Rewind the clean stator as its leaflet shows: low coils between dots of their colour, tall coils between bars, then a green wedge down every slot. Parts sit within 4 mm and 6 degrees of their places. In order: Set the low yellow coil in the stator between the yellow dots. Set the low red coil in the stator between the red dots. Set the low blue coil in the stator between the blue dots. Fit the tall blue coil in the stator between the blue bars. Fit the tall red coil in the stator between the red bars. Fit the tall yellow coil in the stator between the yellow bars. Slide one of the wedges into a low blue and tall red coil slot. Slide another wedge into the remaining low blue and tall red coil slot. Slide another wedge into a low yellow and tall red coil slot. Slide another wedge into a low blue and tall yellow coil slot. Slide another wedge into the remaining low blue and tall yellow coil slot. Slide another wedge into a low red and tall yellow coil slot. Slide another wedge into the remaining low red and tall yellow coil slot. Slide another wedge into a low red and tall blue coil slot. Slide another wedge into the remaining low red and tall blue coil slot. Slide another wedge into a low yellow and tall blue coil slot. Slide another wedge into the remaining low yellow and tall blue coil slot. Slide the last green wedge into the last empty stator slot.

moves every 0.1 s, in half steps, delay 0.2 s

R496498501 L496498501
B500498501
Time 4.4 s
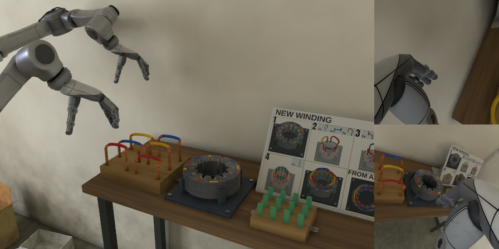C522 R433599493500600500592500539104t509490633i525612635m507613635r489613631e361595425 L443601619500600500408500461104t509510633i525388635m506387635r489387631e360550674

B501494503
R498498500 L498498500 B501487506
B502480510
B503474513
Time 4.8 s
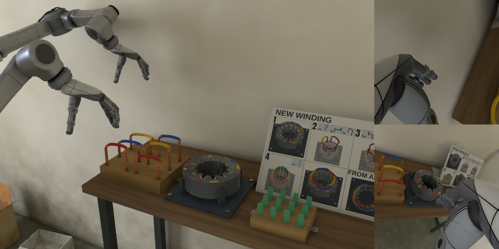C522 R434599492500600500592500540104t509490633i525612635m507613635r489613631e363595423 L444601619500600500408500460104t509510633i525388635m506387635r489387631e360550672

B504468516
B504462519
B505456522
B505451524
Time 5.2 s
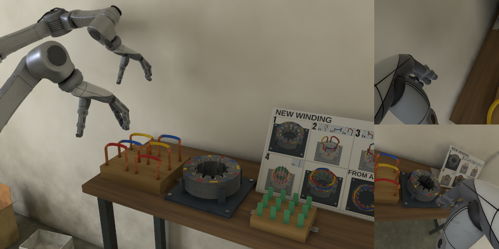C522 R444599487500600500590500544104t509490633i525612635m507613635r489613631e376595416 L448601614500600500410500456104t509510633i525388635m506387635r489387631e362550664

B506446526
B507443528
B508439530
B508437531
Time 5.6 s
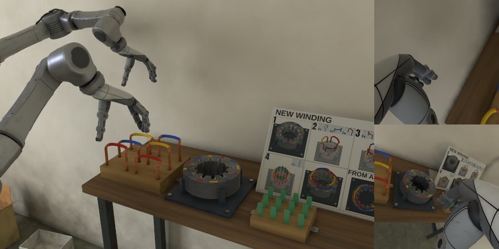C522 R459599480500600500587500550104t509490633i525612635m507613635r489613631e397595404 L454601607500600500414500450104t509510633i525388635m506387635r489387631e365550651

B508434533
B508433534
B508432534
B509431534
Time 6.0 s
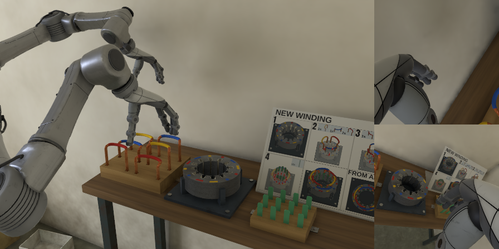C522 R480599474500600500581500558104t509490633i525612635m507613635r489613631e425595392 L463601600500600500419500442104t509510633i525388635m506387635r489387631e370550635

B509431534
B508433533
B508435532
B508437531
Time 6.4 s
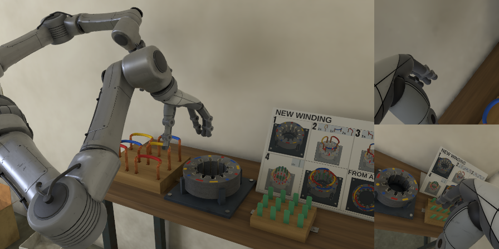C522 R502599469499600500576500566104t509490633i525612635m507613635r489613631e455595382 L473601592500600500425500434104t509510633i525388635m506387635r489387631e377550619

B507440529
B506444527
B506448526
B506453524
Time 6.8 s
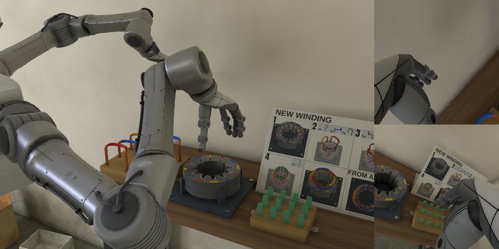C522 R522599466500600500570500572104t509490633i525612635m507613635r489613631e482595376 L483601587500600500430500428104t509510633i525388635m506387635r489387631e384550605

B505458521
B504464518
B503470515
B502476512
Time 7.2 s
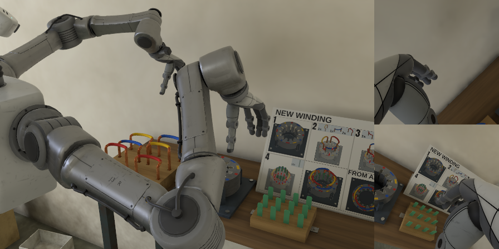C522 R537599466500600500565500576104t509490633i525612635m507613635r489613631e503595373 L490601584500600500435500424104t509510633i525388635m506387635r489387631e390550595

B502482508
B501489505
hold
hold
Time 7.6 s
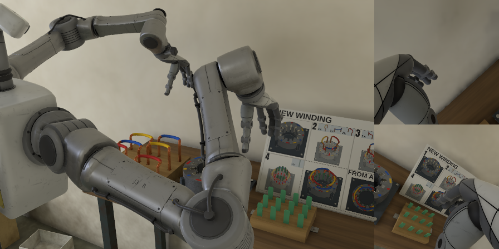C522 R543599465500600500563500578104t509490633i525612635m507613635r489613631e511595372 L493601582500600500437500422104t509510633i525388635m506387635r489387631e393550591

hold
hold
hold
hold
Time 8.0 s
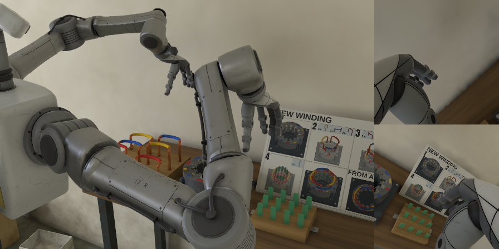C522 R542599466500600500563500578104t509490633i525612635m507613635r489613631e511595372 L492601582500600500437500422104t509510633i525388635m506387635r489387631e393550591

hold
hold
L492498501
Rt501503501i500497501m500496500r500496500 L473498505500498500500
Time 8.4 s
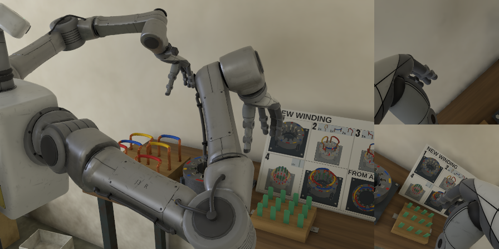C522 R543599466500600500563500578104t509490633i525612635m507613635r489613631e511595372 L493601582500600500437500422104t509510633i525388635m506387635r489387631e394550591

Rt501507501i500493501m500493500r500493500 L447498511500494500500
Rt502510500i500490500m500490500r500490500 L415498520500490500500
Rt502511500i500490499m500489500r500490500 L392498524500488500500
Rt502509499i500491499m500489500r500489500 L380498528500488500500
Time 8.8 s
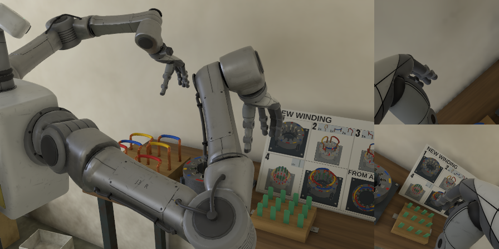C522 R543599466500600500563500578092t510497634i525604636m506606635r489606631e511595372 L484601584500600500440500420104t509510633i525388635m506387635r489387631e386549595

Rt501509500i500491500m500489500r500489500 L378498528498488500500
Rt502509500i500490500m500489500r500489500 L380498528498486502500
Rt502510500i500490500m500489500r500489500 L380498528500486502500
Rt502511500i500489500m500489500r500489500 L380498528500488502500
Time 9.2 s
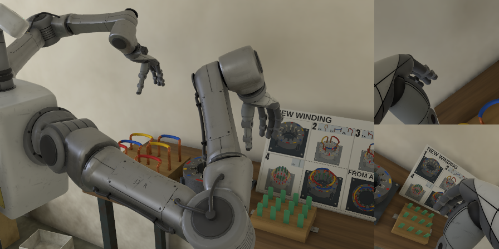C522 R543599466500600500563500578067t512509634i525592635m506592635r489592631e511595372 L460601590501600500448501415104t509510633i525388635m506387635r489387631e364548600

Rt502511500i500489500m500489500r500489500 L377498530500488502500
Rt502510500i500489500m500489500r500489500 L377500530499486504500
Rt501509500i500495500m500495500r500495500 L377498530498486502500
Rt500502500i500495500m500496500r500496500 L380498528498486502500
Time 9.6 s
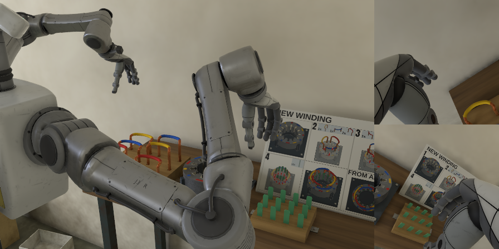C522 R543599466500600500563500578040t514522634i525579635m506578635r489578631e511595372 L435601596501600501456501410104t509510633i525388635m506387635r489387631e341548601

Rt500502500 L380498528500488502500
Rt500501500i500498500 L380498528500488502500
Rt501516497i499492498m500495499 L377500530500486502500
Rt500501500i500499500m500499500 L377500530500486502500
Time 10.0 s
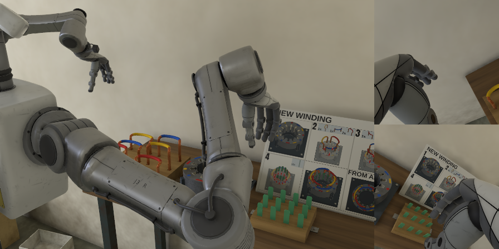C522 R543599466500600500563500578032t515526634i525574635m506574635r489574631e511595372 L411601602501600500464500407104t509510633i525388635m506387635r489387631e315548595

Rt500504499i500497499m500499499 L380498528500486502500
Rt499494501i501504501m500502500 L392498524500488500500
L405498520500490500500
Rt499496501 L426500516500492502500
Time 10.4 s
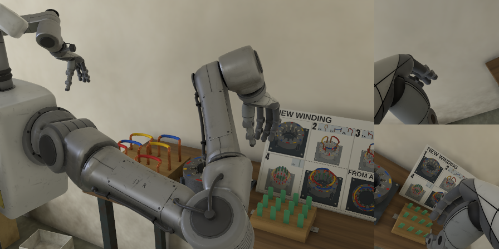C522 R542599466500600500563500578024t515531633i525571634m506572635r489574631e511595372 L388601608501600500473501404104t509510633i525388635m506387635r489387631e293549582

L447498511500494502500
L472500507
L489498502500498500500
hold
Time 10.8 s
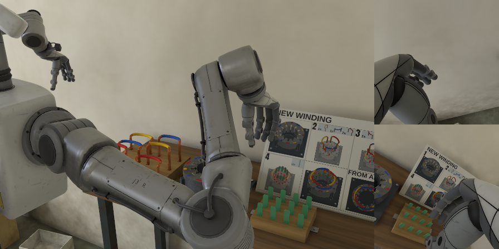C522 R542599466500600500563500578030t515527634i525573635m506573635r489574631e511595372 L376601611500600500477500403104t509510633i525388635m506387635r489387631e283550574

L500498498
hold
hold
R496498497 L496498497
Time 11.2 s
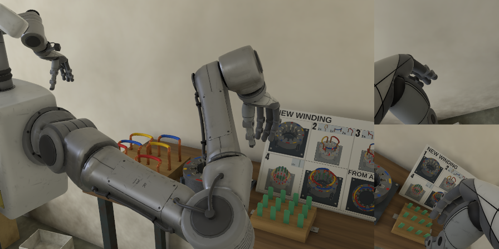C522 R543599466500600500563500578030t515527634i525574635m506573635r489574631e511595372 L376601611500600500477500403104t509510633i525388635m506387635r489387631e283550574

hold
R496498497
hold
R498498498
hold
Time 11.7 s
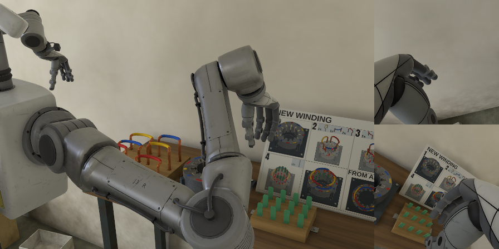C522 R542599465500600500563500578030t515527634i525574635m506573635r489574631e511595372 L376601611500600500477500403104t509510633i525388635m506387635r489387631e283550574

hold
R498502502
R494508509501502504500e507508509
R493514517503504507500e513520520
R491520527505504509500e514528523
R486526536506504511500e519536534
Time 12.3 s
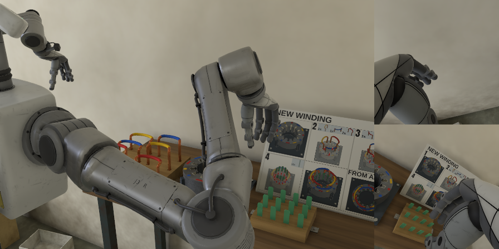C522 R542601467497600501564501577030t515527634i525574635m506573635r489574631e513597374 L376601611500600500477500403104t509510633i525388635m506387635r489387631e283550574

R480530547508504514500e521542542
R474534558508502515500e525546553
R467534574508502515500e529548566
R457532586506500515500e535546583
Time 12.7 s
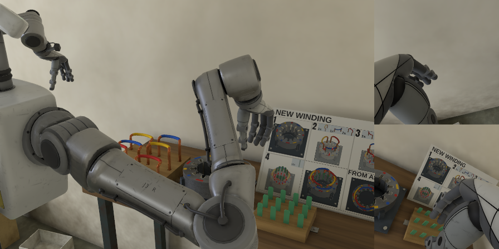C522 R538607477488599505566504575030t515527634i525574635m506573635r489574631e517605382 L376601611500600500477500403104t509510633i525388635m506387635r489387631e283550574

R447526596506498515500e536540595
R435522607504496515500e537534606
R422516612504494513500e535528618
R411506615503492509500e533516627
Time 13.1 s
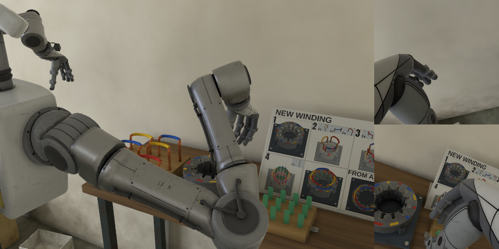C522 R527613497477597507564510576030t515527634i525574635m506573635r489574631e524613400 L376601611500600500477500403104t509510633i525388635m506387635r489387631e283550574

R400500613501490506500
R392494609500490502500
R385490602498488498500e517478641
R383488590499488494500e509462635
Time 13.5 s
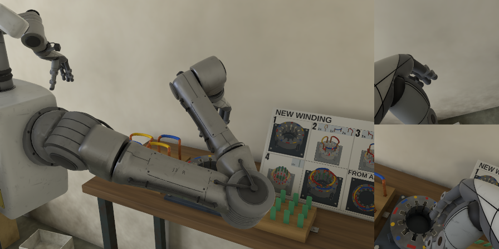C522 R508614521472596505559513580030t515527634i525574635m506573635r489574631e531614428 L376601611500600500477500403104t509510633i525388635m506387635r489387631e283550574

R384486576500488490500e503454628
R388486564500490486500e495450625
R396486551499490484500e488442618
R408490541499492484500e482442604
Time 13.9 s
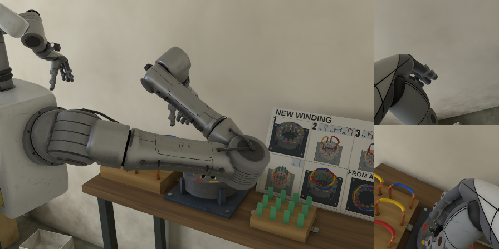C522 R485612538479598501553510584030t515527634i525574635m506573635r489574631e532604455 L376601611500600500477500403104t509510633i525388635m506387635r489387631e283550573

R420492529501492484500e482442584
R432494521501494484500e479446574
R445496513502494486500e480452557
R458498509502496488500e480460547
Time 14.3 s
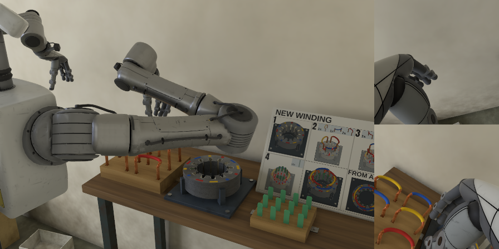C522 R468611545492600499550505587030t515527634i525574635m506573635r489574631e528592475 L376601611500600500477500403104t509510633i525388635m506387635r489387631e283549573

R469498505502498490500e484470536
R481498503501498494500e488480524
R490498498e497490508
R498498498e500498500
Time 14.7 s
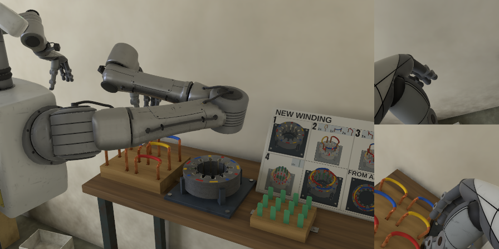C522 R462611547500600500548500588030t515527634i525574635m506573635r489574631e525585483 L376601611500600500477500403104t509510633i525388635m506387635r489387631e283549573

hold
hold
hold
hold
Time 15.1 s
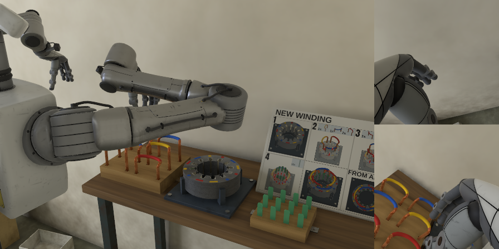C522 R461611547499600500548500588030t515527634i525574635m506573635r489574631e525584483 L376601611500600500477500403104t509510633i525388635m506387635r489387631e283550573

R501498496
R503498494
R503498494500500498500
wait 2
R497508518e497490506
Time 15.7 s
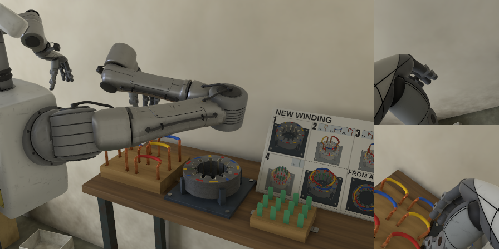C522 R462611547500600500548500588030t515527634i525574635m506573635r489574631e525584482 L376601611500600500477500403104t509510633i525388635m506387635r489387631e283550573

R495520540e493478515
R490536573e482470532
R487552597e471496550
R484556615e459518562
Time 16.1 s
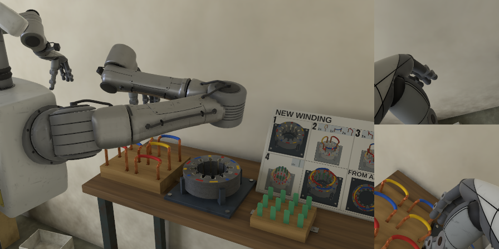C522 R461614553500600499548500588030t515527634i525574635m506573635r489574631e523580486 L376601611500600500477500403104t509510633i525388635m506387635r489387631e283550573

R484560617504502503500
R484560617
R486560617
R485566611e437554560
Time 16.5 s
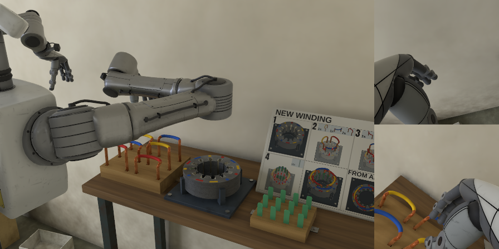C522 R458625576500600499549501587030t515527634i525574635m506573635r489574631e514585499 L376601611500600500477500403104t509510633i525388635m506387635r489387631e283550573

R487572601
R489586575
R494596548
R497592520
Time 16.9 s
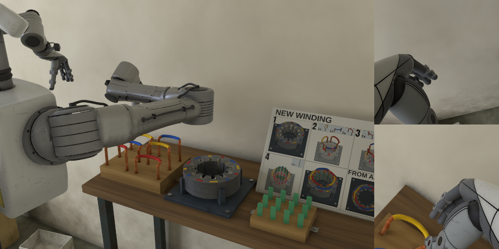C522 R455639599499600498549502587030t515527634i525574635m506573635r489574631e502595510 L376601611500600500477500403104t509510633i525388635m506387635r489387631e283549574

R499576504
R499554496e492530499
R498538498
R500520498
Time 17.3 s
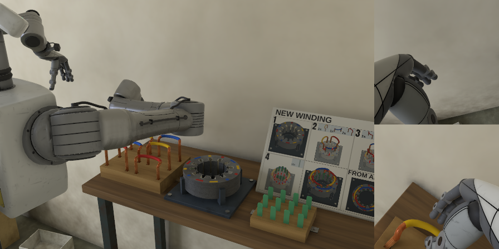C522 R455657603499600500549501587030t515527634i525574635m506573635r489574631e498604510 L376601611500600500477500403104t509510633i525388635m506387635r489387631e283549574

hold
R501498496
hold
Rt500502500i500499500m500499500r500498500
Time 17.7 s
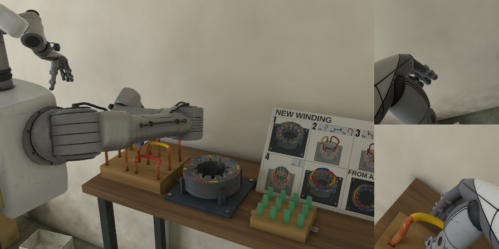C522 R455661603499600500549500587030t515527634i525574635m506573635r489574631e498606510 L376601611500600500477500403104t509510633i525388635m506387635r489387631e283550573

Rt501505500i500495500m500496500r500495500
R500500498r500495500
Rt501504500i500495500m500496500r500495500
Rt501503500i500495500m500496500r500495500
Rt500503500i500495500m500496500r500495500
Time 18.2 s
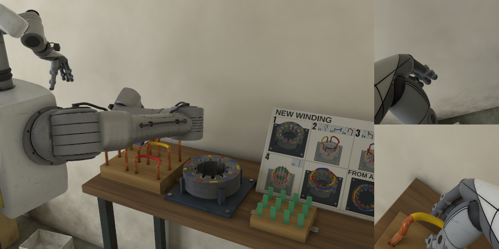C522 R455661603499600500549500587022t515532634i525569635m506570635r489569631e498606510 L376601611500600500477500403104t509510633i525388635m506387635r489387631e283550573

Rt500503500i500495500m500496500r500495500
Rt501503500i500495500m500496500r500495500
Rt501504500i500495500m500496500r500495500
Ri500495500m500496500r500495500
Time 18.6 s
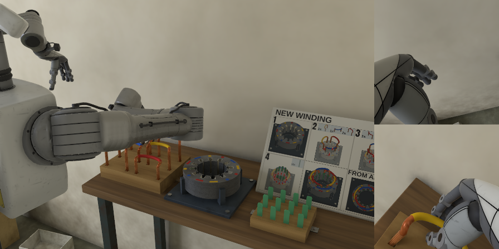C522 R455661603499600500549500587013t516535634i525563635m506565635r489563631e498606510 L376601611500600500477500403104t509510633i525388635m506387635r489387631e283550573

R501494496t501503500i500495500m500496500r500495500
R501478496t501503500i500495500m500496500r500496500
R501458496t501503500m500496500
R500440498t501504500m500495500
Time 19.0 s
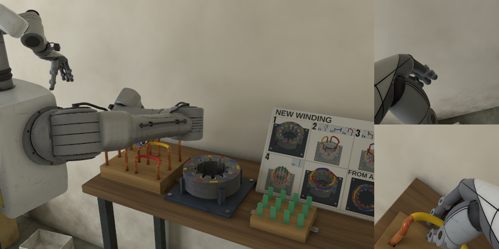C522 R455660603499600500549500587004t517539634i525557636m506560635r489557632e499605510 L376601611500600500477500403104t509510633i525388635m506387635r489387631e283550573

R498428498t499500500m500501500r500499500
R498414498t501508497i498494498m500500499r500496500e505448509
R503402496500496500500t502515494i497490496m500498498e507442507
R508394491500486500500t502521492i497489495m500496498e519436495
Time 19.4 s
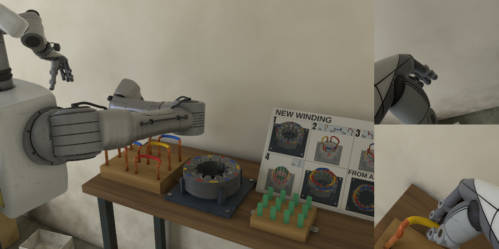C522 R454648603499600501549500587001t517539635i526556636m506557635r489555632e500598511 L376601611500600500477500403104t509510633i525388635m506387635r489387631e283550573

R515396482500476500500t501517493r500495498
R535416461500468500500t501516494i498490496m500498499
R555442440500460502500t501514494
R577472418499452504500t501514494i497488495r500499499
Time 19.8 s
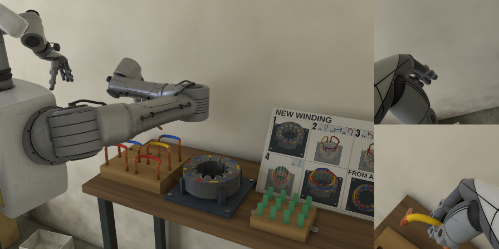C522 R457628601500600501538499592000t518545632i525554635m506554633r489551631e507586506 L376601611500600500477500403104t509510633i525388635m506387635r489387631e283550573

R591490404499446504500t501514494e595494372
R597498397499444504500t501514495
R597498395499444504500t501515494
R595500396497444504500t501515494r500501500
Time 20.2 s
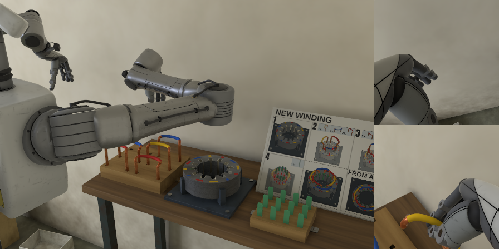C522 R472623585498600501504499600000t518545632i524554635m506554633r489550630e525584482 L376601611500600500477500403104t509510633i525388635m506387635r489387631e283550573

R597500397497444504500t501515494i498488495
R597500397497444504500t501515494
R596500399499444504500t501515494
R592502402497446504500t501515494
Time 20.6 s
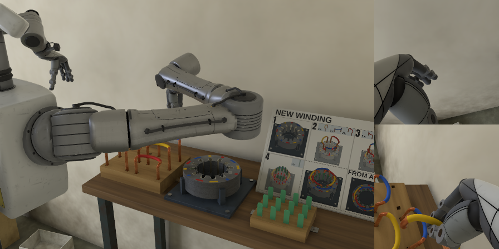C522 R491623564497600499466500594000t518545633i525554635m506554633r489551631e534581456 L376601611500600500477500403104t509510633i525388635m506387635r489387631e283550573

R584508413498452502500t501515494
R564528434498464502500t501515494
R543546452496474501500t501515494
R523548473496486501500t501515494
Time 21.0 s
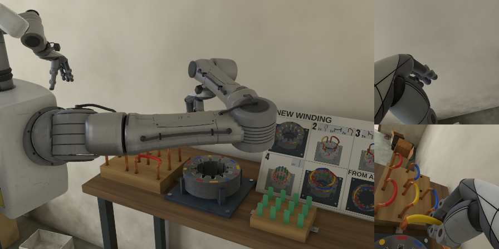C522 R509624545497600499435499576000t518545632i525554635m506554633r489552631e536582441 L376601611500600500477500403104t509510633i525388635m506387635r489387631e283550573

R510536490t501514494
R501520496t501514494
Rt501515494
Rt501514494
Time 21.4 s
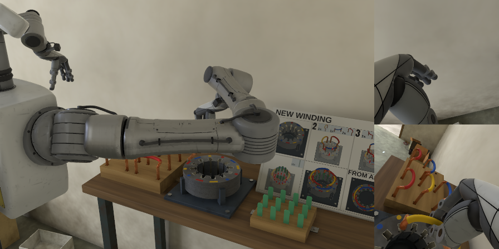C522 R513633541496600497429499570000t518545632i525554635m506554633r489552631e536586440 L376601611500600500477500403104t509510633i525388635m506387635r489387631e283550573

Rt501514494
R501498496t501514494
R510500490t501514494
R517502483502504498500t501514494e500492486
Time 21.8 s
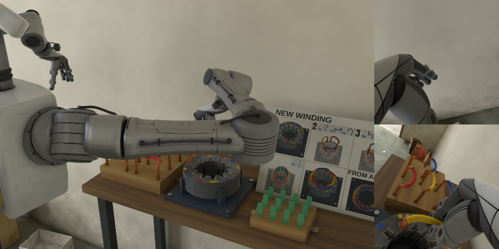C522 R513634541496600496429500570000t518545632i525554635m506554633r489552631e536586440 L376601611500600500477500403104t509510633i525388635m506387635r489387631e283550573

R517508481t501514494
R511512486t501514494
R503508492t501514494
Rt501514494
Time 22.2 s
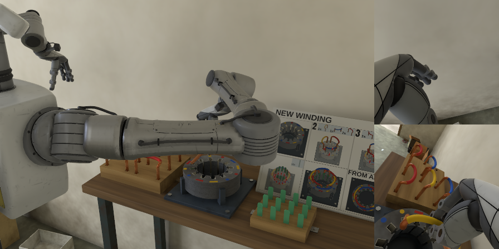C522 R516635538497600497430499571000t518545632i525554635m506554633r489552631e536585436 L376601611500600500477500403104t509510633i525388635m506387635r489387631e283550573

R500498498t501514494
Rt501514495
R498500498t501514495
R498504498500502500500t501514495
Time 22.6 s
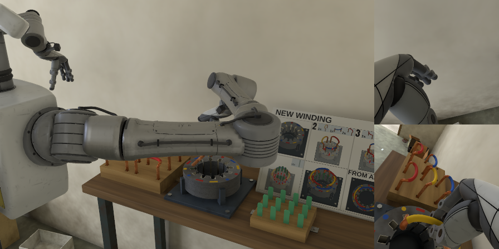C522 R517636538497600497430499571000t518545632i525554635m506554633r489552631e536585436 L376601611500600500477500403104t509510633i525388635m506387635r489387631e283550573

R498512500t501515494m500498499
R498516500t501515494
R496518499t501515494
R491512507t501515494
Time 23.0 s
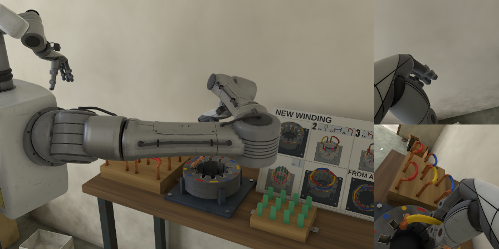C522 R516638538496600497430500572000t518545633i525554635m507554633r489552631e536587436 L376601611500600500477500403104t509510633i525388635m506387635r489387631e283550573

R481506515t501515494i496487495
R472502524t501514494i497488495r500499500
R467502529t501514494
R464508532t501515494
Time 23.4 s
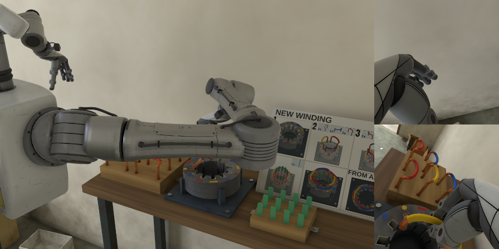C522 R514641540496600497431499572000t518546633i525554636m507554633r489551630e536588439 L376601611500600500477500403104t509510633i525388635m506387635r489387631e283550573

R464514530t501515494r500499500
R469524527t501514494
R474530522t501514494
R481538515t501514494r500499500
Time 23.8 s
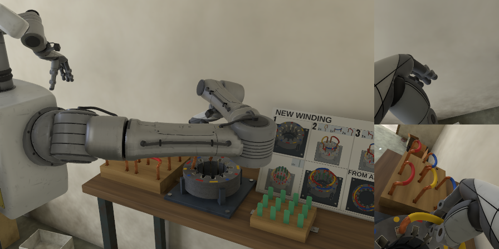C522 R507643547496600497430500572000t518546632i527553635m507554633r489550631e535592446 L376601611500600500477500403104t509510633i525388635m506387635r489387631e283550573

R488542508t501514494
R496536501t501514494e497516508
R496526497t501514494
R498514498t501514494
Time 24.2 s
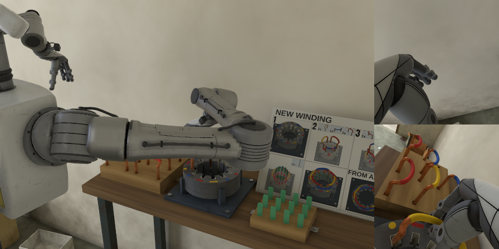C522 R504651550496600497431500572000t518546632i527553635m507554633r489549631e534596449 L376601611500600500477500403104t509510633i525388635m506387635r489387631e283550573

Rt501514494
R500498498t501514494
Rt501514494
Rt501511496i496492497
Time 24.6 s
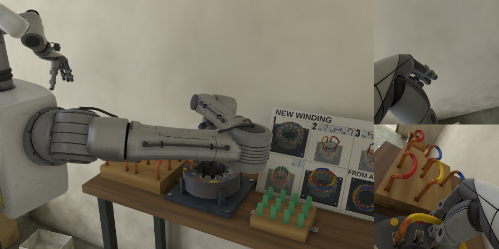C522 R504654550496600497431499572000t518546632i527553635m507554633r489549631e534597449 L376601611500600500477500403104t509510633i525388635m506387635r489387631e283550573

Rt500504499i499497499m500499500
R498496498t500499500i501500500m500501500
Ri501500500r500501500
Rm500501500r500502500
Rt500500499i499501499m500502500
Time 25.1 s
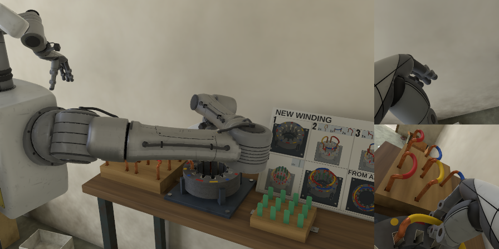C522 R504654550496600497430499572000t518544633i528555636m507555633r489549631e534597449 L376601611500600500477500403104t509510633i525388635m506387635r489387631e283550573

Rt500498499i500503499m500504500r500504500
Rt499492500i501512500m500508501r500509500
R500494498t498486501i500517499m500512501r500515502
R500478498t497481501i499515500m500513502r500526502
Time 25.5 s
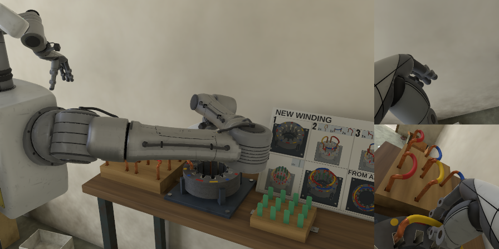C522 R504654550496600497430499572002t517540633i527559635m507559633r489554631e534597449 L376601611500600500477500403104t509510633i525388635m506387635r489387631e283550573

R500460498t498486501i498509500m500510501r500518499
R500446498500494500500t499496501i498503501m500506501r500508499
R500444500500484500500t500503500r500499499
R494452501500464498500
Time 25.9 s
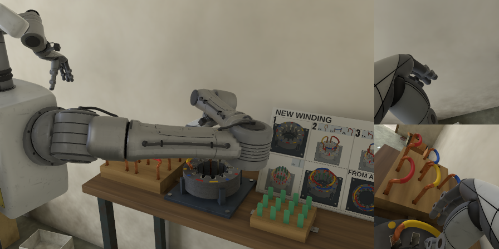C522 R504647550497600497429499571034t514523634i526574635m507573635r489577631e535594449 L376601611500600500477500403104t509510633i525388635m506387635r489387631e283550573

R482462501500446498500
R467476501500434500500t500501500r500499500
R455488500500432500500e484498572
R447496501502432500500
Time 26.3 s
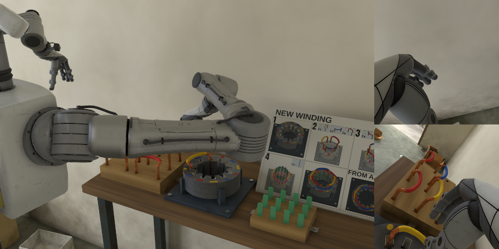C522 R501640551499600497410500544030t515527634i525573636m507573635r489575631e533592457 L376601611500600500477500403104t509510633i525388635m506387635r489387631e283550573

R445496501502432500500
R445498501500432500500
R445500501500432498500
R445500503500432500500
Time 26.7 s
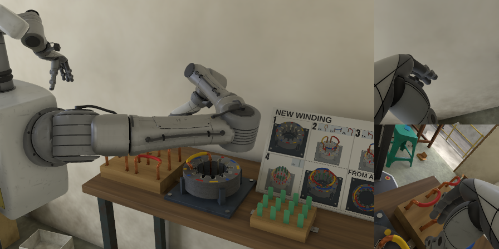C522 R490639552499600499400499497030t515527634i525573636m507573635r489574631e529592471 L376601611500600500477500403104t509510633i525388635m506387635r489387631e283550573

R445500503500430500500e461498576
R445502501500430500500
R445502501502432500500e460482568
R445512499500434500500e458466570
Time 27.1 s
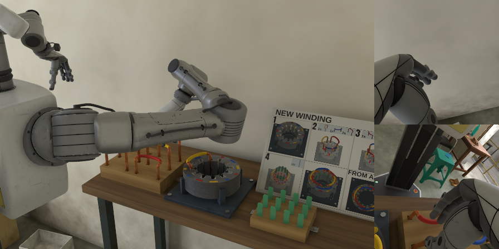C522 R479639553500600499413500450030t515527634i525573636m507573635r489574631e522593486 L376601611500600500477500403104t509510633i525388635m506387635r489387631e283549573

R449522501500436500500e456450568
R458544499500446500500e460472554
R470562499502462500500e467508539
R484570497502478500500e478532523
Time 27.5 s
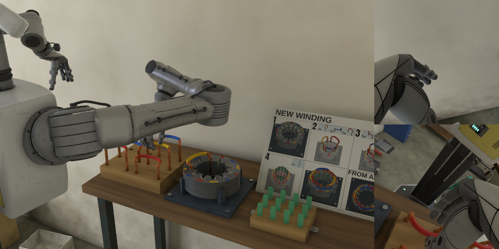C522 R469644553500600500443500418030t515527634i525573636m507573635r489574631e514585498 L376601611500600500477500403104t509510633i525388635m506387635r489387631e283549573

R496566497e486538512
R501554496
R500536498
R498518498
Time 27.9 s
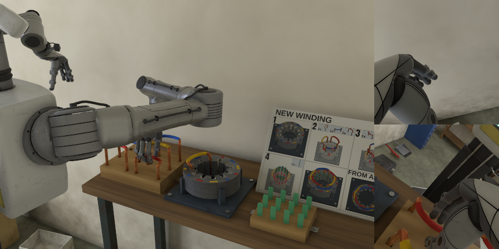C522 R467658553499600500451500413030t515527634i525573636m507573635r489574631e511592501 L376601611500600500477500403104t509510633i525388635m506387635r489387631e283550573

hold
R501498496
hold
hold
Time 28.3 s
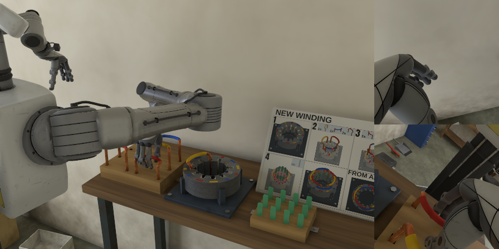C522 R466661553500600500451500413030t515527634i525573636m507573635r489574631e511594501 L376601611500600500477500403104t509510633i525388635m506387635r489387631e283549573

hold
R498500498t500503500i500496500m500496500r500497500
Rt501504500i500494500m500495500r500495500
R500500498i500494500m500495500
Rt501504501i500494500m500495500r500495500
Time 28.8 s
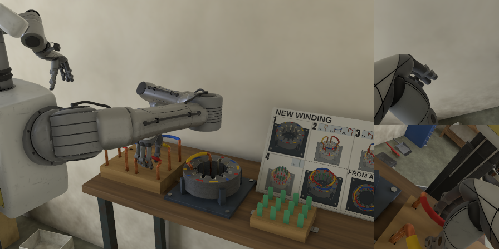C522 R466661553500600500451500413027t515529634i525571636m507572635r489573631e511594501 L376601611500600500477500403104t509510633i525388635m506387635r489387631e283549573

Ri500494500m500495500r500495500
Rt501504500i500494500m500495500r500495500
Rt501506500i500494500m500495500r500495500
Rt501506500i500494500m500495500r500495500
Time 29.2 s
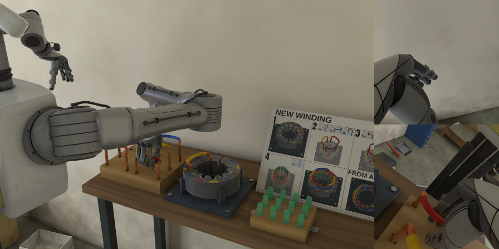C522 R467661554500600500451500413015t516533635i525564636m507565635r489566631e511594501 L376601611500600500477500403104t509510633i525388635m506387635r489387631e283549573

Rt501505500i500493500m500494500r500495500
R501496496t501505500m500494500r500495500
R501478496t501505500m500495500r500495500
R500458498t501505500r500496500
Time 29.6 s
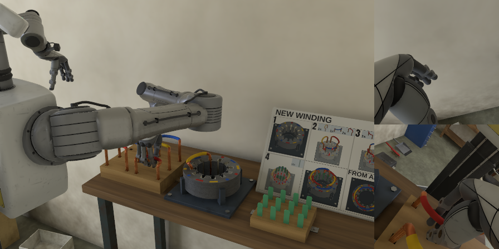C522 R467661553500600500451500413002t517540635i526557637m507558636r489560631e511594501 L376601611500600500477500403104t509510633i525388635m506387635r489387631e283549573

R500438498t500502499i498493498m500499499r500496500
R502426500t501508497i497489497m500498499r500498499e501458504
R500410498t502517493i497487496m499496498r500497499e501428504 Le503502505
R503398496498504500500t502522491i497488495m499495497r500497499e500410502
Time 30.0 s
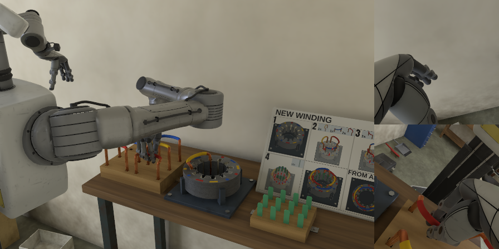C522 R466652553500600501451500413000t517541635i525557636m507555635r489556632e512588500 L376601611500600500477500403104t509510633i525388635m506387635r489387631e283549573

R509392493498510500500t502519492e503416494
R524396490498518500500t501518493m500497498r500497499e512434480
R552422482500526500500t501518493i498489496e527456460
R581450475498534500500t501519493e538474444
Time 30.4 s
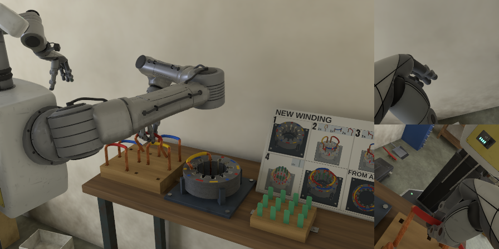C522 R468632553500600500447500415000t518544634i524554636m506552633r489554631e514571498 L376601611500600500477500403104t509510633i525388635m506387635r489387631e283550573

R609476468498542500500t501519492i498490496e546490431
R626490465498546500500t501518493e548498423
R632498462498548500500t501518493e543502424
R630498461498546498500t501518493e534498429
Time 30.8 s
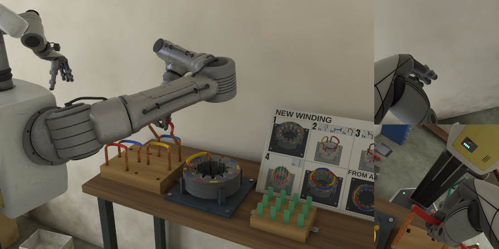C522 R486623548501600499427500431000t518545633i526554636m506552633r489554631e523567483 L376601611500600500477500403104t509510633i525388635m506387635r489387631e283550573

R624500462498544498500t501518493e527502436
R613500467498542498500t501518493e521504449
R592514473498534498500t500518493e514510466
R565528479498524498500t500518493i497490496e509516481
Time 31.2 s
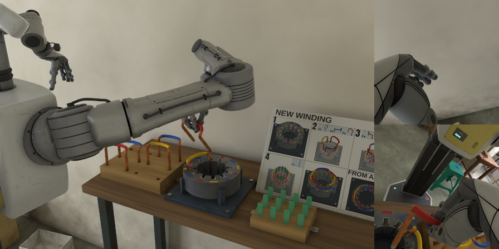C522 R512623541500600498409499459000t518545633i525554636m506552633r489554631e530567469 L376601611500600500477500403104t509510633i525388635m506387635r489387631e283550573

R535534488t500518493e505522497
R513528494500504500500t500518493r500497499e501516504
R500518498t500518493
R498504498t500518493
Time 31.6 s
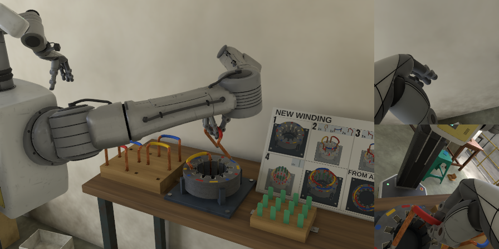C522 R524629537500600497404499472000t518545633i525554636m506552633r489554631e531571466 L376601611500600500477500403104t509510633i525388635m506387635r489387631e283550573

R498498498500500498500t500518493
Rt500518493
R498498498t500518493
R497500495500508500500t500518493
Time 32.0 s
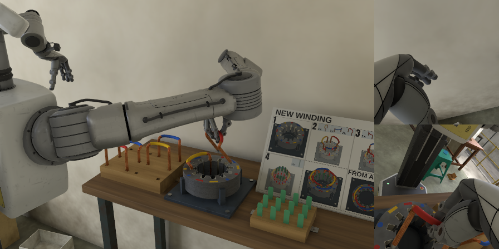C522 R524631537501600497404500473000t518545634i525554636m506552633r489553631e531571466 L376601611500600500477500403104t509510633i525388635m506387635r489387631e283550573

R495504493498516500500t500518493i498491497
R495510493498520500500t499518493
R495518493498516500500t499518493
R499524494500510500500t499517493
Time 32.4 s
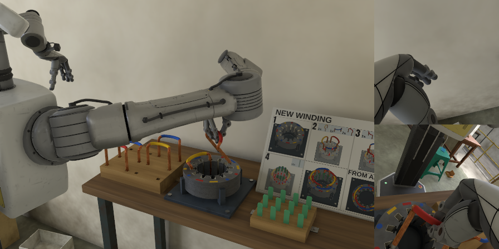C522 R523632537501600496402500480000t518545633i526554636m506552633r489553631e532571464 L376601611500600500477500403104t509510633i525388635m506387635r489387631e283550573

R499524496t499517493
R498514498t499517493
Rt499516493r500497499
R498498498t499516493
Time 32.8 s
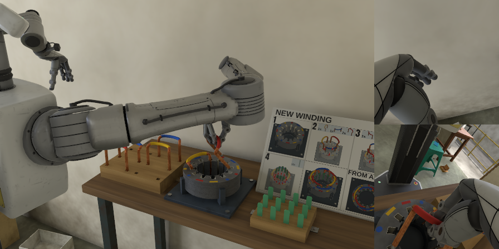C522 R523637537501600495401500486000t518546633i526554636m506552634r489553631e532574463 L376601611500600500477500403104t509510633i525388635m506387635r489387631e283550573

Rt498516493
Rt498516494
R497500495498496500500t498516494
R493500495498494500500t498516494
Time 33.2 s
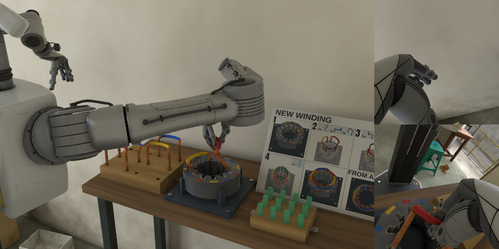C522 R523637537501600495401500486000t518546633i526554636m506552634r488552631e532574463 L376601611500600500477500403104t509510633i525388635m506387635r489387631e283550573

R492500497498494500500t498516493
Rt498516493
Rt498516493
Rt498516494r500497498
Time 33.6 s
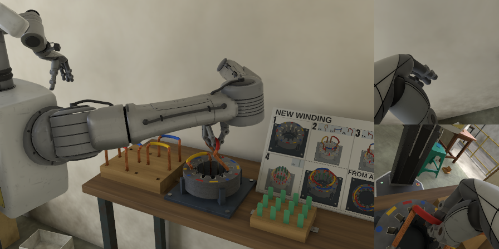C522 R522637536501600494402500482000t518546633i526554636m506552634r488552631e532574464 L376601611500600500477500403104t509510633i525388635m506387635r489387631e283550573

Rt498516494
R499504496t498516494
R499512496t498516494r500499499
R499520496t498516493
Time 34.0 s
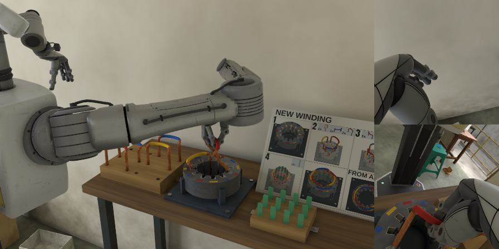C522 R522637536501600494402500482000t518546633i526554636m506552634r488551630e532574464 L376601611500600500477500403104t509510633i525388635m506387635r489387631e283550573

R502520498t498516493
R516512503t497516494e495506515
R532506505t497515494r501499500e494506523
R543506509t497515494e491508529
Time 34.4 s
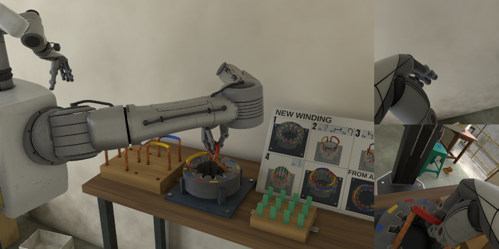C522 R522641536501600494402500482000t518546633i526554636m506552634r488552630e532576465 L376601611500600500477500403104t509510633i525388635m506387635r489387631e283550573

R547510510t497515494r500501501
R545518512t501516494i496487495
R541524511t501516494i496489495
R533534508t501516494i495487495m500496499
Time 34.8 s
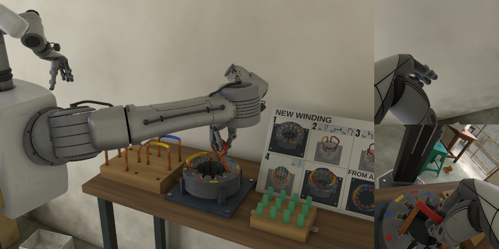C522 R531643539500600494402499483000t518547633i526554636m506553634r489552630e530578470 L376601611500600500477500403104t509510633i525388635m506387635r489387631e283550573

R524538504t501516493r500499500
R512538502t501516493i496486494
R504528499t501516493
R498516498500500498500t501517493i498485494
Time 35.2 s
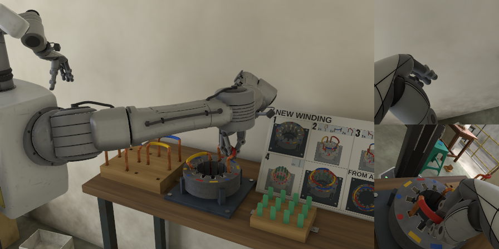C522 R537651540500600494402499483000t518546633i524555636m506552634r489552630e528584475 L376601611500600500477500403104t509510633i525388635m506387635r489387631e283550573

Rt501517493
Rt501517493
Rt501517493i498487495
Rt501513495i498490496m500498498
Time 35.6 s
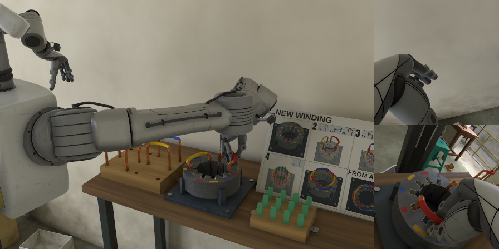C522 R538654541501600493402500482000t518546633i524554636m506552634r489551630e528585475 L376601611500600500477500403104t509510633i525388635m506387635r489387631e283550573

Rt500504499i499497499m500499500
R501496496t500499500i499501500m500501500r500501500
hold
Ri499502501m500501500r500502500
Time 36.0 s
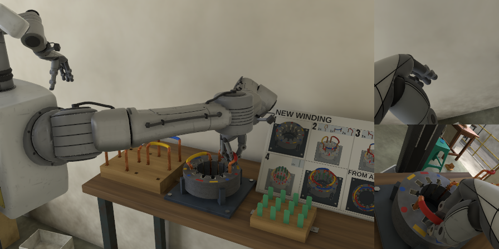C522 R538654541501600494402500483000t518545634i525554636m507552634r489551630e528585475 L376601611500600500477500403104t509510633i525388635m506387635r489387631e283550573

R498496498t500500499m500502500
Rt500498499i500505500m500504500r500503500
Rt499493500i500509499m500509501r500505499
R498494498t498487501i500513499m500512501r500513500
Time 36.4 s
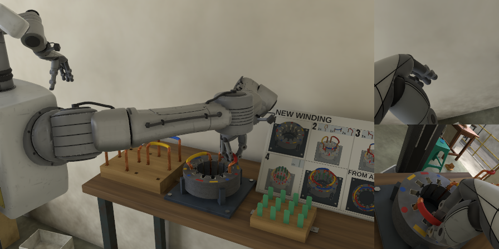C522 R538654541501600494402500483000t517543634i524557636m506554634r489554631e528585475 L376601611500600500477500403104t509510633i525388635m506387635r489387631e283550573

R498478498t498486501i500513500m500513501r500519501
R498460500t498488500i501510500m500512500r501515499e499476506
R498440502500498498500m500508500r500513499
R491432505500494498500t500498500r500503500
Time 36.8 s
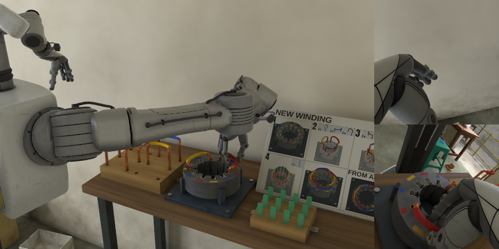C522 R538651541501600494402500483023t515530634i524570636m506568635r489570631e529582474 L376601611500600500477500403104t509510633i525388635m506387635r489387631e283550573

R472448509503488496500t500501500r500499501
R448470522503482494500t500502500
R417486535503474492500e486486532
R393494547505470493500e480488545
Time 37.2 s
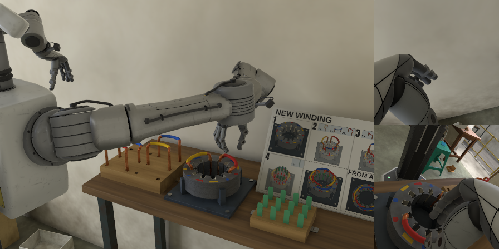C522 R534640543504600495403503477031t515526634i525574635m506573635r489576631e528577475 L376601611500600500477500403104t509510633i525388635m506387635r489387631e283550573

R377498552505468493500e473492552
R376498552507470493500e470498558
R377498552507470493500e463498563
R380498551509468493500e458500568
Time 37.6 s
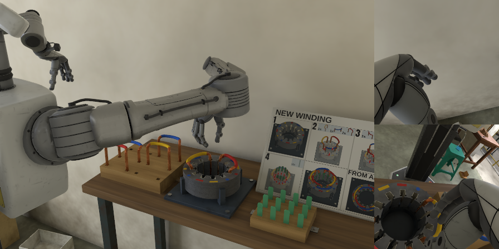C522 R513639553511599499410509457030t515527634i525574635m506574635r489574631e524574484 L376601611500600500477500403104t509510633i525388635m506387635r489387631e283550573

R379498553509468493500e452502569
R380496551509468493500e445500572
R379498553509468495500e437500572
R380500551511468496500e430500575
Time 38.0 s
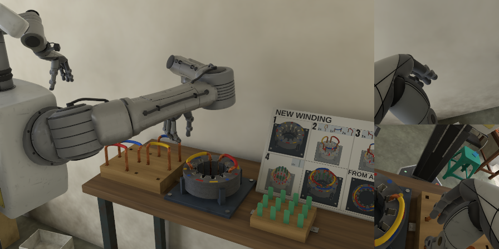C522 R488639565515599508423517439030t515527634i525574635m506574635r489574631e514573498 L376601611500600500477500403104t509510633i525388635m506387635r489387631e283549573

R380496551511468496500
R382498549511470496500
R395510543511472496500
R410526537511476498500e430514551
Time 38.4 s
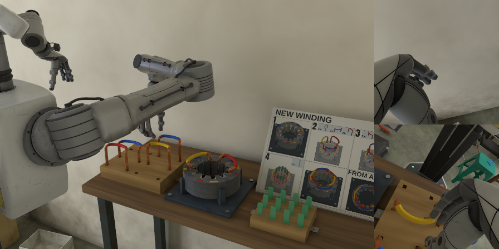C522 R463639577516597518439524424030t515527634i525574635m506574635r489574631e500573513 L376601611500600500477500403104t509510633i525388635m506387635r489387631e283550573

R439550524506484499500
R465568514504490501500
R488576508
R503566509
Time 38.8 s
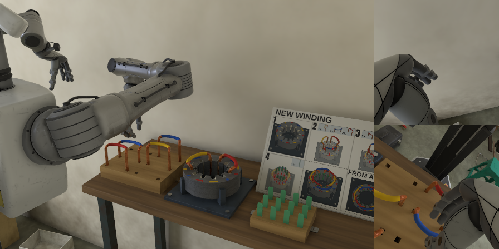C522 R446646584515596524451528417030t515527634i525574635m506574635r489574631e488579521 L376601611500600500477500403104t509510633i525388635m506387635r489387631e283549574

R507548507
R505532505
R504516501502500498500
hold
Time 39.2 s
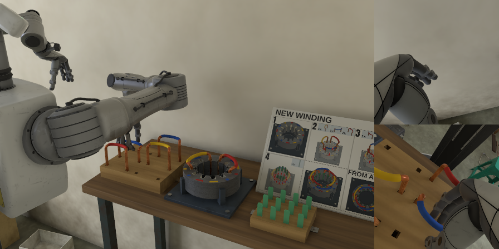C522 R446659587514596525452529417030t515527634i525574635m506574635r489574631e486586522 L376601611500600500477500403104t509510633i525388635m506387635r489387631e283549574

hold
hold
R498498498i500498500m500499500r500499500
R498500498t501504500i500495500m500495500r500496500
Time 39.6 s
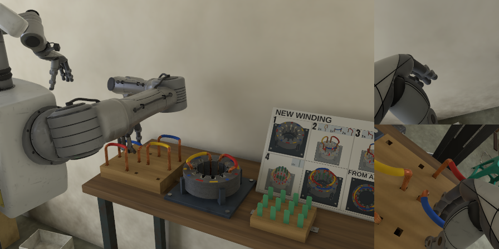C522 R447660587515596526452530417030t515527634i525574635m506574635r489574631e486587522 L376601611500600500477500403104t509510633i525388635m506387635r489387631e283549574

Ri500495500
Ri500495500m500495500r500496500
Rt500503500i500495500m500495500r500496500
Rt500503500i500495500m500495500r500496500
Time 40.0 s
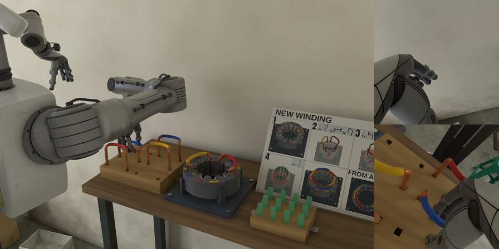C522 R447661587515596526452530417022t515531634i525569635m506569635r489570631e486587522 L376601611500600500477500403104t509510633i525388635m506387635r489387631e283549574

Ri500495500m500495500r500496500
Rt500503500i500495500m500495500r500496500
Rt500503500i500495500m500495500r500496500
R500494498t501503501i500494500m500495500r500496500
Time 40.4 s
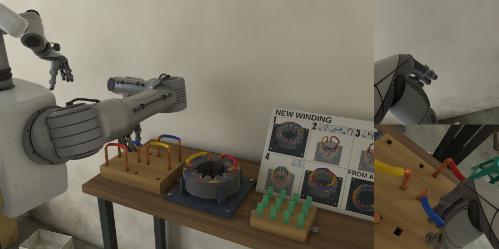C522 R447661587515596526452530417013t516534634i525563636m506562635r489565631e486587522 L376601611500600500477500403104t509510633i525388635m506387635r489387631e283549574

R501476496t501503501i500494500m500495500r500496500e495484505
R501456496t501504500i500495500m500495500r500496500e500470502
R501438496t501506500i500498500m500497500r500496500e502464500
R502426498t501506500r499500500e500462502
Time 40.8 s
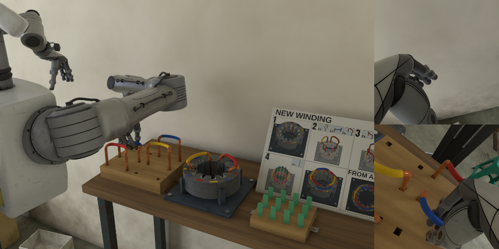C522 R446657587515596526453530417004t516538635i526560637m506556636r489561631e486584522 L376601611500600500477500403104t509510633i525388635m506387635r489387631e283549574

R502418498500502500500t501505500e498454502
R501416496500506502500t500505498i499494498m500498499r500499500
R503408494498522502500t501511495i498490496m500496498r500497499
R510404491495540503500t501517493i497486495m500494497r500495498
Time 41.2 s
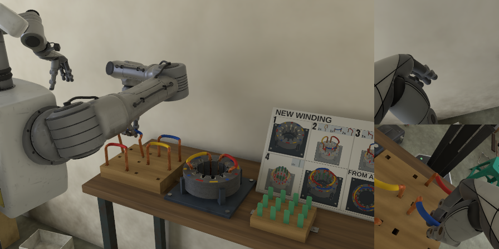C522 R447641587515595526451530418000t517543635i526557636m506555635r488561632e488575521 L376601611500600500477500403104t509510633i525388635m506387635r489387631e283550574

R524416480493554503500t501517493r500495498e526454478
R538436468493564505500t501517493r500497499e549462460
R552462458495570505500t501517493e568476447
R561482454495572507500t501517493e576488438
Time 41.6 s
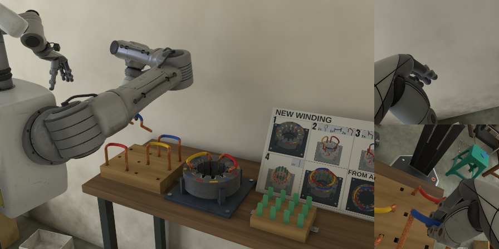C522 R451625584520597516425526439000t517544634i526554636m507552634r489557630e494565516 L376601611500600500477500403104t509510633i525388635m506387635r489387631e283550574

R565494450497570508500t501518493m499496498e579496428
R566498448496570510500t501518493e579496418
R564498446498570510500t501518493e576492410
R566498446499570508500t500518493e568492408
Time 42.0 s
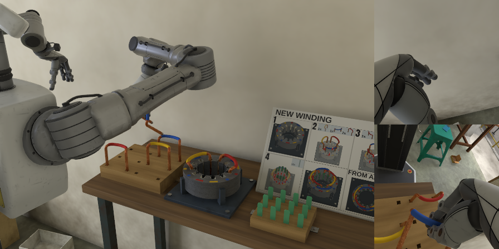C522 R464623574521598503404521483000t517544633i526554636m506551634r488558631e511562500 L376601611500600500477500403104t509510633i525388635m506387635r489387631e283550573

R566498446499570508500t500518493e561488403
R566498446501570508500t500518493i496488495e554486400
R566498446503570509500t500518493e548486395
R566498446503570509500t500518493e541484391
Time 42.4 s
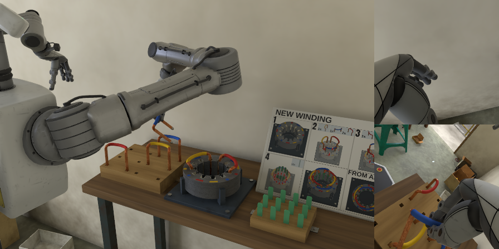C522 R477623563514599494406516531000t517544633i526554636m506551634r488558631e524559480 L376601611500600500477500403104t509510633i525388635m506387635r489387631e283550573

R566498444503570507500t500518493e530478396
R566498444505570507500t500518493e522476394
R566498444505570507500t500518493
R566496444505570505500t500518493
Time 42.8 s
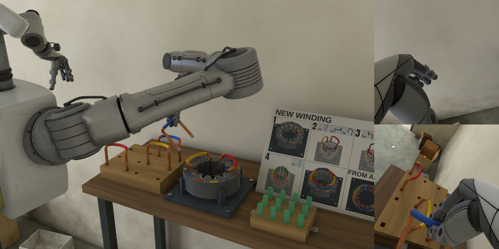C522 R490623552505599491433510573000t517544633i526553636m506551634r488558631e530555457 L376601611500600500477500403104t509510633i525388635m506387635r489387631e283550573

R564498444506570503500t500518493
R564498446508570503500t500518493
R564500444508570503500t499518493
R562500446508568501500t499518493
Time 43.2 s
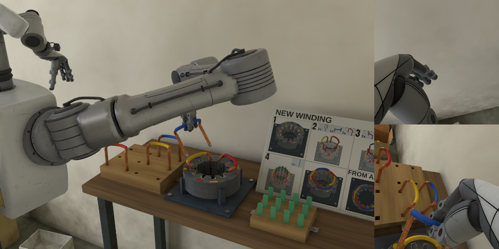C522 R503623541498600494476505597000t517544633i526553636m506551634r488558631e532553436 L376601611500600500477500403104t509510633i525388635m506387635r489387631e283550573

R555514451506562501500t499518493
R543526461506550499500t499518493
R526534476502530498500t499518493
R512532490500514500500t499518493i496489496
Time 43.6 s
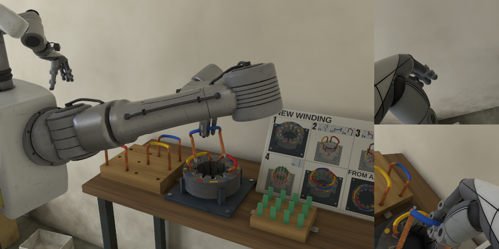C522 R515626532496600500519500598000t517544633i526553635m506551634r488558631e531557421 L376601611500600500477500403104t509510633i525388635m506387635r489387631e283550573

R503520496t499518493
Rt499517493
R498498498500500498500t499518493
Rt499519493
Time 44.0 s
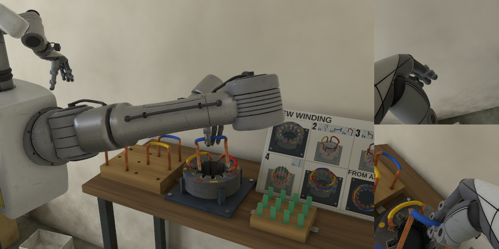C522 R516631531496600501525500597000t517543634i525554636m506551634r488557630e532560421 L376601611500600500477500403104t509510633i525388635m506387635r489387631e283550574

R498498498t499519493
Rt498519493
Rt498519493
Rt498519493
R498496500t498519493i498490496
Rt498519493
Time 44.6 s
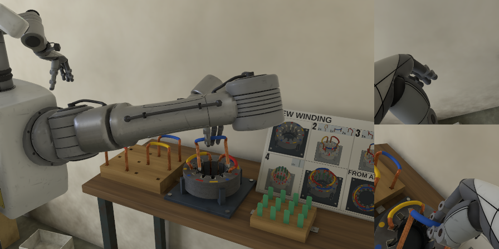C522 R516631531496600501525500597000t517543634i525554636m506550634r488557630e532560421 L376601611500600500477500403104t509510633i525388635m506387635r489387631e283550573

Rt498519493
R498498498t498519493
Rt498519492
R498498498502504502500t498519492
R500500500503510507500t498519492
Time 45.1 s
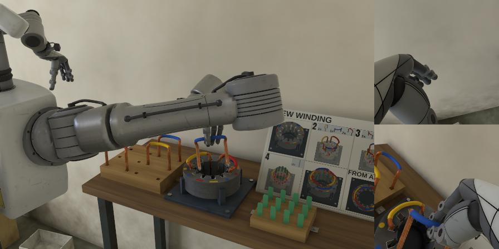C522 R516631531496600501525500597000t517542634i526554636m506550634r488557630e532560421 L376601611500600500477500403104t509510633i525388635m506387635r489387631e283550573

R502500500502516511500t497519493
R502502500502518513500t497519493
R502504500504518513500t497519493
R502508500504518513500t497519493
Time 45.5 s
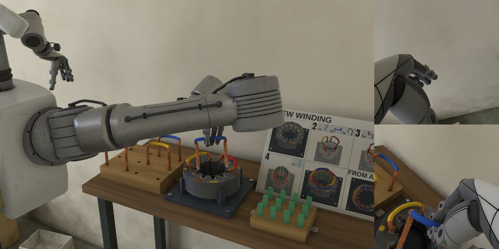C522 R516631531491600502533501594000t517542634i526553635m506550633r488557630e532561421 L376601611500600500477500403104t509510633i525388635m506387635r489387631e283550573

R502512500505514509500t497520492e502506502
R500518500t497520492
R498516498t497520493
Rt497519493
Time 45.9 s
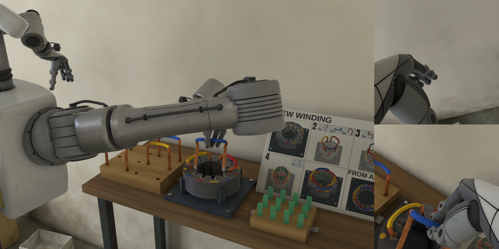C522 R516633532484599506543501590000t517542634i526553635m506550633r488557630e533562420 L376601611500600500477500403104t509510633i525388635m506387635r489387631e283550573

R498500498500500500500t497519493
Rt497520492
Rt497520492
R498500498t497520492
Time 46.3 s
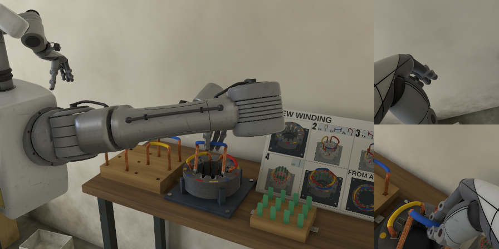C522 R516635532484598506543501590000t517542634i526553635m506550633r488557630e533563421 L376601611500600500477500403104t509510633i525388635m506387635r489387631e283550573

R498508498500502500500t496519492
R498516498t496519492
R500520498t496519492
R498518489t496519493
R492512474t496519493
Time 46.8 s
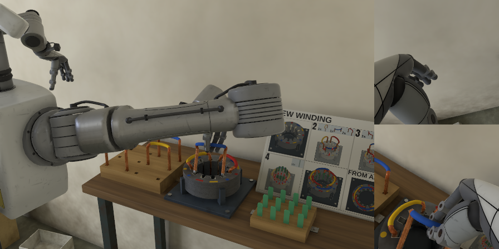C522 R516638532484598506544501590000t517542633i526553635m506550633r488557630e533565421 L376601611500600500477500403104t509510633i525388635m506387635r489387631e283550573

R487510459t496519493
R486512451t496519493
R486520451t495518493
R487528455t495518493i497492497
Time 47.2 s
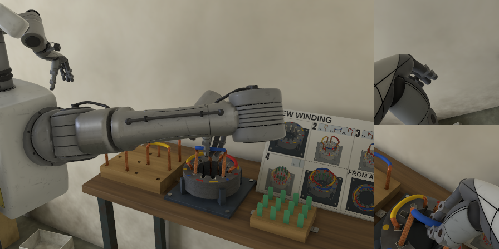C522 R515640527484599507544501590000t518544633i526553635m506551634r489557630e532566415 L376601611500600500477500403104t509510633i525388635m506387635r489387631e283550573

R490536464t495518493
R494544475t495518493
R494544485t495517493
R497538493t495517493i498491496
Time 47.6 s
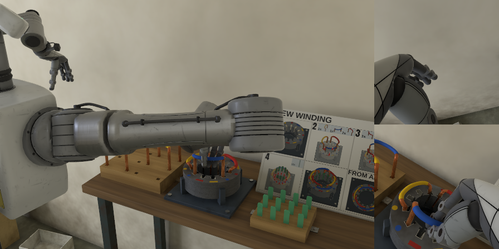C522 R513647519484599507544501590000t518544633i525553635m506551634r489557630e531569410 L376601611500600500477500403104t509510633i525388635m506387635r489387631e283550574

R498524498t494517493
Rt494517493
R498500498t494516493
Rt494516493r501499500
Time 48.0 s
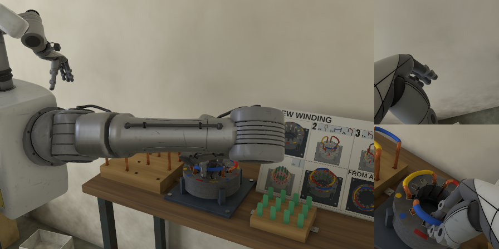C522 R512654518484598506544501590000t518545633i526553635m506551634r489557630e532573411 L376601611500600500477500403104t509510633i525388635m506387635r489387631e283550574

Rt494516494
Rt496508497i498495498m500498499r500499500
Rt500499500i500499500m500499500r499500500
R498496498i500501500m500501500r499501500
Rt500499500
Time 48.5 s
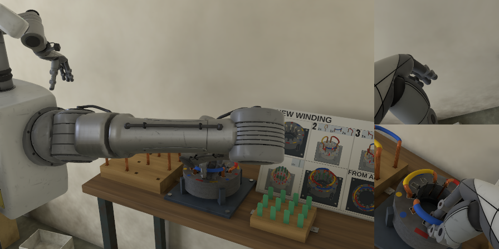C522 R512654518484598506544501590000t518545633i526554635m506551634r489556630e532573410 L376601611500600500477500403104t509510633i525388635m506387635r489387631e283550574

Ri500503501m500502500r500502500
R500496500t500500499i500502500m500502500r500502500
Rt499496499i501508500m500506500r500505500
Rt498490500i500510497m500512501r500510500
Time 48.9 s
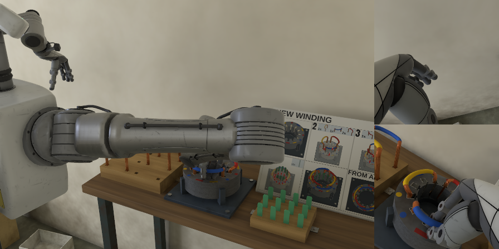C522 R512654518484598506544501590000t517542633i526555636m506553634r488558631e532573410 L376601611500600500477500403104t509510633i525388635m506387635r489387631e283550574

R501486496t497484500i500518499m500515501r500510500
R503466494t497481500i499514500m500515501r501515500
R505446495500502498500t498488500i499508501r501513500e493460493
R504434499498502498500t500498501r500507500
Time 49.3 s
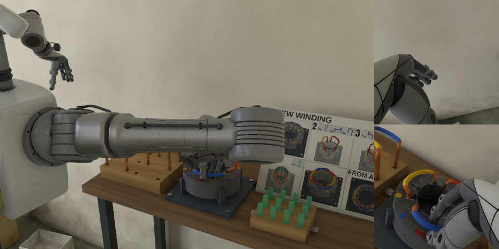C522 R513652518484598507544501590022t515530633i526569634m506566635r488569631e531571410 L376601611500600500477500403104t509510633i525388635m506387635r489387631e283550574

R495440519499502496500t501504501r500498500
R477462549497500495500t501506500m500501500
R459482584497502493500t501504500
R446492613497502493500
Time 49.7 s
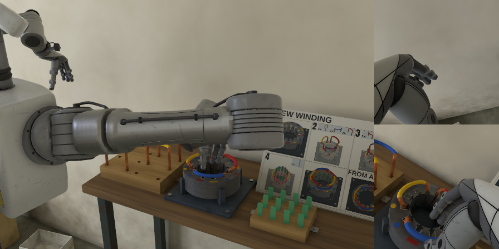C522 R513641520486599506545501589033t514524634i525574635m506573635r489577631e532565413 L376601611500600500477500403104t509510633i525388635m506387635r489387631e283549574

R438496625497504491500e517522663
R435496629497504491500e501518671
R433496629498502489500e485512670
R433496629497502491500e470508665
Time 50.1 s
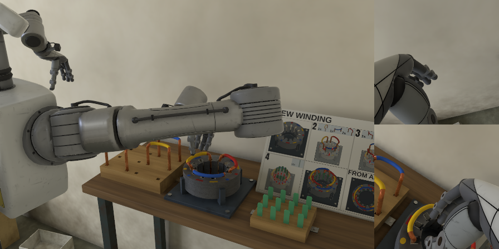C522 R502639543490599504547501588030t515527634i525574635m506574635r489575631e535569444 L376601611500600500477500403104t509510633i525388635m506387635r489387631e283550574

R438498625497504491500e457508657
R440498624499504492500e447508645
R448508605499502492500
R460524578
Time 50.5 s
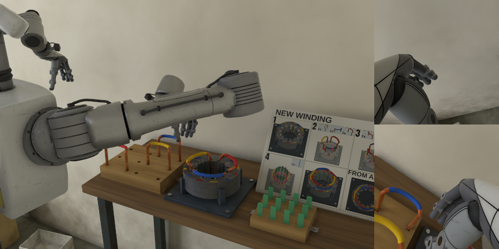C522 R490639569496600500549502587030t515528634i525574635m506574635r489575631e527570476 L376601611500600500477500403104t509510633i525388635m506387635r489387631e283550573

R478544545501502496500
R493562519
R500564502
R503550496e499536506
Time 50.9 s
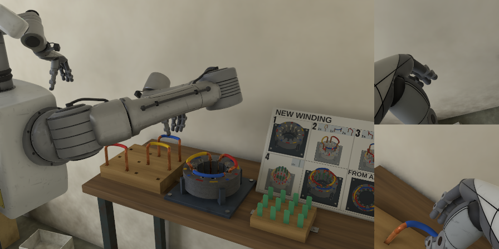C522 R483645584500600499550501587030t515528634i525574635m506574635r489575631e520577490 L376601611500600500477500403104t509510633i525388635m506387635r489387631e283550573

R501530496e498520502 Le504494503
R500514498
hold
R501500496
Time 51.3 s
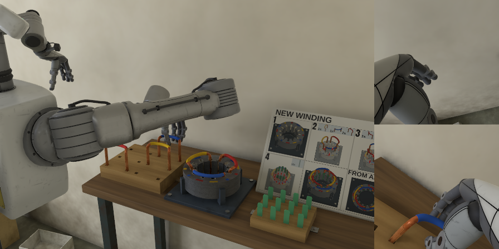C522 R483655584500600500550501587030t515528634i525574635m506574635r489575631e520582490 L376601611500600500477500403104t509510633i525388635m506387635r489387631e283549573

hold
Rt500502500i500498500m500497500r500497500
Rt501503500i500496500m500496500r500496500
R500500498t501503500m500496500
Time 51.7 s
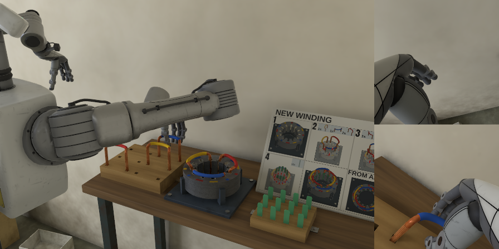C522 R483655584500600500550500587029t515528634i525573635m506573635r489574631e520582490 L376601611500600500477500403104t509510633i525388635m506387635r489387631e283549573

Rt501503500i500496500m500496500r500496500
Rt500503500i500496500m500496500r500496500
Rt500503500i500496500m500496500r500496500
Rt500503500i500496500m500496500r500496500
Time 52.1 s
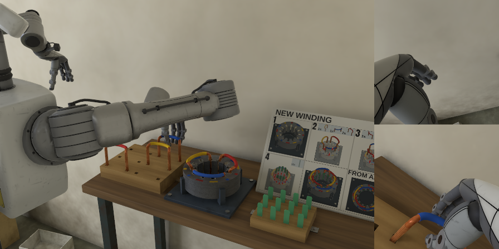C522 R483655584500600500550500587020t515532634i525568635m506568635r489569631e520582490 L376601611500600500477500403104t509510633i525388635m506387635r489387631e283549573

Rt500503500i500496500m500496500r500496500
Rt500503500i500496500m500495500r500496500
Rt501503500i500496500m500495500r500496500
R501488496t501503500i500496500m500495500r500496500
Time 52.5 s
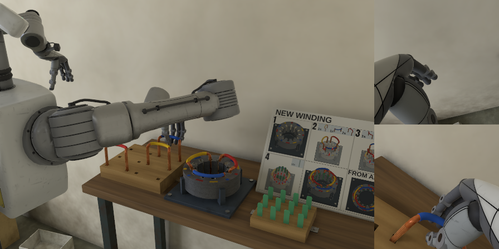C522 R483655584500600500550500587012t516535634i525563635m506563635r489564631e520582490 L376601611500600500477500403104t509510633i525388635m506387635r489387631e283549573

R501470496t501503500i500495500m500495500r500496500
R501450496t500503500i500495500m500495500r500496500
R498438498t500503500i500495500r500496500
R498424498t500500501i500498500m500499500r500496500e498446498
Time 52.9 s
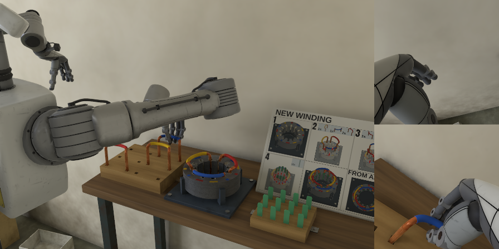C522 R483650584500600500550500587003t517538634i525558635m506557636r489559631e521579490 L376601611500600500477500403104t509510633i525388635m506387635r489387631e283549573

R500408498500498500500t501508497i499497498m500498498r500494500e499438494
R505398495t502516494i498494496m500496497e500436488
R508394487500496500500t502522492i498491496m500495497e501434480
R521406473500494500500t501517494r500497499e513440458
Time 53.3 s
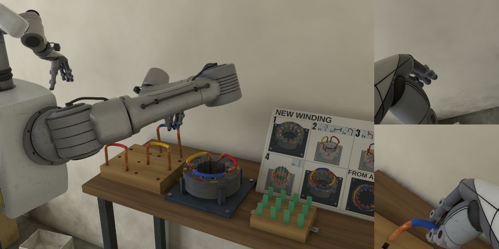C522 R483633584500600500549500587000t517541633i525556635m506555635r489554632e521568488 L376601611500600500477500403104t509510633i525388635m506387635r489387631e283549573

R538428454502490502500t500512495i498491496m500496498r500496498e525460437
R560458431502488502500t500511496i497489496r500495498e537476411
R578480412500484502500t500512496
R586496401500484502500t500512495r500498499
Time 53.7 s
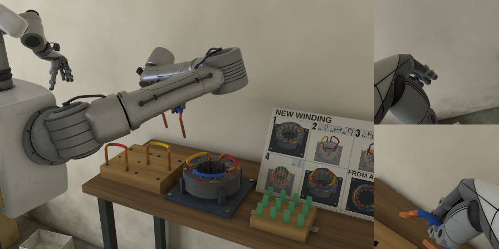C522 R490618576499600501544499590000t518545632i524555634m507553634r489552631e526558475 L376601611500600500477500403104t509510633i525388635m506387635r489387631e283549573

R588498397500484502500t500514495m499497499
R586500399500484502500t500514495e523498368
R581500404499484504500t500514495e511492378
R568508420499488504500t499514495m500497499e502494403
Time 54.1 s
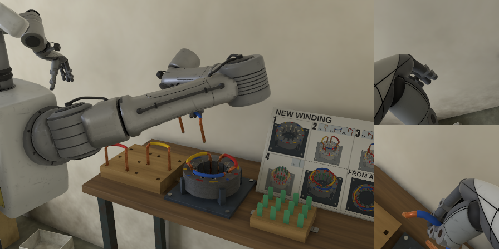C522 R508618556498600501533499595000t518544633i524555635m506552634r489551631e533558448 L376601611500600500477500403104t509510633i525388635m506387635r489387631e283549573

R551524440500490502500t499514495
R531534463t499514495
R515532482t499514495i499489496
R503522492t499514495
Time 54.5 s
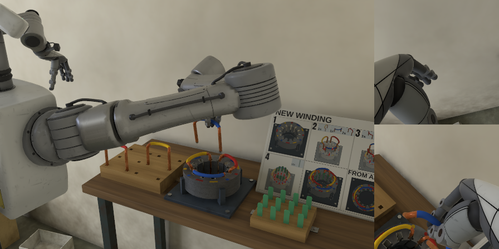C522 R519622543496600501526500597000t518544633i524555635m506552634r489551631e533559431 L376601611500600500477500403104t509510633i525388635m506387635r489387631e283550573

R501510496t499514494m500497498
Rt499515494
Rt499515494m500496499
R498496498t499515494i497491496
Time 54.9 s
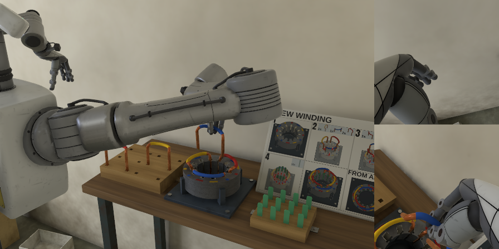C522 R519626543496600501526500597000t518544633i526554635m506551634r489552631e533560431 L376601611500600500477500403104t509510633i525388635m506387635r489387631e283549573

Rt499515494
R498498498500498500500t499515494i497490496
R499498496499494494500t498515494
R497498493498488489500t498515494
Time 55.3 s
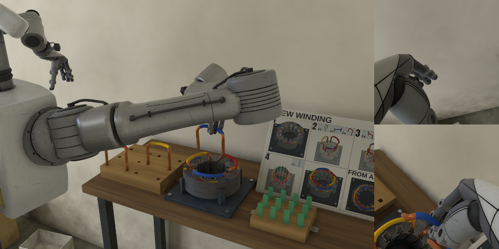C522 R519626543496600501525500597000t518544633i525554635m506551634r489552631e533560431 L376601611500600500477500403104t509510633i525388635m506387635r489387631e283550573

R495500493496486485500t498515494
R495502491495484483500t498515494
R495506491495484483500t498515494
R495510493496484485500t498515494
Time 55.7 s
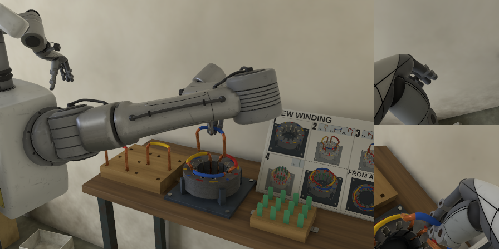C522 R519626541506600498516501599000t518544633i526554635m506551634r489552631e533560431 L376601611500600500477500403104t509510633i525388635m506387635r489387631e283550573

R497516493498490489500t498515494
R499518496t498515494
Rt498515494
R500502498t498515494
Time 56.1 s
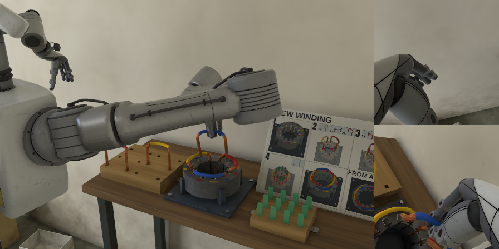C522 R519629541514599497509502600000t518544633i526554635m506551634r489552631e534561432 L376601611500600500477500403104t509510633i525388635m506387635r489387631e283550573

Rt498515494
Rt498515494
R498498498t497515494r500497498
R498504498t497515494
R498512498500502498500t497515494
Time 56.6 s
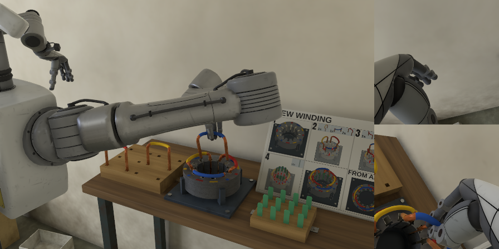C522 R519630541514599497509502600000t518544633i526554635m506551634r489552631e534562432 L376601611500600500477500403104t509510633i525388635m506387635r489387631e283549573

R498518498t497515494r500498499
R500520500t497515494
R504518511t497515494
R506514523t497515494
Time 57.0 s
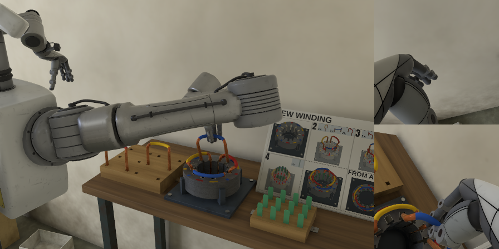C522 R519634541515599497510502599000t518544633i526554635m506551634r489552630e534564433 L376601611500600500477500403104t509510633i525388635m506387635r489387631e283550573

R508512536t497515494
R511512544t501516494r500501500e500506549
R511520544t501513495i497492496m500498498
R508526538t501511496i498493497m500500499r500503501
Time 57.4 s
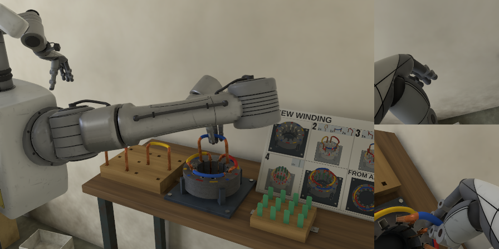C522 R521637548514599497510502599000t518545633i525553635m506551634r489550629e535566440 L376601611500600500477500403104t509510633i525388635m506387635r489387631e283550573

R506534525t501513495i497492496m500497498r500501501
R504538513t501515494i498490496
R502538502t501516494i497490496r500499500
R500532498t501516494m499496498
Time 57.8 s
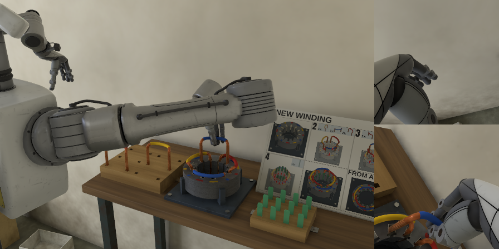C522 R522644554514599497510502599000t518545633i525554635m507552634r489552631e535571447 L376601611500600500477500403104t509510633i525388635m506387635r489387631e283550573

R498518498t501515494
Rt501515494i498489495r500499500
Rt501515494
Rt501515494
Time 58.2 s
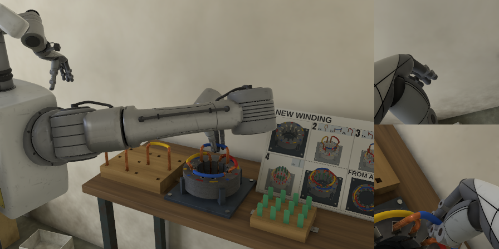C522 R523649554515599497510501599000t518546633i525554635m506551634r489551631e535574447 L376601611500600500477500403104t509510633i525388635m506387635r489387631e283550573

Rt501512496i498492497m500497499
Rt500504498i499498499m500499499
Rt500499500i499500500m500501500r500501500
R498496498i499501500
Rm500501500r500502500
R500496498t500499500i500501500m500501500r500502500
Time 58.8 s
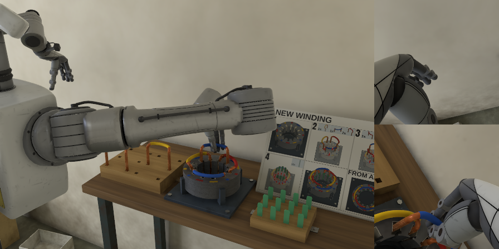C522 R523649554515599497510501599000t518544633i525555635m506552634r489551631e535574447 L376601611500600500477500403104t509510633i525388635m506387635r489387631e283550573

Rt500497500i500503500m500503500r500504500
Rt499492500i500509499m500509500r500509500
R498494498t498487500i500512500m500512501r500513500
R496478499t497482500i500513500m500515500r500515500
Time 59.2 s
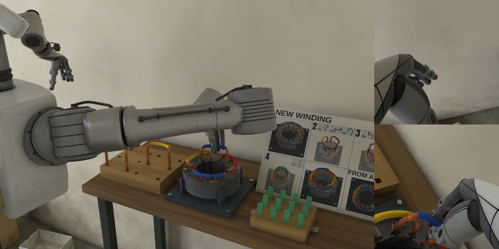C522 R523648554515599497510501599000t517541633i525558636m506555635r489555631e535574447 L376601611500600500477500403104t509510633i525388635m506387635r489387631e283550573

R492460499t498485500i500510500m500516500r500511500
R486452500t499495500m500509500r500508501
R473456502500502500500t500502500
R444472507500508502500t501505501m500499501e495486528
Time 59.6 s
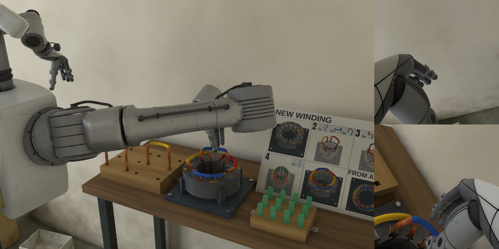C522 R522643554515599497510501599034t514523634i525572635m506573635r489571631e535570447 L376601611500600500477500403104t509510633i525388635m506387635r489387631e283550573

R412486513501512504500e494500546
R386496517501516506500e491512565
R371498521501518506500e486520583
R362498521503518507500e478520596
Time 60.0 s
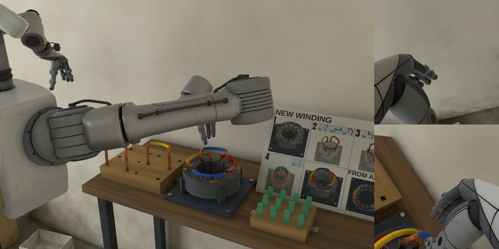C522 R509638557513599497516501599031t515527634i525574635m506574636r489574632e534570455 L376601611500600500477500403104t509510633i525388635m506387635r489387631e283549573

R363496519503518507500
R363496519503520507500
R363496519503520507500
R363498519503518507500e435514619
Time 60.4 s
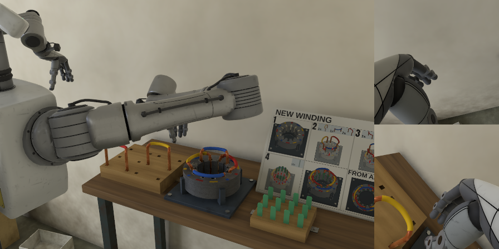C522 R481638561507600497529500596030t515528634i525574635m506574636r489574632e528574475 L376601611500600500477500403104t509510633i525388635m506387635r489387631e283550573

R365498520503518507500e425508617
R371498519503518507500e421508608
R382502516503516507500
R409524509501512504500
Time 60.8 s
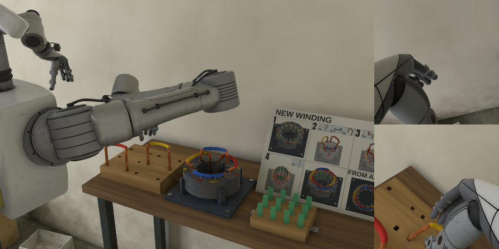C522 R452638566503600499542500591030t515528634i525574635m506574636r489574632e514576499 L376601611500600500477500403104t509510633i525388635m506387635r489387631e283549573

R440540506502508502500
R471560501
R490564498
R501556496
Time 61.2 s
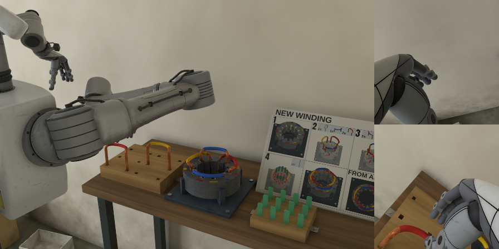C522 R435644569500600500550500587030t515528634i525574635m506574636r489574632e503584510 L376601611500600500477500403104t509510633i525388635m506387635r489387631e283550574

R501538496e496526499
R500520498e498510500
hold
hold
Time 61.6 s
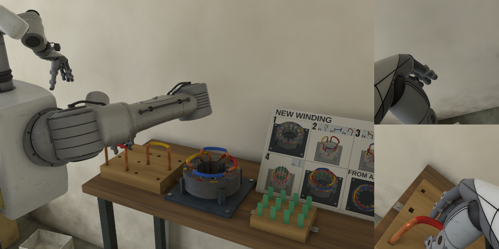C522 R435654569500600500549500587030t515528634i525574635m506574636r489574632e503589510 L376601611500600500477500403104t509510633i525388635m506387635r489387631e283549573

hold
hold
hold
R501496496
hold
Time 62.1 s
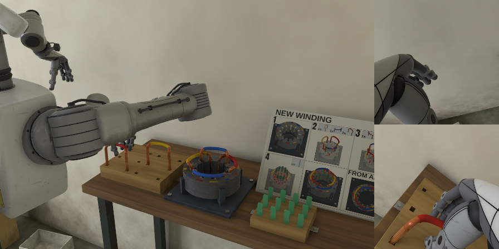C522 R435655569500600500549500587030t515528634i525574635m506574636r489574632e503590510 L376601611500600500477500403104t509510633i525388635m506387635r489387631e283549573

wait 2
Rt501504500i500498501m500496500r500496500
R500500498t501506500i500497501m500494500r500494500
Ri500496500m500494500r500494500
Rt501505500i500493500m500494500r500494500
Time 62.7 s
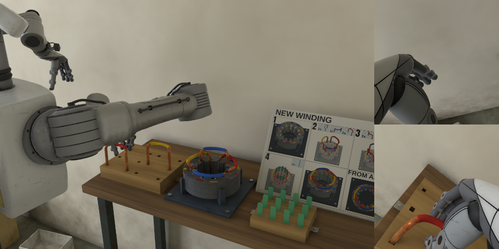C522 R435655569500600500549500587027t515529634i525573636m506572636r489572632e503590510 L376601611500600500477500403104t509510633i525388635m506387635r489387631e283549573

Rt501504500i500494500m500494500r500494500
Rt501504500i500494500m500494500r500494500
Rt501505500i500493500m500494500r500494500
Rt501504500i500494500m500494500r500494500
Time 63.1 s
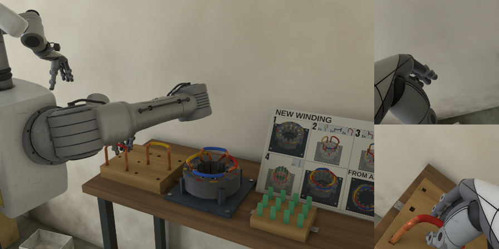C522 R435655569500600500549500587013t516536634i525566636m506564636r489564632e503590510 L376601611500600500477500403104t509510633i525388635m506387635r489387631e283549573

Rt501504500i500494499m500494499r500494499
R501496496t501505500i500494499
R501478496
R501456496t501505500r500499500
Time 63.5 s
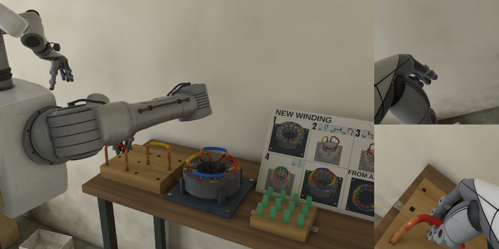C522 R435655569500600500549500587001t517541634i525558635m506557635r489557631e503590510 L376601611500600500477500403104t509510633i525388635m506387635r489387631e283549573

R500438498t500504498i499498499m500498499r500496500
R500426498t501513495i498495498m500497499r500499500e502450502
R500418498500498500500t502519492i497490496m500495498r500497499e502442498 Le502498500
R503412496500494500500t502519493i498489496m500495498r500497498e505440493
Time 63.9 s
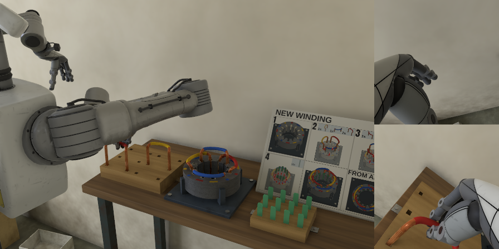C522 R435646569500600500549500587000t517543635i525556635m506555635r489555632e504583509 L376601611500600500477500403104t509510633i525388635m506387635r489387631e283549573

R505404495500482500500t501516494i498490496e520438479
R514398490500466500500t501517493r500498499e535436459
R533414483500450500500t502517493i497490495e558448431
R555436473500438502500t501517493i498489495
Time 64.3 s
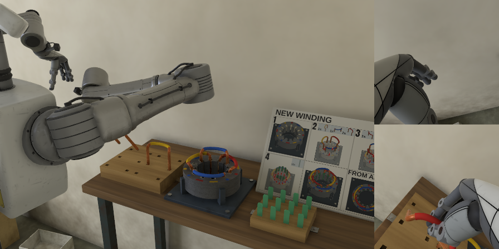C522 R436628569500600500542500591000t518546633i525556635m506553634r489553630e508570505 L376601611500600500477500403104t509510633i525388635m506387635r489387631e283549573

R577464466500432502500t501517493
R588484460500430502500t501517493
R592496459500430502500t501517493
R592500459500430502500t501516493
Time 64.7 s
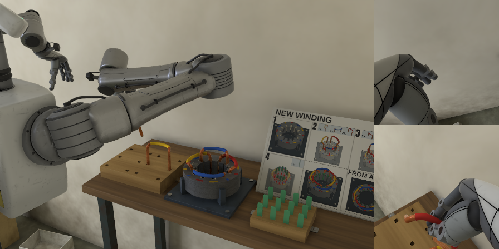C522 R447617563500600500499500600000t518547633i525556635m506553634r489553630e524566483 L376601611500600500477500403104t509510633i525388635m506387635r489387631e283549573

R592500461500430502500t501516493
R592500461499430504500t501516493
R592498461499430504500t501516493
R592498461498430502500t501516493
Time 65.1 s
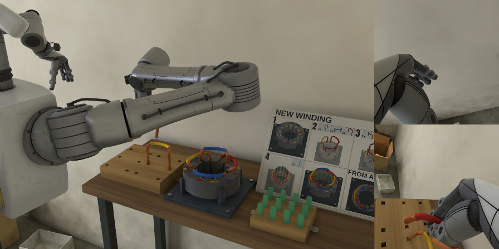C522 R466617555500600499452500587000t518547633i526556635m506553634r489553630e532564460 L376601611500600500477500403104t509510633i525388635m506387635r489387631e283549573

R592500461498430502500t501516493
R592500459498428502500t501516493
R590500459498428502500t501516493
R588498458496428499500t501516493
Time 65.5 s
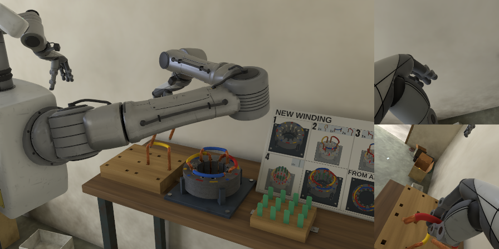C522 R484617548499600499416499554000t518547633i526556635m506553634r489553630e534568453 L376601611500600500477500403104t509510633i525388635m506387635r489387631e283549573

R588500460496428499500t501516493e495512532
R586502460496430499500t501516493
R577504464496438499500t501516493
R566508471496448497500t501516493
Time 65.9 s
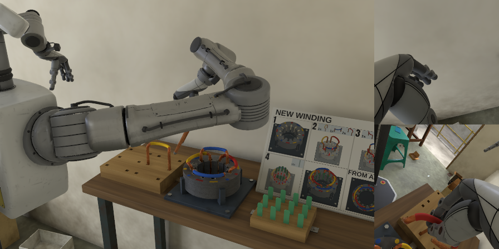C522 R503616540499600499400499506000t518547633i526556635m506553634r489553630e534572457 L376601611500600500477500403104t509510633i525388635m506387635r489387631e283549573

R544514479496466497500t501516493
R522522488496482497500t501516493
R507516493t501516493
R501506496t501516493i497488495
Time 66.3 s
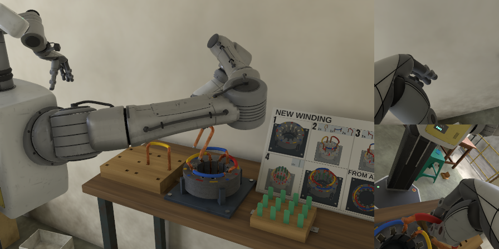C522 R514618535500600498403499475000t518547633i526556635m506553634r489553630e533574460 L376601611500600500477500403104t509510633i525388635m506387635r489387631e283549573

R498500498498500498500t501516493
Rt501516493
Rt501516493
R501506496502498500500t501516493
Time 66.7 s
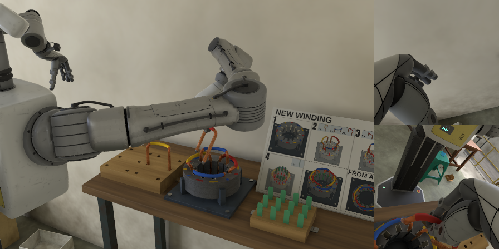C522 R515620535501600497404500474000t518547633i526555635m506553634r489553630e533575461 L376601611500600500477500403104t509510633i525388635m506387635r489387631e283549573

R499516496t501516493
R499524496504496501500t501516493
R499524496506496501500t501516493
R499526496506496503500t501516493
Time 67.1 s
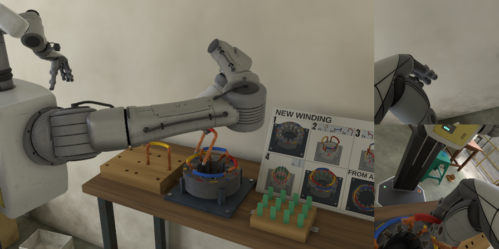C522 R515623535501600498404500473000t518547633i526555635m506553634r489553630e533577461 L376601611500600500477500403104t509510633i525388635m506387635r489387631e283549573

R499524496506496503500t501516493i496488495e502514500
R498522498504496501500t501516493e500512502
R499518496504496501500t501516493e500508502 Le505504507
R499510496t501516493r500500501
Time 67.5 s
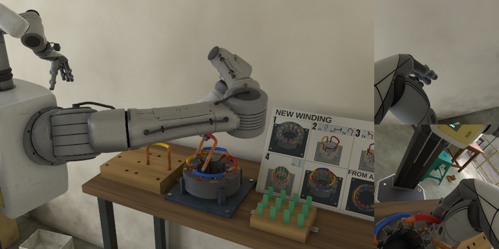C522 R514628535499600502405500470000t518547633i526555635m506553634r489553630e534579459 L376601611500600500477500403104t509510633i525388635m506387635r489387631e283548573

Rt501517493
Rt501517493r500499500
Rt501517493r500497499
Rt501517493
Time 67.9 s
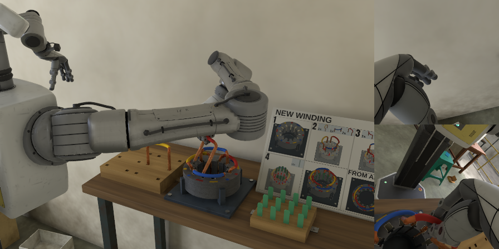C522 R514630534499600503405500468000t518547633i525555635m506553634r489554632e534580459 L376601611500600500477500403104t509510633i525388635m506387635r489387631e283549573

R498498498506504501500t501517493
R498496498510506502500t501517493
Rt501517493
R499496496504502501500t501517493
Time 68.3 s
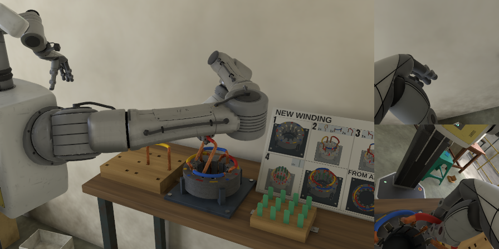C522 R514631535498600505405500470000t518547633i525555635m506553634r489552631e534580457 L376601611500600500477500403104t509510633i525388635m506387635r489387631e283549573

Rt501517493
Rt501517493
Rt501517493
Rt501517493
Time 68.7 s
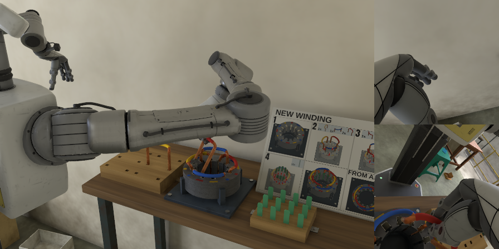C522 R514630535498600508404500471000t518547633i525555635m506553634r489552631e534580456 L376601611500600500477500403104t509510633i525388635m506387635r489387631e283549573

R498498498t501517493
R498500498t501517493
Rt501517493
Rt501517493i497487494
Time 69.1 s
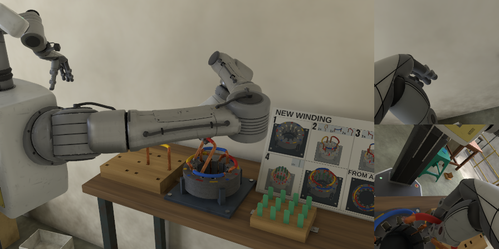C522 R514630535498600508404500471000t518547633i525555635m506553634r489552631e534580456 L376601611500600500477500403104t509510633i525388635m506387635r489387631e283549573

Rt501517493
Rt501517493
R499500496500498500500t501517493
R501506496498492500500t501517493
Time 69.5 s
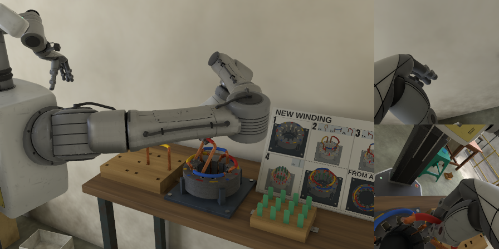C522 R514631535498600508404500471000t518546633i526555635m506553634r489552631e534581456 L376601611500600500477500403104t509510633i525388635m506387635r489387631e283549573

R501512496498492500500t501517493
R500518498t501517493
R494518497t501517493
R485516493t501517493
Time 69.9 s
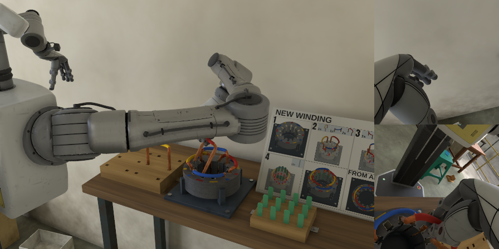C522 R514633534498600506406500467000t518546633i526555635m506553634r489552631e534582457 L376601611500600500477500403104t509510633i525388635m506387635r489387631e283549573

R471514489t501517493r500498499
R460514485t501517493
R454516484t501517493i497491496r500502500
R458520485t501516493
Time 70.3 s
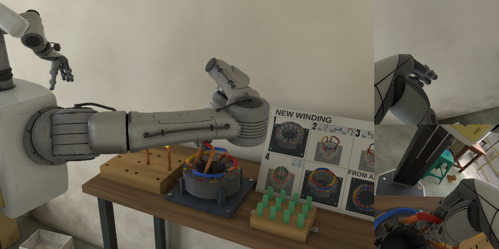C522 R510636533498600506406500467000t518547633i526555635m506553634r489550630e534584456 L376601611500600500477500403104t509510633i525388635m506387635r489387631e283549573

R466530488t501516493r500502500e500510498
R479538492t501516493r500499500e500516502 Le503500505
R489540494t501516493r500499500
R494532497t501516493
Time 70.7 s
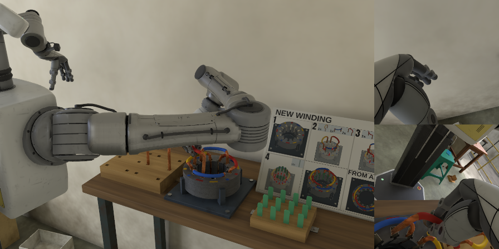C522 R502642531498600506406501467000t518547633i525556635m506553634r489552630e534587454 L376601611500600500477500403104t509510633i525388635m506387635r489387631e283550573

R499524496t501516493r500499500
Rt501516493
R498500498t501516493
Rt501516493r500499499
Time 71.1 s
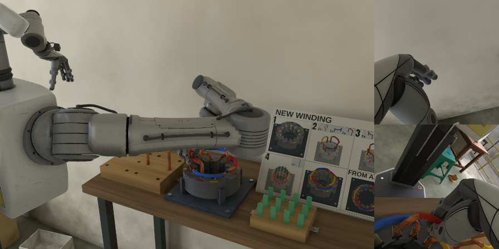C522 R502649531498600506405500467000t518547633i525556635m506553634r489551631e534590454 L376601611500600500477500403104t509510633i525388635m506387635r489387631e283549573

Rt501516493
Rt501516493
Rt501516493
R500496498t501516493r500500501
Rt501516493
Rt501516493
Rt501516493r500498499
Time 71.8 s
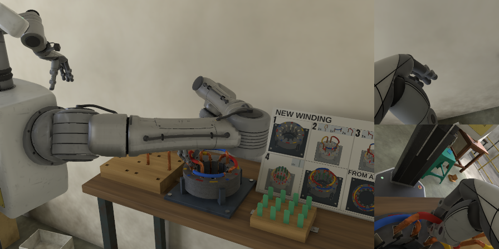C522 R502648531498600506405500467000t518547633i525556635m506553634r489551631e534590454 L376601611500600500477500403104t509510633i525388635m506387635r489387631e283549573

Rt501516493
Rt501512496i498492497m500497499
Rt500504499i499497499m500499500r500500501
R498496498t500499500i500501500m500501500r500501501
Rr500502500
Rt500500499
R500496498t500500499i500501500m500501500r500502499
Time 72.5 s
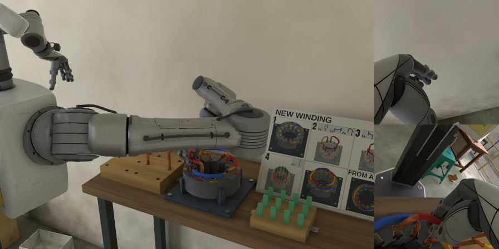C522 R501648531498600506405500467000t518545634i525557635m506554635r489552632e534589454 L376601611500600500477500403104t509510633i525388635m506387635r489387631e283549573

Rt500498500i500503500m500503500r500503500
Rt499493500i500508500m500510500r500507500
R498494498t498487501i500510500m500511501r500520501
R499478496t497482500i500512500m500514500r500513499
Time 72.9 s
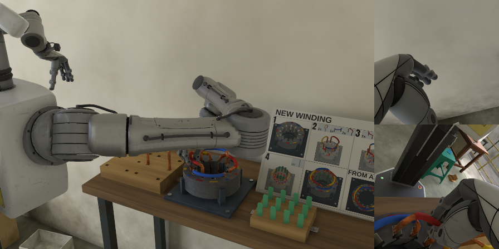C522 R502648531498600506405500467002t517542634i525560635m506558635r489556631e534589454 L376601611500600500477500403104t509510633i525388635m506387635r489387631e283549573

R501458496500498500500t498485500i499509500m500514500r500513500
R498452500500496500500t499494500m500508500
R490458509500492498500t500501500
R467474537499478494500i500501500r500501500
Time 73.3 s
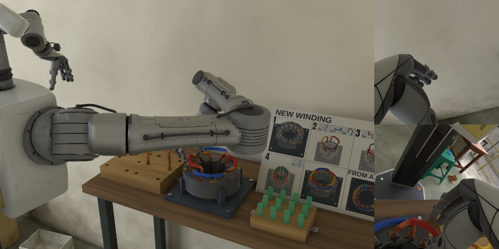C522 R501641531498600507406500466033t514524634i525573635m506575635r489573631e534586455 L376601611500600500477500403104t509510633i525388635m506387635r489387631e283549573

R446488568499462492500e468494614
R425496595502446488500e449496647
R415496607504440487500e428500660
R413496607505438485500e418486650
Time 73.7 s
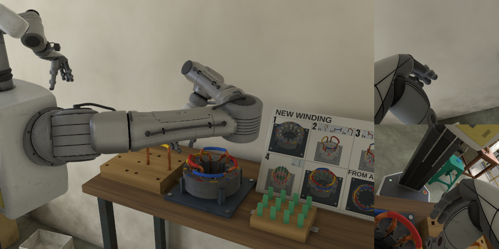C522 R492638543501600507417505444031t515527634i525574635m506574635r489574631e529585474 L376601611500600500477500403104t509510633i525388635m506387635r489387631e283550573

R421502596506444487500e412472633
R439520571506456489500e429476597
R459538548505470493500e444484568
R481560525505484497500e468508535
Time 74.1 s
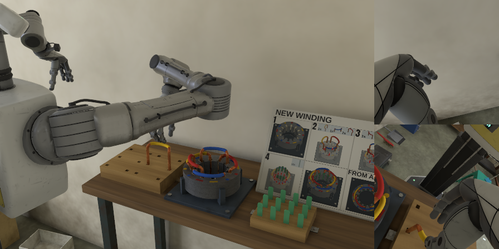C522 R477639564506599511445512418031t515527634i525574635m506574635r489574631e513581500 L375601611500600500477500403104t509510633i525388635m506387635r489387631e283549573

R498566512e483528515
R504558503e490534509
R504540503
R500522500
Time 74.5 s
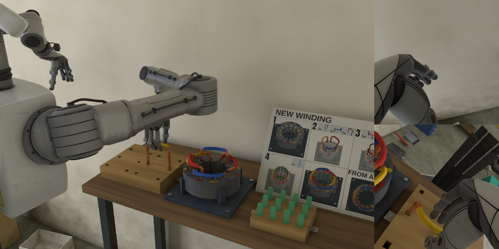C522 R475652568507599512451514414031t515527634i525574635m506574635r489574631e508584505 L376601611500600500477500403104t509510633i525388635m506387635r489387631e283549573

hold
hold
hold
hold
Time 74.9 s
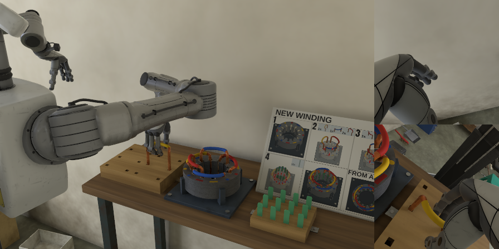C522 R475655568507599513451515414031t515527634i525574635m506574635r489574631e508586506 L376601611500600500477500403104t509510633i525388635m506387635r489387631e283549573

hold
Rt500502500i500497500m500497500r500497500
R501500496t501504500i500495500m500496500r500495500
Rm500496500
Rt500503500i500495500m500496500r500495500
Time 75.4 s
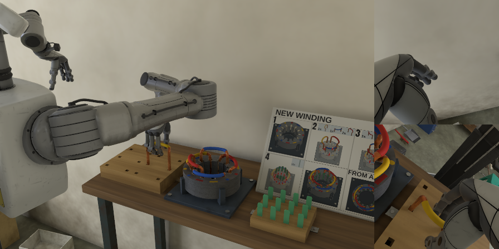C522 R475655568507599513451515414027t515529634i525571635m506572635r489572631e508586505 L376601611500600500477500403104t509510633i525388635m506387635r489387631e283549573

Rt500503500i500495500m500496500r500495500
Ri500495500m500496500r500495500
Rt500503500i500495500m500496500r500495500
Rt500503500i500495500m500496500r500495500
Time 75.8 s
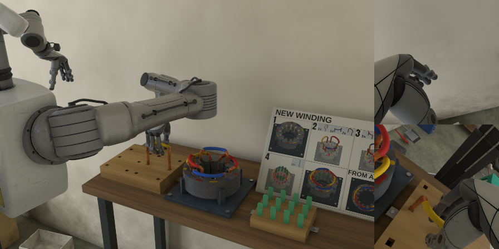C522 R475655568507599513451515414017t516533634i525565635m506567635r489566631e508586505 L376601611500600500477500403104t509510633i525388635m506387635r489387631e283549573

Rt500503500i500495500m500495500r500495500
R500494498t500503500i500495500m500495500r500495500
R500478498t500503500i500495500m500495500r500495500
R498456498t501503501i500495500m500495500r500496500
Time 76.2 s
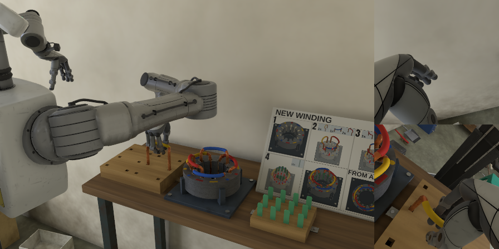C522 R475655568507599513451515414008t516536634i525559636m506561635r489559631e508586505 L376601611500600500477500403104t509510633i525388635m506387635r489387631e283549573

R499438496t501504501m500495500
R500426498t501504500i500499499r500499499
R500418498500502500500t501504500i500500499e498452500
R501408496500506500500t501508497i499494498m500499499r500497499e498446502
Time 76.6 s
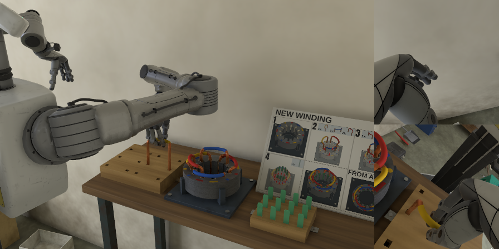C522 R475644568507599513451515414000t517539635i525556636m506555635r489558632e509580505 L376601611500600500477500403104t509510633i525388635m506387635r489387631e283549573

R503400492498516502500t501514495i498488496m500497498e501446494
R512398488498530502500t502518492i496485494m500496497r500497499e509446483
R530416477497546504500t501517493r500496498e527458462
R547440463495560503500t501516494i497488495e542470442
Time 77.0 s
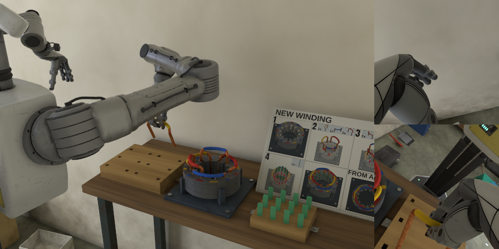C522 R476625567508599512441514420000t517543633i525554635m506553634r489556632e510569502 L376601611500600500477500403104t509510633i525388635m506387635r489387631e283549573

R561466452495566505500t501516494e553482426
R568486447495568505500t500516494i498487495r500499500e557494414
R570496445497570506500t500516494e557498406
R570498445497570508500t500516494e551498401
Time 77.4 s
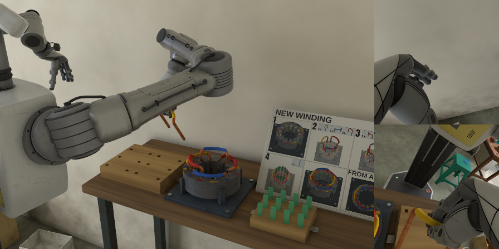C522 R487617559510599505412511453000t517544633i525554635m506552633r489555631e520564488 L376601611500600500477500403104t509510633i525388635m506387635r489387631e283549573

R571498443499570508500t500516494r500498499e546498396
R571498443499568506500t500516494e539496393
R571498443499568506500t500516494e531492392
R571498443501570506500t500516494
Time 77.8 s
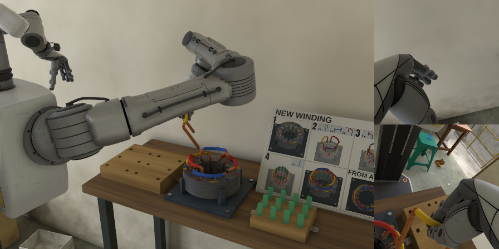C522 R501617548506600499400506500000t517543633i524554636m506552633r489555631e530563466 L376601611500600500477500403104t509510633i525388635m506387635r489387631e283550573

R571498443501570506500t500516494
R571498443503568507500t499516494r500499500
R563498450503560505500t499516494
R554502456503552505500t499516494e498490418
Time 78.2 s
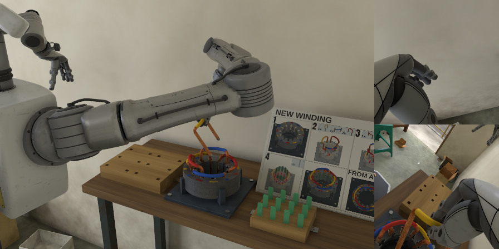C522 R515617537501600498412502548000t517543633i524554636m506552633r489555631e534561442 L376601611500600500477500403104t509510633i525388635m506387635r489387631e283549573

R536508470502534502500t499516494r500498499
R517514483502518500500t499516494
R503512494500506500500t499516494
R500504498500502500500t499516494
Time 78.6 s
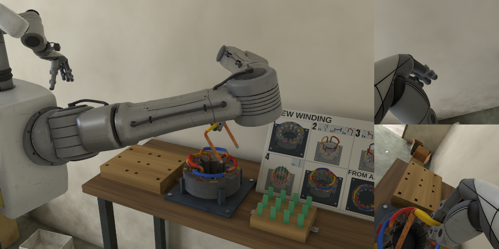C522 R523619530498600499428499570000t517543633i524554636m506552633r489555631e533560430 L376601611500600500477500403104t509510633i525388635m506387635r489387631e283549573

Rt498516494
Rt498516494
R498496498500500500500t498516494
R495496503495502503500t498516494
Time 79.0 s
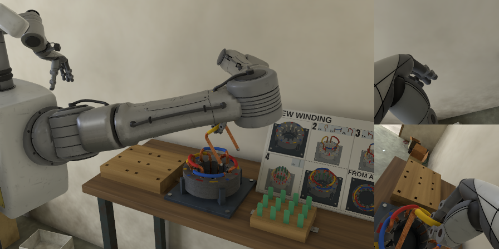C522 R524620530498600499429499570000t517543633i524554636m506552633r489555631e533560429 L376601611500600500477500403104t509510633i525388635m506387635r489387631e283549573

R493498507490504509500t498516494r500499500
R492502511485506514500t498516494
R492504511485506516500t497516494
R492512509488506512500t497516494r500498499
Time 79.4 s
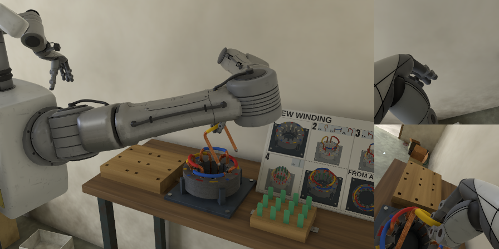C522 R522620531492599493431500572000t517543633i524554636m506552633r488555631e534561433 L376601611500600500477500403104t509510633i525388635m506387635r489387631e283549573

R493522505490504509500t497516494
R496532501t497516494
R498538500t497516494
R500534498t497516494e502512511
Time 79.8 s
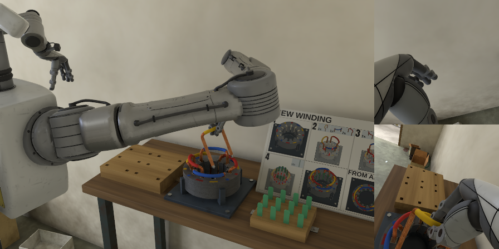C522 R521624533485598486433500574000t517543633i524554636m506552633r488555631e534564438 L376601611500600500477500403104t509510633i525388635m506387635r489387631e283549573

R500524498t496516494
R498512498t496516494
Rt496516494r500499500
Rt496516494
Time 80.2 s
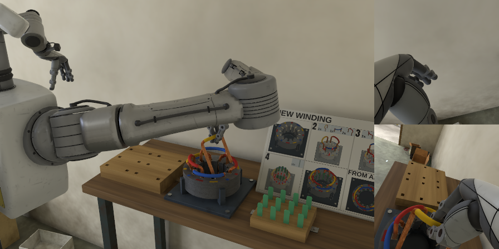C522 R521630533485598486433500574000t517543633i524554636m506552633r488555631e535566439 L376601611500600500477500403104t509510633i525388635m506387635r489387631e283549573

Rt496516494
R500498498t496515494r500498499
R500504500500502502500t495515494
R498512500497502504500t495515494
R496518499t495516494
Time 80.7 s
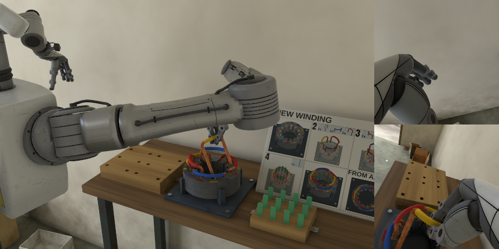C522 R521631533485598486433500574000t517543633i524554636m506552633r488555631e535566439 L376601611500600500477500403104t509510633i525388635m506387635r489387631e283549573

R498518498t495516494i498488495
R508516491t495516494
R516514480t495516494r500499500
R525514470t494516494
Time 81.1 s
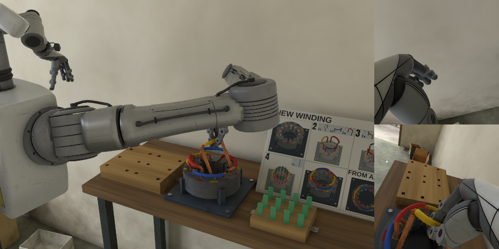C522 R521634533484598485433500575000t517543633i524554636m506552633r488555631e535568439 L376601611500600500477500403104t509510633i525388635m506387635r489387631e283549573

R532516465t501517493
R534518465t500516494
R530526469t500516494e500506488
R520534477t500516494
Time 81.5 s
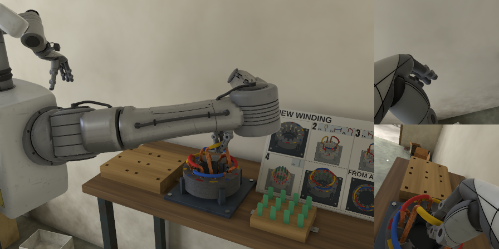C522 R527638528484598486434500575000t518545633i524553635m506553633r488554631e535570435 L376601611500600500477500403104t509510633i525388635m506387635r489387631e283549573

R511538486t500516494
R503538492t500516494
R501530496t500516493
R498516500t500516493
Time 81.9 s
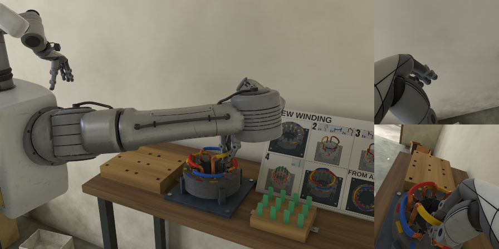C522 R530645524483598485434500575000t518545633i524554635m506553633r488554631e536573434 L376601611500600500477500403104t509510633i525388635m506387635r489387631e283549573

Rt500516493
Rt500516494
Rt500516494
Rt500512496i499491497m500498500
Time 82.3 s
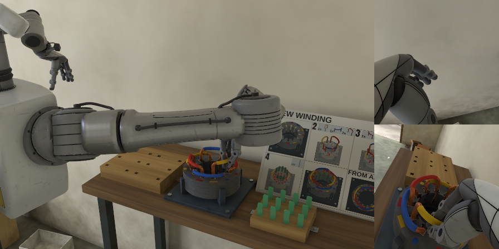C522 R530649524484598485433500575000t518545633i524554635m506553633r488554631e536574434 L376601611500600500477500403104t509510633i525388635m506387635r489387631e283549573

Rt500504499i500497499m500499500
R500496498t500500499i499500500m500500499r500501500
Rt500500499i499501500m500501500
Rt500500499m500502500r500502500
R498496498t500499500i500501499m500502500
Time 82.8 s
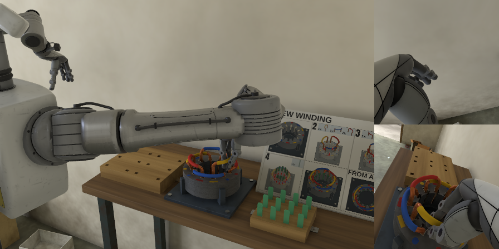C522 R531649524484598485433500575000t517543633i524555636m507553633r488555631e536574434 L376601611500600500477500403104t509510633i525388635m506387635r489387631e283549573

Rt500498500i499502499m500504500r500503500
Rt499493500i500511500m500509500r500508500
R500494498t498487501i501518500m500513502r500513500
R502478500t497482501i500518499m500514502r500512500
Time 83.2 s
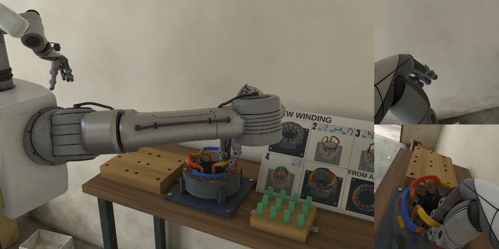C522 R531648524484598485433500575003t517539633i524559635m507558633r488559631e536574434 L376601611500600500477500403104t509510633i525388635m506387635r489387631e283549573

R505456505t497485500i500509499m500511501r501509499
R507440505505500497500t499495500i500502500r500508500
R511432498508500491500t500502500i500498501m500503500r500504500e495466483
R520440479515500484500t501505501e493462460
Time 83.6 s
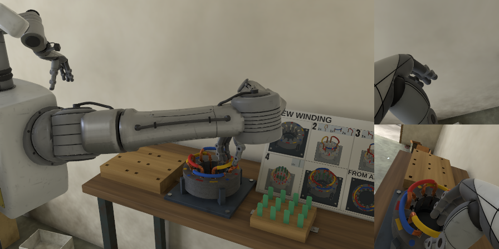C522 R532641525485598486433500575036t514522634i525575635m507573635r489573631e535571434 L376601611500600500477500403104t509510633i525388635m506387635r489387631e283549573

R528452464520500479500t501504500i500499500
R529470462517500481500
R521484471512500488500
R513496484
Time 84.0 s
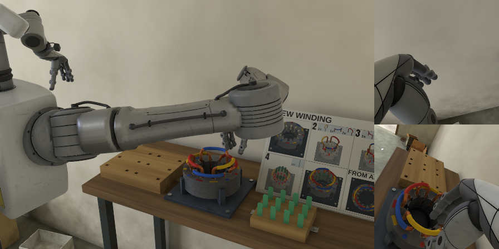C522 R537631520497600498434500575030t515527634i525573635m507574635r489575631e533564423 L376601611500600500477500403104t509510633i525388635m506387635r489387631e283550573

R505500495502500498500
hold
hold
R496496497
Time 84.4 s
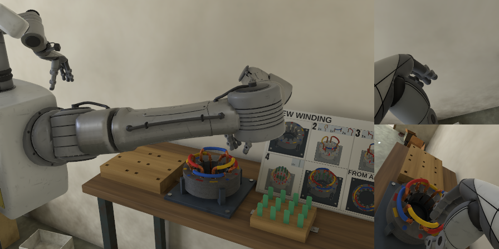C522 R539631518500600500434500575030t515528634i525574635m507574635r489575631e533564420 L376601611500600500477500403104t509510633i525388635m506387635r489387631e283550573

hold
Rt500499501i500502501m500499500
Rt498491502i499512503m499492496r500494498
Rt496478502i496525502m499477476r499480485
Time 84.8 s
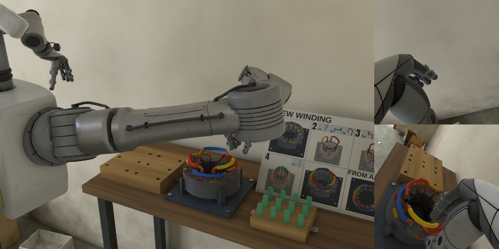C522 R539631518500600500434500575030t515528634i525574635m507574635r489575631e533564420 L376601611500600500477500403104t509510633i525388635m506387635r489387631e283550573

Rt495469499i494531499m500475458r500469463
Rt496471497i494526496m502486457r501477452
Ri495514497m501496472r501491460
Rm500499488r501498480
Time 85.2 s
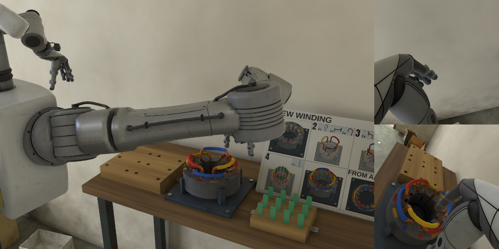C522 R539631518500600500434500575063t510498635i519607636m507547594r489544595e533564420 L376601611500600500477500403104t509510633i525388635m506387635r489387631e283550573

Rm500499494r500499493
Rr500500496
R504500490500498500500t501505501i500497501
R509504473500494500500t501509501i500494501
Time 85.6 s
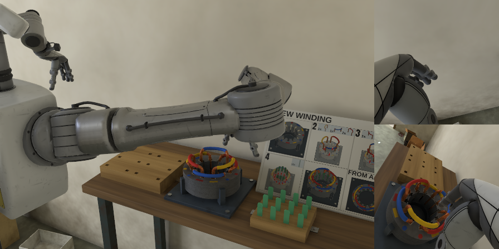C522 R539631518500600500434500575073t509490633i516610635m507547581r489543574e533564420 L376601611500600500477500403104t509510633i525388635m506387635r489387631e283550573

R519510446500486500500t502511500i500491500
R533518416500478500500t502510500i500490500
R542524398500474500500t502509500i500491499
R543526390500472500500t502510500i500491500e490502462
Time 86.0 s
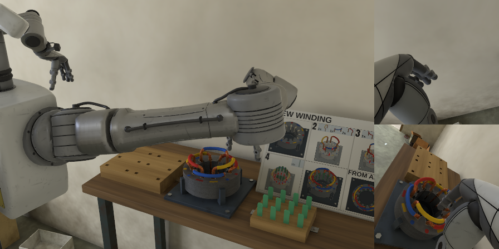C522 R543633509500600500427500568056t511502634i516600636m507547580r489543572e532565415 L376601611500600500477500403104t509510633i525388635m506387635r489387631e283550573

R537532405498474500500t502511500i500490500
R526542429498476500500t502511500i500490500
R515558458498482500500t502510500i500489500
R507570483498488500500t502509500i500489500
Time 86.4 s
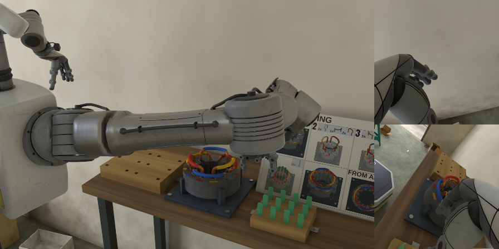C522 R550640490500600501416499554037t513514634i516588636m507547580r489543572e530566408 L376601611500600500477500403104t509510633i525388635m506387635r489387631e283549573

R501564496498494500500t501508500i500489500
R498546498t501507500i500489500
R496524497t501507500i500494499
R496508497t500502500i500498499
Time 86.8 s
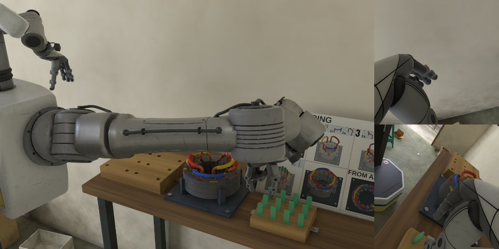C522 R552653487499600500413499549020t514524634i517574636m507547580r489543572e532572410 L376601611500600500477500403104t509510633i525388635m506387635r489387631e283549573

Rt500504499i500493498m500500499r500500499
Rt500499500i499500500m500500501
Rt500503501i499499501m500500501
Ri500501501m500500501
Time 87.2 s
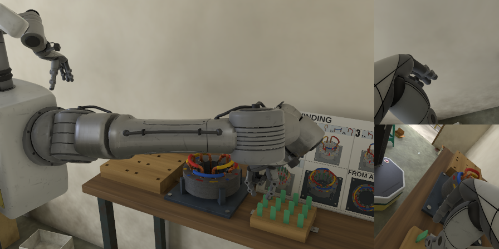C522 R551654487500600500413500549013t515529634i517568634m507547580r489543571e532572410 L376601611500600500477500403104t509510633i525388635m506387635r489387631e283549573

Rt500501500i500501500
R498500500t501509498i501491498m500500498r500500499
R500510500t500502500i500499500m500501500r500500501
R500522500r500500501
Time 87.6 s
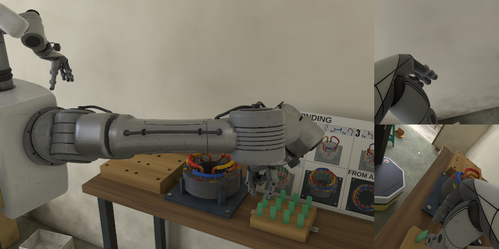C522 R551654487500600500413500549010t515531634i517569635m507547580r489543571e532572410 L376601611500600500477500403104t509510633i525388635m506387635r489387631e283549573

R500528500m500500501e504510513
R500530500t500499500e506512515
R500524500e504514511
R498520498e503514507
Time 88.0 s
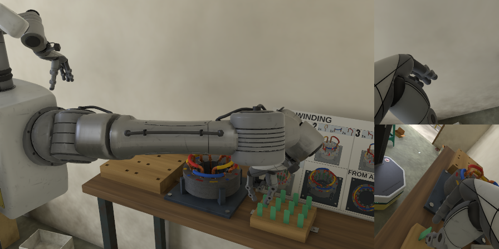C522 R552659488500600500413500549010t515532635i517568635m507547580r489543572e532574412 L376601611500600500477500403104t509510633i525388635m506387635r489387631e283549573

R498510498e503504509
Re503504507
R498498500
hold
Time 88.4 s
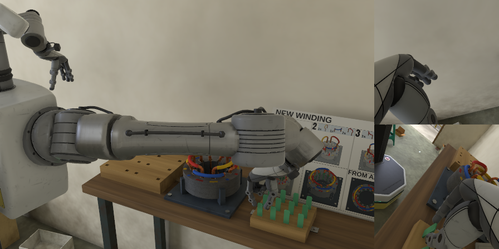C522 R552662487500600500413500549010t515532634i517568635m507547580r489543572e533575413 L376601611500600500477500403104t509510633i525388635m506387635r489387631e283549573

Rt501502500i500499500
R498500498t501505500i500496500
Rt501505500
R498500500t501505500i500496500
Rt500501500i500499500
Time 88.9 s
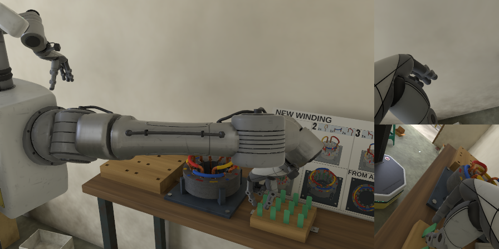C522 R552663488500600500413500549006t516535634i517566635m507547580r489543572e533576413 L376601611500600500477500403104t509510633i525388635m506387635r489387631e283549573

Rt500504498i501495498m500500499r500500499
R498496498t501509497i502491497m500500496r500500497
R498476498t501510497i502491497
R498450498t501510497m500500496r500500497
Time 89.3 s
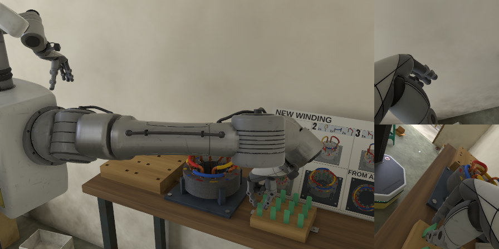C522 R552663488500600500413500549004t516536634i517565635m507547580r489543571e533576413 L376601611500600500477500403104t509510633i525388635m506387635r489387631e283549573

R498424500t501509497m500500497r500500497
R498406500t501509497m500500497r500500497
R498388502t501508498m500500497r500500497e491454492
R493378505
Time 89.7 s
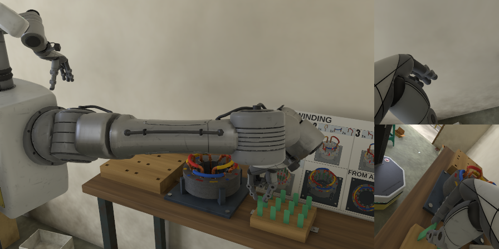C522 R552652488500600500413500549002t516537634i518564635m507547575r489544567e531570410 L376601611500600500477500403104t509510633i525388635m506387635r489387631e283549573

R476394522t501508498m500500497r500501497
R455422539
R428454565t501509497m500500497r500501497
R409480584
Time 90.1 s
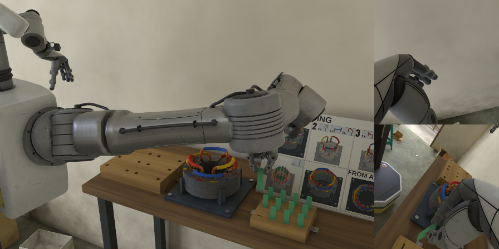C522 R549630491500600500413500549003t516537634i518564635m507547572r489544564e530562409 L376601611500600500477500403104t509510633i525388635m506387635r489387631e283549573

R396496596t501509497m500501498r500501498e515502555
R394498598e515502565
R397498592e515504569
R405502583e513508569
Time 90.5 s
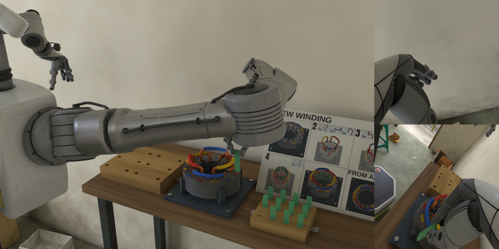C522 R531626508500600499413501549003t516537634i518564635m507548569r489545561e532562418 L376601611500600500477500403104t509510633i525388635m506387635r489387631e283549573

R426510565e509508556
R450524542
R475540518
R490552500
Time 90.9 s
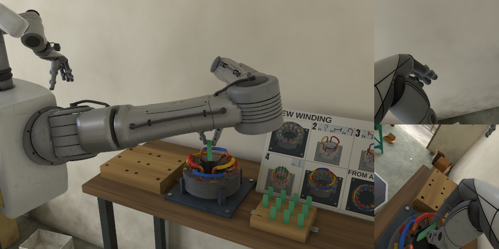C522 R513627524500600499413501549003t516537634i518564635m507548569r489546561e534563430 L376601611500600500477500403104t509510633i525388635m506387635r489387631e283549573

R497550491
R497538491
R497520495
hold
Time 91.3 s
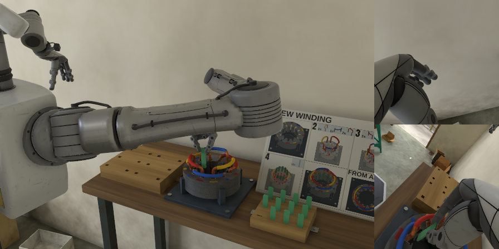C522 R511637525500600500413500549003t516537634i518564635m507548569r489546561e535568430 L376601611500600500477500403104t509510633i525388635m506387635r489387631e283549573

hold
hold
R505506495502508502500
R507514493503514507500
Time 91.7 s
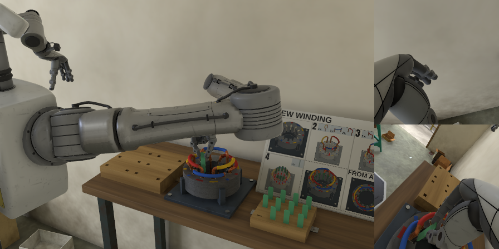C522 R511639525500600500413500549003t516537634i518564635m507548569r489546561e535568430 L376601611500600500477500403104t509510633i525388635m506387635r489387631e283549573

R505516493503512507500
R501514496
R500508500
R500504502
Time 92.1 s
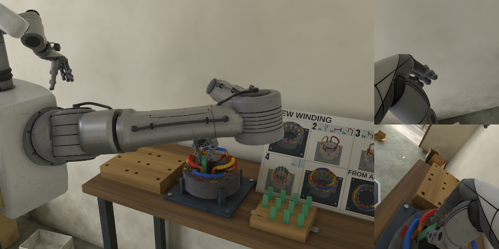C522 R512642524497600502417496555003t516537634i518564635m507548569r489546561e535570428 L376601611500600500477500403104t509510633i525388635m506387635r489387631e283549573

R500502500
R498504498
hold
hold
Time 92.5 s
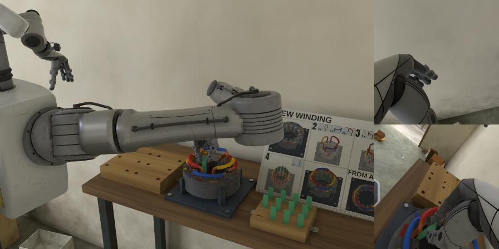C522 R512643524497600501417496555003t516537634i518564635m507548569r489546561e535571428 L376601611500600500477500403104t509510633i525388635m506387635r489387631e283549573

hold
R500508500493500505500
R502516502484500509500e503508539
R503520505477498514500
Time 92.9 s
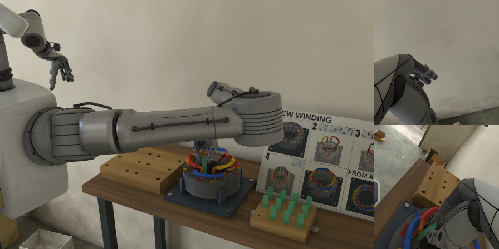C522 R512643524496600500417496555003t516537634i518564635m507548569r489546561e535571429 L376601611500600500477500403104t509510633i525388635m506387635r489387631e283549573

R503518505473498518500
R503518505473498518500
R502516502473498518500
R502516502471498517500
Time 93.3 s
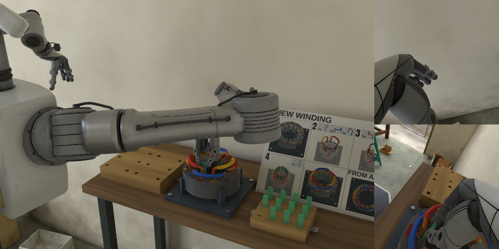C522 R512648525484597482417496555003t516537634i518564635m507548569r489546561e536575440 L376601611500600500477500403104t509510633i525388635m506387635r489387631e283549573

R502518502471500517500
R502520502478500512500
R500520500486500508500t503508498m500500499r500501499
hold
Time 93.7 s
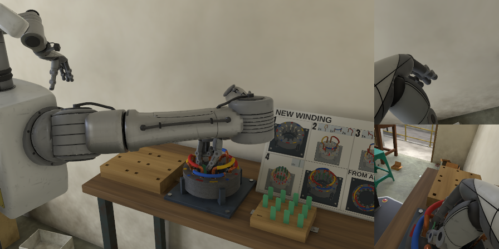C522 R512651525473590465417496555003t516537634i518564635m507548569r489546561e535581450 L376601611500600500477500403104t509510633i525388635m506387635r489387631e283549573

R500502498
R500498498500500500500t503508498i500491497
Rt503508498
Rt502506498i500494498
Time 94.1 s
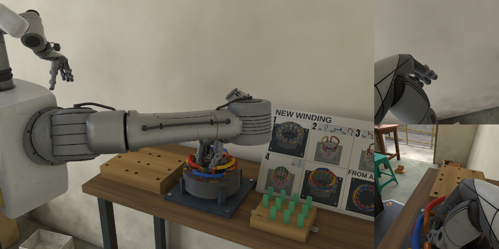C522 R512653525471588462417497555003t516537634i517564635m507548568r489546560e535582452 L376601611500600500477500403104t509510633i525388635m506387635r489387631e283549573

Rt501502500i501498500
R500496498t500499500i501500500
Ri501501500
R500494500
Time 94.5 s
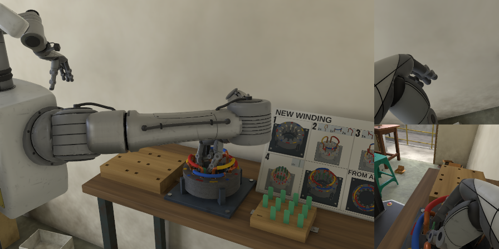C522 R512653525471588462417497555004t516536634i517565635m507548568r489546560e535582452 L376601611500600500477500403104t509510633i525388635m506387635r489387631e283549573

R505482505t500499500i500501500e498488514
R510466512t500498500i500502500
R513446516502500498500
R514436513505498497500t500498500i499501500m500499505r500498505
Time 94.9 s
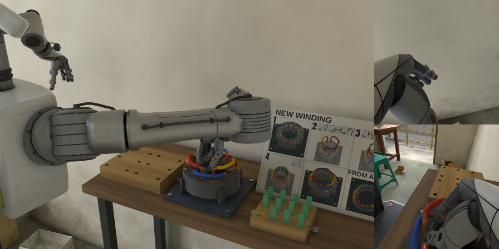C522 R514649526471588462417497555006t516535634i518567635m507548568r489546560e535580453 L376601611500600500477500403104t509510633i525388635m506387635r489387631e283549573

R526444492509498493500t500498500i499501500m500499506r500497507
R542460471512498492500i499501500m500499509r500498508
R568480447516498489500r500499506e505480446
R589492430518496487500m499500505r500500504e503484434
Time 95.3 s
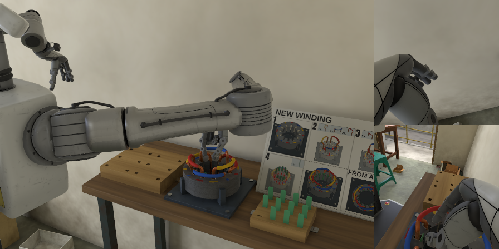C522 R519639526475591467416497554009t516533634i517569635m507547574r489544566e535575449 L376601611500600500477500403104t509510633i525388635m506387635r489387631e283549573

R603496420521496485500r500500503e504490432
R603498420521496485500m500500502e501494435
R603502422521498485500m500500502e500496443
R596508427519498485500
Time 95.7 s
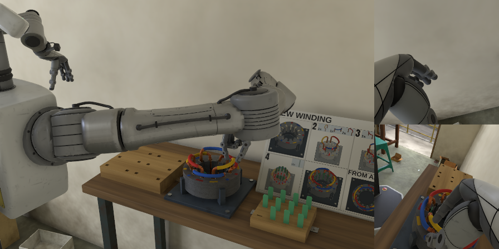C522 R539638512485597481415497552009t516532634i517569635m507547579r489544571e536572434 L376601611500600500477500403104t509510633i525388635m506387635r489387631e283549573

R575530440519496485500
R554550456517496485500
R529572472514498488500
R511580486512498490500
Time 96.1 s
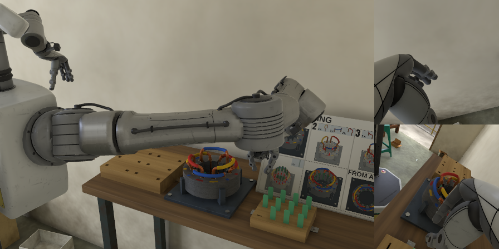C522 R556644500495600494413499550009t516532634i517569635m507547580r489544571e535573425 L376601611500600500477500403104t509510633i525388635m506387635r489387631e283549573

R499572494e502530500
R498554500505500497500e503522509
R498538500e502516511
R498528500
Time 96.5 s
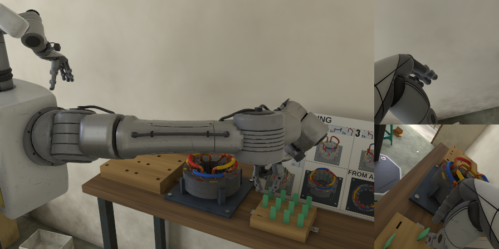C522 R558658498500600500413500549009t516532634i517569635m507547580r489544571e535579423 L376601611500600500477500403104t509510633i525388635m506387635r489387631e283549573

R498514500
hold
hold
R496498497
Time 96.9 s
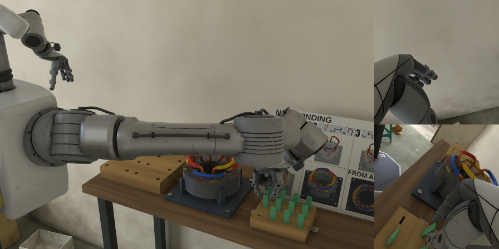C522 R558662499500600500413500549009t516532634i517569635m507547580r489544571e535581424 L376601611500600500477500403104t509510633i525388635m506387635r489387631e283550573

hold
Rt500502500i500497500
R498500498t501504500i500496500
Ri500495500
R498500498t500503500i500495500
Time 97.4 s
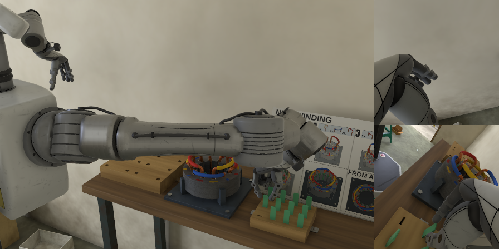C522 R558663498500600500413500549007t516534634i517567635m507547580r489544571e535581424 L376601611500600500477500403104t509510633i525388635m506387635r489387631e283550573

Rt500501500i500497500
Rt500503499i500496499m500500499
R498488498t500508498i501493497m500500497r500500497
R498466498t501510497i502491497m500500496
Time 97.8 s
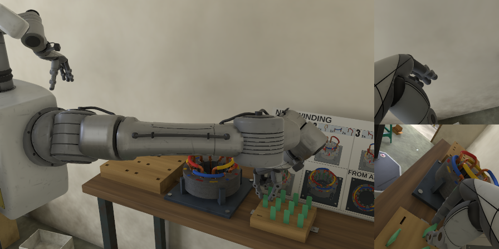C522 R558663498500600500413500549004t516535634i517564636m507547580r489544571e535581423 L376601611500600500477500403104t509510633i525388635m506387635r489387631e283550573

R498442500t501511497i502491497r500500497
R498424500500502500500t501510497m500500497r500500497
R498406500500508500500t501510497i501491497m500500497r500500497
R498390500500516500500t501509497m500500497r500500497e493450481
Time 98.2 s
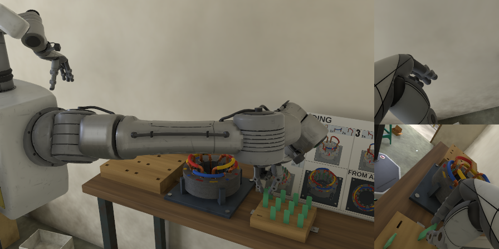C522 R558653498500600500413500550003t516537634i518564635m507547576r489544568e535576421 L376601611500600500477500403104t509510633i525388635m506387635r489387631e283550573

R489388504500520500500t501509497m500500497r500501497e490444478
R473400514500520500500
R448428530500522502500t501509497m500500497r500501497
R423458548500522502500
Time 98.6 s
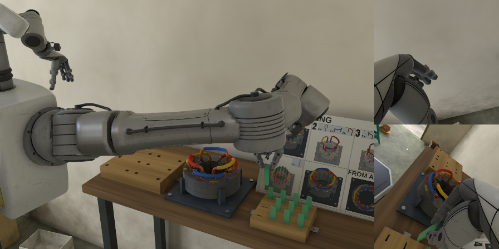C522 R555631500501600500420500560003t516537634i517564635m507547572r489545564e532566415 L376601611500600500477500403104t509510633i525388635m506387635r489387631e283550573

R400480560500522502500t501509498m500500497r500501498
R389492568500522500500
R384496572502524500500t501509498m500501498r500501499e501486516
R382500571502524500500
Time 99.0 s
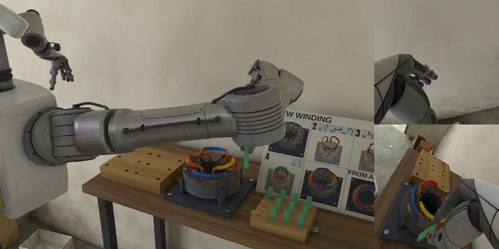C522 R538626511500600499431501572003t516536634i517564635m507547569r489546561e531563414 L376601611500600500477500403104t509510633i525388635m506387635r489387631e283550573

R387498568504522501500
R396500561504520501500
R419508549502516500500
R444524533502514500500e506504534
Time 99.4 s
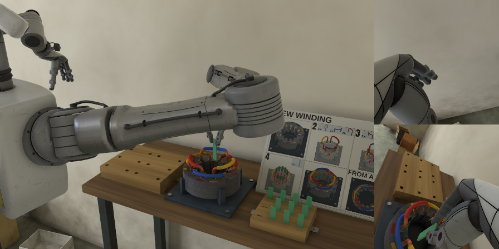C522 R515626526500600499443501582003t516536634i517564635m507548568r489546561e532560420 L376601611500600500477500403104t509510633i525388635m506387635r489387631e283549573

R467536517
R484546501504504501500
R491550494502502500500
R493542495
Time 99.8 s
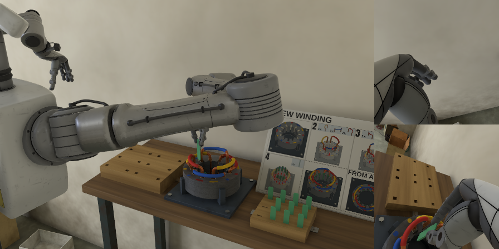C522 R507632530500600499449501586003t516536634i517564635m507548568r489546561e533562425 L376601611500600500477500403104t509510633i525388635m506387635r489387631e283549573

R497526495
R498510498
hold
R498498498
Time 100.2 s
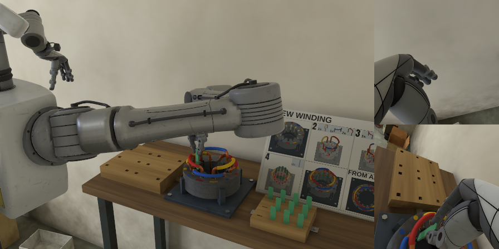C522 R506638530500600500449500586003t516536634i517564635m507548568r489546561e534565425 L376601611500600500477500403104t509510633i525388635m506387635r489387631e283549573

hold
R501502496502504500500
R501510492502510502500
R499514492502510502500
R499514494
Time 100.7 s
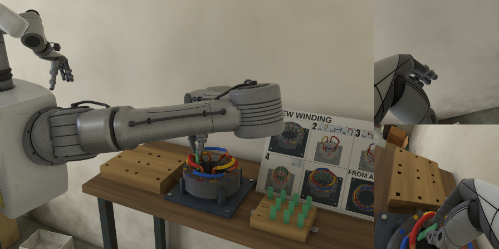C522 R506639529500600500452500588003t516536634i517564635m507548568r489546561e534566424 L376601611500600500477500403104t509510633i525388635m506387635r489387631e283549573

R501510496
R502504500
R500502500
R498504500
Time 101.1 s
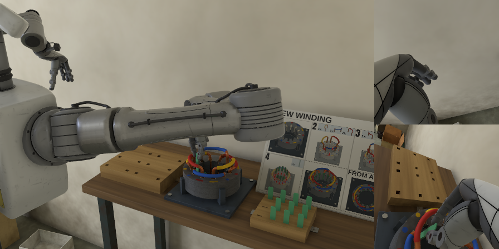C522 R507642529499600501454499589003t516536634i517564635m507548568r489546561e534567424 L376601611500600500477500403104t509510633i525388635m506387635r489387631e283549573

R498504498
hold
hold
hold
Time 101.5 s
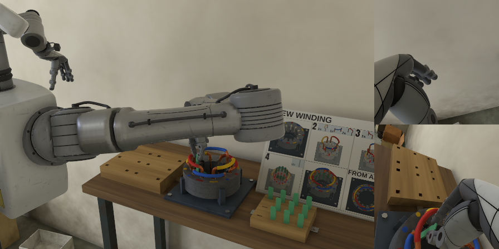C522 R507643529499600501454499589003t516536634i517564635m507548568r489546561e534567424 L376601611500600500477500403104t509510633i525388635m506387635r489387631e283549573

R500508498496500510500
R504516501491500517500
R506520501488500524500
R506518501485500528500e505514531
R504518501485500530500
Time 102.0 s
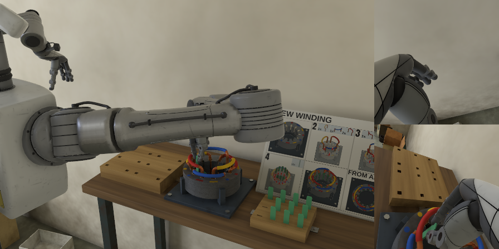C522 R507645529491600497454499589003t516536634i517564635m507548568r489546561e535569427 L376601611500600500477500403104t509510633i525388635m506387635r489387631e283549573

R504516503483500530500
R504518501482500532500
R504518501485500530500
R504520501490500523500
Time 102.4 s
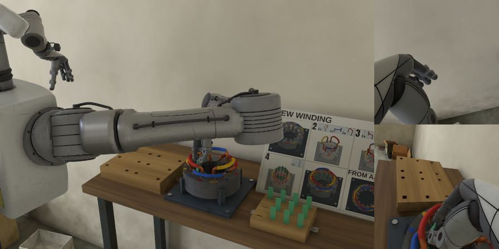C522 R507648529470595486454499589003t516536634i517564635m507548568r489546561e536575433 L376601611500600500477500403104t509510633i525388635m506387635r489387631e283550573

R502518498494498513500
R498510498497500508500
R498504498498500502500
hold
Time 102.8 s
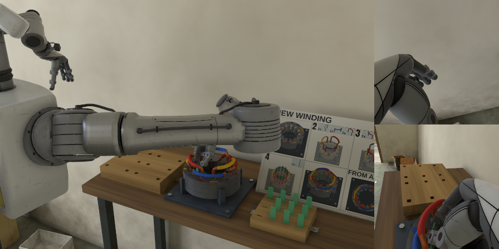C522 R507652529457588480454498589003t516536634i517564635m507548568r489546561e536580436 L376601611500600500477500403104t509510633i525388635m506387635r489387631e283550573

hold
R500496498t501508498i501494498
Rt500503499i500498499
Rt500499500i500501500
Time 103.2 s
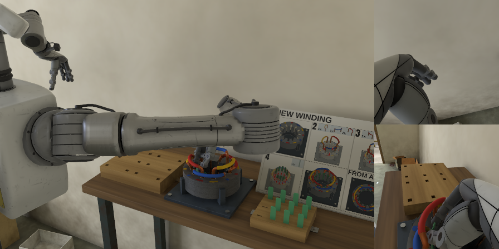C522 R507653529457588479454499589003t516536634i517564635m507548568r489546561e536580437 L376601611500600500477500403104t509510633i525388635m506387635r489387631e283550573

R500494500
R508480503t500499500
R517462507t500499500i500501500
R521444508502498498500t500497500i500502500e499478506
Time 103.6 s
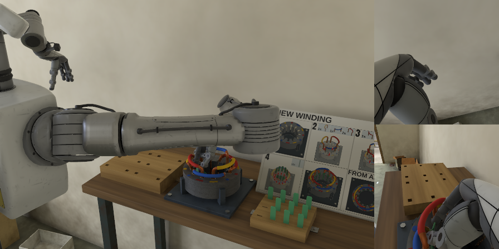C522 R508652530457588479454499589006t516535634i517565635m507548568r489546561e536580437 L376601611500600500477500403104t509510633i525388635m506387635r489387631e283550573

R524436504503494494500i499503500m500500502r500499503e499468508
R534446494506486491500i499503500m500499505r500499506
R552464478506482487500m500499504r500497507
R581482463509476483500m500499507r500499506
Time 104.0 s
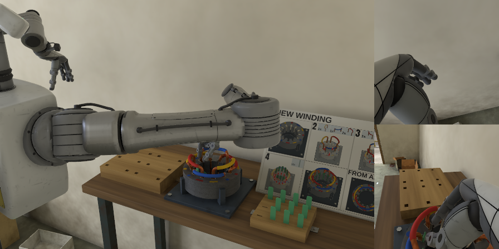C522 R512641531460589479452499587009t516532634i517567635m507548569r489545562e536574437 L376601611500600500477500403104t509510633i525388635m506387635r489387631e283549573

R606492451514472480500m500500506r500499505
R619498445516470480500m500500505e499502492
R623498444516470480500e500500500
R621500446516470480500m500500502
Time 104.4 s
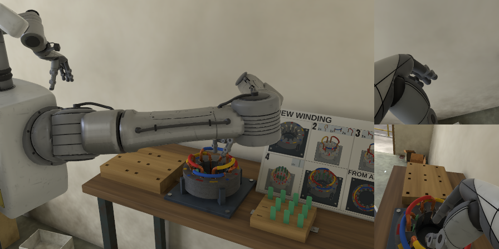C522 R531638523475595481437498578010t516532634i516569635m507547577r489544570e536574434 L376601611500600500477500403104t509510633i525388635m506387635r489387631e283549573

R615506446517470481500m500500502
R597526454517472483500
R571548463517474485500
R541572476515476486500e502538511
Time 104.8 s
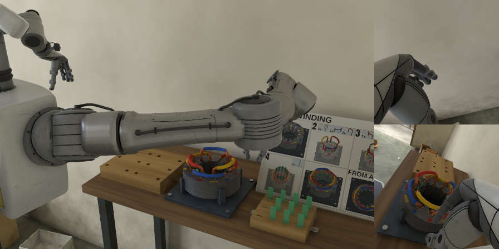C522 R556639513490599490422498563010t516532634i516569635m507547579r489543571e536577434 L376601611500600500477500403104t509510633i525388635m506387635r489387631e283550573

R518584489512480488500e500538514
R505576497507488493500
R500558498503496496500
R496542497
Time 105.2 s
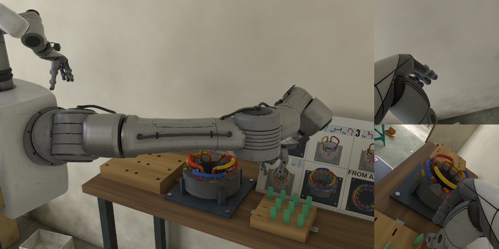C522 R564654509499600499413499550010t516532634i516569635m507547580r489543571e536584435 L376601611500600500477500403104t509510633i525388635m506387635r489387631e283549573

R496532497
R498516498
R498506498
hold
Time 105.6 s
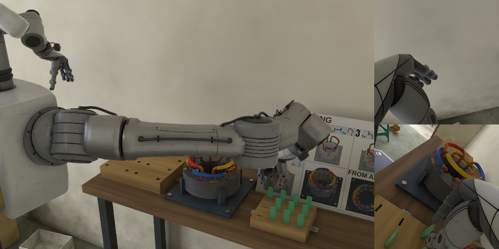C522 R564662509499600500413500549010t516532634i516569635m507547580r489543571e536588436 L376601611500600500477500403104t509510633i525388635m506387635r489387631e283549573

hold
Rt500501500i500498500
Rt501504500i501495500
R498500500
Rt500504500i500495500
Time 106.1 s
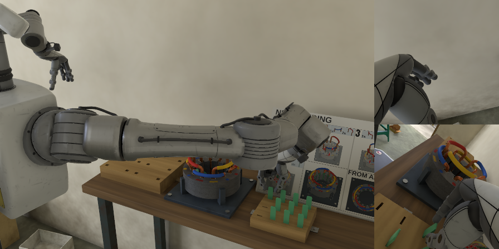C522 R564663509500600500413500549008t516533634i517567635m507547580r489543571e536588436 L376601611500600500477500403104t509510633i525388635m506387635r489387631e283549573

Rt500503500i500495500
R498494498t500502499i500497499
R498476498t500506498i501493497m500500498r500500498
R498454498t501510497i502491496m500500496r500500497
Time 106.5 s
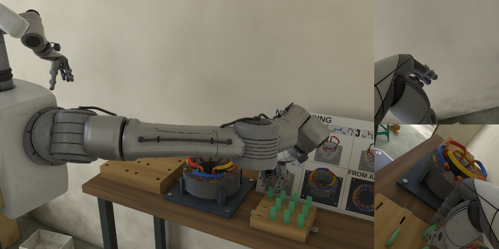C522 R564663509500600500413500549004t516535634i517564636m507547580r489543571e536588436 L376601611500600500477500403104t509510633i525388635m506387635r489387631e283549573

R498432498500502500500t500510497r500500497e501466494
R498420498500508500500t500510498i501492498m500500497r500500497e502458490
R498400500500520500500t501510498m500500497r500500497e498450475
R494390501500532500500t501509498m500500497r500500497e495446461
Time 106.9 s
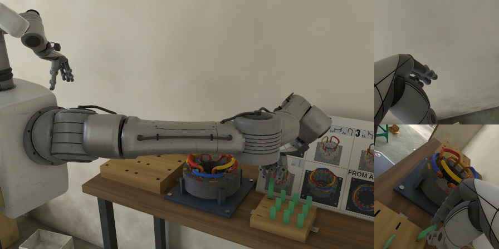C522 R564650509500600500414500551003t516536634i517563635m507547576r489543568e536581433 L376601611500600500477500403104t509510633i525388635m506387635r489387631e283549573

R481390507500540500500t500509497m500500497r500501497e492440454
R459410515500542500500t500509497m500500497r500501497
R428440532502544500500t500509497m500500497r500501497
R401468546502546500500t500508498m500500497r500501497
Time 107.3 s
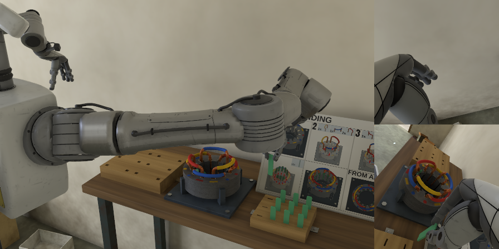C522 R560630511501600499430501572003t516537634i517564635m507547572r489544564e534569423 L376601611500600500477500403104t509510633i525388635m506387635r489387631e283549573

R381490553502546502500t500508498i502491497m500500497
R373496555502546500500t500508498m500501498r500501499
R368500559502546500500t500509497m500501498r500501499e497480506
R368500559502544500500t500509497e502484525
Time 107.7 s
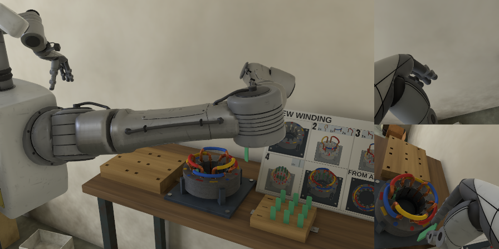C522 R538626522500600498457502590003t516536634i518563635m507547569r489545561e532564416 L376601611500600500477500403104t509510633i525388635m506387635r489387631e283549573

R373500555504542501500t500509497
R386502550504538501500t500509497
R412512538504532501500t500509497
R443526525502524500500t500509497
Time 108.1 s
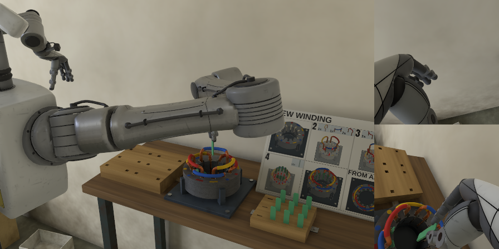C522 R513626533500600499486501599004t516536634i518563635m507548568r489546560e533563422 L376601611500600500477500403104t509510633i525388635m506387635r489387631e283549573

R468542509502516500500t500509498
R484552501502508500500t500509498
R492548497t500509498
R496536497t500509497
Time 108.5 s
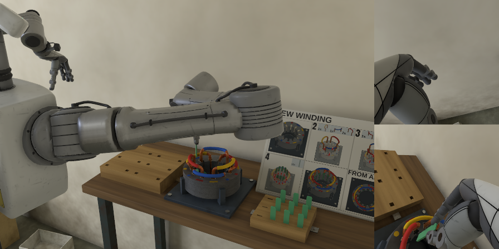C522 R505633537500600499499501600004t516536634i518563635m507548568r489546560e535570428 L376601611500600500477500403104t509510633i525388635m506387635r489387631e283549573

R496520497t501509497
Rt501509497
Rt501509497
Rt501509497
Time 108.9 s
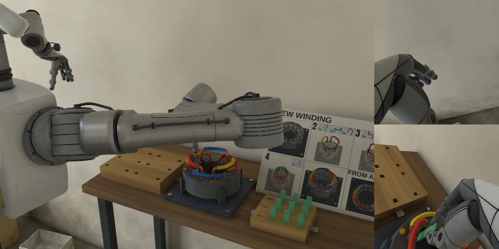C522 R505639537500600500499500600004t516536634i518563635m507548568r489546560e535573429 L376601611500600500477500403104t509510633i525388635m506387635r489387631e283549573

R500498498502502500500t501509498
R499504496504508501500
R499512494506514499500
R499514494504512499500
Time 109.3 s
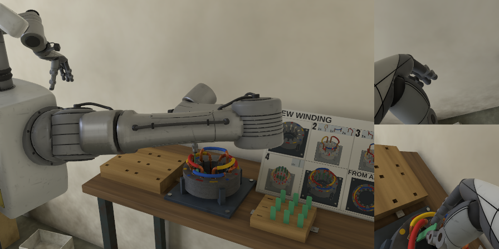C522 R505639537500600501501499600004t516536634i518563635m507548568r489546560e535574428 L376601611500600500477500403104t509510633i525388635m506387635r489387631e283549573

R499514496
R500508498
R502504498
R502502498
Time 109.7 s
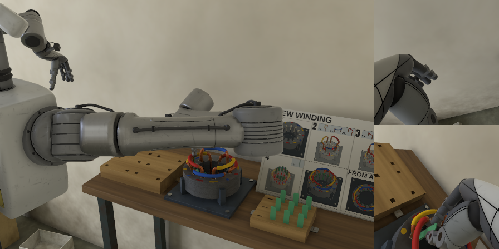C522 R505642536500600503506497600004t516536634i518563635m507548568r489546560e535577427 L376601611500600500477500403104t509510633i525388635m506387635r489387631e283549573

R500504498
hold
hold
hold
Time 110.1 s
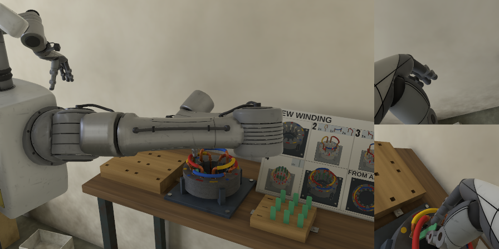C522 R505643536500600503506497600004t516536634i518563635m507548568r489546560e535578427 L376601611500600500477500403104t509510633i525388635m506387635r489387631e283549573

R500508498503500509500
R503516496503500519500
R507520497501500529500
R507518497501500533500e499488492
R507518497502500535500e499488494
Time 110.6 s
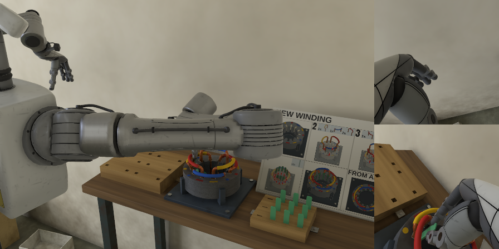C522 R505645536492600504506497600004t516536634i518563635m507548568r489546560e535579425 L376601611500600500477500403104t509510633i525388635m506387635r489387631e283549573

R507516497502498535500
R507518497503498533500
R506516499503500531500
R504518499502500525500
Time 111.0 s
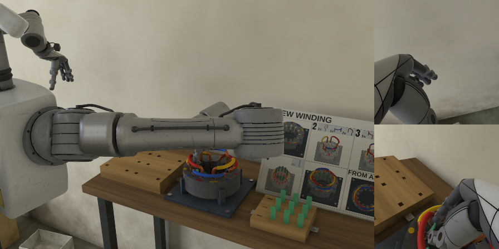C522 R505649536468595504506498600004t516536634i518563635m507548568r489546560e535576425 L376601611500600500477500403104t509510633i525388635m506387635r489387631e283549573

R502516498501500516500
R500512498
hold
hold
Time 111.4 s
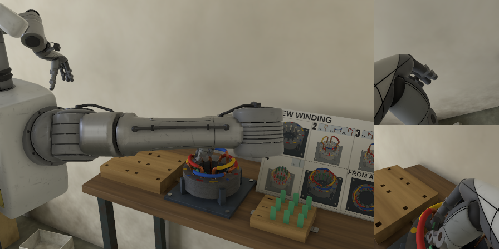C522 R506652536454588506506497600004t516536634i518563635m507548568r489546560e535578426 L376601611500600500477500403104t509510633i525388635m506387635r489387631e283549573

hold
R498498498t500505499i500496499
R498496498t500499500i500499500
Ri500501500
R500494498t500499500
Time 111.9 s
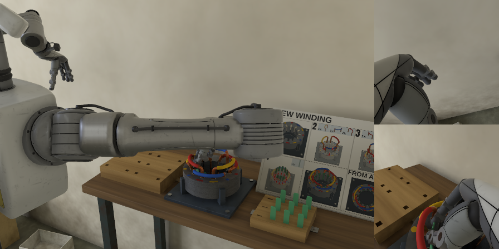C522 R506652536454589505506497600004t516536634i518564636m507548568r489546560e535578426 L376601611500600500477500403104t509510633i525388635m506387635r489387631e283549573

R509480497i500501500
R519462497t500499500i500501500
R521448495500506500500t500497500i500503500
R522446492500516498500t499498500i499504500m500499505r500498504
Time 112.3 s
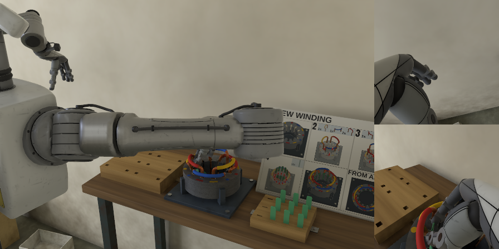C522 R507650536454589505507497600006t516534634i518565636m507548568r489546560e535576425 L376601611500600500477500403104t509510633i525388635m506387635r489387631e283549573

R523450482499530494500r500497507
R530458467496544489500m499499508r500498508
R548476443494554487500m499500506r500499506
R572490423496560487500r500500504
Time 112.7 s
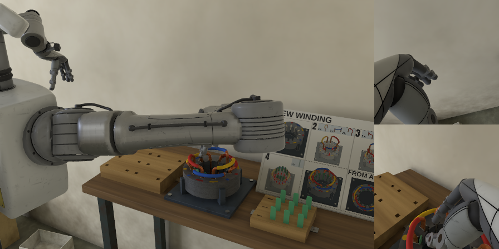C522 R512640534458590511521498598010t516532634i517569636m507547572r489544565e533570416 L376601611500600500477500403104t509510633i525388635m506387635r489387631e283549573

R586498411494564487500m500500502r500500503
R591500408490566488500m500500502
R593500408488568488500m500500502
R595500409488568490500m500500503
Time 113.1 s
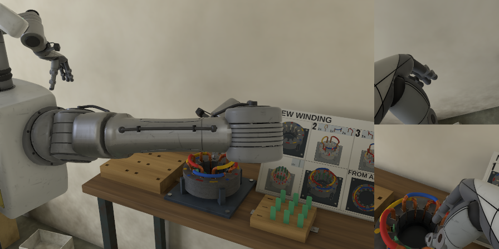C522 R528638519474594522560498580010t516532634i517569636m507547577r489543571e527568399 L376601611500600500477500403104t509510633i525388635m506387635r489387631e283549573

R592500410485568491500
R595502409483568493500
R595502409483568495500
R594500411483566495500e499490504
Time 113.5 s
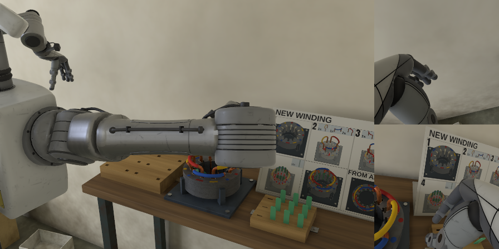C522 R548637501490597522590499543010t516532634i517569636m507547580r489543571e523564392 L376601611500600500477500403104t509510633i525388635m506387635r489387631e283549573

R594502413480566497500
R591506416480566501500
R575528430481566503500
R556550447483562503500
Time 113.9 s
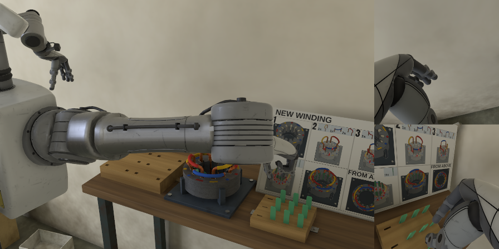C522 R567638483501599513600500498010t516532634i517569636m507547580r489543571e523563392 L376601611500600500477500403104t509510633i525388635m506387635r489387631e283549574

R532574469485554504500
R515582486487544504500
R503576496491526503500
R498562498494512501500e515534531
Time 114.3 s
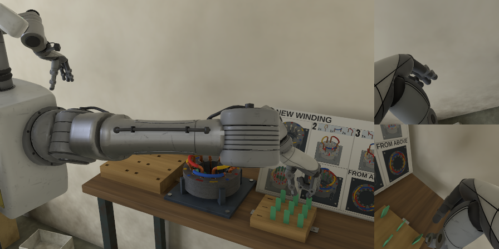C522 R578649473501600503591501458010t516532634i517569636m507547580r489543571e529572402 L376601611500600500477500403104t509510633i525388635m506387635r489387631e283549573

R496546497e509520520
R496532497
R496518499
hold
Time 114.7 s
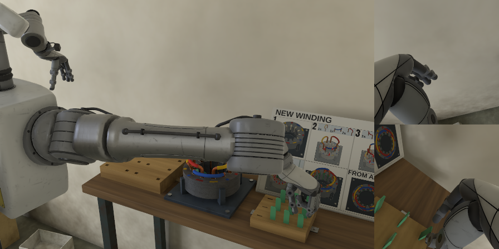C522 R578661472500600500587500451010t516532634i517569636m507547580r489543571e531577406 L376601611500600500477500403104t509510633i525388635m506387635r489387631e283549573

hold
hold
Rt501504500i500496500
R500500500t501505500i500494500
Rt501505500i500494500
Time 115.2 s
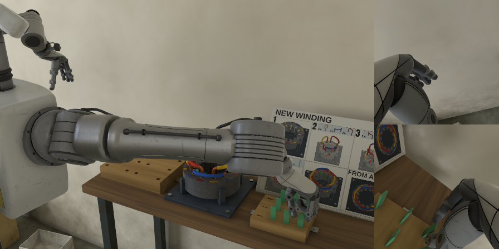C522 R578662473500600500587500451010t516532634i517569636m507547580r489543571e531577406 L376601611500600500477500403104t509510633i525388635m506387635r489387631e283549573

Rt501504500i501494500
Rt500503499i501496499m500500499
R498496498t500507498i501492497m500500497r500500498
R498478498t501510497i501490496m500500496r500500497
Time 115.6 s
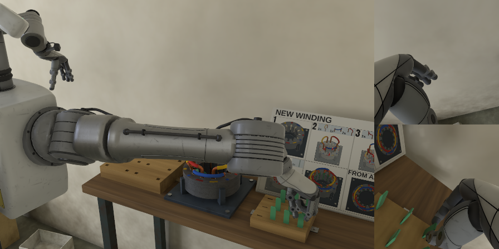C522 R578663473500600500587500451004t516536635i517564637m507547580r489543571e531577406 L376601611500600500477500403104t509510633i525388635m506387635r489387631e283549573

R498454498t501511497r500500497
R498428500502498500500t501512497i502490497m500500497r500500497
R498412500500496500500t501512497m500500497r500500497
R498392500500490500500t501511497m500500497r500500497
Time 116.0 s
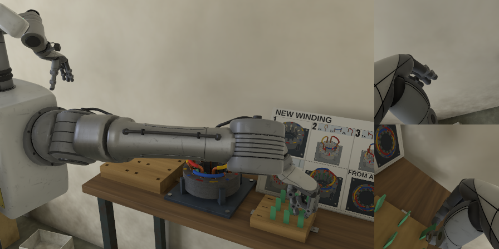C522 R578657473500600500587500451003t516536634i517563635m507547577r489543568e530574404 L376601611500600500477500403104t509510633i525388635m506387635r489387631e283549573

R493382503500484500500t501511497m500500497r500501497
R479394515500482500500
R462416530500482502500t501511497m500500497r500501497
R436448554500482502500e506486523
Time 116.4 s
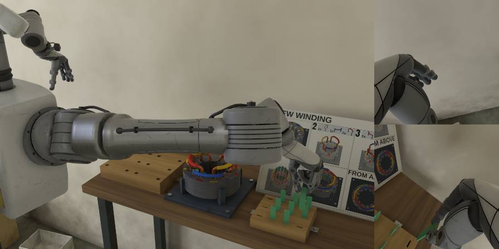C522 R577635473501600500591500458003t516537634i518564636m507547573r489544564e527565399 L376601611500600500477500403104t509510633i525388635m506387635r489387631e283549573

R415474573500480500500t501511497m500500497r500501497
R398492586500480500500
R393498589500480502500t501510497m500501498r500501499
R391500591500480502500
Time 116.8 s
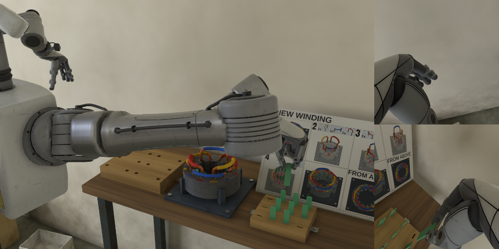C522 R564626485501600500596499471003t516537634i518564636m507547570r489545561e529564405 L376601611500600500477500403104t509510633i525388635m506387635r489387631e283549574

R393502589500480502500e525518593
R391500591500480502500e523518601
R393500589500482502500e518518609
R401500583500482502500e507504611
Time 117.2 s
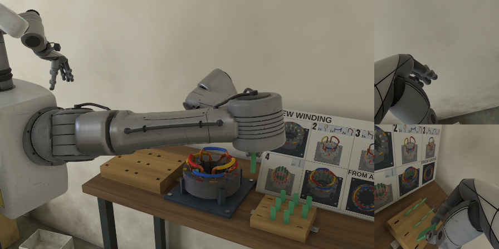C522 R542626504500600500599500485003t516537634i518564636m507548569r489546561e534568423 L376601611500600500477500403104t509510633i525388635m506387635r489387631e283549573

R410502574500484500500e501480600
R434510554502486500500e495476576
R458526531502490502500e496492548
R480542509500494502500
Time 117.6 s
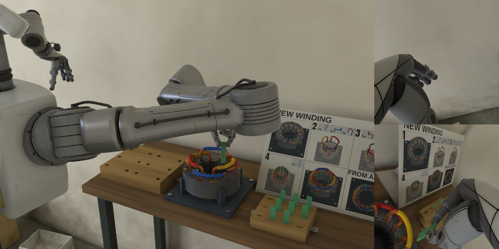C522 R523626521501600500600499497003t516537634i518564636m507548569r489546561e535566442 L376601611500600500477500403104t509510633i525388635m506387635r489387631e283549573

R495550495
R502546490
R501534492
R499518494
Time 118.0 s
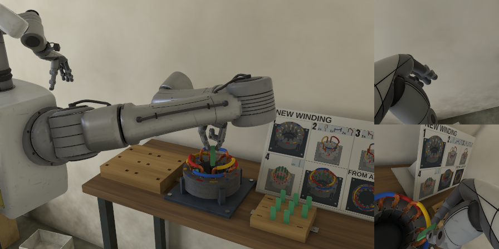C522 R519635523500600499600500500003t516537634i518564636m507548569r489546561e535570445 L376601611500600500477500403104t509510633i525388635m506387635r489387631e283550573

R498506498502498500500
hold
hold
R499504494502508498500
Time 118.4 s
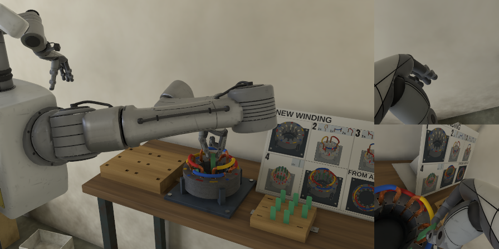C522 R519639522500600500600500501003t516537634i518564636m507548569r489546561e535572445 L376601611500600500477500403104t509510633i525388635m506387635r489387631e283550573

R497512491503514496500
R497516491501510496500
R499512496
R500506500
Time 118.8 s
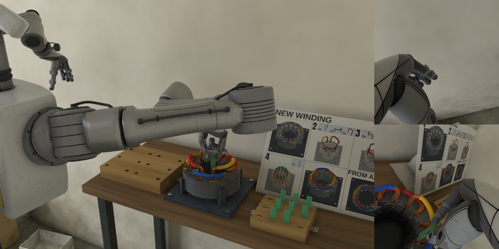C522 R519640522501600501600499495003t516537634i518564636m507548569r489546561e535574446 L376601611500600500477500403104t509510633i525388635m506387635r489387631e283550573

R500504500
R500504500
R498504498
hold
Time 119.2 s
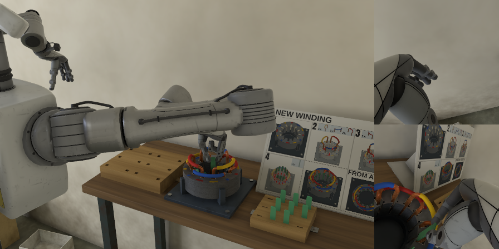C522 R519642522502600501600498495003t516537634i518564636m507548569r489546561e535575447 L376601611500600500477500403104t509510633i525388635m506387635r489387631e283550573

Rt502511497m500501499r500501499
R500500498
hold
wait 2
R500508498492500501500
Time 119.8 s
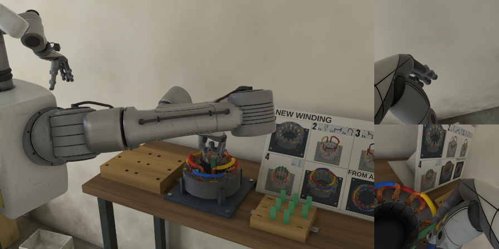C522 R519643522502600501600498495004t516537634i518564636m507549568r489547560e535575447 L376601611500600500477500403104t509510633i525388635m506387635r489387631e283550573

R500516500482500501500e496496534
R499520504471500501500e490486557
R499516508467502501500e486476569
R499516506465502502500e482474572
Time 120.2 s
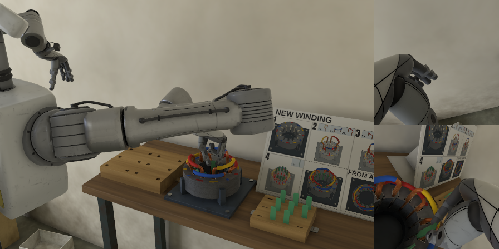C522 R519646522501599489600498495004t516537634i518564636m507549568r489547560e535574453 L376601611500600500477500403104t509510633i525388635m506387635r489387631e283549573

R499516506467500503500e478472571
R499518504467500503500e476472569
R499518504467500501500e474476569
R500518502476500500500e476488559
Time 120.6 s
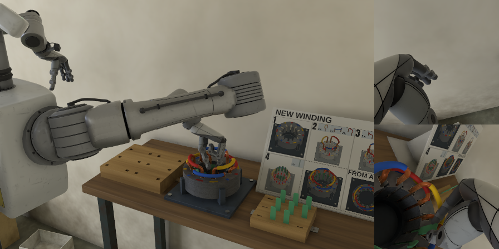C522 R519649522499594465600499495004t516537634i518564636m507549568r489547560e530568467 L376601611500600500477500403104t509510633i525388635m506387635r489387631e283549573

R500516500486500500500e483492538
R500510498494500501500
R501502496498500500500
hold
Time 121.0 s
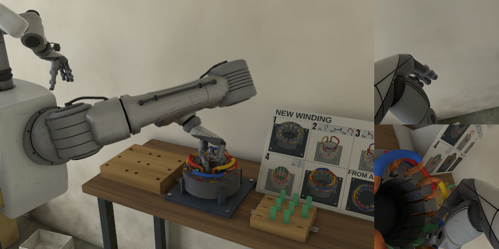C522 R519653523499589454600498495004t516537634i518564636m507549568r489547560e527566475 L376601611500600500477500403104t509510633i525388635m506387635r489387631e283549573

hold
R500498498
hold
Rt501506499i500495499
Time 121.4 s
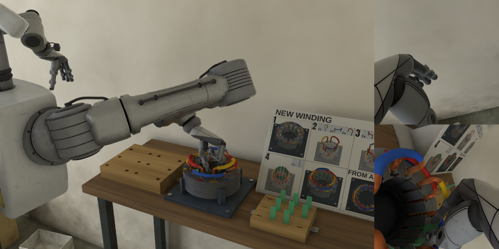C522 R519653523499589454600498495004t516537634i518564636m507549568r489547560e527566476 L376601611500600500477500403104t509510633i525388635m506387635r489387631e283549573

Rt500499500i500499500e494492509
R500496498i500501500
hold
R500488502t500500499i500501500e492484509
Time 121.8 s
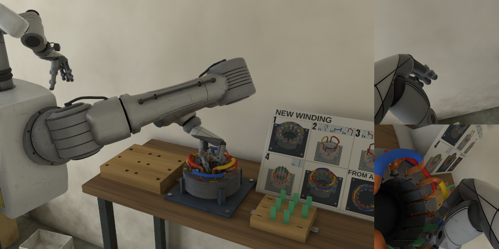C522 R519652523499589453600498495006t516535635i517565636m507549568r489547560e526564476 L376601611500600500477500403104t509510633i525388635m506387635r489387631e283549573

R500470512t500499500i500501500e483460519
R501450518502502500500t499495500i499505500m500500501r500500501e477438518
R503434519506504501500t499496500i499504499m500501504r500498505
R518438499508508499500t500498500m500499505
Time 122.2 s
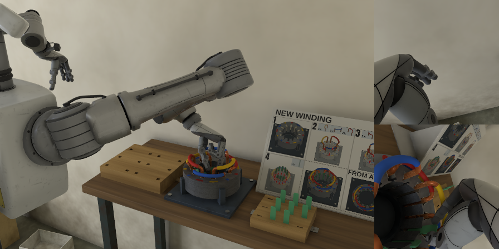C522 R519647525499589454600498494008t516534635i517567636m507549568r489547560e524557478 L376601611500600500477500403104t509510633i525388635m506387635r489387631e283549573

R545456473512512500500m500498508r500499506
R576478446514514498500m500499505r500499506
R604490426518516499500m499501504r500499505
R618496417519518497500i500499500m499500502r500499504
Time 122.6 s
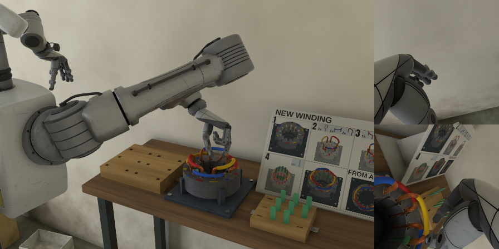C522 R527638522496592461599499487011t515531634i517570635m507547576r489545567e526551467 L376601611500600500477500403104t509510633i525388635m506387635r489387631e283549573

R620498415521520495500m500500502
R618498415519520495500m500500502
R620498415519520493500m500500502e508508396
R620498415519518493500e502508407
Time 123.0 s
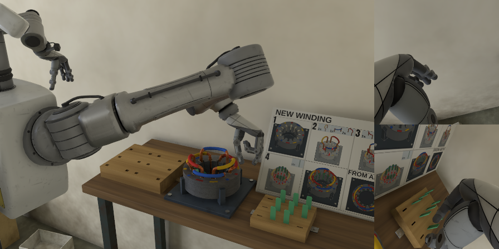C522 R551638506493597475596500473011t515532634i517569635m507548578r489544571e532553442 L376601611500600500477500403104t509510633i525388635m506387635r489387631e283549573

R618498417519518493500m500499501e498510416
R606510425520518491500m500499501e497514433
R590530434518518491500
R563554454516516491500
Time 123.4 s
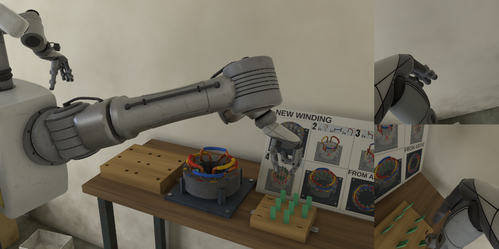C522 R575639490495599489592500461011t515532634i517569635m507547580r489544571e531554424 L376601611500600500477500403104t509510633i525388635m506387635r489387631e283549573

R535578473514514492500
R514586488511510494500
R503574496507506495500
R496556499e507522519
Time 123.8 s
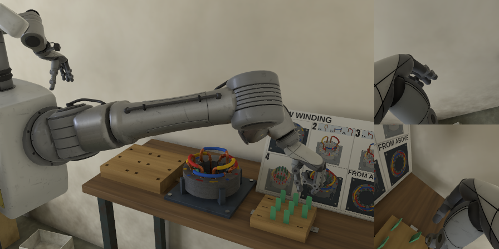C522 R585653483498600498587501452010t515532634i517569635m507547580r489544571e533561422 L376601611500600500477500403104t509510633i525388635m506387635r489387631e283549573

R496540499
R498524502
hold
R498502500
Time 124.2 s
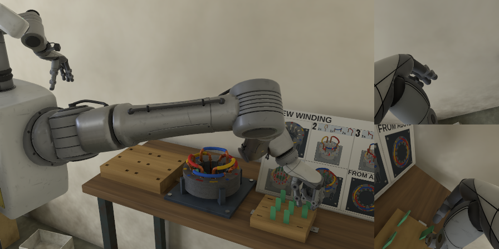C522 R585662483500600499587500451010t515532634i517569635m507547580r489544571e534565424 L376601611500600500477500403104t509510633i525388635m506387635r489387631e283550573

hold
hold
hold
hold
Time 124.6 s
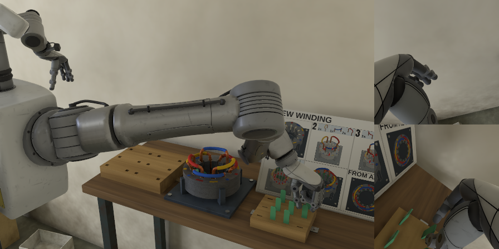C522 R585663483500600500587500451010t515532634i517569635m507547580r489544571e534565424 L376601611500600500477500403104t509510633i525388635m506387635r489387631e283550573

hold
Rt501504500i500497500
R498500500t501506500i500496500
Ri500496500
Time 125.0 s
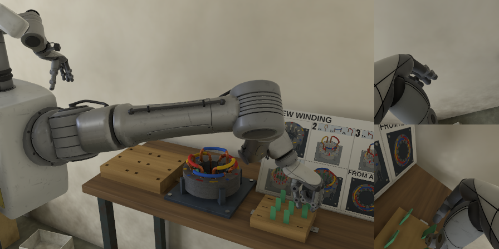C522 R584663483500600500587500451009t516532634i517569635m507547580r489544571e534565424 L376601611500600500477500403104t509510633i525388635m506387635r489387631e283550573

Rt501505500i500495500
Rt500501500i500499500
R498496498t501506498i501495498m500500499r500500499
R498478498t501510497i502491497m500500496r500500497
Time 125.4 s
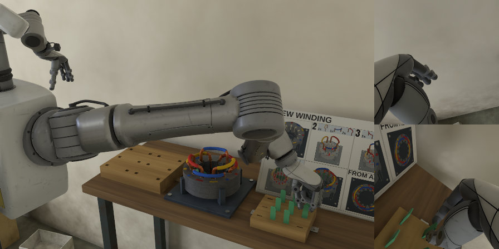C522 R584663484500600500587500451004t516536635i517566636m507547580r489544571e534565425 L376601611500600500477500403104t509510633i525388635m506387635r489387631e283550573

R500456498t501510497
R500436500500498500500t501510497i501490497m500500496r500500497
R498422500500494500500t501510497m500500497r500500497
R498404500500482500500t501510497m500500497r500500497
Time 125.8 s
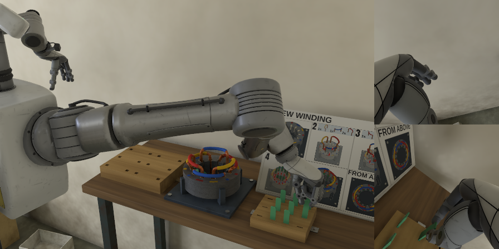C522 R585655484500600500587500451002t516538634i517565635m507547576r489544568e533562422 L376601611500600500477500403104t509510633i525388635m506387635r489387631e283550573

R496390499500472500500t501510497m500500497r500501497e479456454
R485392508500464500500e479458458
R468408519500462500500t501510497m500500497r500501497
R445438537500462500500
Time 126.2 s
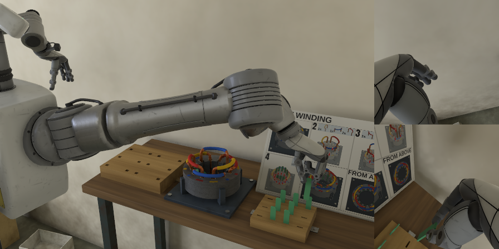C522 R583635484500600500594500467002t516538634i517565635m507547573r489545564e529554413 L376601611500600500477500403104t509510633i525388635m506387635r489387631e283549573

R422464556500460500500t501510497m500500497r500501497
R401484568500460502500t501510497m500501497
R390494577500460502500t501510497r500501498e505490527
R385498578500460502500t501510497r500501499e507490540
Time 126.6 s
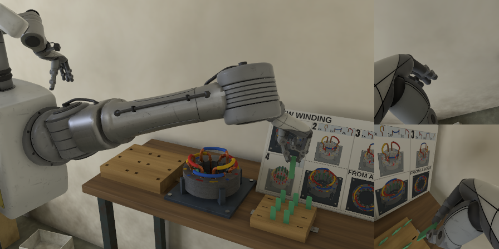C522 R569626495501600500600499495002t516538634i517565635m507548569r489546561e527552410 L376601611500600500477500403104t509510633i525388635m506387635r489387631e283549573

R385498578502458502500t501510497e508492546
R387500578502460502500t501510497e511496553
R388500576502460502500t500510497e510494561
R397502570500464502500t500510497e510496563
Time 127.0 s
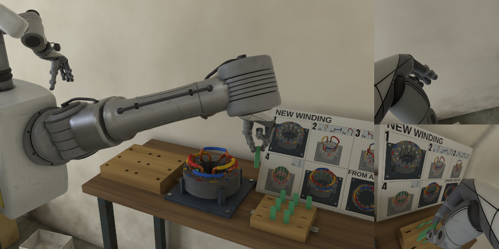C522 R546625511501600500597499523003t516538634i517565635m507548568r489547560e529550418 L376601611500600500477500403104t509510633i525388635m506387635r489387631e283549573

R408502561500466502500t500510497e506496562
R433514545502472502500t500510497
R459528527502480502500t500510497
R483542507502488500500t500510497
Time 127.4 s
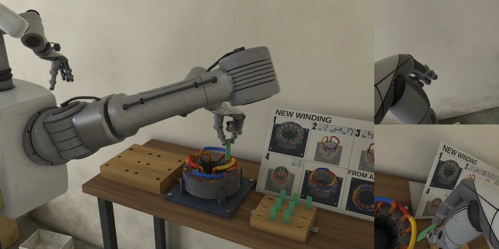C522 R528627524500600499589500546003t516538634i517565635m507548568r489547560e530549430 L376601611500600500477500403104t509510633i525388635m506387635r489387631e283549573

R497550495t500510497
R504546490t500510497
R503534492t500510497
R501518496t500510497
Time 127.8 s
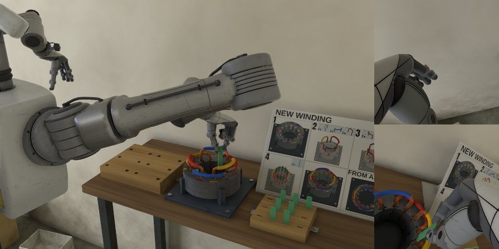C522 R526636525500600500586500551003t516538634i517565635m507548568r489547560e532554432 L376601611500600500477500403104t509510633i525388635m506387635r489387631e283549573

Rt500510497
Rt500510497
Rt500510497
R501500496t500510497
R499508494503502496500t500510497
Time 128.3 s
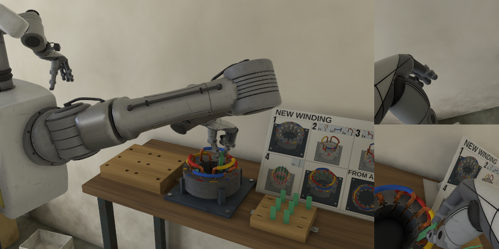C522 R526638525500600500586500550003t516538634i517565635m507548568r489547560e533556432 L376601611500600500477500403104t509510633i525388635m506387635r489387631e283549573

R497516491505502495500t500510497
R497516491505502495500t500510497
R499514494t500510497
R498508500t500510497
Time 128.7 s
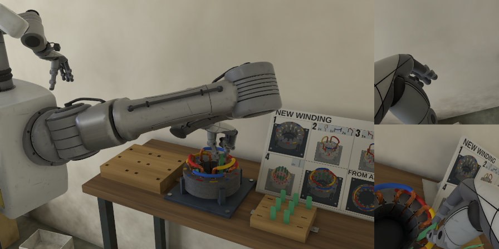C522 R526641524503600502587496549003t516538634i517565635m507548568r489547560e533558432 L376601611500600500477500403104t509510633i525388635m506387635r489387631e283550573

Rt500510497
R498502500t500510497
R498504498t500510497
Rt500510497
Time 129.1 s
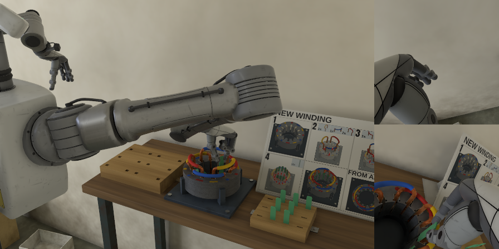C522 R526642524503600502587496549003t516538634i517565635m507548568r489547560e533559433 L376601611500600500477500403104t509510633i525388635m506387635r489387631e283549573

Rt500509497
Rt500509497
Rt500509497
Rt500509497
R500494498t500509497e500490500
R500486498t500509497e498486502
R500486498t500510497
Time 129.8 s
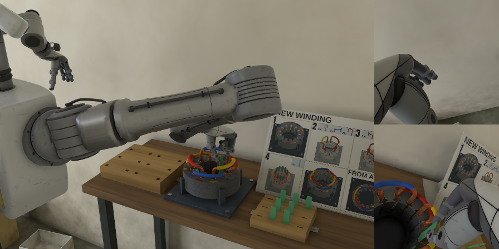C522 R526642524504600503587496549003t516538634i517565635m507548568r489547560e533559433 L376601611500600500477500403104t509510633i525388635m506387635r489387631e283549573

Rt500510497
Rt500510497
Rt500510497
Rt500510497
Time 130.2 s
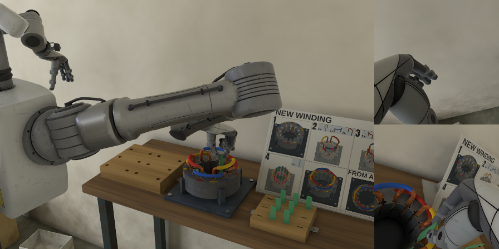C522 R526641524503600503587496549003t516538634i517565635m507548568r489547560e533558432 L376601611500600500477500403104t509510633i525388635m506387635r489387631e283549573

R499498496t500510497
R499498496502500498500t500509497
R499502496t500509497
R498508498t500509497
R498508500t500510498
R498504500t500510498
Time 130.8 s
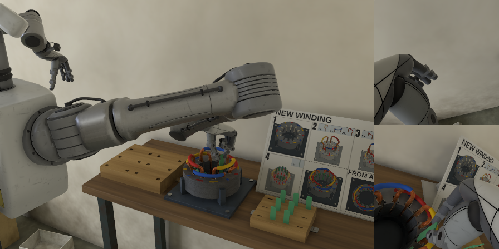C522 R526641524504600503587495549003t516537634i517565635m507548568r489547560e533558432 L376601611500600500477500403104t509510633i525388635m506387635r489387631e283549573

R498504500t500510497
R498504498t500510497
Rt500510497
R500500498t500510497
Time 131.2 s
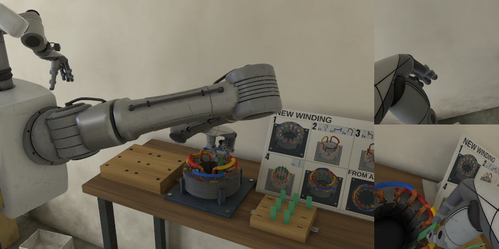C522 R525643524504600503587495549003t516538634i517565635m507548568r489547560e533559433 L376601611500600500477500403104t509510633i525388635m506387635r489387631e283549573

Rt500510497
Rt499509497
R498500498500502498500t499509497
R498506500493502495500t499510497
R498514502483500491500t499510497
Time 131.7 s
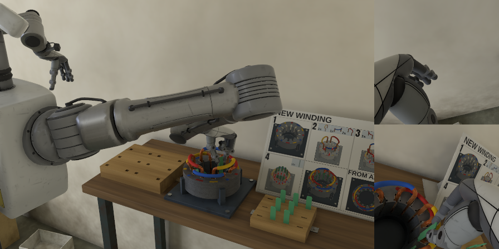C522 R526643524504600503587495549003t516537634i517565635m507548568r489547560e534559433 L376601611500600500477500403104t509510633i525388635m506387635r489387631e283549573

R497518504476500486500t499510497
R495520503472502483500t499510497
R495518505470502483500t499510497e492494584
R495516505470502483500t499510497
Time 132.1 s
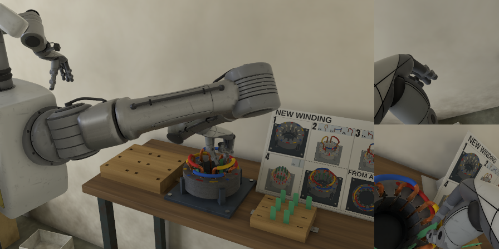C522 R526646524511599491587494549003t516537634i517565635m507548568r489547560e534560444 L376601611500600500477500403104t509510633i525388635m506387635r489387631e283549573

R495516503470502483500t499510497
R495518503470502483500t499510497
R498518502476502486500t499510497
R498518502485502491500t499510497
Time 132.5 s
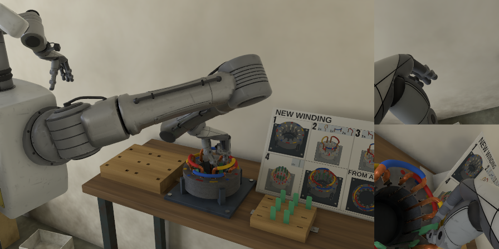C522 R525650524522593471587494549003t516537634i517565635m507548568r489547560e531560461 L376601611500600500477500403104t509510633i525388635m506387635r489387631e283549573

Rt499510497
Rt499510497
Rt499510497
Rt499510497
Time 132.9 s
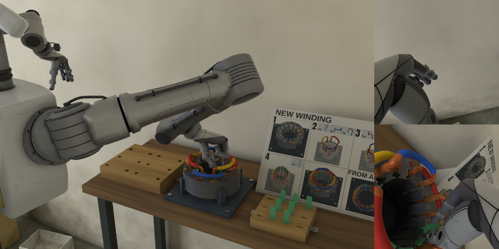C522 R525652525527589462587494549003t516537634i517565635m507548568r489547560e530562466 L376601611500600500477500403104t509510633i525388635m506387635r489387631e283549573

Rt499510497
Rt499510497
R500500498t499510497
R501502496t499510497
Rt499510497
Rt499510497
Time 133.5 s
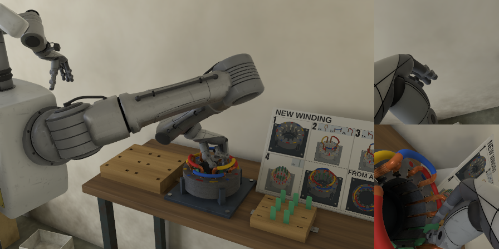C522 R525653525527589462587494549003t516537634i517565635m507548568r489547560e530562466 L376601611500600500477500403104t509510633i525388635m506387635r489387631e283549573

R500498498t499510497
Rt499510497
Rt499505499i501495499
R500496498t500501500i500499500
Rt500499500i500501500
hold
R496488501t500499500i500501500
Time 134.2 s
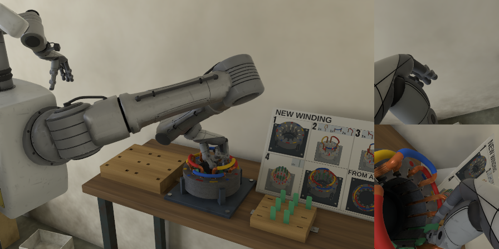C522 R525652525527589462587494549004t516536635i517565636m507548568r489547560e530562466 L376601611500600500477500403104t509510633i525388635m506387635r489387631e283549573

R490470510t500499500i500501500
R487452516502502500500t500497500i500503500e490468509
R489438514504508503500m500500501r500499501e487456506
R508440501506516503500m500500502r500498505e494464489
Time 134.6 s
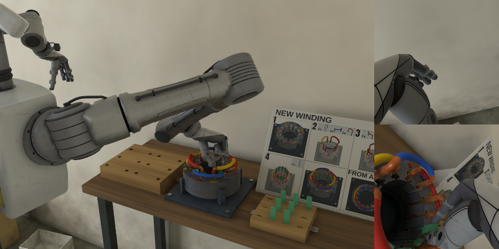C522 R524649526527589462587494549006t516535635i517567636m507548568r489547560e529558467 L376601611500600500477500403104t509510633i525388635m506387635r489387631e283549573

R540454482509524506500t500499500m500499508r500499506e507478459
R577474462513532508500t500499500i499500500m500499505r500500507e515492434
R609490445517538509500m500497506r500499506e521504412
R625496436519542507500m500499504e517508410
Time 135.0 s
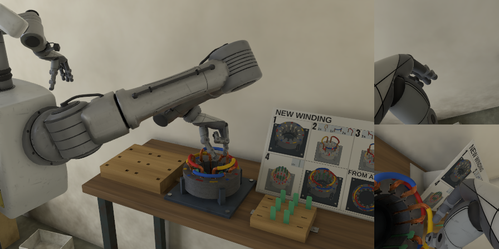C522 R528638526519591464593495537010t516533634i517569636m507547573r489545565e529553459 L376601611500600500477500403104t509510633i525388635m506387635r489387631e283549573

R629498431519542505500r500499503e513508413
R629498431520542503500e509510422
R629496433520542501500m500501502e506510432
R629498433520544499500e503512446
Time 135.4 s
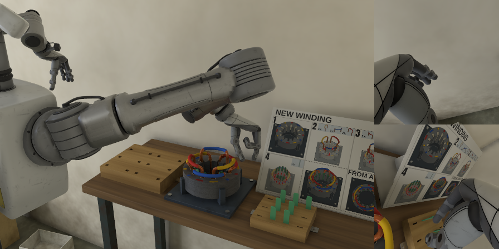C522 R552638513504596473600498508010t515532634i516570636m507546578r489544571e532554440 L376601611500600500477500403104t509510633i525388635m506387635r489387631e283549573

R627500432521542497500e503516458
R616510439519540495500m499501501e503520470
R594530447519538493500e506526489
R565556462517536493500
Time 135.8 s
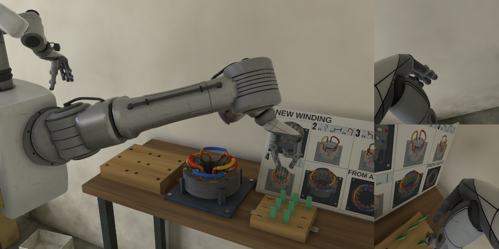C522 R579638501497599487597500477010t515532634i516569636m507547579r489544571e533557431 L376601611500600500477500403104t509510633i525388635m506387635r489387631e283549573

R534578479514532492500
R512584492509524493500
R500572498507512497500
R498554500
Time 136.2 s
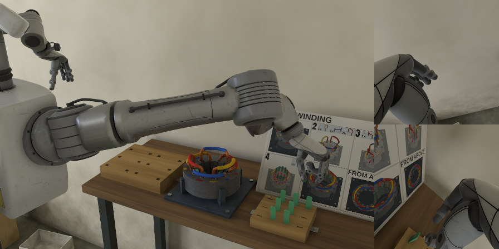C522 R591651494499600498589500454010t515532634i516569636m506547580r489544571e534565432 L376601611500600500477500403104t509510633i525388635m506387635r489387631e283549573

R496540499
R498524500500500498500
R498510498
hold
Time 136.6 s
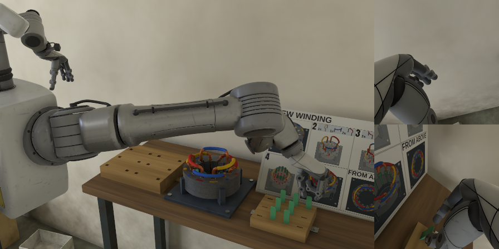C522 R591662494499600500587501451010t515532634i516569636m506547580r489544571e535570434 L376601611500600500477500403104t509510633i525388635m506387635r489387631e283549573

hold
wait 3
R498496500
Ri501500500
hold
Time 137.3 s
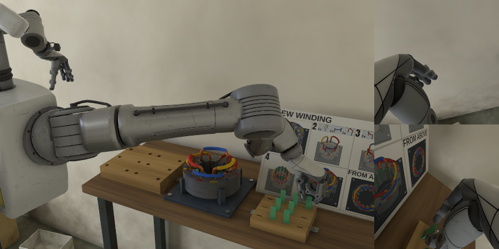C522 R591663494500600500587500451010t515532634i516569636m506547580r489544571e535570434 L376601611500600500477500403104t509510633i525388635m506387635r489387631e283549573

R498498500
Ri499500500
hold
hold
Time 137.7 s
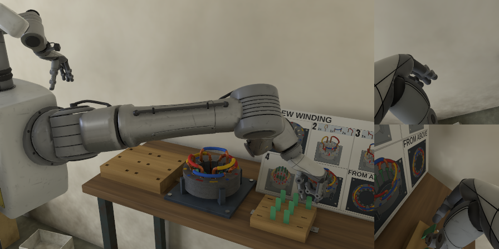C522 R591663495500600500587500451010t515532634i517569636m506547580r489544571e535570434 L376601611500600500477500403104t509510633i525388635m506387635r489387631e283549573

R498500498t500502500i500498500
Rt501505500i501494500
R498500498t501505500
Rt501505500i501494500
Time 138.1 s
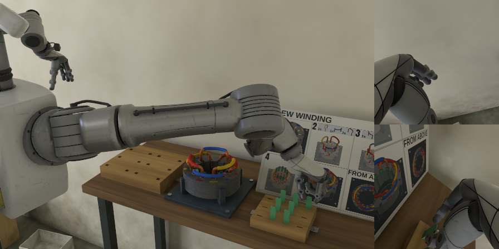C522 R591663494500600500587500451008t516534634i517568636m506547580r489544571e535570434 L376601611500600500477500403104t509510633i525388635m506387635r489387631e283549573

Rt500501499i500498499
R498496498t500505498i500494498m500500499r500500499e499494506
R498478498t501510497i501490497m500500496r500500497
R498456498t501511497i501490497
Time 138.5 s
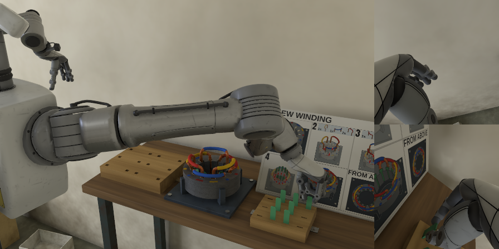C522 R591663494500600500587500451004t516536634i517564636m506547580r489544571e535569434 L376601611500600500477500403104t509510633i525388635m506387635r489387631e283549573

R498436498500498500500t501511497m500500497r500500497
R498428498500494500500t501510497m500500497r500500497
R498414500500478500500t501510497m500500497r500500497
R496402499500462500500t501510497m500500497r500500497e486454453
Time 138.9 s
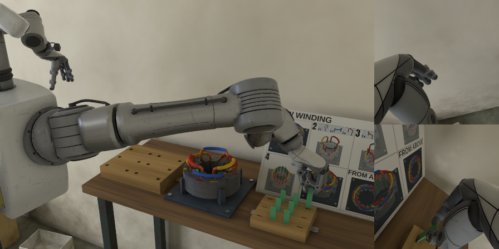C522 R591652494500600500588500453003t516536634i517563636m506548576r489544567e534564431 L376601611500600500477500403104t509510633i525388635m506387635r489387631e283549573

R489396504500450500500t501510497m500500497r500501497e481452444
R474402512500444500500t501510497m500500497r500501497e481462444
R449426528500440500500t501510497m500500497r500501497e484474453
R424454542500440500500t501510497m500500497e487482467
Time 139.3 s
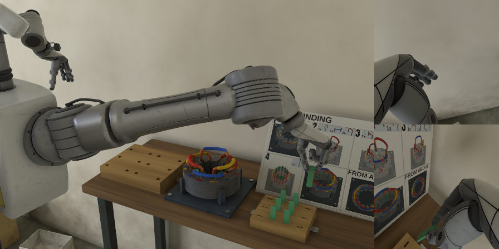C522 R588632496500600500599500483003t516537634i517563636m507548572r489545563e531555419 L376601611500600500477500403104t509510633i525388635m506387635r489387631e283549573

R401480556500440502500t501510497m500500497r500501498e493490483
R387494566500438502500t501510497m500501497e497494495
R380498571502438502500t500510497r500501499e501498506
R379500569502438502500t500510497e502498513
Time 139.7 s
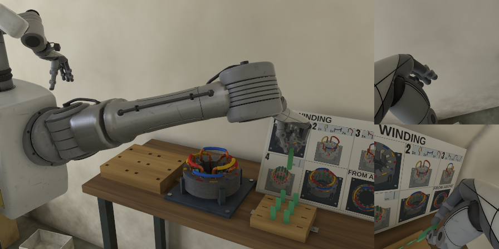C522 R570626507501600499597499526003t516537634i517564636m507548568r489546561e529552414 L376601611500600500477500403104t509510633i525388635m506387635r489387631e283549573

R379500569502438502500t500510497e505498521
R379502567502438502500t500510497e507500532
R388500564502442502500t500510497e508500536
R403504555501448504500t500510497e506496538
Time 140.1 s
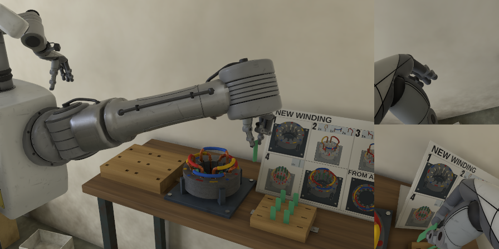C522 R546625521501600500576499565004t516537634i517564636m507549567r489546560e529552417 L376601611500600500477500403104t509510633i525388635m506387635r489387631e283549573

R428516541499458504500t500510497e507502532
R456528523500468502500t500510497
R480544509502482502500t500510497
R498552500502492502500t500510497
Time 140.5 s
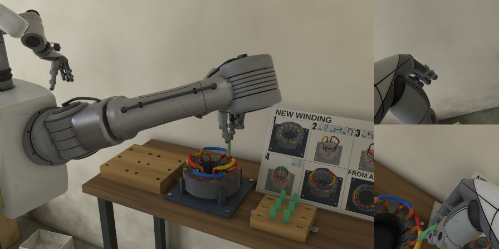C522 R531628530501600499553500585004t516537634i517564636m507549567r489546560e530552423 L376601611500600500477500403104t509510633i525388635m506387635r489387631e283549573

R505548495t500510497
R505536495t500510497
R503518496t500510497
Rt500510497
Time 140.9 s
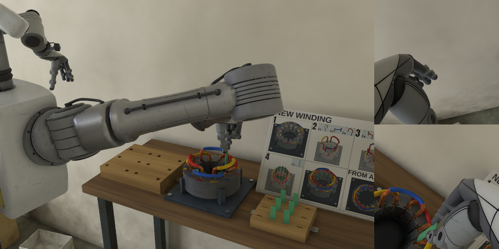C522 R531638530500600499549501587004t516537634i517564636m507549567r489546560e532557424 L376601611500600500477500403104t509510633i525388635m506387635r489387631e283549573

Rt500510497
Rt500510497
R498500498502500500500t500510497
R499506494507502497500t500510497
R497512491509504493500t500510497
R497514491t500510497
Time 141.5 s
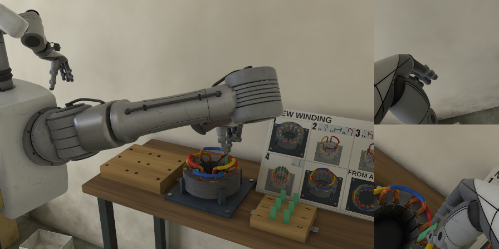C522 R531639530500600500550500587004t516537634i517564636m507549567r489546560e532559423 L376601611500600500477500403104t509510633i525388635m506387635r489387631e283549573

R497512495t500510497
R496508499502500500500t500510497
R496504501t500510497
R498504500t500510497
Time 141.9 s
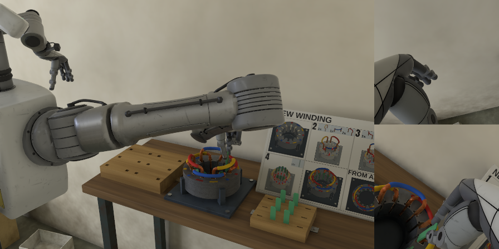C522 R531642529503600504551495586004t516537634i517564636m507549567r489546560e533561422 L376601611500600500477500403104t509510633i525388635m506387635r489387631e283549573

R498506498t499510497
Rt499510497
Rt499510497
R500498498t499510497
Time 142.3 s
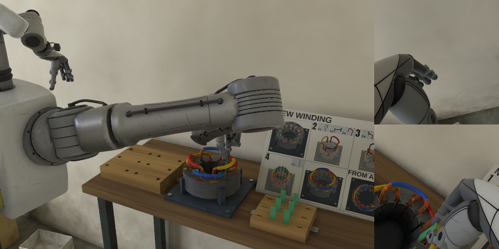C522 R530643529503600505551495586004t516537634i517564636m507549567r489546560e533562423 L376601611500600500477500403104t509510633i525388635m506387635r489387631e283549573

Rt499510497
Rt499510497
Rt499510497
R498502498497500495500t499510497
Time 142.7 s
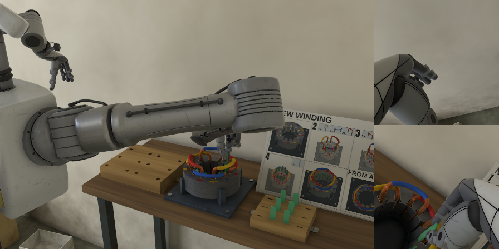C522 R530643529503600505551495586004t516537634i517564636m507549567r489546560e533562423 L376601611500600500477500403104t509510633i525388635m506387635r489387631e283549573

R496510499492500486500t499510497i502490496
R494518501489502480500t499510497
R493520503486502473500t499510497i502490497e507506554
R493518503483502471500t499509497
R491516503483502471500t499510497
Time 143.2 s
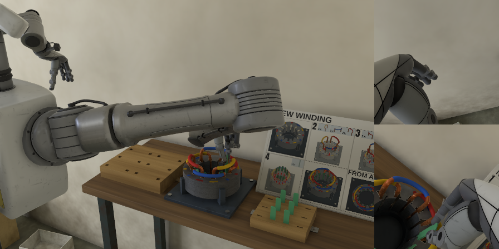C522 R530646529512599499551495586004t516537634i517563635m507549567r489546560e534564429 L376601611500600500477500403104t509510633i525388635m506387635r489387631e283549573

R492518501483502471500t499510498
R494518501483502469500t499510498
R496518501484502473500t499510497
R496518501489500482500t499510497
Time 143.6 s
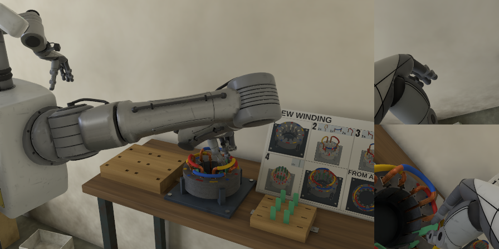C522 R530649530532594487551494586004t516536634i518563636m507549567r489546560e535566442 L376601611500600500477500403104t509510633i525388635m506387635r489387631e283549573

R496514499493500491500t499510497
R498506498497500495500t499510497
Rt499510497
Rt499509497
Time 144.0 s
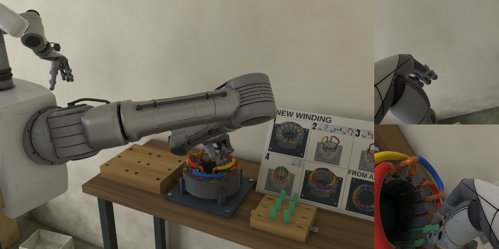C522 R530652530543588480551494586003t516537634i518563636m507549567r489546560e535568448 L376601611500600500477500403104t509510633i525388635m506387635r489387631e283549573

Rt499510497
Rt499510497
Rt499510497
R501500496t499510497
Rt499510497
Rt499510497
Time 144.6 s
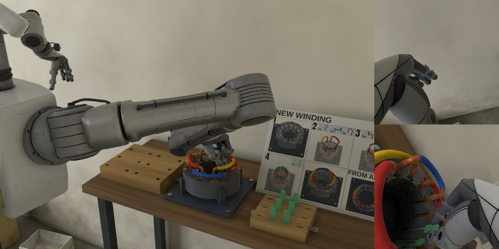C522 R530652530543588480551495586004t516536634i518563636m507549567r489546560e535568448 L376601611500600500477500403104t509510633i525388635m506387635r489387631e283549573

R498500498t499510497
Rt499510497
Rt500508498i501493498
R500498498t500503499i500498499
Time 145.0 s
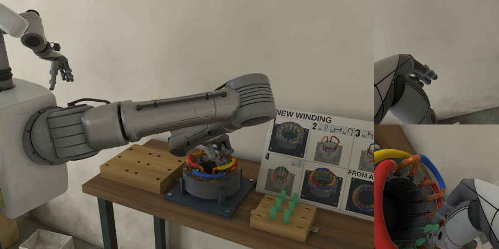C522 R530653530543588480551495586004t516536634i518563636m507549567r489546560e535568448 L376601611500600500477500403104t509510633i525388635m506387635r489387631e283549573

R500496498t500499500i500501500
hold
R498494498t500499500
R489480502t500499500i500501500e496484510
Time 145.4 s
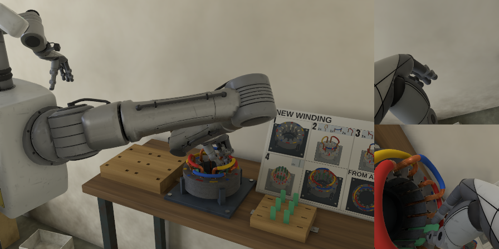C522 R530652530543588480551495586006t516535634i518565636m507549567r489546560e535568448 L376601611500600500477500403104t509510633i525388635m506387635r489387631e283549573

R481462507500502500500t500497500i500503500
R478446508502506502500t499496500i499504500
R485440504501514504500t500498500m500500502r500498504
R507448485505528507500m500499508r500497507
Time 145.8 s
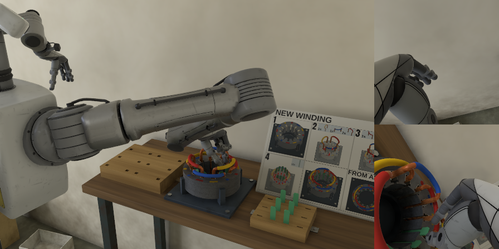C522 R527646531542588480552494585010t516532634i518568636m507549567r489546560e534564450 L376601611500600500477500403104t509510633i525388635m506387635r489387631e283549573

R531462463506542511500m500499505r500497507e498474475
R558478433510554514500m500499508r500499506e501480445
R578488410514560515500m500501504r500500504e502490419
R589496395516566513500m500501504e500496407
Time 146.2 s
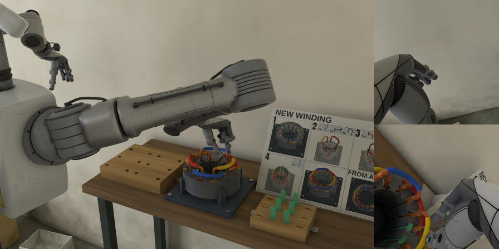C522 R532638524529592474573495568011t515532634i517570636m507548574r489543568e533559444 L376601611500600500477500403104t509510633i525388635m506387635r489387631e283549573

R591498392516566511500m500500502r500500502e495496408
R589498391517566509500m500500502e490496413
R589498391519566507500e486498414
R587500393520566503500m500500502e484502424
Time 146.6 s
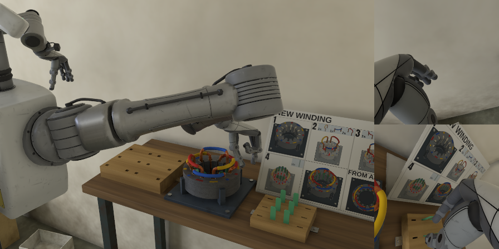C522 R549638503509597477596497527011t515532634i517570636m507548578r489543571e532558424 L376601611500600500477500403104t509510633i525388635m506387635r489387631e283549573

R585504395520566501500m500499501e483500432
R570524410518564499500m500499501
R552546432517560497500
R529570458515552496500
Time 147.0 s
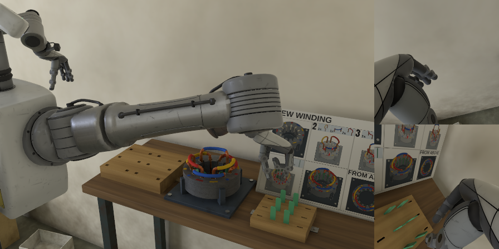C522 R565640483499600490598499480011t515532634i517570636m507547580r489543571e529558409 L376601611500600500477500403104t509510633i525388635m506387635r489387631e283549573

R514582480513542496500
R503574492507526495500
R498558498
R496542497500502498500
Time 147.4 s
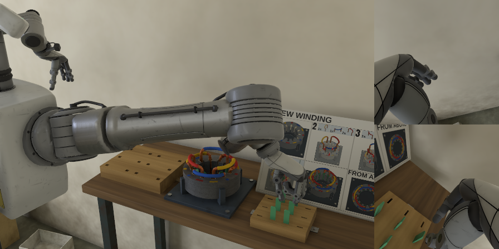C522 R570655478499600500588500452010t515532634i517569636m507547580r489543571e531564412 L376601611500600500477500403104t509510633i525388635m506387635r489387631e283549573

R496532497e506508515
R498516500e504504513
R500504502
hold
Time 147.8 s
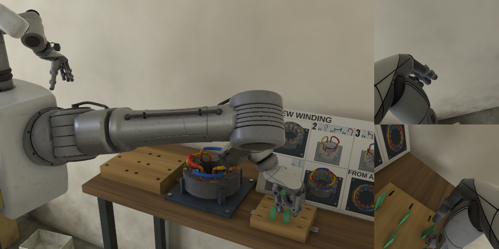C522 R570662478500600500587500451010t515532634i517569636m507547580r489543571e532567414 L376601611500600500477500403104t509510633i525388635m506387635r489387631e283550573

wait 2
R498498498
Rt501504500i500495500
R496500497t501505500i500494500
Rt501505500i500494500
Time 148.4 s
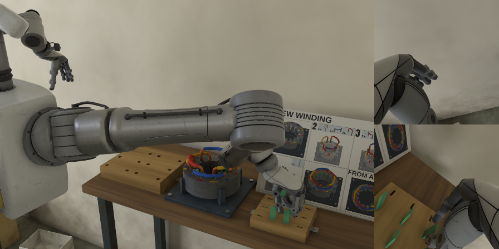C522 R570663478500600500587500451009t516533634i517569636m507547580r489543571e532567414 L376601611500600500477500403104t509510633i525388635m506387635r489387631e283550573

R498500498t501505500i501493500
Rt500503499i501495499
Rt501508498i502491497m500500498r500501498
R498488498t501511496i502490495m500500496r500500497
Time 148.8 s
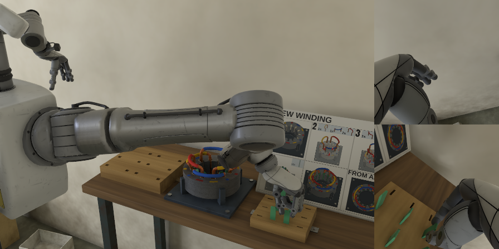C522 R569663477500600500587500451004t516535635i517564637m507547580r489543571e532567414 L376601611500600500477500403104t509510633i525388635m506387635r489387631e283549573

R498466498t501511496i501491496r500500497
R498446498t501513496i501489496m500500497r500500497
R498436500500498500500t501512497i501488497m500500497r500500497
R498426500500484500500t501511497m500500497r500500497
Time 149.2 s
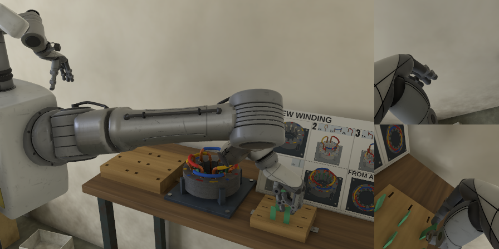C522 R569657477500600500587500451003t516536634i517563635m507547576r489543568e531565412 L376601611500600500477500403104t509510633i525388635m506387635r489387631e283550573

R500416498500464500500t501511497m500500497r500501497
R498406502500446500500t501511497m500500497r500501497
R493402507500436500500
R484412522502432500500t501511497m500500497r500501497
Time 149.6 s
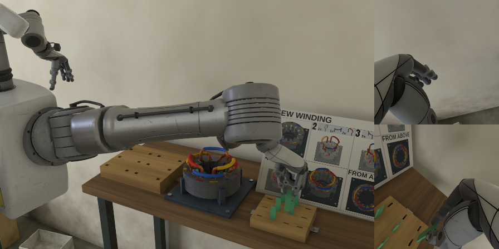C522 R569641478500600500596500472003t516536634i517563636m507548572r489544564e526559402 L376601611500600500477500403104t509510633i525388635m506387635r489387631e283550573

R473434540502432502500
R459460560500430502500t501512497m500500497r500501498
R448480580500430500500e504490513
R438492591502430500500
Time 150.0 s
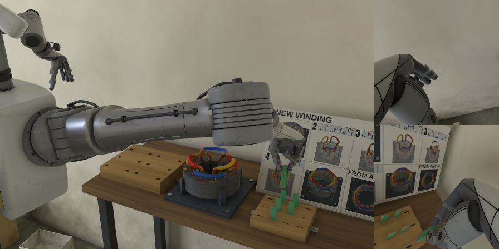C522 R564627485500600499598500520003t516536634i517563636m507548569r489545561e522555394 L376601611500600500477500403104t509510633i525388635m506387635r489387631e283550573

R435498594502432500500
R435500596502430502500
R435500598502430502500
R435500596502430502500
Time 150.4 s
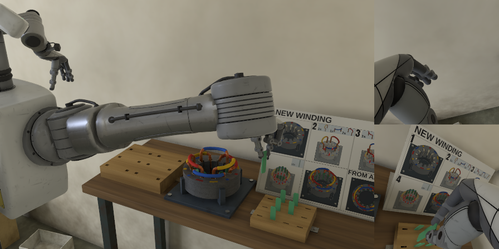C522 R552626504500600499577500564003t516536635i517563636m507548568r489546561e525554401 L376601611500600500477500403104t509510633i525388635m506387635r489387631e283549573

R435500596502430500500e521492568
R435500594504432501500
R438498591502434502500
R446506576502440502500
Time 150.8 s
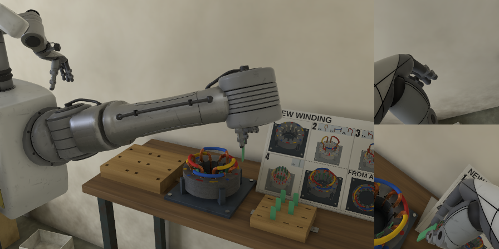C522 R540626524501600499537500593003t516536635i517563636m507548568r489546561e529553414 L376601611500600500477500403104t509510633i525388635m506387635r489387631e283549573

R462520554502452502500
R479536531502466502500
R494548511502480500500
R504550501502492500500
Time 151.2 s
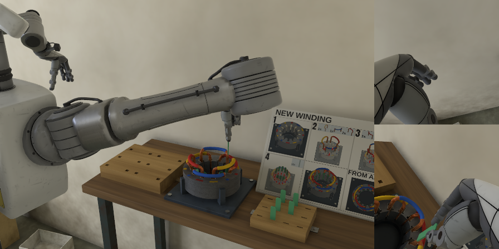C522 R531630537500600499503501600003t516536635i517563636m507548568r489546561e531554426 L376601611500600500477500403104t509510633i525388635m506387635r489387631e283549573

R505542497
R503526496
R500510498
R500502498
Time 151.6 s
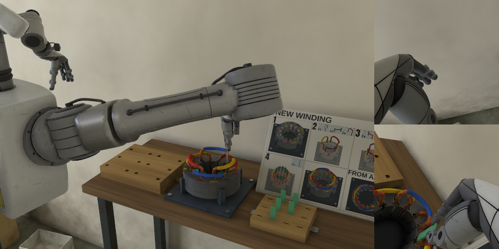C522 R532638537500600500499500600003t516536635i517563636m507548568r489546561e533558428 L376601611500600500477500403104t509510633i525388635m506387635r489387631e283549573

hold
hold
R501506496502504500500
R501512494504506499500
R501514494e502508500
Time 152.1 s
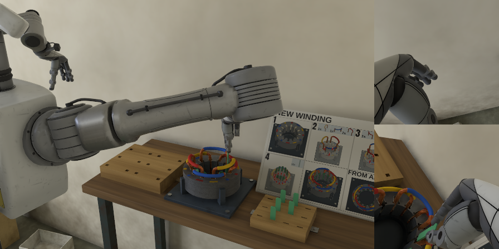C522 R533639537500600500499500600003t516536635i517563636m507548568r489546561e533558428 L376601611500600500477500403104t509510633i525388635m506387635r489387631e283549573

R499512496
R496506499
R496504497
R498504498
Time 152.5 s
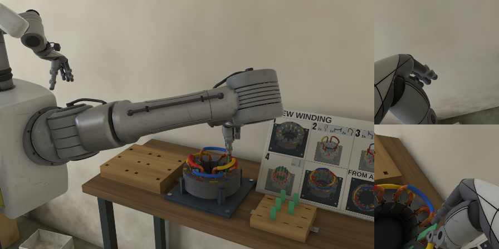C522 R533642537501600502502498600003t516536635i517563636m507548568r489546561e533560428 L376601611500600500477500403104t509510633i525388635m506387635r489387631e283549573

R498504498
R498504498
hold
hold
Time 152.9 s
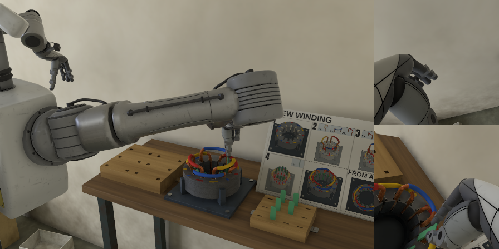C522 R533643537500600502502498600003t516536635i517563636m507548568r489546561e533560428 L376601611500600500477500403104t509510633i525388635m506387635r489387631e283549573

hold
R496506497499500492500
R494516497499500482500
R492520499501500472500
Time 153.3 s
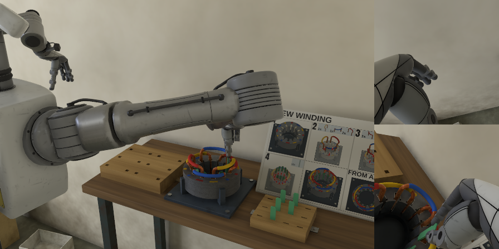C522 R533643536502600502502498600003t516536635i517563636m507548568r489546561e533561428 L376601611500600500477500403104t509510633i525388635m506387635r489387631e283549573

R494518499501502468500
R492518499500502465500
R492518499500500465500
R492520499500500465500
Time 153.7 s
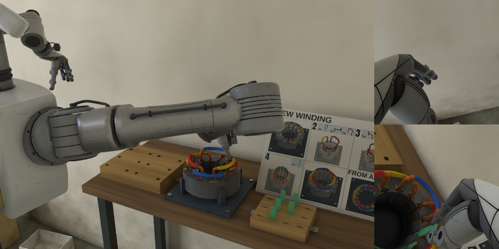C522 R532647536524597501502498600003t516536635i517563636m507548568r489546561e535568428 L376601611500600500477500403104t509510633i525388635m506387635r489387631e283549573

R492518499501500468500t501512496m500501499r500501500
R494518499500500474500t501512496
R496518499501500484500t501512496
R498512498t501512497
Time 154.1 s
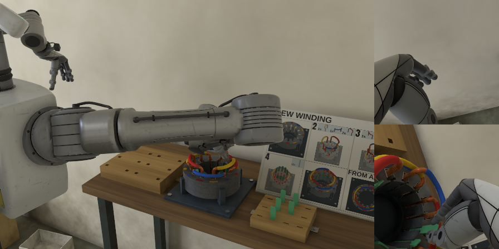C522 R532651537544590501502498600003t516536634i517563636m507549568r489546561e536575432 L376601611500600500477500403104t509510633i525388635m506387635r489387631e283549573

R498504498500500498500t501511497
Rt501511497
Rt501511496
Rt501509497i502491497
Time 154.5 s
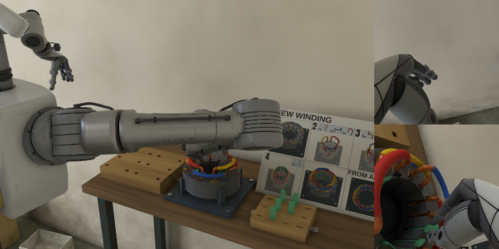C522 R532653537547588501502498600003t516536635i517563636m507549567r489547561e536577433 L376601611500600500477500403104t509510633i525388635m506387635r489387631e283549573

Rt500503499i500497499
R500496498t500500501i500501500
Rt500499500
R498494498i500501500
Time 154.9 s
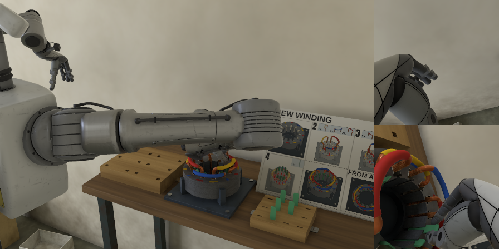C522 R532653537547588501502498600005t516535635i517564636m507549567r489547561e536577433 L376601611500600500477500403104t509510633i525388635m506387635r489387631e283549573

R490482496t500499500
R480466497t500497500i500503500e500474502
R476448496500496502500t499495499i499506499m500499503r500499503
R481440495499492504500t499497499i499505499m500499505r500499506
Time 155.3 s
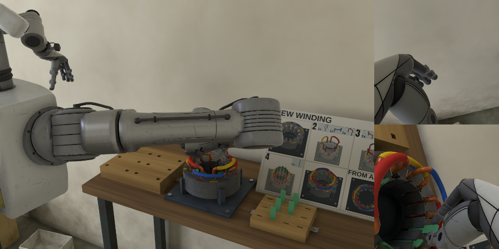C522 R530649536547588501502497600007t516533635i517565636m507549567r489547561e536574432 L376601611500600500477500403104t509510633i525388635m506387635r489387631e283549573

R497446479499482508500t500500499m500499509
R517460460498472512500t500501500i499500500r500499506
R545476428495462517500i500499500r500498505
R561490407495458519500m499500502
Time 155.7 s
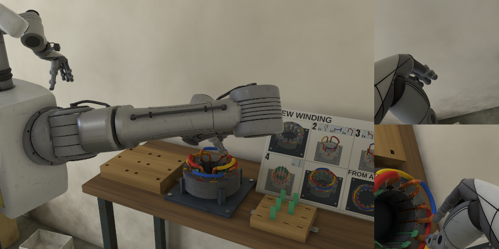C522 R529639533542590506490498599012t515531634i516571635m507547575r489545567e534565424 L376601611500600500477500403104t509510633i525388635m506387635r489387631e283549573

R560494411497462518500m499500502r500499502
R549496429497470516500m500500502
R540498442494476511500m500500502
R540498442492476511500m500500502
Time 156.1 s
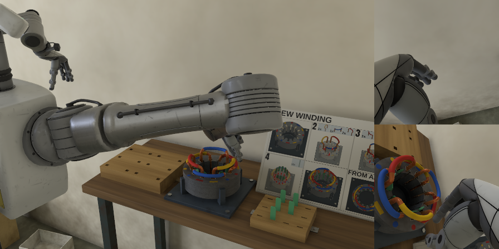C522 R539638517529595513464498593011t515531634i516570635m507547578r489543571e527554408 L376601611500600500477500403104t509510633i525388635m506387635r489387631e283549573

R544500430490472512500e494508477
R550498419489466514500
R556500410487460516500
R561502405485456518500
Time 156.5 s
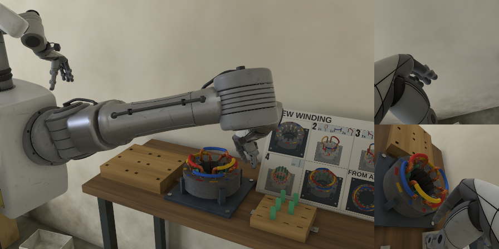C522 R548638503519597513447500585011t515531634i516570635m507547580r489543571e525554402 L376601611500600500477500403104t509510633i525388635m506387635r489387631e283549573

R558516412485454518500
R546540431483454515500
R530564454482460513500
R514578476484466509500e532540576
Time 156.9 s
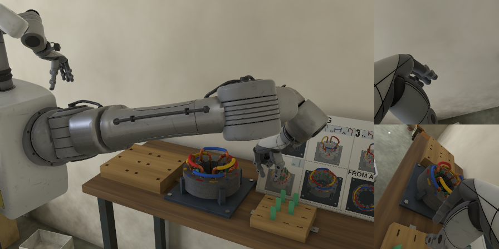C522 R559642486505600508423499564011t515531634i516570635m507547580r489543571e528559406 L376601611500600500477500403104t509510633i525388635m506387635r489387631e283549573

R504578490487476506500
R501564496
R498550498496496499500
R498536498
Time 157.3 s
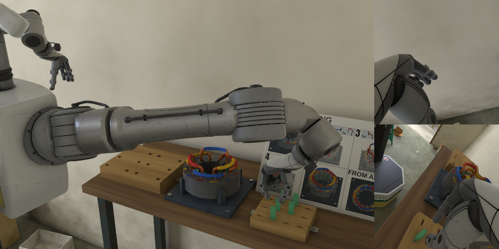C522 R561657483499600500413499550011t515531634i516570635m507547580r489543571e533566418 L376601611500600500477500403104t509510633i525388635m506387635r489387631e283549573

R498524498
hold
hold
hold
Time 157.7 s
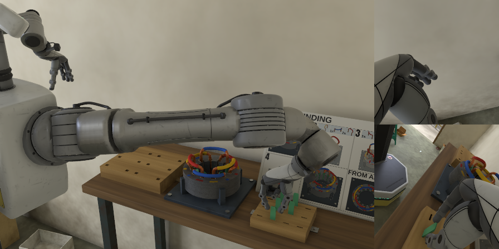C522 R561663483500600500413500549011t515531634i516570635m507547580r489543571e534569419 L376601611500600500477500403104t509510633i525388635m506387635r489387631e283549573

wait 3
R498498500
hold
hold
R496498499t500502500i500497500
R496500497t501504500i501495500
hold
Rt501504500i501495500
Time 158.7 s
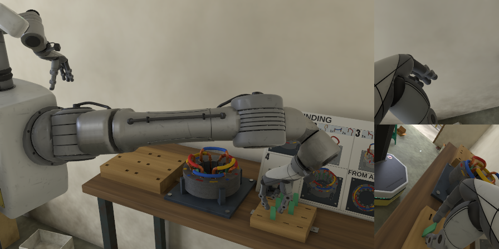C522 R560663483500600500413500549009t516532634i516568635m507547580r489543571e534569419 L376601611500600500477500403104t509510633i525388635m506387635r489387631e283549573

Ri500495500
R498494500t500499500i500499500
R498476500t500504499i500496498m500500499
R498452498t501509497i501492496m500500497r500500497
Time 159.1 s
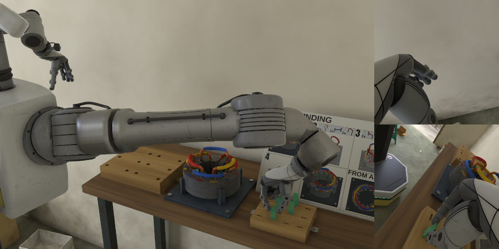C522 R560663483500600500413500549004t516535634i517564636m507547580r489543571e534569419 L376601611500600500477500403104t509510633i525388635m506387635r489387631e283549573

R498426498500502500500t501510497i501491497e492468486
R498408500500506500500t501510497m500500497r500500497e489460482
R498388502500512500500t500509498m500500497r500500497e484456473
R493380505500516500500t500509498m500500497r500500497e483456471
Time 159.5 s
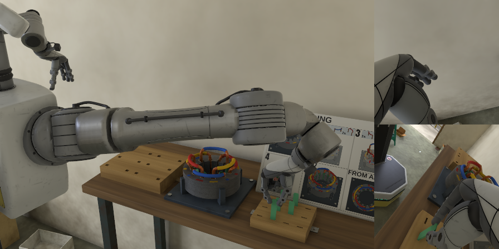C522 R561652483500600500413500550003t516536634i517563635m507547577r489543568e532563415 L376601611500600500477500403104t509510633i525388635m506387635r489387631e283549573

R484394524500520500500t500509497m500500497r500500497e485460481
R472420548500522502500t500509497m500500497r500501497e492472499
R456452582500522502500t500509497m500500497r500501497
R443478608500522500500t500509498m500500497r500501497
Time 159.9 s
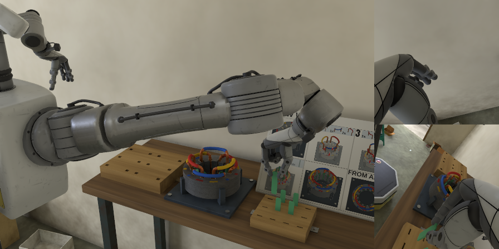C522 R559630486501600500420500560003t516536634i517563635m507547574r489544565e528555410 L376601611500600500477500403104t509510633i525388635m506387635r489387631e283549573

R435494621500522500500t500509498m500500497r500501498
R432496624502522500500t500509497m500500497r500501498e511490565
R430498626502522500500t500509497m500501497r500502499e510486575
R430498624502522498500t500509497e507484580
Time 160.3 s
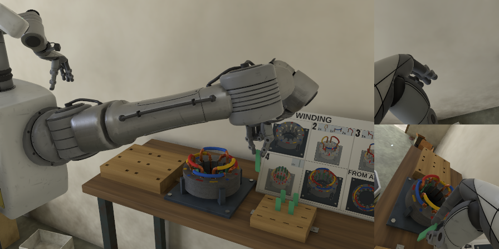C522 R547626508500600499431501572003t516536634i517563635m507548570r489545561e530553420 L376601611500600500477500403104t509510633i525388635m506387635r489387631e283549573

R435500619502520498500t500509498e504488582
R441502610504518499500t500509498e500488581
R453512583504516501500t500509498
R469524553502514500500t500509497
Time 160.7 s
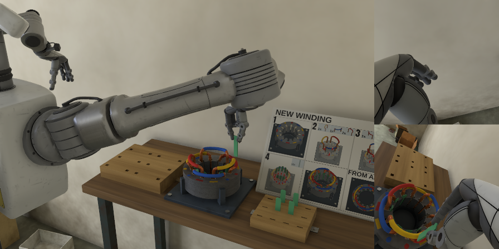C522 R534626533500600498442501582004t516536634i517563635m507549568r489547561e531549436 L376601611500600500477500403104t509510633i525388635m506387635r489387631e283549573

R488542524502508498500t500509497
R501552508502504498500t500509497
R506552501t500509497
R504538501t500509497e504518515
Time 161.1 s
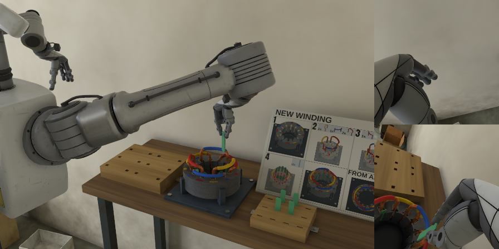C522 R529632543500600499449501586004t516536634i517563635m507549568r489547561e531551443 L376601611500600500477500403104t509510633i525388635m506387635r489387631e283549573

R502520498t500508498e500506510
Rt500508498
Rt500508498
Rt500509497
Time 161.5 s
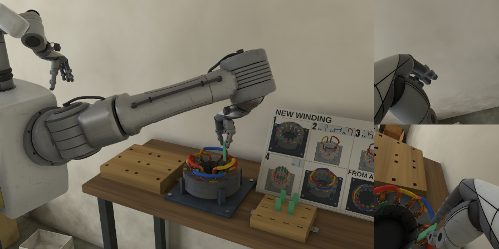C522 R530639544500600499449500586004t516536634i517563635m507549568r489547561e532553445 L376601611500600500477500403104t509510633i525388635m506387635r489387631e283549573

Rt500509497
Rt500509497
Rt499509498
R500500498t499508498
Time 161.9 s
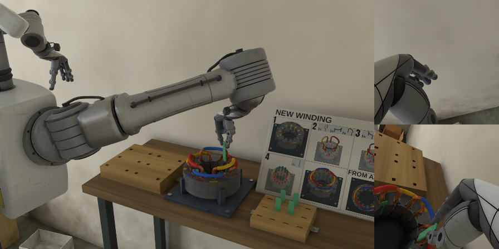C522 R530639544500600500449500586004t516536634i517563635m507549568r489547561e532553445 L376601611500600500477500403104t509510633i525388635m506387635r489387631e283549573

Rt499509498
Rt499509497
Rt499509497
Rt499509497
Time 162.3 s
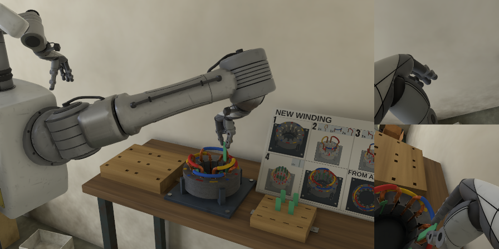C522 R530639544500600499449500586004t516536634i517563635m507549568r489547561e532553445 L376601611500600500477500403104t509510633i525388635m506387635r489387631e283549573

R499502496502502500500t499509498
R501508496504506501500t499509498
R503512496504506501500t499509498
R503514496t499509497
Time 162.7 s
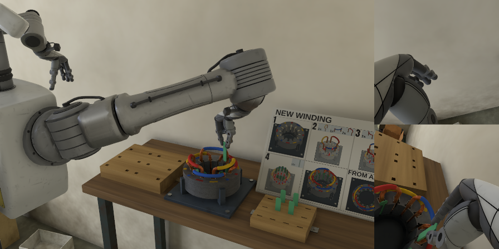C522 R530639544500600500450500587004t516536634i517563635m507549568r489547561e532553444 L376601611500600500477500403104t509510633i525388635m506387635r489387631e283549573

R499510496502502500500t499509497
Rt499509497
R496502497t499509497
R498504498t499509497
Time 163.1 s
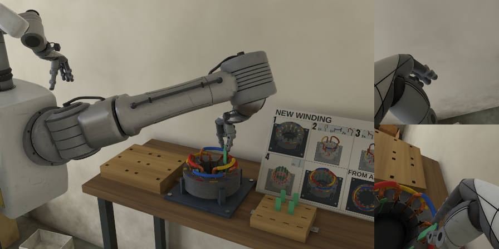C522 R531642543499600502452498588004t516536634i517563635m507549568r489547561e532554444 L376601611500600500477500403104t509510633i525388635m506387635r489387631e283549573

R498504498t499509497
Rt499509498
Rt499509498
Rt499509498
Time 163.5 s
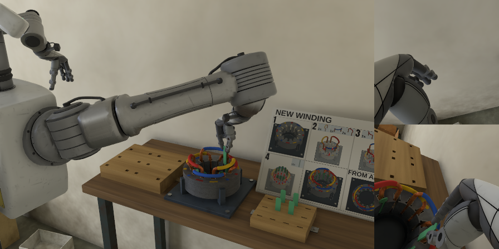C522 R530643543499600502452498588004t516536634i517563635m507549568r489547561e532555444 L376601611500600500477500403104t509510633i525388635m506387635r489387631e283549573

Rt499509497
Rt499509497
R500500498t499509497
R499508496503500492500t499509497
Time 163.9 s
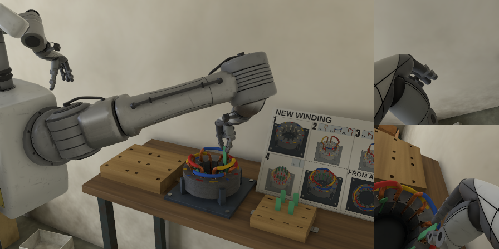C522 R530643543499600502452498588004t516536634i517563635m507549568r489547561e532555444 L376601611500600500477500403104t509510633i525388635m506387635r489387631e283549573

R497516495509500483500t499509497
R497520495513502474500t499509497
R493518495515500472500t499509497e486458510
R485516495514498476500t499509498e505514481
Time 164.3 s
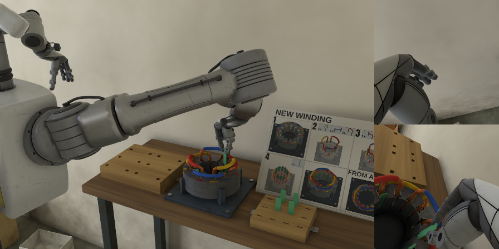C522 R531646543510599506453499588004t516536634i517563635m507549568r489547561e531551444 L376601611500600500477500403104t509510633i525388635m506387635r489387631e283549573

R489512494514498480500t499509498e521566449
R499512492514502480500t499509498
R499516492514502478500t499509497
R495518495517500474500t498509497
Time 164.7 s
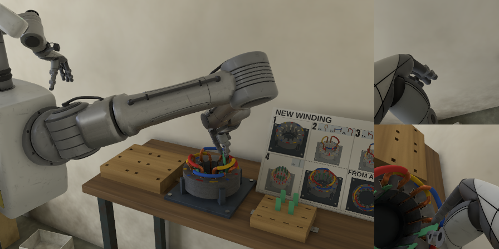C522 R530648543525596515452499588004t516536634i517563635m507549568r489547561e533558437 L376601611500600500477500403104t509510633i525388635m506387635r489387631e283550573

R494520497516500476500t498509497
R497520495511500484500t498509497
R501514496508502491500t498509497
Rt498509497
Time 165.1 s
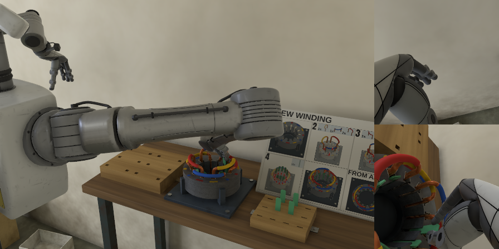C522 R529652543539589523452499588004t516536634i517563635m507549568r489547561e535572430 L376601611500600500477500403104t509510633i525388635m506387635r489387631e283550573

R500502498t498509497
R500500498500500500500t498509497
Rt498509498
Rt498509498i502491497
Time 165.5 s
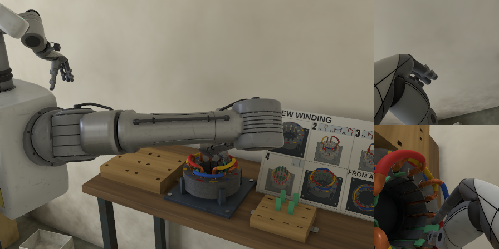C522 R530653543541588524452498588004t516536634i517563635m507549568r489547561e535575429 L376601611500600500477500403104t509510633i525388635m506387635r489387631e283550573

Rt498508498i501492498
Rt499504499i500496499
R498496498t500500499i499500500
Rt500499500i500501500
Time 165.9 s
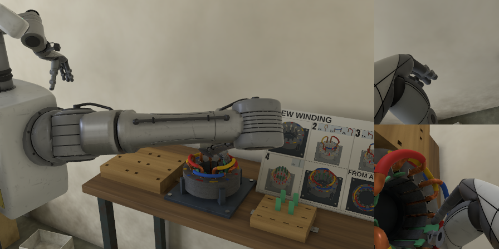C522 R530653543541588524452498588004t516536634i517564635m507549568r489547561e535575429 L376601611500600500477500403104t509510633i525388635m506387635r489387631e283550573

hold
R493484493t500499500i500501500
R484466487t500498500i500502500
R480446484500496502500
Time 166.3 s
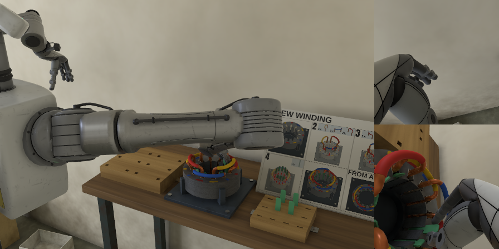C522 R529652543541588524452498588007t516534634i517565636m507549568r489547561e535574429 L376601611500600500477500403104t509510633i525388635m506387635r489387631e283550573

R484436485497494506500i500503500m500500502r500498503
R504444474493488507500i499503500m500499508r500497507
R525464460490484510500m500499505r500497507
R545478451492484513500m500497505r500499506
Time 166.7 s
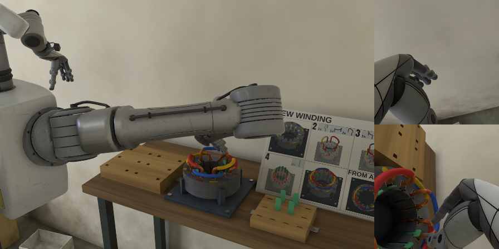C522 R527641539537590524448498586010t516533634i517568636m507548570r489545564e533563425 L376601611500600500477500403104t509510633i525388635m506387635r489387631e283550573

R549486450492488511500m500498504r500500504
R547492451492490509500r500500503e490472486
R541498452490488509500e501516470
R544500447490486509500m500501502
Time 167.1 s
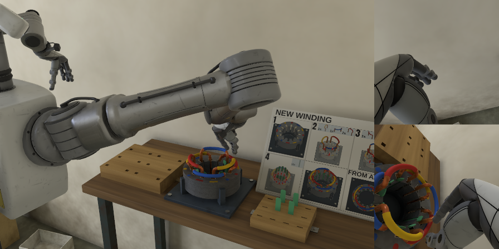C522 R536638530528593523440498580009t516532634i516569636m507545577r489544570e529549422 L376601611500600500477500403104t509510633i525388635m506387635r489387631e283549573

R563500428486482512500
R583498407483476515500
R593496396481472519500m499501502e507530495
R592500398481470519500e511524520
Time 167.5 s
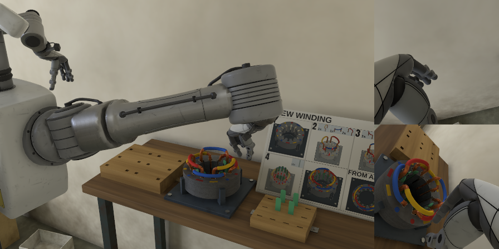C522 R548638515519597518431500572009t516532634i516569636m507546578r489543571e530556414 L376601611500600500477500403104t509510633i525388635m506387635r489387631e283549573

R582516413479472517500e515528541
R567540430480474513500e519536556
R542566456480478511500
R522586475483480507500
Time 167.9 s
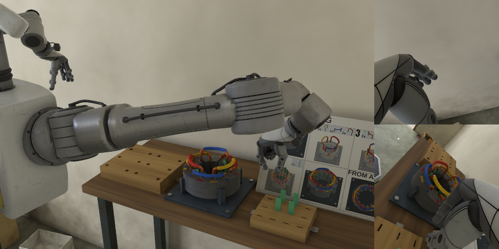C522 R564642497504600509418499557010t516532634i516569636m507547580r489543571e532562419 L376601611500600500477500403104t509510633i525388635m506387635r489387631e283549573

R508584491487486504500
R501568496
R498548498
R497534495e503516517
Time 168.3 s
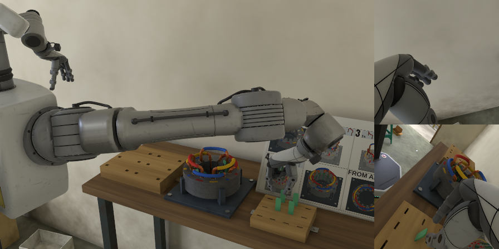C522 R567658494500600501413499549010t516532634i516569636m507547580r489543571e535572429 L376601611500600500477500403104t509510633i525388635m506387635r489387631e283549573

R498518498
hold
hold
hold
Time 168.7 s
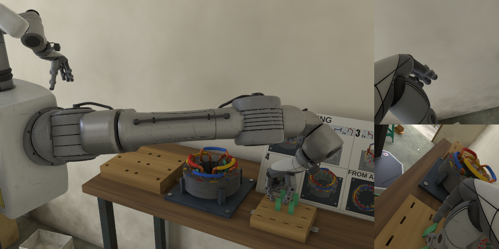C522 R567663494500600500413500549010t516532634i516569636m507547580r489543571e535573431 L376601611500600500477500403104t509510633i525388635m506387635r489387631e283549573

hold
hold
hold
R496498499
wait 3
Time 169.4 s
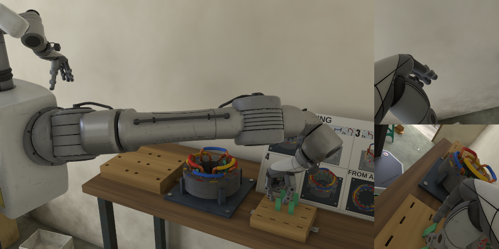C522 R566663494500600500413500549010t516532634i516569636m507547580r489543571e535573431 L376601611500600500477500403104t509510633i525388635m506387635r489387631e283549573

Rt500502500i500496500
R498500498t501504500i501494500
Ri501494500
Rt501504501i501494500
Rt500501500i500497499
R498494500t500505498i501493497m500500499r500500499
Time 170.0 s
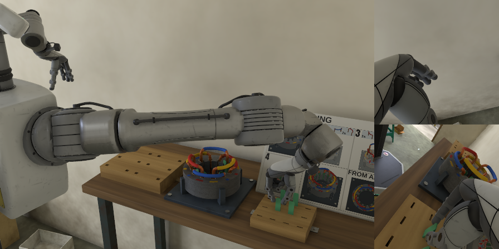C522 R566663493500600500413500549005t516535634i517565636m506547580r489543571e535573431 L376601611500600500477500403104t509510633i525388635m506387635r489387631e283549573

R498476498t501510496i502490496m500500496r500500497
R498452498t501510497i501491497
R498424500t501511497r500500497
R498406500t501510497m500500497r500500497e495460491
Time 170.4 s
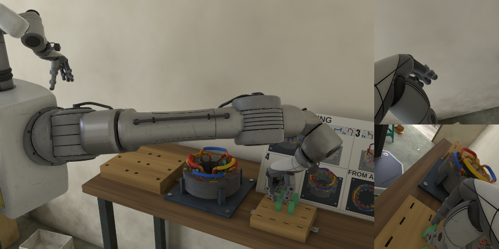C522 R567660493500600500413500549003t516535634i518562635m506547578r489543569e535571429 L376601611500600500477500403104t509510633i525388635m506387635r489387631e283549573

R498388502t501510497m500500497r500500497e491452490
R493382505e491452492
R478394521t501509497m500500497r500501497e494458501
R462420542
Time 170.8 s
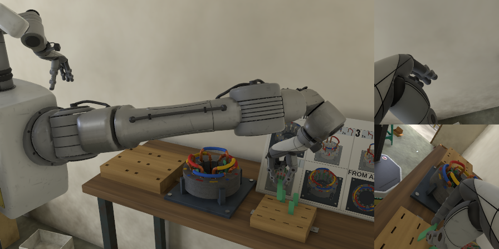C522 R566640494501600501413500549003t516536634i517563635m507547574r489544565e533561425 L376601611500600500477500403104t509510633i525388635m506387635r489387631e283550573

R441454573t501509498m500500497r500501497
R423478596t501509498m500500497r500501498
R411494609e502492557
R410496610t501509497m500501497r500501499e501490567
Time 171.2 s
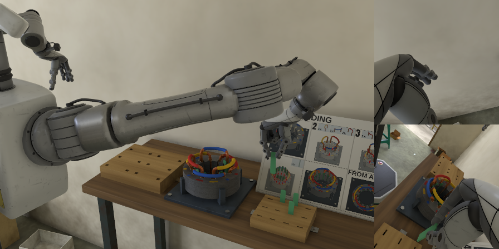C522 R558626505500600500413500549003t516536634i517563635m507547571r489545562e532557429 L376601611500600500477500403104t509510633i525388635m506387635r489387631e283549573

R408498610e499492577
R408498610e496496581
R413498605e494498582
R423502594e492502580
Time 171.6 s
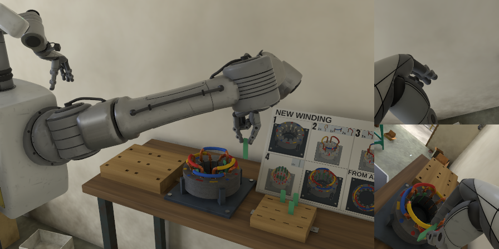C522 R540626528500600499413501549004t516536634i517563635m507549568r489546561e532554443 L376601611500600500477500403104t509510633i525388635m506387635r489387631e283550573

R441512571e493506566
R462526546
R482540523
R496552510
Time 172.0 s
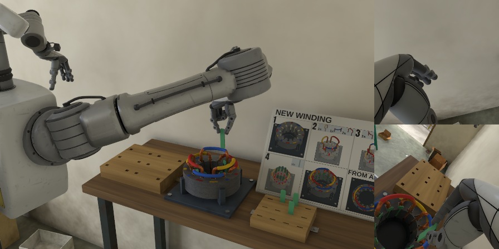C522 R526627545500600499413501549004t516536634i517563635m507549568r489546561e531555455 L376601611500600500477500403104t509510633i525388635m506387635r489387631e283549573

R503548505
R502538502
R500518500
R500506498500500500500
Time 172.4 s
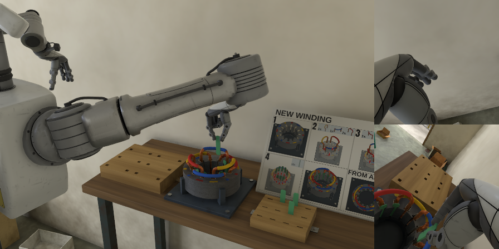C522 R525637548500600500413500549004t516536634i517563635m507549568r489546561e531560458 L376601611500600500477500403104t509510633i525388635m506387635r489387631e283549573

hold
hold
hold
hold
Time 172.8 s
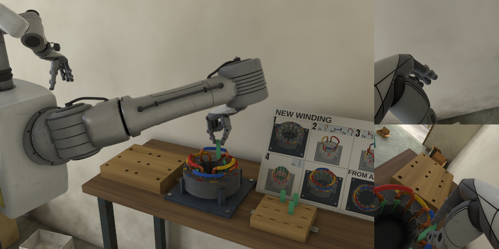C522 R525639549500600500413500549004t516536634i517563635m507549568r489546561e532561459 L376601611500600500477500403104t509510633i525388635m506387635r489387631e283549573

hold
R501498496
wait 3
R500506498501504504500t501509498r500501499
R502514498503508507500
R502516498e501510506
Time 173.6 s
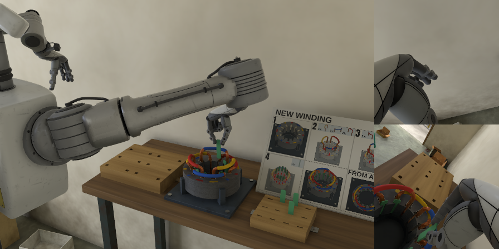C522 R525639549499600500413499550004t516536634i517563635m507549568r489546561e532561458 L376601611500600500477500403104t509510633i525388635m506387635r489387631e283549573

R501512496
R499506496
hold
R499502496t501509497
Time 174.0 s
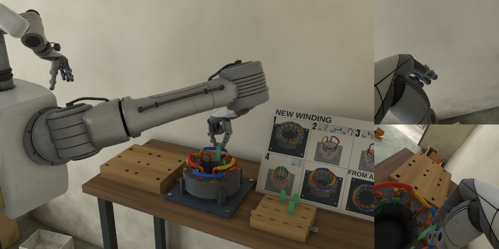C522 R525642548497600501415497552004t516536634i517563635m507549568r489547560e532563458 L376601611500600500477500403104t509510633i525388635m506387635r489387631e283549573

R498504498t501509497
Rt501509497
Rt500509497
Rt500509497
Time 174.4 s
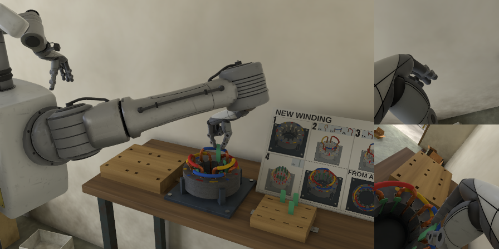C522 R525643548497600501415497552004t516536634i517563635m507549568r489547560e532563458 L376601611500600500477500403104t509510633i525388635m506387635r489387631e283549573

Rt500509498
R500500498t500509498
R499508496509500495500t500509498
R497516493516500491500t500509497
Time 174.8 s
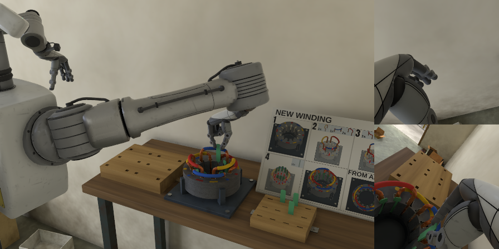C522 R525643548497600501415497552004t516536634i517563635m507549568r489547560e532563458 L376601611500600500477500403104t509510633i525388635m506387635r489387631e283549573

R497518491525502486500t500509497
R497518491527502484500t500509497
R496518489529502483500t500509497
R495518491532500481500t500509497e505498460
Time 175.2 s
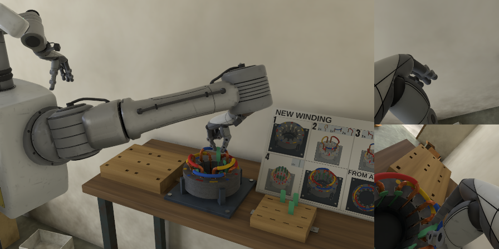C522 R525647548506599515415497552004t516536634i517563635m507549568r489547560e533563451 L376601611500600500477500403104t509510633i525388635m506387635r489387631e283549573

R495518491532500481500t500509497
R495518493529500483500t500509498
R497518493522502488500t500509498
R497516495515500492500t500509498
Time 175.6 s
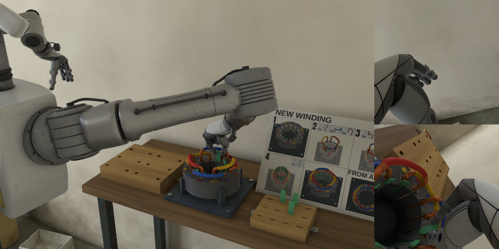C522 R525650548518592535415497552004t516536633i517563635m507549568r489547560e534563442 L376601611500600500477500403104t509510633i525388635m506387635r489387631e283549573

R499510496t500509497
Rt500509497
Rt500509497
Rt500509497
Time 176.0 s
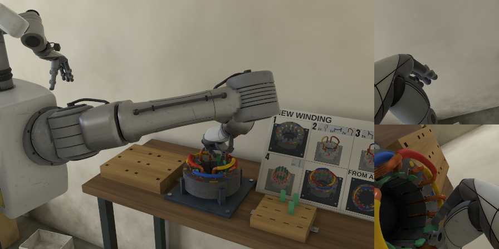C522 R525653548521589541414497552004t516536634i517563635m507549568r489547560e534564440 L376601611500600500477500403104t509510633i525388635m506387635r489387631e283549573

Rt500507498i501493498
R498498498t500502499i500498499
R498496498t500499500i500501500
hold
R499494496i500501500
R494482489t500499500i500501500
R491464482500502500500t500498500i500502500
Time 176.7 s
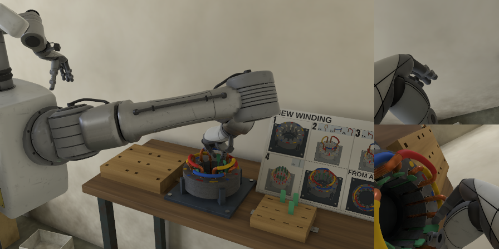C522 R525652548521589541414497552006t516534634i517565635m507549568r489547560e534563440 L376601611500600500477500403104t509510633i525388635m506387635r489387631e283549573

R488452478500506500500e491456482
R489450480498512500500i499504500m500500502r500498504
R494460487498520502500m500499508r500499505
R501474492496526501500m500499505r500499506e482444509
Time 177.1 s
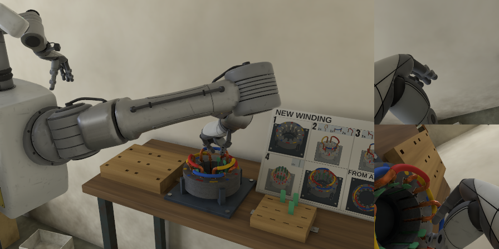C522 R523644544523589540417497555009t516532634i517567635m507548568r489546561e532555436 L376601611500600500477500403104t509510633i525388635m506387635r489387631e283549573

R505482495496530501500m500499508r500499506e475434526
R499482494495528505500t500500501m500500506r500499505e492480497
R505482483497536508500r500499504e518560442
R530488467495554505500
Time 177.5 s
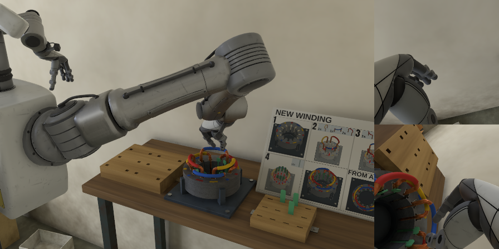C522 R523640543528590532429498570010t516532634i516570636m507547577r489544569e529544438 L376601611500600500477500403104t509510633i525388635m506387635r489387631e283550573

R549490453497566506500m500500501r500499502
R551492452499568508500
R551498452498566510500
R551498452498568510500
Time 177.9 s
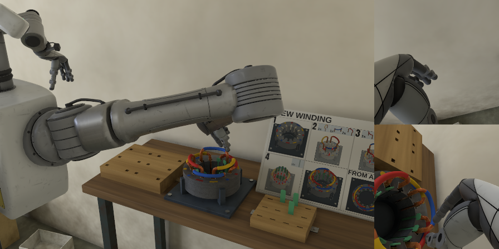C522 R531638534534593515463498593010t516532635i516570636m507547580r489543571e532559422 L376601611500600500477500403104t509510633i525388635m506387635r489387631e283550573

R551498450498568510500
R551498448501566508500
R551498448501566508500
R551500448500566510500e497500491
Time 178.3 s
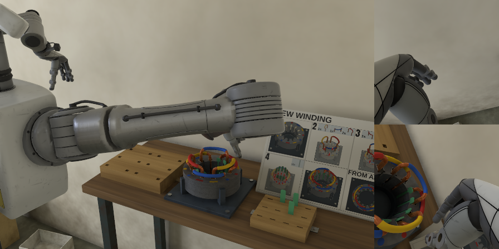C522 R542638524530595499510498599010t516532635i516570636m507547580r489543572e531563415 L376601611500600500477500403104t509510633i525388635m506387635r489387631e283550573

R553498448502568511500e497496493
R551498448503568509500e497494491
R552500446505568507500
R552498446505566507500
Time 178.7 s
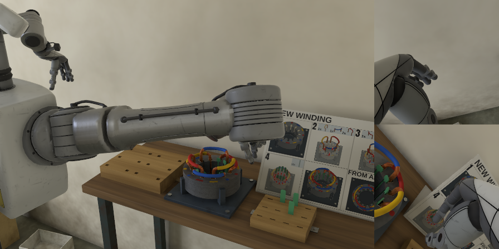C522 R552638513520597489555498584010t516532635i516570636m507547580r489543572e530562411 L376601611500600500477500403104t509510633i525388635m506387635r489387631e283549573

R552500446505566507500
R552500446507568507500
R552500446507568505500
R550500446508566503500
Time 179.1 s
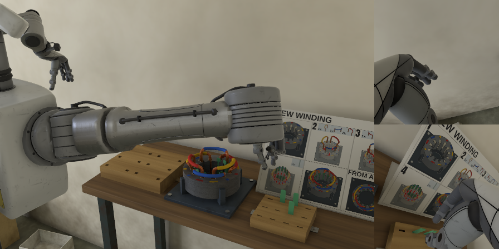C522 R563638502509599488587499549010t516532635i516570636m507547580r489543572e530562409 L376601611500600500477500403104t509510633i525388635m506387635r489387631e283549573

R545508451508566503500e504500513
R540520456508566503500
R530532465508566501500
R523546471508568499500
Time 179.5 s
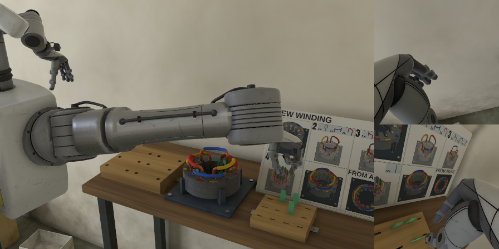C522 R572640492501600492600500504010t516532635i516570636m507547580r489543572e530563410 L376601611500600500477500403104t509510633i525388635m506387635r489387631e283549573

R514558480509564497500
R504568490507558497500
R499568496504542499500e514532547
R498558498502522498500
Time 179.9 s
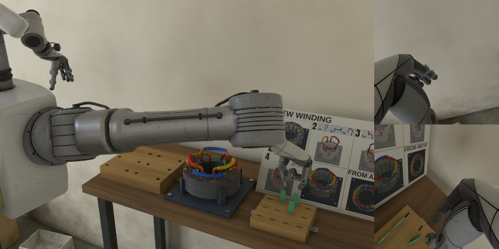C522 R576651488500600499592500460010t516532635i516570636m507547580r489543572e533569417 L376601611500600500477500403104t509510633i525388635m506387635r489387631e283549573

R498544500
R496534497
R496522499
hold
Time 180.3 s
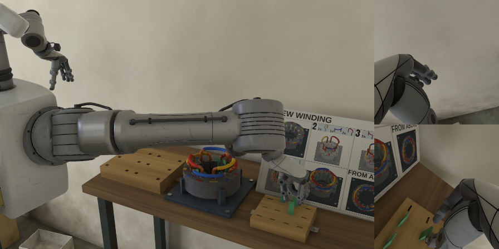C522 R576661488500600500587500451010t516532635i516570636m507547580r489543572e534573421 L376601611500600500477500403104t509510633i525388635m506387635r489387631e283549573

hold
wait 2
R500498498
Rt500503500i500498500
Rt501506500i501495500
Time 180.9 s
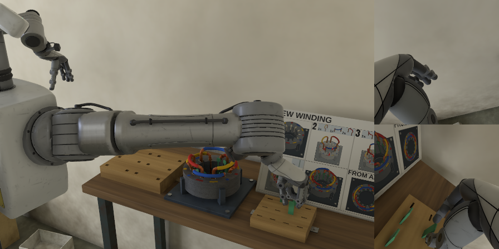C522 R575663488500600500587500451010t516532635i516570636m507547580r489543572e534574422 L376601611500600500477500403104t509510633i525388635m506387635r489387631e283549573

R498500500i501495500
Rt501506500i501494500
R498500498t500502499i500498499
Rt501506498i501494498m500500499r500500498
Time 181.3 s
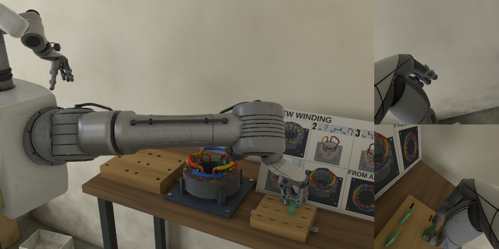C522 R576663489500600500587500451004t516537635i517566636m507547580r489543572e534574422 L376601611500600500477500403104t509510633i525388635m506387635r489387631e283549573

R500494498t501511496i501490496m500500496r500500497
R500474498t501511497r500500497
R498448500t501510497i501490497m500500497r500500497
R498424500500498500500t501510497m500500497r500500497
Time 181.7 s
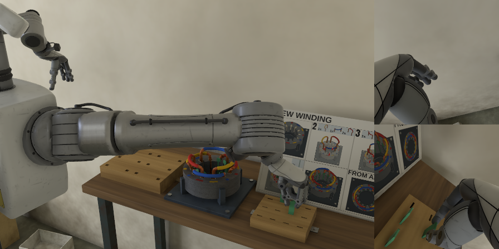C522 R576662488500600500587500451002t516538634i517565635m507547577r489543569e534574421 L376601611500600500477500403104t509510633i525388635m506387635r489387631e283549573

R498406500500494500500t501510497m500500497r500500497
R498388500500490502500e488450478
R491382505500486502500t501510497m500500497r500501497e486446477
R476394522500482500500
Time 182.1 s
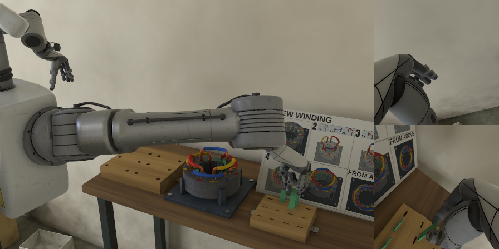C522 R576646488500600500589500454002t516538634i517565635m507547574r489543566e532566416 L376601611500600500477500403104t509510633i525388635m506387635r489387631e283549573

R458422542500480500500t501510497m500500497r500501497
R436456568500482500500t501510497m500500497r500501497
R416480589500482500500t501510497m500500497
R404494601498480500500t501510497m500501498r500501498e514502586
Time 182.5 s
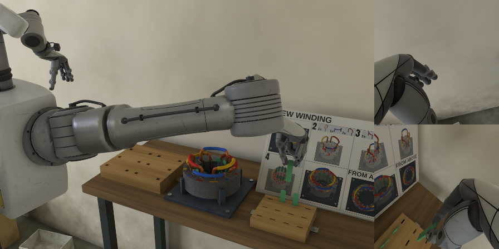C522 R570627494500600500594500465002t516538634i517565635m507548571r489544563e531559417 L376601611500600500477500403104t509510633i525388635m506387635r489387631e283549573

R399498603498480502500t501510497r500502499e512504595
R399498603500480502500t500510497m500501499e507504601
R400500601502482502500t500510497e503506602
R400500601500480500500t500510497e496506609
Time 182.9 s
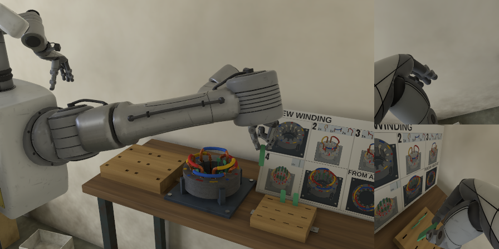C522 R551626515500600499598500478003t516538634i517565635m507548568r489546560e534560435 L376601611500600500477500403104t509510633i525388635m506387635r489387631e283549573

R402498601500480500500t500510497e489504610
R409500596500482502500t500510497e484506605
R417500585502484502500t500510497e480506596
R439512561502486500500t500510497
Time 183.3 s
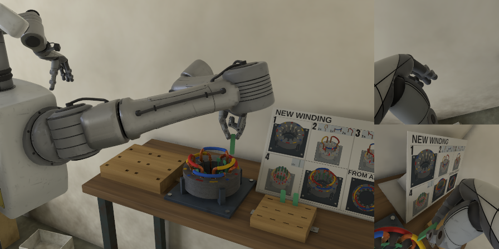C522 R531626536500600499600499492003t516538634i517565635m507549568r489547560e532561457 L376601611500600500477500403104t509510633i525388635m506387635r489387631e283549573

R459524538502490500500t500510497
R483542517502494500500t500510497
R497550508t500510497
R502548502t500510497
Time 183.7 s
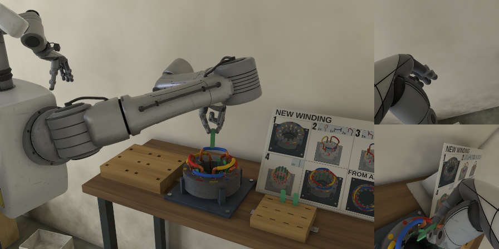C522 R519629549500600500600500500003t516538634i517565635m507549568r489547560e529564468 L376601611500600500477500403104t509510633i525388635m506387635r489387631e283549573

R500534502t500510497
R500518500t500510497
Rt500510497
Rt500510497
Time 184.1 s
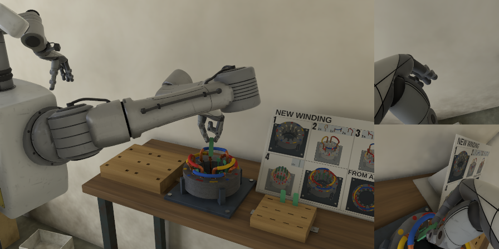C522 R519638550500600500600500501003t516538634i517565635m507549568r489547560e530569470 L376601611500600500477500403104t509510633i525388635m506387635r489387631e283549573

Rt500510497
Rt500510497
Rt500510497
R496504497500500498500t500510497
R492510499503504494500t500510497
R492514499503504492500t500510497
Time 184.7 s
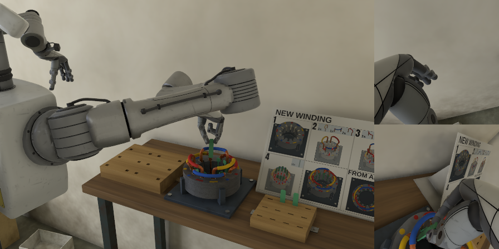C522 R519639550500600500600500501003t516538634i517565635m507549568r489547560e530569470 L376601611500600500477500403104t509510633i525388635m506387635r489387631e283549573

R496514497t500510497
R499510496t500510497
Rt500510497
R499502496t500510497
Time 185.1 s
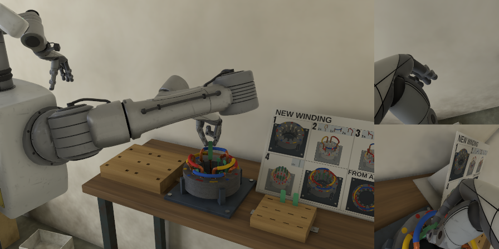C522 R518642550504600501600496499003t516538634i517565635m507549568r489547560e529572472 L376601611500600500477500403104t509510633i525388635m506387635r489387631e283549573

R501504496t500510497e497496506
R501504496t500510497e497498506
Rt500510497
Rt500510497
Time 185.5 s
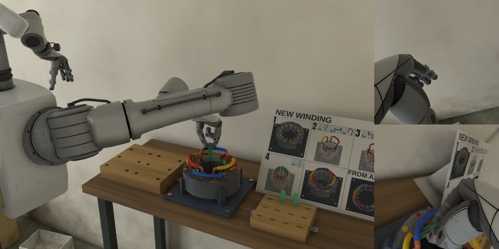C522 R518643550504600501600496499003t516538634i517565635m507549568r489547560e529571472 L376601611500600500477500403104t509510633i525388635m506387635r489387631e283549573

Rt500510497
Rt500510497
R499504496506500501500t500510497
R499512494514500500500t499510497
R501518492524500500500t499510497
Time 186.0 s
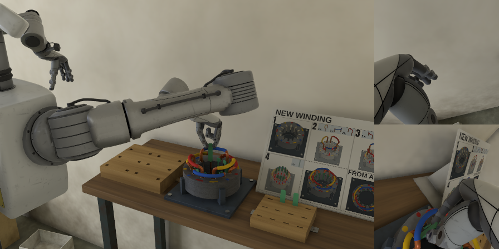C522 R518643550504600503600496499003t516538634i517565635m507549568r489547560e529572471 L376601611500600500477500403104t509510633i525388635m506387635r489387631e283549573

R504518490531500499500t499510497
R502520490535498500500t499510497
R500518490536498500500t499510497
R500518490536498500500t499510497
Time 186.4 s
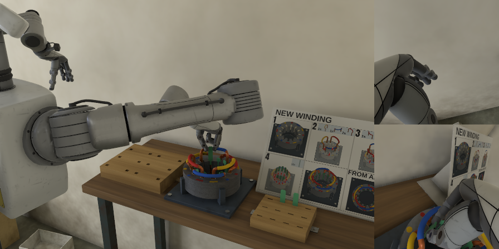C522 R518647550504598522600496499003t516538634i517565635m507549568r489547560e532577464 L376601611500600500477500403104t509510633i525388635m506387635r489387631e283549573

R500520490535498500500t499510497
R499522492528498501500t499510497
R499520494520500501500t499510497
R499514496512500500500t499510497
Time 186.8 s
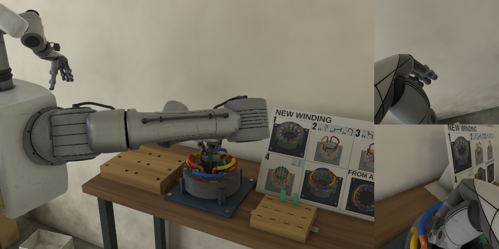C522 R518651549504590543600496499003t516538634i517565635m507549568r489547560e534585454 L376601611500600500477500403104t509510633i525388635m506387635r489387631e283549573

Rt499510497
Rt499510497
Rt499510497
Rt499509497
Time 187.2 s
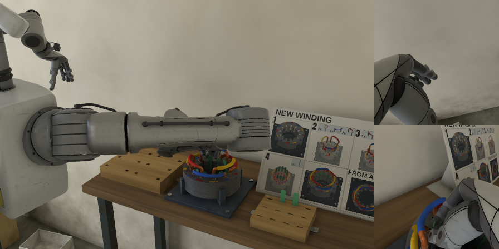C522 R518653549504588548600496499003t516538634i517565635m507549568r489547560e535588453 L376601611500600500477500403104t509510633i525388635m506387635r489387631e283549573

R500498498t500504499i501495499
R500496498t500499500i500501500
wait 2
R500486490t500499500i500501500
R497468479i500502500
R498448473498502500500t499497500i499503500
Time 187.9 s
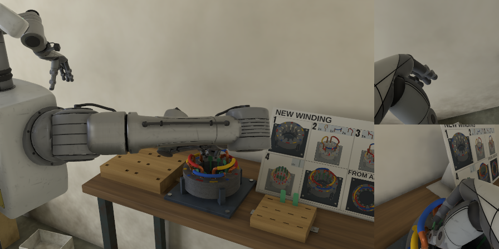C522 R518652549504588548600496499006t516536634i517567635m507549568r489547560e535587452 L376601611500600500477500403104t509510633i525388635m506387635r489387631e283549573

R500436474496506501500t499496500m500500502r500498504
R519442471492510501500i500501500m500498508r500499505
R543460465486512502500m500499505r500499506
R574478448481516503500m499499508r500499506e501460458
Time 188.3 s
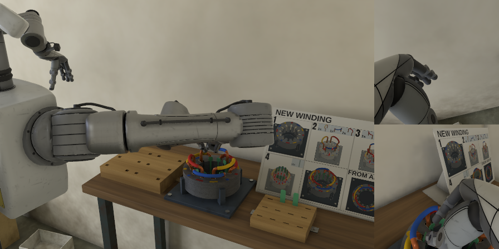C522 R518642544505588547600497496010t516533635i516570636m507549569r489546562e535580448 L376601611500600500477500403104t509510633i525388635m506387635r489387631e283549573

R601488432481520503500m499500505r500499505e503458438
R613496420481522505500m499500506r500498504e500464431
R617496419479522505500m500500502e496468440
R617498419479520505500m500500502
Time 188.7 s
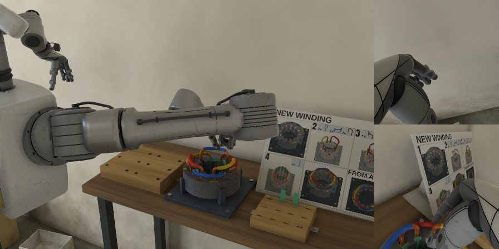C522 R535638533508593535599497485010t515532634i517570636m507547578r489544569e536572436 L376601611500600500477500403104t509510633i525388635m506387635r489387631e283549573

R617496421479520506500r500500501
R617496421481522507500
R617498421481522507500e496488477
R606510427481520507500e499494496
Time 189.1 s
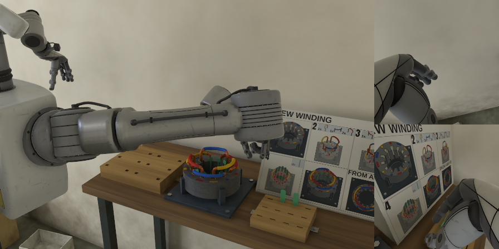C522 R559638515507598519596499471010t515532634i517570636m507547580r489543571e534568425 L376601611500600500477500403104t509510633i525388635m506387635r489387631e283550573

R587528440483520507500e502506511
R560556459485518506500
R532582479485516506500
R514586492489512504500
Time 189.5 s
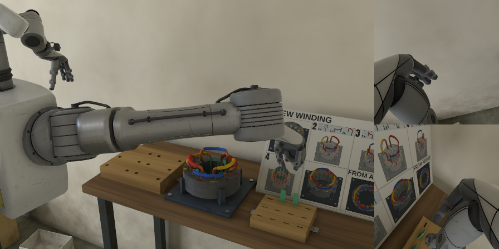C522 R579642501502600506590501457010t515532634i517570636m507547580r489543571e534569425 L376601611500600500477500403104t509510633i525388635m506387635r489387631e283549573

R502574498
R498552498498502498500
R496538499
R496524497
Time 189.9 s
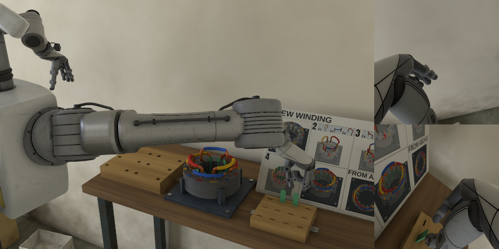C522 R582658499499600500587501451010t515532634i517570636m507547580r489543571e536577431 L376601611500600500477500403104t509510633i525388635m506387635r489387631e283549573

R498510500
hold
hold
hold
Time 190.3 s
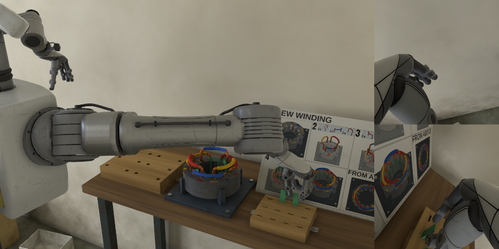C522 R582663499500600500587500451010t515532634i517570636m507547580r489543571e536579431 L376601611500600500477500403104t509510633i525388635m506387635r489387631e283549573

hold
Rt501503500i500498500
R498500500t501506500i500495500
Ri500495500
Rt501505500i500494500
Rt500501499i500498499
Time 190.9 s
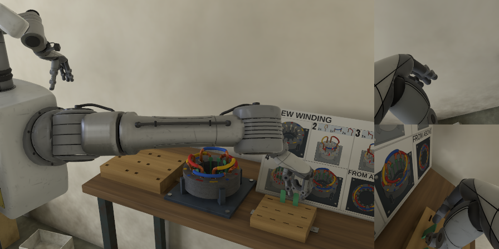C522 R582663499500600500587500451005t516535634i517567636m507547580r489543571e536579431 L376601611500600500477500403104t509510633i525388635m506387635r489387631e283549573

R500496498t501505498i501494498m500500499r500500499e501492508
R500478498t501510497i502490497m500500496r500500497e499484504 Le505500505
R498456500t501511497
R496438497500498500500t501511497i501491497m500500496r500500497
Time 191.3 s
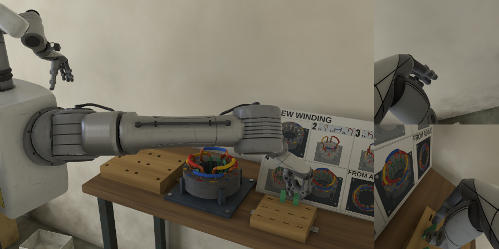C522 R582662499500600500587500451003t516536634i517564635m507547580r489543571e536577432 L376601611500600500477500403104t509510633i525388635m506387635r489387631e283549573

R498420498500494500500t501510497m500500497r500500497
R500406498500484500500t501510497m500500497r500500497
R498392500500476500500t501510497m500500497r500500497
R486392508500470502500e489450470
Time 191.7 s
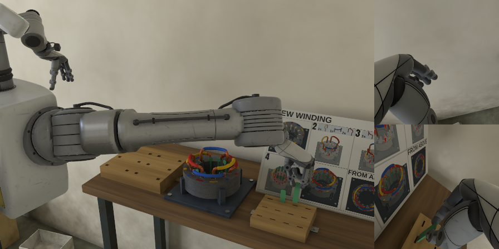C522 R582649499500600500589500454003t516537634i517564635m507547575r489544567e535570427 L376601611500600500477500403104t509510633i525388635m506387635r489387631e283549573

R470406519500466502500t501510497m500500497r500501497e489454480
R445436535500464500500
R422462552500466500500t501510497m500500497r500501497
R402484564500466500500t501510497m500500497r500501498
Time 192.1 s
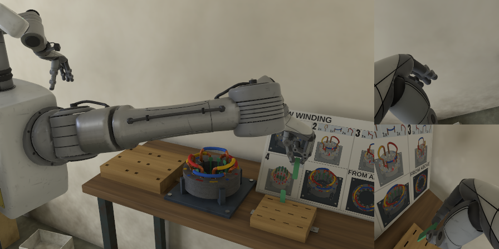C522 R578629502500600500597500474003t516537634i517564635m507547572r489544563e533562422 L376601611500600500477500403104t509510633i525388635m506387635r489387631e283549573

R392494573500464502500t501510497m500501497
R388500574500464502500t501510497r500502499e506502550
R388500574500464502500t501510497e505498556
R388498574500464500500t501510497e504500561
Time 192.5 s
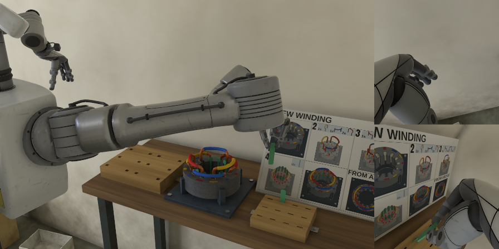C522 R558626516500600500600500499003t516537634i517564635m507548568r489545561e534562428 L376601611500600500477500403104t509510633i525388635m506387635r489387631e283549573

R388500574500464502500t500510497e503504567
R388498574502466502500t500510497e499504575
R390498573502466502500t500510497e497506575
R399500566502468502500t500510497e493504574
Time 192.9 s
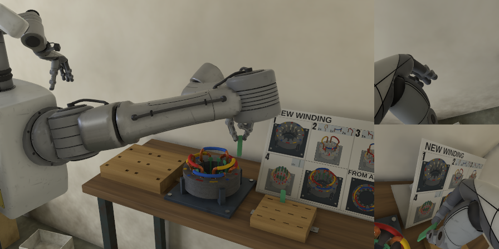C522 R535626532500600499597500524003t516537634i517564635m507548568r489547560e534561441 L376601611500600500477500403104t509510633i525388635m506387635r489387631e283549573

R413502556500470502500t500510497
R439514538500476500500t500510497
R464530522502482500500t500510497
R484544511502490502500t500510497
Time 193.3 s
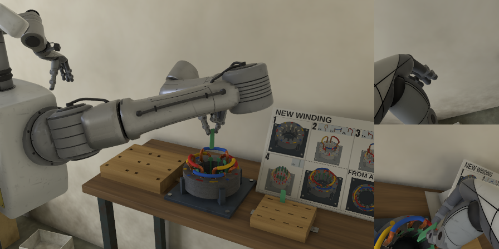C522 R516626545500600499589500545003t516537634i517564635m507548568r489547560e533563455 L376601611500600500477500403104t509510633i525388635m506387635r489387631e283549573

R493548505502496502500t500510497
R498544502t500510497
R498532502t500510497
R498516500t500510497
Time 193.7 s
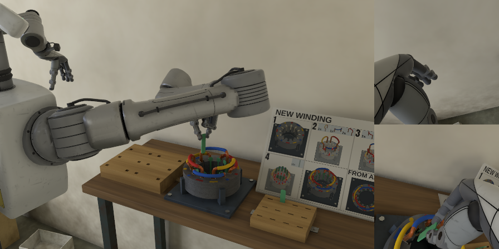C522 R512635548500600499586500551003t516537634i517564635m507548568r489547560e533569457 L376601611500600500477500403104t509510633i525388635m506387635r489387631e283549573

R498504498t500510497
Rt500510497
Rt500510497
R501500496t500510497i502490497
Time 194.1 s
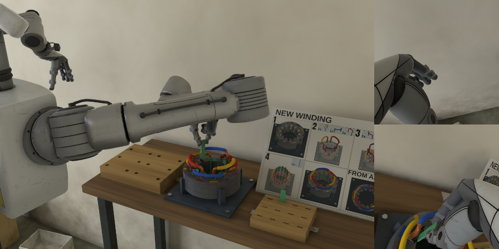C522 R512639548500600500586500551003t516537634i517564635m507548568r489547560e533571458 L376601611500600500477500403104t509510633i525388635m506387635r489387631e283549573

R497508495505502495500t500509497
R495514493510506491500t500510497
R495516495t500510497
R499514496t500510497
R501508496t500510497
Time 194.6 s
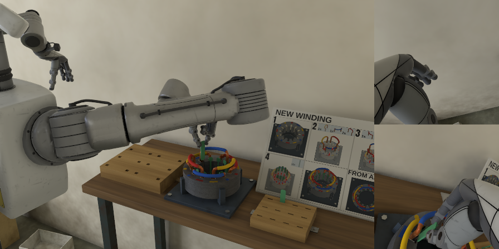C522 R512641548503600504587495548003t516537634i518564635m507548568r489547560e533574458 L376601611500600500477500403104t509510633i525388635m506387635r489387631e283549573

R501504494t500510497
R501502496t500510497
R500504498t500510497
R500504498t500510497
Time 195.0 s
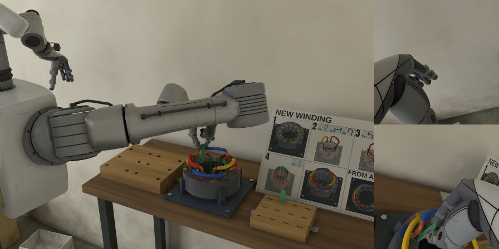C522 R512642548504600504587495548003t516537634i518564635m507548568r489547560e534575458 L376601611500600500477500403104t509510633i525388635m506387635r489387631e283549573

Rt500509497e500496502
Rt500509497
Rt500510497
R501498496502500500500t500510497
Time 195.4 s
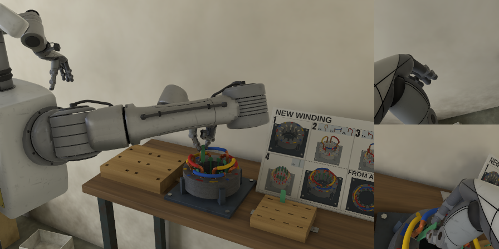C522 R512643548503600504587495548003t516537634i518564635m507548568r489547560e533574458 L376601611500600500477500403104t509510633i525388635m506387635r489387631e283550573

R501506496510500504500t500510497
R501516494517500509500t500510498
R503520492524498514500t500510498
R504518490528498517500t500510497
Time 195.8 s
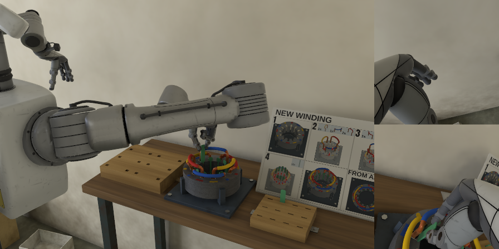C522 R512644548502600508588495548003t516537634i518564635m507548568r489547560e534577455 L376601611500600500477500403104t509510633i525388635m506387635r489387631e283550573

R504516490532498518500t501510497
R504518490532498518500t501510497
R504520490532498518500t501510497e503538438
R503518492530498515500t501510497e500538443
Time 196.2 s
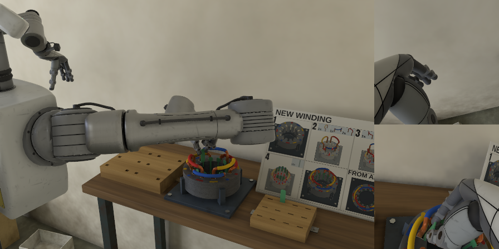C522 R512648547491596526587495548003t516537634i518564635m507548568r489547560e536584443 L376601611500600500477500403104t509510633i525388635m506387635r489387631e283550573

R503520494524498512500t501510497e497536457
R501520494517500509500t501509497e498526473
R501512496e498518487
Re501506496
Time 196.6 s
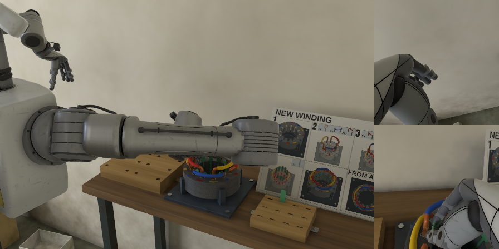C522 R512652547481588543587495548003t516537634i518564635m507548568r489547560e536590434 L376601611500600500477500403104t509510633i525388635m506387635r489387631e283549573

hold
hold
Rt501507498i501493498
R500496498t500503499i500498499
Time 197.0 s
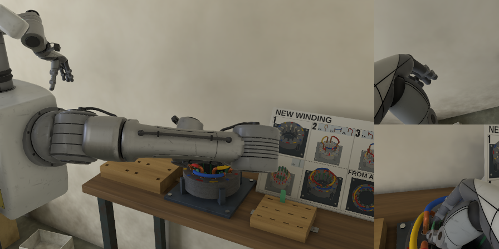C522 R512653547480587545588495548003t516537634i518564635m507548568r489547560e536591433 L376601611500600500477500403104t509510633i525388635m506387635r489387631e283550573

Rt500499500i500501500
R501494496
R504480489t500499500i500501500
R508462479t500499500
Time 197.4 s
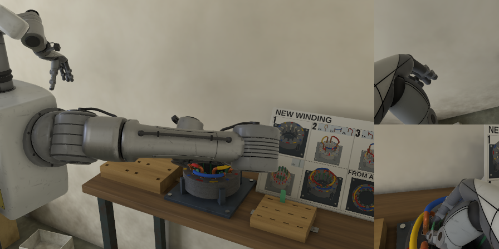C522 R512653547480587545588495548005t516536634i517566636m507548568r489547560e536590433 L376601611500600500477500403104t509510633i525388635m506387635r489387631e283550573

R508444475498504500500t500497500i500503500
R510438475494510497500i499503500m500499505r500498505
R523446473490518496500
R542462469487528496500t500499500m500499509r500499506
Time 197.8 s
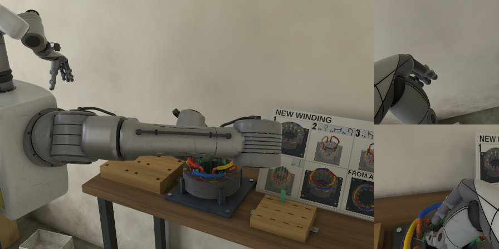C522 R514643543483588544589495545009t516533634i517568636m507548569r489546561e536583429 L376601611500600500477500403104t509510633i525388635m506387635r489387631e283550573

R573478452483536495500t500499500r500499506e498460489
R596490437478540496500m500501504r500499505e494458485
R610496427476544498500m500500502r500499504e496464477
R612498426476546498500m500500502e494472485
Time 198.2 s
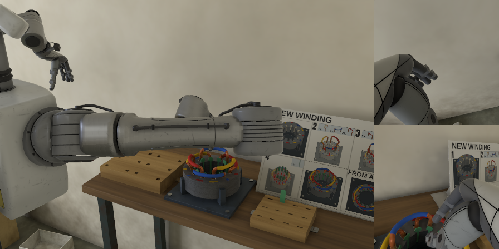C522 R528638534494593537597496524010t516532634i517569636m507547577r489544570e535575426 L376601611500600500477500403104t509510633i525388635m506387635r489387631e283549573

R614496426476546498500e496476489
R616500426476546500500m500500502e497480491
R616500428477546504500
R609506429477546504500
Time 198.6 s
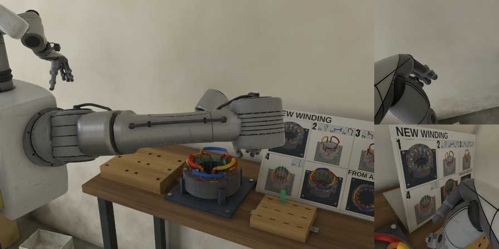C522 R552638518503597522600498493010t516532634i517569636m507547579r489544571e534570422 L376601611500600500477500403104t509510633i525388635m506387635r489387631e283550573

R591524442479544505500
R568546457481540507500
R541572474483534507500
R520584489485528506500e508538558
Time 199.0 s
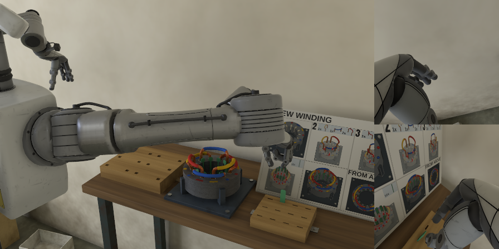C522 R570643506502600507593501464010t516532634i517569636m507547580r489544571e535571425 L376601611500600500477500403104t509510633i525388635m506387635r489387631e283550573

R507576497491518503500
R500558498496508499500
R499542496
R496534497
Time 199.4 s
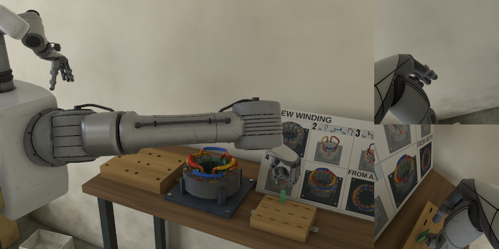C522 R573658504499600500587501451010t516532634i517569636m507547580r489544571e536578433 L376601611500600500477500403104t509510633i525388635m506387635r489387631e283550573

R498516498
R498506500
hold
hold
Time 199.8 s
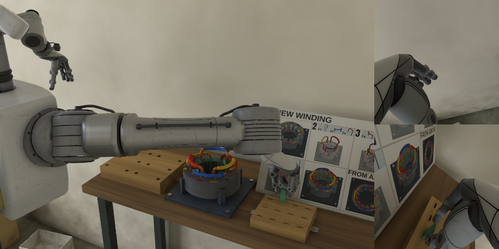C522 R573663504500600500587500451010t516532634i517569636m507547580r489544571e536580434 L376601611500600500477500403104t509510633i525388635m506387635r489387631e283550573

R500498498t500501500i500498500
R500500498t501504500i500495500
Ri500495500
Rt501504500i501494500
Rt501504500i501494500
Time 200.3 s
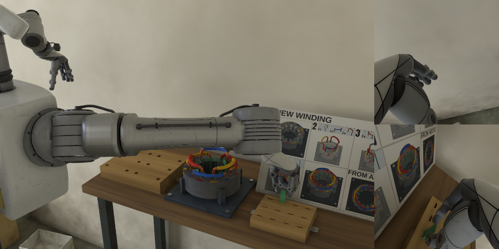C522 R573663504500600500587500451006t516534634i517566636m507547580r489544571e536581434 L376601611500600500477500403104t509510633i525388635m506387635r489387631e283550573

R498494500t500503499i501496499
R498476500t501507498i501493497m500500498r500500498
R500454498t501510497i501491496m500500496r500500497
R500436498500498500500t501510497r500500497
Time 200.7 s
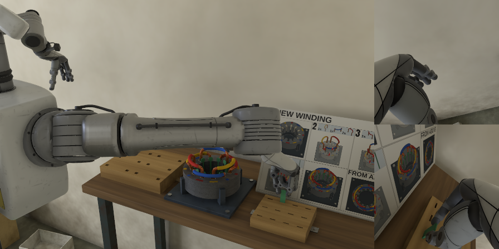C522 R573662504500600500587500451004t516535634i517564636m507547580r489544571e536580434 L376601611500600500477500403104t509510633i525388635m506387635r489387631e283550573

R498426498500494500500t501511497i501490497m500500497r500500497
R498410500500478500500t501511497m500500497r500500497e495450473
R498394500500460500500t501510497m500500497r500500497
R485392506500448500500t501510497m500500497r500500497
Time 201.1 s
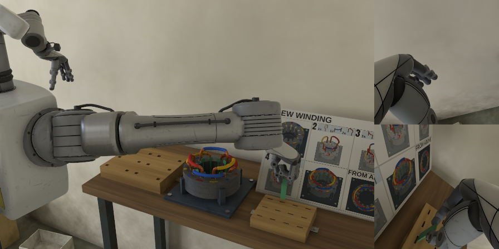C522 R573649504500600500589500454003t516536634i517563635m507547576r489544567e535573429 L376601611500600500477500403104t509510633i525388635m506387635r489387631e283550573

R467406515500444502500t501510497m500500497r500501497
R440434532500442500500
R415462548500442500500t501510497m500500497r500501497
R392484563500440500500e500490510
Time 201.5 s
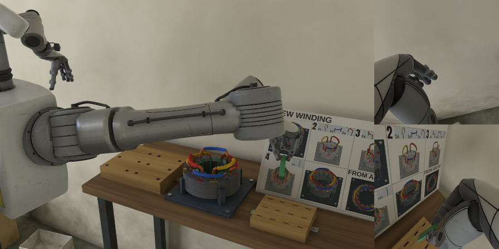C522 R569629507500600500599500489003t516536634i517563636m507547572r489544564e533564420 L376601611500600500477500403104t509510633i525388635m506387635r489387631e283550573

R383494567500440502500t501510497m500501497r500501498
R376498570502438502500
R376500570502440502500
R376502570502440502500e505504552
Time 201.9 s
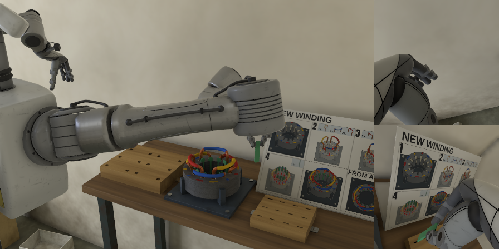C522 R547626520501600499595499532003t516536634i517563636m507548569r489546561e533563424 L376601611500600500477500403104t509510633i525388635m506387635r489387631e283549573

R377502568500440502500
R383500565500442502500
R397502557502448502500
R422514543502458502500
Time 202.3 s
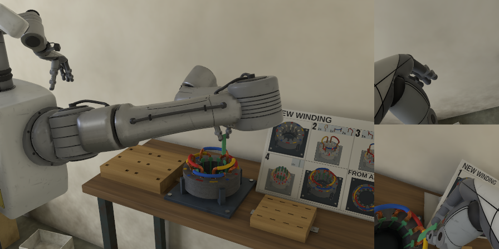C522 R523626534501600499573500568003t516536634i517563636m507548568r489546561e534564434 L376601611500600500477500403104t509510633i525388635m506387635r489387631e283550573

R449526528502468502500
R473542514501480504500
R487552504502490502500e505530509
R494550499
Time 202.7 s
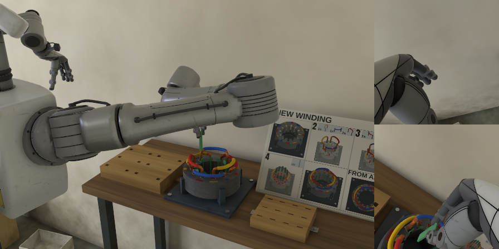C522 R508629543501600500552500586003t516536634i517563636m507548568r489546561e535568441 L376601611500600500477500403104t509510633i525388635m506387635r489387631e283550573

R496536499
R498520500
hold
R498500498
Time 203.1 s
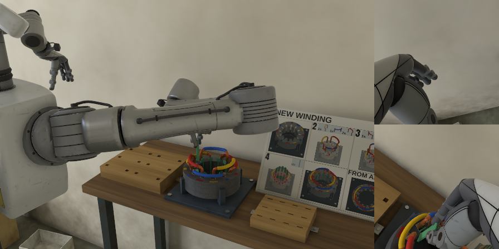C522 R507638543500600500549500587003t516536634i517563636m507548568r489546561e536573442 L376601611500600500477500403104t509510633i525388635m506387635r489387631e283549573

hold
hold
R497506495504502499500
R495514495506506499500
R495516493506506499500
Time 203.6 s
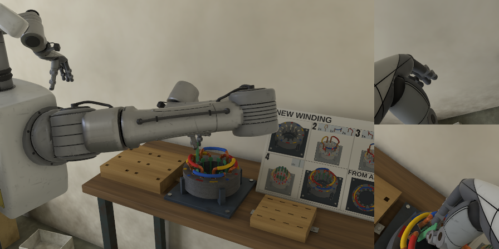C522 R507639544500600500550500587003t516536634i517563636m507548568r489546561e536573442 L376601611500600500477500403104t509510633i525388635m506387635r489387631e283549573

R499512496
R501508496
R502504498
R500502498
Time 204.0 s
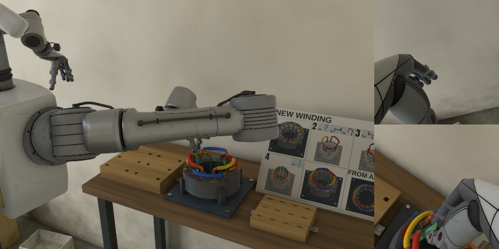C522 R506642543501600504552496585003t516536634i517563636m507548568r489546561e536577442 L376601611500600500477500403104t509510633i525388635m506387635r489387631e283549573

R498504498
hold
hold
hold
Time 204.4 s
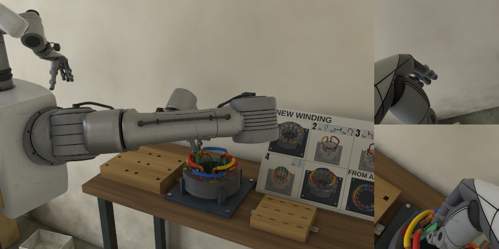C522 R506643543501600504552496585003t516536634i517563636m507548568r489546561e536577442 L376601611500600500477500403104t509510633i525388635m506387635r489387631e283549573

R503508496505500509500
R503516494509500516500
R505520493514500523500
R507518493518498527500
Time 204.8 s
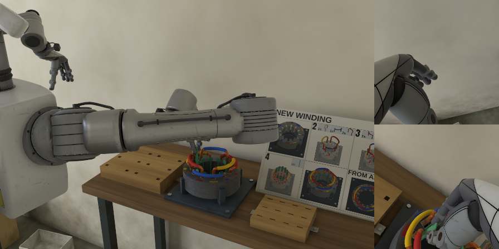C522 R506644543497600505552497585003t516536634i517563636m507548568r489546561e536579439 L376601611500600500477500403104t509510633i525388635m506387635r489387631e283549573

R507518495519498530500
R507518495519500530500
R505518495519500530500
R505520493519498530500
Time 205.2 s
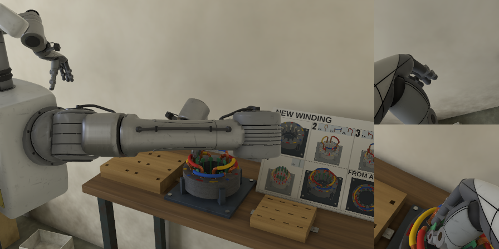C522 R507648543479596517552497585003t516536634i517563636m507548568r489546561e536584429 L376601611500600500477500403104t509510633i525388635m506387635r489387631e283549573

R503520494514498523500e496520475
R503518494510500514500
hold
R500504498
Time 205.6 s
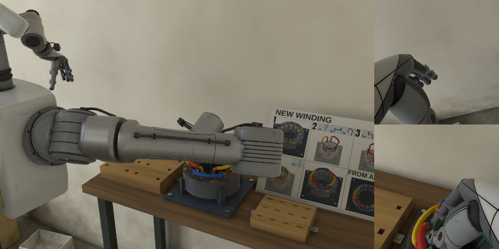C522 R507652543462589526552497585003t516536634i517563636m507548568r489546561e535588423 L376601611500600500477500403104t509510633i525388635m506387635r489387631e283549573

hold
hold
R498496498t501507498i501492498r500501500
Rt500502499i500497499r500501500
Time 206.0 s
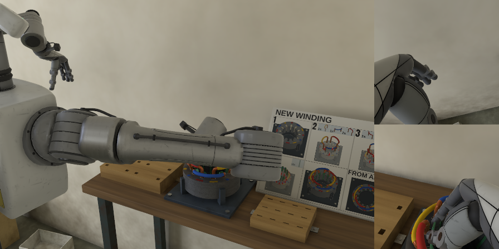C522 R507653543461588528552496585003t516536634i517563636m507548568r489546561e535589423 L376601611500600500477500403104t509510633i525388635m506387635r489387631e283549573

Rt500499500i500501500r500499500
R500494498r500499500
R507482493i500501500
R514466488t500499500i500501500
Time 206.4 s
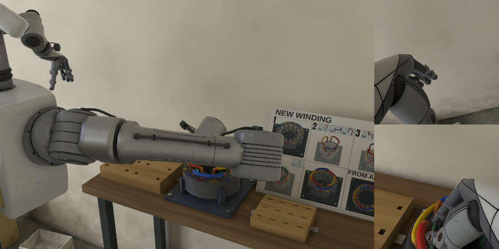C522 R507652542461588528552496585006t516535634i517565636m507548568r489546561e535589422 L376601611500600500477500403104t509510633i525388635m506387635r489387631e283549573

R517448485498500498500t500497500i500503500
R517436485495500493500i499504500m500500502r500499503
R515426484489500484500m500499505r500499506
R516422478482500475500r500499506
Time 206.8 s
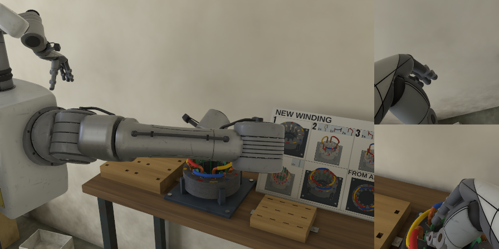C522 R511643540463589527552496585009t516533634i517567636m507548568r489545561e534580420 L376601611500600500477500403104t509510633i525388635m506387635r489387631e283549573

R527428460478500472500m499499507r500499506
R543442438478500472500m499500505r500499505
R556454422480500474500m499501504e478440452
R560458419480500474500m500500502
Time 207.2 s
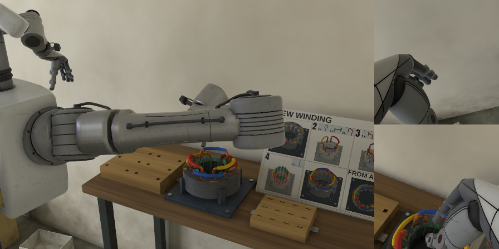C522 R517630532480597515552498585010t515532634i516569636m507547576r489544569e532566416 L376601611500600500477500403104t509510633i525388635m506387635r489387631e283549573

R557464427482500477500m500500502r500500501
R547470439485498481500m500500502
R534478455488500486500m500500502
R521486471491500490500m500500502
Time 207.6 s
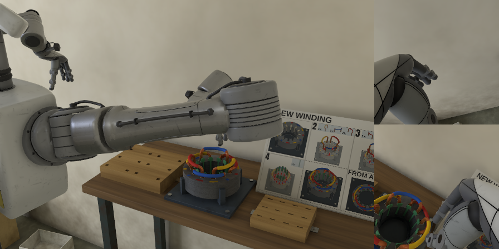C522 R529622517495600503551499586010t515532634i516569636m507547578r489543571e527558405 L376601611500600500477500403104t509510633i525388635m506387635r489387631e283549573

R511492486
hold
hold
hold
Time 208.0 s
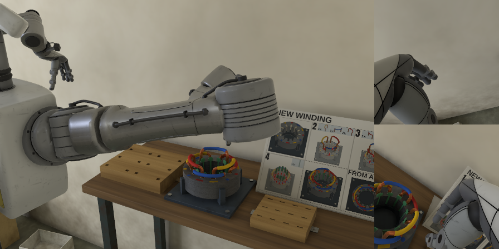C522 R532621513500600500551500586010t515532634i516569636m507547580r489543571e526556403 L376601611500600500477500403104t509510633i525388635m506387635r489387631e283549573

hold
hold
hold
hold
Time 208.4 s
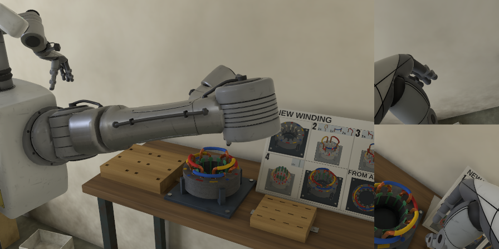C522 R532621513500600500551501586010t515532634i516569636m507547580r489543571e526556403 L376601611500600500477500403104t509510633i525388635m506387635r489387631e283549573

hold
hold
hold
hold
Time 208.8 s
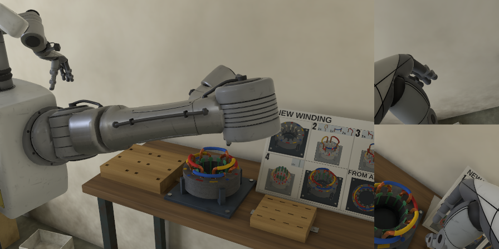C522 R532621513500600500551501586010t515532634i516569636m507547580r489543571e526556403 L376601611500600500477500403104t509510633i525388635m506387635r489387631e283549573

done
